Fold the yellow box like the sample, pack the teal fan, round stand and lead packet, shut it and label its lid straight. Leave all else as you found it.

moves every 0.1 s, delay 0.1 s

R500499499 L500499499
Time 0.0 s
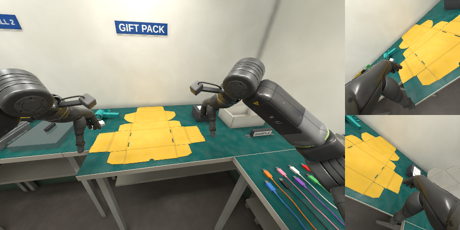C530 R538569342500600500490500599096t515488623i521606624m504606625r487607622l472604602e601562289 L434575328500600500510500401096t515512623i521394624m504394625r487393622l472396602e385565257 E494516

R500497499 L500496499
R501491498e501490497 L501491498e503498501
R501484497501500500500e503480493 L501484498501500500500e506494500
R501478497e503472490 L501479497e507488498
R501475497e501469490 L500475497e507483497
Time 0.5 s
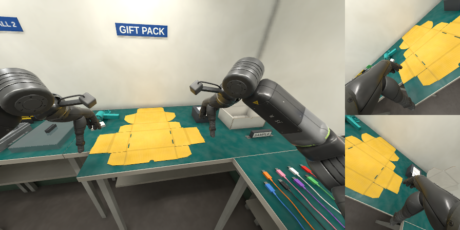C529 R538568343500600500490500599096t515488623i521606624m504606625r487607622l472604602e601561289 L434574329500600500510500401096t515512623i521394624m504394625r487393622l472396602e386566258 E494516

R500471498e499467490 L500471498e509479498
R500469499e498465490 L501469500e509477498
R500471500e498466490 L501470500e508476497
R501474500e499469491 L501474499e507477496
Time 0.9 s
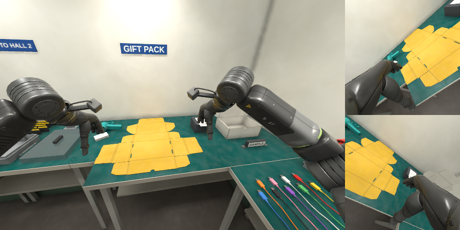C526 R537569351500600501489499599096t515488623i521606624m504606625r487607622l472604602e601560294 L433576337500600501511501401096t515512623i521394624m504394625r487393622l472396602e388570265 E494516

R500476499e499471491 L500475499e506478495
R500476499e499471492 L500476499e505478495
R500477499e499473493 L500477499e505479496
R500478499e499475494 L500479499e505480496
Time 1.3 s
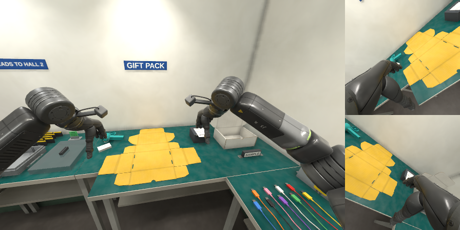C523 R536572358500600501489499599096t515488623i521606624m504606625r487607622l472604602e599560298 L432578344500600500511500401096t515512623i521394624m504394625r487393622l472396602e390573271 E494516

R500477499e498475494 L500477500e505480497
R500479499e499476494 L501479500e505480497
R501478500e499475494 L501478499e505480497
R501477500e498474494 L501477499e505480497
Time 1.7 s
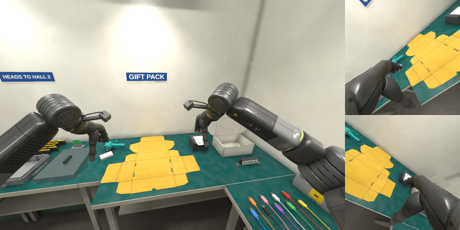C521 R535574364500600500489500599096t515488623i521606624m504606625r487607622l472604602e598560301 L431580350500600500511500401096t515512623i521394624m504394625r487393622l472396602e391575275 E494516

R500475500e498473495 L500475499e505478498
R500479499e498476496 L500478499e505480498
R500480499e499476496 L500480500e505481498
R500478499e499475496 L500478500e505480498
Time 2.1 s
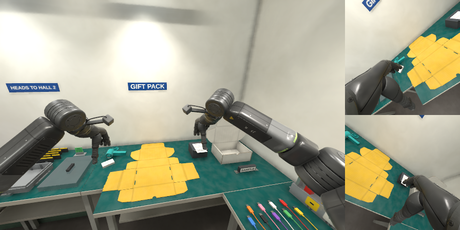C519 R535575369500600500489500599096t515488623i521606624m504606625r487607622l472604602e597560304 L431582354500600500511500401096t515512623i521394624m504394625r487393622l472396602e392577278 E494516

R500476500e498473496 L500477500e505479499
R500477500e498474497 L500476499e505480500
R501480499e499477497 L500479499e505483500
R501481499500500500500e499478497 L500481499e505484500
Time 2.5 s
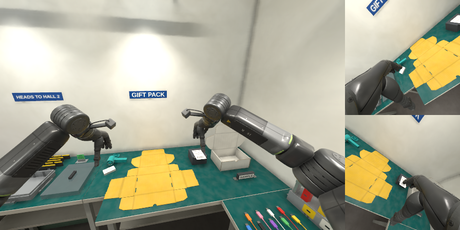C517 R534577373500600500489500599096t515488623i521606624m504606625r487607622l472604602e596560306 L430583358500600500511500401096t515512623i521394624m504394625r487393622l472396602e394579281 E494516

R501483499e500478497 L501484499e505485500
R500487500e500482498 L501487499500500500500e505489500
Re500489499 Le505496501
hold
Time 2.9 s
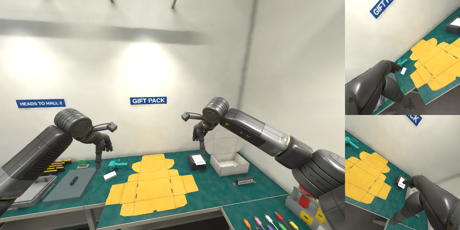C516 R534580375500600500489500599096t515488623i521606624m504606625r487607622l472604602e596560307 L430586360500600500511500401096t515512623i521394624m504394625r487393622l472396602e395583283 E494516

L500499499
L500497499500500500500
hold
hold
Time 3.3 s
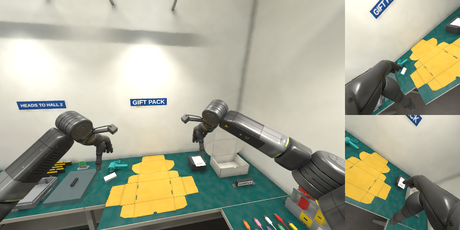C516 R534581375500600500489500599096t515488623i521606624m504606625r487607622l472604602e596561307 L430587361500600500511500401096t515512623i521394624m504394625r487393622l472396602e396584283 E494516

hold
R499499498499500501500
R495500497498499504500
R489503495497499508500
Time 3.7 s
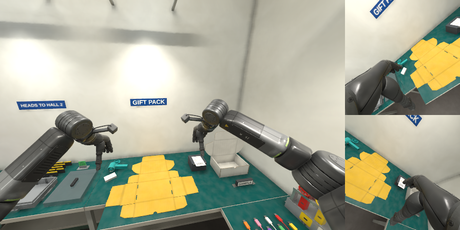C516 R534581375499600499489500599096t515488623i521606624m504606625r487607622l472604602e596561307 L430587361500600500511500401096t515512623i521394624m504394625r487393622l472396602e396584284 E494516

R483504492496498512500
R478505489494498516500
R473504487492498520500
R469503484490498524500e502513500
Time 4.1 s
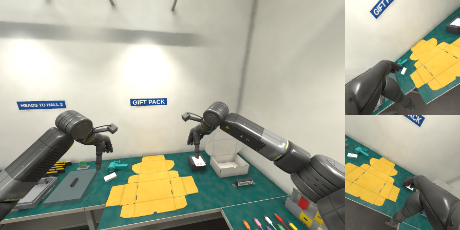C516 R526583372482598493486505599096t515488623i521606624m504606625r487607622l472604602e597564307 L430587361500600500511500401096t515512623i521394624m504394625r487393622l472396602e396584284 E494516

R465500481488498528500
R464495479485499531500
R464488477483500535500
R466481476480500538500e503525497
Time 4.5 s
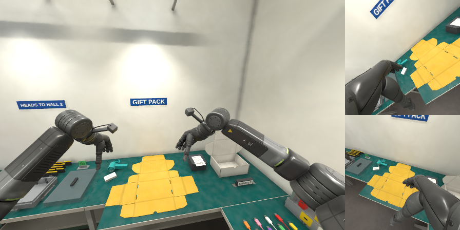C516 R511581364449583476481516597096t515488623i521606624m504606625r487607622l472604602e597570307 L430586360500600500511500401096t515512623i521394624m504394625r487393622l472396602e396584284 E494516

R471473477476501541500e504528495
R478464480473503543500e505527494
R487457484469504546500e505531492
R498451490466504547500e506531490
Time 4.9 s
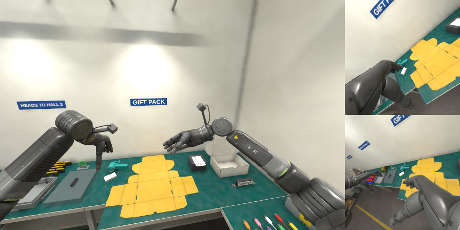C516 R499569356415533459470533589096t515488623i521606624m504606625r487607622l472604602e599580305 L430587360500600500511500401096t515512623i521394624m504394625r487393622l472396602e396584284 E494516

R513447498463504548500e505532489
R527448507459505549500e506534486
R542451516457504549500e506534484
R555459524455503550500e506533482
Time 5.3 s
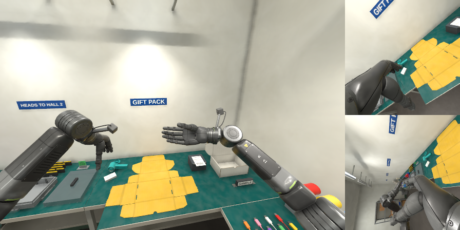C516 R505547356416457467448548571096t515488623i521606624m504606625r487607622l472604602e601592301 L430587361500600500511500401096t515512623i521394624m504394625r487393622l472396602e396584284 E494516

R565469530454502550500e506532481
R569479532452500550500e505529481
R563486529451496550500e503525483
R548492524450490551500e499519488
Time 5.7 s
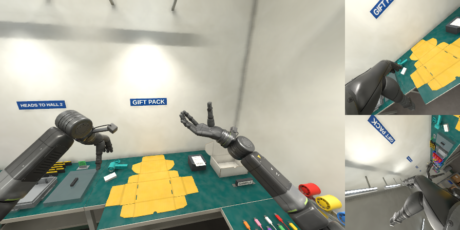C516 R531534370463408514418540542096t515488623i521606624m504606625r487607622l472604602e604604294 L430586361500600500511500401096t515512623i521394624m504394625r487393622l472396602e395584284 E494516

R527498517450485549500
R507505510451481546500
R491513504451478542500
R481522498451477539500
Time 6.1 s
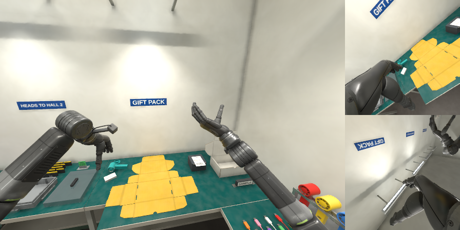C516 R542535379508429570400497509096t515488623i521606624m504606625r487607622l472604602e603610290 L430587361500600500511500401096t515512623i521394624m504394625r487393622l472396602e395584284 E494516

R477532493451478535500 L500499499
R479544489451481530500
R487556488450485525500
R501569489450491521500e505513486
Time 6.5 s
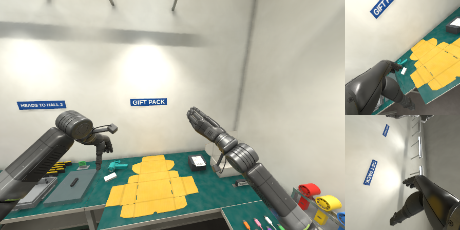C516 R534552378503492600411455499096t515488623i521606624m504606625r487607622l472604602e600613291 L430587361500600500511500401096t515512623i521394624m504394625r487393622l472396602e396584284 E494516

R517580489450497517500e508517480
R529589487451501513500e511520473
R535588481453503510500e513517470
R535581474457504508500e513514470
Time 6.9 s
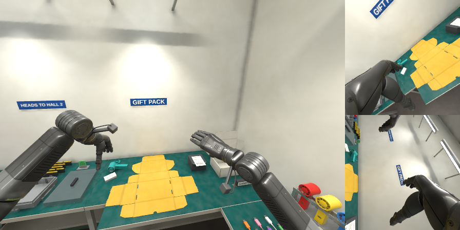C516 R540585373494554584422445529096t515488623i521606624m504606625r487607622l472604602e603619283 L430587361500600500511500401096t515512623i521394624m504394625r487393622l472396602e396584284 E494516

R532571468460504506500e512511472
R528562464464504505500e512509474
R523550464469503504500e510507477
R520541465473503503500e509505480
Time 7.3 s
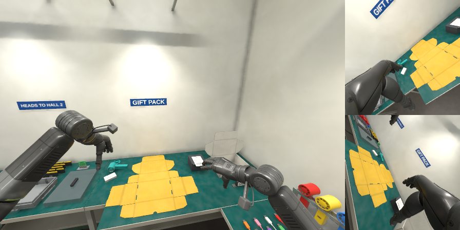C516 R552614360491588547428461558096t515488623i521606624m504606625r487607622l472604602e608624272 L430587361500600500511500401096t515512623i521394624m504394625r487393622l472396602e396584284 E494516

R517531468477502503500e507503484
R513524472481502502500e506502487
R510517477485501501500e505501490
R507512482489501501500e503500493
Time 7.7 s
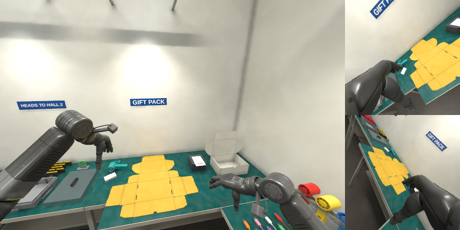C516 R558626347488597520431477569096t515488623i521606624m504606625r487607622l472604602e611625264 L430586361500600500511500401096t515512623i521394624m504394625r487393622l472396602e396584284 E494516

R504506489494500501500
R502502495497500500500
R500499498
hold
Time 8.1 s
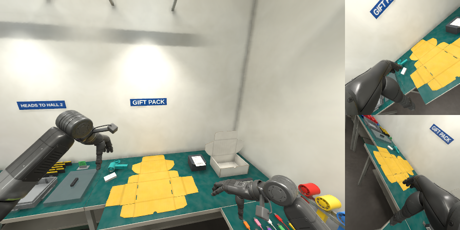C516 R560629343488598512432483571096t515488623i521606624m504606625r487607622l472604602e612626262 L430587361500600500511500401096t515512623i521394624m504394625r487393622l472396602e396584284 E494516

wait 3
R500498498
R499497498
hold
hold
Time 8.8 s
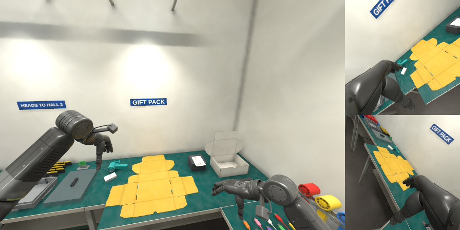C516 R559629343488599512431483571096t515488623i521606624m504606625r487607622l472604602e612625262 L430587361500600500511500401096t515512623i521394624m504394625r487393622l472396602e396584284 E494516

R500499499
hold
Re494505501
Re481515503
Re469523506
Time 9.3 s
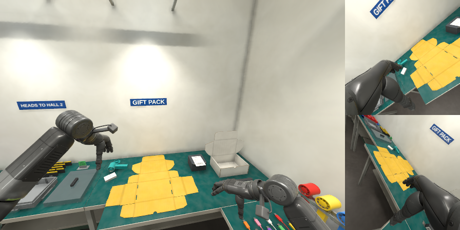C516 R559628343488598512431483571096t515488623i521606624m504606625r487607622l472604602e612626263 L430587361500600500511500401096t515512623i521394624m504394625r487393622l472396602e396584284 E494516

Re463525507
Re460523509
Re460519510
Re459516510
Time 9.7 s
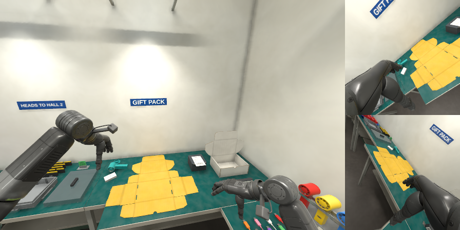C516 R559629343488598512432482571096t515488623i521606624m504606625r487607622l472604602e599635265 L430587361500600500511500401096t515512623i521394624m504394625r487393622l472396602e396584284 E494516

Re460513511
Re472508508
hold
hold
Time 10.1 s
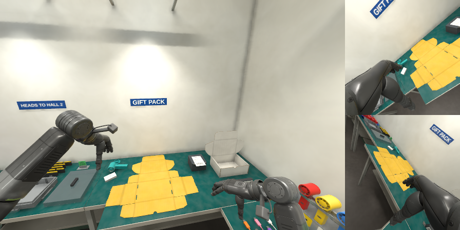C516 R560629343488598512431483571096t515488623i521606624m504606625r487607622l472604602e584640268 L430587361500600500511500401096t515512623i521394624m504394625r487393622l472396602e396584284 E494516

hold
L501499499
L507504500500502501500
L525519502501506502500
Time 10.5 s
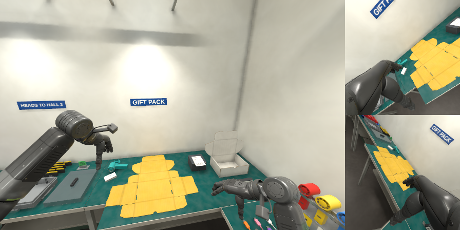C516 R559628343488599512431483571096t515488623i521606624m504606625r487607622l472604602e584640269 L430587361500600500511500401096t515512623i521394624m504394625r487393622l472396602e396584284 E494516

L553540502502512504500
L582560497503519505500e531541510
L607572486505526504500e541552508
L623573470506530501500e547558503
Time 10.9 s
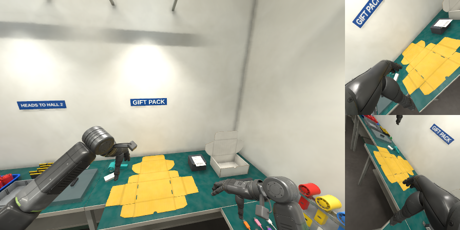C516 R560628343488599512431483571096t515488623i521606624m504606625r487607622l472604602e584640269 L452604361495600503492503400096t515512623i521394624m504394625r487393622l472396602e402592287 E494516

L624562454507530496500e548556496
L614546445507528493500e545551491
L590529447506523491500e537540488
L560515461504515493500e525527490
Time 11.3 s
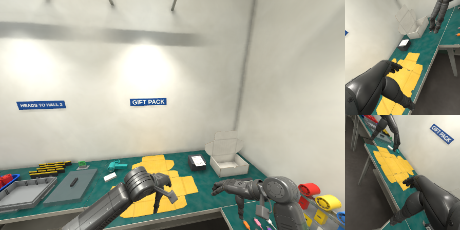C516 R559628343488598512431483571096t515488623i521606624m504606625r487607622l472604602e583640269 L498626345502599513456512411096t515512623i521394624m504394625r487393622l472396602e419613286 E494516

L528506479502508495500
hold
hold
hold
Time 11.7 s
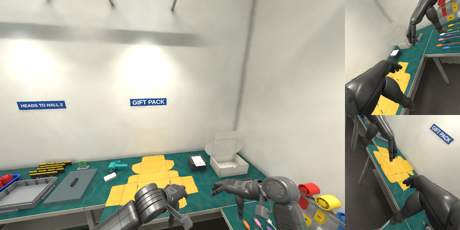C516 R559629343488599512431483571096t515488623i521606624m504606625r487607622l472604602e583640269 L509629338509598515447518417096t515512623i521394624m504394625r487393622l472396602e426620284 E494516

hold
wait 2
L498498499
L498497498
hold
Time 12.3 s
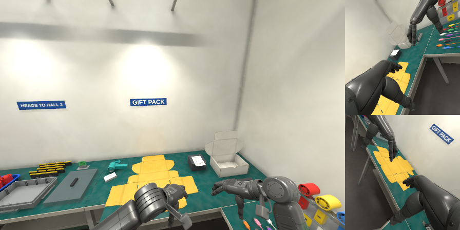C516 R559629343488598512431483571096t515488623i521606624m504606625r487607622l472604602e583640269 L509629338509598515448517417096t515512623i521394624m504394625r487393622l472396602e426620284 E494516

hold
hold
Le504504498
Le515516491
Le528528483
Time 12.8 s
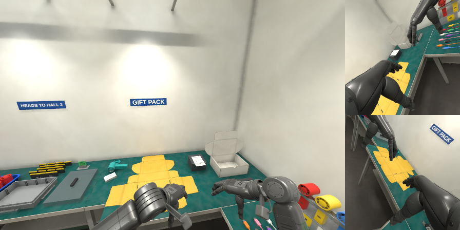C516 R559629343488598512431483571096t515488623i521606624m504606625r487607622l472604602e583640269 L509628338509598515448517417096t515512623i521394624m504394625r487393622l472396602e426620283 E494516

Le537532478
Le541530476
Le544526475
Le546522475
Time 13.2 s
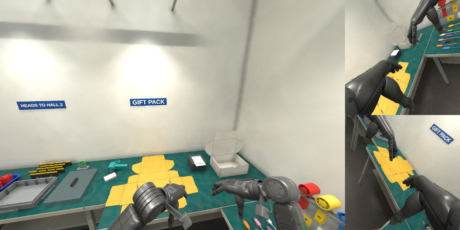C516 R559628343488598512431483571096t515488623i521606624m504606625r487607622l472604602e583640269 L509628338510598514448517417096t515512623i521394624m504394625r487393622l472396602e438631276 E494516

Le546517476
Le534510483
hold
hold
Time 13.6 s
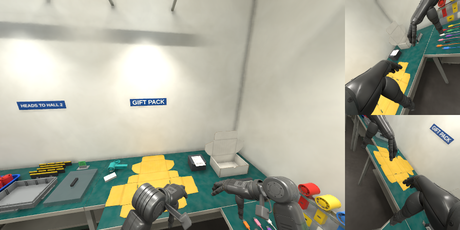C516 R559629343488598512431483571096t515488623i521606624m504606625r487607622l472604602e583640269 L509628338510598514448517417096t515512623i521394624m504394625r487393622l472396602e454638268 E494516

hold
L499499500
hold
B503501500
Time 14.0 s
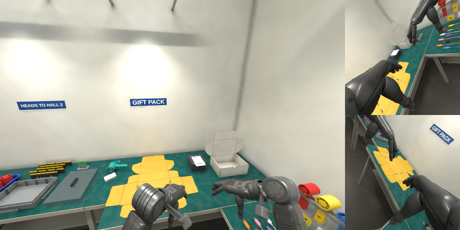C516 R559629343488598512431483571096t515488623i521606624m504606625r487607622l472604602e583640269 L509628338509598515448517417096t515512623i521394624m504394625r487393622l472396602e455638267 E494516

B511505502
B523509504
B534514505
B544518506
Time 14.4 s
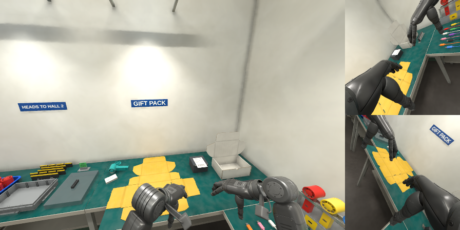C516 R559628344488598513432482571096t515488623i521606624m504606625r487607622l472604602e583640270 L508628339509598515448518417096t515512623i521394624m504394625r487393622l472396602e455638268 E494516

B551522508
B558524509
B561525509
B561525509
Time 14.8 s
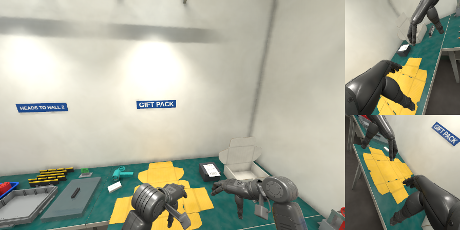C516 R559628343488598512431483571096t515488623i521606624m504606625r487607622l472604602e585640266 L509628338509598515448518417096t515512623i521394624m504394625r487393622l472396602e457638265 E494516

B560525510
B556524509
B550521508
B541517506
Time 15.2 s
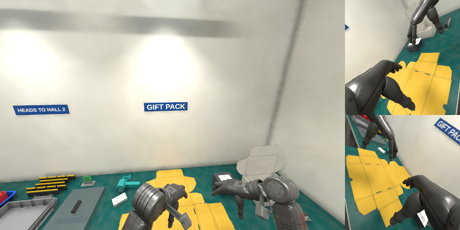C517 R559629343488599512431483571096t515488623i521606624m504606625r487607622l472604602e585640265 L509629337509599514448517417096t515512623i521394624m504394625r487393622l472396602e457638264 E494516

B533513505
B522509503
B510504502
hold
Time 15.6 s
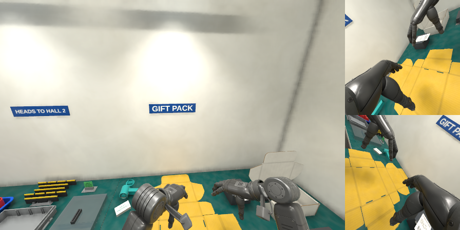C517 R560629342488599512431483571096t515488623i521606624m504606625r487607622l472604602e585640267 L509629337510598514448517417096t515512623i521394624m504394625r487393622l472396602e456638265 E494516

hold
hold
hold
hold
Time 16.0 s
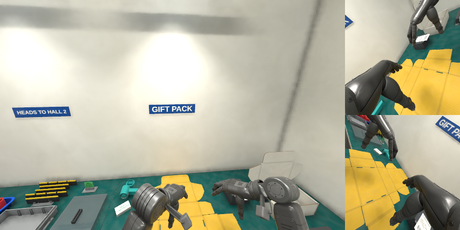C516 R559628343488598513431482571096t515488623i521606624m504606625r487607622l472604602e583640270 L509628338509598515448518417096t515512623i521394624m504394625r487393622l472396602e455638268 E494516

hold
hold
hold
E500501
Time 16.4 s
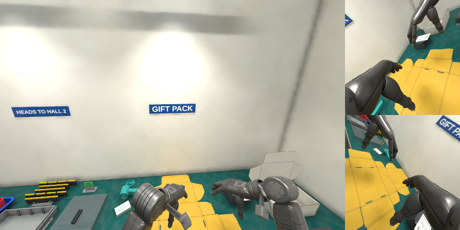C516 R559629343488598512431483571096t515488623i521606624m504606625r487607622l472604602e583640269 L509629338509598515448517417096t515512623i521394624m504394625r487393622l472396602e455638267 E494516

E496514
E487541
E477575
E469603
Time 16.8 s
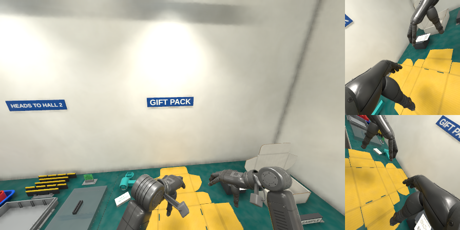C521 R556626344488598512430483569096t515488623i521606624m504606625r487607622l472604602e582638271 L506626338509598515450517415096t515512623i521394624m504394625r487393622l472396602e454636266 E493521

E465616
E467609
E475582
hold
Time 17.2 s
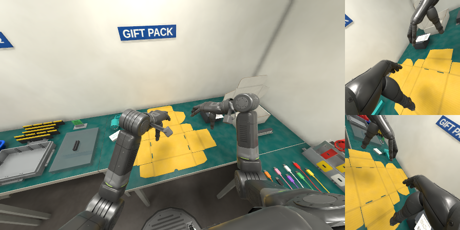C547 R539615352486598510421483559096t515488623i521606624m504606625r487607622l472604602e575626282 L491615338507598516462517409096t515512623i521394624m504394625r487393622l472396602e449624260 E485547

hold
hold
hold
hold
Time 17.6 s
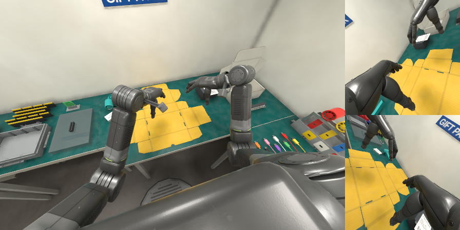C554 R535612354486598510419483556096t515488623i521606624m504606625r487607622l472604602e573623286 L487612339506598516465517408096t515512623i521394624m504394625r487393622l472396602e448622259 E483553

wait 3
Li498500500m500512501r500507501l500501501
Li496500500m500543488r500533498l502518507
Li495500500m501558464r501561474l505549500
Lm502544455r502555453l507563474
Li498500500m502520465r500530452l504544454
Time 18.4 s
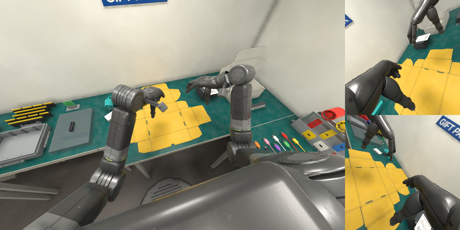C554 R535612354486598510419483556096t515488623i521606624m504606625r487607622l472604602e573623286 L487612339506598516465517408081t515512623i517394624m504436613r490429618l474417609e448622259 E483553

Lm501505485r500508472l501515461
Lm500502493r501501488l500500482
Lm500501495l500500494
Rm500499500 Ll501500496
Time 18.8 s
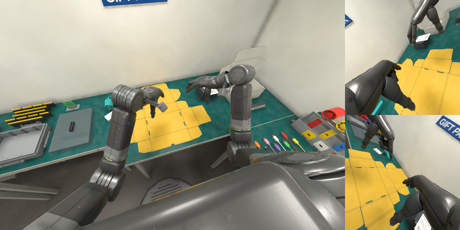C554 R535612354486598510419483556096t515488623i521606624m504606625r487607622l472604602e573623286 L487612339506598516465517408072t515512623i516395624m506456578r489460570l478461564e448622259 E483553

Ri498500500m500488501r500494501l500499501 Lr500500498l501500498
Ri496500500m500457488r500467498l502482507 Ll501500498
Ri495500500m501442464r502438474l505451500
Rm502456455r502445453l507437474
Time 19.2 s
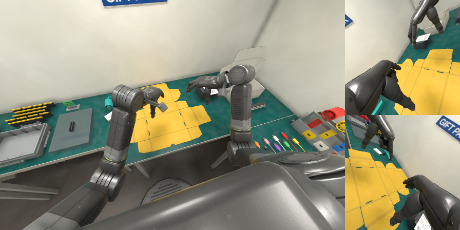C554 R535612354486598510419483556094t515488623i519606624m504589625r487596623l472600605e573623286 L487612339506598516465517408071t515512623i515394624m506457574r490460566l479461560e448622259 E483553

Ri498500500m502480465r503469452l505456454
Rm501495485l503484459
Rm501498493r500499491l500500480
Rm500500495l501500496
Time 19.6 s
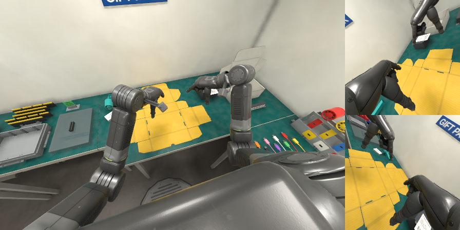C554 R535612354486598510419483556072t515488623i516605624m506544579r490540572l478538567e573623286 L487612339506598516465517408071t515512623i515394624m506457574r490460566l479461560e448622259 E483553

R498502502t500505501i500495501r500501496l501500497 L499503500t500495501i500504501
R497509508501500499500t500510501i500490501 L498511502t500490501i500510501e487501498
R496516514502500499500t500512501i500489501l500501498 L498519504t500488501i500511501e478501496
R495519516502501498500t500511500i500487496 L497522505t500489500i500513497e475500496
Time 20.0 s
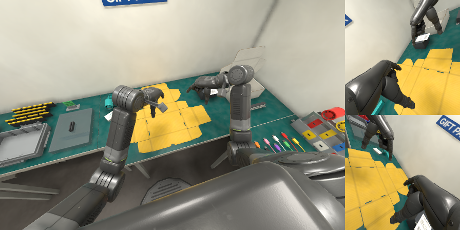C554 R534613355486598510419483556064t515493624i516600625m506544574r490540568l479539560e573623286 L487614339506598516465517408064t515507624i516400625m506457574r490460566l479461560e446622259 E483553

R495519517502501498500t500511494i500487488 L498523505t500489494i500513488e477500496
R496519517t500512487i501486483 L498523505t500488487i501514483e477499497
R496518517503500499500t501511483i500494490 L498523504t500489483i500507488e478498498
R495518517503500499500t500504491i500497494 L498522504t500496490i500503493e479497498
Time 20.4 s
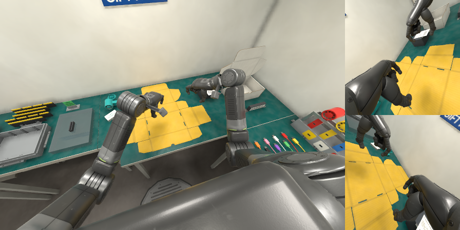C554 R533621362488599512419483556039t516509619i516581614m506544574r490540567l479539559e572624286 L486623342506598516465517408038t515491619i516419614m506457574r490460566l479461560e437622258 E483553

R495518516503501499500t499502497i499501500 L498522504t499498497i499500500e481496499
R495518516502501499500t499503500i500497499m500500499r500500498l500500499 L498522505t500497500i500503499m500500499r500500499e482495500
R496518516502501498500t500501498i500499498m500499500r500500499l501500500 L498522505t500498498i500501499m500499500r500499500e486496499
R496518517503500498500t500502500i500498499 L498522504t500497500i500502500e492499497
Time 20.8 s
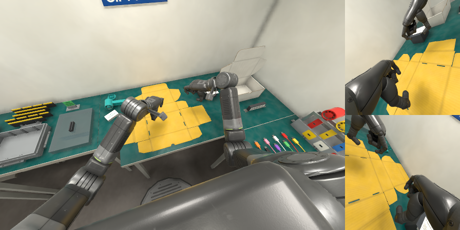C554 R532628369489598515419483556032t515514610i516578609m506544574r490540566l479539559e570624286 L486631344506598516465517408031t515486610i516422609m506457574r490460566l479461559e430620257 E483553

R496518517t501507499i501494498m500500498r500500498l500500499 L498522504t501500498i500499500m500500501r500500501
R496519516502501499500t501501498i500501500m500500501r501500500l500500501 L498523504i500499500
R495519516502501498500m500500501l500500501 L498523504
R495518516503501498500r500500501 L498522504
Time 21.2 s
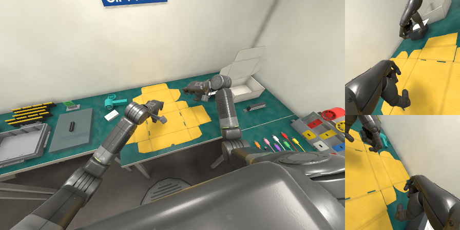C554 R531636376491598517419483556024t516519608i516574607m506544573r490540565l479539559e568624287 L485641346506599516465517408029t516484608i516423608m506456574r490460566l479461559e428620256 E483553

R495517517503500499500 L498521504
R496518516503500499500 L498522505
R495518516 L498521504
R496519516502501498500 L499520502
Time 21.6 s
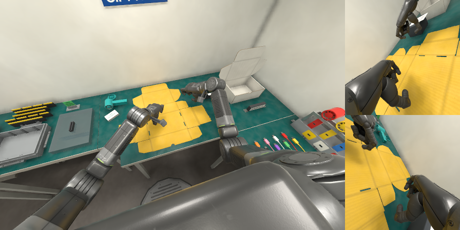C554 R529644383493598520419482556029t516517607i516578608m506543574r490540566l479539560e566623289 L485649348506599516465517408030t516484607i516422608m506457575r490460566l479461559e429622254 E483553

R496517516502501498500 L499517499
R496516514503501498500 L500516498
R496512511 L499515499
R497508507 L500513499
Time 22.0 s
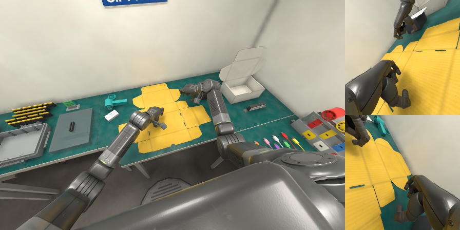C554 R528651389495597523419483556029t516517607i516578608m506543574r490540566l479539560e563621292 L484657348506599516465517408030t516484607i516422608m506457575r490460566l479461559e430623253 E483553

R498503504 L499511499
L500510498
L499512499
L499512499
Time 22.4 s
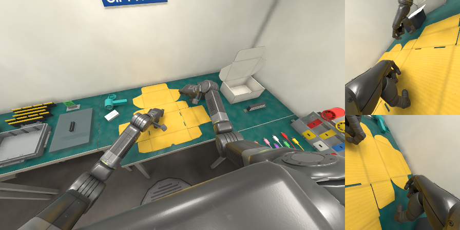C554 R527654392496597524419483556029t516517607i516578608m506543574r490540566l479539560e562620294 L484660349506598517465518408029t516484607i516422608m506457575r490460566l479461559e431623253 E483553

R500500501
hold
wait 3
R500501502
R500501503 Lt502502501
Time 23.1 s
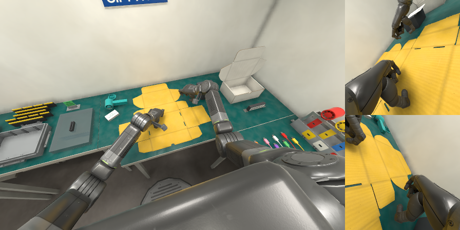C554 R527653392496597524419483556029t516517607i516578608m506543574r490540566l479539560e562620295 L484660349506599516465517408029t515483606i516422608m506457575r490460566l479461559e431623254 E483553

hold
hold
hold
R498513501 Lt503502501
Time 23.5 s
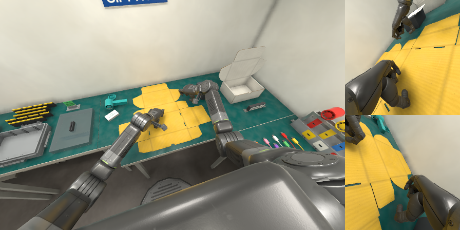C554 R527654393496597524419483556029t516517607i516578608m506543574r490540566l479539560e562620295 L485660349506599516465517408029t515484607i516422608m506457575r490460566l479461559e431623254 E483553

R496524500
R491524498
R488511497
R490499498
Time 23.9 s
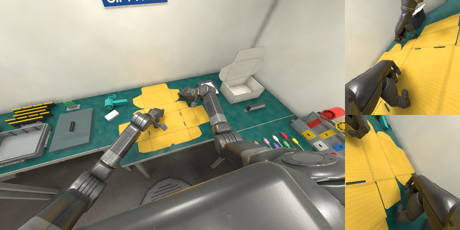C554 R525661392496597524419483556029t516517607i516578608m506543574r490540566l479539560e561621294 L484660349506599516465517408029t516484607i516422608m506457575r490460566l479461559e431623254 E483553

R494493499
R494486499t501500500
R491479498499500501500e495500501
R487475497497499502500
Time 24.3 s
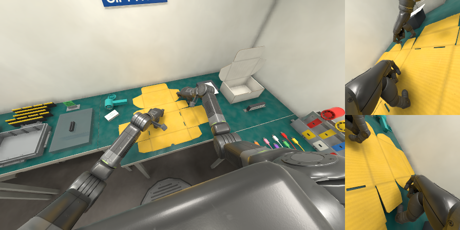C554 R523658391496597524419483556030t514516607i516578608m506543574r490540566l479539560e560621294 L484660349506599516465517408030t515484607i516422608m506457575r490460566l479461559e431623254 E483553

R482474496495497504500e498494509 Lt503501500
R478477494493495504500t504501500e503491512
R475481493493493504500t505501499e501491513
R472487491493491504500
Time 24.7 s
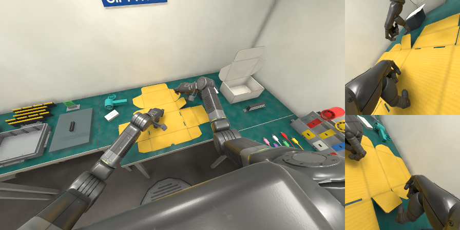C554 R518648390491598518417483554030t513516607i516578608m506543574r490540566l479539560e560619297 L484660350506599516465517408029t515484607i516422608m506457575r490460566l479461559e431623254 E483553

R471493491493491504500t505501500 L499512499t504501501
R469499490494491503500t505500500
R470505490495492501500t504499500e492495506
R472514490497492499500e496496504
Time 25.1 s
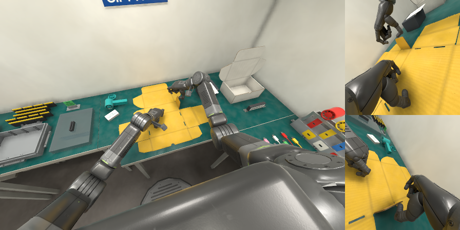C554 R507644386486599509412483545027t517519606i516578608m506543574r490540566l479539560e558616301 L484660350506599516465517408029t516483607i516422608m506457575r490460566l479461559e431623254 E483553

R476521491498494497500t501496501e496497503
R480526493498496497500e498497503 Lt503502501
R482526495498498496500t499498500e496497504
R485528497498499496500e493498503
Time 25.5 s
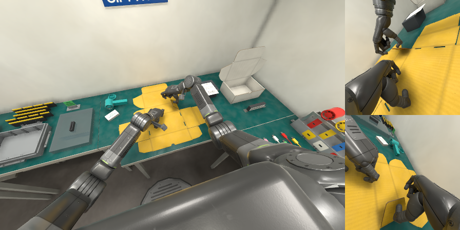C554 R498652382489599505409488539030t519515607i516578608m506543574r490540566l479539560e556614303 L484660349506599516465517408029t516484607i516422608m506457575r490460566l479461559e431623254 E483553

R487526497498500496500t498499500
R492518499
R498506500t498500500 Lt503502500
R506492502501500502500
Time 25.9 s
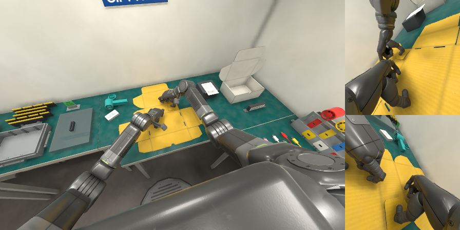C554 R495659381494600503408493539031t517515607i516578608m506543575r490540566l479539560e553614304 L484660350506599516465517408029t516484607i516422608m506457575r490460566l479461559e431623254 E483553

R513482505502500504500
R522477508502501506500
R529480509502503506500
R533487511503507505500t500501500 Lt502503501
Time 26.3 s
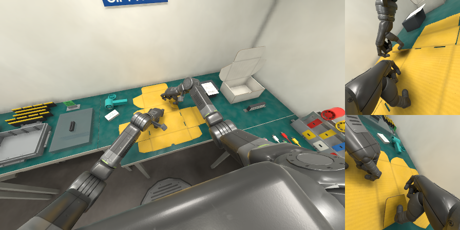C554 R500653383489599505409487539030t516515607i516578608m506543575r490540566l479539560e557614303 L485660349506599516465517408029t517484607i516422608m506457575r490460566l479461559e431623254 E483553

R533490512504510503500
R528481508502509501500
R522467501500506501500
R525467484500504501500 Lt503502500
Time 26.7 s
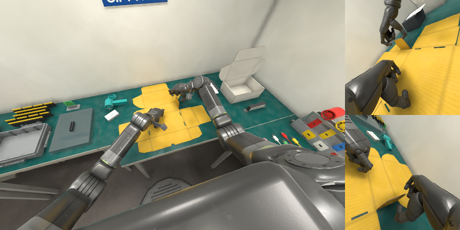C554 R511646386486598510414482548029t516516607i516578608m506543575r490540566l479539560e564616300 L484660349506599516464517408030t516485607i516422608m506457575r490460566l479461559e431623254 E483553

R531479467501503501500
R536494454502502499500
R537503449503502498500 Lt502501500
R534512448503502497500e533518445
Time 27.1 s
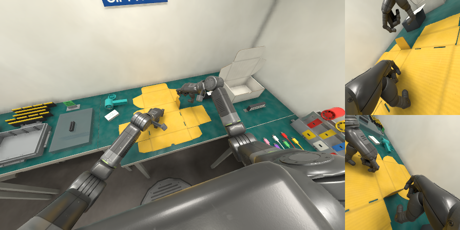C554 R524639374486598513416481552029t516516607i516578608m506543575r490540566l479539560e576620292 L484660350506599516465517408030t516484607i516422608m506457575r490460566l479461559e431623254 E483553

R531518448503503497500e529515441
R528524448503503496500e525512438
R525527451503503495500e522507438 Lt503502500
R522524457503503495500e517503444
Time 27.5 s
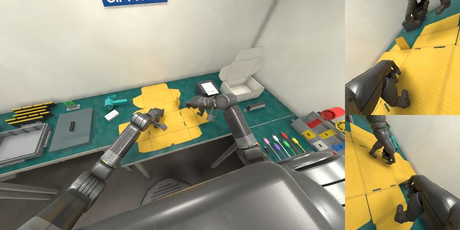C554 R536646354491598519418482554029t516516607i516578608m506543575r490540566l479539560e588626270 L484660350506599516464517408029t515484607i516422608m506457575r490460566l479461559e431623254 E483553

R518518466503502497500e512500452
R514512476503502498500
R509509484
R505506490501501499500 Lt504502501
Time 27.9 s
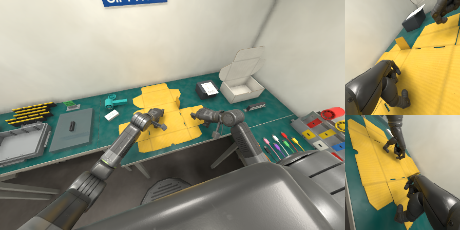C554 R543652342495597524419482556029t516516607i516578608m506543575r490540566l479539560e593626251 L484660350506599516465517408029t515484607i516422608m506457575r490460566l479461559e431623254 E483553

R503503494
hold
hold
Lt504502500
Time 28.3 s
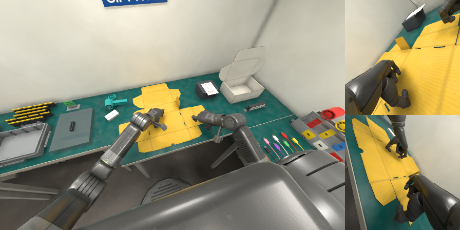C554 R544653339496597524419482556029t516516607i516578608m506543575r490540566l479539560e594626246 L484660350506599516465517408029t516484607i516422608m506457575r490460566l479461559e431623254 E483553

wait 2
R498514501
R495526500
R490524498
R486510497
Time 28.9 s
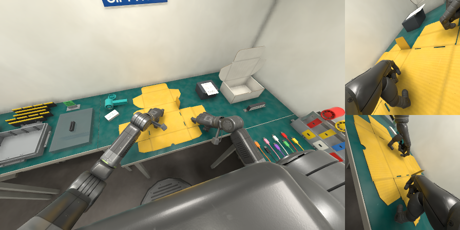C554 R543660339496597524419483556029t516516607i516578608m506543575r490540566l479539560e593626245 L484660350506599516464517408029t516484607i516422608m506457575r490460566l479461559e431623254 E483553

R489499498
R493494499 Lt503502501
R494486499
R492479499499500501500t502501499
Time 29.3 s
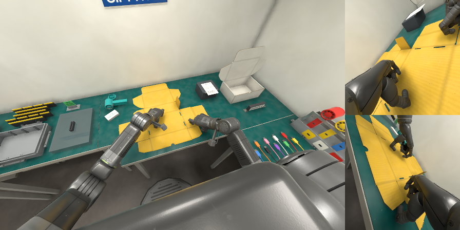C554 R540659338496597524419483556030t514515608i516578608m506543575r490540566l479539560e591627244 L484660350506599516464517408029t516484607i516422608m506457575r490460566l479461559e431623254 E483553

R488475498497499502500t503501499
R483474496495498504500t504501499e496502513
R478476495493495505500t505501499e495502516
R475481493493493505500t506502499
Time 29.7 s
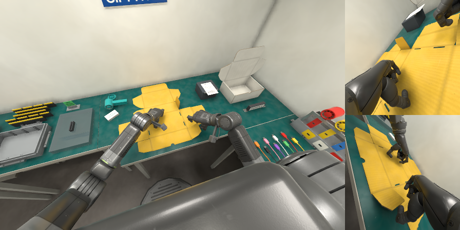C554 R536650337493598521418482555030t513515607i516578608m506543575r490540566l479539560e591627248 L484660350506599516464517408029t515484607i516422608m506457575r490460566l479461559e430623255 E483553

R472487492493491504500 Lt503502501
R470493491493491504500t506501499
R469499491494491503500
R470505490495492501500t504498500
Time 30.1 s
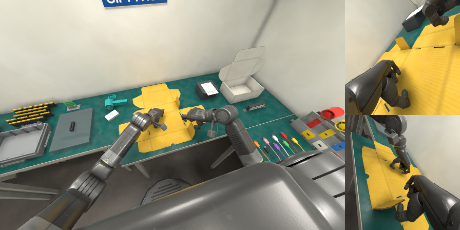C554 R527644333486598511413483547027t517519606i516578608m506543575r490540566l479539560e589628255 L484660350506599516465517408029t515484607i516422608m506457575r490460566l479461559e431623255 E483553

R472513490497493499500
R474521491497494497500t501495501
R478525494498496497500t500496501e485506499 Lt502502501
R481526496498498496500t499497500e485506498
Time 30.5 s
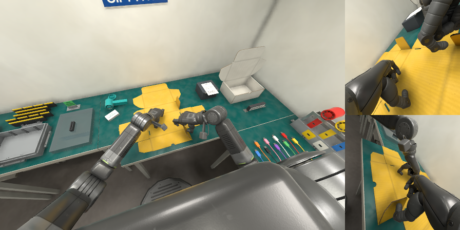C554 R517649329488599505409487540029t519517607i516578608m506543575r490540566l479539560e586629259 L484660350506599516465517408029t516484607i516422608m506457575r490460566l479461559e431623254 E483553

R484527497498499496500t498498500e486506497
R487525497499500496500
R492518499499500497500t498499500 Lt502502501
R498506500
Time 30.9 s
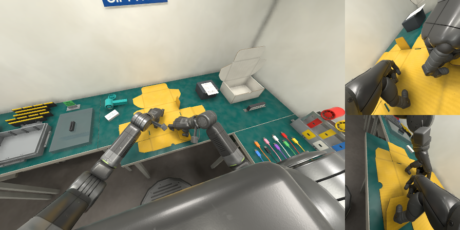C554 R511659327493600503408492539031t517515607i516578608m506543575r490540566l479539560e580631258 L485660350506599516465517408029t515484607i516422608m506457575r490460566l479461559e431623254 E483553

R505493503500500502500t499500499
R513483505501500504500t499501499 Lt502502501
R522477508503501506500
R527479510503503506500
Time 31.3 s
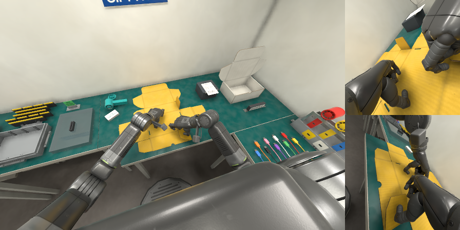C554 R514655328490599504408490539030t516516607i516578608m506543575r490540566l479539560e582630258 L485660350506599516465517408029t515484607i516422608m506457575r490460566l479461559e431623254 E483553

R527487511503505504500
R523494510502507502500
R517499507502506501500e504499489 Lt502502501
R512500506501505500500
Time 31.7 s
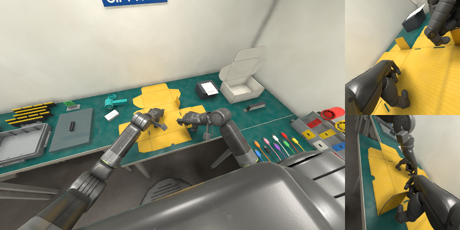C554 R524650332486599509412483545029t516516607i516578608m506543575r490540566l479539560e588628256 L484660350506599516465517408029t515484607i516422608m506457575r490460566l479461559e431623254 E483553

R507499504501503500500
R504500503
hold
R500500502
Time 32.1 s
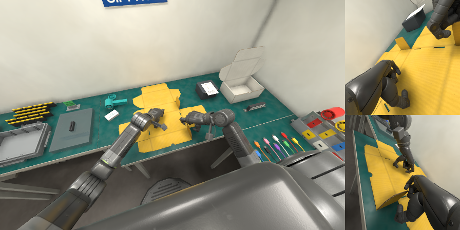C554 R527650333486598511414482547029t516516607i516578608m506543575r490540566l479539560e589628253 L485660350506599516465517408029t515484607i516422608m506457575r490460566l479461559e431623254 E483553

hold
hold
hold
R503484503499502500500 L498496499
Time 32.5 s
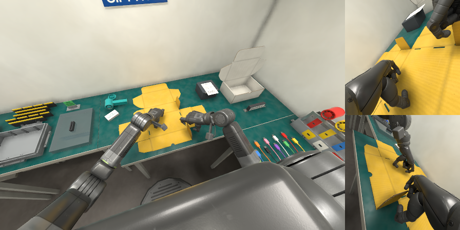C554 R527650333486598511414483547029t516516607i516578608m506543575r490540566l479539560e589628253 L485660350506599516465517408029t515484607i516422608m506457575r490460566l479461559e431623254 E483553

R504469505498503501500 L496480500t501501501
R493460510 L489468504
R476465514499502500500 L479466507t500499500
R460480520e470505538 L465481512t500499499
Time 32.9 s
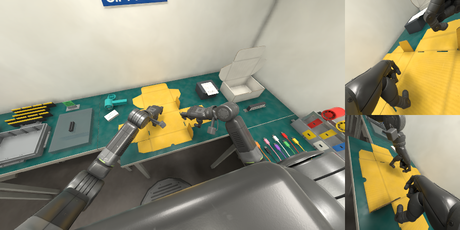C554 R526640334485598509415482550029t516516607i516578608m506543575r490540566l479539560e589627257 L482652350506599516465517408030t516485608i516422608m506457575r490460566l479461559e429622254 E483553

R453496524499500500500e463506535 L454495516
R454515525e464505525 L449504519
R459527524e469504516 L448505519
R468537517e475505503 L449505518
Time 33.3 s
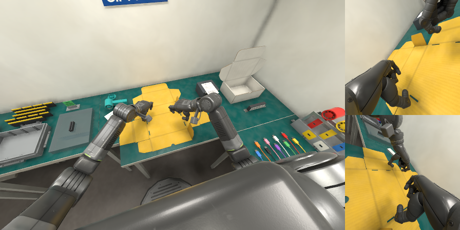C554 R510640343486599508415484551029t516516607i516578608m506543575r490540566l479539560e578629270 L466651356506598516465517408029t516484607i516422608m506457575r490460566l479461559e421618256 E483553

R476540510 L450505517
R486535504 L456504515
R494526501 L464503513
R500519500 L474502509
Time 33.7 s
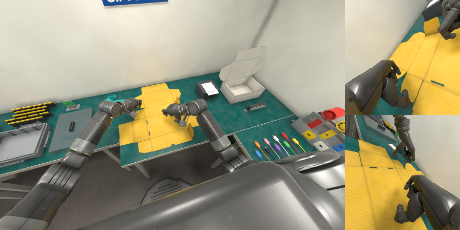C554 R501654348486599508415484550029t516516607i516578608m506543575r490540566l479539560e570630271 L448653362507598516465517408029t516484607i516422608m506457575r490460566l479461559e414613258 E483553

R501517499501500501500 L483501506
R501515498 L489500503
R500513498 L493500502
R500512499
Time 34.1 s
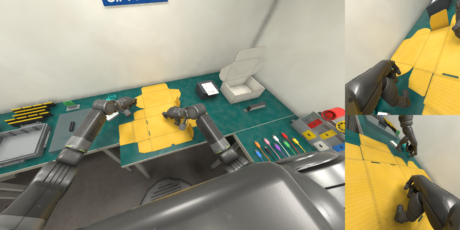C554 R501660348485598509415482550029t516516607i516578608m506543575r490540566l479539560e570631269 L441653365506598516465517408029t516484607i516422608m506457575r490460566l479461559e411610259 E483553

R500515499
R500516499
Rt501499501
Rt501498501
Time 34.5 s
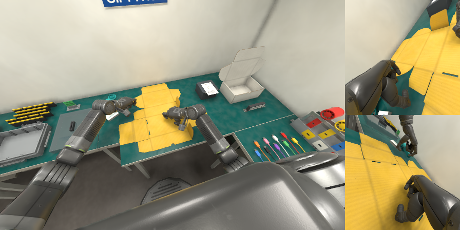C554 R501660349486598510416483551028t515518606i516578608m506543575r490540566l479539560e570631270 L440653366506598517465518408029t516484607i516422608m506457575r490460566l479461559e411610261 E483553

Rt502497501
hold
Rt501497501
hold
L500501503
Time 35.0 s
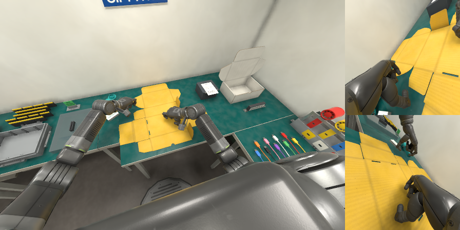C554 R501660349486599509415484551028t516517606i516578608m506543575r490540566l479539560e569631271 L440653366506598517465518408029t516484607i516422608m506457575r490460566l479461559e411610261 E483553

Rt501497502 L500502504
L500502504
Rt502496502
hold
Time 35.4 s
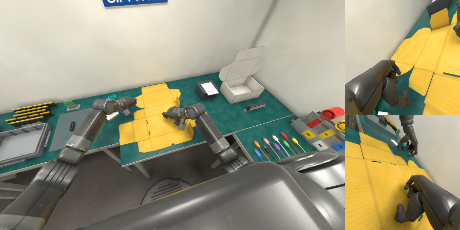C554 R501660349486599509415484551029t516516607i516578608m506543575r490540566l479539560e569631271 L440654366506598517465518408029t516484607i516422608m506457575r490460566l479461559e412610261 E483553

hold
L501514502
L504525503
L510525504
L512511506
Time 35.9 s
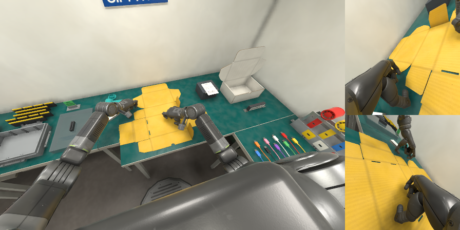C554 R501660349487599509415484551029t516516607i516578608m506543575r490540566l479539560e569631271 L442660366506598516465517408029t516484607i516422608m506457575r490460566l479461559e413611262 E483553

L510500505
Rt502497501 L507495504
L508486504
L510478505t504498499
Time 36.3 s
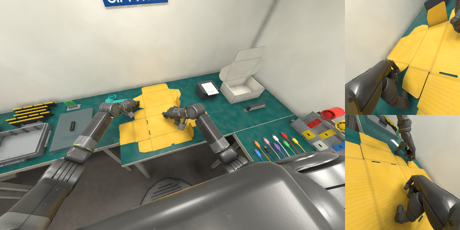C554 R501660349487599509415484551030t515516607i516578608m506543575r490540566l479539560e570631271 L444660367506599516465517408031t513486608i516422608m506457575r490460566l479461559e416611263 E483553

L514474506
L519474507500501500500t506497499
L525477508500504500500t507497499
Rt503498501 L529481509500506499500t507497499
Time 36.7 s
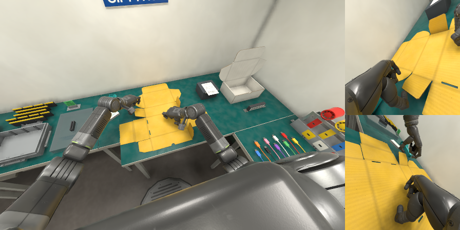C554 R502660349487599509415484551030t515516607i516578608m506543575r490540566l479539560e570631271 L448650369506598516463517409031t513485607i516422608m506457575r490460566l479461559e415610265 E483553

L531488510500507499500t507497499
L532495510500508499500t506498499
Rt504498501 L531502509499508500500
Rt503497501 L529507508499508501500t502501500
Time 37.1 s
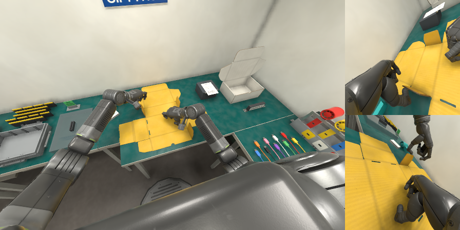C554 R501660349486599509415484551029t516516607i516578608m506543575r490540566l479539560e569631271 L458644371508598516455518413026t519481606i516422608m506457575r490460566l479461559e418607270 E483553

L527514507498507501500t501503501
L524520507497506502500t500504501
L521524507496504502500t499504501
L518526507496502503500t498502501
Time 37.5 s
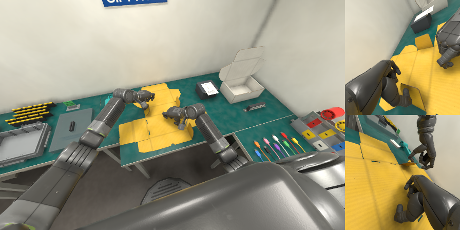C554 R501660349486599509415484551029t517516607i516578608m506543575r490540566l479539560e569631271 L468649373507599512447514417028t520483606i516422608m506457575r490460566l479461559e426605275 E483553

L515528506496500503500t497502500
L512526505496500503500e518491511
Rt501497501 L506518503t498501500e509492509
L500506503e499494504
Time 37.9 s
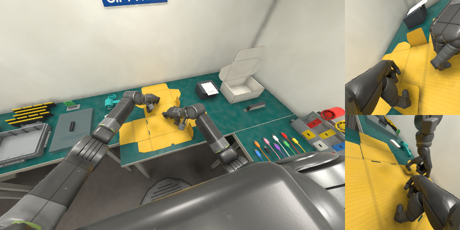C554 R501660349486599509415484551029t517516607i516578608m506543575r490540566l479539560e569631271 L474659375504600506445507417030t517485607i516422608m506457575r490460566l479461559e434602279 E483553

L493493499502499498500t499500500e486501496
L486483497503499497500e476505489
Rt502496501 L477478495505498496500e467508483
L471481493506497496500
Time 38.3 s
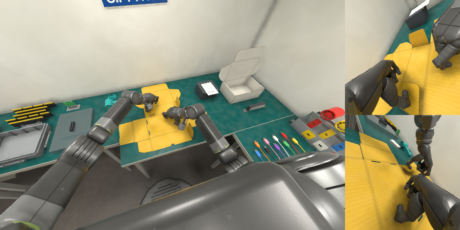C554 R501660349486599509415483551029t516516607i516578608m506543575r490540566l479539560e569631270 L471655374505599509446510416030t516485607i516422608m506457575r490460566l479461559e430601279 E483553

L466488492505494497500
L465490492503491498500t500499500
L473481492501491499500e480507483
L482468489500494499500e482503486
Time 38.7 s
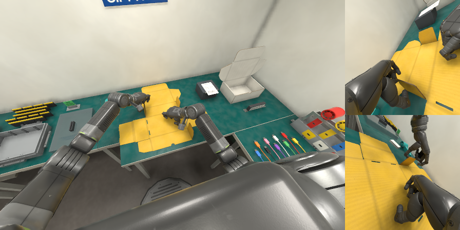C554 R501660349486599509415484551030t516516607i516578608m506543575r490540566l479539560e569631271 L459649371508598516454517413030t516484607i516422608m506457575r490460566l479461559e419605271 E483553

L491467474500496500500
L495478456
Rt501497501 L500494442
L501502439500499500500
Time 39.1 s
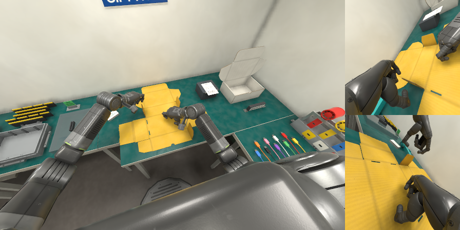C554 R501660349486599509415484551030t516516607i516578608m506543575r490540566l479539560e569631271 L455639358507598517459518411029t516484607i516422608m506457575r490460566l479461559e410608262 E483553

L502512438499499499500
L502519439499498499500
L503525441
Rt502497501 L503528444499498500500
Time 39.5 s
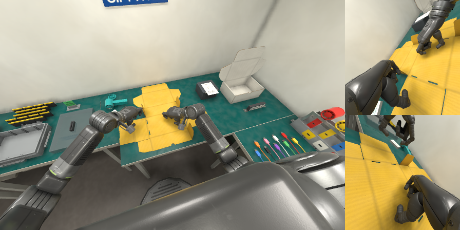C554 R501660349486599509415484551030t515516607i516578608m506543575r490540566l479539560e569631271 L456643335507598517461519410029t516484607i516422608m506457575r490460566l479461559e402614243 E483553

L502525453499498500500
L502520462499498500500
L501514474499498500500
Rt503497501 L501510482
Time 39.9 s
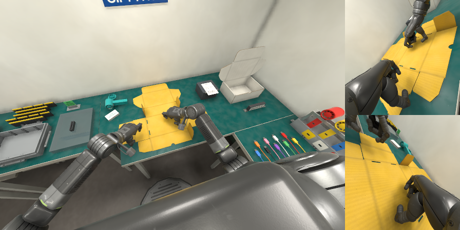C554 R501660349486599509415484551030t515516607i516578608m506543575r490540566l479539560e569631271 L457652317507598517463518409029t516484607i516422608m506457575r490460566l479461559e400618225 E483553

L500506490
L500504494
L500502498
hold
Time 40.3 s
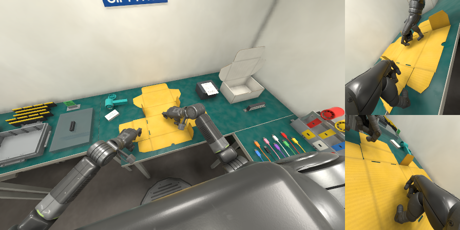C554 R501660349486599509415484551030t516516607i516578608m506543575r490540566l479539560e569631271 L457654312507598517464518408029t516484607i516422608m506457575r490460566l479461559e399618220 E483553

hold
hold
L502514502
Rt503498502 L505525503
L510524504
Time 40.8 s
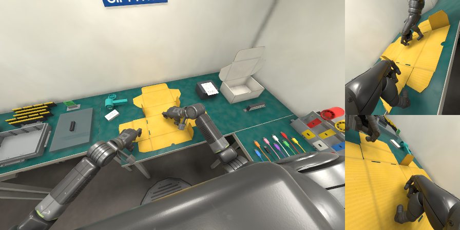C554 R501660349486599509415484551030t516516607i516578608m506543575r490540566l479539560e569631271 L457655312507598517464518408029t516484607i516422608m506457575r490460566l479461559e400619219 E483553

L513510506
L510499506
L507495504
Rt503497501 L507487504t503499500
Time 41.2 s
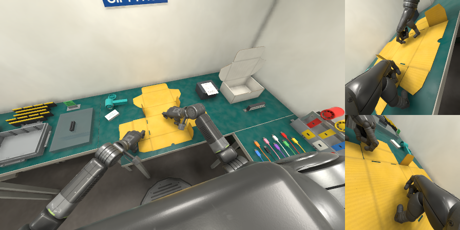C554 R501660349487599509415484551029t516516607i516578608m506543575r490540566l479539560e569631272 L460661313506598516464517408030t513485607i516422608m506457575r490460566l479461559e404621220 E483553

L509479505t504499499
L514473506t505498499
L519473507500501500500t506497498
L524476508500503499500t507497498
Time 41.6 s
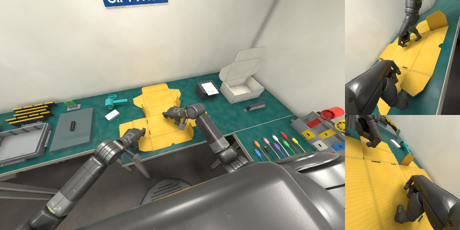C554 R502660349487599509415484551030t516516607i516578608m506543575r490540566l479539560e570631272 L462654314506598516464517408032t512486608i516422608m506457575r490460566l479461559e404621223 E483553

L528481509500506499500t508496498
Rt504498501 L530488510500507499500t508497498
L532494510500508500500t507498499
L531501509499507500500
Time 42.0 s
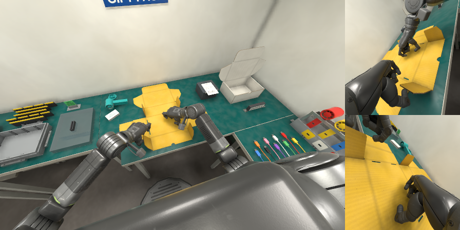C554 R501660350486599509415484550029t515516607i516578608m506543575r490540566l479539560e570631272 L471645317507598516458518411027t517481606i516422608m506457575r490460566l479461559e407622231 E483553

Rt503497501 L529506508499507500500t502502500
L527513507498507501500t501504501
L524520507497506502500t500505501
Rt502497501 L521524507496504502500t499504501
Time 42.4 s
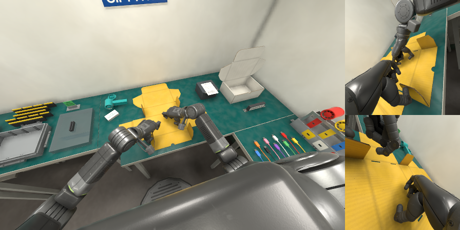C554 R501660349486599509415484551029t517516607i516578608m506543575r490540566l479539560e569631271 L481646319508599514449516415027t520481606i516422608m506457575r490460566l479461559e412623238 E483553

Rt501497501 L518526507495502503500t498503500
L515528506496501503500t497502500
L512526506497500502500
L507518504498500501500t498501500
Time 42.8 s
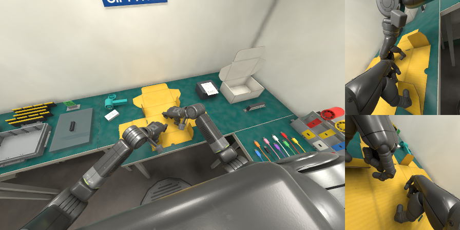C554 R501660349486599509415484551029t516516607i516578608m506543575r490540566l479539560e569631271 L489656321505600508445509417030t518485607i516422608m506457575r490460566l479461559e419625242 E483553

Rt501496502 L501506502t498500500
L494494499501500499500
L486484498503499498500t500500499
L477477496505498496500
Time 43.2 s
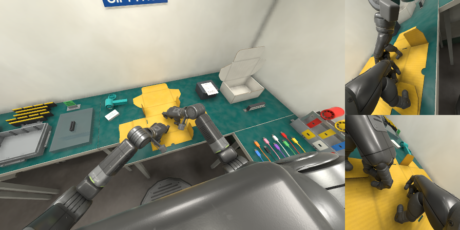C554 R501660349486599509415483551029t516516607i516578608m506543575r490540566l479539560e569631271 L490659321504600506445508417030t516485607i516422608m506457575r490460566l479461559e421625243 E483553

L471479493506497496500
L467487492505494497500e473494475
L466491493503491498500t501500500
Rt501497502 L471483495501491499500
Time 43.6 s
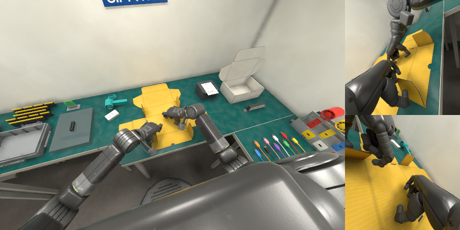C554 R501660349486599509415484551030t516516607i516578608m506543575r490540566l479539560e569631271 L480651318508599514449516415030t516484607i516422608m506457575r490460566l479461559e412624236 E483553

L478471499
L474475505500499500500
L464490511500502500500t499500500
L457505514499505500500
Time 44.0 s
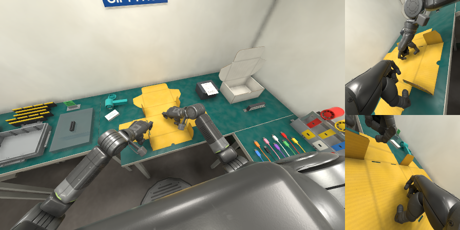C554 R501660349486599509415484551029t515516607i516578608m506543575r490540566l479539560e569631271 L470643317508598516456518412030t517484607i516422608m506457575r490460566l479461559e405620232 E483553

Rt500497502 L454512516499507500500
L454514517500507500500
R501516499 L454515517500507500500
L455515517500507500500
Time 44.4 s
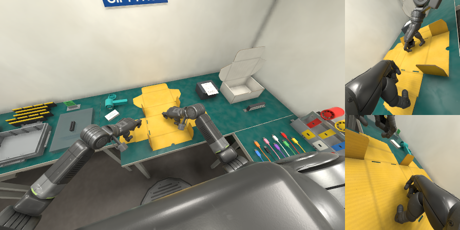C554 R501660349487599509415484551029t515516607i516578608m506543575r490540566l479539560e569631271 L453646322509598515450518415030t516484607i516422608m506457575r490460566l479461559e394612231 E483553

L456515516500506500500
L462513514500505500500
L468511512500505500500
L478508509500504500500
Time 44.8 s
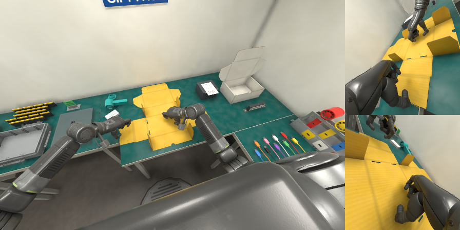C554 R501660349487599509415484551030t515516607i516578608m506543575r490540566l479539560e569631271 L436651328510598515443518420030t516484607i516422608m506457575r490460566l479461559e388605231 E483553

L484506507
L491504505500501500500
L494502504500501500500
hold
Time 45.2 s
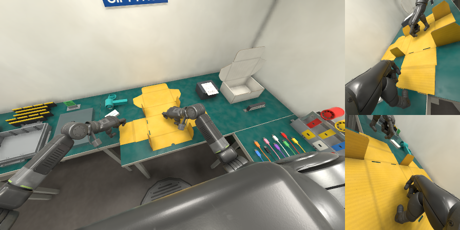C554 R501660349487599509415484551030t515516607i516578608m506543575r490540566l479539560e570631271 L429654330511598514440518422030t516484607i516422608m506457575r490460566l479461559e387604232 E483553

hold
L501501502499500501500
hold
hold
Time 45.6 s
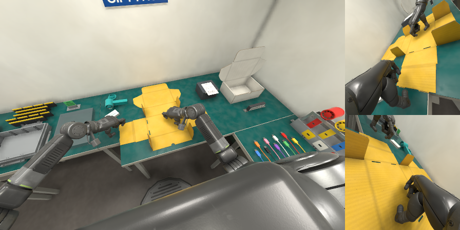C554 R501660349487599509415484551030t515516607i516578608m506543575r490540566l479539560e570631271 L429654330511598514440518422030t516484607i516422608m506457575r490460566l479461559e387604233 E483553

hold
Rt500498502
hold
hold
L501500502
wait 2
L502514502
L505525503
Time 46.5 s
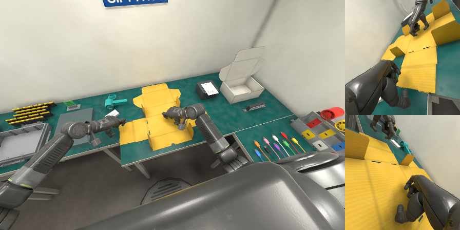C554 R501660349487599509415484551029t515516607i516578608m506543575r490540566l479539560e569631271 L429654330510598514439517422030t516484607i516422608m506457575r490460566l479461559e387604233 E483553

L511524505
L515510507
L513500506
Rt500497502 L509494504t501499500
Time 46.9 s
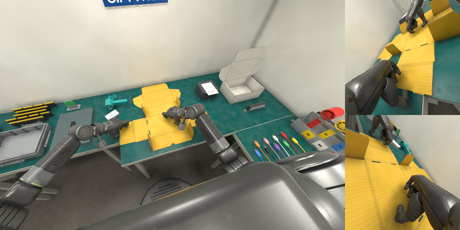C554 R501660349487599509415484551029t515516607i516578608m506543575r490540566l479539560e570631271 L432661331510599514439517422030t515485607i516422608m506457575r490460566l479461559e390607234 E483553

L510487504
L512479505t504496499
L517473507t505496498
L522472508500501499500t506494497
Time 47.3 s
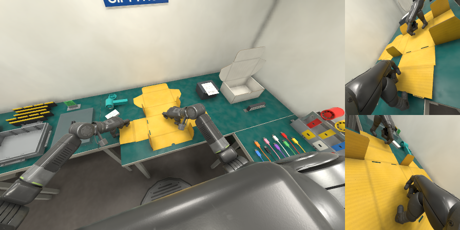C554 R502660349487599509415484551030t514516607i516578608m506543575r490540566l479539560e570631271 L434657332510599514439517422033t512488609i516422608m506457575r490460566l479461559e390606235 E483553

Rt501498502 L527476509500503499500
L528482509500505498500t507493496
L514499505500502498500t507493497
Rt502498502 L495515500500498499500
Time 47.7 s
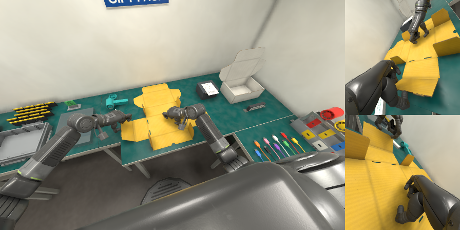C554 R502660350487599509415484551029t514516607i516578608m506543575r490540566l479539560e570631272 L440646334510599514436517425030t515485607i516422608m506457575r490460566l479461559e390604240 E483553

L480526495500496499500
L478529494
L486531496503501497500t500502500
L494529498504504496500t500503501
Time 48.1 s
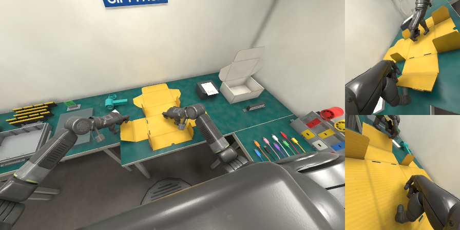C554 R501660350487599509415484551029t515517607i516578608m506543575r490540566l479539560e570631272 L434651332511599514438517423025t519480605i516422608m506457575r490460566l479461559e389604236 E483553

L504521501
L512510504t500502500
Rt500497502 L517504506501500499500t501501500
L520500507
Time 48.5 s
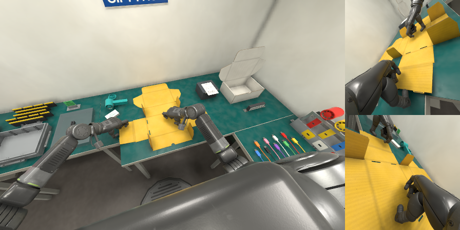C554 R502660349487599509415484551029t515516607i516578608m506543575r490540566l479539560e570631271 L432658331514598516436522426030t516485607i516422608m506457575r490460566l479461559e390606234 E483553

L521491507501498499500
L521480508501496498500t505495497
L522472507502496497500t507493496
Rt502499502 L524470505504498495500t509491496
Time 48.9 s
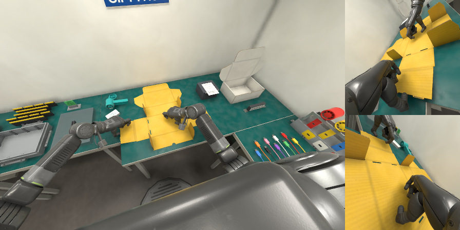C554 R502660350487599509415484551030t513515607i516578608m506543575r490540566l479539560e571631272 L436656332513598518437522426035t510490609i516422608m506457575r490460566l479461559e391607235 E483553

Rt503499502 L527471504506501493500t510491496
L529474503507502492500t510492496
Rt504498502 L530475502507504492500
L528469503507504493500t499503501
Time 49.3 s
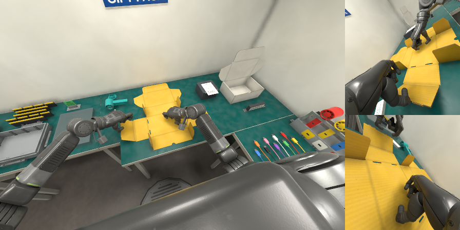C554 R502660349486599509415484551029t514517607i516578608m506543575r490540566l479539560e570631271 L443644333520595524438531428025t519480605i516422608m506457575r490460566l479461559e390606235 E483553

L532471502506506494500t496505502
L536475503504506496500t496505502
L539479504502506497500t497503501
Rt503497503 L541482506501506499500
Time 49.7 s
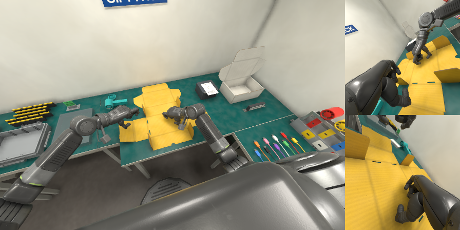C554 R501660349487599509415484551029t514517607i516578608m506543575r490540566l479539560e570631271 L455633334528591530436541435028t517483606i516422608m506457575r490460566l479461559e391607237 E483553

L541489509
L541495511500503500500
L540499513
L534500512
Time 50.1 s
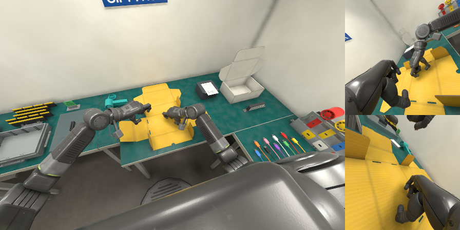C554 R501660349487599509415484551029t514517607i516578608m506543575r490540566l479539560e569631271 L471628336531591529433542439029t516484607i516422608m506457575r490460566l479461559e398610246 E483553

Rt503497503 L507499504
L477499495
Rt502496503 L455501491500498500500
L450506491500497500500
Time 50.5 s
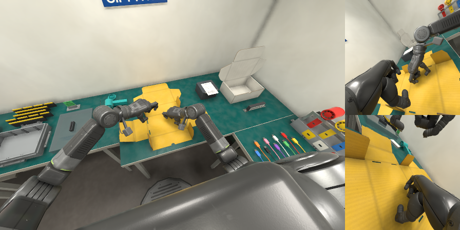C554 R501660349486599509415484551029t515517607i516578608m506543575r490540566l479539560e569631271 L475627337531591529433542439029t516484607i516422608m506457575r490460566l479461559e400611248 E483553

L451513493499495500500
L452518495499494500500
L455524496498493501500
L458524498497493502500
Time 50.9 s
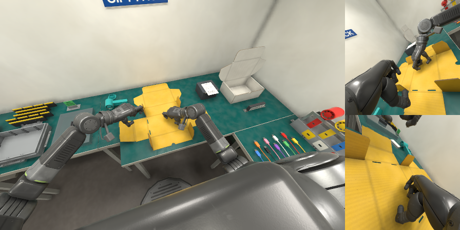C554 R501660349487599509415484551030t514516607i516578608m506543575r490540566l479539560e570631271 L457631334529591530436542435029t516484607i516422608m506457575r490460566l479461559e391607237 E483553

L468505498
L480482496498499502500
L497469489497504505500
Rt503497503 L512473481494508508500
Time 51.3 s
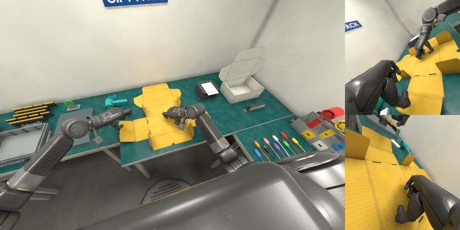C554 R501660349487599509415484551030t514516607i516578608m506543575r490540566l479539560e570631271 L444633332526592529440539431029t516484607i516422608m506457575r490460566l479461559e387604231 E483553

L523480475491510509500
L527486474490510509500
Rt503498503 L527492478491509508500
L525495484493508507500
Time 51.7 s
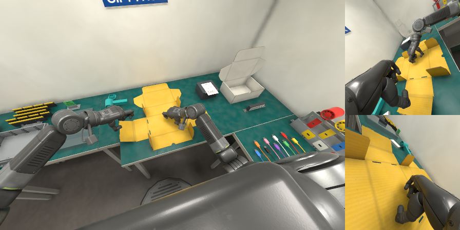C554 R501660349487599509415484551030t514516607i516578608m506543575r490540566l479539560e570631271 L450625322518597518429526435029t516484607i516422608m506457575r490460566l479461559e384599235 E483553

L520497490495505505500
L514498494497504503500
L509499496498503502500
L505499499
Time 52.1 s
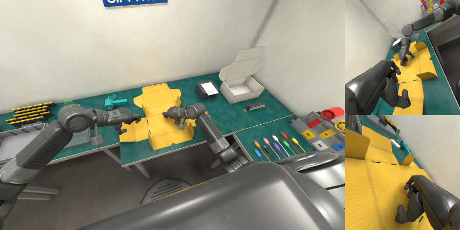C554 R501660349487599509415484551029t514516607i516578608m506543575r490540566l479539560e569631271 L458623316512599510422516439029t516484607i516422608m506457575r490460566l479461559e385598240 E483553

L503499501
L501501502499500500500
hold
hold
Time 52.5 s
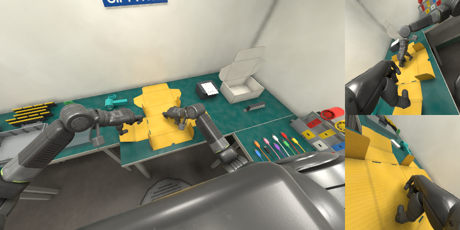C554 R501660349487599509415484551029t514516607i516578608m506543575r490540566l479539560e569631271 L459623315511599509421515441029t516484607i516422608m506457575r490460566l479461559e386598241 E483553

hold
L500500502
L498502503
L486511509500497499500
L473522517501494498500
L464529522502492498500
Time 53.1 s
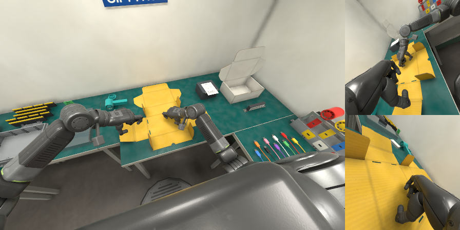C554 R501660349487599509415484551029t514516607i516578608m506543575r490540566l479539560e569631271 L458624316511599509421515440029t516484607i516422608m506457575r490460566l479461559e386598241 E483553

L463531523502492498500
L463531522502492498500
L464531522502493497500
Rt504498503 L465531521503493498500
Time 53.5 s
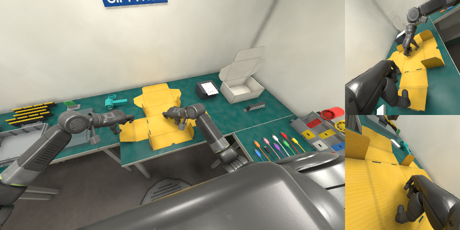C554 R501660349487599509415484551029t514516607i516578608m506543575r490540566l479539560e570631271 L444635324513598513429518432029t516484607i516422608m506457575r490460566l479461559e385600235 E483553

L469532519502493498500
L480533513501495499500
L490533508
L498532504
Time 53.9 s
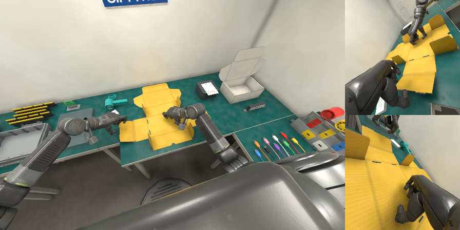C554 R502660349487599509415484551029t514516607i516578608m506543575r490540566l479539560e570631271 L433647330515597516435522427029t516484607i516422608m506457575r490460566l479461559e387603233 E483553

L502529503
L507519504
L510509505
L513502506
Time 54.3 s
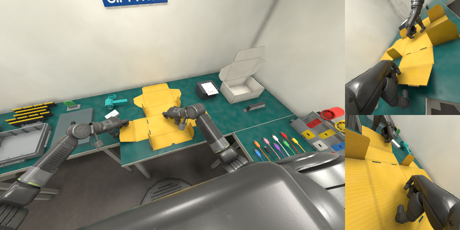C554 R501660349487599509415484551029t514516607i516578608m506543575r490540566l479539560e570631271 L433658331515597517435522427029t516484607i516422608m506457575r490460566l479461559e390607234 E483553

L513500506500499500500
Rt503498503 L512492506501498500500
L509484505501497500500e496495501
L507478504501496499500
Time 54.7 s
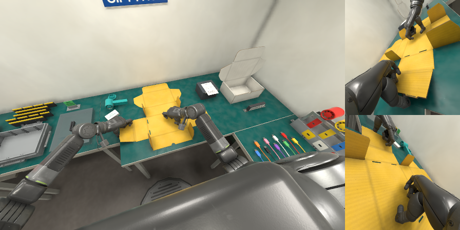C554 R501660349487599509415484551029t514516607i516578608m506543575r490540566l479539560e569631271 L438658333515597517436523426029t516484607i516422608m506457575r490460566l479461559e392608236 E483553

L507477503501497498500
L510478502503499497500
L510479502504501496500
L510481502504502496500
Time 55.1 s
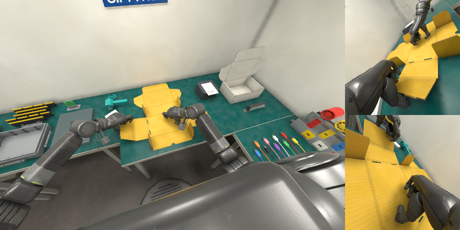C554 R501660349487599509415484551029t514516607i516578608m506543575r490540566l479539560e570631271 L441649334516597520439526425030t516484607i516422608m506457575r490460566l479461559e390606235 E483553

L509482502504502497500
L507487502503502498500
L505493501t501499500
L502498501500501499500
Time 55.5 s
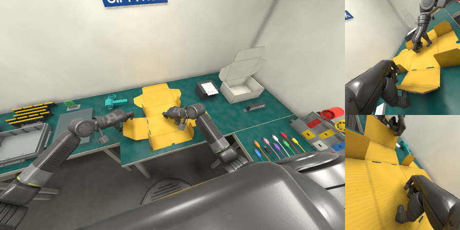C554 R501660349487599509415484551029t514516607i516578608m506543575r490540566l479539560e570631271 L444642334520595525439532428030t516484607i516422608m506457575r490460566l479461559e389606235 E483553

L501499502
hold
hold
hold
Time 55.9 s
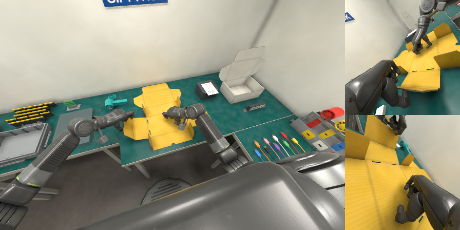C554 R501660349487599509415484551029t514516607i516578608m506543575r490540566l479539560e570631271 L445642334522594525438533429029t516484607i516422608m506457575r490460566l479461559e389606235 E483553

L511491502503502498500t500500499
L523481502505504495500
L533475503506506494500
L535476504504506496500
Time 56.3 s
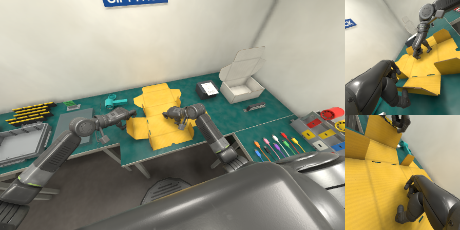C554 R502660349487599509415484551029t514516607i516578608m506543575r490540566l479539560e570631271 L450637334526592529438539432029t516483607i516422608m506457575r490460566l479461559e390606235 E483553

L539479505502506498500
L542483506500506499500
L544489508500505500500t501501500
L544495511500503500500
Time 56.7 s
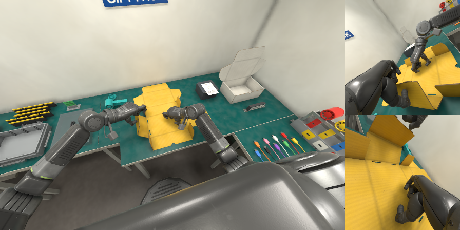C554 R501660349487599509415484551029t514516607i516578608m506543575r490540566l479539560e570631271 L465629335531591529433542439029t516483607i516422608m506457575r490460566l479461559e394608242 E483553

L544499513
L539501513
L511499505
L478497496
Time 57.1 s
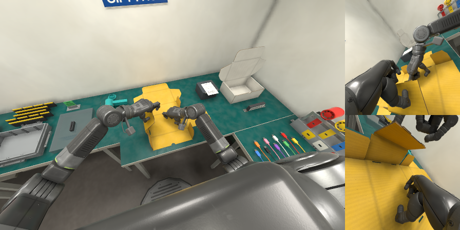C554 R501660349487599509415484551029t514516607i516578608m506543575r490540566l479539560e569631271 L481628339531591528432542440029t516484607i516422608m506457575r490460566l479461559e403611251 E483553

Rt503498503 L454499490500498500500
L449504490500497499500
L450511493499495500500
Rt503498503 L450517495499494500500
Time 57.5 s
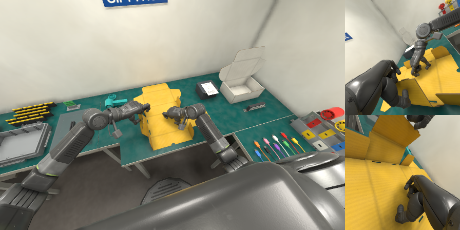C554 R502660349487599509415484551029t514516607i516578608m506543575r490540566l479539560e570631271 L466628335531590529434543438029t516484607i516422608m506457574r490460566l479461559e396608244 E483553

L453523497498493502500
L457524498497494502500t499500500
L467504498498496502500
L479481496498499502500
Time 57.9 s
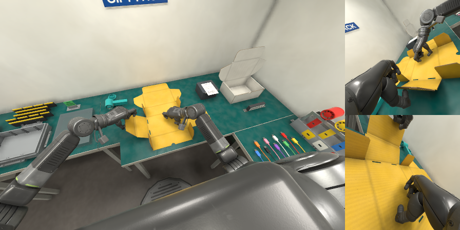C554 R501660349487599509415484551029t514516607i516578608m506543575r490540566l479539560e570631271 L448636333527592529439540432029t516484607i516422608m506457574r490460566l479461559e389606235 E483553

L495468488497503504500
L508470481494507507500
L519479474492510509500
L525487473491510510500
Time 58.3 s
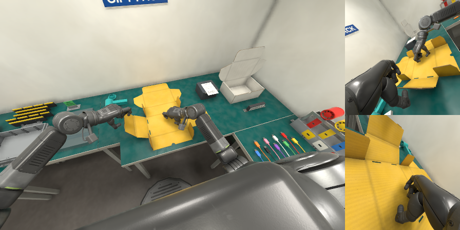C554 R502660349487599509415484551029t514516607i516578608m506543575r490540566l479539560e570631271 L447626327522595524433532433029t516484607i516422608m506457574r490460566l479461559e384600233 E483553

L528494477491509509500
Rt502498503 L527497484493507507500
L521499491495506505500
L515500494496504503500
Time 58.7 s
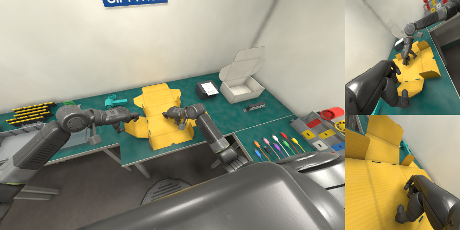C554 R501660349487599509415484551029t514516607i516578608m506543575r490540566l479539560e569631271 L456623318513598512423518439029t516484607i516422608m506457574r490460566l479461559e384598239 E483553

L509499497
L506500498498502501500
L503500501
hold
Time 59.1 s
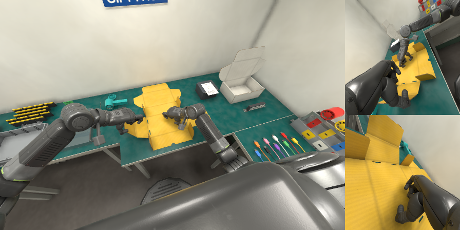C554 R501660349487599509415484551029t514516607i516578608m506543575r490540566l479539560e569631271 L460623316511599509421514441029t516484607i516422608m506457574r490460566l479461559e386598242 E483553

Rt503498503
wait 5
L499500502
hold
hold
hold
hold
Le508513498
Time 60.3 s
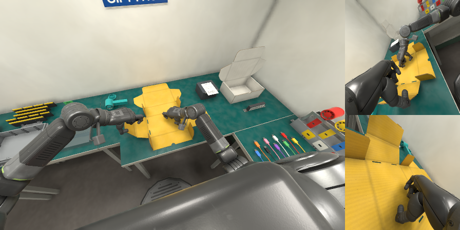C554 R501660349487599509415484551029t514516607i516578608m506543575r490540566l479539560e569631271 L459623316511599509420514441029t516484607i516422608m506457574r490460566l479461559e386598242 E483553

Rt503497503 Le519527496
Le528536495
Le533536496
Le536535497
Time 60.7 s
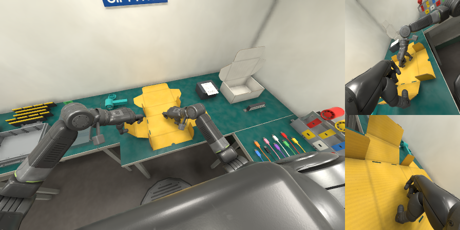C554 R501660349487599509415484551029t514516607i516578608m506543575r490540566l479539560e569631271 L460623316511599509420514441029t516484607i516422608m506457574r490460566l479461559e392606241 E483553

Le539533498
Le543531500
Le546529501
Le548525503
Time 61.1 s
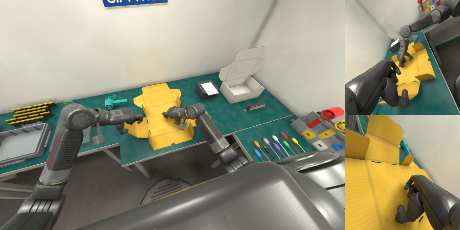C554 R501660349487599509415484551029t514516607i516578608m506543575r490540566l479539560e569631271 L459623316512599509420515441029t516484607i516422608m506457574r490460566l479461559e406618241 E483553

Le550521504
Le551517506
Le541512505
hold
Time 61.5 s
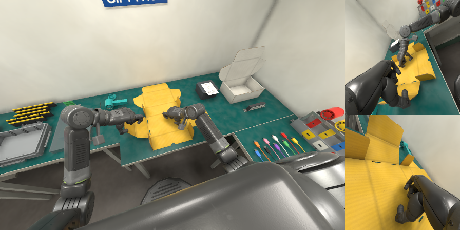C554 R501660349487599509415484551029t514516607i516578608m506543575r490540566l479539560e569631271 L459623316512599509420515441029t516484607i516422608m506457574r490460566l479461559e425627242 E483553

hold
hold
hold
Li500500501
Lt502503506i499495508
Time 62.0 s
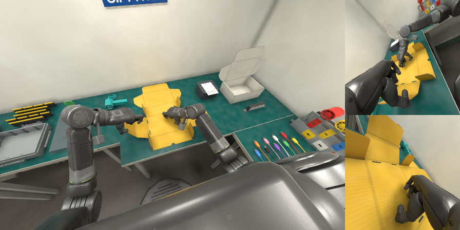C554 R501660349487599509415484551029t514516607i516578608m506543575r490540566l479539560e569631271 L459623316511599509420514441029t516484607i516422608m506457574r490460566l479461559e430628243 E483553

Lt502511514i498485515
Lt501520516i499477514
Lt496524510i501482508
Lt500517503
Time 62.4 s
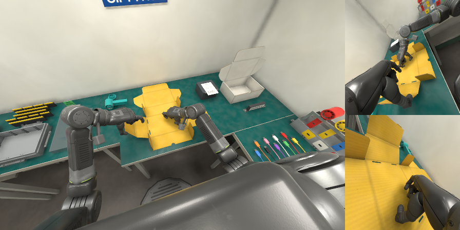C554 R501660349487599509415484551029t514516607i516578608m506543575r490540566l479539560e569631271 L459623316511599509420514441055t517499623i514401624m506457574r490460566l479461559e430628243 E483553

Lt499507499i501496499
Lt500503499
hold
hold
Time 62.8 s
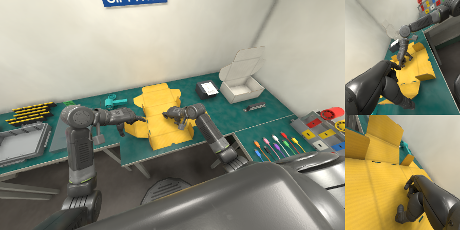C554 R501660349487599509415484551029t514516607i516578608m506543575r490540566l479539560e569631271 L459623316511599509420514441070t516511623i515395624m506457574r490460566l479461559e430628243 E483553

hold
L505501499500502501500t500491502i500510502e494499499
L511502496500505503500t500485502i500516502e487497499
L515503495500507504500t500483501i500517501e482495500
L516503495500507504500t500488500i500513500e482494501
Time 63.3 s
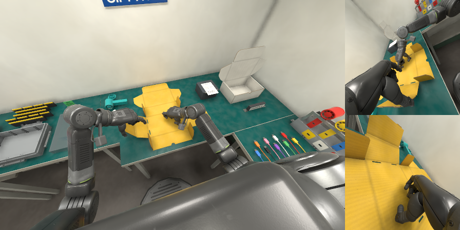C554 R501660349487599509415484551029t514516607i516578608m506543575r490540566l479539560e569631271 L462623315509599509418512444055t515502625i515407625m506457574r490460566l479461559e428628243 E483553

L516503494500507504500t500489500i500512500e488495502
L516502494500507504500t500488500i500513500e489495504
L516502494500507504500t500487500i500512500e489494505
Rt503496504 L515503495500506504500t500489500i500512500e492494506
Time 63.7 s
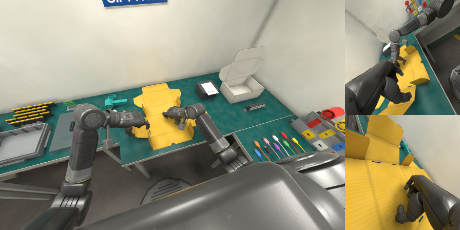C554 R501660349487599509415484551029t514516607i516578608m506543575r490540566l479539560e569631271 L468624312504600508412507452031t515486625i515423625m506457574r490460566l479461559e423626244 E483553

L515503494499507504500t500491500i500504500e499497505
L515503494499507504500t500493500i500505500
L513506496499506503500t500493498i500510498m500500499r500500499
L509510499499504502500t500499500i500502500m500499500
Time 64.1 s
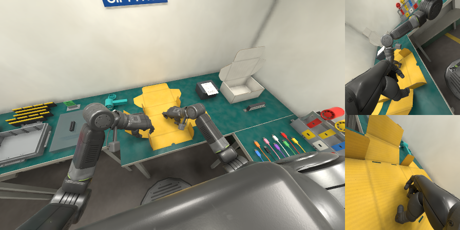C554 R501660349487599509415484551029t514516607i516578608m506543575r490540566l479539560e569631271 L474625309499600508408502460016t515475625i516431625m506457574r490460566l479461559e421624246 E483553

L504516502498502501500t500495499i500505499
Rt502497504 L501519504497501500500t501484496i502513496m500500498r500499498l500499498
Rt502497503 L499522504496500499500t500499500i500501500m500501500r500499500l500499500
L498522505496500498500t499505501i499494501m500500501r500500501l500500501
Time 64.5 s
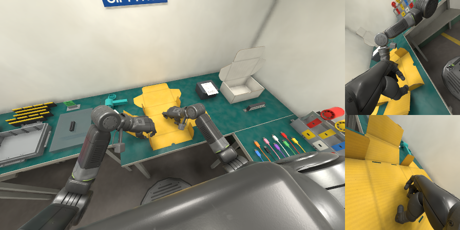C554 R501660349487599509415484551029t514516607i516578608m506543575r490540566l479539560e569631271 L476631309498600505407500463000t516465622i517443623m506456573r490460565l479461558e422625245 E483553

L498521505i498489503
L498520505497500499500
L499519504
L499517503
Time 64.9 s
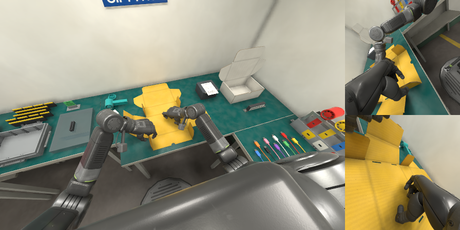C554 R501660349487599509415484551029t514516607i516578608m506543575r490540566l479539560e569631271 L475639310499600501407500463014t515473624i515433626m506456575r490460566l478461560e422626243 E483553

L499516502
L499514501499500500500
L500510502
L500504502
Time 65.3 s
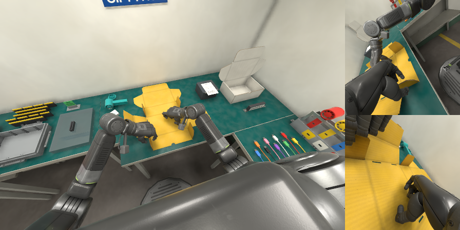C554 R501660349487599509415484551029t514516607i516578608m506543575r490540566l479539560e569631271 L475645310499600500407499463014t515474624i515433626m506456575r490460566l478461560e422627241 E483553

hold
hold
Lt500495500i500506500
hold
Li501506500
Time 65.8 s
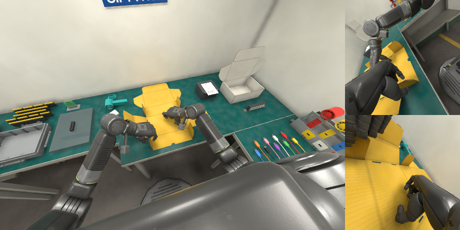C554 R501660349487599509415484551029t514516607i516578608m506543575r490540566l479539560e569631271 L475646310499600500407499463011t515472624i515435626m506456575r490460566l478461560e423627241 E483553

Lt500497501i501506500
Lt501497500i501506500
Lt500496500i500506500
Lt500495500i500506500
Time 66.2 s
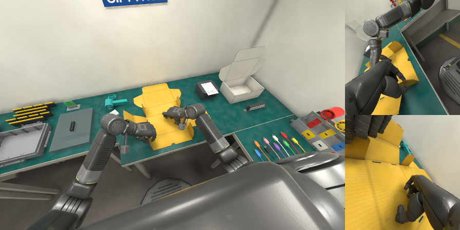C554 R501660349487599509415484551029t514516607i516578608m506543575r490540566l479539560e569631271 L475646310499600500407499463003t515467624i516443626m506456575r490460566l478461560e423627241 E483553

Lt500496500i501506499
Lt500495500
Lt500495500
Lt501494498i501506498m500500499r500500499
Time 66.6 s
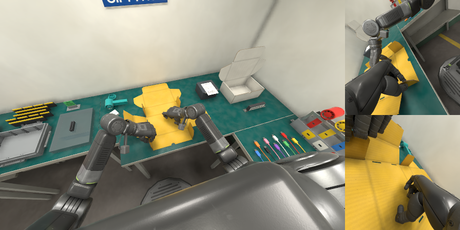C554 R501660349487599509415484551029t514516607i516578608m506543575r490540566l479539560e569631271 L475646310499600500407499463000t515463625i517448626m506456575r490460566l478461560e423627241 E483553

Rt502498503 Lt502486494i503516494m500500497r500500497l501499498
Lt503478489i505525488
Lt502476489i503526487m500500497r500500497l501500497
Lt502476489m500500497r500500497l501500497
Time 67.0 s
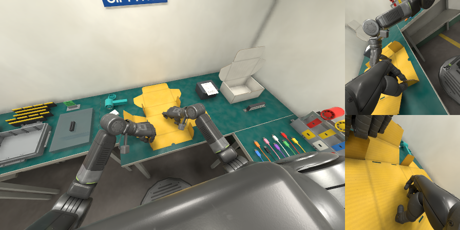C554 R501660349487599509415484551029t514516607i516578608m506543575r490540566l479539560e569631271 L475646310499600500407499463000t516462624i519449625m506456572r490460564l479460558e423627240 E483553

Lm500500497r500500497
Lt504476490m500500497r500500497l500500498
L498498505m500500497r500500497l500500498
L497494511
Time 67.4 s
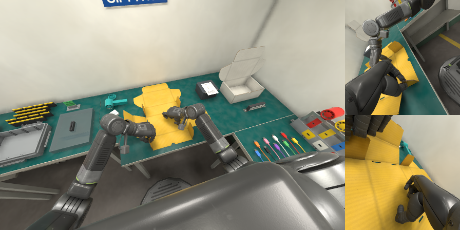C554 R501660349487599509415484551029t514516607i516578608m506543575r490540566l479539560e569631271 L475646310500600500407500463000t514462624i517450625m506456568r490460560l479460555e423627240 E483553

L495491516i504524488m500500497r500499497l500499498
L494491520e503495515
Rt503497504 L492493523t504475489m500500497l500499498
L491494526
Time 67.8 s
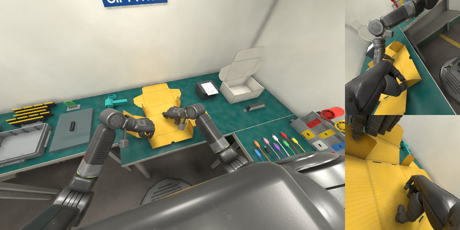C554 R501660349487599509415484551029t514516607i516578608m506543575r490540566l479539560e569631271 L474643315500600499407500463000t515462624i517450625m506456565r490459557l478459553e423625245 E483553

L490497529i504523488m500499498r500499499l500499499
L490502531e492487520
L490507532e490487519
L489512531t503475489i504522489r499498499e493489516
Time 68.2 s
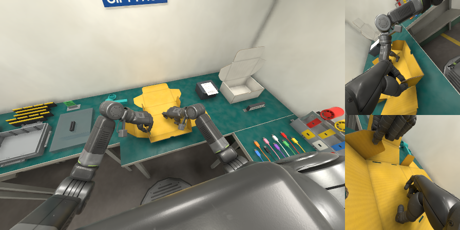C554 R501660349486599509415483551029t514516607i516578608m506543575r490540566l479539560e569631271 L471642325500600499407500463000t516462624i517451625m506455563r490458556l478458551e423622252 E483553

L490516527e497492512
L492518523e494491510
L495512513e491493504
L499500499
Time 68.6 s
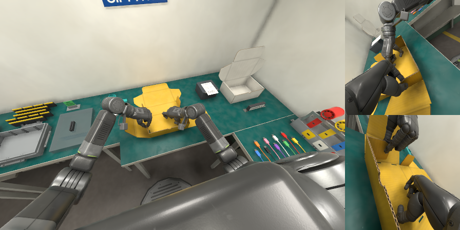C554 R501660349486599509415484551029t514516607i516578608m506543575r490540566l479539560e569631271 L468646333500600499407499463000t516462624i517451625m506455563r490457556l478458551e421617258 E483553

L503490487
L505487479
L505490478
L505493480
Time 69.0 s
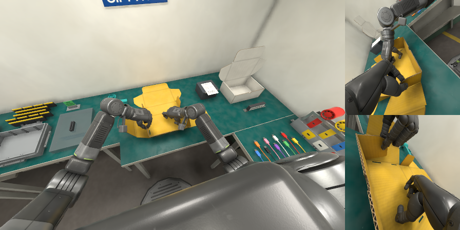C554 R501660349487599509415484551029t514516607i516578608m506543575r490540566l479539560e569631271 L470643328500600500407500463000t516462624i517450625m506455563r490457556l478458551e418617256 E483553

L504496485
L503498490
L502498495
hold
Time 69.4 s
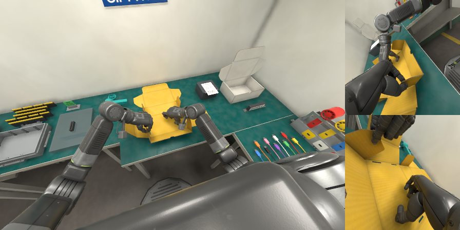C554 R501660349487599509415484551029t514516607i516578608m506543575r490540566l479539560e569631271 L472641322499600500407500463000t516462624i517450625m506455563r490457556l478458551e416619252 E483553

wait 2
Lt501487495i502512495
Lt500501500i500501500
Rt502498504 Li500499500
L499500502t500501500i500499500
Lt500501500i500498500
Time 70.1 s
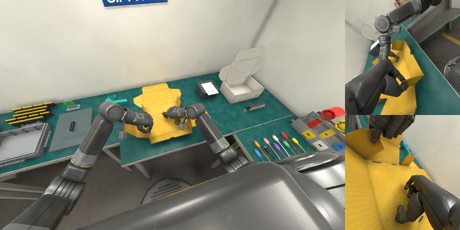C554 R501660349487599509415484551029t514516607i516578608m506543575r490540566l479539560e569631271 L472641321500600500407500463000t516464624i517449626m506455563r490457556l478458551e416619252 E483553

Lt500501499i499495500
Lt500507499i498485499m500501504r500502504l501502502
Lt499512499i497475499m500501506r500501504l501502503
Lt499510500i498482499m500500506r500502507l501502505
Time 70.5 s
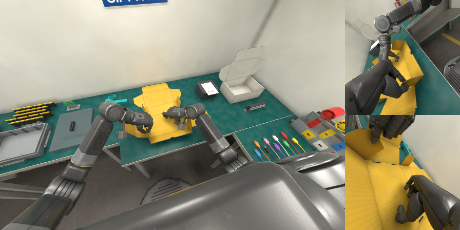C554 R501660349487599509415484551029t514516607i516578608m506543575r490540566l479539560e569631271 L472641322500600500407499463001t516467624i516446626m506455564r490457556l478459552e416619252 E483553

Lt499503501i499493500m500499504l500501504
Lt500498501i501503501m500499503r500500504
Li501504500m500500502r500500502l500500502
Lm500500502r500500502
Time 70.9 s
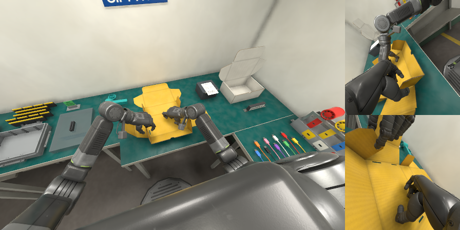C554 R501660349487599509415484551029t514516607i516578608m506543575r490540566l479539560e569631271 L472641322499600500407499463017t515475625i515430625m506455570r490459563l478461557e416619252 E483553

Lm500500502l501500502
Rt502498503 Lr500500502
Lm500500502
L500493502
L500479502m500501501
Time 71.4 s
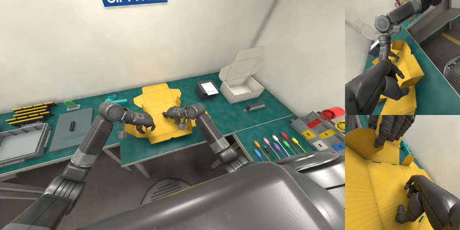C554 R501660349487599509415484551029t514516607i516578608m506543575r490540566l479539560e569631271 L472641321499600500407499463015t515474625i515432625m506455573r490459566l479461559e416619252 E483553

L498471509501500500500m500501501
L494472522503500501500
L489482536506500502500
L486491547508500502500
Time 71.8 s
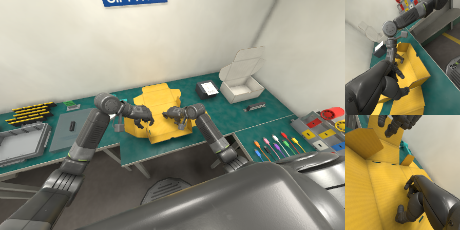C554 R501660349487599509415484551029t514516607i516578608m506543575r490540566l479539560e569631271 L470632326499600502407500463014t515474625i515432625m506456574r490459566l479461559e416616257 E483553

L484498552509500502500
L484501554509500502500
L484502554510500503500e502481522
L484502553510500503500e500478522
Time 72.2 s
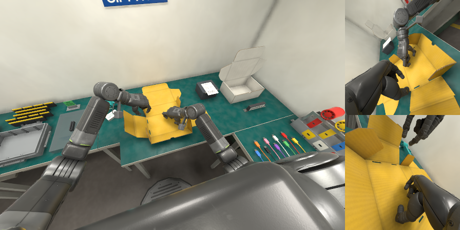C554 R501660349487599509415484551029t514516607i516578608m506543575r490540566l479539560e569631271 L465630345496599514407501463014t515474625i515432625m506456574r490459566l479461559e417610265 E483553

L484505550508500503500e503479521
L486512544505500502500
L490522534501500500500
L494529522497500499500
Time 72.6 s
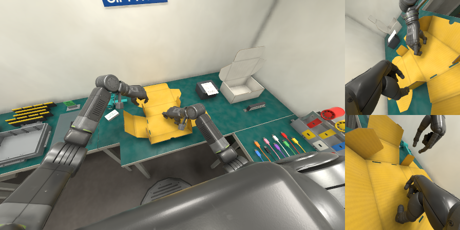C554 R501660349487599509415484551029t514516607i516578608m506543575r490540566l479539560e569631271 L459633363493597522407502463014t515474625i515432625m506456574r490459566l479461559e419602274 E483553

Rt503498504 L497530511496499498500
L498527505497499499500
L499520502
L499513501
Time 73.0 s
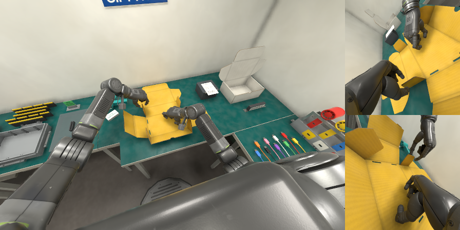C554 R501660349487599509415484551029t514516607i516578608m506543575r490540566l479539560e569631271 L458643367494598518407502463014t515474625i515432625m506456574r490459566l479461559e424600277 E483553

L500507501
hold
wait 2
Lt500494499i500504500
Rt502498504
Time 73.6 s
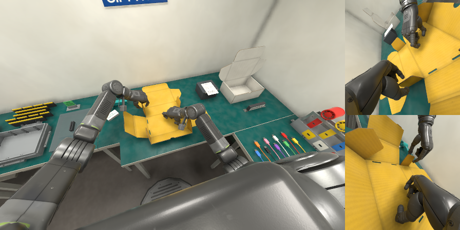C554 R501660349487599509415484551029t514516607i516578608m506543575r490540566l479539560e569631271 L458646367494598518407501463014t515474625i515432625m506456574r490459566l479461559e424601277 E483553

Li500504500
Lt500497500i500504500
Lt500498500i500504500
Lt500497500i500504500
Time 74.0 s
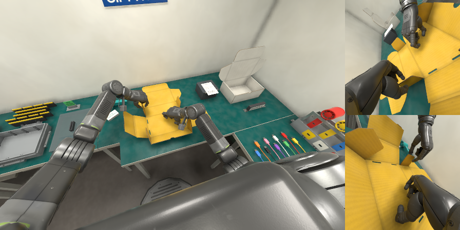C554 R501660349487599509415484551029t514516607i516578608m506543575r490540566l479539560e569631271 L458645367494598518407501463006t515468624i516437625m506456574r490459566l479461559e424601277 E483553

Lt499497500i500504500
Lt499497500i500504500
Lt500497500i501504500
Lt500497500i500505500
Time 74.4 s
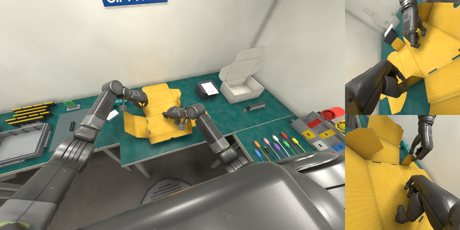C554 R501660349487599509415484551029t514516607i516578608m506543575r490540566l479539560e569631271 L458645367494598518407501463001t515465624i516442625m506456574r490459566l479461559e424601277 E483553

Lt500496500i500505500
Li500505500
Lt500499500i500503500
Lt501492497i502510496m500500499r500500499l500500499
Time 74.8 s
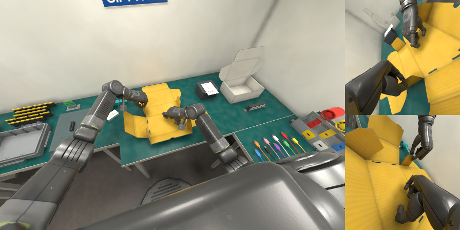C554 R501660349487599509415484551029t514516607i516578608m506543575r490540566l479539560e569631271 L458645367494598518407501463000t515462624i516446626m506456574r490459566l479461559e424601277 E483553

Lt502482492i503518491m500500497r500500497l500500498
Lt503475488i505524487l501500497
Lt503476489m500500497r500500497
Lm500500497r500500497l501499497
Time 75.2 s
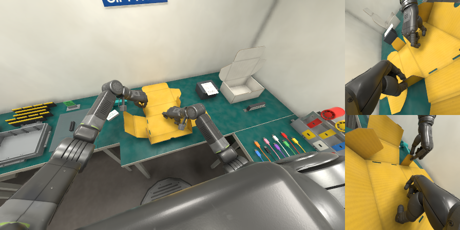C554 R501660349487599509415484551029t514516607i516578608m506543575r490540566l479539560e569631271 L458645367494598518407502462000t516460623i521448625m506456572r490459564l479461557e424601277 E483553

Li503523488m500500497
Lt504477490m500500497r500500497l500500498
Lm500500497l500500498
L499500501m500500497r500499497l500500498
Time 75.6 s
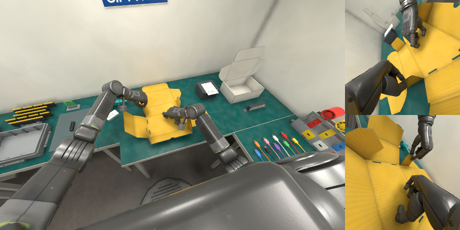C554 R501660349487599509415484551029t514516607i516578608m506543575r490540566l479539560e569631271 L458646367494598518407502463000t515460623i517448625m507456568r490459560l479460554e424601277 E483553

L501496496
L504493490m500500497r500499497l500499498
L506491486
L506492484
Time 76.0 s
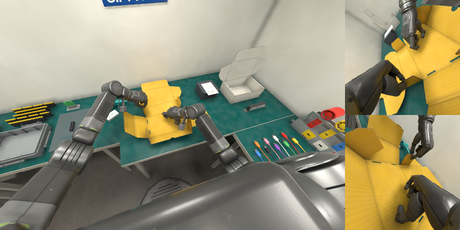C554 R501660349487599509415484551029t514516607i516578608m506543575r490540566l479539560e569631270 L459644364494598518407502462000t514460623i517448625m507456564r490458557l478460552e423602275 E483553

L508493480t505477490m500499499r500499499l500499499
L509495477
L510499474
L511503472
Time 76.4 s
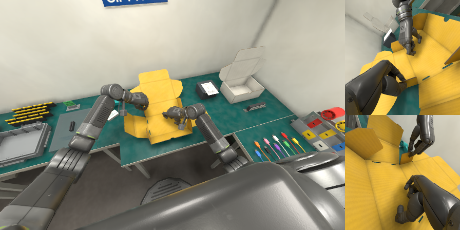C554 R501660349487599509415484551030t514516607i516578608m506543575r490540566l479539560e569631270 L462642357494598519407502462000t514460623i517448625m507455563r490458556l478459550e420606270 E483553

L511508473
Rt501499503 L510513474
L508516477
L507518480
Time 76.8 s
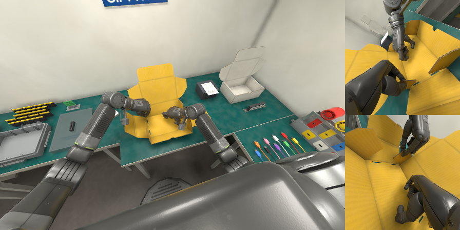C554 R501660349487599509415484551029t514516607i516578608m506543575r490540566l479539560e569631271 L465644347494598519407502462000t514460623i517448625m507455563r490458556l478459550e418612263 E483553

L505517488
L503515495t507477490i504523489
hold
L500507501
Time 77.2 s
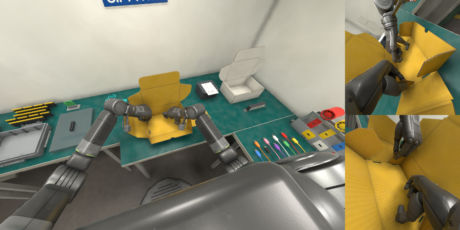C554 R501660349487599509415484551029t513516607i516578608m506543575r490540566l479539560e569631271 L467649343494598519407502462000t515460623i517448625m507455563r490458556l478459550e417615259 E483553

Rt503498504
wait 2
L499503503
R499513499 L498502504
R499501499 L498500504
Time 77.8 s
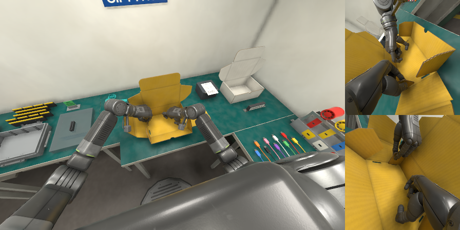C554 R501660349486599509415484551029t513516607i516578608m506543575r490540566l479539560e569631271 L467649343494598519407502463000t515460623i517448625m507455563r490458556l478459550e417615259 E483553

R500486499 L498500504
R501470499501499502500e502498503
R504456499502498501500t501500499e503496509
R510450495503492497500t500501497
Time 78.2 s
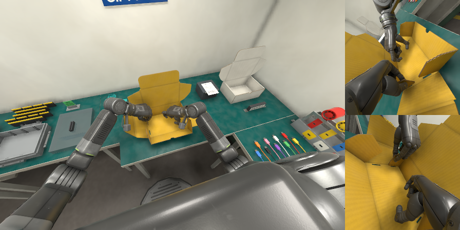C554 R501655348486599509415483550031t516515611i516578608m506543575r490540566l479539560e570631270 L467648343495598518407502463000t516460624i517449625m507455563r490458556l478459550e417615258 E483553

R518448491504487494500t500501497
R528449488505484492500t500501498
R534453487504484492500
R534462489504486494500t500500499
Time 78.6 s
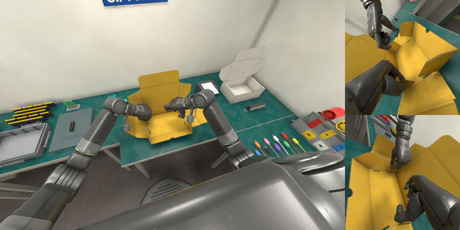C554 R508636345490599513408486537029t516516608i516578608m506543575r490540566l479539560e577626278 L467648343495598518407502463000t515460624i517449625m507455563r490458556l478459550e417615258 E483553

R529472492503489496500e522487509
R522481495502492497500
R515487497501495498500
R509492498501497499500
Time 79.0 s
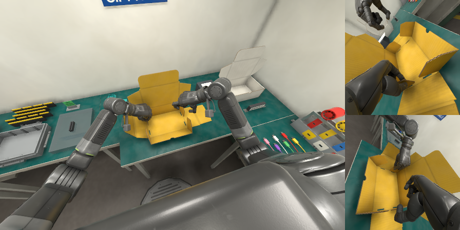C554 R519624342494598516403491522029t516516607i516578608m506543575r490540566l479539560e586621282 L467648343494598518407502463000t515460624i517449625m507455563r490458556l478459550e417615258 E483553

R505495499500498499500
R502498500
hold
R499500500500500500500
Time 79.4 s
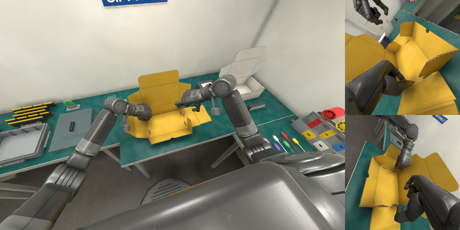C554 R522622341495598517402492519029t516516607i516578608m506543575r490540566l479539560e588620283 L467648343494598518407502463000t515460624i517449625m507455563r490458556l478459550e417615258 E483553

hold
hold
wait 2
R499499499
hold
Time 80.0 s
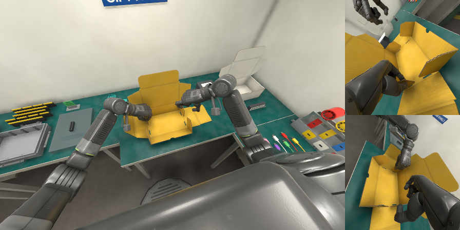C554 R522622341495598517402492519029t516516607i516578608m506543575r490540566l479539560e588620283 L467648343494598518407502463000t515460624i517449625m507455563r490458556l478459550e417615258 E483553

hold
R499500500
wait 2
Rt500499501i500501502
Rt501496508i500507510m499501511
Rt502487515i502517516m499515535
Rt499478515i505523514m499537547
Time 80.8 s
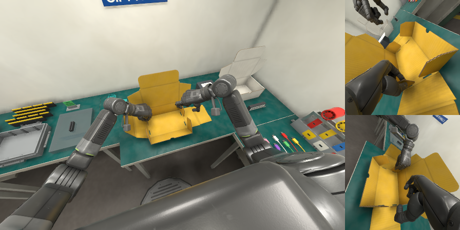C554 R522622341495598517402492519032t516515609i516580611m506543577r490540566l479539560e588620283 L467648343494598518407502463000t515460624i517449625m507455563r490458556l478459550e417615258 E483553

Rt498478508m501557537
Rt499486502i506508500m501549516
Rt499494499i504503499m501529502 Lt506477490i504522489
Rt499497499
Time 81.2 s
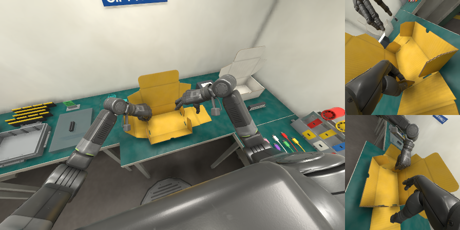C554 R522622341495598517402492519093t516491624i521602625m506595626r490540566l479539560e588620283 L467648343494598518407502463000t515460624i517449625m507455563r490458556l478459550e417615258 E483553

hold
hold
hold
R501500499499496499500t500510501i500497500m500496500
R502500498499492499500t500515501i500491500m500490500
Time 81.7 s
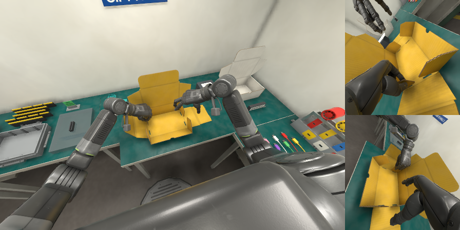C554 R522622341495598517402492519096t515488623i524603625m506606625r490540566l479539560e588620283 L467648343494598518407502463000t515460624i517449625m507455563r490458556l478459550e417615258 E483553

R504500498499490498500t500517501i500490500m500487500
R504501497498490498500t500515501m500487500
R504501497498490498500t500514500i500492499m500488500
R503501497498490498500t500512500i500489500m500488500
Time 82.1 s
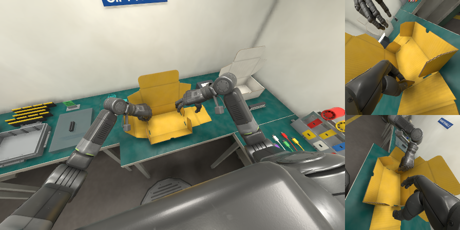C554 R524622340495599515400494508071t515506624i523592626m506593625r490540566l479539560e590618285 L467648343494598518407502463000t515460624i517449625m507455563r490458556l478459550e417615258 E483553

R503500498498490498500t500511500i500489500m500488500
R504501497498489498500t500510500i500488500m500488500
R504501497498489498500t500509500i500488500m500488500
R504501497498490498500t500501500i500488500m500490500
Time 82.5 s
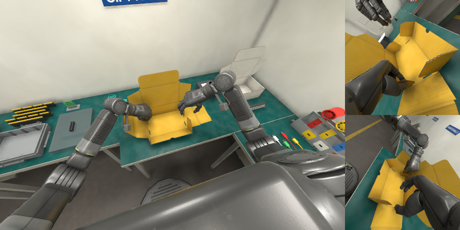C554 R525623339496599512400497494043t515520624i523579626m506578625r490540566l479539560e591616287 L467648343494598518407502463000t515460624i517449625m507455563r490458556l478459550e417615258 E483553

R503500498499490498500t500502500i500495500m500495500
R503501498499491498500t500499500m501500500e504493507
R501507499498493498500t501509498i500496499m500497499r500500499l500500499e508491505
R500515501497497498500t500501500i500498500m500498500r500500501l500500499e507494502 L498503501
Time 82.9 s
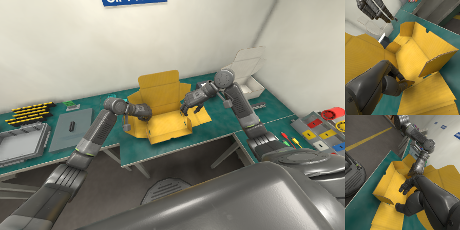C554 R527623338497600509402499481031t515524624i523570626m506569625r490540566l479539560e592614290 L467648343494598518407502463000t515460624i517449625m507455563r490458556l478459550e417615258 E483553

R499519503496500499500t500504499i500497499m500498499r500499500
R498520503497500499500t501512497i499493498m500494498r500500498l500500498
R498519503497500499500t500502500i500499500m500499500r500500499l501500500
R498518503497500499500t501506499i500497500m500497500r500501498l500500499
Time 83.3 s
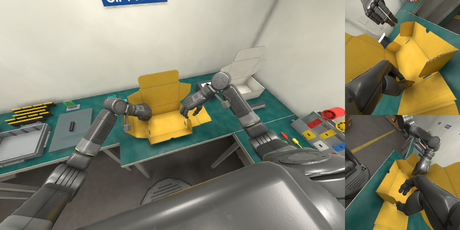C554 R527630338499600505402500478020t515530623i523565624m506566624r490540565l478539559e593613290 L467648343494598518407502463000t515460624i517449625m507455563r490458556l478459550e417615258 E483553

R498518503497500499500t499492502i501504501m500504501r500500502l500500501
R498518502497500499500m500503501l500500501
R498516501
R499514501
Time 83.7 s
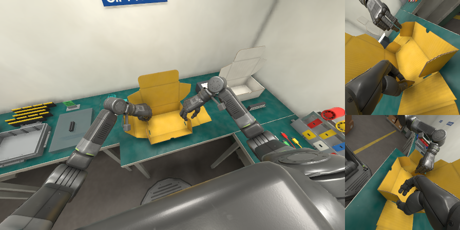C554 R527637339500600501403500478022t515529624i524566625m506566625r490540566l478539559e592614289 L467648343494598518407502463000t515460624i517449625m507455563r490458556l478459550e417615258 E483553

R499513500
R499512500
R499507500
hold
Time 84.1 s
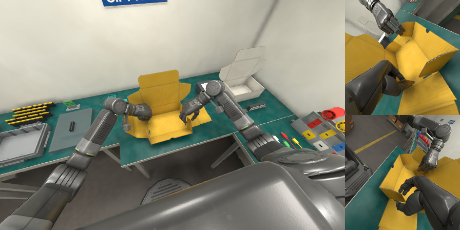C554 R527643339500600500402500478025t515527624i524567625m506567625r490540566l479539559e591615288 L467648343494598518407502463000t515460624i517449625m507455563r490458556l478459550e417615259 E483553

hold
Rt500503500i500498500m500498500
Rt500505500i500496500m500495500
hold
Rt500504500i500496500m500495500
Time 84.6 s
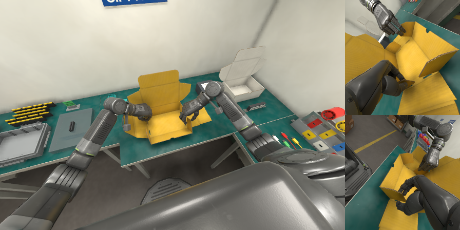C554 R527644339500600500402500478021t515529624i524565625m506565625r490540566l479539559e591615288 L467648343494598518407502463000t515460624i517449625m507455563r490458556l478459550e417615259 E483553

Rt500503500i500496500m500495500
Rt500503500i500496500m500495500
Rt500504500i500496500m500495500
Rt500504500i500496500m500495500
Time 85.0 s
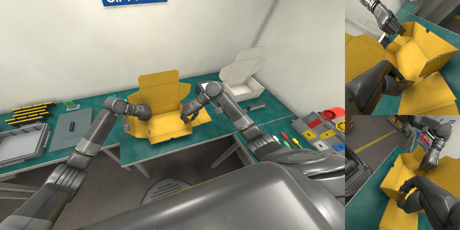C554 R527643339500600500402500478011t515533624i524560625m506559625r490540566l479539559e591615288 L467648343494598518407502463000t515460624i517449625m507455563r490458556l478459550e417615259 E483553

Rt500504500i500496500m500495500
Rt500504500i500496500m500495500
Rt500504500i500495500m500496500
Rt500499500i500495500m500500499
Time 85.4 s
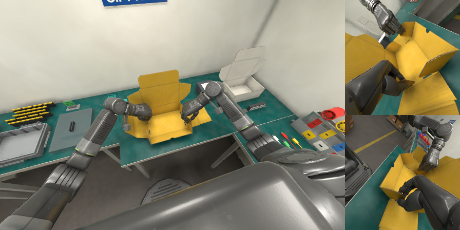C554 R527643339500600500402500478002t515537624i524556625m506554626r490540566l479539559e591615288 L467648343494598518407502463000t515460624i517449625m507455563r490458556l478459550e417615259 E483553

Rt501505498i499499499m500497498r500500499
Rt502515494i498496497m499493496r500500497l500500498
Rt503525490i497492496m499489495
Rt503525490i498490496m499488494r500500497l501500497
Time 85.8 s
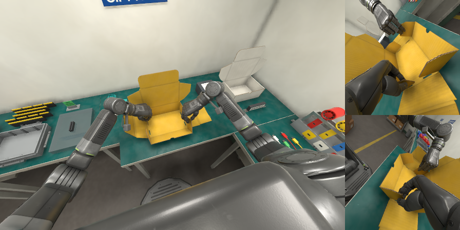C554 R527643339500600500402500478000t515538624i523553625m506552625r490540565l479539559e591615288 L467648343494598518407502463000t515460624i517449625m507455563r490458556l478459550e417615259 E483553

Rm499487493r500500497
Rr500500497l501501498
Rt502523490r500500497l501501498
Rr500500497l500500498
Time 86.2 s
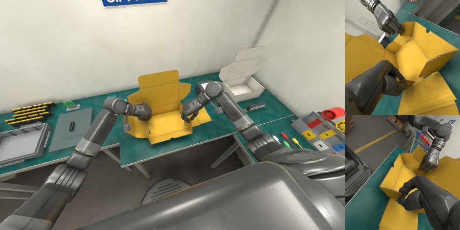C554 R527643339500600500402500478000t515540624i524553625m507552625r490540561l479540555e591615288 L467648343494598518407502463000t515460624i517449625m507455563r490458556l478459550e417615258 E483553

Rl500500498
Rr500501497l500500498
R499501504500501500500
R497504511500503500500l500501498
R496507517500505500500
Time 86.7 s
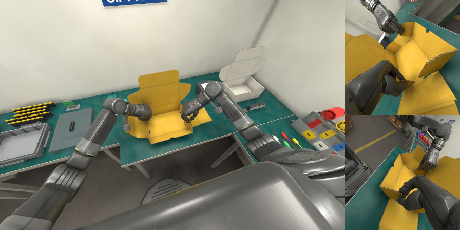C554 R527644340500600500402500479000t515540624i524552625m506552625r490541557l479540552e591615288 L467648343494598518407502463000t515460624i517449625m507455563r490458556l478459550e417615259 E483553

R496510520500505500500r499501499
R497513519500505499500
R497514517500505499500
R498513512501504500500i497491496r500502499l500501500
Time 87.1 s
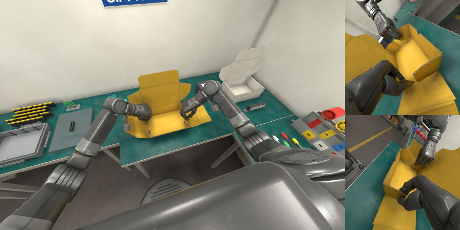C554 R525647347500600499401500485000t515540624i524552625m506552625r490541557l478541551e588615291 L467648343494598518407502463000t515460624i517449625m507455563r490458556l478459550e417615259 E483553

R499510508501503500500
R499506505
hold
hold
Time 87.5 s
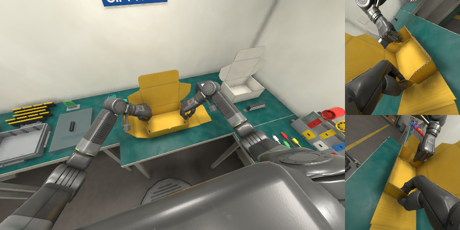C554 R525650349500600499401500488000t515540624i523553625m506552625r490543556l478542551e586615291 L467648343494598518407502463000t515460624i517449625m507455563r490458556l478459550e417615259 E483553

hold
R500502502504501501500
R501504503506501501500
R501507503505501501500
R500509502t501522490i499492497m498486492
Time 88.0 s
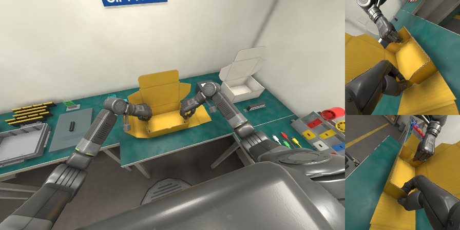C554 R525650350499600503401499489000t515540624i523553625m506552625r490543556l478542551e587616290 L467648343494598518407502463000t515460624i517449625m507455563r490458556l478459550e417615259 E483553

R499511502
R499512501
R500510500
hold
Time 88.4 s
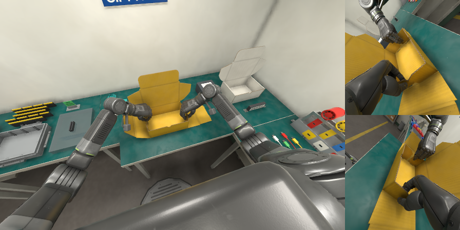C554 R525652351498600505401499489000t516540624i523553625m509552625r490543556l478542551e587616289 L467648343494598518407502463000t515460624i517449625m507455563r490458556l478459550e417615259 E483553

hold
hold
R500508499m496485491 Lt505482493i503517492
Lt502494498i501506498
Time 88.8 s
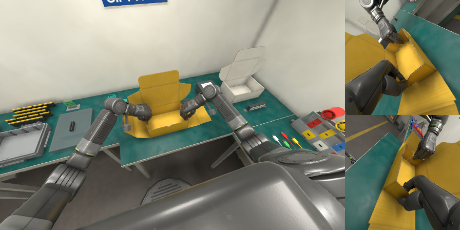C554 R525653351498600507401498489000t516540624i523553625m509552625r490543556l478542551e587617289 L467648343494598518407502463000t515460624i517448625m507455563r490458556l478459550e417615259 E483553

Lt500501500i499500500
Lt500501500i499499500
Lt500502500i500498500
Lt500502500i500498500
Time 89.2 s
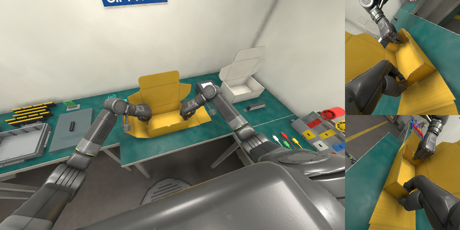C554 R525653351498600506401498489000t515540624i523553625m505552625r490543556l478542551e587617289 L466648343494598518407501463000t515462624i516447626m507455563r490458556l478459550e417615259 E483553

Lt500505500i499493500m500500502r500501501l500501501
Lt500509500i498490499m500500504r500503503l500501503
Lt500507501i499491500m500501504r500502506l501502506
Lt500504500m500501507
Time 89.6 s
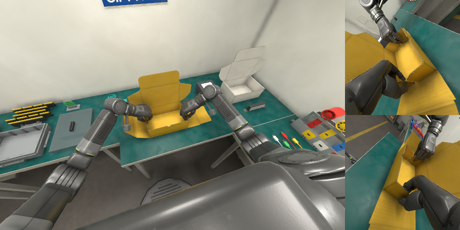C554 R525653351498600506401498489000t515540624i523553625m505552625r490543556l478542551e587617289 L466649343494598518407501463006t515469624i516439625m507455566r490460558l478460552e417615259 E483553

Lt500501500m500500504r500500503
Lm500499504r500500502l500500502
Lm500500502r500500502l500500502
Lm499500502r500500502
Lm499500502r500500502l500500502
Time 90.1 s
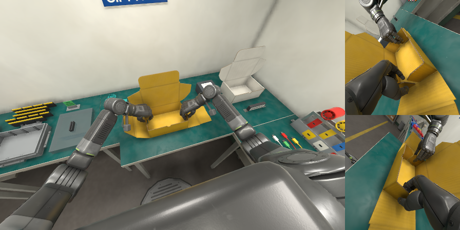C554 R525653351498600506401498489000t515540624i523553625m505552625r490543556l478542551e587617289 L466649343494598518407501463010t515471624i516436625m507456572r490460564l478461558e417615259 E483553

Lm500500502r500500502
hold
Rt500521491i498492497
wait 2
L499500500
L499500499
hold
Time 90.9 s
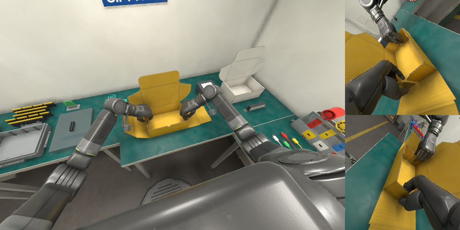C554 R525653351498600506401498489000t514540624i523553625m505552625r490543556l478542551e587617289 L466649343494598518407501463010t515471624i516436625m507456574r490460566l478461559e417615259 E483553

hold
hold
L500486501
L499472501
L497461500500499499500
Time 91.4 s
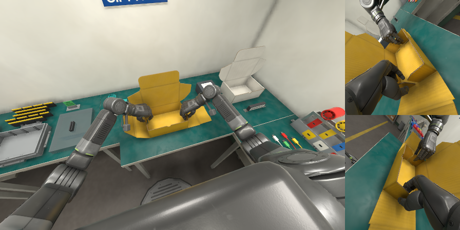C554 R525653351498600506401498489000t514540624i523553625m505552625r490543556l478542551e587617289 L466646343494598518407502463010t515471624i516436625m507456574r490460566l478461559e417615259 E483553

L494460496501497498500
L487460489502491496500
L479462482504485493500
Rm500484490 L473469478505481491500
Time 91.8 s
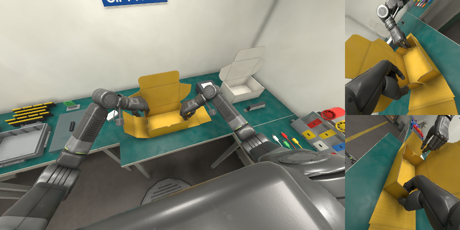C554 R525653351498600506401498489000t514540624i523553625m505552625r490543556l478542551e587617289 L463630340496598520410505456010t515471624i516436625m507456574r490460566l478461559e413612259 E483553

L472475478505481490500
L472482481505481490500
L472487483504482490500
L472492483504482491500
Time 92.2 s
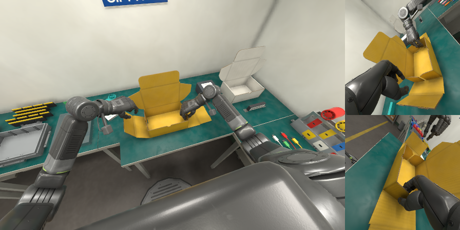C554 R525653351498600506401498489000t514540624i523553625m505552625r490543556l478542551e588617289 L453621332503596527426520436010t515471624i516436625m507456574r490460566l478461559e406615246 E483553

L473497483504482491500
L474502483505481490500
L474507484505481490500
L475512484505481490500e512514452
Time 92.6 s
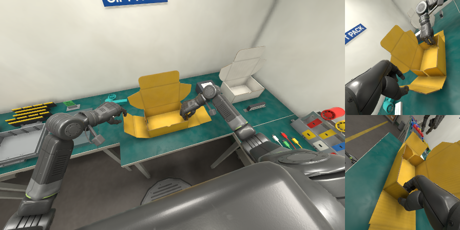C554 R525653351498600506401498489000t514540624i523553625m505552625r490543556l478542551e588617289 L443620326508594534447533422010t515471624i516436625m507456574r490460566l478461559e403619230 E483553

L477515484505482491500e517514453
L481517485504484492500e520512457
L485517488503487494500
Rt500520492 L490515492502491495500
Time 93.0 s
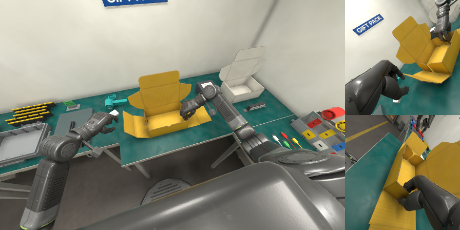C554 R525653351498600506401498489000t514540624i523553625m505552625r490543556l478542551e588617289 L435625320510590542470543415010t515471624i516436625m507456574r490460566l478461559e408624212 E483553

L493511494502493497500
L496507497501496498500
L497504499501497499500
hold
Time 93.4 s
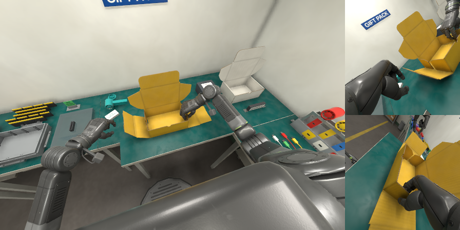C554 R525653351498600506401498489000t514540624i523553625m505552625r490543556l478542551e587617289 L433629317511588545479547414010t515471624i516436625m507456574r490460566l478461559e413626204 E483553

hold
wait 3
L501500502
hold
hold
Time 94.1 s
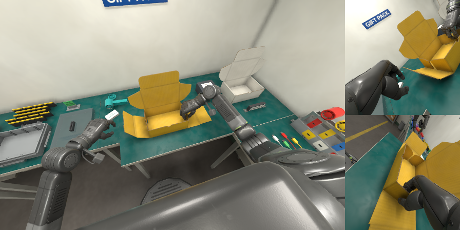C554 R525653351498600506401498489000t514540624i523553625m505552625r490543556l478542551e587617289 L432629317510588546480547414010t515471624i516436625m507456574r490460566l478461559e414626203 E483553

L500500502
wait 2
Lt500501501i499498501m500500501
Lt499510502i500487502m499499510
Rt499521491i499493497m500484489 Lt499524502i501475502m498487534
Lt500534499i505467499m497464547
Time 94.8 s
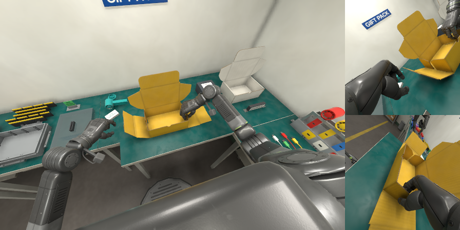C554 R525653351498600506401498489000t514540624i523553625m505552625r490543556l478542551e587617289 L433629317510588546480547414014t515474625i515432627m506456577r490460566l478461559e414626203 E483553

Lt501531497i508472497m500446538
Lm502457518
Li504493498m502473502
Lm501486499
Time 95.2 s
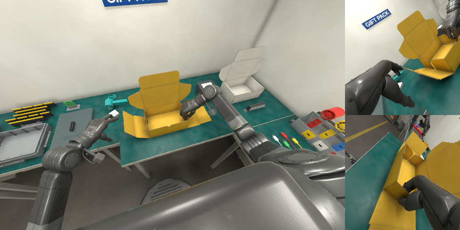C554 R525653351498600507401498489000t514540624i523552625m505552625r490543556l478542551e587617289 L433629317510588546480547414092t515510624i522398625m505408626r490460566l478461559e414626203 E483553

hold
hold
R500506500496500498500 L500506502t500495501i500506501m500509500
R500505500494500498500 L501512502t500490501i500512501m500513500
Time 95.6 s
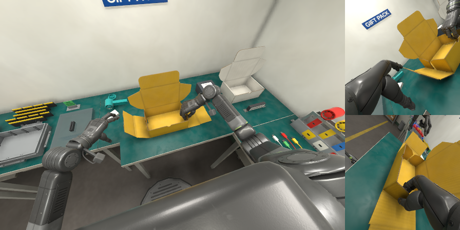C554 R525653351498600507401498489000t514540624i523552625m505552625r490543556l478542551e587617289 L433629317510588546480547414096t515512623i524394624m506394625r490460566l478461559e414626203 E483553

R500505500494500498500 L502516502t500486501i500512501m500513501
L502516502t500487500i500511500m500512500
L502516502t499490500i500504500m500505500
L502516503i500504500m500505500
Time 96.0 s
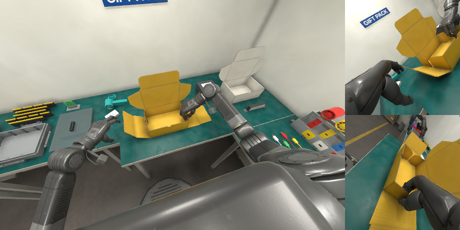C554 R525652351499600503401499489000t514540624i523552625m505551625r490543556l478542551e587616291 L433634318510588546480547414074t516498625i523408626m506409625r490460566l478461559e415627202 E483553

L502516503t500497500i500504500
L503514503
L512505505t500495500i500501500m500502500
L521494508t500499500i500501500m500501500
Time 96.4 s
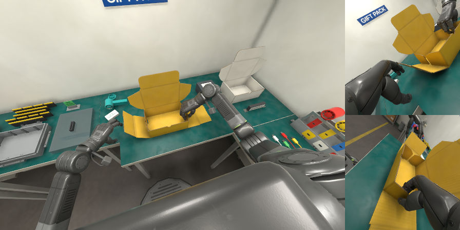C554 R525652351499600503401499489000t514540624i523552625m505551625r490543556l478542551e587616291 L434640318510588546480547414063t515492624i523413626m506414625r490460566l478461559e417627201 E483553

L528487510t500501500
L528486510500501500500t500502500
L527487511501506499500
L526488512503512498500e492499518
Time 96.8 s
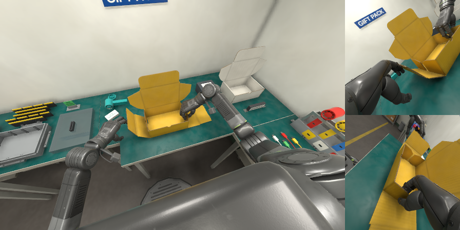C554 R525652351499600503401499489000t514540624i523552625m505552625r490543556l478542551e587616291 L443637321510588546480547414062t515491624i523414626m506415625r490460566l478461559e424631206 E483553

L523491512505516498500i501500500e479494517
L521493512506518498500e473491517
L517495512506519497500e469487518
L516497512506519496500e469485520
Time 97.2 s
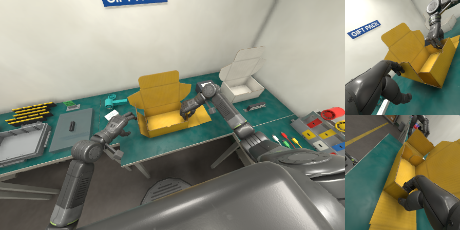C554 R525652351499600503401499489000t514540624i523553625m505552625r490543556l478542551e587616291 L453633325521585548466552422062t515491624i524415626m506415625r490460566l478461559e418629212 E483553

L515499511505518496500
L515500511505518496500
L516501512505519496500
L516503513504519495500
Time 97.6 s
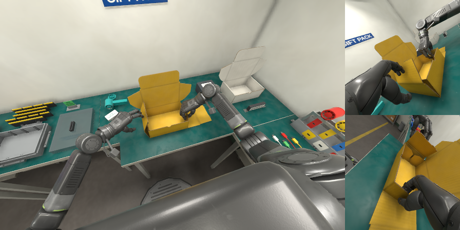C554 R525652351499600503401499489000t514540624i523552625m505552625r490543556l478542551e587616291 L460632329536581547451559436061t515491624i524415626m506415625r490460566l478461559e408624220 E483553

L518505513503519495500i500500499
L519506512503518496500
L518508509502515498500
Rt500521491 L514510505500512500500i500498500
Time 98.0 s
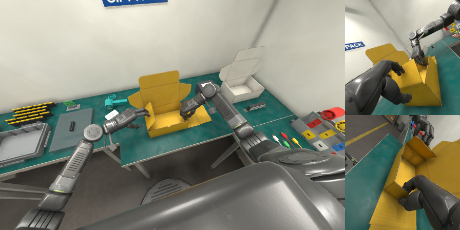C554 R525652351499600503401499489000t514540624i523552625m505552625r490543556l478542550e587616290 L467634333551576540441565453061t515491624i524416625m506415625r490460566l478461559e408622231 E483553

L510509502499508501500
L507507501499505502500
L505505501499503501500i500499501
L504504501499502501500i500500501
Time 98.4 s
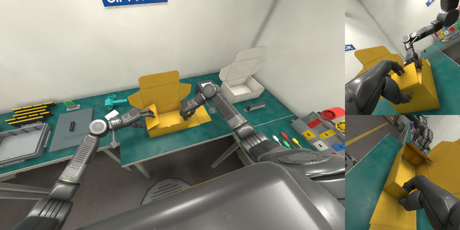C554 R525652351499600503401499489000t514540624i523553625m505552625r490543556l478542550e587616290 L471637334555576534435565460062t515491624i524414625m506415625r490460566l478461559e411622236 E483553

Lm501499500
Li500501500
hold
hold
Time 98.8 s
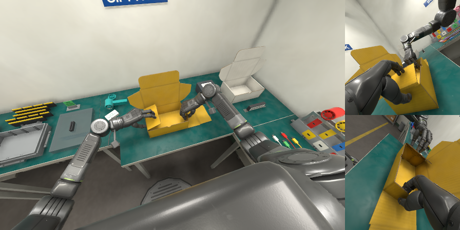C554 R525652351499600503401499489000t514540624i523553625m505552625r490543556l478542550e587616290 L472638334555577532434564461063t515492624i524414626m507414625r490460566l478461559e411622237 E483553

L500500501500502500500i500505500m500506500
L499500501500505500500i500510500m500511500
L499500500500506500500i500512500m500512500
L498501500500506500500i500512500m500512500
L497502500500506500500t501490499i500503499m500503499
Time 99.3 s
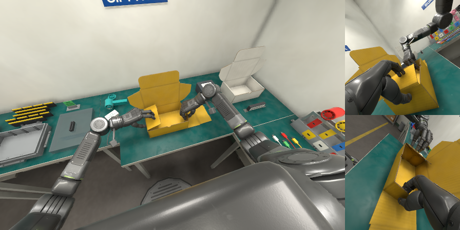C554 R525652351499600503401499489000t514540624i523553625m505552625r490543556l478542550e587616290 L472638334557577530432564465055t515492624i524422626m507422625r490460566l478461559e411622239 E483553

L496502500499506500500t502472496i499509498m499510497r500499498l501500498
L496501500499505500500t503458489i498517495m499517493r500500497
L497500500500505500500t503467492i498515497m499515496l501500497
L499500501500506500500t502477494i499511498m500512498r500500497
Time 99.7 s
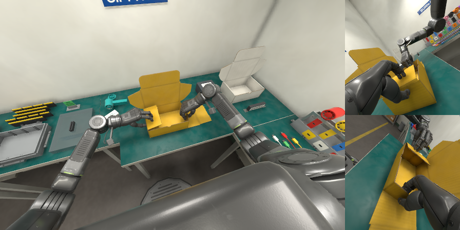C554 R525652351499600503401499489000t514540624i523552625m505552625r490543556l478542550e587616290 L471638333559577525430564469029t516476623i523432624m506431623r490459564l479461558e411621242 E483553

L501501502500506500500t501489498r500500497l500500498
L500500502500506500500t500495500i500505500m500506500l500500498
L500501501499505501500t499500501i501500501m500500501r500499498l500499498
L502501502497504508500t498502500i501496501m500497501
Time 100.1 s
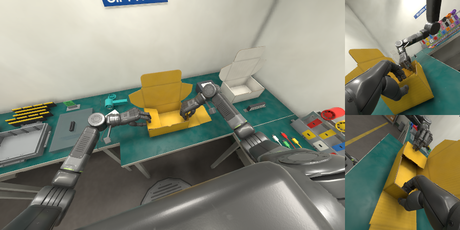C554 R525653351498600503401499489000t514540624i523552625m505551624r490543556l478542550e587616290 L470638333561577521427564475016t516470623i522439623m506438623r491460561l479461555e411619245 E483553

L505504502495502515500t498497500i501499501m500500501
L507505503494501519500t499495499i500502500m500502500
Rt501522491i499494498 L506508503494500519500t500494499r499499499
L505511503495500515500t500497500i500501500m500501501
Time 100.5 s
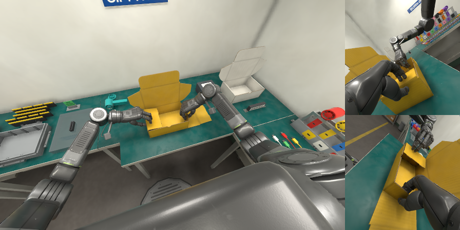C554 R525652351499600503401499489000t514540624i523552625m505551624r490543556l478542550e587616290 L471639333549586514418551475020t515473624i523438625m506438624r491459560l479460554e409616249 E483553

L504514502497500511500t500499500r499500500
L504516501498500506500i500499501r500500501l500500501
L503515501t500499500r500501502
L502512501t500499500m501500500r500500502l500501502
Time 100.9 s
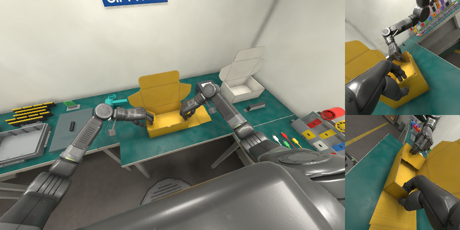C554 R525652351499600503401499489000t514540624i524553625m505552624r490543556l478542550e587616291 L471643333535593510411536473021t515474624i523438625m506438625r490459560l479460554e408613253 E483553

Lr500500502
Lr500500502l501501502
Lt501499500r500501502
Li500500499
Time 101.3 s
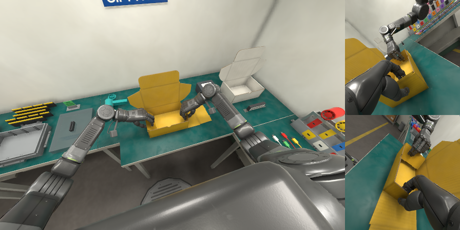C554 R525652351499600503401499489000t514540624i524553625m505552624r490543556l478542550e587616290 L471645333534593510411536473023t515475624i523437626m507437625r490459563l479461557e408613253 E483553

L500502500t502489498i500504499m499504499r500500501
L500502500500500498500t502484496i499506498m499506498r500499499
L499502500t502483496m499506498l500499499
L499502500501499497500t502483496i499507498m500507498r500500498
L499501500t502484496m500506498r500500498l500499498
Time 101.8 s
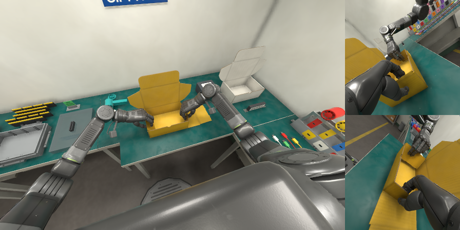C554 R525652351499600503401499489000t514540624i524552625m505552624r490543556l478542550e587616290 L471646333535593510411537473017t515472624i523440625m506440624r490459563l479461557e408614252 E483553

L499501500501500498500t502484496i499507498m500507497
L498502500t502484495i499508497m499509496
L497502499t502483495i499509497
L497502499t503482494m499510495r500499499
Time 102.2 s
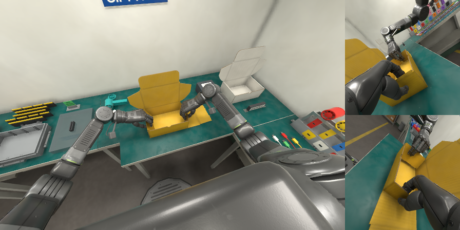C554 R525652351499600503401499489000t514540624i524553625m505551624r490543556l478542550e587616290 L470646333537592511412539473015t515470624i523439625m506439625r490459561l478460555e408614251 E483553

Li498510496l500500499
Rt502522491i498493497 L498502500t503482494i498511496m500512494
hold
Lt503481493i499513495m500513493r500500499
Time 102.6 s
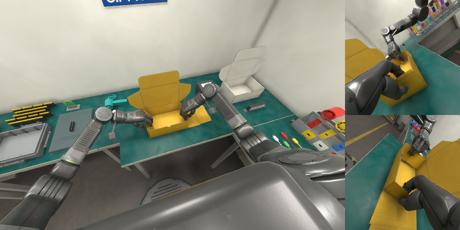C554 R525652351499600503401499489000t514540624i524553625m505551624r490543556l478542550e587616290 L470646332537592512412539473014t515468623i523439625m506439625r490458560l478460554e408614250 E483553

Lt503480492
hold
Lt503478492i497514495m498514493r500500499l501499499
hold
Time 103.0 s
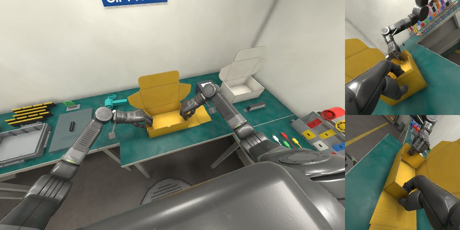C554 R525652351499600503401499489000t514540624i523553625m505551624r490543556l478542550e587616290 L470646332537592512412539473013t516467623i524439625m507439625r490458559l478460554e408614250 E483553

Lt504477491i497515494m498516492
L498505500t504476490r500499498l500500499
L498510501t504480493i499513495m500514493l500500498
L498513501499499500500t503483495i499512496m500513494l500499498
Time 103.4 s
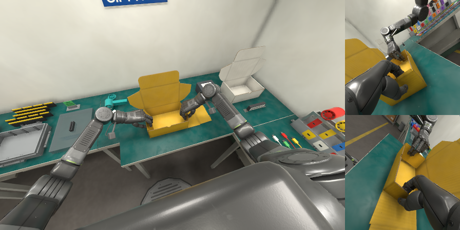C554 R525652351499600503401499489000t514540624i523553625m505551624r490543556l478542550e587616290 L470647332537592512412539473012t515467622i523439625m505439625r490458558l479459553e408615250 E483553

L499515501t503487496i499511496m500512494r499499499
L500515501499499501500t502490497
L500515501499500503500t501488497i498508498m500508497
L500516501497500505500t501489497r500500499
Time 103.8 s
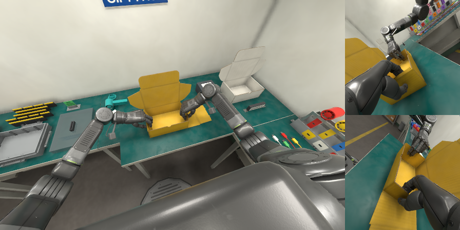C554 R525653351499600503401499489000t514540624i523552625m505551624r490543556l478542550e586616291 L469647333537592512412539473010t516465622i524440624m506440624r490456557l478458551e408615251 E483553

L500516501496500507500t501490498i499507498m500507498
L501517501496499509500
L501518501495500510500t501491498
L502518501494500510500
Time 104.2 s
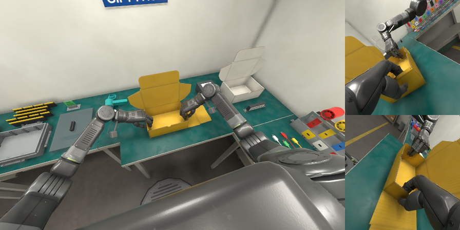C554 R525653352499600503401499489000t514540624i523552625m505551624r490543556l478542550e586616292 L469648334529595511409531472008t516464622i524441625m507441624r490456556l478458551e408613253 E483553

L502518501494500510500
L502518500494499510500t500493498i499503499m499503499e501495509
L501516500494499509500
L501515500495500506500
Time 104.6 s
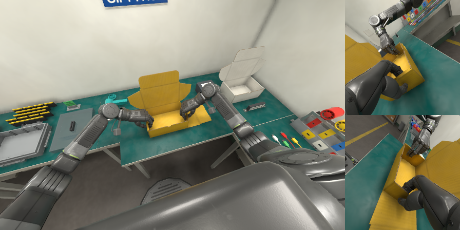C554 R525652352499600503401499489000t514540624i523552625m505551624r490543556l478542550e586616292 L469649334516598508406518471005t516464622i523443624m506443624r490456555l478458551e407611256 E483553

L501515500495500504500t500490497i499505499m500505498
L500515500496500502500
hold
hold
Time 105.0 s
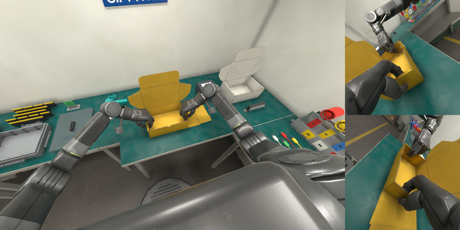C554 R525652352499600503401499489000t514540624i523552625m505551624r490543556l478542550e586616291 L469649334512599506405513471004t516464622i523445624m506444623r490457554l478458551e407609258 E483553

Lt501486495i499507497m500506497
Lt503474488i498513494m499512494r500501502l500501501
Lt504468484i497516493m499515492
Lt504467483i497516493m499516492r500500502
Li497516493l501500500
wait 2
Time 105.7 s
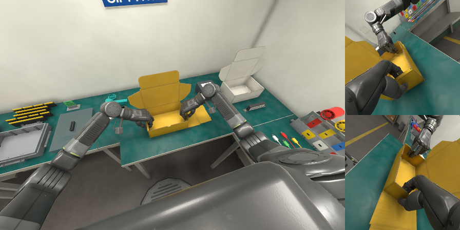C554 R525652352499600503401499489000t514540624i523552625m505551624r490543556l478542550e586616291 L469649334512599506405513471003t516463622i522445624m502445623r490457554l478459551e407609258 E483553

L500510500497499501500t502482493i499508497m503508496r500500501
L500505500497499502500t501500500i501500500m501500500r500500501l499500500
L500501500497500503500t501501500i501499500m501499500r499500500
L500497500497500503500t501501500i500498500m499499500r499500500
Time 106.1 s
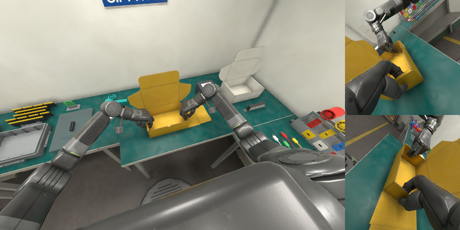C554 R525652351499600503401499489000t514540624i523552625m505551624r490543556l478542550e586616291 L469649333510599504405511471005t516465622i523444624m503444624r490457555l477459551e407609258 E483553

L500496500t500501500i500498500m500498500r500500499l501500500
Lt500502500i500498500m499498500r501500500l501500500
L500498501t500507501i500492500m501492500r501502503l501500501
Li501492501m502492501r500502506l501502505
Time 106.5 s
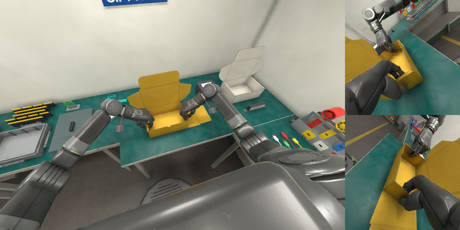C554 R525652351499600503401499489000t514540624i523553625m505551624r490543556l478542550e587616290 L469648332508600502405508471010t516467622i523441624m502441624r490457555l477459551e407608259 E483553

Lt499505501m502493501l501501504
Li501497501m503497501r500501507
Lt499501501l501501503
Li500499500r500501505
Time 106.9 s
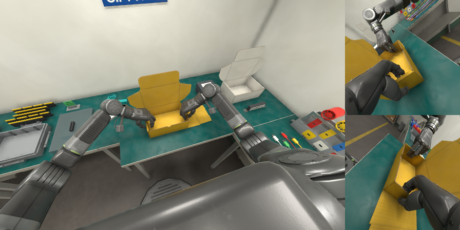C554 R525652351499600503401499489000t514540624i523553625m505551624r490543556l478542550e587616290 L469647332508600502405508471024t515473624i524434626m505433625r490459562l478460555e407608259 E483553

Lr500500502l501501503
Lr500500502l500500502
hold
L499500500
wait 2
L499484500
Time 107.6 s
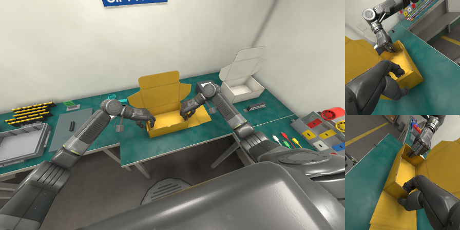C554 R525652351499600503401499489000t514540624i523553625m505551624r490543556l478542550e587616290 L469647332508600502405508471025t515473624i524433625m506433625r490460566l479461559e407608259 E483553

L500468501500499500500
L506461505500495500500
L512468508500491500500
L520479512500486500500
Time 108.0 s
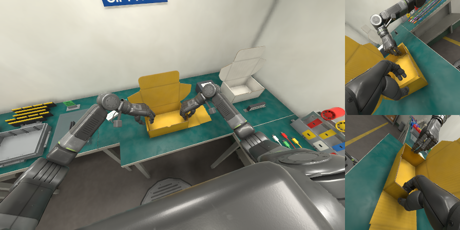C554 R525652351499600503401499489000t514540624i523553625m505551624r490543556l478542550e587616290 L471637333508600503406508467025t515473624i524433625m506433625r490460566l479461559e406605261 E483553

L524489515500482500500
R498507500498495499500 L527501515500480500500
R495507499498490499500 L525510514500482500500
R492506499498485498500 L517522510500488499500
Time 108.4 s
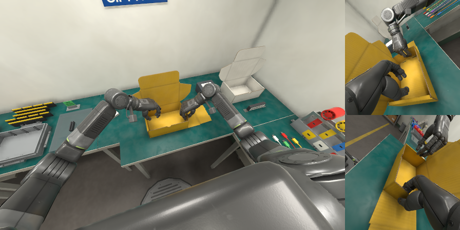C554 R525653351498600503401499486000t514540624i523553625m505551624r490543556l479542550e586616291 L480634338507600504416508446025t515473624i524433625m506433625r490460566l479461559e410605265 E483553

R491506498497483498500 L507532506500494499500
R491507498497482498500 L500539502
R491505497498484499500 L498538500
R493505496499486499500 L499535499
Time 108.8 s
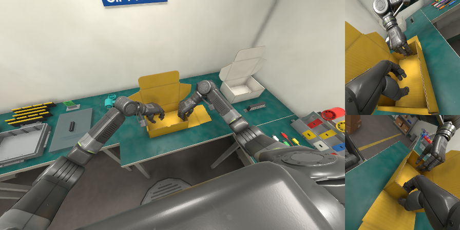C554 R522653350499600501406499465000t515540624i523553625m505551624r490543556l478542551e583614295 L483646340507600505421508440025t515473624i524433625m506433625r490460566l479461559e415610263 E483553

R496505497499490499500t500522491m499485491 L500530499
R497505498499493499500 L500524499
L500518500
R499505498500498500500 L500511500
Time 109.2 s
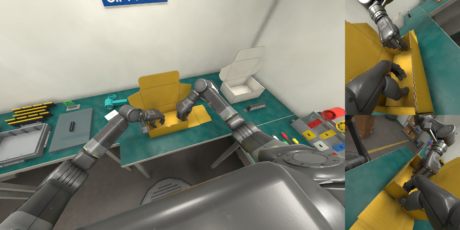C554 R520653349499600501411500454000t515540624i523552625m507551624r490543556l478542551e580613299 L483656340507600505421509440025t515474624i524433625m506433625r490460566l479461559e417613260 E483553

L499512499
hold
hold
hold
R500502500t500511496i499496499m499492496 L500512499500500500500
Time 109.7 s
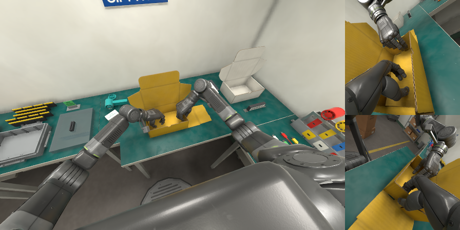C554 R520653350499600501412500453000t514540624i523552625m507551624r490543556l478542551e579612300 L483656341507600505421508440025t516474624i524433625m506433625r490460566l479461559e418613261 E483553

R500499500500500500500t500499500i500499500m500499500
R499498500i500501500m500501500
R500496500t500499500i500502500m500502500
R500485500t500499500i500503500
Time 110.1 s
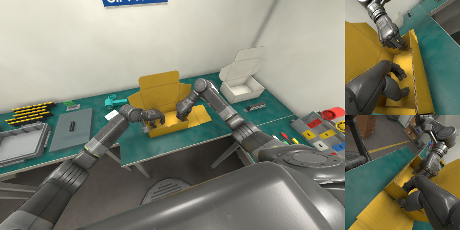C554 R520652349499600501412500453001t514537624i524553625m507553625r490543556l478542551e579612299 L483656341506600505421508440026t516474624i524433625m506433625r490460566l479461559e418613261 E483553

R500473501t500498500i500503500m500503500
R499464501t500492500i500509500m500510500r500498503l501498502 Lt498499501
R501464502500501500500t500490500i500511500m500513500r500499503l500499503
R511469505500506501500t501492500r500498506l501498506 Lt498498501
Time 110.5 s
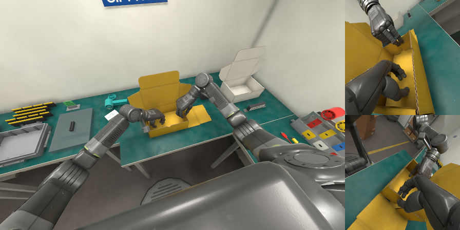C554 R520642349499600502412500453012t514532624i523560625m507559625r490542557l478541552e580611301 L483656341506600505421508440026t515475624i524433625m506433625r490460566l479461559e418613261 E483553

R523476509499513503500r500499503l500500504e516497494
R534485513499518504500i500502500l500500502e522500488
R537493516499520505500r500500502l500500502 Lt498498500
R539501519499520505500
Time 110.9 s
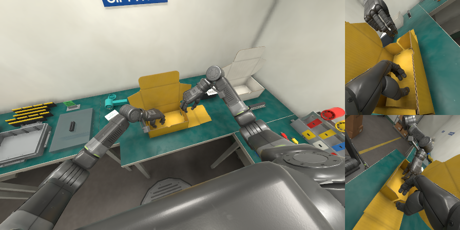C554 R529634353495600502405496469025t515527624i523567625m507567625r490541561l478540556e586609300 L483656341506600505421508440026t515474625i524433625m506433625r490460566l479461559e418613261 E483553

R538506521499520505500
R538512523499521504500m499500500r500500502l500500501
R535516523499521503500r500500502 Lt499497499
R532518522499521503500
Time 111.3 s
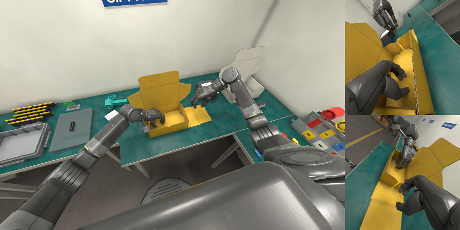C554 R543636360489599502401489495026t515526624i523567625m506567625r490541564l478540558e593609294 L483656341506600505421508440026t515475625i524433625m506433625r490460566l479461559e418613261 E483553

R529516520499520504500r500499501l501499501
R524511516499518504500r500499501
R519507512499514503500
R513503508500511502500
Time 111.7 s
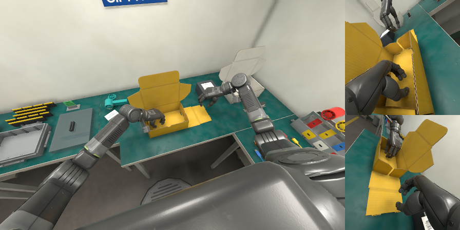C554 R554642367485599504403484521026t515526624i523567625m506567625r490540566l479539559e597610290 L483656341506600505421508440026t515475624i524433625m506433625r490460566l479461559e418613261 E483553

R508502505500508501500 Lt499496500
R504501503
R502501503500502500500
R501501502500501500500
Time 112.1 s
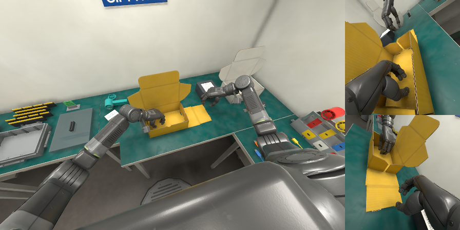C554 R558642369484599505406483529026t515526624i523567625m506567625r490540566l479539560e598611288 L483656341506600505421508440026t515474624i524433625m506433625r490460566l479461559e418613261 E483553

Lt499496500
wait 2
Lt499495500
hold
R498500502
hold
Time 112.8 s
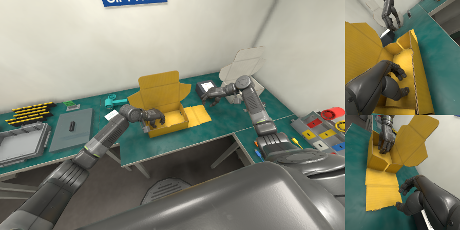C554 R558643369484598506406483530026t515526624i523567625m506567625r490540566l479539560e598611288 L483656341506600505421508440026t515474625i524433625m506433625r490460566l479461559e418613261 E483553

hold
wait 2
Rt500496501i500506502m500497498
Rt500485502i498518503m499484486
Rt500471501i495528501m499479470 Lt499495499
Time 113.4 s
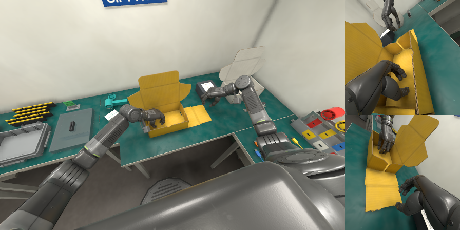C554 R558643369484598506406483530028t515524625i524571626m506565624r490540566l479539560e598611288 L483656341506600505421508440026t515474625i524433625m506433625r490460566l479461559e418613261 E483553

Rt500467498i495530497m500482459
Rt500476497i494521496m501492466
Rt500488497i496511497m501497483
Rm501499494
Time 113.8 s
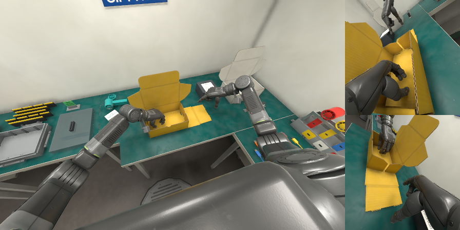C554 R558643369484598506406483530068t515490624i517604624m506544579r490540566l479539560e598611288 L483656341506600505421508440026t515474624i524433625m506433625r490460566l479461559e418613261 E483553

Rm500500496
R500501502t500503501i499497501m500501497
R500503502t500509502i499492502
R499505502t500511501i499489501
R499507501t500512500i500488500
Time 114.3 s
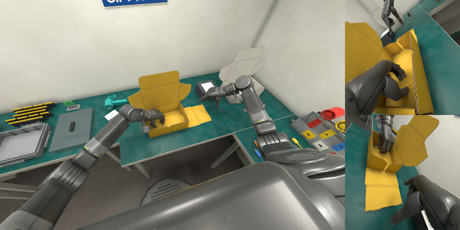C554 R558643369484598506406483530067t515491624i515602625m506544574r490540566l479539560e598611288 L483656341506600505421508440026t515474624i524433625m506433625r490460566l479461559e418613261 E483553

R499508501t500509497i500489494 Lt499495500
R499508501t500509492i500488487
R499507501t500512485i501488484
R500507502t501510485i501497493 L499512499
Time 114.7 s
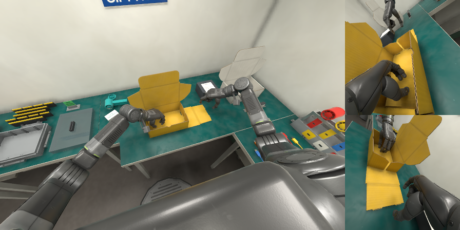C554 R558646369483598506406483530043t515506622i515585620m506544574r490540566l479539560e597612288 L483656341506600505421508440026t515474624i524433625m506433625r490460566l479461559e418613261 E483553

R500507502t500504491i501497494
R499507502t500501498i500499499
R499507501t500505500i501493498m500500498r500500499l500500499
R499508501t500502500i500499500m500500499r500501500l500501500
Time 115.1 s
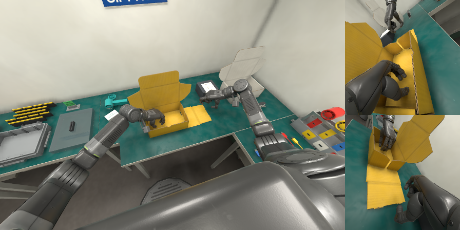C554 R558648370483598506406483530031t516515608i516578609m506544574r490540566l479539560e597612288 L483656341506600505421508440026t515474625i524433625m506433625r490460566l479461559e418613261 E483553

R499508501t500506498i500496498m500500498r500500498l500501498
R499508501t500498498i499503498m500500501r500500501l500500501
R499507501i500502499 Lt499495499
R499507501
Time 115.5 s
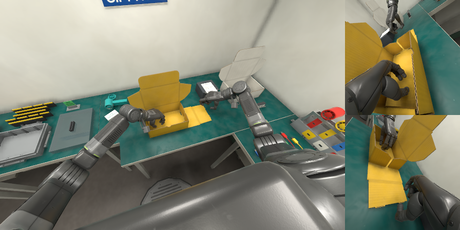C554 R558651370484598506406483530025t516519607i516575607m506544573r490540565l479540558e596613287 L483656341506600505421508440025t515474625i524433625m506433625r490460566l479461559e418613261 E483553

R499507502
R500507502
R499508501
R498515500
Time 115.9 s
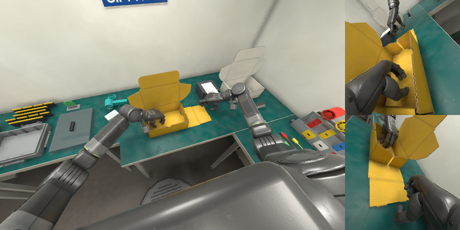C554 R558654370484598506406483530029t516516607i516577607m506544574r490540566l479539560e595613287 L483656341506600505421508440025t515474624i524433625m506433625r490460566l479461559e418613261 E483553

R495522499
R489518498
R484508497
R487498498
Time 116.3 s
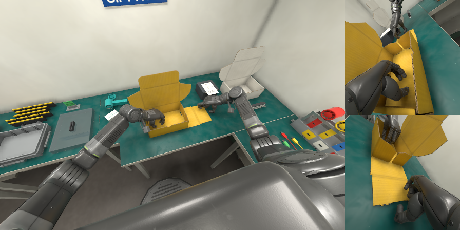C554 R556661369483598505406483530029t516516607i516577607m506544574r490540566l479539560e593615287 L483656341506600505421508440025t515474624i524433625m506433625r490460566l479461559e418613261 E483553

R492494499 Lt499495500
R492486499
R489479498t503502499
R484474496t504503499
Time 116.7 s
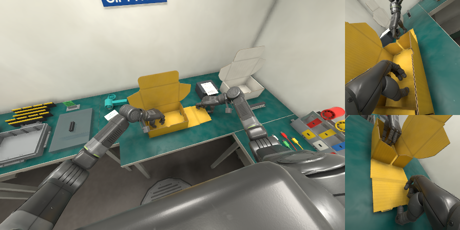C554 R553659368484599506406483530031t513514608i516577607m506544574r490540566l479539560e592615286 L483656341506600505421507440027t515475625i524433625m506433625r490460566l479461559e417613261 E483553

R479475495499499501500t505504498 Lt500493499
R477479494499497501500
R476485493499496501500t507505498 Lt500493499
R479493494499496501500
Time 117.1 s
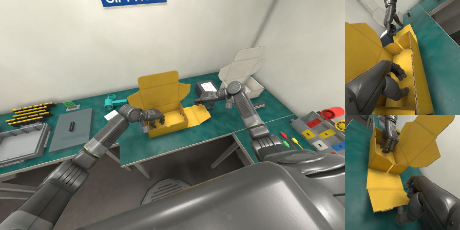C554 R549648367484599506406483529031t513514607i516577607m506544574r490540566l479539560e593614287 L482656341506600505420507440026t514475625i524433625m506433625r490460566l479461559e417613261 E483553

R484499496t506504498
Rt505502499
hold
Rt502498501 Lt500495500
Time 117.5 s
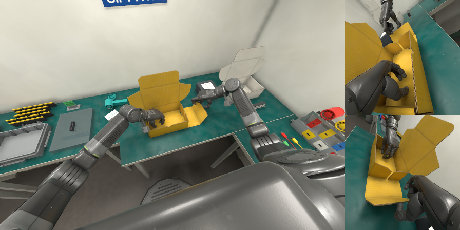C554 R545644366484599505405483525025t518520605i516577607m506544574r490540566l479539560e594614288 L483656341506600505421508440025t515473624i524433625m506433625r490460566l479461559e417613262 E483553

Rt501497501
Rt501496501
Rt500496501
Rt500496501
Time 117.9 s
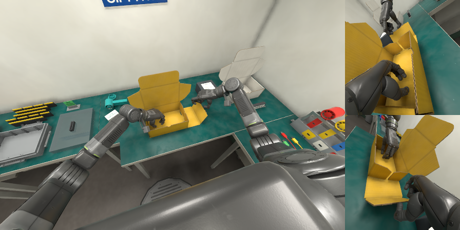C554 R545644366484599505405483525026t518519606i516577607m506544574r490540566l479539560e593614288 L483656341506600505421508440025t515473625i524433625m506433625r490460566l479461559e417613262 E483553

Rt500496501
Lt501495499
hold
hold
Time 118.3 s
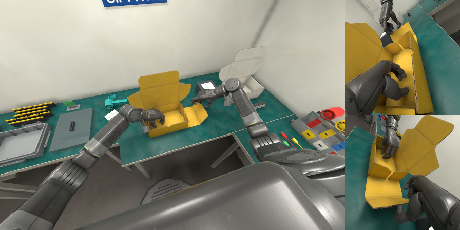C554 R545644366484599505405483525030t515515607i516577607m506544574r490540566l479539560e593614288 L483656341506600505421508440025t515474625i524433625m506433625r490460566l479461559e417613262 E483553

hold
R506514502500502501500
R516520506500505501500t503500500
R522525507
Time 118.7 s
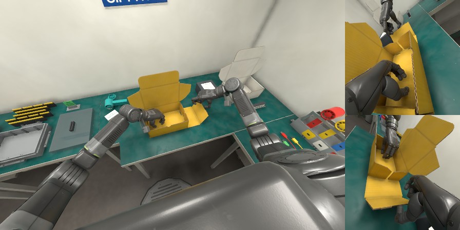C554 R546645366484599505405483526031t515515607i516577607m506544574r490540566l479539560e594614288 L483656341506600505420508440025t515474624i524433625m506433625r490460566l479461559e417613262 E483553

R520524507500502502500
R516525505501499504500
R510525503501496505500t502501500 Lt500495499
R500518499501496504500t499501500
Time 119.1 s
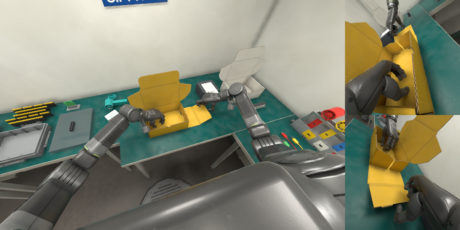C554 R554654368482598506406481528031t518515607i516577607m506544574r490540566l479539560e594614287 L483656341506600505420508440025t516473624i524433625m506433625r490460566l479461559e418613261 E483553

R491508498t498501500
R486502497 Lt499495500
R486499497 Lt499495500
R488491498500502500500
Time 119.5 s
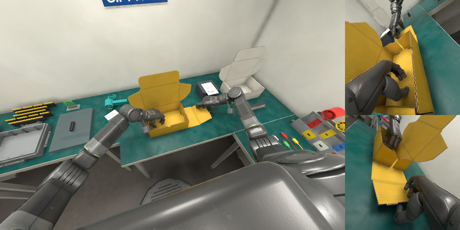C554 R552658368478597506406477525030t516516607i516577607m506544574r490540566l479539560e592616286 L483656341506600505420508440025t516473624i524433625m506433625r490460566l479461559e418613261 E483553

R490481499500504501500
R490474498501504502500
R488471496501502504500
R487472493501499506500
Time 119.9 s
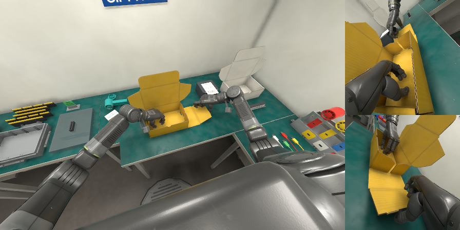C554 R548653366477597507407476528029t516516607i516577607m506544574r490540566l479539560e593616284 L483656341506600505421508440025t515474624i524433625m506433625r490460566l479461559e418613261 E483553

R485471492502497508500
R482472489502496509500t500500499 Lt499496500
R477471487502495509500
R473473484501494508500e492507496
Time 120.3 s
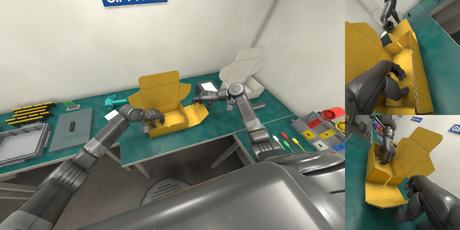C554 R542641363468594509409467525029t516516607i516577607m506544574r490540566l479539560e594617282 L483656341506600505421508440025t515474624i524433625m506433625r490460566l479461559e418613261 E483553

R470474484501494507500
R466478482501494505500
R462482481500494502500
R458488482500495500500
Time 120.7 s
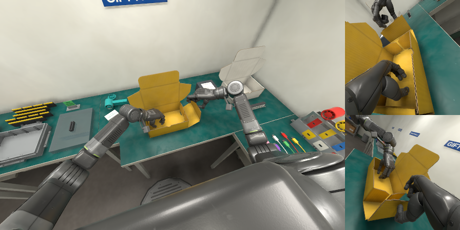C554 R531631357459591509411458517029t515516607i516577607m506544574r490540566l479539560e591620281 L483656341506600505421508440025t515474624i524433625m506433625r490460566l479461559e418613261 E483553

R458493485500497500500
R458498487t501500500
R464500490499499501500
R490499498
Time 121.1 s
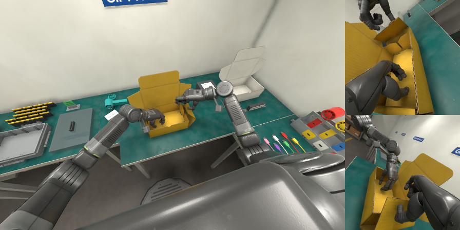C554 R516628350459591507410458513029t515516607i516577607m506544574r490540566l479539560e586622281 L483656341506600505421508440025t515474624i524433625m506433625r490460566l479461559e418613261 E483553

R520498508500500500500
R542500516500502500500
R547505520500504500500
R546512522500505500500
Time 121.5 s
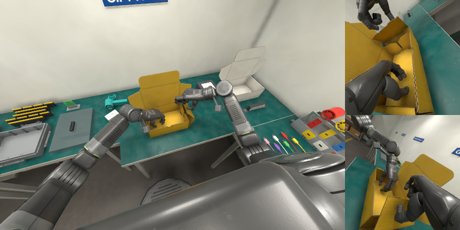C554 R519627351458591507410458513029t516516607i516577607m506544574r490540566l479539560e588621282 L483656341506600505421508440025t515473624i524433625m506433625r490460566l479461559e418613261 E483553

R543517522500506499500e510496498
R540523522499507497500
R536523521499507496500
R530503516499505497500
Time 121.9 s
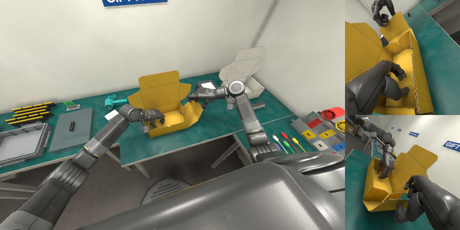C554 R536633359460591509411459520029t516516607i516577607m506544574r490540566l479539560e592619281 L483656341506600505421508440025t515473624i524433625m506433625r490460566l479461559e418613261 E483553

R525481510500504499500
R523475502501508501500
R523485496501513502500
R523495493501517503500
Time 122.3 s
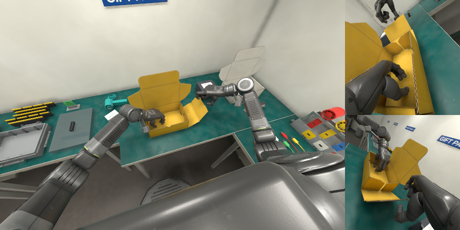C554 R547630363462592512412460527029t516516607i516577607m506544574r490540566l479539560e597616281 L483656341506600505421508440025t515474624i524433625m506433625r490460566l479461559e418613261 E483553

R522499493501518503500 Lt499497500
R520502493501518503500
R518503493502518502500 Lt500497500
R516504494502516502500
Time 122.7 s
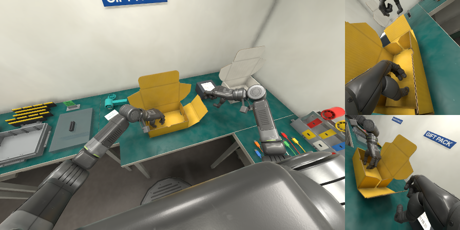C554 R556629360462590522422456545029t516516607i516577607m506544574r490540566l479539560e600619269 L483656341506600505421508440025t515474624i524433625m506433625r490460566l479461559e417613261 E483553

R513504495501513502500
R510504497500509501500
R506503498500506501500
R504502500500504500500
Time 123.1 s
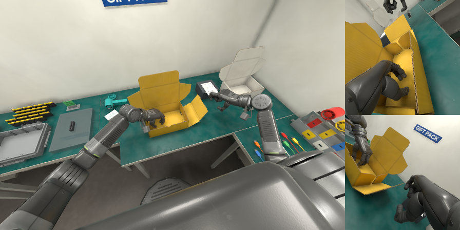C554 R562630358465588531433453558029t516516607i516577607m506544574r490540566l479539560e599622259 L483656341506600505421508440025t515474625i524433625m506433625r490460566l479461559e418613262 E483553

R502501501
R500501501500501500500
R499501501
Lt501497500
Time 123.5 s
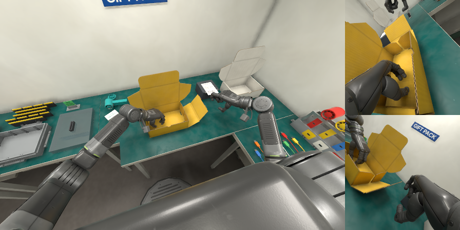C554 R563631358466588532435453560029t516516607i516577607m506544574r490540566l479539560e598623257 L483656341506600505421508440025t515474625i524433625m506433625r490460566l479461559e418613262 E483553

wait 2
Rt500499501i500502502m500500501
Rt501495508i500507510m500501512
Rt503487515i502518517m499509532
Rt499478515i505524513m499537547
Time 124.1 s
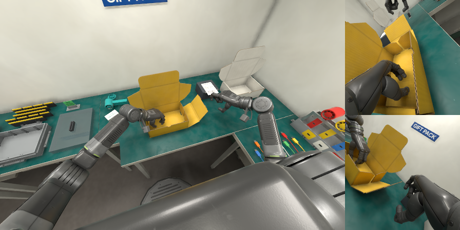C554 R563631357465588532436453560035t517513612i516583615m506543581r490540566l479539560e598623257 L483656341506600505420508440026t515474625i524433625m506433625r490460566l479461559e418613261 E483553

Rt497479508i507518506m500559537 Lt500497499
Rt498485502i506506502m501552518
Rt499493499i503502500m501528502
Rm501510499
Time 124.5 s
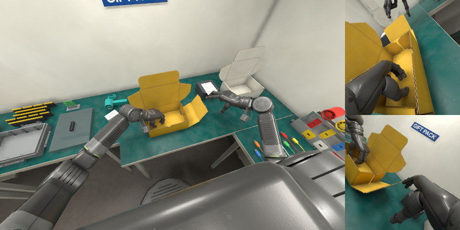C554 R563631357465588532435453560096t516489623i523604625m506601626r490540566l479539560e598623257 L483656341506600505420508440026t515474624i524433625m506433625r490460566l479461559e418613261 E483553

hold
Lt500496501
hold
hold
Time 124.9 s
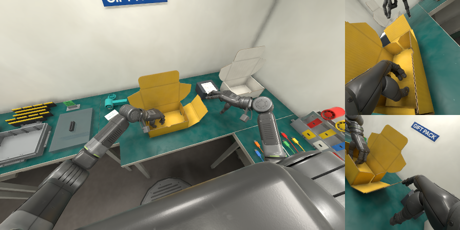C554 R563631357465588532435453560096t515488623i523604625m506606625r490540566l479539560e598623257 L483656341506600505420508440026t515474624i524433625m506433625r490460566l479461559e418613261 E483553

hold
R498505501t500511501i500495500m500494500
R497509501t500516501i500489500m500488500 Lt501497500
R497513501t500516501m500488500
R497512501t500506500i501494498m500488500
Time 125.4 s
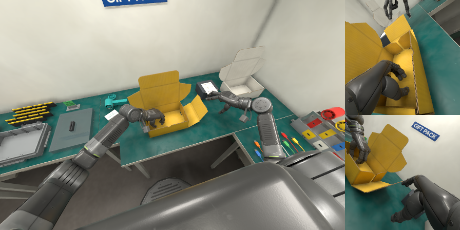C554 R563632357465588532435453560086t515497624i523597627m506600625r490540566l479539560e598623257 L483656341506600505421508440025t515474625i524433625m506433625r490460566l479461559e418613262 E483553

R497512500t500506500i501493499m500494500
R497512500i500495500m500495500
R497513501i500498500m500499500
R497513501t500508500i500497500m500496500r500500499l500500499
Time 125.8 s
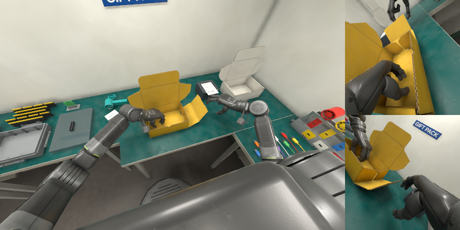C554 R562637357465588532435453560066t515507624i524587625m506589625r490540566l479539560e596624255 L483656341506600505420508440025t515474625i524433625m506433625r490460566l479461559e418613262 E483553

R497512501t499500500i500498500m500498500r499500500 Lt500497499
R495510500t500499500m500497500r499500500
R487502498m500499500r500500501l501500500
R478493495e491505496
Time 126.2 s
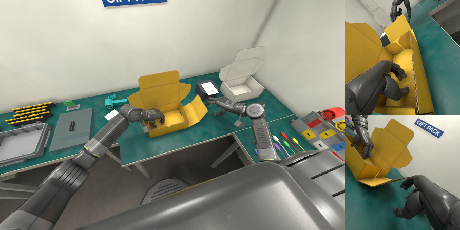C554 R561642357465588532435453560061t515510624i524585625m506586625r490540566l478539559e595625254 L483656341506600505420508440025t515474624i524433625m506433625r490460566l479461559e418613261 E483553

R472486493t500499500
R470485493500499500500
R470486494501494501500
R470487495502489503500
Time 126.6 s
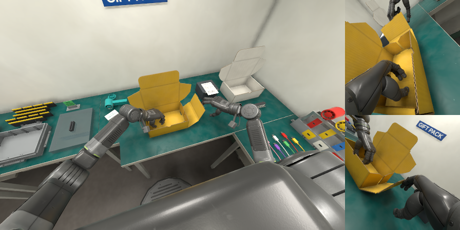C554 R552638354465588532435453560062t515508624i524585625m506586625r490540567l479539559e592627253 L483656341506600505420508440025t515474624i524433625m506433625r490460566l479461559e418613261 E483553

R471489496503484505500 Lt501497501
R473491497504482506500
R476494499503481506500
R479497500502482506500
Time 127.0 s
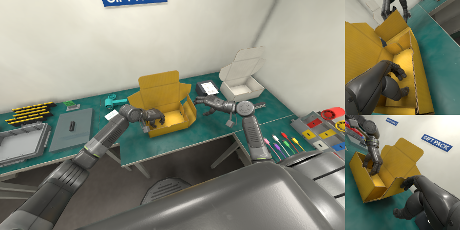C554 R541633352455585529428447545062t515508624i523585625m506586625r490540567l479539559e591627257 L483656341506600505420508440025t515474624i524433625m506433625r490460566l479461559e418613261 E483553

R481498502502482506500i501501500
R481500502503481506500 Lt500497500
R481501502502481506500
R479504501501481505500
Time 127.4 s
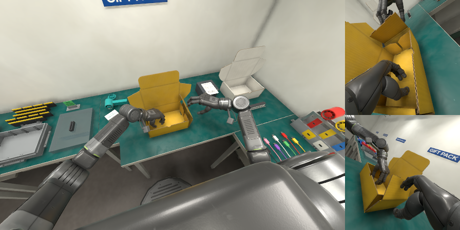C554 R533632351443580519424440525062t515508624i524585625m506586625r490540567l479539559e589626266 L483656341506600505420508440025t515474625i524433625m506433625r490460566l479461559e418613261 E483553

R478505501501481505500i500502500
R478507501500482504500i500502501
R481509499500485502500
R485510497500489499500
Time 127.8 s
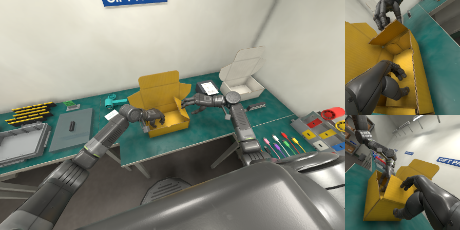C554 R525634350435575505425434505063t515508624i524586625m506586625r490540567l479539559e585624276 L483656341506600505421508440025t515474625i524433625m506433625r490460566l479461559e418613261 E483553

R490510496500492498500
R493508498500495498500
R495505499500497499500i500499499 Lt500497499
R496503500500498499500i500498499
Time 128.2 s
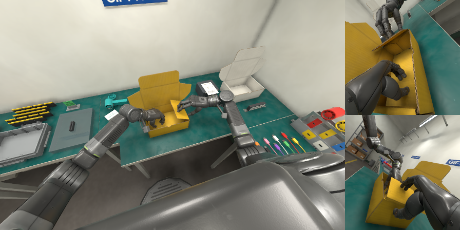C554 R521637349435576497424435496063t515508624i524587626m506586625r490540567l479539559e582624281 L483656341506600505421508440025t516474625i524433625m506433625r490460566l479461559e418613261 E483553

R498502500
hold
Ri500499500
hold
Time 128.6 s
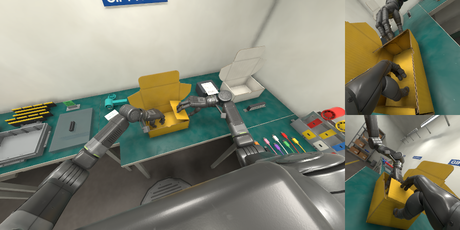C554 R520638348436576496424436495063t515508624i524586625m506586625r490540567l479539559e582623281 L483656341506600505420508440025t516474624i524433625m506433625r490460566l479461559e418613261 E483553

Lt500497501
R500500501500498500500t500506500i500494500m500495500
R501500501500496500500t500512500i500488500m500489500
R502500502500495500500t500512500i500487500m500488500
R502501502499494499500t500498500i500488500m500488500
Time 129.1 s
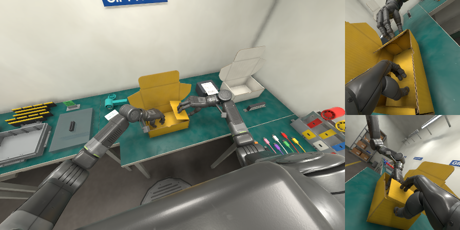C554 R520638348436576494424435492051t515513624i524579625m506579625r490540567l479539559e582623282 L483656341506600505421508440025t515474625i524433625m506433625r490460566l479461559e418613261 E483553

R501501502499494499500t500505500i500499500m500499500r500500499
R501501502500494500500m500502499r500500498l500500499
R502501502500495500500t501511499i500499500m500498499r500500497l500500498
R502500502500494500500
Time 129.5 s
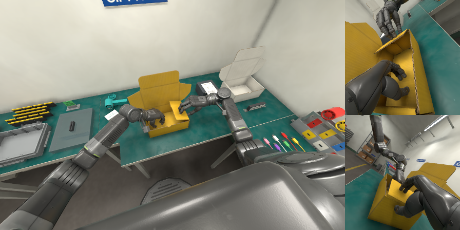C554 R521638348436576489425435487043t515517625i524576625m506576625r490540565l479539559e582621286 L483656341506600505421508440025t516474625i524433625m506433625r490460566l479461559e418613261 E483553

R502501502500494499500
R502501502500494499500t500506499i500495499m500496500
R502501502500495500500r500501499 Lt500498499
R502501502500494500500t500504500m500496500
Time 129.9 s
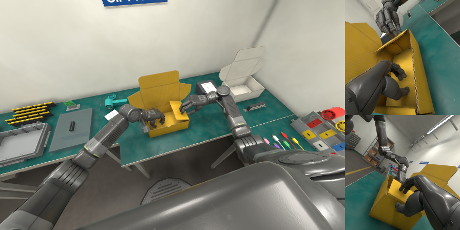C554 R522638348438577484426436481033t515524624i524572625m506573625r490540564l479539557e581619290 L483656341506600505421508440025t516474625i524433625m506433625r490460566l479461559e418613261 E483553

R500502502501495495500t500503500i500497500
R497504501503498488500t500504500i499497500m500495499l500501499
R495506500505500482500t500505499i499496500m500493499r500500499
R494508499506500480500
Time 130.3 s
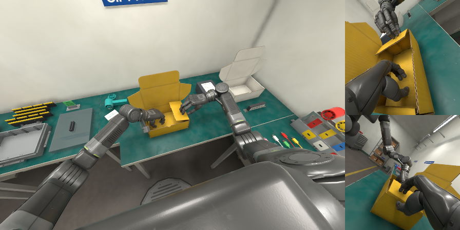C554 R523638349445582483422443475027t516528624i523569625m506571625r490541563l479540557e581617293 L483656341506600505420508440026t516474624i524433625m506433625r490460566l479461559e418613261 E483553

R495510500506500482500t500502500 Lt500497501
R496513500504500486500
R497514500502500491500m500497499r500500499l500500499
R497515500m500499500r500500498l500500498
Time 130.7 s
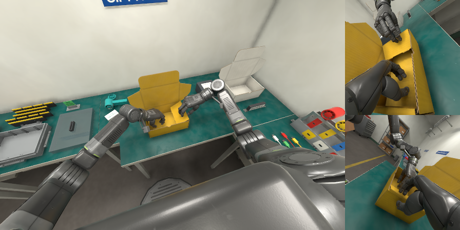C554 R522642349464593489412462472022t515529623i523566625m506567624r490541562l479540556e583616293 L483656341506600505420508440025t515474624i524433625m506433625r490460566l479461559e418613261 E483553

R498512501t500503499i500498500m500499500
Rt500502500m500500501r500501498l500501498
Rt500501500i501499500 Lt500498500
R498503500t500499501l501500500
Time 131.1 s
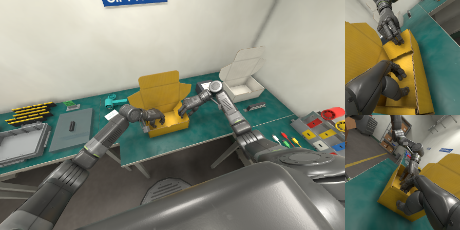C554 R522645349466593489411464472022t515529623i523566625m506567625r490541560l478541554e583616293 L483656341506600505421508440025t515474625i524433625m506433625r490460566l479461559e418613261 E483553

Rt500498500r500500501l501499501
Rr500499502l501499502
Rt500503499r500499503l500499502
R499502501500501501500t501514497i499495499m500496499
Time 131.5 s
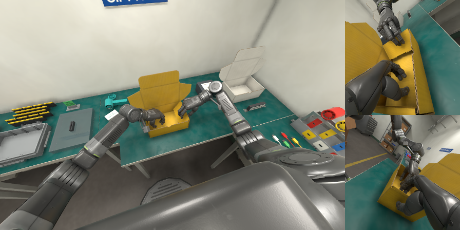C554 R522645348466593489411464472025t515527624i524567625m506567625r490541561l479540555e583617293 L483656341506600505421508440025t515474624i524433625m506433625r490460566l479461559e418613261 E483553

R500501501499501502500i499494499m500495499r499500500
R501501501499500503500t502514496i499493498m500494498l500501499
R501501501t502514496i499492498m500493498
R500501502500500502500t503515496i499492498m500493498r500501499
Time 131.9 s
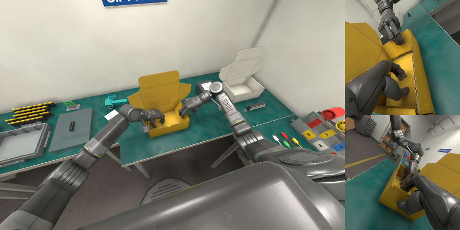C554 R522646348464593489412462472017t515532623i523564625m506564625r490541562l478540556e582617292 L483656341506600505421508440026t515474624i524433625m506433625r490460566l479461559e418613261 E483553

R501500502t503515496r500501499
R502501502t502516495i499491498m499492497r500501498l501500499
R502501502t502517494i499489497m499490496l501500498
R502501502t503517494i498487497m499489496r500500498
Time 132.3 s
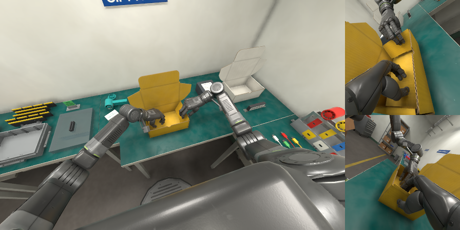C554 R523646349463592489412461472015t515535623i524564625m506564625r490542560l479540555e583617292 L483656341506600505421508440026t516474624i524433625m506433625r490460566l479461559e418613261 E483553

R502501502t503518494i498487496m500488496
Rt503519493i498486495m500488495
Rm500487495
Rt503520492i498485495m499487494
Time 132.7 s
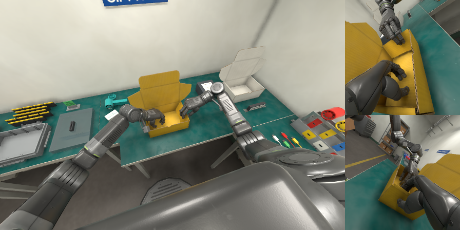C554 R523646349462592489412461472013t515536623i524564625m507564626r490541559l479540553e583617292 L483656341506600505421508440025t516473624i524433625m506433625r490460566l479461559e418613261 E483553

Rt503521491m499486494
Rt503522491i497484495
R501503502t504523490i497483494m499485493r500501499l500501499 Lt499498501
R500508502r500501498
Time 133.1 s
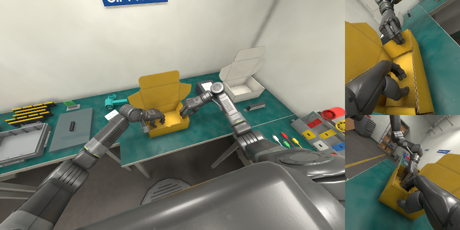C554 R523646349462592489412461472013t515536623i524564626m507564626r490541559l479540553e583617292 L483656341506600505421508440025t516473624i524433625m506433625r490460566l479461559e418613261 E483553

R500511502t503519492i498485494m499487494l500501498
R500514502t503515494i498486495m499488495r500501498 Lt499499500
R499514501499500499500t502511496i498488496m499489496
R499514501499500497500t501511496i499490497m499490496
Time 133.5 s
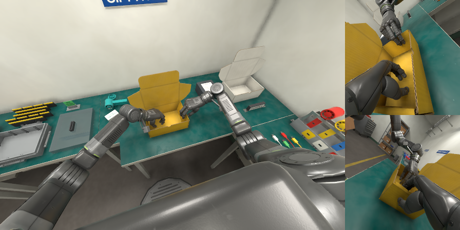C554 R523647350462592490413460472010t516539621i524563625m507563625r490543557l478542551e582617293 L483656341506600505421508440025t514473625i524433625m506433625r490460566l479461559e418613262 E483553

R499515501500500495500t501510497m499491496 Lt501499500
R498516501500501493500t501509497i499491497
R498517501500501492500m500492497
R498517501500501490500t501508498i498492498 Lt501500500
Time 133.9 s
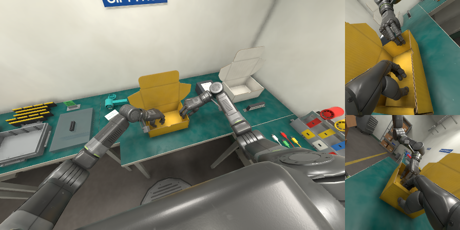C554 R523648350466594492411465471008t516539621i524562625m506562624r490544557l478542551e583616294 L483656342506600505420508440025t514473625i524433625m506433625r490460566l479461559e418613263 E483553

R500501503499500501500 L500501503500500500500t502500500
hold
hold
Rt501508498i499492498m499493497 L499501499
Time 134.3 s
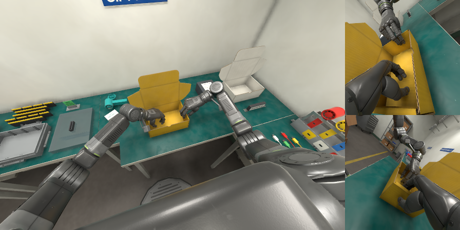C554 R524647350466594492411465471006t516540621i523560625m507561624r490543556l478542551e583616292 L483656341506600505420507440026t516475625i524433625m506433625r490460566l479461559e418613261 E483553

hold
R498502499 L499502498
R496505499498500501500 L499506498500500499500
R495508499496501502500 L498510496500500498500
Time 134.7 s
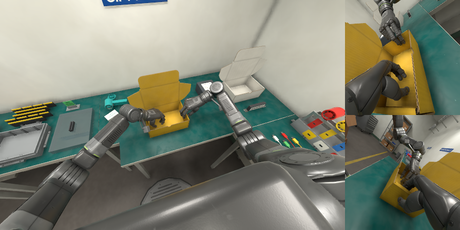C554 R524647350466594492411465471005t516540622i523560625m506560625r490543556l478542551e583616292 L483656341506600505420508440025t516474625i524433625m506433625r490460566l479461559e418613261 E483553

R495510499 L498511496t500499500
R495512499
R495513499499500497500
R495514499499500495500
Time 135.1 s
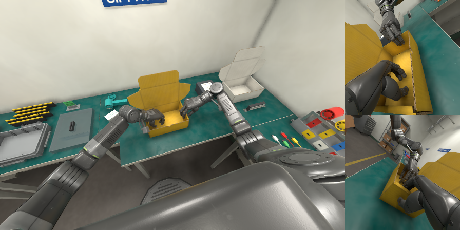C554 R523648350464593491411463472005t516539622i523559625m506560624r490543557l478542551e582616293 L482656341507600506421509440024t513472624i524433625m506433625r490460566l479461559e417614261 E483553

R495514499500500493500 Lt503502501
R495515498500500492500
R495515498500500491500
R495515498499500491500 Lt504503501
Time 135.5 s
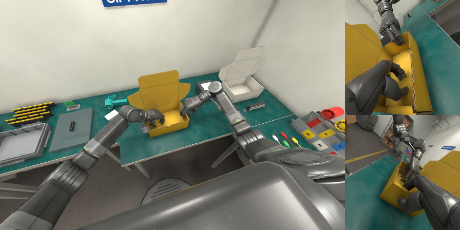C554 R523648351470595494409470472004t516540622i523559625m506559624r490543556l478542551e582616294 L482656341507600506421509440024t513472624i524433625m506433625r490460566l479461559e417614261 E483553

R495515498499500490500
R495515498500500490500
R495515498500499490500
R495516498500499490500 Lt504504501
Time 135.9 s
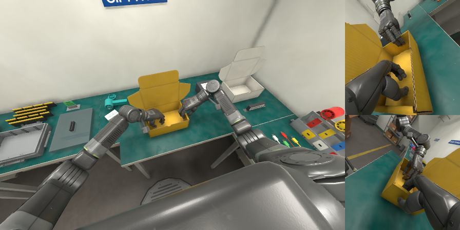C554 R523648351480598497406480471005t516539622i523559625m506559624r490543554l478542551e583616294 L482656341507600506421509440024t514472624i524433625m506433625r490460566l479461559e417614261 E483553

R496516499499499492500
R499501502499500501500i499495498 L499501502500500500500
Lt504505502
Lt503505502
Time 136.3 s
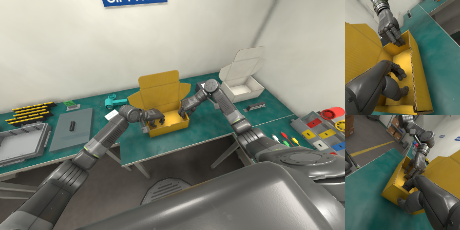C554 R523648350483599498406483471005t516538622i523558625m506559624r490543555l478542551e584615294 L483656341506600506420508440024t516473624i524433625m506433625r490460566l479461559e417613261 E483553

Rt501510497i499494498m500493498
Lt500503501
R498501500500500499500t500508497i500495498m499495498
R497500500500500494500t500503499i500498499m499498499 Lt500503500
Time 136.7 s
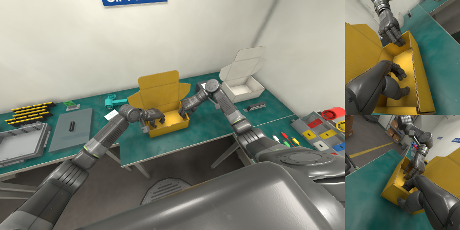C554 R523648350482598497406482471005t516539622i523558625m507559624r490543556l478542551e584615293 L483656341507600506420509440026t517474625i524433625m506433625r490460566l479461559e417613260 E483553

R496498499500499490500t500499500i500501500m500501500 Lt499503500
R496498499500499491500t500499500m500501500
Rt500498500i500502500m500502500 Lt499502500
Rt500498500i500502500m500503500 Lt499501500
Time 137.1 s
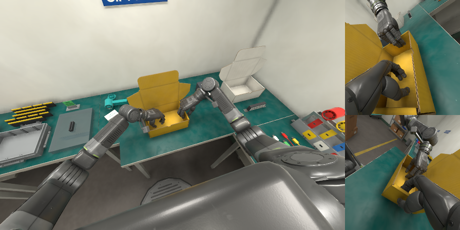C554 R523648350492600497405491470008t516536623i523560625m506560624r490543556l478542551e583614295 L483656341507600506421509440027t516475625i524433625m506433625r490460566l479461559e417613260 E483553

Rt500496500i500504500m500504500
Lt498501500
Rt500496500i500504500m500503500r500499502l500499501
Rt500495501m500503500r500500504l500499503 Lt498500500
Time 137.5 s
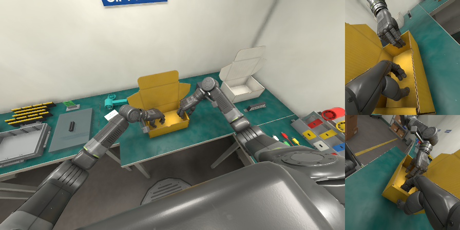C554 R523648350492600497405491470016t516533623i523563625m506564624r490543556l478542551e583614295 L483656341507600506421509440027t516475624i524433625m506433625r490460566l479461559e417613260 E483553

Ri500503501m500503501r500499504l501497504
Rt499496502r500498506l501499505
Rr500498505
Rr500500503l500500503 Lt498500500
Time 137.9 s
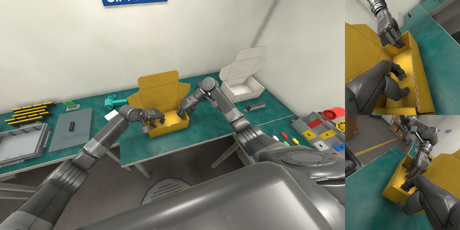C554 R523648350492600497405491470024t515527624i523567626m506567625r490541562l479539556e583614295 L483656341507600506421509440026t515475624i524433625m506433625r490460566l479461559e417613260 E483553

R500499498r500500502
Rr500500503l500500502 Lt498499500
hold
Rr499499503
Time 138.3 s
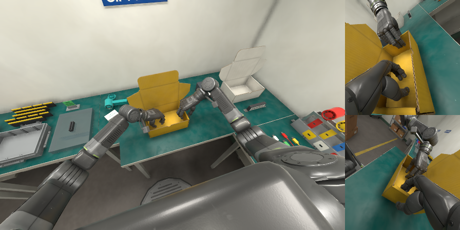C554 R523647349492600497405491470025t515527625i523567626m506567625r490541565l478539559e583614295 L483656341507600506421509440026t515474624i524433625m506433625r490460566l479461559e417613260 E483553

R499500499
hold
R499493499 L499493499t498504500i500495500m500494500
R499477499 L499475498t499511500i500490500m500489500
R500462500500501499500r500501500 L499457498500500499500
R504454501500504499500r501501499 L498447497t501506500
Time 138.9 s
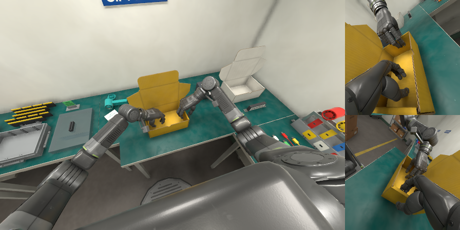C554 R523644349492600497405491470025t515527625i523567626m506567625r489540567l478540559e584613295 L483653340507600505421509440035t514478624i524428626m506428625r490460566l479461559e417613260 E483553

R510457503500509499500 L492449491500498499500
R517461507500514500500 L479453483500494498500
R521465508500518500500 L464462475501490497500
R523467509500520499500 L450471473502486496500
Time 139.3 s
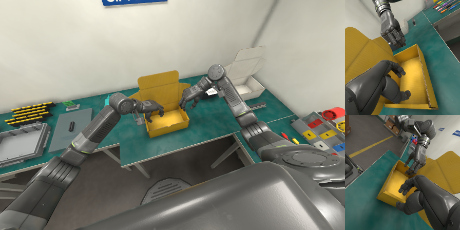C554 R526629351493600498402492480025t515527625i523567626m506567625r490541566l478540559e587609298 L480634337508600506423510438046t514484624i524423626m506422625r490460566l479461559e411608261 E483553

R522468509500520499500 L443481478502483496500
R522468510500520499500 L439489487502481496500
R523468510500520499500 L439496499502480496500
R523468510500521499500 L441503509502480495500
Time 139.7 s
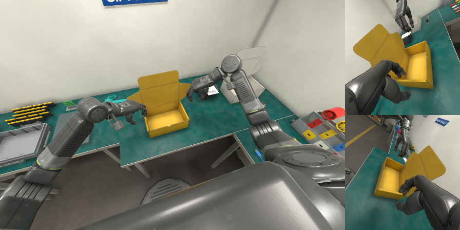C554 R535616355493600500400493506025t515527625i523567626m506567625r490541566l478540559e594606298 L460626330511599511438516423046t515484624i524423626m506422625r490460566l479461559e397607247 E483553

R524468510500521499500e511490501 L443507518503479495500
R523467510500520499500 L447511525503479495500
R521470509500518499500 L450513531503480496500
R518473508501516499500 L453515538503480496500
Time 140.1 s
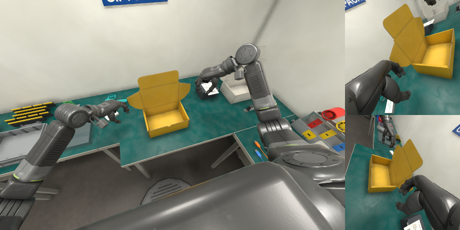C554 R544604359494600501406494533025t515527625i523567626m506567625r490541566l478540559e598602298 L438628336514597518462522410046t515484624i524423626m506422625r490460566l479461559e392607237 E483553

R514480506500513499500 L458515543503480495500
R511485504500509499500 L462516549503479495500
R507490502500506500500 L467516553503479495500
R504493501500504500500 L472514557503480496500
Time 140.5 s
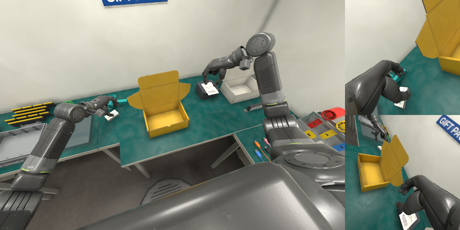C554 R550596362496600502413495549025t515527625i523567626m506567625r490541566l478540559e601598299 L421634352515596525489526404046t515484624i524423626m506422625r490460566l479461559e396609242 E483553

R502496500 L479512555503482496500
L486509549503485497500
R500499499 L491506539502489497500
L495503528502492498500
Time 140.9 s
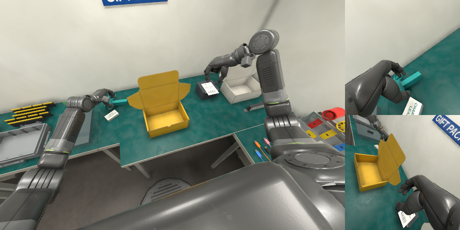C554 R552594362496600502415495553025t515527625i523567626m506567625r490541566l478540559e602597299 L412639373514594531514529405046t515484624i524423626m506422625r490460566l479461559e406608257 E483553

L497501519502494499500
L498501511
L499499506501498500500
hold
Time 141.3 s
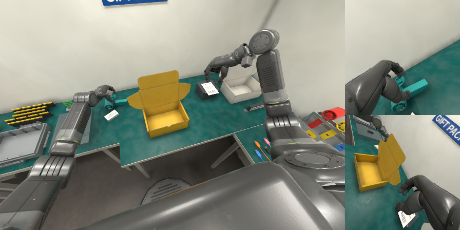C554 R552594362496600502415495552025t515527625i523567626m506567625r490541566l478540559e602597299 L410641382514593534522530407046t515484624i524423626m506422625r490460566l479461559e411606264 E483553

hold
hold
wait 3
R499498498 L499498498
hold
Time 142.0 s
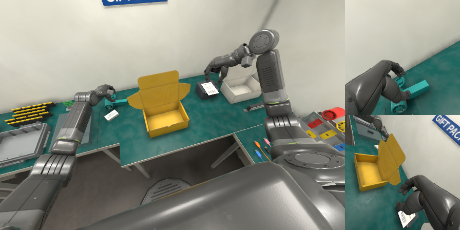C554 R552594362496600502415495552025t515527625i523567626m506567625r490541566l478540559e602597299 L410641382513593534523531408046t515484624i524423626m506422625r490460566l479461559e412605265 E483553

hold
hold
L500510498500499500500
L501521498500497500500
L501527498
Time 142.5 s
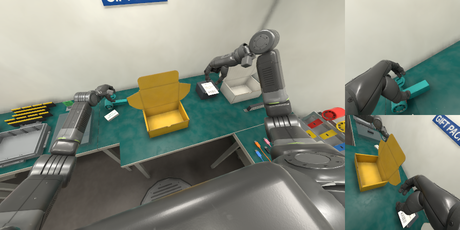C554 R551594362496600502415495552025t515527625i523567626m506567625r490541566l478540559e602597299 L410641382513593534524531408046t515484624i524423626m506422625r490460566l479461559e412606265 E483553

L501524499
L499520499
L500517499
L499511499
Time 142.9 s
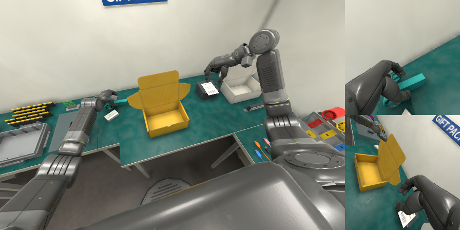C554 R551594362496600502415495552025t515527625i523567626m506567625r490541566l478540559e602597299 L410651382512593534526530408046t515484624i524423626m506422625r490460566l479461559e415607265 E483553

L500506499
hold
hold
hold
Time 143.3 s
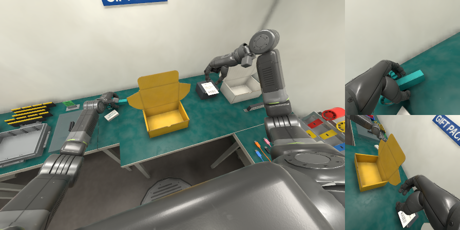C554 R551594362496600502415495552025t515527625i523567626m506567625r490541566l478540559e602597299 L410655382512593534526531408046t515484624i524423626m506422625r490460566l479461559e416607266 E483553

Lt500496500i500503500m500503500
Lt500491500i500509500m500508500
Lt500487500i500512500m500512500
Lt500488500i500513500m500512500
Lt500489500i500506500m500511500
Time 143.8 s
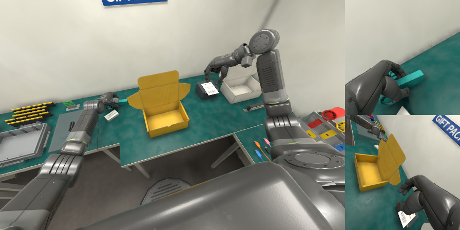C554 R551594362496600502415495552025t515527625i523567626m506567625r490541566l478540559e602597299 L410655382512593534526531408027t515474625i524432626m506432626r490460566l479461559e416607266 E483553

Lt500502500i500500499m500505500
Lt501490497i499507498m500503498r500500499
Lt502480493i498512496m500507495r500500497l500499498
Lt503472490i498515496m500511494l501500497
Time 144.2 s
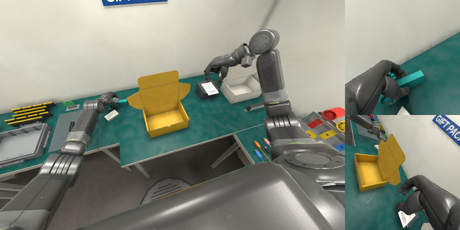C554 R551594362496600502415495552025t515527625i523567626m506567625r490541566l478540559e602597299 L410654382512593534526531408023t515473625i524434626m506435626r490460566l479461559e416607266 E483553

Lr500500497l501499497
Li498515496r500500497l501499498
L499499499m499512495l500500498
Lr500500497l500500498
hold
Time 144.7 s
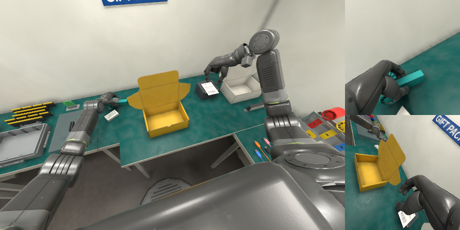C554 R551594362496600502415495552025t515527625i523567626m506567625r490541566l478540559e602597299 L410655382512593534526530408021t515472624i524435626m506436625r491460561l479460555e416607266 E483553

L499492499r500500497l500499498
L499480498
L503468492500500501500
L508463481500502503500r499499498l500499498
R500498498 L514464468500503504500
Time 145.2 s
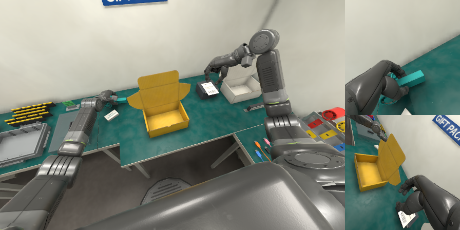C554 R551594362496600502415495552025t515527625i523567626m506567625r490541566l478540559e602597299 L411649381512593534526530408021t514472624i524435626m506436625r491460558l479459553e414608264 E483553

L517468458499504504500
L518473452499504504500r500499499
L516475449e482511461
L514477446
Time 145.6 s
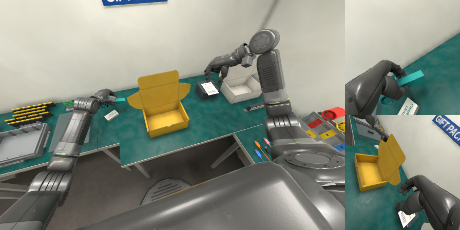C554 R552594362496600502415495552025t515527625i523567626m506567625r490541566l478540559e602597299 L416637367508594533520531407021t514472624i524435626m506436625r490459557l478458551e409614252 E483553

L513479446r500498499
L516481446500499498500
L523484449501498496500
L534487457501497495500
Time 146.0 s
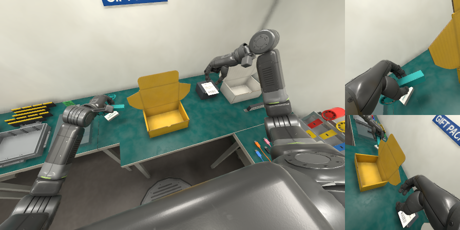C554 R552594362496600502415495552025t515527625i523567626m506567625r490541566l478540559e602597299 L422629347508594534520532407021t514472624i524435626m506436625r490457556l478458551e404618237 E483553

L545492469500496495500
L553497484500496496500
L558501496500497497500
L558502505500498498500
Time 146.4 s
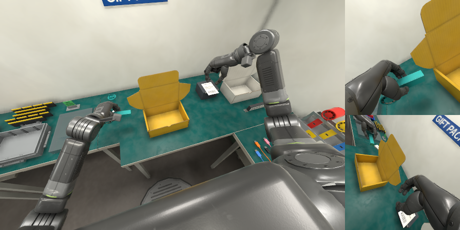C554 R552594363496600502415495552025t515527625i523567626m506567625r490541566l478540559e602597300 L438625335512593535526531409021t514472624i524435626m506436625r490457556l478458551e411624230 E483553

L557502510500498499500e539509524
L556503513e526500530
L556504515499499500500e514492536
L552504517e508486540
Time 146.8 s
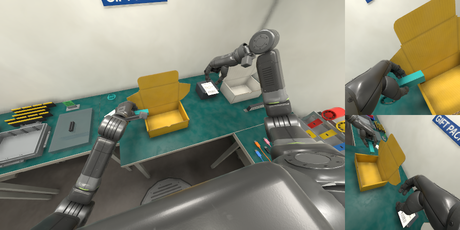C554 R551594363496600502415495552025t515527625i523567626m506567625r490541566l478540559e601597299 L460627338512593536529531410021t514472624i524435626m506436625r490457556l478458551e425628239 E483553

L550504518500500501500e518489536
L545504516500500501500e527493528
L538503513e529497520
L528500509e523497514
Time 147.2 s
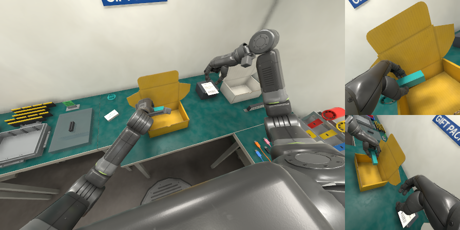C554 R551594362496600502415495552025t515527625i523567626m506567625r490541566l478540559e601597299 L479629345511593535529531409021t514472624i524436626m506436625r490457556l478458551e432624252 E483553

L519500506500500500500e517498509
L511499504e512498506
L507500502e508498504
L504500500t504474491m499511496
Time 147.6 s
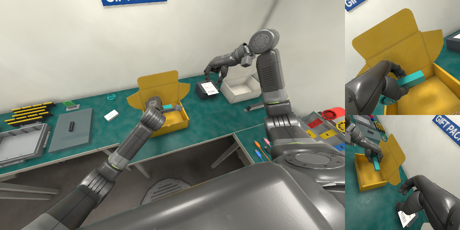C554 R551594362496600502415495552025t515527625i523567626m506567625r490541566l478540559e601597299 L488629348511593535530530409021t514472624i524436626m506436625r490457556l478458551e438623256 E483553

hold
L500498499
hold
hold
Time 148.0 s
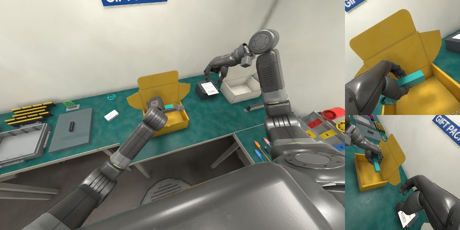C554 R551594362496600502415495552025t515527625i523567626m506567625r490541566l478540559e601597299 L489630349511593535530530409021t515472624i524435626m505436625r490457556l478458551e439623256 E483553

hold
L499513499
L500528499500500501500
L499539499
L500537499
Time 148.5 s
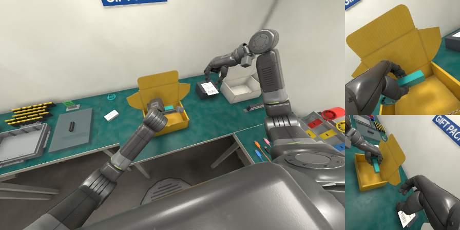C554 R551594362496600502415495552025t515527625i523567626m506567625r490541566l478540559e601597299 L489635349511593535529531409021t515472624i524435626m505436625r490457556l478458551e439624255 E483553

L499533499e499505491
L500529498e499503494
L499523499
L499518499
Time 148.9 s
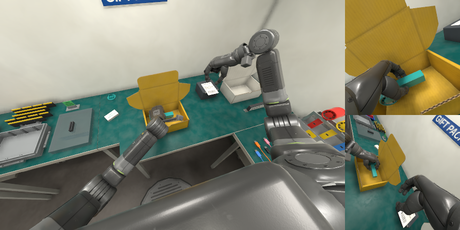C554 R551594362496600502415495552025t515527625i523567626m506567625r490541566l478540559e601597299 L489648349510593535529531409021t515472624i524435626m505436625r490457556l478458551e439626251 E483553

L499511499
hold
hold
hold
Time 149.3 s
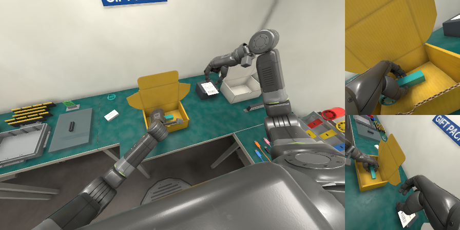C554 R551594362496600502415495552025t515527625i523567626m506567625r490541566l478540559e601597299 L489654349510593535529531409021t515472624i524435626m505436625r490457556l478458551e439626249 E483553

Lt502486496i499507498m500505498
Lt500499500i500501500m500501500
Lt500501500i500499500m500499500
Lt500501500i500498500m500498500
Lt500501500i500498500m500498500
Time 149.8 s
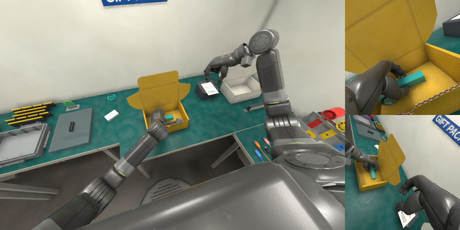C554 R551594362496600502415495552025t515527625i523567626m506567625r490541566l478540559e601597299 L489654349510593535529531409024t514474625i524434626m506435626r490457556l478458551e439626250 E483553

Lt500502500i500497500m500497500
Lt500505500i500494500m500494500r500502504l500501503
Li499495499
Lt501502500r500502507l501502506
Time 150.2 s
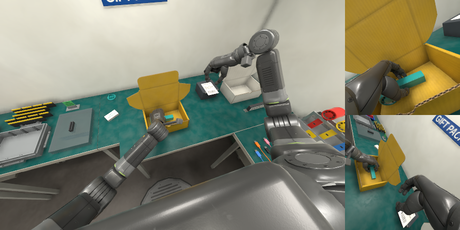C554 R551594362496600502415495552025t515527625i523567626m506567625r490541566l478540559e601597299 L489653349510593535529531409031t514477625i524430626m506431626r490457556l478459551e439626250 E483553

Li500500499m501499500r500500504
Lr500500504l500500503
Ll500500502
Lr500500502l500500502
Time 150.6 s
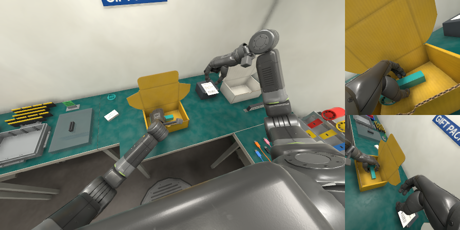C554 R551594362496600502415495552025t515527625i523567626m506567625r490541566l478540559e601597299 L489653349510593535529531409036t515479625i524428625m506428626r490459563l478460557e439626250 E483553

Lr500500502
hold
L499496499r500501501
L499481499
L499464500
L500452500
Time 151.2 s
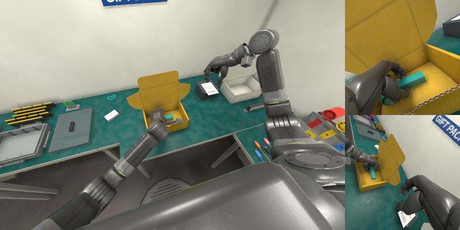C554 R551594362496600502415495552025t515527625i523567626m506567625r490541566l478540559e601597299 L489652349510593535529531409036t515479625i524428625m507428626r490460566l479461559e439626250 E483553

L499452498e499492515
L492462493500501500500
L485474488500503500500
L484485487499503500500
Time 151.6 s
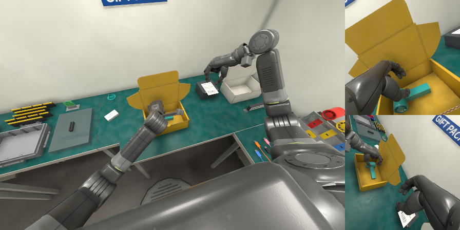C554 R551594362496600502415495552025t515527625i523567626m506567625r490541566l478540559e601597299 L489635348510593535529531409036t515479625i524428625m507428626r490460566l479461559e438624254 E483553

L488489489499503500500
L493493493
L495495495500501500500
hold
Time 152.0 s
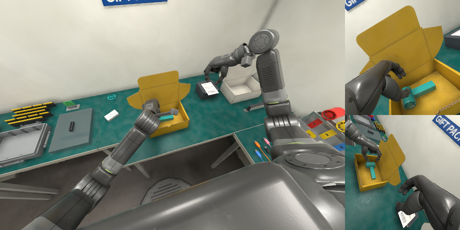C554 R551594362496600502415495552025t515527625i523567626m506567625r490541566l478540559e601597299 L484630344512593534526530408036t515479625i524428625m507428626r490460566l479461559e434624253 E483553

hold
hold
L481499485500505500500t500502500i500497501m500498500
L462500471499509501500t500508500i500492501m500492500e453499473
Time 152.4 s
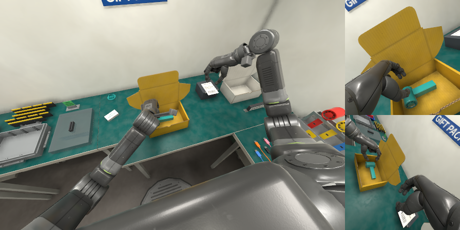C554 R551594362496600502415495552025t515527625i523567626m506567625r490541566l478540559e601597299 L483630344512593534525530408036t515479625i524428625m507428626r490460566l479461559e433624252 E483553

L446501464498513502500t500513500i500487501m500487500
L443502467497515503500t500517500i500484500m500483500
L441504476496516504500t500518499i500483499m500483499
L441506484495517505500t500517499i499484499m500483499
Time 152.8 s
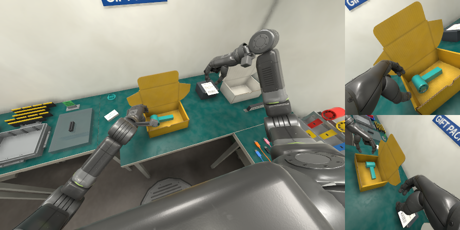C554 R551594362496600502415495552025t515527625i523567626m506567625r490541566l478540559e601597300 L467630332514594530511529405060t515491625i524415626m507415626r490460566l479461559e413622241 E483553

L441508495494518505500i500489500
L443508504494518505500t500506500i500494500
L444509513494518506500
L448509520495518506500
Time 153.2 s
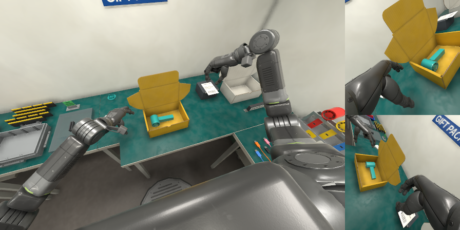C554 R552594363496600502415495552025t515527625i523567626m506567625r490541566l478540559e602597299 L445633329513597520486521403094t515508624i524398625m507399625r490460566l479461559e391608232 E483553

L451510527495519506500
L454510532495519506500
L458509536495519505500i500497499
L462508539496519505500
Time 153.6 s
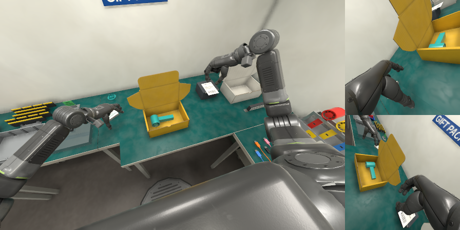C554 R552594363496600502415495552025t515527625i523567626m506567625r490541566l478540559e602597299 L426638338509599510462513408093t515508624i524401627m507398625r490460566l479461559e384597239 E483553

L468507536497516505500
L475506531498514504500
L482504522499510503500
L488502516500507502500
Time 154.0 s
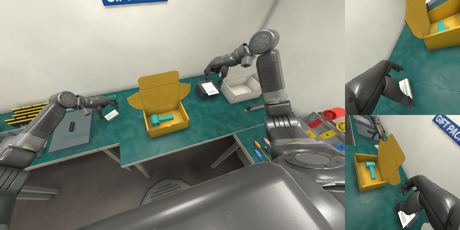C554 R552594362496600502415495552025t515527625i523567626m506567625r490541566l478540559e602597299 L413641352504600503443505418093t515508624i524401627m507398625r490460566l479461559e390593255 E483553

L492501509500504502500
L495500505500503501500
L497500502
hold
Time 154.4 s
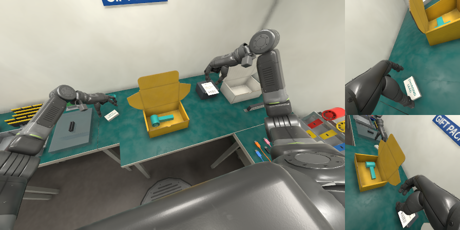C554 R552594362496600502415495552025t515527625i523567626m506567625r490541566l478540559e602597299 L409642357503600503436504423093t515508624i524401627m507398625r490460566l479461559e394591262 E483553

hold
hold
L498511499
L498523498
L499529498
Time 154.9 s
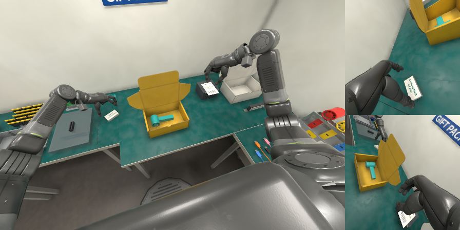C554 R552594362496600502415495552025t515527625i523567626m506567625r490541566l478540559e602597299 L409643357503600503436504423093t515508624i524401626m507398625r490460566l479461559e395591262 E483553

L499525499
L500520499
L500517499
L500512499
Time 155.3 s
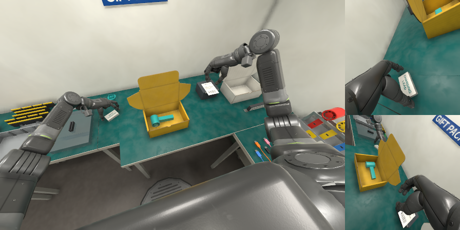C554 R552594362496600502415495552025t515527625i523567626m506567625r490541566l478540559e602597299 L408653357503600503436504423093t515508624i524401626m507398625r490460566l479461559e398594263 E483553

L499507499
L499502499
hold
hold
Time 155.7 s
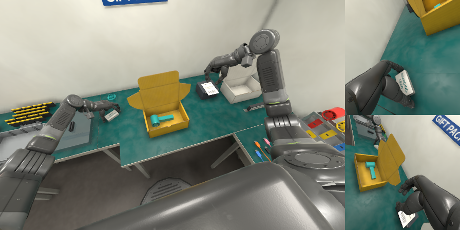C554 R552594362496600502415495552025t515527625i523567626m506567625r490541566l478540559e602597299 L408657357503600503436504423093t515508624i524401626m507398625r490460566l479461559e400595264 E483553

Lt500497500m500504500
Lt500492500i500503499m500509500
Lt500488500i500507499m500513501
Lt500489500m500513501
Lt500490500i500508499m500505500
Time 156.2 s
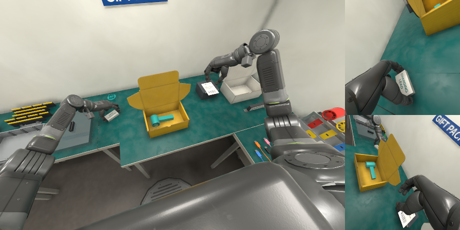C554 R552594362496600502415495552025t515527625i523567626m506567625r490541566l478540559e602597299 L408657357503600503436504423075t515498625i523407626m507409625r490460566l479461559e400595264 E483553

Lt500499500i500498500m500500499
Lt500495500i500499500m500502499r500500499
Lt500491501i500501501m500506500r500500497l500500497
Lt500489500i500504500l501500497
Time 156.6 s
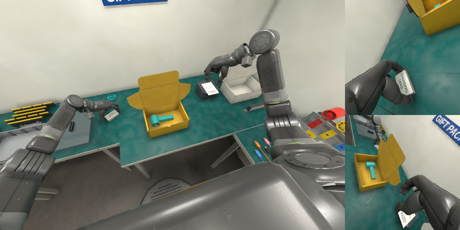C554 R552594362496600502415495552025t515527625i523567626m506567625r490541566l478540559e602597299 L408657357503600503436504423073t516496624i523408626m507409625r490460565l479461559e400595264 E483553

Lt500489500i500505500m500508500r500500497
Lm500509499r500500497l501499498
Ll500500498
Lr500500497l500500498
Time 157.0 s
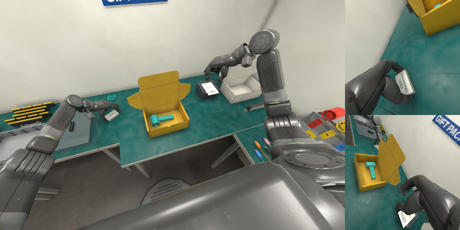C554 R552594362496600502415495552025t515527625i523567626m506567625r490541566l478540559e602597299 L408657357503600503436504423070t516495625i524410626m507410625r490460561l479460555e400595264 E483553

Lt500489500r500500497l500500498
L500491499
L501478498r500499498l500499498
L505467492500501500500
L513464480501503500500e475494477
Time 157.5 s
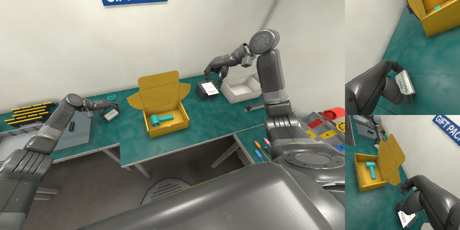C554 R552594362496600502415495552025t515527625i523567626m506567625r490541566l478540559e602597299 L408654357503600503436504423070t516495625i524410626m507410625r491460558l479460553e399595263 E483553

L523467468502504499500t499489500r499499499l500499499e472497467
L531470459502505499500
L537473458502506499500
L541474460501506499500r500499499
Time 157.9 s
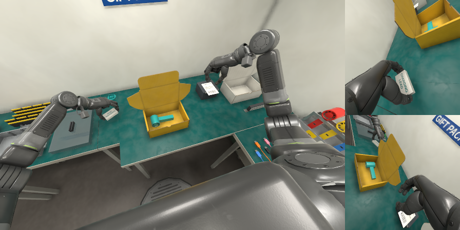C554 R552594362496600502415495552025t515527625i523567626m506567625r490541566l478540559e602597299 L416641347503600505433506426070t515495625i524410626m507410625r490459557l478458551e389593252 E483553

L545475466501507500500
L550477472500507501500
L555481480499508501500
L559486488499509501500
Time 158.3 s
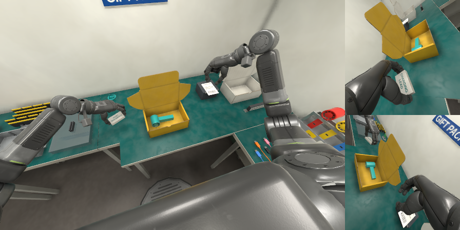C554 R552594363496600502415495552025t515527625i523567626m506567625r490541566l478540559e602597299 L433632334503600506427506432070t515495625i524410626m507410625r490458556l478458551e385593245 E483553

L560491495499511501500
L561495500498512501500
L561498503498512500500
L561502505499512500500
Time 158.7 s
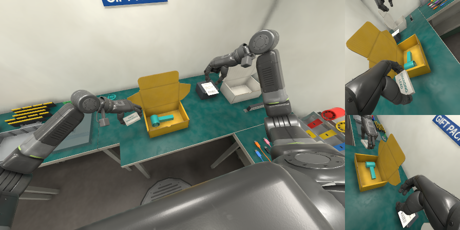C554 R552594363496600502415495552025t515527625i523567626m506567625r490541566l478540559e602597299 L455628331502600504418504443070t515495625i524410626m507410625r490458556l478458551e391595254 E483553

L561504506499512499500e535503535
L560505506499513499500
L554505506499512499500
L544504504500510499500
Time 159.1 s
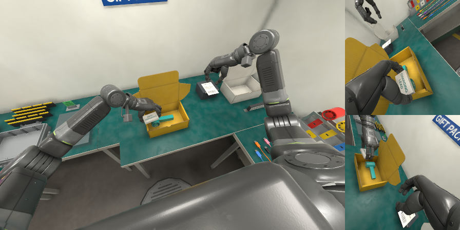C554 R551594362496600502415495552025t515527625i523567626m506567625r490541566l478540559e601597299 L479630334502600502410503457070t515495625i524410626m507410625r490458556l478458551e404596268 E483553

L532503503500507499500
L521502501500505499500
L513501501500503499500
L508500500501502500500
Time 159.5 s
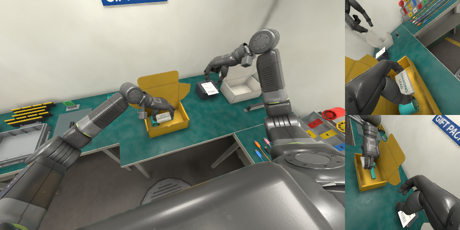C554 R551594362496600502415495552025t515527625i523567626m506567625r490541566l478540559e601597299 L493631335503600500406503467070t515495625i524410626m507410625r490458556l478458551e415597274 E483553

L505499500
hold
L500499499t501489500m499507500r500499499
hold
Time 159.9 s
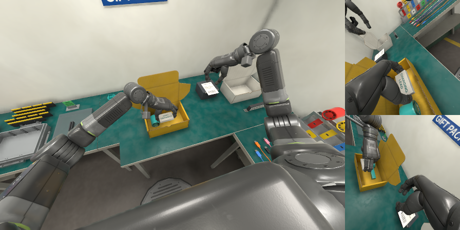C554 R551594362496600502415495552025t515527625i523567626m506567625r490541566l478540559e601597299 L495632336503600501405503469070t515495625i524410626m507410625r490458556l478458551e417597276 E483553

hold
L499513498
L499528498
L500538498
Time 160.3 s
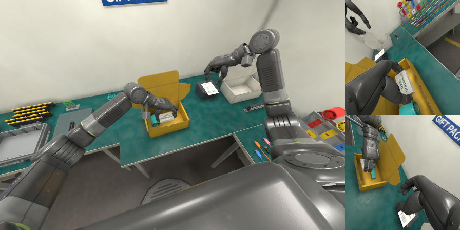C554 R551594362496600502415495552025t515527625i523567626m506567625r490541566l478540559e601597299 L495633336503600501405504469070t516495625i524410625m506410625r490457556l478458551e417597275 E483553

L500537499
L500534498
L500529498
L500523499
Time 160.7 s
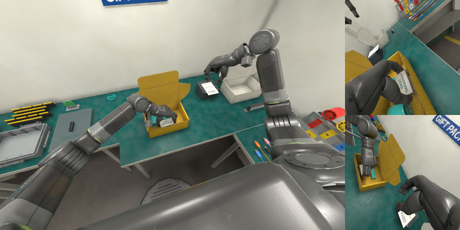C554 R551594362496600502415495552025t515527625i523567626m506567625r490541566l478540559e601597299 L495648336503600501405503469070t516495625i524410625m506410625r490457556l478458551e419603272 E483553

L499519499
L499511499
hold
Lt499489500
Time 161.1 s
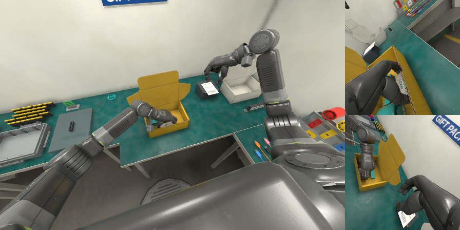C554 R551594362496600502415495552025t515527625i523567626m506567625r490541566l478540559e601597299 L496655336503600501405503469070t516495625i524410625m506410625r490457556l478458551e421606270 E483553

hold
hold
Lt500495500i500502500m500504500
Lt501500500i500500501m500501500
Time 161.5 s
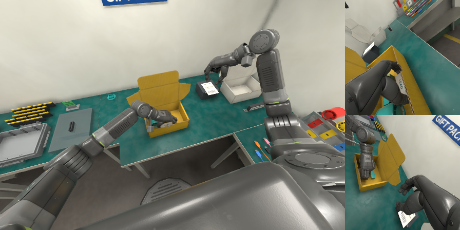C554 R551594362496600502415495552025t515527625i523567626m506567625r490541566l478540559e601597299 L496656335503600501405503469070t515495625i524410625m506410625r490457556l478458551e421606270 E483553

Lt501501500i500499500m500499500
Lt500501500i500498500m500498500
Lt500502500i500497499m500498500
Lt500502500i500497500m500497500
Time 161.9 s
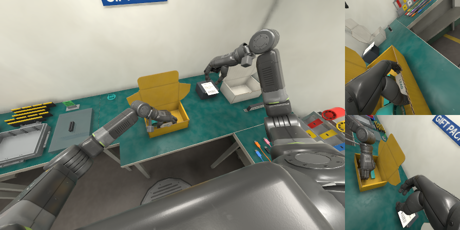C554 R551594362496600502415495552025t515527625i523567626m506567625r490541566l478540559e601597299 L496656335503600501405503469073t516497624i524408626m506409626r490457556l478458551e421606270 E483553

Lt500505500i500496500m500496500r500502504l501502502
Lt499504500l501502503
Li500499500r500502507l500502505
Ll500501504
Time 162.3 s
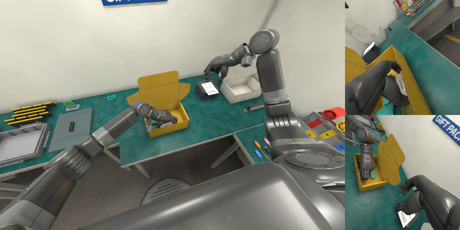C554 R551594362496600502415495552025t515527625i523567626m506567625r490541566l478540559e601597299 L496656336503600501405503469082t516501624i524404626m506405626r490459558l479460553e421606270 E483553

Lr500501504
Lr500500502l500500502
Lr500500502
Lr500500502l500500502
hold
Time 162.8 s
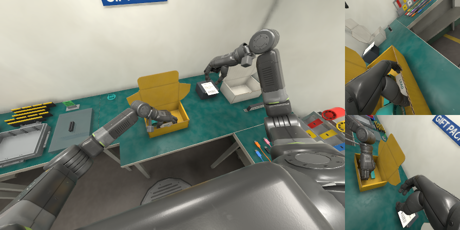C554 R551594362496600502415495552025t515527625i523567626m506567625r490541566l478540559e601597299 L496656336503600501405503469083t515502624i524404626m506404626r490460565l478461558e421606270 E483553

L499496499t500503500i500497500m500497500
L499481499t500509499i500495500m500491500l501500501
L499464499t500509499i500494500m500490500
L500452499i500493499
L498451498
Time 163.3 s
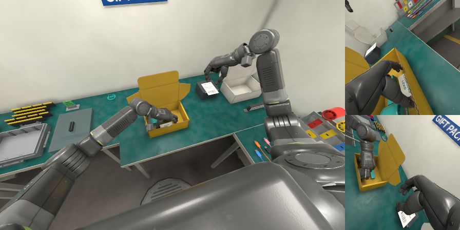C554 R551594362496600502415495552025t515527625i523567626m506567625r490541566l478540559e601597299 L495650335503600501405504469096t515510624i524398625m506396626r490460566l479461559e420604271 E483553

L489455492501496502500
L476462484502491503500t500501500e470486493
L461473477503486505500
L452483474504484505500
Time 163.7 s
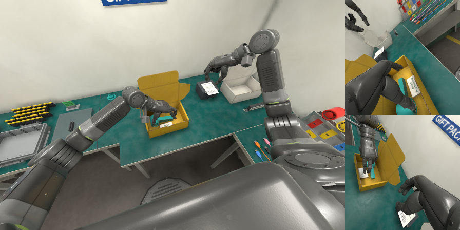C554 R551594362496600502415495552025t515527625i523567626m506567625r490541566l478540559e601597299 L491633333501600503407502464096t515512623i524396625m506394626r490460566l479461560e413598272 E483553

L447489477504482504500
L444490482504481503500
L443489490503480501500
L443489495502480500500
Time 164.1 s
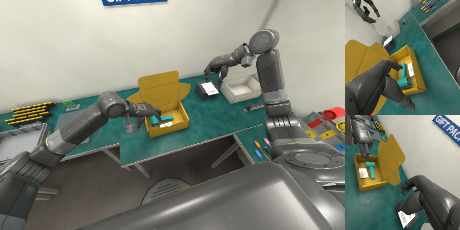C554 R551594362496600502415495552025t515527625i523567626m506567625r490541566l478540559e601597299 L472627325495600508418500443096t515512623i524396625m506394626r490460566l479461560e397596260 E483553

L444490501501480499500
L444490506501480499500
L445490511501481498500
L446489515500481497500
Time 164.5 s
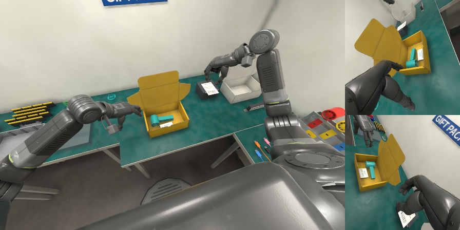C554 R552594363496600502415495552025t515527625i523567626m506567625r490541566l478540559e602597299 L451624325493599508436502423096t515512623i524396625m506394626r490460566l479461560e386593248 E483553

L449490519500480497500
L451490524499480497500
L453489528499480497500
L455489532499481497500
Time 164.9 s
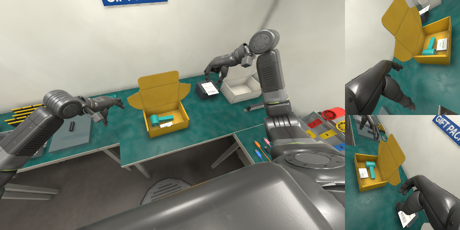C554 R552594363496600502415495552025t515527625i523567626m506567625r490541566l478540559e602597299 L431620332495600507458504409096t515512623i524396625m506394626r490460566l479461560e382590243 E483553

L459489535499481497500
L461489539499480497500
L465489542499480498500
L469489546499480498500
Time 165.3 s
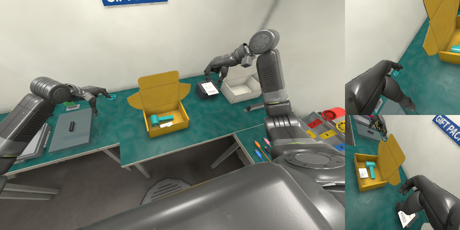C554 R552594362496600502415495552025t515527625i523567626m506567625r490541566l478540559e602597299 L415616346499600504483503402096t515512623i524396625m506394626r490460566l479461560e384587249 E483553

L474488551499480499500e522484542
L479488553499480499500
L486489549500483500500
L492491541500486501500
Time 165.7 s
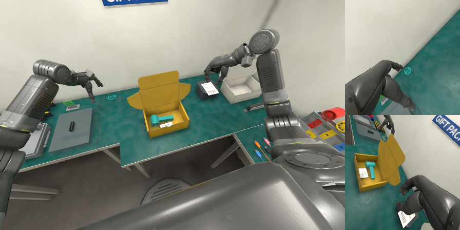C554 R552594362496600502415495552025t515527625i523567626m506567625r490541566l478540559e602597299 L404612365501600501509501400096t515512623i524396625m506394626r490460566l479461560e392582264 E483553

L496493530500490502500
L498494521501493502500
L499497513501496501500
L499498507
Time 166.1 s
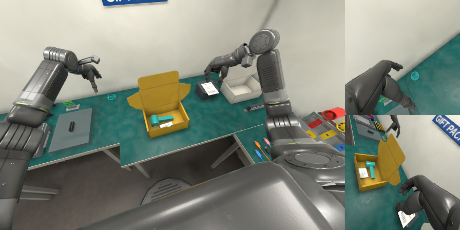C554 R552594362496600502415495552025t515527625i523567626m506567625r490541566l478540559e602597299 L401610378500600501524501403096t515512623i524396625m506394626r490460566l479461560e401576276 E483553

L499498503
hold
L500499499
L500499499500499500500
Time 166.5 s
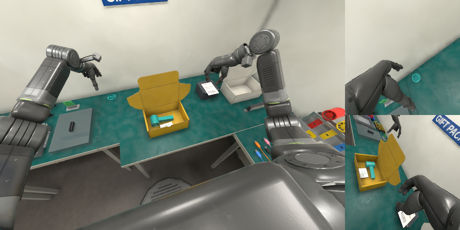C554 R552594362496600502415495552025t515527625i523567626m506567625r490541566l478540559e602597299 L401610380500600501526501403096t515512623i524396625m506394626r490460566l479461560e403575278 E483553

hold
hold
hold
R499501499 L500501499
R499506499e504504499 L500506499e502512501
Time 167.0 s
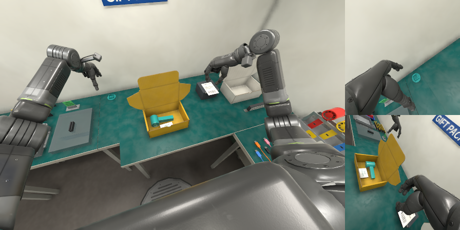C554 R552594362496600502415495552025t515527625i523567626m506567625r490541566l478540559e602597299 L401610380500600501527501404096t515512623i524396625m506394626r490460566l479461560e403574278 E483553

R499514499e508509499 L500515499e504524502
R500522498e511515499 L500524498e504534502
R500527499e510519498 L499528499e504537502
R500530499e509521497 L499530499e504538502
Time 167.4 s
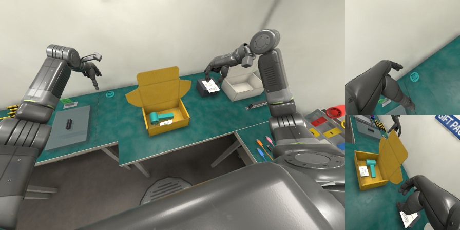C555 R552595361496600502415495552025t515527625i523567626m506567625r490541566l478540559e605594297 L402610379500600501527501404096t515512623i524396625m506394626r490460566l479461560e405576278 E483553

R499527499e507520499 L499527499e503535503
R499523499e506519501 L499524499e501532503
R499522499e506519501 L499523499e500531503
R499522499e505520502 L500523499e500532503
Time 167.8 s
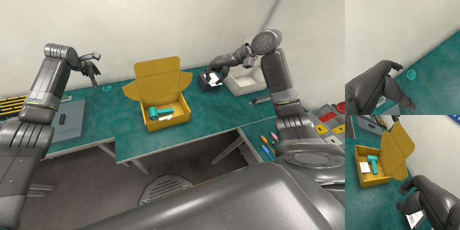C556 R553596359496600502415495552025t515527625i523567626m506567625r490541566l478540559e609592293 L402611376500600501527501404096t515512623i524396625m506394626r490460566l479461560e407580276 E483553

R499522498e505520502 L500523499e500532503
R500520499e506518502 L500521499e499531503
R500520499e507517501 L499521498e500532504
R500519498e508515502 L499518498e500531504
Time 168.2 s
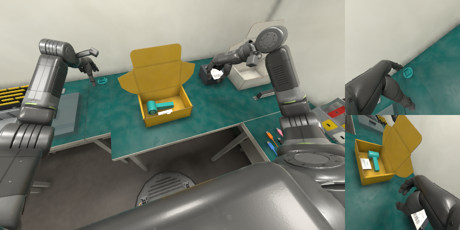C558 R554595355496600502415495553025t515527625i523567626m506567625r490541566l478540559e612589290 L404610373500600501526501404096t515512623i524396625m506394626r490460566l479461560e408582273 E483553

R499514498e507514503 L499513498e500530505
R500506498e507507503 Le501521505
Re504500502 L500499499
hold
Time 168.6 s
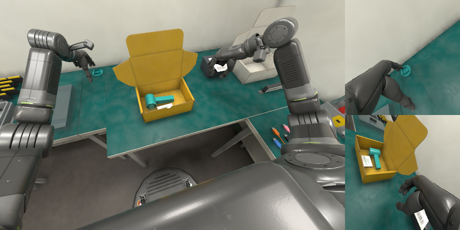C559 R555591351496600502415495553025t515527625i523567626m506567625r490541566l478540559e616586286 L405606369500600501526501404096t515512623i524396625m506394626r490460566l479461560e409584270 E483553

R499499498 L500498498
hold
L499501499
L498503503
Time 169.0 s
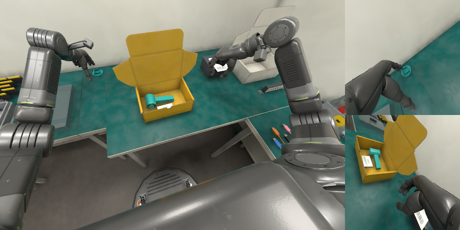C559 R555591351496600502415495553025t515527625i523567626m506567625r490541566l478540559e617585287 L405606369500600501526501404096t515512623i524396625m506394626r490460566l479461560e409585271 E483553

L495507514
L492512524500499500500
L490516529499498500500
L491518526
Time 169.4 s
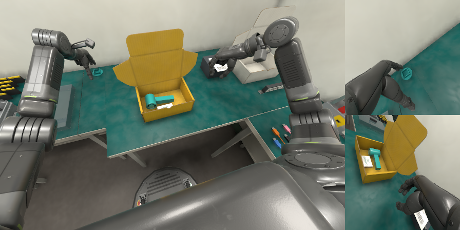C559 R555591351496600502415495553025t515527625i523567626m506567625r490541566l478540559e617585287 L403609375500600501527501404096t515512623i524396625m506394626r490460566l479461560e411582274 E483553

L494519516500498500500
L497520507
L498520501
L499517499
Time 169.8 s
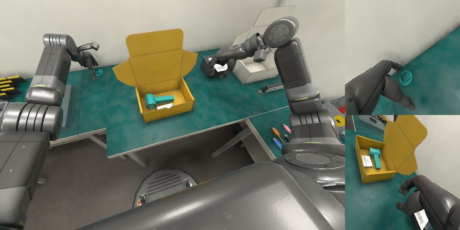C559 R555591351496600502415495553025t515527625i523567626m506567625r490541566l478540559e617585286 L401617381500600500529500404096t515512623i524396625m506394626r490460566l479461560e418575280 E483553

L499512498
L499506499
hold
hold
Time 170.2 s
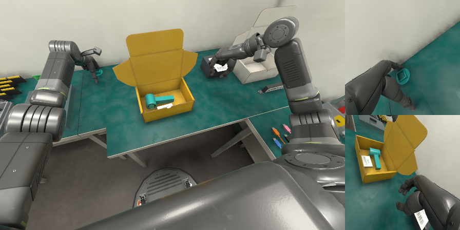C559 R555591351496600502415495553025t515527625i523567626m506567625r490541566l478540559e617585286 L401621381500600500529500404096t515512623i524396625m506394626r490460566l479461560e419576280 E483553

hold
L500498498t500494502i500504501m500504500
L500497498t500489502i500510501m500510500
Lt500487501i500511500m500511500
L499498499t500489500m500511500
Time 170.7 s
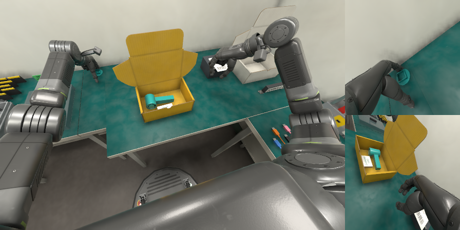C559 R555591351496600502415495553025t515527625i523567626m506567625r490541566l478540559e617585286 L401621381500600500529500404088t515506625i523404627m506400626r490460566l479461560e419576280 E483553

Li500507499m500511500
Li500511500m500512500
Lt500498498i500512500m500512500
Lt500492500i500512500m500512500
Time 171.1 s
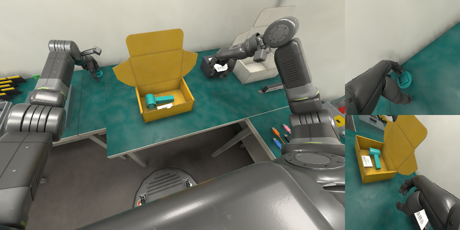C559 R555591351496600502415495553025t515527625i523567626m506567625r490541566l478540559e617585286 L401621381500600500529500404066t515496625i523415626m506414626r490460566l479461560e419576280 E483553

Lt500489500i500505500m500505500
Lt500489500i500505500m500506500
Lt500491500i500503500
Lt500498500i500504500m500505499
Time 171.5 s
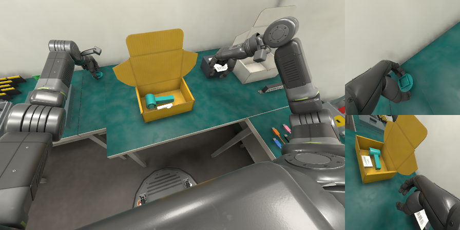C559 R555591351496600502415495553025t515527625i523567626m506567625r490541566l478540559e617585287 L401621381500600500529500404046t515485625i523424626m506424626r490460566l479461560e419576280 E483553

Li500501500m500502500
Lt500499500i500501500m500501500
Lt500491499i500504499m500504499r500500499l500500499
Lt500498500i500503500m500503500r500500501l499500500
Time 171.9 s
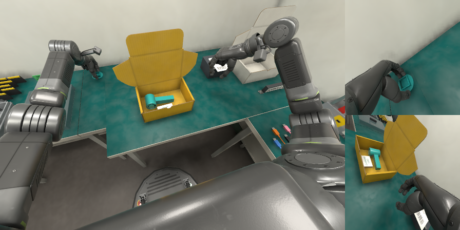C559 R555591351496600502415495553025t515527625i523567626m506567625r490541566l478540559e617585287 L401621381500600500529500404041t515483625i523427625m506427626r490460566l479461560e419576280 E483553

Lt500495500i500505500m500505500l500500501
Lt500496500m500504500r500500501l500500501
Li500505500m500505500
Lt500496499i500502499m500502499r500500499l500500499
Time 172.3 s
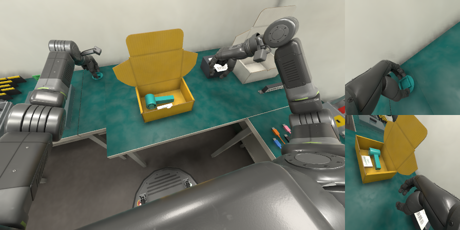C559 R555591351496600502415495553025t515527625i523567626m506567625r490541566l478540559e617585287 L401621381500600500529500404031t515478625i524431625m506431625r490460567l479461560e419576280 E483553

Lt501488497i500505498m500505498r500500497l500500498
Lt502481495i499508498m500508497l501500497
Lt502480495i499509498m500509497r500500497
Lt501480495i499510498m500510497r500500497l501499497
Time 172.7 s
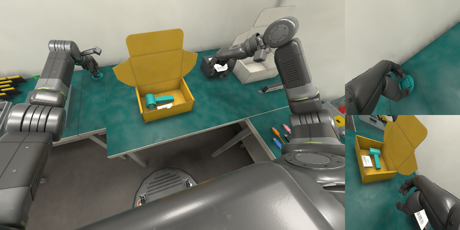C559 R555591351496600502415495553025t515527625i523567626m506567625r490541566l478540559e617585286 L401621381500600500529500404029t515476624i524432625m506432625r490460564l479461558e419576280 E483553

L500499498r500500497
L500500498r500500497l501500498
Lr500500497l500500498
hold
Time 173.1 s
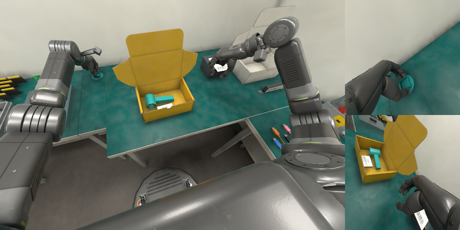C559 R555591351496600502415495553025t515527625i523567626m506567625r490541566l478540559e617585287 L401621381500600500529500404029t515476624i524432625m507432625r491460560l479460555e419576280 E483553

L499500499t502480495r500499497l500500498
hold
Ll500499498
hold
Lr499499499
hold
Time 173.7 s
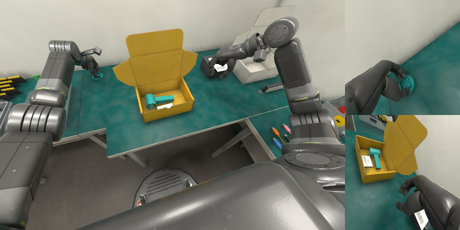C559 R555591351496600502415495553025t515527625i523567626m506567625r490541566l478540559e617585287 L401621381500600500529500404029t515476624i524433625m507432625r490459557l478459552e419576280 E483553

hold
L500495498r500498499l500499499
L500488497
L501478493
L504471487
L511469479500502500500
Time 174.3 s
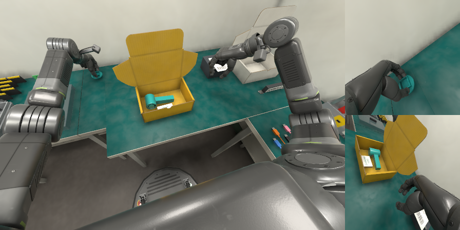C559 R555591351496600502415495553025t515527625i523567626m506567625r490541566l478540559e617585286 L401618380500600500529500404029t515476624i524432625m507432625r490457556l478458551e417577279 E483553

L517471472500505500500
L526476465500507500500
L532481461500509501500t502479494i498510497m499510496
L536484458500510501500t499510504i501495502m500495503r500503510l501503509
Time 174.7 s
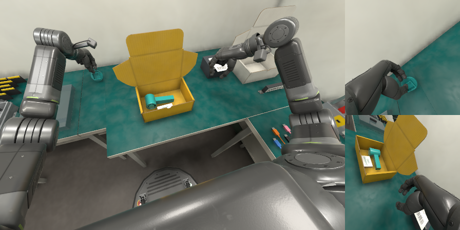C559 R555591351496600502415495553025t515527625i523567626m506567625r490541566l478540559e617585287 L407607371499600501525501403006t516461621i523440623m506440623r490457556l478458551e411584273 E483553

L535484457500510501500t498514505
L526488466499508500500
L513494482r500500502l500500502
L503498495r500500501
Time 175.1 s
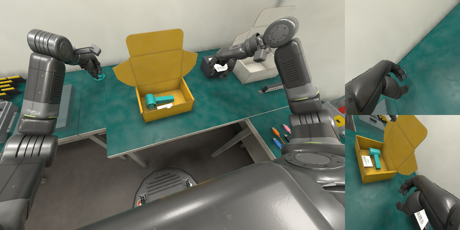C559 R555591351496600502415495553025t515527625i523567626m506567625r490541566l478540559e617585287 L420601356497600502513502401019t515470624i524435625m506435626r490460565l479461559e408592266 E483553

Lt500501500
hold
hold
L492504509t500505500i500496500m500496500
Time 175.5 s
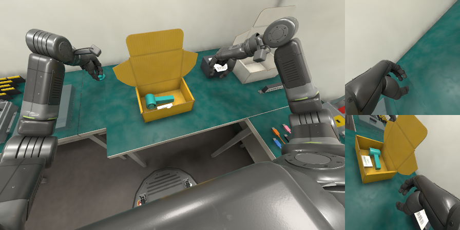C559 R555591351496600502415495553025t515527625i523567626m506567625r490541566l478540559e617585287 L421601355498600500511501401021t515471624i524435625m506435626r490460566l479461559e408592265 E483553

L485509519501500499500t500510500i500490500m500490500
L480512526t500515500i500485500m500485500
L480512527502500499500t500514500i500486500m500486500
L480511527
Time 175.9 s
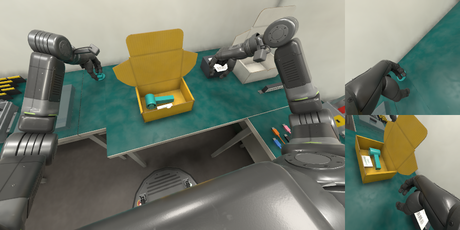C559 R555591351496600502415495553025t515527625i523567626m506567625r490541566l478540559e617585287 L416604361499600501511501401039t515480625i524426625m506426626r490460566l479461559e409590268 E483553

L480512526502499500500
L481510524502499500500
L484509521
L488506515
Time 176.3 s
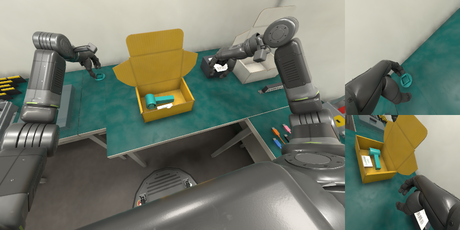C559 R555591351496600502415495553025t515527625i523567626m506567625r490541566l478540559e617585287 L409609372499600502512502401057t515489624i524417625m506417626r490460566l479461559e411585272 E483553

L493503509
L496501503501500500500
hold
hold
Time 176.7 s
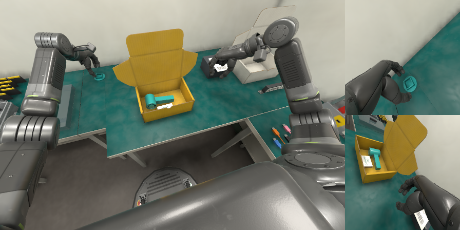C559 R555591351496600502415495553025t515527625i523567626m506567625r490541566l478540559e617585286 L406611376499600503512503401057t515489624i524417625m506417626r490460566l479461559e413582275 E483553

hold
L499505502501499500500t500496500i500503500m500503500
L498511505500497500500t500494500i500505500m500505500
L498515506500496500500i500505500m500506500
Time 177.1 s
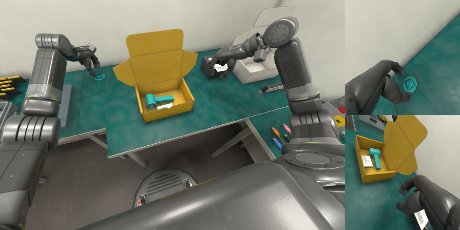C559 R555591351496600502415495553025t515527625i523567626m506567625r490541566l478540559e617585287 L405612377499600504513504401054t515488625i524419625m506418626r490460566l479461559e413582275 E483553

L498513505500496500500t500496500i500505500m500506500
L497512503t500496500i500505500
L498511501t500499500i500501500m500501499
L499511499t500494499i499503500m500504499r500500499
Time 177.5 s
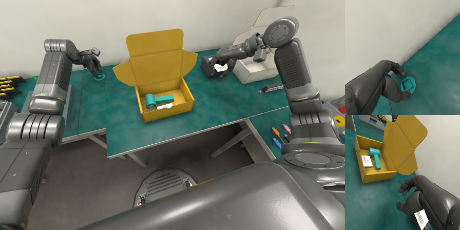C559 R555591351496600502415495553025t515527625i523567626m506567625r490541566l478540559e617585286 L405618379499600503517503402042t515482625i524425625m506425626r490460566l479461559e416581277 E483553

L500510499t500499500i500501500m500501500r499500500
L500506499t500496500i500503500m500503500r500500499
L500502499t500501500i501500500m500499500r500500501
Li500499500
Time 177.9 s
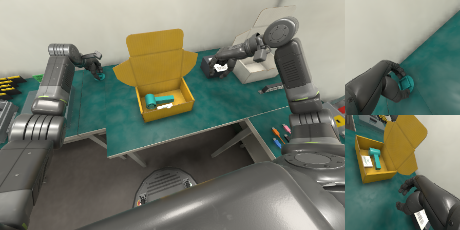C559 R555591351496600502415495553025t515527625i523567626m506567625r490541566l478540559e617585287 L405621380499600503517503402037t515480624i524427625m506427625r490460565l479461559e416582277 E483553

Li500499500
hold
Lt500496500i500505500m500505500
hold
Li500505500
Lt500496500i500505500m500505500
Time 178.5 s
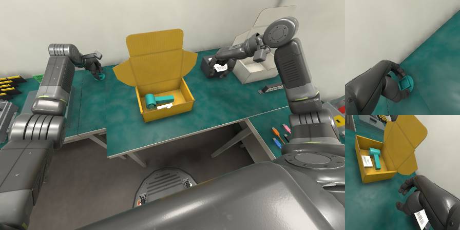C559 R555591351496600502415495553025t515527625i523567626m506567625r490541566l478540559e617585287 L405621380499600503517503402034t515479624i524430625m506430625r490460566l479461559e416582277 E483553

Lt500496500i500501500m500499500
Lm500499500
Li499503499m500502499r500500499
Lt501493499i499506499m500505499r500500497l500499498
Lt501492499i499507499m500506499l501500497
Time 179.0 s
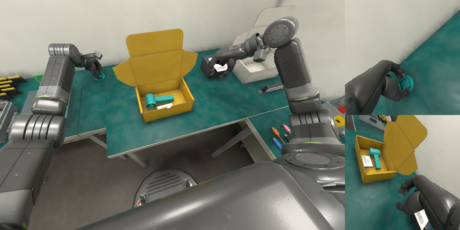C559 R555591351496600502415495553025t515527625i523567626m506567625r490541566l478540559e617585287 L405621380499600503517503402031t515477624i524431626m506430625r490460566l479461559e416582277 E483553

Lt501491498r500500497l501499497
Lr500500497l501499498
Lr500500497l501500498
Lr500500497l500500498
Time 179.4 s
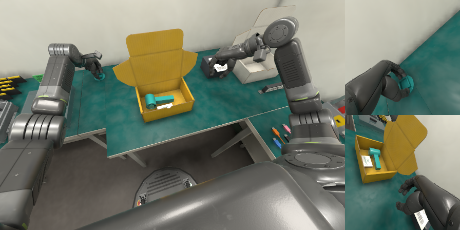C559 R555591351496600502415495553025t515527625i523567626m506567625r490541566l478540559e617585287 L405621380499600503517503402030t515477624i524432626m506432626r490460562l479460556e416582277 E483553

hold
Lr500499497l500500498
L499500498
L499498498r500499498l500499498
L499495498
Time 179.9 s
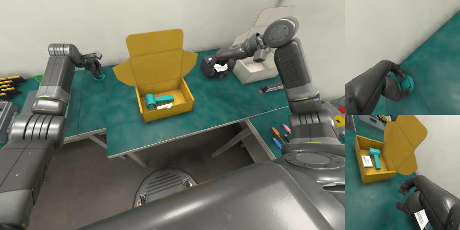C559 R555591351496600502415495553025t515527625i523567626m506567625r490541566l478540559e617585287 L405621380499600503517503402030t515477624i524432626m506432626r490459558l479460553e416582277 E483553

L499492499r500499498
L499488499
L500487499r499499499l500499499
L500488499
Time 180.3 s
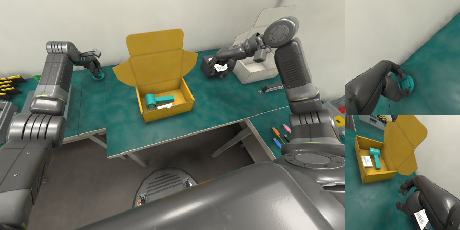C559 R555591351496600502415495553025t515527625i523567626m506567625r490541566l478540559e617585287 L405618379499600503517503402030t515477624i524432626m506432626r490458556l478459552e416582277 E483553

L500489499
L499490499
hold
hold
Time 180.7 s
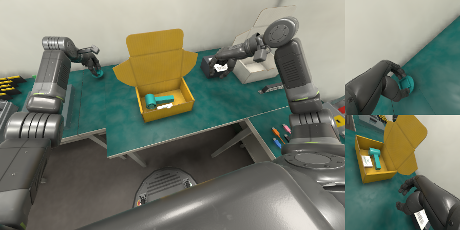C559 R555591351496600502415495553025t515527625i523567626m506567625r490541566l478540559e617585286 L405615380499600503517503402030t515477624i524432626m506432625r490458556l478458551e416581277 E483553

hold
L502485496
L505473491
L514469479501502500500
L522478466500503500500
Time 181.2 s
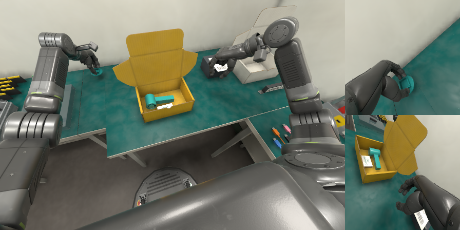C559 R555591351496600502415495553025t515527625i523567626m506567625r490541566l478540559e617585286 L406610378499600504517504402030t515477624i524432626m506432625r490458556l478458551e415580277 E483553

L528485457500504500500
L529487455500504500500e486525476
L529489454500505500500
L528489454499505500500
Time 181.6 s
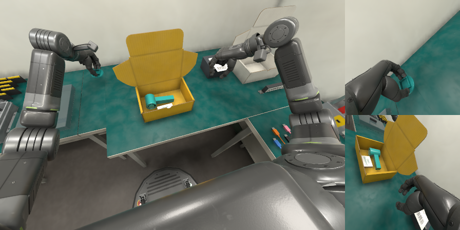C559 R555591351496600502415495553025t515527625i523567626m506567625r490541566l478540559e617585287 L415603365499600505513505401030t515477624i524432626m506432626r490458556l478458551e409590268 E483553

L527489453499505500500
L526488452500504500500
L527488451500504500500
L526488452500505500500
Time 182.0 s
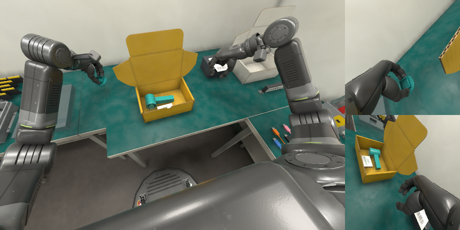C559 R555591351496600502415495553025t515527625i523567626m506567625r490541566l478540559e617585287 L426599348498600505507505400030t515477624i524432626m507432626r490458556l478458551e406597261 E483553

L528488453499505499500
L529489455499505499500
L535490460500506499500e503505497
L540492467500507499500e497496501
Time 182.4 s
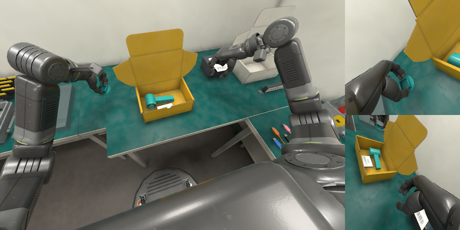C559 R555591351496600502415495553025t515527625i523567626m506567625r490541566l478540559e617585287 L437594330499600506501506400030t515477624i524432626m507432626r490458556l478458551e405601256 E483553

L547494477500507498500e493485509
L551496486499506499500e495478517
L553499495499506499500e509483524
L554500501499506499500
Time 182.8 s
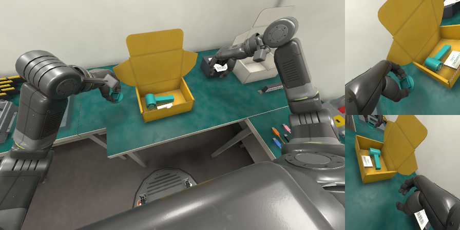C559 R555591351496600502415495553025t515527625i523567626m506567625r490541566l478540559e617585287 L454593321500600506492506400030t515477624i524432626m507432626r490458556l478458551e403597258 E483553

L554501506500506499500
L553501508500505499500
L552502510500505500500e527485526
L552502511500505500500e518472528
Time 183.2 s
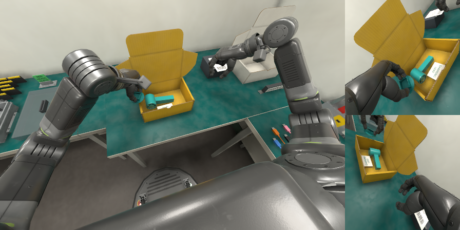C559 R555591351496600502415495553025t515527625i523567626m506567625r490541566l478540559e616585287 L474593323501600505485505401030t515477624i524432626m507432626r490458556l478458551e414595268 E483553

L552502512500504500500e514461529
L551503513499504499500e518462527
L549502513499504500500e527472523
L547502513499504500500e534484518
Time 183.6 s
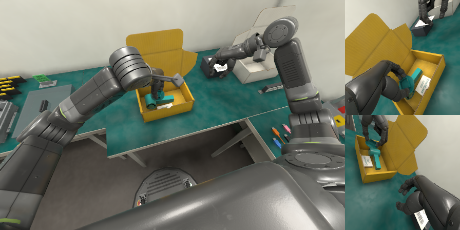C559 R555591351496600502415495553025t515527625i523567626m506567625r490541566l478540559e616585287 L494595327501600504479504402030t515477624i524432626m507432626r490458556l478458551e421582279 E483553

L540502511500504500500e533492513
L531501509e524490510
L521500505501502499500e514488508
L514499503e509487506
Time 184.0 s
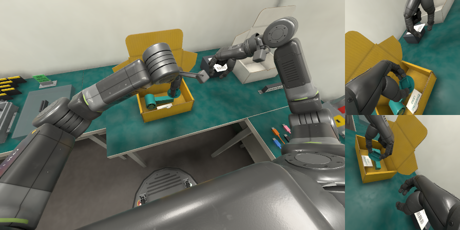C559 R555591351496600502415495553025t515527625i523567626m506567625r490541566l478540559e616585287 L510596332500600503474503403030t515477624i524432626m507432626r490458556l478458551e432577285 E483553

L509499501e505489504
L506499501e503490503
hold
hold
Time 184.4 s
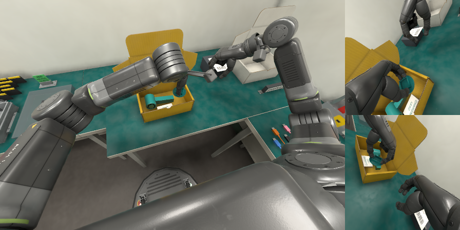C559 R555591351496600502415495553025t515527625i523567626m506567625r490541566l478540559e616585287 L515596334501600504474504404030t515477624i524432626m507432626r490458556l478458551e435573287 E483553

hold
hold
hold
L500513498e497497500
L500528498e495501499
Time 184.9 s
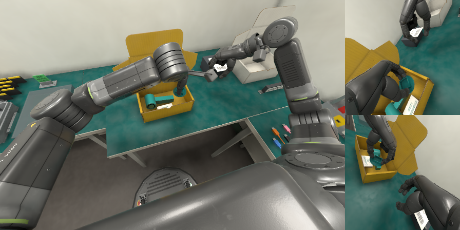C559 R555591351496600502415495553025t515527625i523567626m506567625r490541566l478540559e616585287 L515596334501600504474504404030t515477624i524432626m507432626r490458556l478458551e435572287 E483553

L500537498e496509497
L500537498
L500533498
L500529499
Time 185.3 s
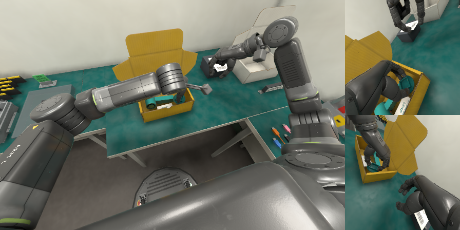C559 R555591351496600502415495553025t515527625i523567626m506567625r490541566l478540559e616585287 L516610333501600503473504404030t515477624i524432626m507432626r490458556l478458551e433575286 E483553

L500523499
L500519499
L500511499
hold
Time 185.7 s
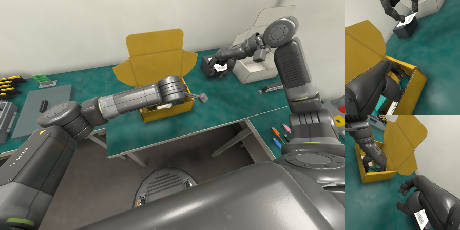C559 R555591351496600502415495553025t515527625i523567626m506567625r490541566l478540559e616585287 L516619333501600503474504404030t515477624i524432626m507432626r490458556l478458551e433580284 E483553

hold
L499499498
hold
Lt500496499i500502499m500502499
Lt500501500i500501500m500501500
Li500499500m500499500
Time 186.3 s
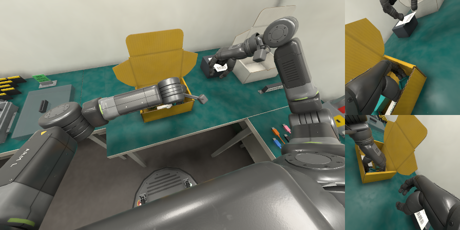C559 R555591351496600502415495553025t515527625i523567626m506567625r490541566l478540559e616585287 L516620333501600503474504404030t515477624i524432626m507432625r490458556l478458551e433581283 E483553

Lt500501500i500498500m500498500
L499499499500501500500t500502500i500497500m500497500
Lt500503500i500497500m500497500
L499499499500500500500t500509500i500491500m500492500r500500503l501502502
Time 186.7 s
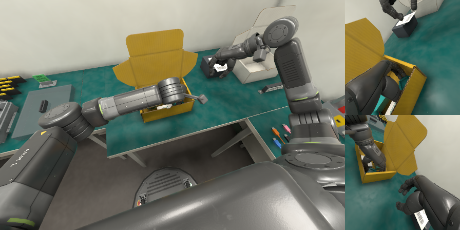C559 R555591351496600502415495553025t515527625i523567626m506567625r490541566l478540559e616585287 L516620333501600503473503404034t514479624i524430626m507429626r490458556l478458551e433581283 E483553

Lt501509500i500493500r500501504l501503503
Lt501508500m500496500r501503505l500502505
Lt501505500r500501505
Lr500500504l500500503
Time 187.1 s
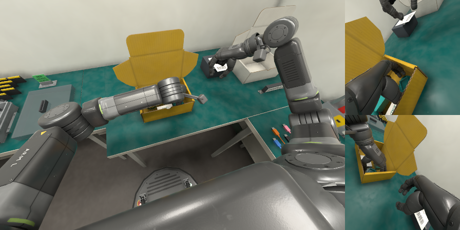C559 R555591351496600502415495553025t515527625i523567626m506567625r490541566l478540559e616585287 L516620333501600503473503404050t515488624i524422626m507422626r490460561l478461555e433581283 E483553

Lt501501500i500500499r500499503
Lr500500502l501500502
Lt500499500r500500502l501500503
L500498499t500494500i500502500m500502499r500500501l501500501
Lt500489499i500504500m500504499r500500497l500499498
Lr500500497l501500497
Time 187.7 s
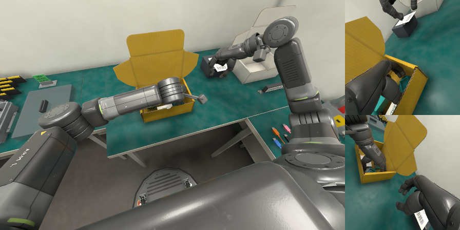C559 R555591351496600502415495553025t515527625i523567626m506567625r490541566l478540559e616585287 L516620333501600503473503404049t515487624i524423625m507423625r490460566l479461559e433581283 E483553

Lt500501500i500497500m500498500r500500501l500500501
Lt500504501r500500502l500500502
Lr500500502l500500502
Li500497500r500500501l500500501
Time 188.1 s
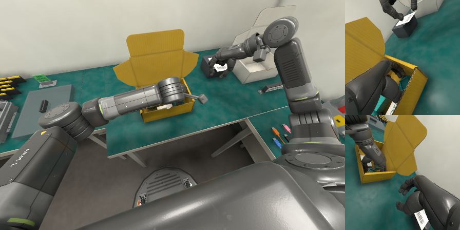C559 R555591351496600502415495553025t515527625i523567626m506567625r490541566l478540559e616585287 L516620333501600503473503404043t515482624i523424625m507424625r490460565l479461558e433581283 E483553

L500498499i500498501
hold
L500495499
L499480499
L499462499i501500500e501479508
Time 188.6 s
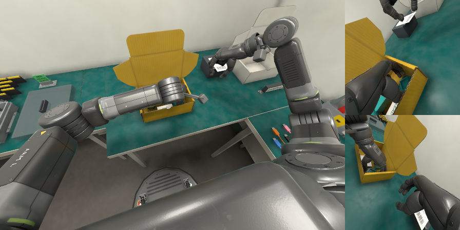C559 R555591351496600502415495553025t515527625i523567626m506567625r490541566l478540559e616585287 L516619333501600503473503404047t515484625i523421626m507423625r490460566l478461559e433581283 E483553

L500449499e502472510
L498448498i500501500e499463510
L487451495501499500500e488461506
L473455492503497500500e476467501
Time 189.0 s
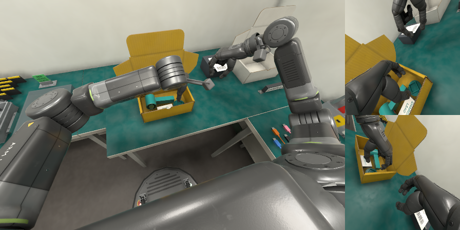C559 R555591351496600502415495553025t515527625i523567626m506567625r490541566l478540559e616585287 L515601333501600503473504404047t515484625i524422626m507423625r490460566l478461559e433572287 E483553

L460461487504496499500e465479494
L453466485505495499500
L450467484505495498500
L450469484506495499500
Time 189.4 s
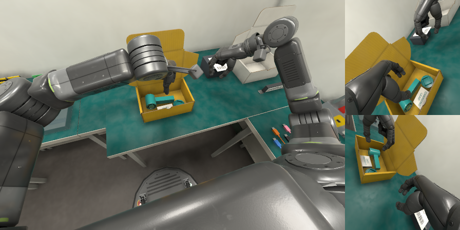C559 R555591351496600502415495553025t515527625i523567626m506567625r490541566l478540559e616585287 L500586329502600509479510403046t515484625i524422626m507423625r490460566l478461559e421562285 E483553

L456473485505496499500
L464478487504496500500
L474484491502497500500
L482488494502498500500
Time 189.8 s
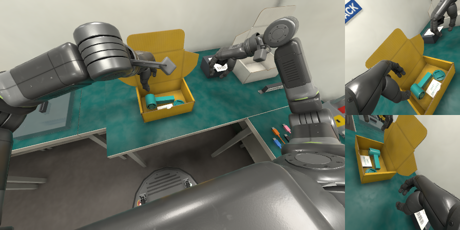C559 R555591351496600502415495553025t515527625i523567626m506567625r490541566l478540559e617585287 L485577324502599516484516403046t515484625i524422626m507423625r490460566l478461559e407559278 E483553

L488492496
L492495497
L496497498
hold
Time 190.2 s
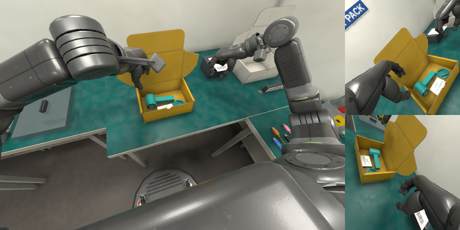C559 R555591351496600502415495553025t515527625i523567626m506567625r490541566l478540559e617585287 L481574323502598517485517403046t515484625i524422626m507423625r490460566l478461559e402558275 E483553

hold
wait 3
L499500498
Le498497499
hold
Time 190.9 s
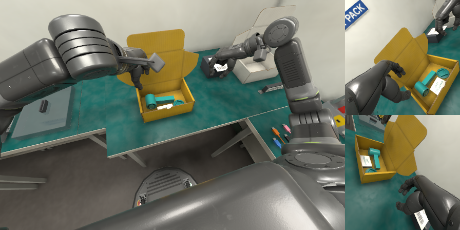C559 R555591351496600502415495553025t515527625i523567626m506567625r490541566l478540559e617585287 L481574323502598517485517403046t515484625i524422626m507423625r490460566l478461559e402558275 E483553

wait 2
L499499499
R498499500 L498499500 B499500500
R497499501 L497499501 B498499500
R496498503 L496499503 B496498500
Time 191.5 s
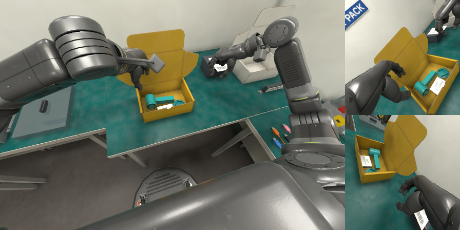C559 R555591351496600502415495553025t515527625i523567626m506567625r490541566l478540559e616585287 L480575323502598517485517403046t515484625i524422626m507423625r490460566l478461559e402557275 E483553

R496498504 L495499504 B494497500
R494499506 L494499506 B491497499
R492499507 L492498507 B490497499
R491498509 L491498508 B489496499
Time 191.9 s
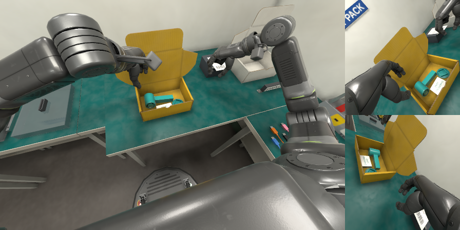C559 R554591353496600502415495553025t515527625i523567626m506567625r490541566l478540559e615586289 L479575325502599517485517403046t515484625i524422626m507423625r490460566l478461559e401557274 E483553

R490498510 L490499509500499499500 B488495500
R489499512 L490500511 B486495500
R489499512 L489499512 B486495499
R488498512 L487498512 B485494499
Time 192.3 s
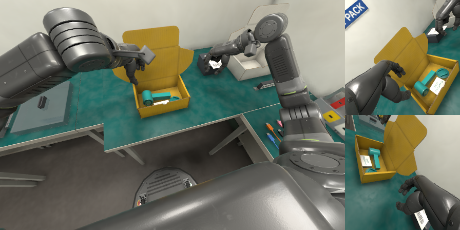C559 R550591357496600502415495553025t515527625i523567626m506567625r490541566l478540559e611586293 L476575329503599517486517402046t515484625i524422626m507423625r490460566l478461559e399558273 E483553

R487498514 L487499513 B485494499
R487499514 L488499513 B484494500
R487498513 L488499513 B484494499
R487499513 L487499512 B484494499
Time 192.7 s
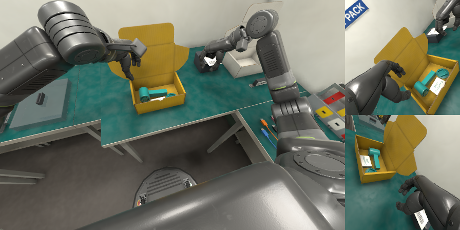C559 R545591363496600502415495552025t515527625i523567626m506567625r490541566l478540559e605586298 L471574334503599517486517402046t515484625i524422626m507423625r490460566l478461559e398558272 E483553

R488498513500499500500 L488499512 B485494499
R489498513 L488499512 B486495499
R489499512 L488499512 B487495499
R489499510 L489499510 B487495499
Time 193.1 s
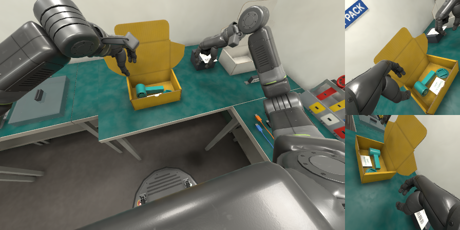C559 R541591368496600502415496552025t515527625i523567626m506567625r490541566l478540559e600585303 L466574340503599517486517402046t515484625i524422626m507423625r490460566l478461559e397559271 E483553

R490499509501500500500 L491499508 B489496500
R492498508 L493499507 B490496500
R493498507 L493498506501499500500 B492497500
R494498505 L494499505 B493497500
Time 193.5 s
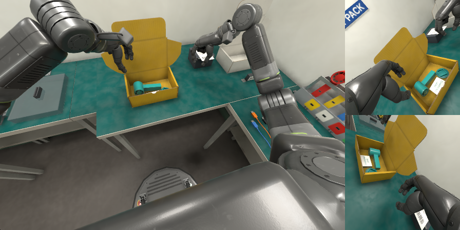C559 R538591372496600502415495552025t515527625i523567626m506567625r490541566l478540559e596585306 L463574344503599517486517402046t515484625i524422626m507423625r490460566l478461559e396559270 E483553

R496499503 L495499504 B495498500
R497499501
R498499500 B499500500
hold
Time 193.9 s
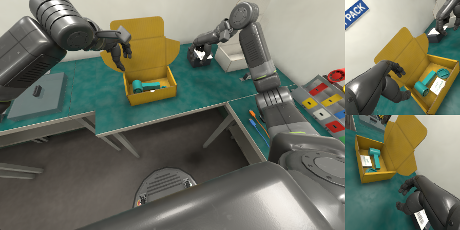C559 R536591374496600502414495552025t515527625i523567626m506567625r490541566l478540559e594584307 L461574346502598517487518402046t515484625i524422626m507423625r490460566l478461559e396559270 E483553

R499498499 L499499499
hold
hold
hold
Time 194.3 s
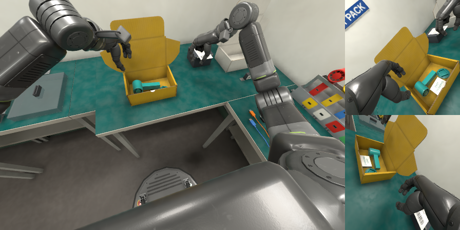C559 R536591374496600502415495552025t515527625i523567626m506567625r490541566l478540559e594584307 L461575345503598517487518402046t515484625i524422626m507423625r490460566l478461559e396559270 E483553

R499499499
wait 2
R500499499 L499500499
R500500499e500497498 Le500498498
Re500494495 Le501495496
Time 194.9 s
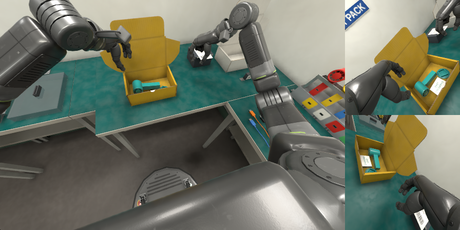C559 R536591374496600502415495552025t515527625i523567626m506567625r490541566l478540559e594584307 L461575345503598518487518402046t515484625i524422626m507423625r490460566l478461559e396559270 E483553

Re499489493 Le501492493
Re499488492 Le501491492
R499499498e499486491 Le501489492
Re499487492 Le501489493
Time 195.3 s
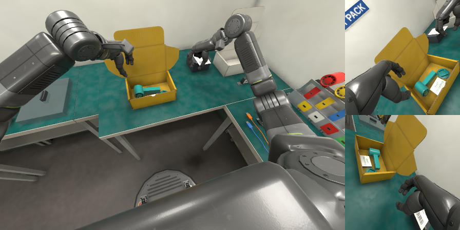C558 R535598377496600502414495552025t515527625i523567626m506567625r490541566l478540559e593588308 L460581349503598518487518402046t515484625i524422626m507423625r490460566l478461559e396563271 E483553

R499499499e499488493 L499499499e501490494
R499499499e499491495 Le501493495
Re499494497
hold
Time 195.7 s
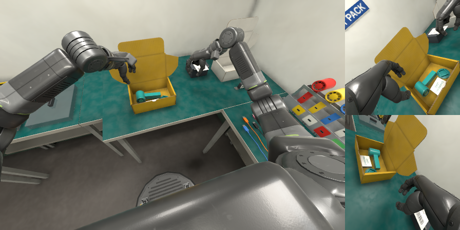C557 R534605380496600502414495552025t515527625i523567626m506567625r490541566l478540559e592590308 L459588351503598517487518402046t515484625i524422626m507423625r490460566l478461559e395566271 E483553

hold
hold
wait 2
Lt500502500i500497500m500499500r500500501
Lt500510501i499489501m499492501r500502510l501501503
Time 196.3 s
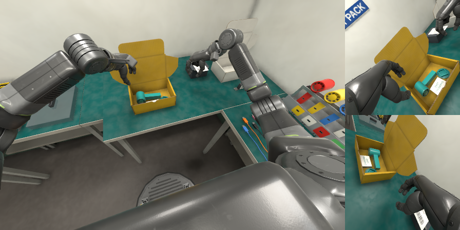C556 R534605380496600502414495552025t515527625i523567626m506567625r490541566l478540559e592590308 L459589352503598517487518402046t515484625i524422626m507423625r490460566l478461559e395566271 E483553

Lt500520500i498478500m498485502r498493536l501501523
Lt500522499i498478498m498480500r496459553l498479545
Li498487498m498484500r495436543l491445542
Lt500510498i499494498m499485499r498447520l492440521
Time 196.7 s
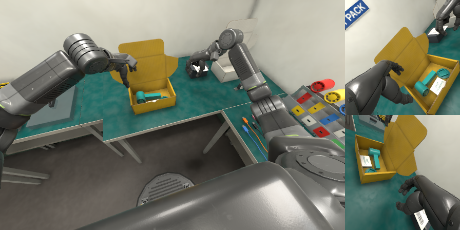C556 R534605380496600502414495552025t515527625i523567626m506567625r490541566l478540559e592590308 L459589352503598517487518402081t515501625i522402626m505408627r488453603l479462585e395566271 E483553

Lt500506498i500497499r502469501l496460500
Lt500504499i500497499m500495499r502488498l501485495
Li500499500l500491495
Li500499500
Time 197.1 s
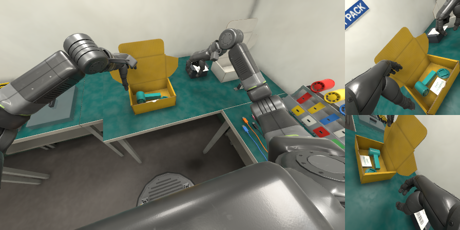C556 R534605380496600502414495552025t515527625i523567626m506567625r490541566l478540559e592590308 L459589352503598517487518402096t515512623i521395624m504394626r487396622l472402606e395566271 E483553

hold
Rt500497500i501503501m500501500
Rt500488501i500514502m500509501r499499505l501499503
Rt500475501i499528501m499522502r499504530l502496517
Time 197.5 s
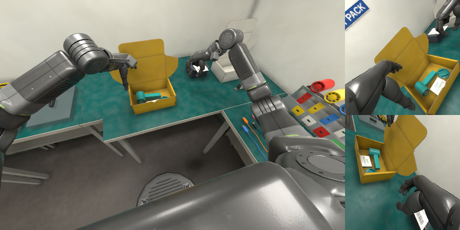C556 R534605380496600502414495552026t515526625i523568626m506567625r490541566l478540559e592590308 L459589352503598517487518402096t515513623i521394624m504394625r488394622l472396602e395566271 E483553

Rt500467499i497530499m498532501r497533553l498514542
Rt500472497i498524496r496555548l493549544
Rm499518498r498560524l491563525
Rm499509498r502533504l493550501
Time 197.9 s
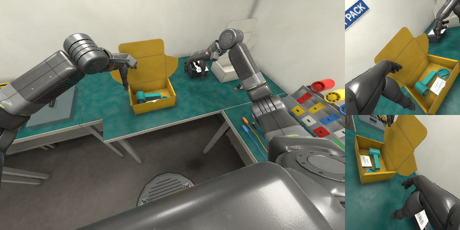C556 R534605380496600502414495552090t515494625i521600626m505598627r486567619l477552602e592590308 L459589352503598517487518402096t515513623i521394624m504394625r488394622l472396602e395566271 E483553

Rr501516498l499523493
Rt500501500i500498501m500500499r500503498l501501500 Lt500499500i500501500m500502500r500501500l500501501
R501497503498504502500t500506502i500489502m500493500r500496499l502482505 Lt500493501i500506501m500507500r500506500l501505503
R501494508494509506500t500512501i500484501m500488500r500489500l501493504 Lt500488501i500511501m500512500r500512500l501509505
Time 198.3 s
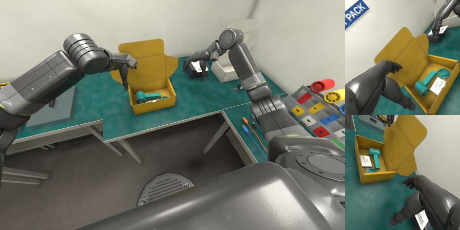C556 R534605380496600502414495552096t515488623i521605624m504606625r487603622l471601604e592590308 L459589352503598517487518402096t515512623i521395624m504394625r488394622l471395602e395566271 E483553

R500492515491513509500t500515501m500488500r500488500l500497502 Lt500484501i500515501m500513500r500512500
R497492519490514509500i500490499m500488500r500488500l500498500 Lt500486500i500513500m500512500r500511500l500508503
R492492522490514509500t500510500i500489500m500488500r500489500l500492501 Lt500487500i500512500m500512500r500512500l500510503
R486491524490513510500t500512500i500494500m500488500r500489500l500493501 Lt500486500i500511500m500512500r500512500l500509502
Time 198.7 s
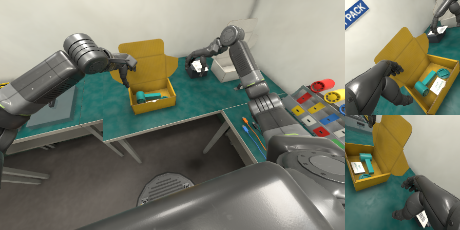C556 R534603385486599493423493564072t515503625i521588625m504592625r487590622l472591609e589589311 L459589352502598518487518402071t515496624i521410626m504409625r488408622l472405607e395566271 E483553

R481490522491511509500t500511500i500495500m500490500r500495500l500494500 Lt500486500i500512500m500512500r500512500l500511501
R478490519492510508500t500503500i500496500m500495500r500496500l500495500 Lt500488500i500512500m500512500r500512500l500513500
R479491514494507506500t500502500m500497500r500498500 Lt500491500i500512500m500512500r500512500l500512500
R484493510496505504500i500498500m500499500 Lt500492500i500505500m500510500r500511500l500512500
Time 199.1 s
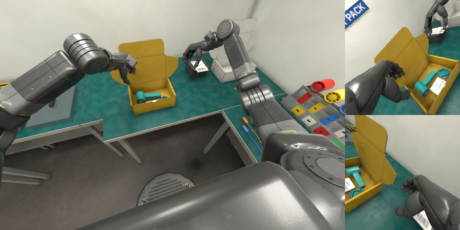C557 R527600394473595484435494576050t515514625i521580625m504579625r487580622l472581609e580585316 L459589351503598517487518402041t515480624i521425626m504424625r488423622l472420609e395566271 E483553

R489495506498503502500t500499500 Lt500498500i500506500m500505500r500505500l500506500
R494496503499502501500t500501500i500499500m500499500 L500498498t500498500m500503500r500503500l500505500
R496497501500501501500t501507499i500496500m500497500 L506484498502498501500i500502500m500501500l500502500
Rt500501500i499500500m499500500 L515465499504496502500t500501500i500501500l500501500
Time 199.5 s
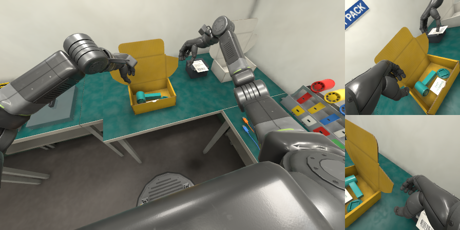C557 R522599397468593481439495579049t515514625i521578625m504578625r487579622l472580609e575582319 L459589351503598517487518402026t515474624i521433626m504433625r488432622l472431609e395566271 E483553

Rt500501500i500501500m500501500 L522450502504494503500t500499500i500501500r500501500
Rt500498500i500502500 L524447507503492502500t500495499i500503499m500501500
L523450516502490501500t500499500i500501500m499500500
L521454526501489500500t500499500i500499500m500501500
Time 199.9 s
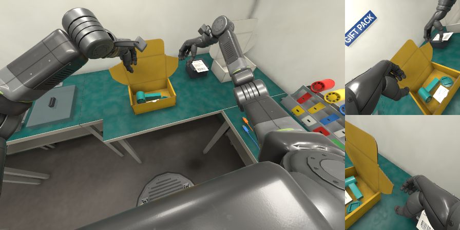C556 R521598397467593481439495579046t515516624i521577625m504578625r487579622l472580609e575582319 L466574353498598522494522403023t515473624i521435625m504434625r488434622l472432609e402558278 E483553

L518464537499488499500e545468524
L515474546498487497500e550472522
L511487551498487497500e551479518
L508497552499489498500e552484515
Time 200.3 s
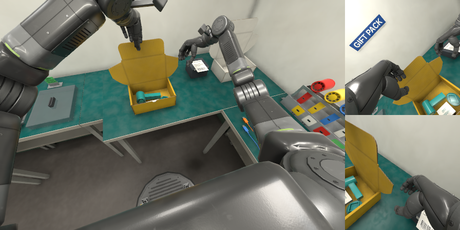C557 R521598397467593481439495579047t515516624i521577625m504578625r487579622l472580609e574582319 L473559366496598520509520403023t515472624i521434625m504435625r488434622l472432609e418546287 E483553

L505510539500492499500e536489508
L502519521e516495503
L499523506e499500500
L497523500e495505500
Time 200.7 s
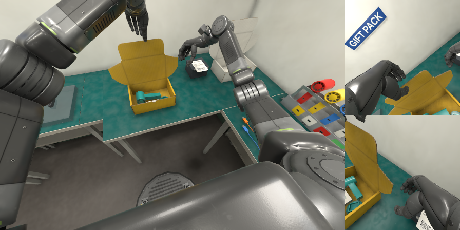C557 R521598397467593481439495579047t515516624i521577625m504578625r487579622l472580609e574582318 L476562381496598518521518404023t515472624i521434625m504435625r488434622l472432609e432541290 E483553

L498518499
L499511499
hold
hold
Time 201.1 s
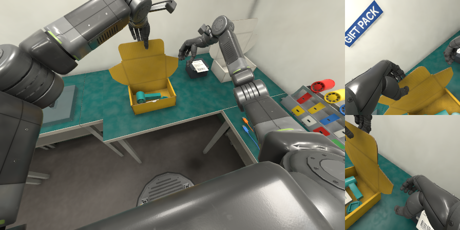C557 R521598397467593481439495579047t515516624i521577625m504578625r487579622l472580609e575582319 L476569382496598518521519404023t515472624i521434625m504435625r488434622l472432609e431543291 E483553

hold
hold
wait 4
Lt500497500i500504500m500504500r500504500l500504500
Lt500496500i500505500m500505500r500505500l500505500
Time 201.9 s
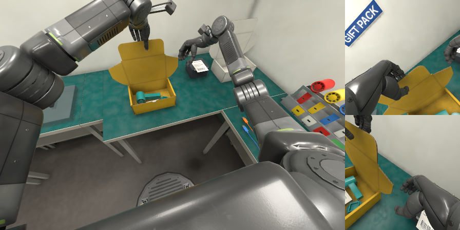C557 R521598397467593481439495579047t515516624i521577625m504578625r487579622l472580609e574582318 L476570382496598518521519404022t515472624i521434625m504435625r488434622l472432609e431543290 E483553

Lt500496500i500505500m500505500r500505500l500505500
Lt500496500i500505500m500505500r500506500l501505500
Lt500496500i500505500m500505500r500505500l501505500
Lt500496500i500505500m500505500r500506500l500505500
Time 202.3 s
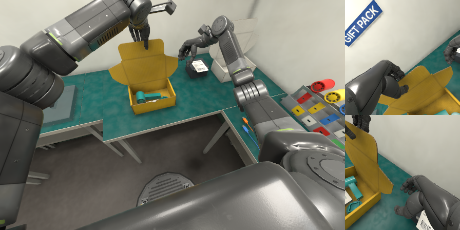C557 R521598397467593481439495579047t515516624i521577625m504578625r487579622l472580609e574582318 L476570382496598519521519404011t515467624i521441626m504441625r488441622l472438609e431543290 E483553

Lt500496500i500506500m500505500r500506500l500505500
Lt500496500i500506500m500505500r500506500l500505500
Lt500496500i500506500m500505500l500505500
Li500502499m500503500
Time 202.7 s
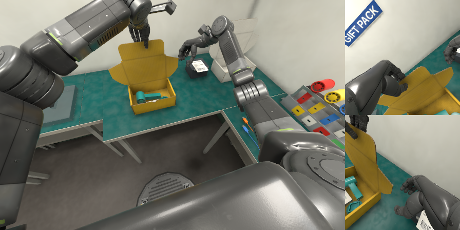C557 R521598397467593481439495579047t515516624i521577625m504578625r487579622l472580609e574582318 L476570382496598519521519404001t515463624i521446626m504447626r488448622l472445609e431543290 E483553

L499499498t500492497i499506498m500501499r500505500l500506500
L499499498t502480492i499511495m500504497
Lt503470485i498517492m501507495r501505498
Lr501506497l501502499
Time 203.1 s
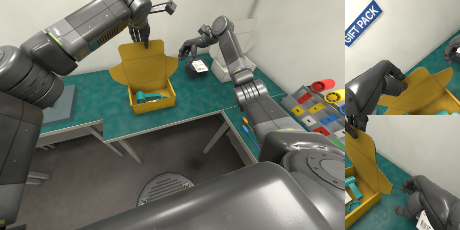C557 R521598397467593481439495579047t515516624i521577625m504578625r487579622l472580609e574582318 L476570382496598518521519404000t516462624i521448626m504449625r487451623l472450610e431543290 E483553

Lt503470486i496516493m500507497r501506497
Lr501505497
Li492516493m500505498
hold
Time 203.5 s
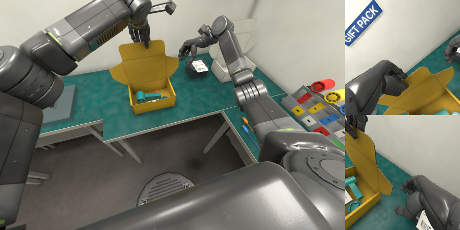C557 R521598397467593481439495579047t515516624i521577625m504578625r487579622l472580609e574582318 L476570382496598518521519404000t518462624i528450625m504451624r487452622l473451609e431543291 E483553

hold
hold
L499501498
L499505498
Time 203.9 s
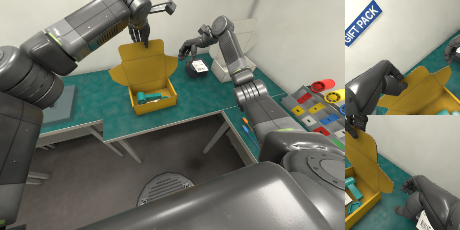C557 R521598397467593481439495579047t515516624i521577625m504578625r487579622l472580609e574582318 L476570382496598518520519404000t516461624i517448626m504449625r488451622l472451609e430543290 E483553

L499508498
L499510499500499500500
L499511499
hold
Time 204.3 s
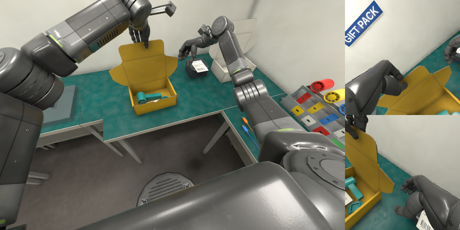C556 R521598397467593481439494579047t515516624i521577625m504578625r487579622l472580609e574582319 L476570382496598520520520404000t516460624i517448626m504449625r488451622l472451609e430544291 E483553

Lt502472486i502518492m500507497r501504498
hold
hold
R488503491500498500500
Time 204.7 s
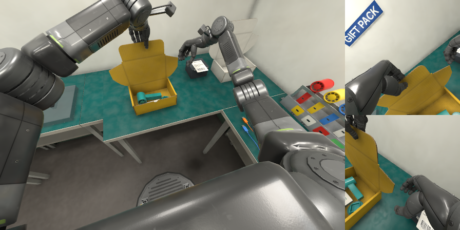C556 R521598398467593481439494579047t515516624i521577625m504578625r487579622l472580609e574582319 L476570382496598520521520404000t517460624i521448626m503449625r488451622l472451609e430544291 E483553

R480507482500496500500
R483508473503497502500
R496505471506500503500
R503503468509502505500
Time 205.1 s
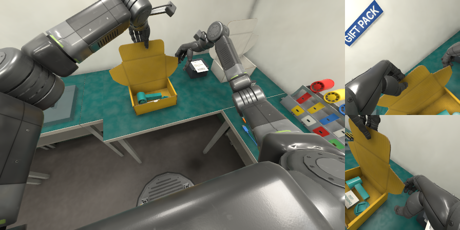C556 R516601391467593483437492577047t515516624i521578625m504578625r487579622l472580609e575587317 L476570382496598520521520404000t517460624i522448626m503449625r488451622l473451609e430544291 E483553

R501502467511503505500
R495503467511503506500
R489503469511503506500i500497500
R482503472511503506500i500496500
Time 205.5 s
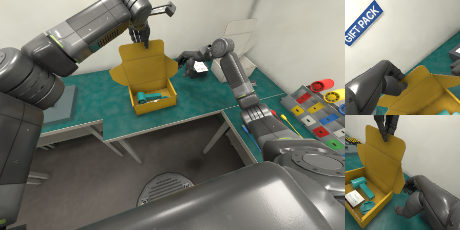C556 R516602380460592498441476578048t515516624i521580625m504578625r487579622l472580609e585599306 L476570382496598520521520404000t517460624i522448626m503450625r488451622l472451609e430544291 E483553

R478503476512504505500
R473504481513507503500i501495500
R471503486515510502500
R469503491516512501500
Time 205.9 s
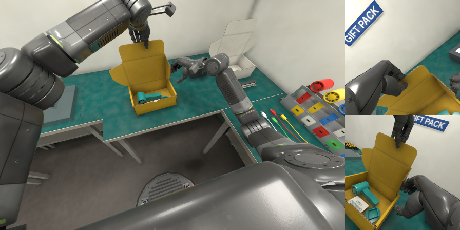C556 R508603372455588516449461577046t515516624i521577625m504578625r487579622l472580609e587608297 L475570382496598520521520404000t517460624i522448626m503450625r488451622l472451609e430544291 E483553

R469503496516513501500
R469503503516513500500i501500500
R471503508515513499500i501502500
R474503513513512499500
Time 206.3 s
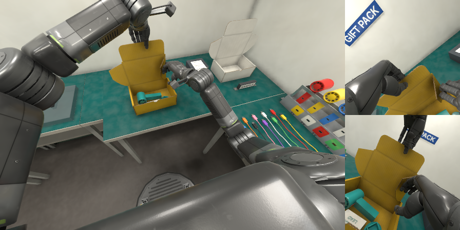C556 R497604372459582541463444574045t515516624i521574625m504578625r487579622l472580609e577618290 L476570382496598520521520404000t517460624i522448626m503449625r488451622l472451609e430544292 E483553

R478503514511510499500i500504500
R486502511i500505500 L500510500
R495501504i499502500
R509498495495496500500
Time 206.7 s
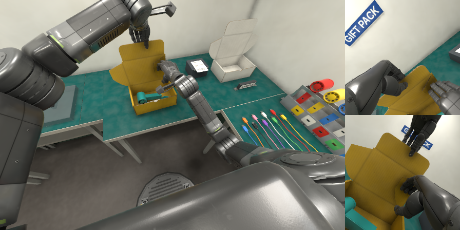C556 R491605376465576555470436570046t515516624i522578625m504576625r487579622l472580609e564623286 L476570382496598520521520404000t517460624i522448626m503449625r488451622l473451609e430544292 E483553

R520497488490490500500
R527496488486487500500
R528497492485486500500
R527497497484487500500
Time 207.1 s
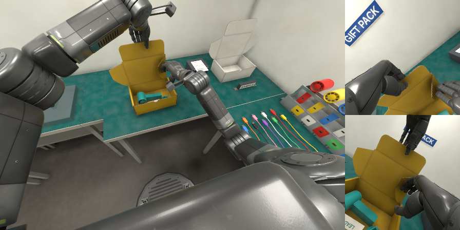C556 R497604372459582540462444574047t515516624i521577625m504578625r487579622l472580609e574620288 L476570382496598520521520404000t517460624i522448626m503449625r488451622l473451609e430544292 E483553

R527496502484487500500
R525496506486489499500
R523496509489492499500
R518497509492495499500
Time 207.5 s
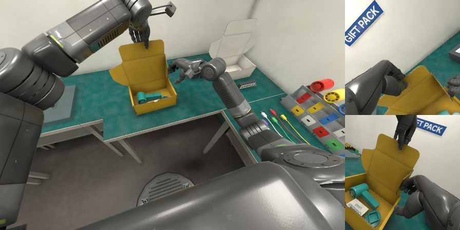C556 R507603372455588517450459576047t515516624i521578625m504578625r487579622l472580609e587610295 L476570382496598520521520404000t517460624i522448626m503449625r488451622l473451609e430544292 E483553

R513497507494496499500
R508498504
R504498503498499499500
hold
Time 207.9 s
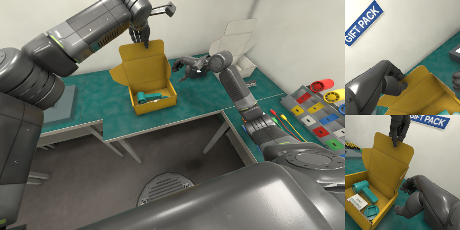C556 R512603374455589509446465576047t515516624i521578625m504578625r487579622l472580609e590605298 L476570382496598520521520404000t517460624i522448626m503449625r488451622l473451609e430544291 E483553

R500499500499500500500
hold
R500500500
hold
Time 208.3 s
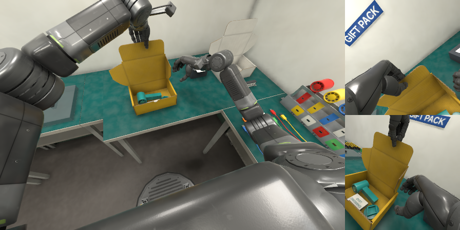C556 R513603374455589508446466577047t515516624i521578625m504578625r487579622l472580609e590605298 L476570382496598520521520404000t517460624i522448626m503449625r488451622l473451609e430544291 E483553

Rt500505500i500495500m500495500r500494500l500494500 L500507500t501485494i499509496m501504498r500502499
Rt500511500i500489500m500489500r500489500l500488500 L500501500t500499500i500501500m500501500r500501500
Rt500505500i500495500m500495500r500494500l500495500 L500498500t500501500i500499500m500499500r500499500l500499500
Rt500505500i500498500r500495500l501496500 Lt500501500i500499500m500498500r500498500l499498500
Rt499500500i500498500m500498500l501498500 Lt500501499i500498499m500497499r500497500l500499500
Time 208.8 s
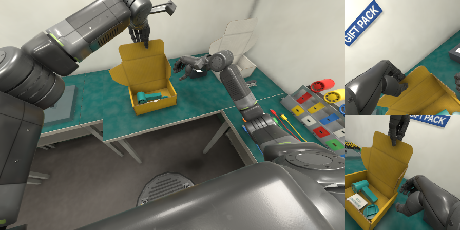C556 R513603374455589508446466577032t515523624i521570625m504570625r487570622l472572609e590605298 L476570382496598519521519404000t517463624i522447626m503449625r488450622l473451609e431544291 E483553

Rt500503500i500495500m500495500r500496500l500496500 Lt500501499i500493501m500497500r500497500l500496500
R501489490501501499500t500504500 Lt500507499i500489498m500490500r500489500l500488500
R503473476501505497500t500505499m500499499l500499500 Lt499514500i501479497m500486500r500484500l499482501
R502457466501508496500t501512497i500495499m500498499 L498489498t499518501i500481499m500486500r500481500l499483501
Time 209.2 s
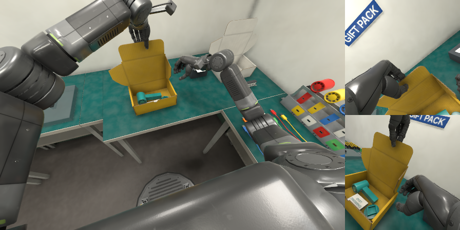C557 R513601372456589509446466577025t515526624i521566625m504567625r487567622l472568609e591605297 L476570382496598519521519404010t516468623i521442626m504442625r488443622l472442609e431544291 E483553

R498449464500509495500t500501500i500499500m500499500 L497472497t499516501i499483500m500484501l500485501
R488446472500509493500t500504499i500497499m500498500 L487462492499501498500t499508501i499492501r500489500l500488500
R477446482501508491500t499495502i500502501m500500501 L471466484498502495500r500493500l501491499e474484491
R466449494501507490500 L453479479497503493500
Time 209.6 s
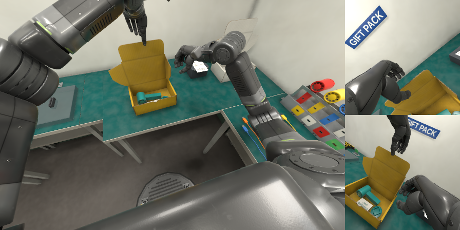C556 R511582361464592514454469583017t515532623i521563625m504565625r487566622l473568609e591599302 L473560380497598518521518404046t515485625i521423625m503424626r488425622l472423610e430540291 E483553

R457453503500506490500 L443490477497505492500
R452461511500505490500 L442504479496506491500
R451466518500504491500 L443512483497507491500
R451471522501503491500 L446521487498507491500
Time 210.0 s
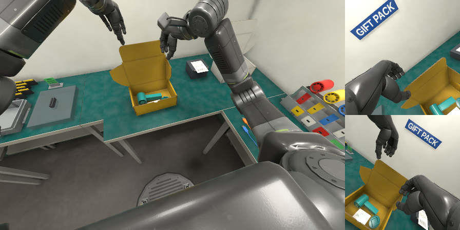C556 R496566363478596517456475586023t515528625i521565626m504566626r487566622l473568609e574584318 L453558373509599514516512402047t515485625i521422626m503423626r488422622l473420609e412542283 E483553

R450477525501502492500 L449529489498507491500e461528474
R448484527501502493500 L453536490498507491500e467529475
R446493528500503494500e451465505 L457542491498507491500e473531476
R456504522500503496500e467473501 L464546492499507491500e479533478
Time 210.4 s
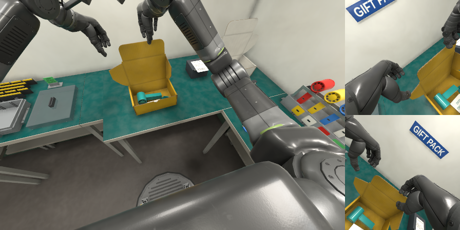C557 R477558373489598517457480588023t515528625i521565626m504566626r487566622l473568609e553569325 L435570368522597510508508401047t515485625i521422626m504423626r488422622l473420609e396551273 E483553

R475518513e486493499 L470551490499506491500e483533479
R492526505 L479549489499504492500
R500527502 L488542490499502494500
R502521500500500501500 L495532492499502496500
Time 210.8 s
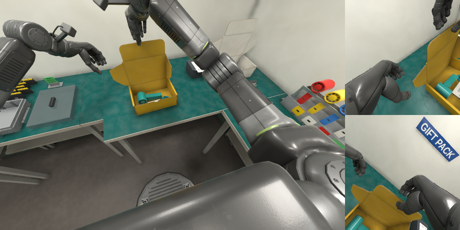C556 R468564378493598517458481589023t515528625i521565626m504566626r487566622l473568609e545564325 L424589365534594506502506400047t515485625i521422626m503423626r488422622l473420609e390564265 E483553

R502514500 L497523494499501497500
R501506499 L498515495
R501502499 L499508497500500499500
L500504498
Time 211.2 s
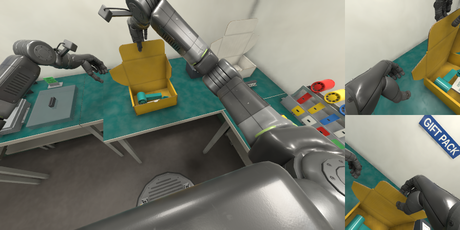C556 R468569378492598517458481589023t515528625i521565626m504566626r487566622l473568609e546568324 L423597363537593505500505400047t515485625i521422626m503423626r488422622l473420609e388570261 E483553

L501501499
hold
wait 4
R503499500 L503499500
hold
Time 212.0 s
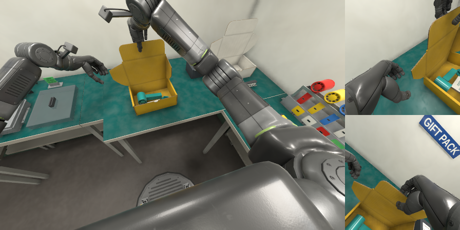C556 R468570378492598517458481589023t515528625i521565626m504566626r487566622l473568609e546568324 L423598363537593505500505400047t515485625i521422626m503423626r488422622l473420609e388571261 E483553

hold
hold
Rt500503500i500497500m500498500r500498500l500498500
Rt500506500i500493500m500495500r500495500l500495500
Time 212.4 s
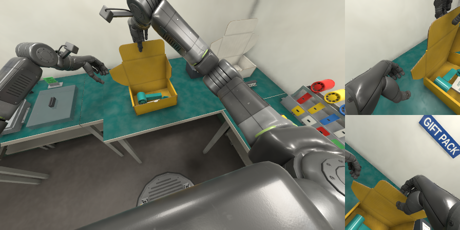C556 R468570378492598517458481589022t515528625i521565626m504566626r487566622l473568609e546568324 L423598363537593505500505400047t515485625i521422626m503423626r488422622l473420609e388571261 E483553

Rt500506500m500495500r500495500
Rt500506500i500493500m500494500r500494500l500495500
Rt500505500i500493500m500494500r500494500l500495500
Rt500505500i500493500m500494500r500494500l500495500
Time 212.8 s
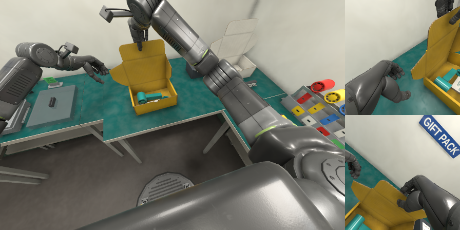C556 R468570378492598517458481589009t515535625i521558626m504560626r487560622l472563609e546568324 L423598363537593505500505400047t515485625i521422626m503423626r488422622l473420609e388571261 E483553

Rt500506499i500494499m500494499r500494500l500495500
Rt500506500m500494500r500494500l500495500
Rt501509497i500492497m500498499r500492500l500492500
Rt502520492i499487495m500497498l500492500
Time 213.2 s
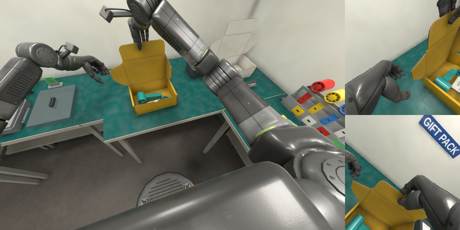C556 R468570378492598517458481589000t515538625i521554626m504553626r487552622l472556609e546568324 L423598363537593505500505400047t515485625i521422626m503423626r488422622l473420609e388571261 E483553

Rt504530484i498481491m500494495r501495498
Rt504531484r502493497
Ri498481492m501494497l502497499
Rr501495497
Rr501494497 L501498499
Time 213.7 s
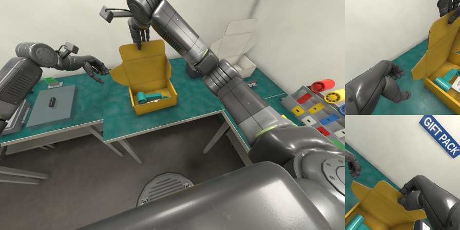C556 R469570378492598517458481589000t515540624i522552626m504552624r488550623l472550610e546568324 L423598363537593505500505400047t515485625i521422626m503423626r488422622l473420609e388571261 E483553

Ri499480491r501495497
hold
R502500499
R502503499
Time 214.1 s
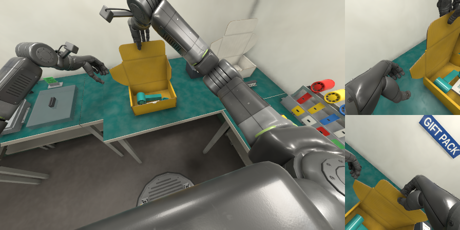C556 R469570378492598517458481589000t516540624i521552626m505551624r488549622l472549609e546568324 L423598363537593505500505400047t515485625i521422626m503423626r488422622l473420609e388571261 E483553

R501506499
R501509499
R501510499
hold
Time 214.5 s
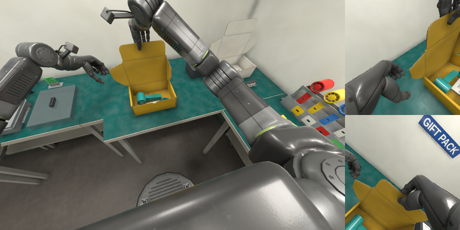C556 R469570378491598518458480589000t516540624i521553626m505551624r488549622l472549609e546569325 L423598363537593505500505400047t515485625i521422626m503423626r488422622l473420609e388571262 E483553

R500510500
hold
hold
L515503500500504500500
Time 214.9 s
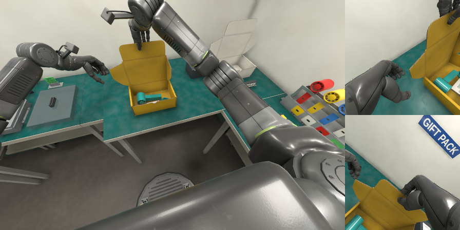C556 R468570379491598518458480589000t516540624i521553626m505551624r488549622l472549609e546569325 L423598363537593505500505400047t515485625i521422626m503423626r488422622l473420609e388571262 E483553

L527507499501506500500
L529508490504505501500
L520505479507500501500
Rt502529485m500496498r500497498l500499500 L516503472510498502500e481508471
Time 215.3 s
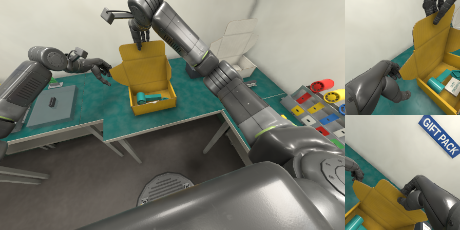C556 R468570378491598518458480589000t516540624i521553626m505551624r488549622l472549609e546569325 L431601361537593506495508400047t515485625i521422626m503423626r488422622l473420609e389573262 E483553

Rt503530485m500494497 L519502472511497502500
L524502476512497502500i500503500
L527503481512496502500i500504499
L530503488513496502500i500505499
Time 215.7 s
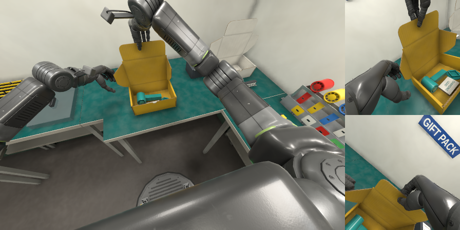C556 R469570379491598518458480589000t515540624i521553626m504551624r487549621l472549610e546569325 L438602352534592521499523403048t515485625i521419626m503423626r488422622l473420609e383577252 E483553

Rl502499499 L532503494513496503500i501506499
L533503500513494505500i501505500
L532503505513491507500
L530503511514488508500
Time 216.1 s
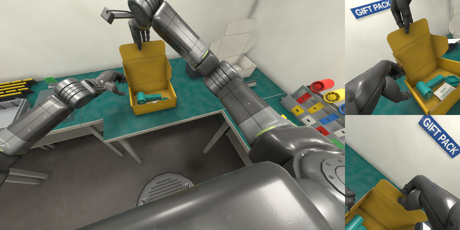C556 R469570379491598518458480589000t515540624i521553626m504551624r487549621l473549609e546569325 L449603351527588539504540408046t515485625i521424625m503423626r488422622l473420609e385585251 E483553

L527503516514487509500
L523503520513486510500i501499500e537525522
L518503523512486510500i501497501
L513503525510488508500
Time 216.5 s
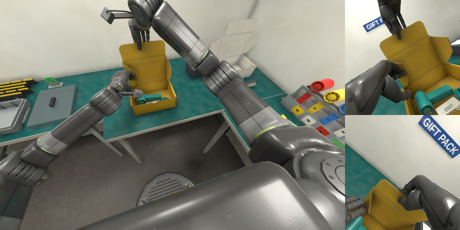C556 R468570379491598518458480589000t515540624i521553626m504551624r487549621l473549609e546569325 L458604357509581557514556418045t515485625i521427625m503423626r488422622l473420609e398596257 E483553

L509503524507490507500i500496501
Rl500499500 L504501516504494504500i500496500
L501500505m501498500
L495499490497505497500i500499500
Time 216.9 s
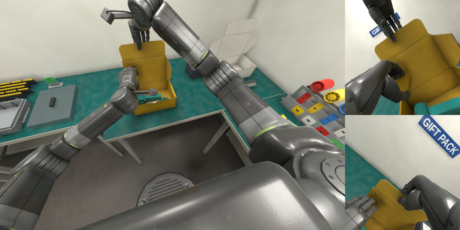C556 R468570379491598518458480589000t515540624i521553626m504551624r487549621l472549609e546569325 L461605365496576565518564425046t515485625i521422626m503424626r488422622l473420609e409601264 E483553

L491497478492510494500
L485496474489513492500m500498500
L483495476488513491500i499500500e462477480
L479496481487513491500
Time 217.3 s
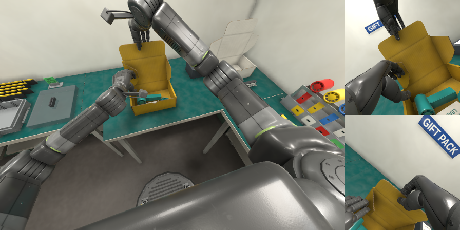C556 R468570379491598518458480589000t515540624i521553626m504551624r487549621l472549609e546569325 L458604357509582557513555418047t515485625i521422626m504422626r488422622l473420609e401598259 E483553

L477495485487513491500m500501500
L476496490489511493500
L476496493491508494500
L481498496493505496500
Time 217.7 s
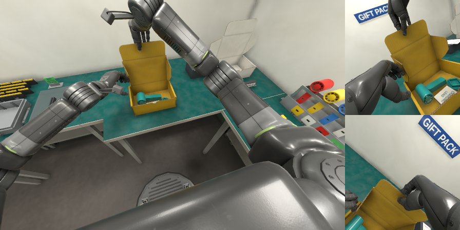C556 R468570379491598518458480589000t515540624i521553626m504551624r487549621l472549609e546569325 L450603351526588541505541409047t515485625i520422626m504422626r488422622l473420609e388588252 E483553

L485498498495504497500
L492499499496503498500
L494498499
L498499499
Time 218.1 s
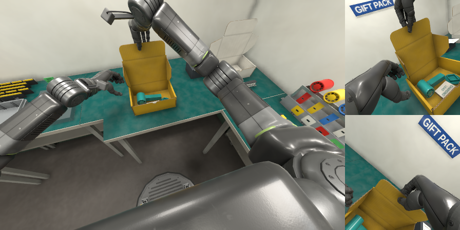C556 R468570379491598518458480589000t515540624i521553626m504551624r487549621l472549609e546569325 L444603350531589533502535406047t515485625i520422626m504423626r488422622l473420609e383583249 E483553

hold
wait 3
L500500501
L500501501
hold
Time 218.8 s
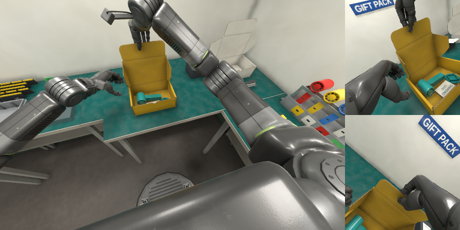C556 R468570379491598518458480589000t515540624i521553626m504551624r487549621l472549609e546569325 L444603350531589533502534406047t515485625i520422626m504423626r488422622l473420609e383582249 E483553

hold
hold
Rt503528486i498480491r501497499 L502503494504507501500
Rt503526488i498481492m500495498 L503507488508514503500
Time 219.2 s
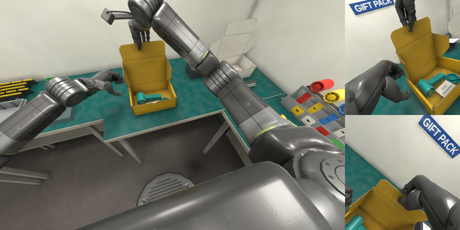C556 R468570379491598518458480589000t515540624i521553626m504551624r487549621l472549609e546569325 L444603350531589533502534406047t515485625i520422626m504423626r488422622l473420609e383582249 E483553

Rt502525489i498482492 L502511483510518504500
Rt502524490m500496498 L503511483511518504500
Rt501523490i496483492r501498499 L503511483511518503500e487486483
Ri496483493 L504511484511518503500e488481488
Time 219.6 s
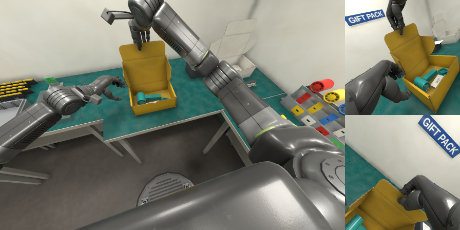C556 R469570379491598518459480589000t516540624i523552626m504551624r488549621l472549609e546569325 L445606345534586537481545413047t515485625i520422626m504423626r488422622l473420609e379581242 E483553

Rt501523491m500497499 L502508487509515503500
L501506490507512502500
Rt499523491i491482492r500499500 L500505491505510502500e495483499
L501506492505509502500e498498496
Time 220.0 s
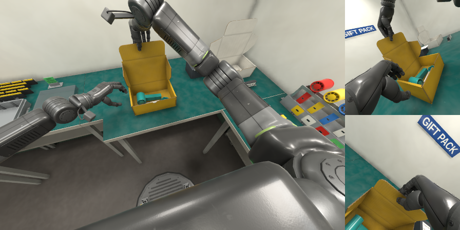C556 R469570379491598518459480589000t518539625i528551626m504550624r488549621l473548609e546569325 L446610340539583540463554424047t515485625i520422626m504423626r488422622l473420609e375574238 E483553

L502507490506511503500
Ri495483492r500498499l502499499 L503508489508513503500
L504511488509514502500
L505517489508514502500
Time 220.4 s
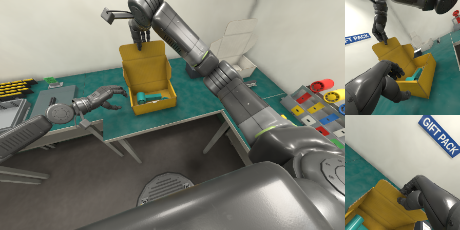C556 R469570379491598518459480589000t516540624i524552626m504551624r488550622l472549609e546569325 L447612336542581541451558435047t515485625i520422626m504423626r488422622l473420609e376578235 E483553

R499509498504500501500i492481491r500498499l501500500 L505522493506510502500
R500508495511501504500 L505524497
R501507494517502506500 L505521500
R502505493519502508500i496482492m501496498r501496498l503498499 L503515501
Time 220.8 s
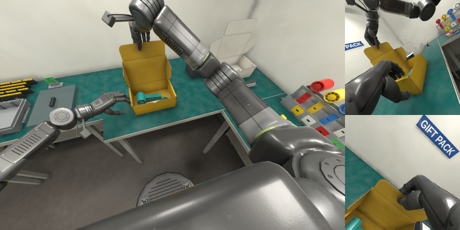C556 R469570378489596524460473588000t516540624i524553626m504552625r487550622l472550609e548572325 L449620333546579542442562447047t515485625i520422626m504423626r488422622l473420609e381591232 E483553

R502504494519502508500 L501508501
R502503494519502508500t501521491i498484493 L500505500i501501500
R502502495520503508500i502487495r501496498 L501504500i500503500
R502501495521503509500e515522491
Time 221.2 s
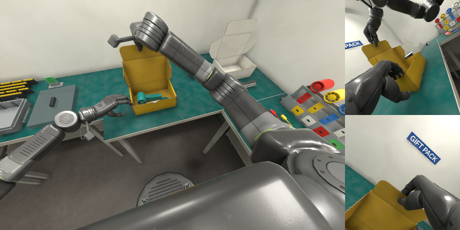C556 R469570377481586547466449579000t515539624i517552626m505552625r488551622l472552610e555581323 L449623333546578542442562447048t515485625i521419626m504423626r488422622l473420609e382594232 E483553

R503501493521502509500 Li500505500
R504503490521501509500
R505505486521501509500i498486494m500497498r500497498 Li500505500
R506508484522501509500 Li500506499
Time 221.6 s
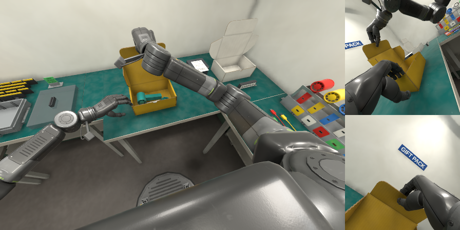C556 R470571375474569567474428564000t515538625i521552626m505551625r488551622l473553610e561589319 L449623333546578542442563447048t515485625i521420626m504423626r488422622l473420609e382594231 E483553

R506512482521501509500
R506516482519501508500t502524491i501488496e513528479 Li500507499
R506520483515501506500
R505524486510500504500
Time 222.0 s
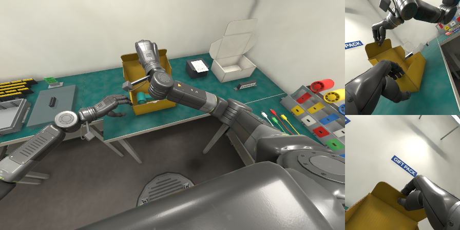C556 R472574369468547582482412544000t514539624i519552626m505552625r487552622l472553610e566600311 L449623334546578542442563447048t515485625i521420625m504423626r488422622l473420609e382594232 E483553

R503525491505500503500t502522491i500486495m500495498r501495498 Li500508500m500499500
R501526496502500502500
R500522499i499486494m500495497l501498499 Li500509500
R499516500i498486494m500495497l499501500
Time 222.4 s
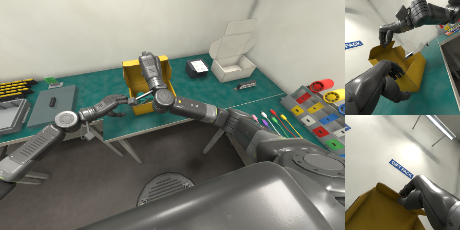C556 R473581365466537586486407535000t515539625i522552626m504552625r487551622l474549609e569606306 L449623334546578542442563447048t515485625i521420625m504423626r488422622l473420609e382594232 E483553

R499510501
Li500509499
hold
Li500510499
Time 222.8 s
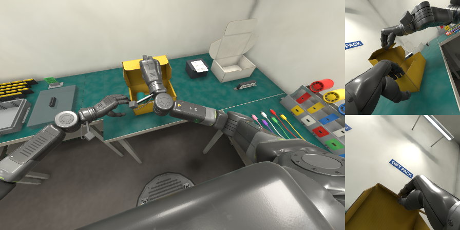C556 R473584365466536587487407533000t514539625i520553626m504553625r487552622l473550609e569608305 L449623334546578543442563447048t515485625i521421626m504422625r488422622l473420609e382594232 E483553

hold
R500508500t502516494i500490497m500495498r501497499
R501511497498501500500t501505498i500497499m500499499r500499500
R502513494498502500500t500499500i500501500m500501500r500501500l500501500 Li500510499
R501514495t500499500m500501500r500501500l500502500e500504496
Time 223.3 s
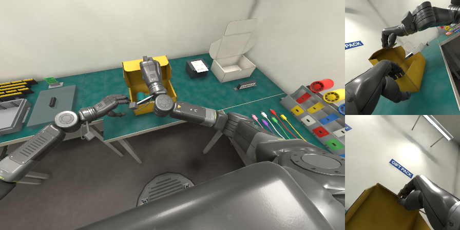C556 R473585364467536587487407533002t514537625i520554627m504555625r487553622l473550609e569608304 L449623334546578543443563447048t515485625i521421626m504422625r488422622l473420609e382594232 E483553

R501513498t500499500i499501500m500501500r500501499l500503500 Li500511499
R500512500t500500499i499501499m500501499r500501499l500503500 Li500511498
R500511501t500497499i500506498m500504499r500507499l499508500
R500510501t501491499i500511498m501510499r500512499l499514500
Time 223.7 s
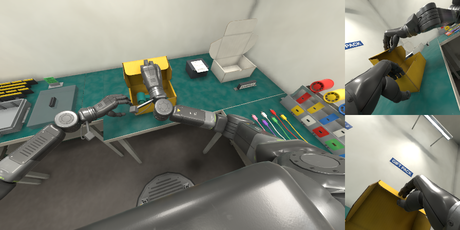C556 R473589363468536587487407534010t514534625i519558627m503559625r487556622l473553609e570610303 L449623334546578543443563447047t515485625i521422625m504423625r488422622l473420609e382594232 E483553

R501507500498500499500t501484499i501518498m501513499r501516499l500514501 Lm500499500
R501499498493500498500t501483500i501522497m501516499r501513500l500519501
R502490497488500496500i502519496m501519498r501512500l499516500 Li499511499m500498500
R502481497483500494500i501506500m501516498r500509500l500511499
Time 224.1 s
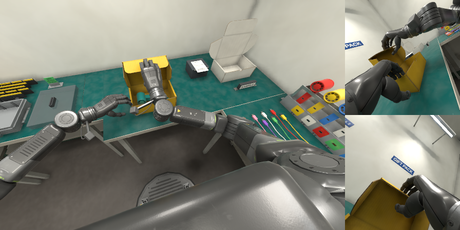C556 R474590362469541585486409539045t515518624i520580624m504577624r487574622l472573610e570610302 L449623334546578543443563447047t515485625i521422625m504423625r488422622l473420609e382594232 E483553

R501477499481500493500i500497502m500504500r500506500e490481520
R500476502480500493500i500493503m499494502r500503500l501502500e485477523
R499477504480500493500m499491502e482474523 Lm500501500
R498477506480500493500r500499500 Lm500501500
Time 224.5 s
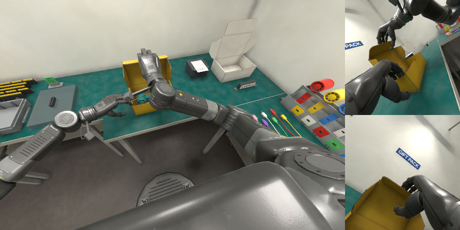C556 R474583361473563573478423560052t515514624i521581625m504583625r488582622l472581609e566604309 L449622334546578542442563448048t515485625i520422625m504421625r488422622l473420609e382594232 E483553

R498477508480500492500i500498500r500498500
R498478510480500492500
R499477511480501493500r500498500 Li501511498
R502477512480502494500 Li501511498
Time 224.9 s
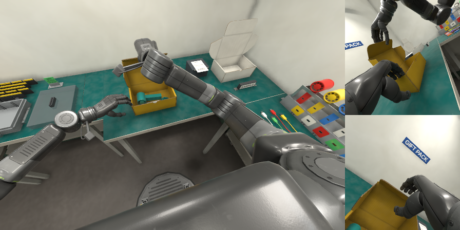C556 R473575364481583553472444577049t515514624i521578625m504579625r488580622l473582609e558593316 L449623334546578542442563448047t515485625i520422625m504422625r488422622l473420609e382594232 E483553

R504477514480504494500 Li500511499
R505477518480505494500e480459515 Li500511499
R503479522481504493500e486450515
R500484527481503494500e490447513
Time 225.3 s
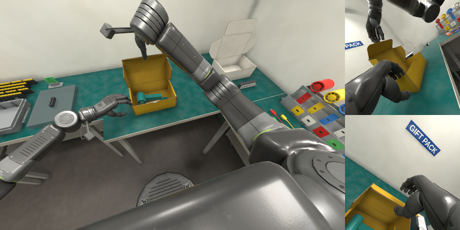C556 R475567369490595530472469591049t515514624i521578625m504579625r488579622l473582609e549580322 L449623334546578543443563448047t515485625i521422625m504422625r488422622l473420609e382594232 E483553

R496492528481501494500e488448509
R495501524480501495500e485457505 Li499511499
R496508518481500495500
R498511513483500496500
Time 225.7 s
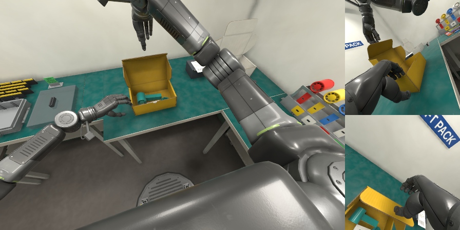C556 R473566378499600504472496596049t515514624i521578625m504579625r488579622l473582609e544560326 L449622333546578542443563448047t515485625i521422625m504422625r488422622l473420609e382594231 E483553

R498510510487500496500
R499507507491500497500
R500505504494500498500
R501502502496500499500
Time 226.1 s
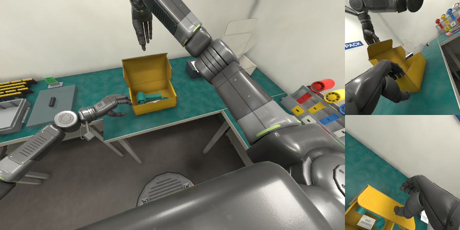C556 R473569381504599487472514595049t515514624i521578625m504579625r488579622l473582609e536554325 L449622333546578542443563448047t515485625i521422626m504422625r488422622l473420609e382594231 E483553

R501501501
R501500501499500500500
hold
Li500511498
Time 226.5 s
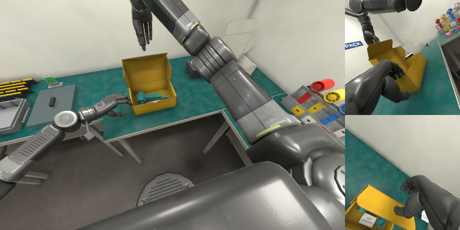C556 R472570381505599484472517594049t515514624i521578625m504579625r488579622l473582609e534552324 L449622333546578542443563448047t515485625i521422626m504422625r488422622l473420609e382594231 E483553

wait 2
R502506498
R503516496500499500500
R505523490
R506521485500499500500e518520503
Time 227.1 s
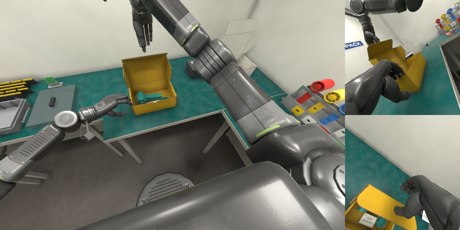C556 R473572380505599484472517594049t515514624i521578625m504579625r488579622l473582609e535555324 L449622333546578543443563448047t515485625i521422625m504422625r488422622l473420609e382594231 E483553

R507517480e522516503
R508515479t500501500e524511503
R508517478e523509503
R507518479t499501500e522511501 Li499511498
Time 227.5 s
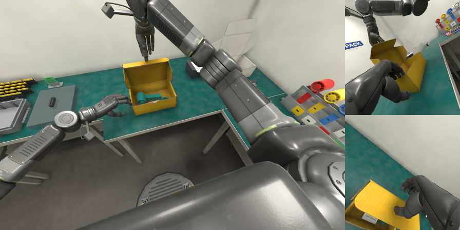C556 R475580374505599484471517594049t516514624i521578625m504579625r488579622l473582609e543561325 L449622333546578543443563448047t515485625i521422625m504422625r488422622l473420609e382594231 E483553

R507518479500499500500 Li499511499
R507518480501499500500
R507518480502500501500
R507519480503500501500t499500500
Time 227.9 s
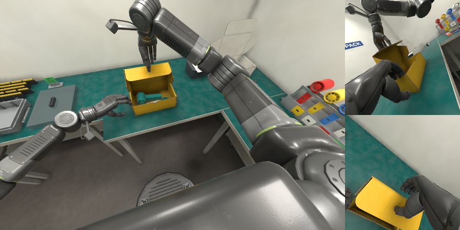C556 R477587366505599484470516594048t515515624i521578625m504579625r488579622l473582609e550566326 L449622334546578542443563448047t515485625i521422625m504422625r488422622l473420609e382594232 E483553

R507519481507500502500
R507521483513500504500
R507521485518500506500
R506522486520500506500
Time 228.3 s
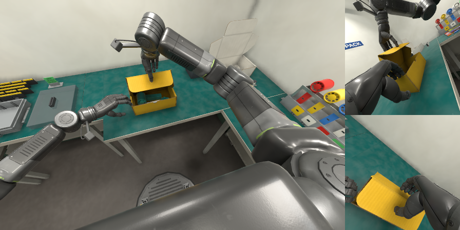C556 R479594359502600494470507595050t515514624i521578625m504579625r488579622l473582609e557574324 L449623334546578542442563448047t515485625i521422625m504422625r488422622l473420609e382594232 E483553

R505522487520500506500
R505523488520500506500t499503500
R505523489520500507500t500504500
R504522490520500507500t500505500
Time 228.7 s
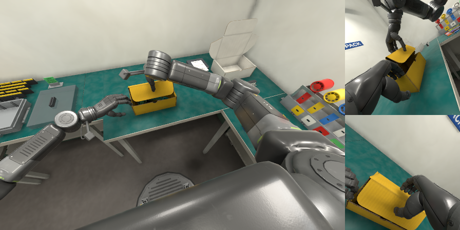C556 R481602355495598519471480594052t515512624i521578625m504579625r488579622l473582609e566584321 L449623334546578543443563448047t515485625i520422625m504422625r488422622l473420609e382594232 E483553

R504520492519500506500t499506500
R503518493517500505500 Li501512498
R503514495513500504500t500507500
R502511498509500503500
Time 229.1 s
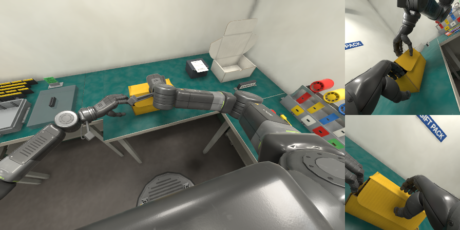C556 R482609351487590541473457586051t515512624i521578625m504579625r488579622l473582609e573592316 L449622334546578543443563448047t515485625i520422625m504422625r488422622l473420609e382594232 E483553

R502507500506500502500t500507499
R501504502505500501500t500507499
hold
R500502504t500506500
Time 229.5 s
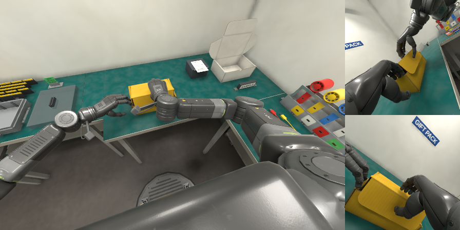C556 R482612349484586549474449582049t515515624i521578625m504579625r488579622l473582609e575595313 L449622334546578543443563447047t515485625i521423625m504422625r488422622l473420609e382594232 E483553

hold
hold
R499501504t500504500i500501500r500501500 L500504499
R495501501500501500500t500498501i500507500m500506500r500506500l500506500 L500498499
R491501498499502499500t501491501i500511500m500511500r500511500l500510499 L499490498499500501500i500511498
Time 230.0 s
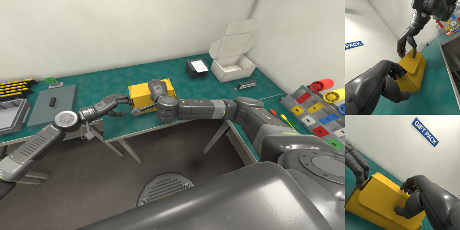C556 R482612349484585550474448581048t514516624i521578625m504579625r488579622l473582609e575596313 L449622334546578543443563447047t515485625i521423625m504422625r488422622l473420609e382594232 E483553

R492502497497501499500t502489501 L497481497i500509499e490482499
R496502496495501498500t503491500m500505500l500504499 L494475497i499500500
R501503496493500498500t502494500 L492473496i500492501
R502505495491500497500 L492476496i500491501
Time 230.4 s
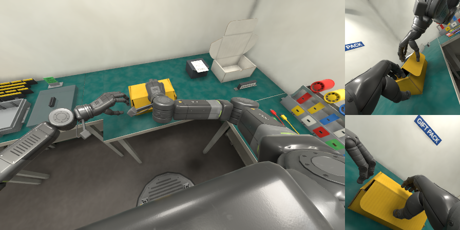C556 R480613347486588546474452584069t514505625i521589625m504589625r488590622l472592608e572596313 L448617333546578542442562447042t515485625i521432624m504422625r488422622l473420609e379589231 E483553

R503507495490500497500 L493481497i500493501
R502508494490500497500t501500499 L496488498
R502509495491500497500 L498494499500499500500t500500499
R502510495491500497500t500504500i500496500m500497500r500496500l500496501 Li500499500
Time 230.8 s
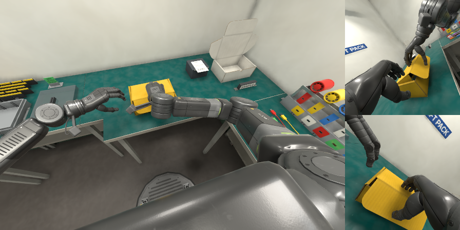C556 R481616345489593535473464589074t516501625i521590625m504591625r488590622l472592608e570596313 L445610332545579542442562447047t515485625i521423625m504422625r488422622l473420609e377585230 E483553

R502512496493500498500t499507501r500501500l500497501
R502512497495500499500t499502500i499500500m500498500r500501500l500501500
R501510499i500502500
R501510499i500503500
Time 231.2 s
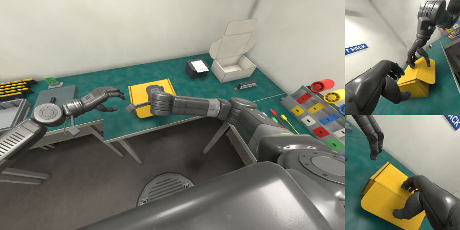C556 R481619344492596526472472592068t515506625i521588625m504591625r487590622l472590609e570597313 L445609332545579542443562446047t515484624i521422625m504422625r488422622l473420609e377584230 E483553

Rm501496501
Rt500499500
R501508501m501494501
hold
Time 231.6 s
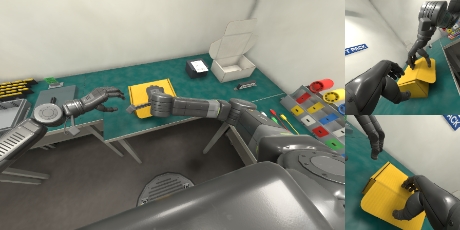C556 R481620344491596528472471592072t515504624i521590625m504593624r487590622l472591609e570598313 L445609332545579542443562446047t515485624i521422625m504422625r488422622l473420609e377584230 E483553

Rm501494502
Rm501493502
hold
Ri500499501m501492502 L500499502
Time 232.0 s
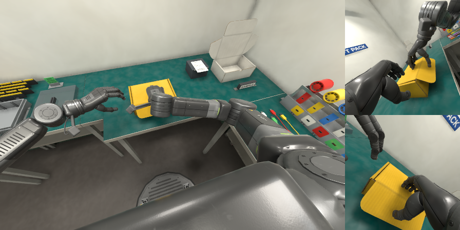C556 R481620344491596528472471592073t515504624i521591625m504592625r487590622l472591609e570598313 L445609332545579542443562446047t515485624i521422625m504422625r488422622l473420609e377584230 E483553

hold
Ri500499500m501492502
Rm501492502 L501500501
Rm501491501
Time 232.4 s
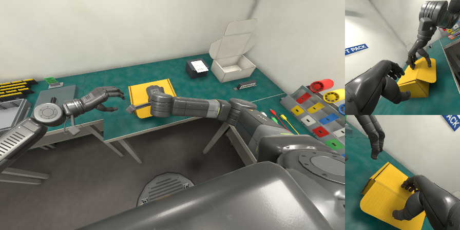C556 R481620344491596528472471592072t515504624i521590626m504591625r487590622l472591609e570598313 L445609332545579542443562446047t515485624i521422625m504422625r488422622l473420609e377584230 E483553

Rm501491501
R501504500t500507500i500495500m500492500r500495500l500495500
R502496498t500511500i500490500m500488500r500489500l500495500e499494505
R502485499494499498500t500504500i500498500m500498500r500495500l500497500
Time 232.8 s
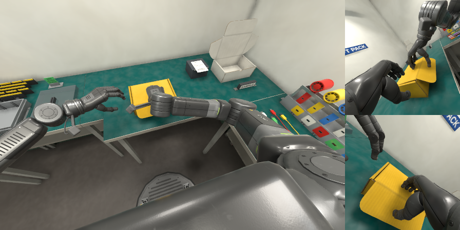C556 R481620344492596527472471592067t515507624i521587625m504591625r488588622l473587610e570597313 L445609332545579542443562446047t515485624i521422625m504422625r488422622l473420609e377584230 E483553

R502473502491500497500t501516499i500492500m500493499r500496500l499499499
R503464504490500497500t502530494i500485498m500491498r500497500l499498498
R507463503490500498500t503539489i499478497m500487498l499499498
R508464504489500497500t502528491i499481497m500487499
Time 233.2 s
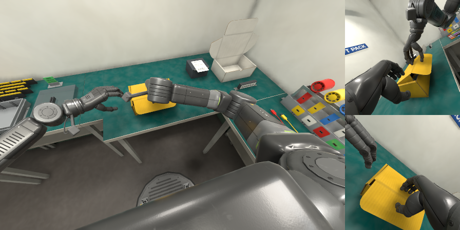C556 R482610344495598517471482594031t516530622i521574625m504580624r488581622l473580611e567592316 L445609332545579542443562446047t515485624i521422625m504422625r488422622l473420609e377584230 E483553

R504467509487500496500t498479505i500508502m500500502r500498500l500500499
R499469513485500495500t497468509i501516503m500505502r500499500l500501500e481473513
R496470516484500495500i501515502r500500499
R495472516486500496500r500501500e481471511
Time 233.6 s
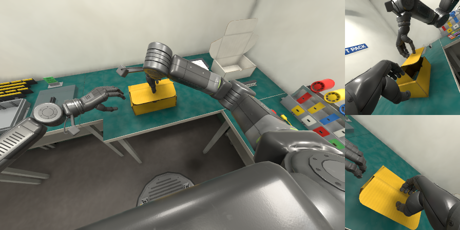C556 R483598347501600499471501596040t515522624i521577626m504577625r488579622l473581609e563584320 L445609332545579542443562446047t515485624i521422625m504422625r488422622l473420609e377584230 E483553

R496478515490500497500t500496500e488472510
R498483512494500498500e494474508
R499488509496500499500e498479506
R500491505497500500500e499484504
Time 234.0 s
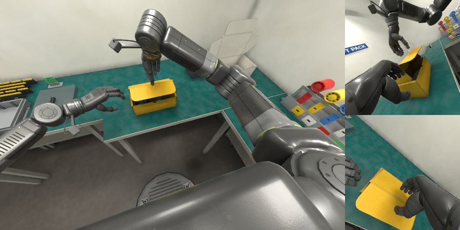C556 R481590352505599486471515594049t515515625i521579626m504579625r488580622l472582609e558573324 L445609332545579542443562446047t515485624i521422625m504422625r488422622l473420609e377584229 E483553

R500495503498500500500e501487503
R501497502
R501498501
hold
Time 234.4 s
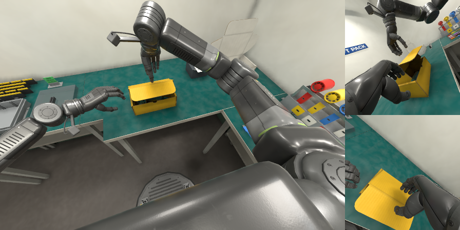C556 R481588353505598483471517594049t515515625i521579626m504579625r488580622l472582609e558568325 L445609332545579542443562446047t515485624i521422625m504422625r488422622l473420609e377584229 E483553

hold
R502503496502500501500 L507510502
R503507493504500501500 L512520503
R504510491505500501500 L513525503
R504510492505500502500 L509521502
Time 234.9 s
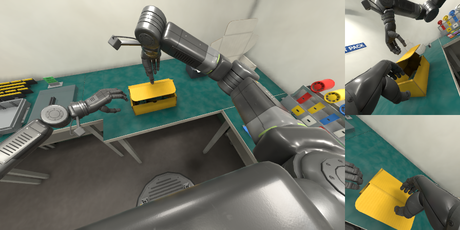C556 R481590352504599487471514595049t515515625i521579626m504579625r488580622l472582609e559569325 L448614332545579542443562446047t515485624i521422625m504422625r488422622l473420609e378586231 E483553

R504509491505500502500 L506519501
R504509491505500502500 L505518501e506509502
R503509491506500501500 L504514500
R503510492506500502500 L502510500
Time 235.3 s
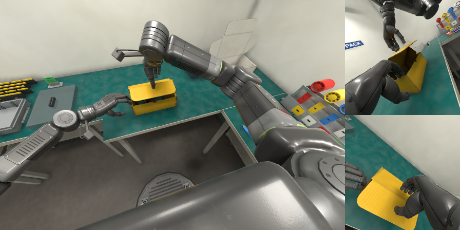C556 R482594349502600494470507595049t515515625i521579626m504579625r488580622l472582609e562573324 L450622333545579542443562446047t515485624i521422625m504422625r488422622l473420609e381591231 E483553

R503509494511500503500 L501505499
R503507496515500505500
R501506497516500505500 Li500502500
R501504499514500505500 Li500503500
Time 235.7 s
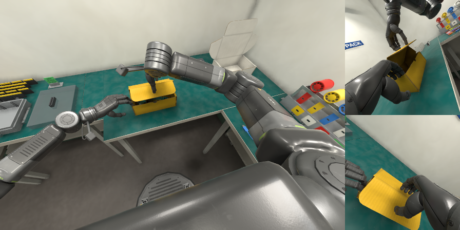C556 R483597348497600509470491595049t515514625i521579626m504579625r488580622l472582609e566576323 L450623334545578543443563447049t515485624i521420625m504421625r488422622l473420609e382593232 E483553

R501504500512500504500
R501503501511500504500 Li500504500m500502501
R500506502512500503500
R499507504513500504500t501501500e507506497
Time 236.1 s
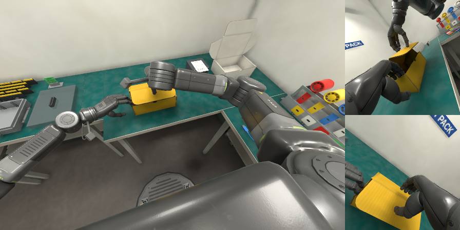C556 R482599349492597525471474592050t515514625i521579626m504579625r488580622l472582609e569580322 L450623334545578543443563447048t515484624i521421625m504421625r488422622l473420609e382593232 E483553

R499508506511500503500 L501504500i500504500
R499507508508500503500
R499508509 Li500504500m500502500
R498508510t500502499
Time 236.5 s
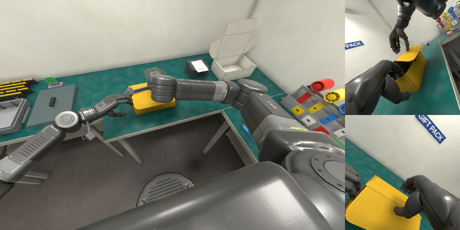C556 R481601351488592538473461588050t515513625i521579626m504579625r488580622l472582609e571582321 L450623334546578543443563447048t515484624i521421625m504422625r488422622l473420609e382593232 E483553

R498507510498500499500t500503499 Li500505500
R498505508497500499500t500505499
R499503506
R500502504499500500500t500507500
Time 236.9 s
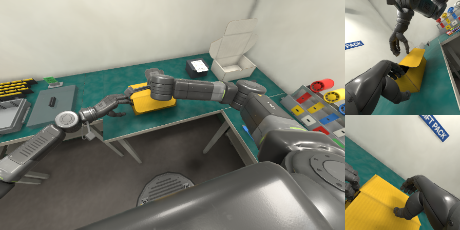C556 R481604354489593535472463589053t515511624i521579626m504579625r488580622l472582609e571583320 L450623334546578543443563447048t515484624i521421626m504422625r488422622l473420609e382593232 E483553

hold
Rt500508500 Lm500502500
hold
Rt500507500 Li500506499
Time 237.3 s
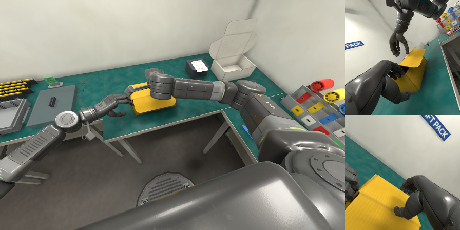C556 R481604354489593534472464589051t515513624i521579626m504579625r488580622l472582609e571583320 L450622334546578543443563447048t515484624i521421626m504422625r488422622l473420609e382593232 E483553

Rt500507500
R501497501499500500500t500501500i500506500m500506500r500506500l500506500
R501491499496500499500t500493500i500511500m500512500r500511500l500510499
R501484498494500498500t500485500i500516500m500516500r500516500l500513497
R501481498494500498500t500476499i500517500m500517500r500517500l500513495 Lm500502501
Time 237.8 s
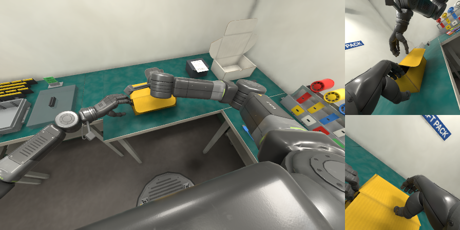C556 R481603354490594533472466590056t515513624i521585626m504584626r487585622l472588609e571582321 L450622334546578543443563447047t515484624i521422625m504422625r488422622l473420609e382593232 E483553

R501481498494500498500t500479498i500514499m500514500l500511495
R501481497494500498500t500489499r500508500
R502484494494500498500t500498500 Li499506500
R503488492495500499500
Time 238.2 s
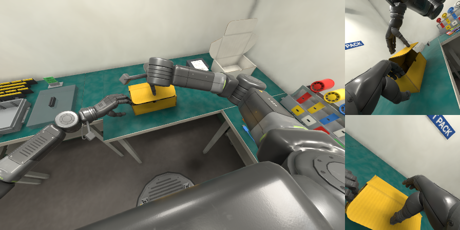C556 R481596353492597525471474592096t515488623i521603625m504603626r487602622l472602604e568578322 L450622334546578543443563447047t515484624i521422625m504423625r488422622l473420609e382593232 E483553

R504494489496500499500
R504497488e501496501
R505500487 Lm500501500
R505502487499500500500
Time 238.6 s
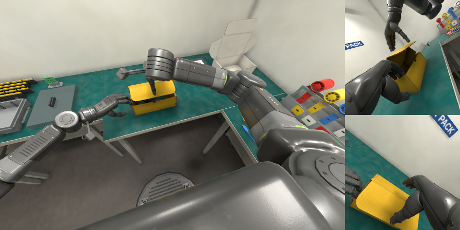C556 R482593349494598520471480593096t515490624i521604625m504603626r487604622l472602603e568576323 L450622334546578543443563447047t515484624i521423626m504423626r488422622l473420609e382593232 E483553

R505505488
R504507490500500500500
R503509493502500500500
R502510495503500501500
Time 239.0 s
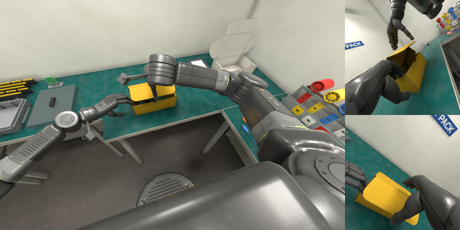C556 R484595344494598519471480594096t515490623i521604625m504603626r487604622l472602603e569577323 L450622334546578543443563447047t515484624i521422626m504423626r488422622l473420609e382593232 E483553

R501510499504500501500 Li500505499
R500510502504500502500 Lm500500499
R500510503504500501500
R500509502504500501500
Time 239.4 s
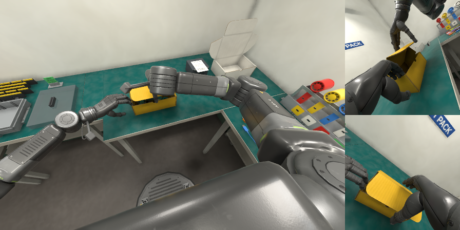C556 R484599344493597524471475593096t515490623i521604625m504603626r487604622l472602603e570580322 L450622334546578543443563447047t515484624i521422625m504422625r488422622l473420609e382593232 E483553

R500507501504500501500 Li500506500
R501505500 Lm500501500
R501503500
Lm500501501
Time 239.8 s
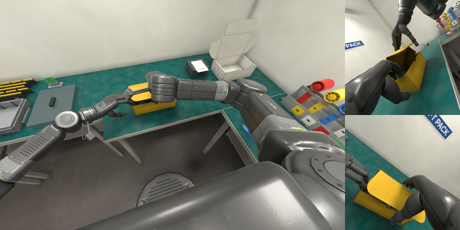C556 R484602344492596528472470591096t515490623i521604625m504603626r487604622l472602603e571582320 L450623334546578543443563447047t515484624i521421625m504422625r488422622l473420609e382593232 E483553

Li500507500
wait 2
Li500507499
hold
R500499501
hold
R500500501
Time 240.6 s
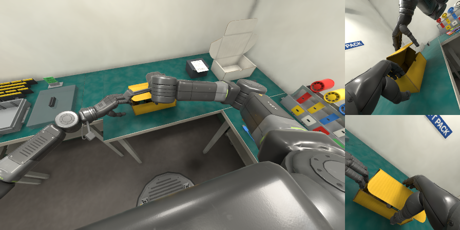C556 R483603344492596528472470591096t515490623i521604625m504603626r487604622l472602603e571582320 L450622334546578543443563447047t515484624i521422625m504423625r488422622l473420609e382593232 E483553

R501500501
hold
hold
R500503504497500499500
R499508507494500499500
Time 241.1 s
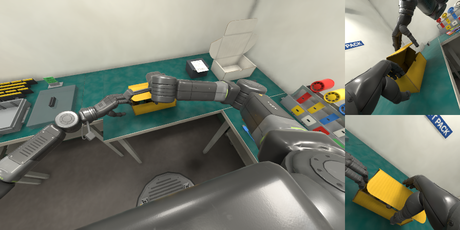C556 R483603345492596528472471591096t515490623i521604625m504603626r487604622l472602603e571582320 L450622334546578543443563447047t515484624i521422625m504423625r488422622l473420609e382593232 E483553

R498510507497500500500 Lm500499500
R499509505503500501500
R499507504507500502500t500501500
R499506505507500502500
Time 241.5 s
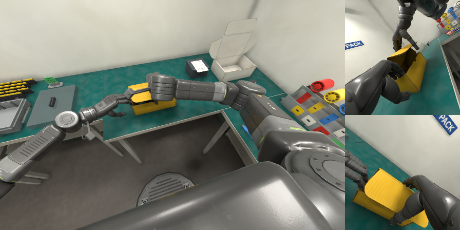C556 R483606347492596527472472592096t515488623i521604625m504604626r487604622l472602603e571583320 L450622334546578543443563447047t515484624i521422625m504422625r488422622l473420609e382593232 E483553

R499505506e502501499
R499503508502500501500t500502501e501498500
R499502509t500503501m501500499 Li499508499
R498503508
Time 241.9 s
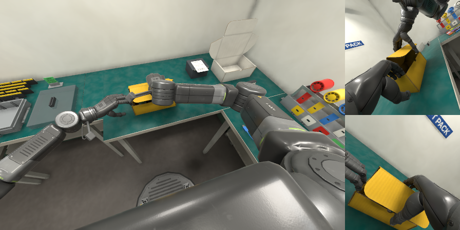C556 R482608350490594532472466590096t515488623i521604625m504604625r487604622l472602603e572584320 L450623334546578543443563447047t515484624i521422625m504422625r488422622l473420609e382593232 E483553

R498503508499500499500t500505501i500499500
R498502508498500499500m500499500 Lm500500501
R499501507m500498501 Li500508499m500500501
hold
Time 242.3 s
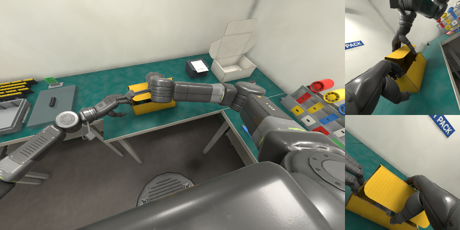C556 R481609352491595531472467590096t515490623i521604624m505605624r487604622l472602603e571584320 L450623334546578543443563447047t515484624i521422625m504422625r488422622l473420609e382593232 E483553

Rt500504501
Rm499498501
Rt500505501i499498501 Li500508499m501500500
R500501502498500500500t500520504i499489503m500495501r500496500l500498501
R499502506t501535503i499480504m500490501r500493500l500495503
R499503508t502546499i500473504m500485501r500491501
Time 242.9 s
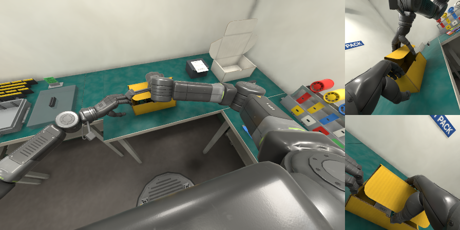C556 R481609353490595531472468590096t515493624i521604625m504604625r487604622l472602603e571584320 L450623334546578543443563447047t515484624i521422625m504422625r488422622l473420609e382593232 E483553

R499505507t501538498i500473503m500485501
R499508506498500499500t501530496i500474502m500486500r500493501 Lm500499500
R499505507t501527489i500470494m500479497r500498500l500496502
R499503507t500515493i500478495r500500499l500491503
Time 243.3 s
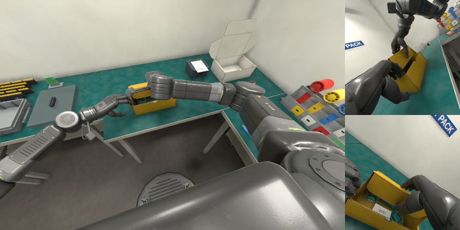C556 R480609356490595531472468590045t516527626i521585628m504589626r487595623l472597606e571584320 L450623334546578543443563447047t515484624i521422625m504422625r488422622l473420609e382593232 E483553

R499502507t499503497i500487496m500490499l500486503
R499500506t499498500i499490498m500494500l500484501
R499500504t499497502i500494500m500497501l500484500 Lm499500500
R500498503t499498501i500496500m500498501l500487500
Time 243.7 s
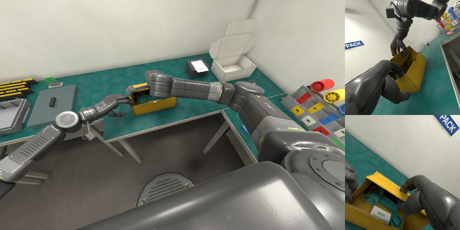C556 R479610358490595530472468590025t516532622i521571624m504574624r487595622l472582609e570584320 L450623334546578543443563447047t515484624i521422625m504422625r488422622l473420609e382593232 E483553

R500496502497500499500t499499501i500498500m500501501
R500494502495500499500t499500500i500499500
R500494502494500498500t499500500 Lm501500500
R501494500495500498500i500499500
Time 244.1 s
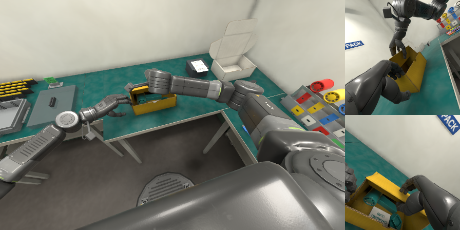C556 R479609359491596528472471591030t515526624i521570625m504572625r487595622l472570609e569583321 L450623334546578543443563447047t515484624i521422625m503422625r488422622l473420609e382593232 E483553

R501493499i500499500 Li499509500
R502493498t500502500m500501500
R502493498499500500500r500501500e501494502
R502494498
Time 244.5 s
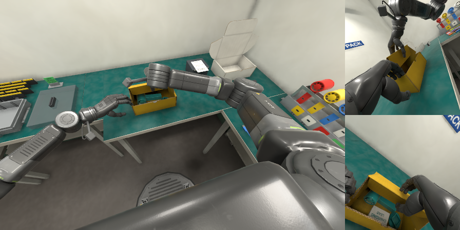C556 R479607358493597523471476593035t515523625i521573626m504574625r487595622l472569609e568581321 L450623334546578543443563447047t515484624i521422626m504422625r488422622l473420609e382593232 E483553

R501496499499500500500
R501498499499500500500t500503499 Li500508499
Ri500497499r500501500
hold
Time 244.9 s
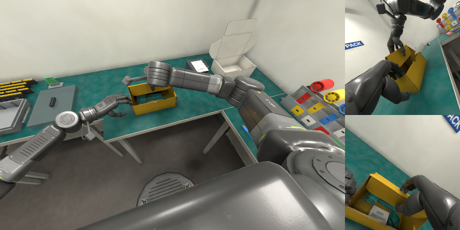C556 R479605358493597522471477593037t515522625i521574626m504575625r487596622l472569609e568580322 L450623334546578543443563447047t515484624i521422626m504422625r488422622l473420609e382593232 E483553

hold
Rr500501500
hold
hold
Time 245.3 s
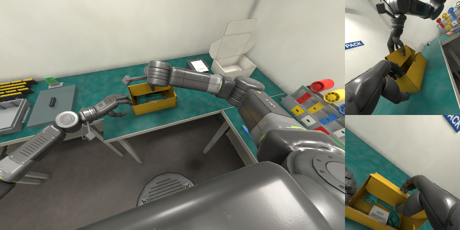C556 R479605358493597522471477593038t515521625i521574625m504575625r487597622l472569609e568580322 L450623334546578543443563447047t515484624i521422626m504422625r488422622l473420609e382593232 E483553

R502503497504500501500r500501500 Li500508498
R503508494509500502500
R504512491513500504500
R503513491514500505500
R503513492514500505500
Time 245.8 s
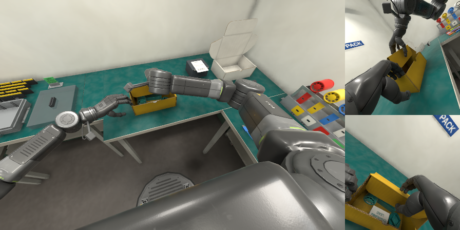C556 R480607357491595531472467590038t515521624i521574625m504575625r487598622l472569609e570583320 L450623334546578543443563447047t515484624i521422625m504423625r488422622l473420609e382593232 E483553

R503513493513500504500 Li500508500m499499501
R502511495511500503500
R502509496509500502500
R501506498506500502500e503504498
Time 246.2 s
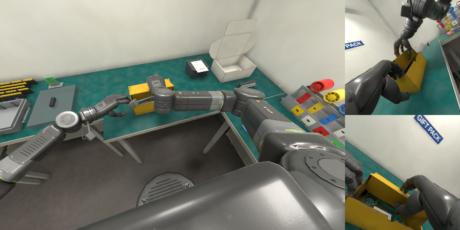C556 R481612355486587547474451583038t515522624i521574625m504575625r487598622l472569609e573589317 L450623334546578543443563447047t515484624i521422625m504422625r488422622l473420609e382593232 E483553

R501504499
hold
R501500500500500500500
Lm501500500
Li499509499
hold
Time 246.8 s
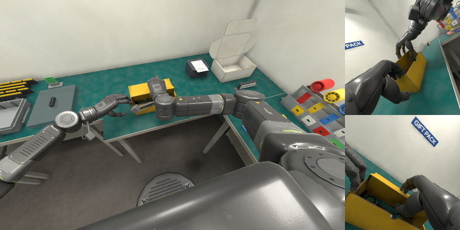C556 R481613354484584552475445580038t515522624i521574625m504575625r487598622l472569609e574590316 L450622334546578543443563447047t515484624i521422625m504422625r488422622l473420609e382593232 E483553

R500500500499500499500t500502500i500498500m500499500
R500499501496500499500t500499500i500499500m500499500
R500497502492500498500i500501500m500501500r500501500l500501500
R501497502487500496500t500499500i500502500m500502500r500502500l500502500
R501498500485500495500t500499500i500503500m500503500r500503500l500503500
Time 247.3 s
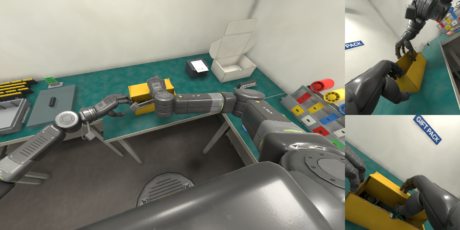C556 R481613354486587546474451584043t515518625i521575625m504576625r487598622l472570609e574589317 L450622334546578543443563447047t515484624i521422625m504422625r488422622l473420609e382593232 E483553

R501499498486500496500i500503500m500503500r500504500l500504500
R502500496488500497500t500493500i500509500m500508500r500507500l500513500
R502500495491500497500t500486499i500515499m500514499l500520499
R503502494492500498500t501485499i499515499m500514499
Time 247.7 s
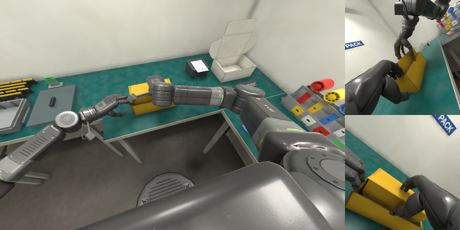C556 R481613352491595531472468591056t515512625i521583626m504583625r487605622l472580610e572586319 L450622334546578543443563447047t515484624i521422625m504422625r488422622l473420609e382593232 E483553

R503503493493500498500m500508500
R504505490498500500500t500499500i500500501m500499501e503500499 L500500499
R505509484506500502500t500503500i500495501m500495501 L499493498
R506512482508500502500m500493500 L497484498i500509499m500499500
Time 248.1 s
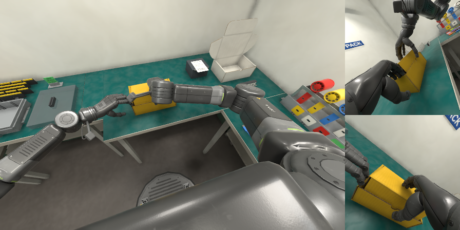C556 R482614349492596525472473592078t515501624i521594625m504595625r487606622l472592608e572586319 L450622334546578543443563447046t515484624i521423625m504423625r488422622l473420609e382593232 E483553

R505512487501500500500i500495500m500494500 L495477497
R502510493496500499500m500495500r500498500 L494473497i501495501
R501512498494500498500r500497500 L492474496i500492501
R501512498m500495500r500496500 L492478497
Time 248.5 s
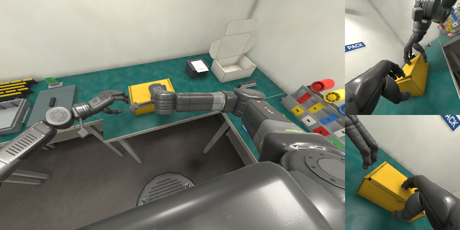C556 R484619345492596527472471592071t515504624i521589625m504591625r487605622l472592608e574589317 L447614333545579542443562446044t515484624i521428625m504422625r488422622l473420609e379588231 E483553

R501508499i500501500r500496500 L494484497
R501506499r500496500 L497491498
R501505499r500496500 Li500499500
Rr500496500
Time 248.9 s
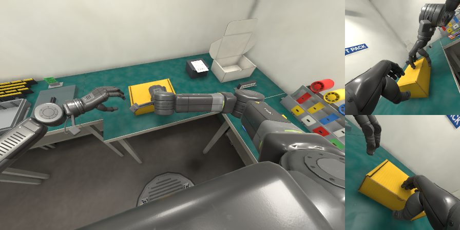C556 R483621345492596527472472592071t515504624i521589625m504591625r487600622l472592608e573590317 L445609332545579542443562446047t515484624i521423625m504422625r488422622l473420609e377584230 E483553

Rm501495501r500496500
Rr500495500
Rr500495500
Rm501494501r500495500
hold
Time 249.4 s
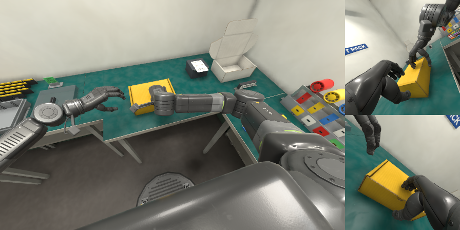C556 R484621345492596527472472592071t515504624i521589625m504591625r487593622l472592608e573590316 L445609332545579542443562446047t515484624i521422625m504422625r488422622l473420609e377584230 E483553

L501499499
Rm500494501
hold
hold
R501490499
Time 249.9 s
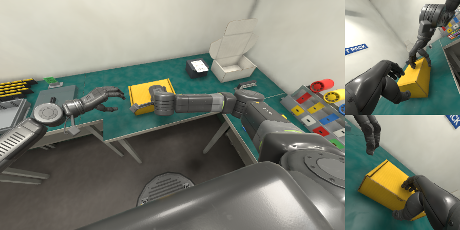C556 R484621345492596527472472592071t515504624i521589625m504590625r487591622l472592608e573590316 L445609332545579542443562446047t515484624i521422625m504422625r488422622l473420609e377584230 E483553

R501476499e498486507
R501465500e497482509
R501465499m500503499e497483509
R501475499m500504499
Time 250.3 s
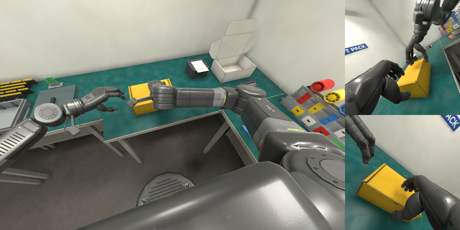C556 R484613345493596525471474592068t515504624i521589625m504585626r487591622l472592608e573586318 L445609332545579542443562446047t515484624i521422625m504422625r488422622l473420609e377584229 E483553

R500484499m500504499
R501493500m500502500
hold
hold
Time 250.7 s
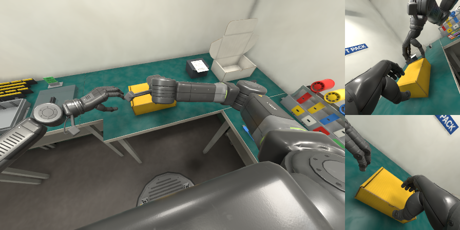C556 R484607345493597525471474592070t515504624i521589625m504589625r487591622l472592608e572583320 L445609332545579542443562446047t515484624i521422625m504422625r488422622l473420609e377584229 E483553

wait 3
R501499499
hold
hold
Ri500501500
Rt500496501i501505501m500503501r500493499l501498501
R501499499t500490500i502511500m501508500r501471490l503481503
Rt500487499i502511500m502513500r502453467l506455490
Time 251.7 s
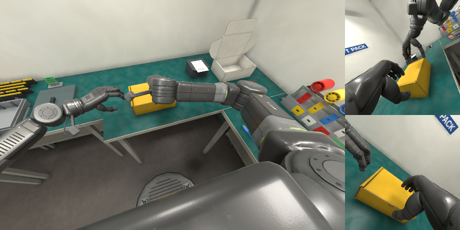C556 R484607344493597525471474592076t515501625i521593626m504591626r487586621l473590609e572583320 L445609332545579542443562446047t515484624i521422625m504422625r488422622l473420609e377584229 E483553

Rt500488498i502511498m502513499r502459452l507449464
Rm501509500r502481459l504469451
Rr501496477l501492465
Rl499503486
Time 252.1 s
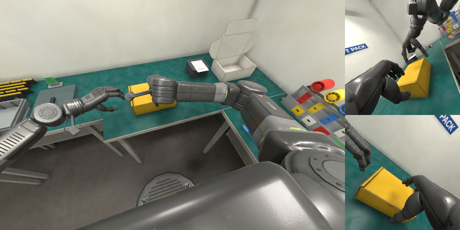C556 R484607344493597525471474592096t515488623i524604625m506606625r490540572l479537569e572583320 L445609332545579542443562446047t515484624i521422625m504422625r488422622l473420609e377584229 E483553

Rr500500496l500502496
Rr500500498l500501497
hold
R503498502499499501500t500508502i500497501m500497500
R515495516497496502500t500514502i500492501m500492500
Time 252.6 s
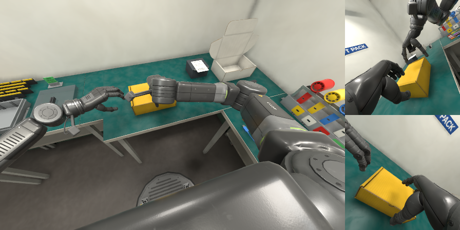C556 R484607344493597525471474592096t515488623i524604625m506606626r490540566l478539560e572583320 L445609332545579542443562446047t515484624i521422625m504422625r488422622l473420609e377584229 E483553

R529492531496494504500t500516501i500489500m500489499
R541493540499493505500t500512500m500489500
R545497539503494506500t500510500i500496498m500488500e556489480
R547503536508496507500t500512500i500494499m500488500e553493475
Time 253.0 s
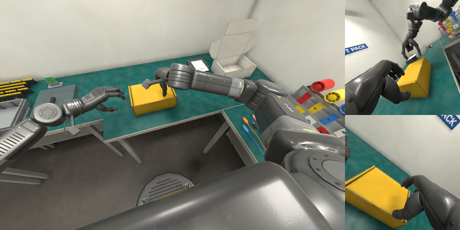C556 R494605356486597522466475590073t515505624i523592626m506594625r490540566l478539560e585580317 L445609332545579542443562446047t515484624i521422625m504422625r488422622l473420609e377584229 E483553

R547506534511499507500t500514500i500489500m500488500e550496472
R547510531513500506500t500512500i500488500m500488500
R547510531515501506500t500509500i500488500m500488500
R547512530516503506500t500502500i500488500m500490500
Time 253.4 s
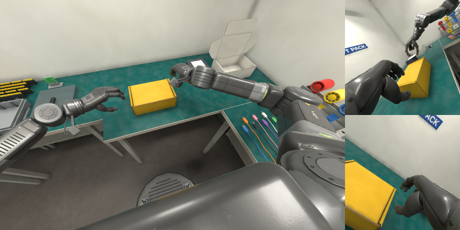C556 R511608370478591535467460585044t515520625i523580625m506578625r490540566l478539560e603578307 L445609332545579542443562446047t515484624i521422625m504422625r488422622l473420609e377584230 E483553

R547514528517504506500t500502500i500495500m500495500
R547514526517505506500t500502500i500495500m500497500
R547515525517506505500t500507498i500497499m500497499r500500499l501500499e515514474
R545515523517507504500t500501500i500498500m500499500e509518477
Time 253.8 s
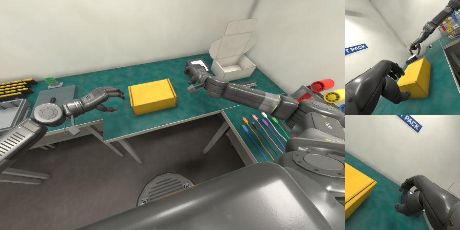C556 R529613382474580554475440576033t515523625i523571625m506571625r490540566l478539560e614581296 L445609332545579542443562446047t515484624i521422625m504422625r488422622l473420609e377584230 E483553

R544514522517509503500e504522480
R542514520515510502500e499526482
R540512518514512501500r500500501e495525484
R533509513511512500500e494520489
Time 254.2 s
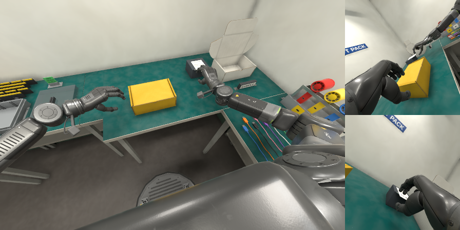C556 R546618391478566572486425564032t515523625i523570625m506570625r490540566l479539559e616588288 L445609332545579542443562446047t515484624i521422625m504422625r488422622l473420609e376584229 E483553

R526506509508511499500
R517503506505509499500
R512501504504506499500
R507500502502504499500
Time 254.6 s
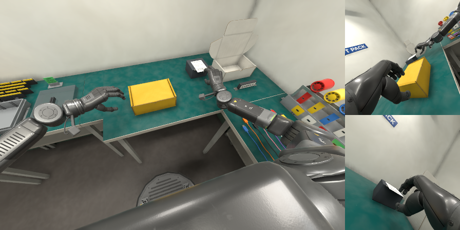C556 R556620395489558580493419558032t515523625i523570625m506570625r490540566l479539559e615595284 L445609332545579542443562446047t515484624i521422625m504422625r488422622l473420609e376584230 E483553

R505500501501503499500
hold
hold
R500499499
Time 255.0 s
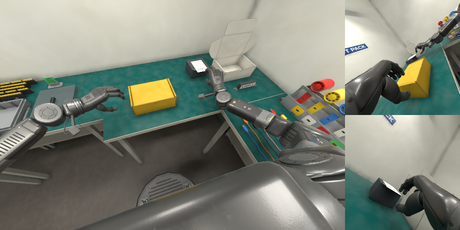C556 R558621395492557582494418557032t515523625i523570625m506570625r490540566l479539559e614596284 L445609332545579542443562446047t515484624i521422625m504422625r488422622l473420609e376584230 E483553

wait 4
R499498500
hold
hold
R499499499
hold
hold
R497499511
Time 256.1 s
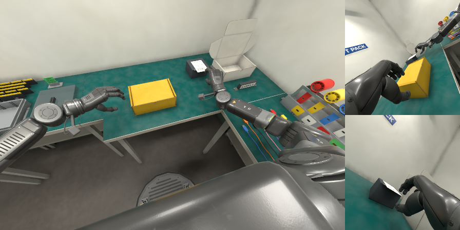C556 R558621396492557582494418557032t515523625i523570625m506570625r490540566l479539559e614596284 L445609332545579542443562446047t515484624i521422625m504422625r488422622l473420609e376584230 E483553

R494499523
R492499529
R492499526
R493499520
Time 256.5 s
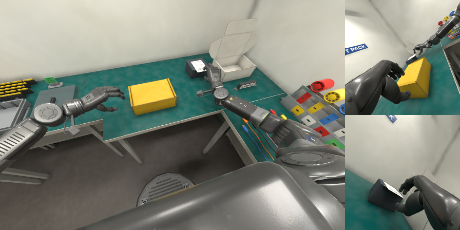C556 R556621403492557582494418557032t515523625i523570625m506570625r490540566l479539559e609598288 L445609332545579542443562446047t515484624i521422625m504422625r488422622l473420609e376584230 E483553

R494498516e487501512
R496498511e491499509
R498498506
R499499502
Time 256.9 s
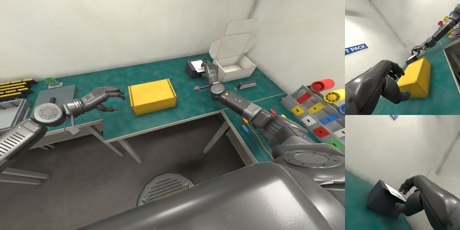C556 R554621410492557582494418557032t515523625i523570625m506570625r490540566l479539559e604599293 L445609332545579542443562446047t515484624i521422625m504422625r488422622l473420609e377584229 E483553

hold
hold
hold
Rt500504500i500497500m500497500
R500499499t500506500i500495500m500495500
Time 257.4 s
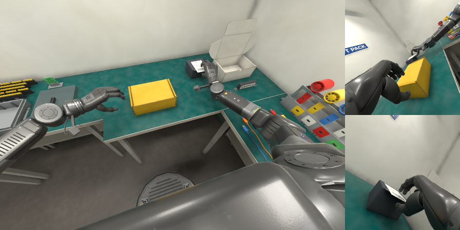C556 R554621410492557581494418557032t515523625i523570625m506570625r490540566l479539559e603599293 L445609332545579542443562446047t515484624i521422625m504422625r488422622l473420609e377584230 E483553

Rt500506500i500495500
Rt500506500i500495500m500495500
Rt500505500i500495500m500495500
Rt500505500i500495500m500495500
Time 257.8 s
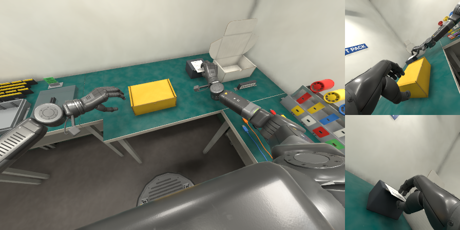C556 R554621410492557582494418557018t515531625i523564626m506564625r490540566l479539559e603600293 L445609332545579542443562446047t515484624i521422625m504422625r488422622l473420609e377584230 E483553

Rt500505500i500494500m500495500
Rt500505500i500494500m500495500
Rt500505500i500494500m500495500
Rt500505500i500494500m500495500
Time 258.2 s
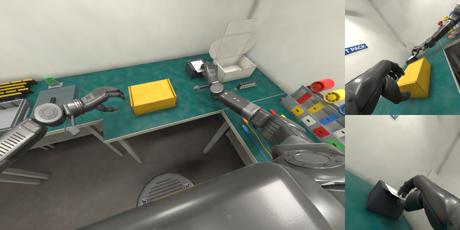C556 R554621410492557581494418557006t515536625i524557626m506558625r490540566l479539559e603600293 L445609332545579542443562446047t515484624i521422625m504422625r488422622l473420609e377584230 E483553

Rt500506500i500498500m500495500
Rt500504499i500497499m500498499
Rt500508497i499495498m500497498r500500498l500500499
Rt501511495i498493497m500494496r500500497l500500497
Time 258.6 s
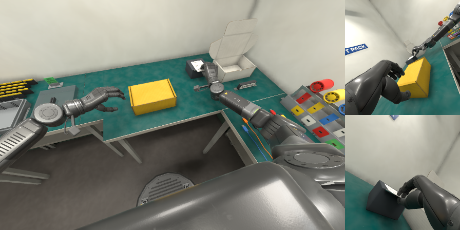C556 R554621410492557582494418557002t515539625i524556626m506556626r490540566l479539559e603600294 L445609332545579542443562446047t515484624i521422625m504422625r488422622l473420609e377584230 E483553

Rt501511496i498493497
Rt501508497i498493497r500500497
Rr500500497l501501498
Rl501501498
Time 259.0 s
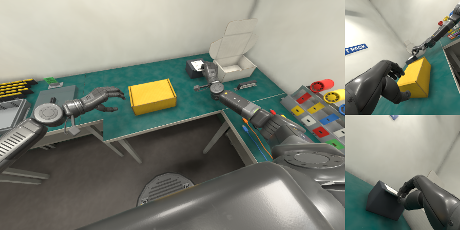C556 R554620411492557582494418557000t515541624i523555626m506556625r490540563l479539556e603600294 L445609332545579542443562446047t515484624i521422625m504422625r488422622l473420609e377584230 E483553

Rm499493497r500500497l500501498
Rr500500497l500500498
R501499497
R502495493r500501497l500501498
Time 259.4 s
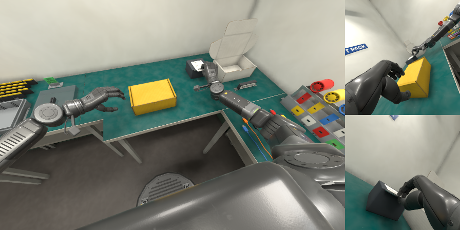C556 R554620411492557582494418557000t515541624i523555625m506556625r490540559l479540554e603600294 L445609332545579542443562446047t515484624i521422625m504422625r488422622l473420609e377584230 E483553

R503490489
R504484484
R505478482t500508497r499501499l500501499
R505477483
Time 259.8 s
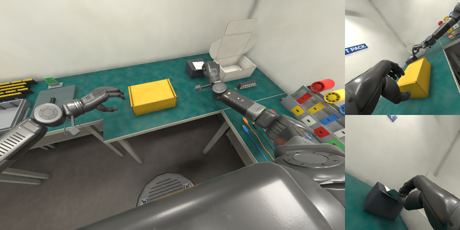C556 R555617406492557582494418557000t516542624i523553625m506553625r490541557l478541552e606598292 L445609331545579542443562446047t515484624i521422625m504422625r488422622l473420609e377584229 E483553

R505474483
R506470482m500496498r500502499
R506465480e523473493
R506462478
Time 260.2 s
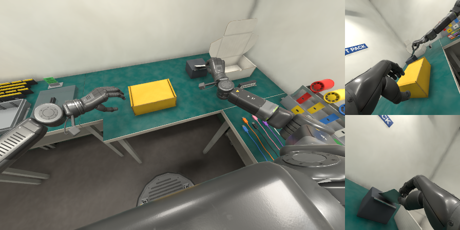C556 R557606400492557582494418557000t515542623i523553625m506553625r490542556l478542551e614591289 L445609332545579542443562446047t515484624i521422625m504422625r488422622l473420609e377584229 E483553

R506460478
R507458478
R506459479
R506462481
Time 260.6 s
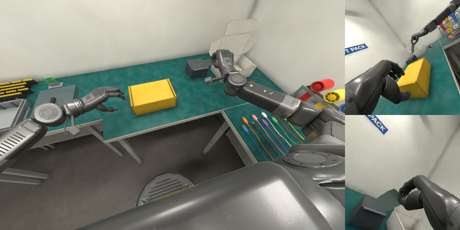C556 R559592392492557582494418557000t516542623i523553625m506553625r490543556l478542551e622580286 L445609332545579542443562446047t515484624i521422625m504422625r488422622l473420609e377584230 E483553

R504470485
R503480490
R501490494
hold
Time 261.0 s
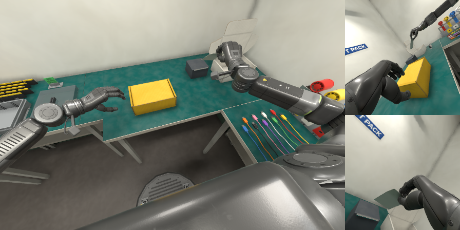C556 R561581387492557582494418557000t516542623i523553625m506553625r490543556l478542551e627571283 L445609332545579542443562446047t515484624i521422625m504422625r488422622l473420609e377584230 E483553

hold
R499499500
hold
R496499498t499507498 L500499501t500497500i500503500m500503500r500503500l500503500
R478501492 L502497507497501503500t500495500i500505500m500505500r500505500l500506500
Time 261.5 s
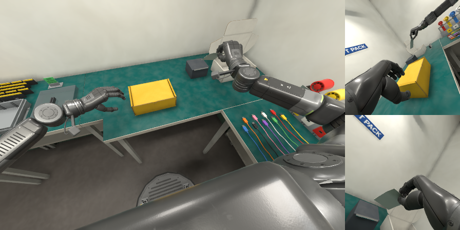C556 R561581387492557582494418557000t516542623i523553625m506553625r490543556l478542551e627570282 L445609332545579542443562446047t515484624i521422625m504422625r488422622l473420609e376584230 E483553

R458503485e482525517 L504495514494501507500i500505500m500505500r500505500e499480524
R444504481e473534524 L505493519493502509500t500496500i500505500m500505500r500505500l500505500e500475532
R442504481e467537526 L505493520493502509500t500497500i500505500m500505500r500505500l500505500e503477532
R441504480e461539526 L505493519492502509500t500497500i500505500m500505500r500505500l500505500e506481532
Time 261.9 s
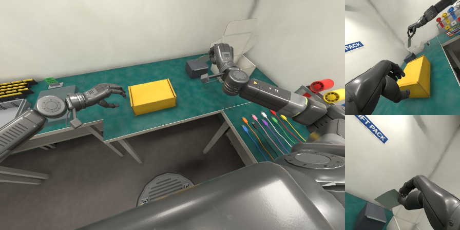C556 R548582382492557582494418557000t515542624i523553625m506553625r490543556l478542551e621578288 L446608336540584537438554444037t515480624i521428625m504427625r488427622l473426609e376579237 E483553

R441504480e456537525 L506492519492502509500t500497500i500505500m500505500r500505500l500505500
R442503479e452534523 L506492518493502509500t500496500i500505500m500505500r500505500l500505500
R442504479e448532521 L506493519493502509500i500505500m500505500r500505500l500505500
R442504479e445529519 L506493519493502510500t500496500i500506500m500505500r500505500l500505500
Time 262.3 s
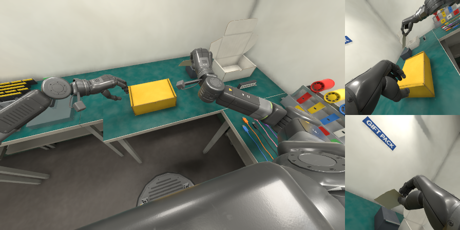C556 R526584375492557582494418557000t515542624i523553625m506553625r490543556l478542551e606592297 L448606343531591527430541441027t515476624i521434626m504434625r488434622l473432609e380572249 E483553

R443505480e443526516 L507493518492502510500t500496500i500506500m500505500r500505500l500505500
R442504479500501500500e441522514 L507492519493502509500t500496500i500506500m500505500r500505500l500505500
R443504479e441518510 L507493518493502509500t500496500i500506500m500505500r500505500l500505500
R443504479e441515507 L506493519493502509500t500496500i500506500m500505500r500505500l500505500
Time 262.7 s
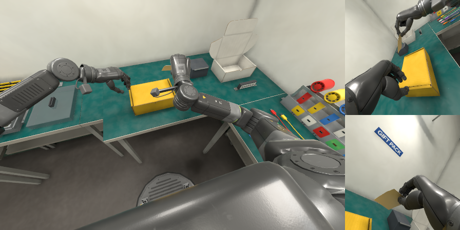C556 R504586367493558581495418557000t515542624i523553625m506553625r490543556l478542551e584603303 L450604350519597516425525439016t515472624i521441626m504440625r488440622l473438609e386566261 E483553

R445505480e444512503 L506494518493501509500t500496500i500506500m500505500r500505500l500505500
R456511484e457510499 L506494517493501509500t500496500i500505500m500505500r500506500l500505500
R470515489 L506494515494501508500t500495500m500505499l500504500
R484515494 L505495511496501506500t500495500m500504500
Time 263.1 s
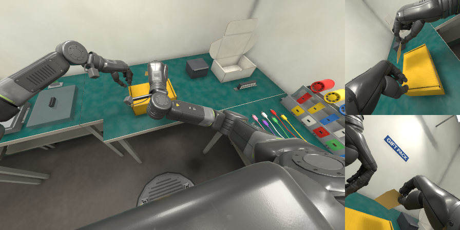C556 R483589360493557582495418557000t515542624i523553625m506553625r490543556l478542551e563608305 L452603357508599506421511439005t515467624i521448626m504446626r488446622l473445609e395560271 E483553

R492509496 L504496506498501503500t500495500
Lt500495500
Lt500495500
hold
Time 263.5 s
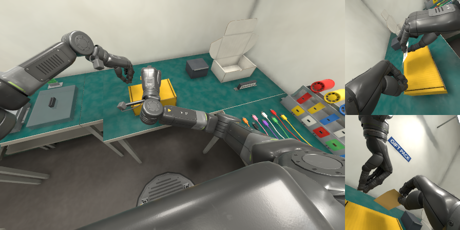C556 R479593358493557582495418557000t515542624i523553625m506553625r490543556l478542551e559610303 L453601360503600502420504440000t515462624i521450626m504450626r488449622l473447609e400558276 E483553

Lt500494498i500503499m500501499
Lt500496498i500502499
Lt500497499
Lt501496499i500502499
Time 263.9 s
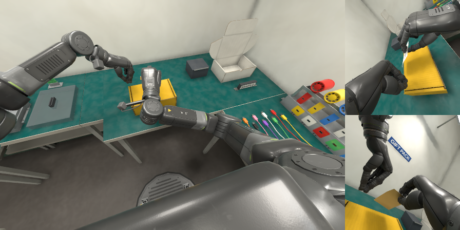C556 R479593358493557582495418557000t515542624i523553625m506553625r490543556l478542551e559610303 L453601360503600502420504440000t515460624i521450626m504450625r488449622l473447609e400558276 E483553

R501499499
hold
hold
R501499499
hold
Lt501496498i500499500
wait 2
R501507500502497496500 L510500503
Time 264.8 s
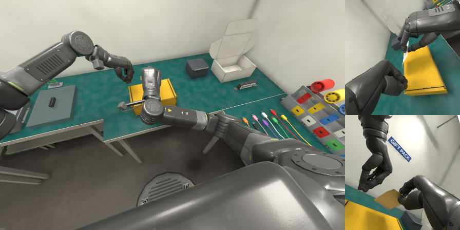C556 R479593358493558582495418557000t515542624i523553625m506553625r490543556l478542551e560610303 L453601360503600502420504440000t515461624i521452625m504451625r488449622l473447609e400558276 E483553

R501514500504494492500 L520501508t500495499
R502518500504494491500 L528502511
R502515500503495493500t498508497i500495499m500495498 L529501511500499501500
R501512500 L528501511t501496499
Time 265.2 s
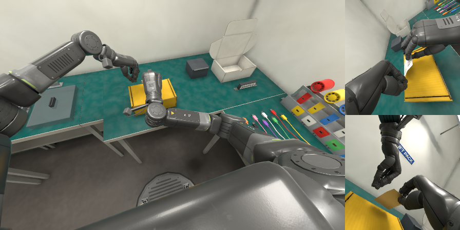C556 R479598358493555583484417553000t515542624i523553625m506553625r490543556l478542551e564610303 L460602363503600502420504440000t514461624i521452625m504451625r488449622l473447609e404558279 E483553

R500510499 L526502510
R500509495e502501499 L525504510
R502509491 L523506509
R504512489 L520509508
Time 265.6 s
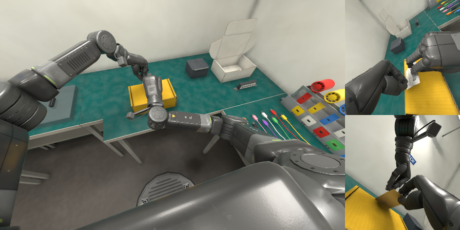C556 R479603358493554584481417552000t515541624i524553625m506553625r490543556l478542551e566610302 L470604368503600502421503439000t514461624i521452625m504451625r488449622l473447609e413558284 E483553

R504515487 L516512506i501499500
R503517488 L510515503e510505503
R503517489 L505518501
R502517492 L501521500t500496498
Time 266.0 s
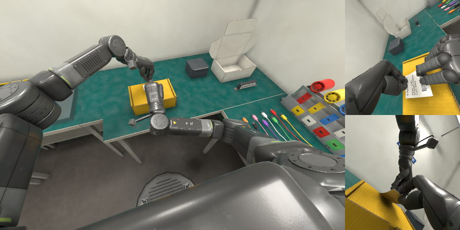C556 R480609353493554584482417552000t515541624i524553625m506553625r490543556l478542551e567613299 L475609370502600502421503439000t514461624i522452625m504451625r488449622l473447609e419560287 E483553

R502515494 L500523499
R501510496 L500518499
R501506497 L500511497
R500502498 L503504490
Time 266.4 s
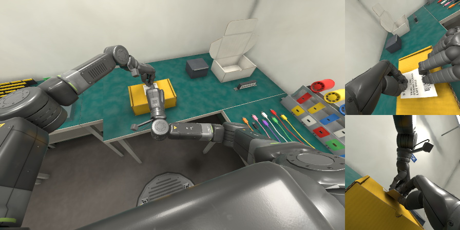C556 R481614352493554584482417552000t515541624i524553625m506553625r490543556l478542551e569615296 L475617370503600502421503439000t514461624i522452625m504451625r488449622l473447609e420564287 E483553

L505503482t501493498i500500499m500501500
L505505484t502486495i499504498m500503499
L502507490t503480492i499508496m500505498
Rt500508497i499496498 Lt504481492i499508496
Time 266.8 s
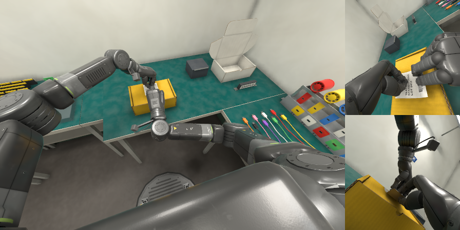C556 R481615352493554584481417552000t515541624i524553626m506553625r490543556l478542551e569615296 L477617366503600503421504439000t512459623i521453625m504451625r488449622l473447609e416565286 E483553

L500507497
Lt505482493
hold
Lt505482493i498506497
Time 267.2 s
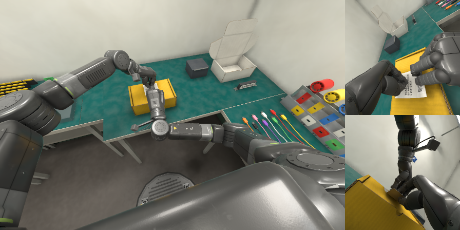C556 R481615352493554584482417552000t515541624i524553625m506553625r490543556l478542551e569615297 L477617366503600503421504439000t512457623i522455624m504451624r488449622l473447609e416565286 E483553

hold
hold
R499499500 Lt505481493
hold
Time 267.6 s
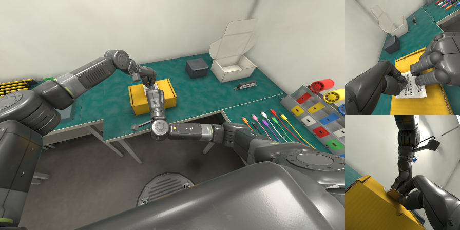C556 R481615352493554584482417552000t515541624i524553625m506553625r490543556l478542551e569615297 L477617366503600503421504439000t512457623i521454624m504451625r488449622l473447609e416565286 E483553

hold
Lt505484494i499506497m501504498
Lt505487495i499504498m501503498
hold
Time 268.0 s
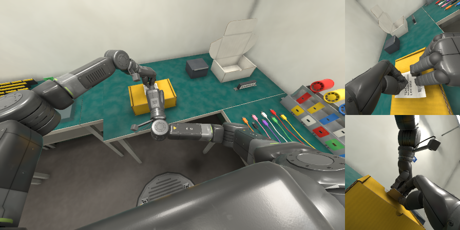C556 R481615352493554584482417552000t515541624i524553625m506553625r490543556l478542551e568615297 L477617366503600503421504439000t512457623i521454624m504450625r488449622l473447609e416565286 E483553

Rt500504499i499498500m500498499 Lt505484494i499506497m500504498
Rt499500500i500499500m500499500 Lt506482492i499508496m500506497
Rt500499500i500501500m500501500
Rt500498500i500502500m500502500
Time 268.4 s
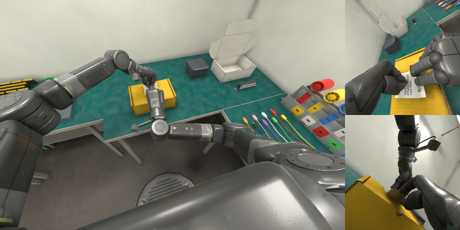C556 R481615352493554584481417552000t515540624i524553626m506553625r490543556l478542551e568615297 L477617366503600503421504439000t511457623i520453624m503450625r488449622l473447609e416565286 E483553

Rt500498500i500503500m500503500 Lm501505498
Rt500498500i500504500m500504500
Rt500492499i500509500m500509500r500499504l501498502
Rt500488499i500510500m500510500l500499503
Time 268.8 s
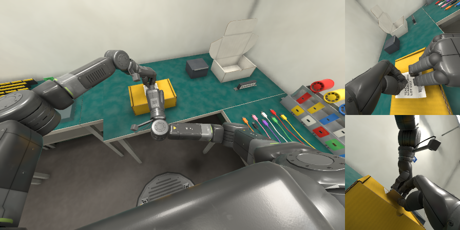C556 R481615352493554584481417552005t515537624i524556625m506557625r490543556l478542551e569615297 L477617366503600503421504439000t512456623i520452625m503450624r488449622l473447609e416565286 E483553

Rt500488499r500498507l501498505
Rt500492499l500499503
Rt500494500r500501503
Rr500500502l500500502
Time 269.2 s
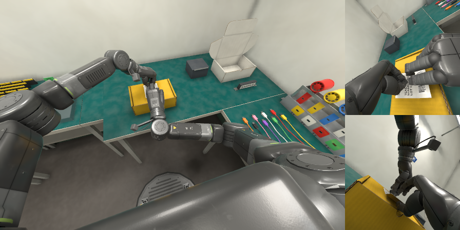C556 R481614352493554584482417552024t515527623i524565625m506566625r490541563l478540556e568615297 L477617366503600503421504439000t512456623i520452625m504450624r488449622l473447609e416565285 E483553

Rr500500502
R500499499t500496501
R500498500r500499501l500500501
R499497500t500497502r500499501l500500501
R499497501
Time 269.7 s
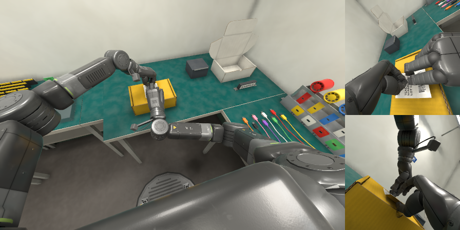C556 R481614352493554584482417552026t515525624i524566625m506566625r490541565l478540558e568615297 L477617366503600503421504439000t512456623i520452625m504450624r488449622l473447609e416565286 E483553

R499497502t500500501
R500497503l501499501
R500497503t500502500
R501498499t500502500
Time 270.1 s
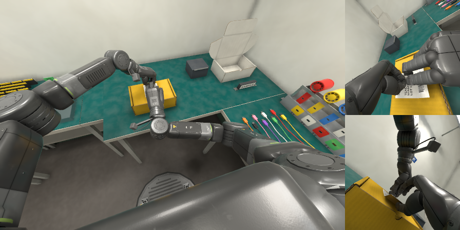C556 R480613353493554584481417552026t515524625i524566625m506566625r490540566l479539559e568615297 L477617366503600503421504439000t512456623i520452625m504450624r488449622l473447609e416565286 E483553

R503499493t500502500e502499501
R504500487t500502500
R505499482
R506498478t498504499 L500507498
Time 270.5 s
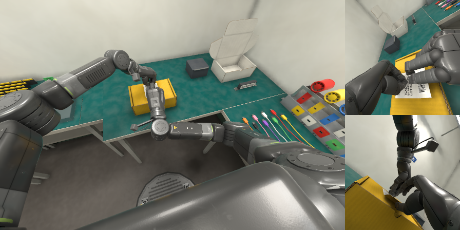C556 R482613350493554584482417552025t516525625i524566625m506566625r490540566l479539560e569614297 L477617366503600503421504439000t512456623i520452625m504450624r488449622l473447609e416565285 E483553

R506499479
R505500484
R503500489 L500507498499500500500
R502500495
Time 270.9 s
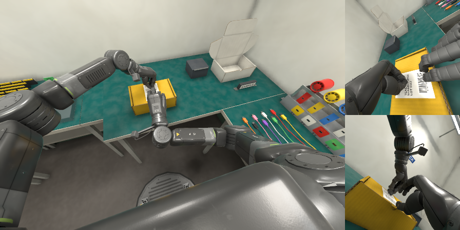C556 R483613343493554584482417552023t515528625i524566625m506566625r490540566l479539560e571616295 L477617366503600503421504439000t512456623i520452625m504450624r488449622l473447609e416565286 E483553

hold
hold
hold
R511496498t500494500i500506500m500506500 L500503498
R522492496t500491500i500510500m500509500 L501501497
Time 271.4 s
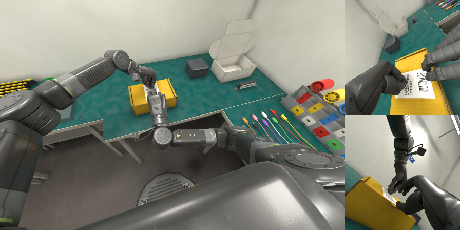C556 R484613343493554584481417552023t515528625i524566625m506566625r490540566l479539560e571617294 L477617366503600503421504439000t512456623i520452625m504450624r488449622l473447609e416565286 E483553

R529489495e528491500 L503500490e493496497
R529489494t500495500 L506500482e488495495
R529489494i500501500 L507500477
R528490494 L506500476
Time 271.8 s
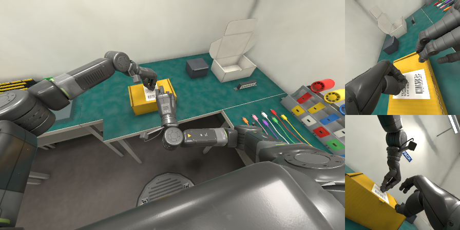C556 R494609340493554584481417552041t515519625i524575625m506575625r490540566l479539560e580614293 L478617362503600503421504439000t512456622i520452625m504450625r488449622l473447609e414564284 E483553

R527490495 L506500477
R523491496 L507500477
R517494497 L507500478m501506497
R510496498 L506498479t505486495i500508497m501505498
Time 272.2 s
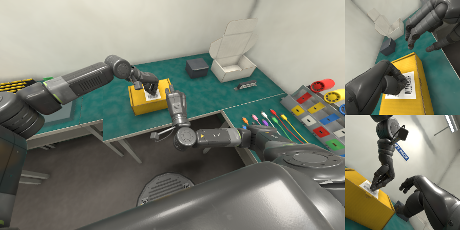C556 R504606339493554584481417552041t515519625i524575625m506575625r490540566l479539560e590611291 L481617354503600502421504439000t512456622i520451625m503449625r488449622l473447609e408563282 E483553

R504498498 L503493486t504496498i501503499m500502499
L501488493t503501500i501500500m500501500
L500488498t502501500i501500500
L500491499t502500500
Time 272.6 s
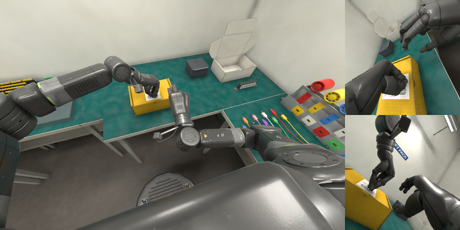C556 R506606339493554584482417552041t515519625i524575625m506575625r490540566l479539560e593610291 L482615349503600502421504439000t513457623i521451625m503449626r488449622l473447609e406562280 E483553

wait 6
Lm500502499
hold
hold
L495484498500499500500t502502500i500498500m500499500r500498500l499498501e495489498
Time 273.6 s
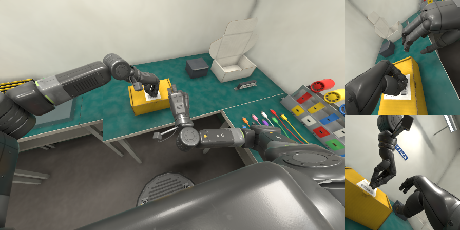C556 R506606339493554584482417552041t515519625i524575625m506575625r490540566l479539560e593610291 L482614349503600502421504439000t513458623i522450625m503450625r488449622l473447609e406561280 E483553

L488471498501498499500t501512501i501487502m500488501r499488501l497488502e490482495
L473468499502496499500t501523502i502478502m499477501r499477501l499481501
L461477499502495498500t500524501i500477501m501475501r500481500l500479500
L452484499502494497500i499482499m501484499r501490499
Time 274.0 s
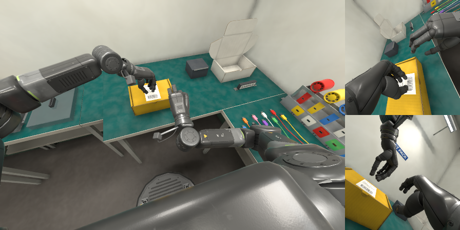C556 R506606339493554584482417552041t515519625i524575625m506575625r490540566l479539560e593610291 L475605349504600504423505436024t514473625i523435627m503434626r487433623l471432611e402556278 E483553

L450486499502494497500t501508500m501493499r501492499l501491499
L450487498502494497500t501502500i498497498l501495499
L452487499503494498500i499500499e476497475
L458489498502495498500e480497478
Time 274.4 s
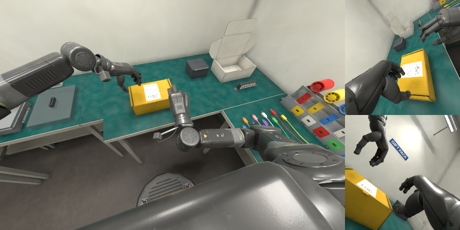C556 R506606339493554584481417552041t515519625i524575625m506575625r490540566l479539560e593610291 L457600349507599507429510431047t515485624i521422625m504423625r488423622l472420610e391556269 E483553

L466490499502496498500e485498482
L475493499501497498500
L482494499501498499500
L489497499
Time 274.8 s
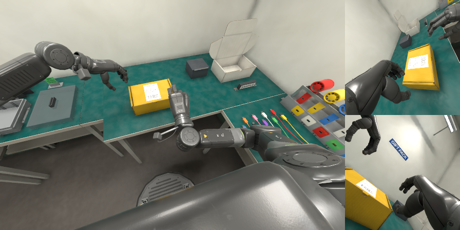C556 R506606339493554584481417552041t515519625i524575625m506575625r490540566l479539560e593610291 L445597350509599510433514427047t515484624i521423625m504423625r488422622l473419609e385556261 E483553

L494497499501499500500
hold
L499498499
hold
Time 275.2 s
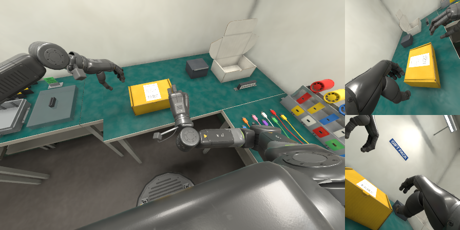C556 R506606339493554584481417552041t515519625i524575625m506575625r490540566l479539560e593610291 L442596349510599511434514427047t515484624i521422625m504423625r488422622l473419609e384556260 E483553

hold
hold
hold
hold
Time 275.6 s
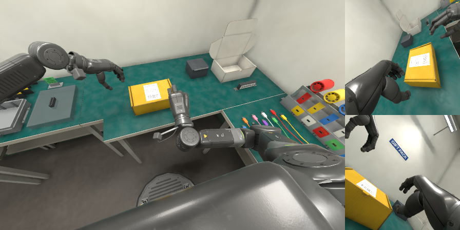C556 R506606339493554584481417552041t515519625i524575625m506575625r490540566l479539560e593610291 L442596349510599511434514427047t515484624i521422625m504423625r488422622l473419609e384556260 E483553

hold
hold
hold
hold
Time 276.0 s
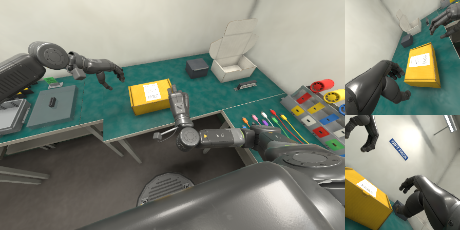C556 R506606339493554584481417552041t515519625i524575625m506575625r490540566l479539560e593610291 L442596349510599511434514427047t515484624i521422625m504423625r488422622l473419609e384556260 E483553

done
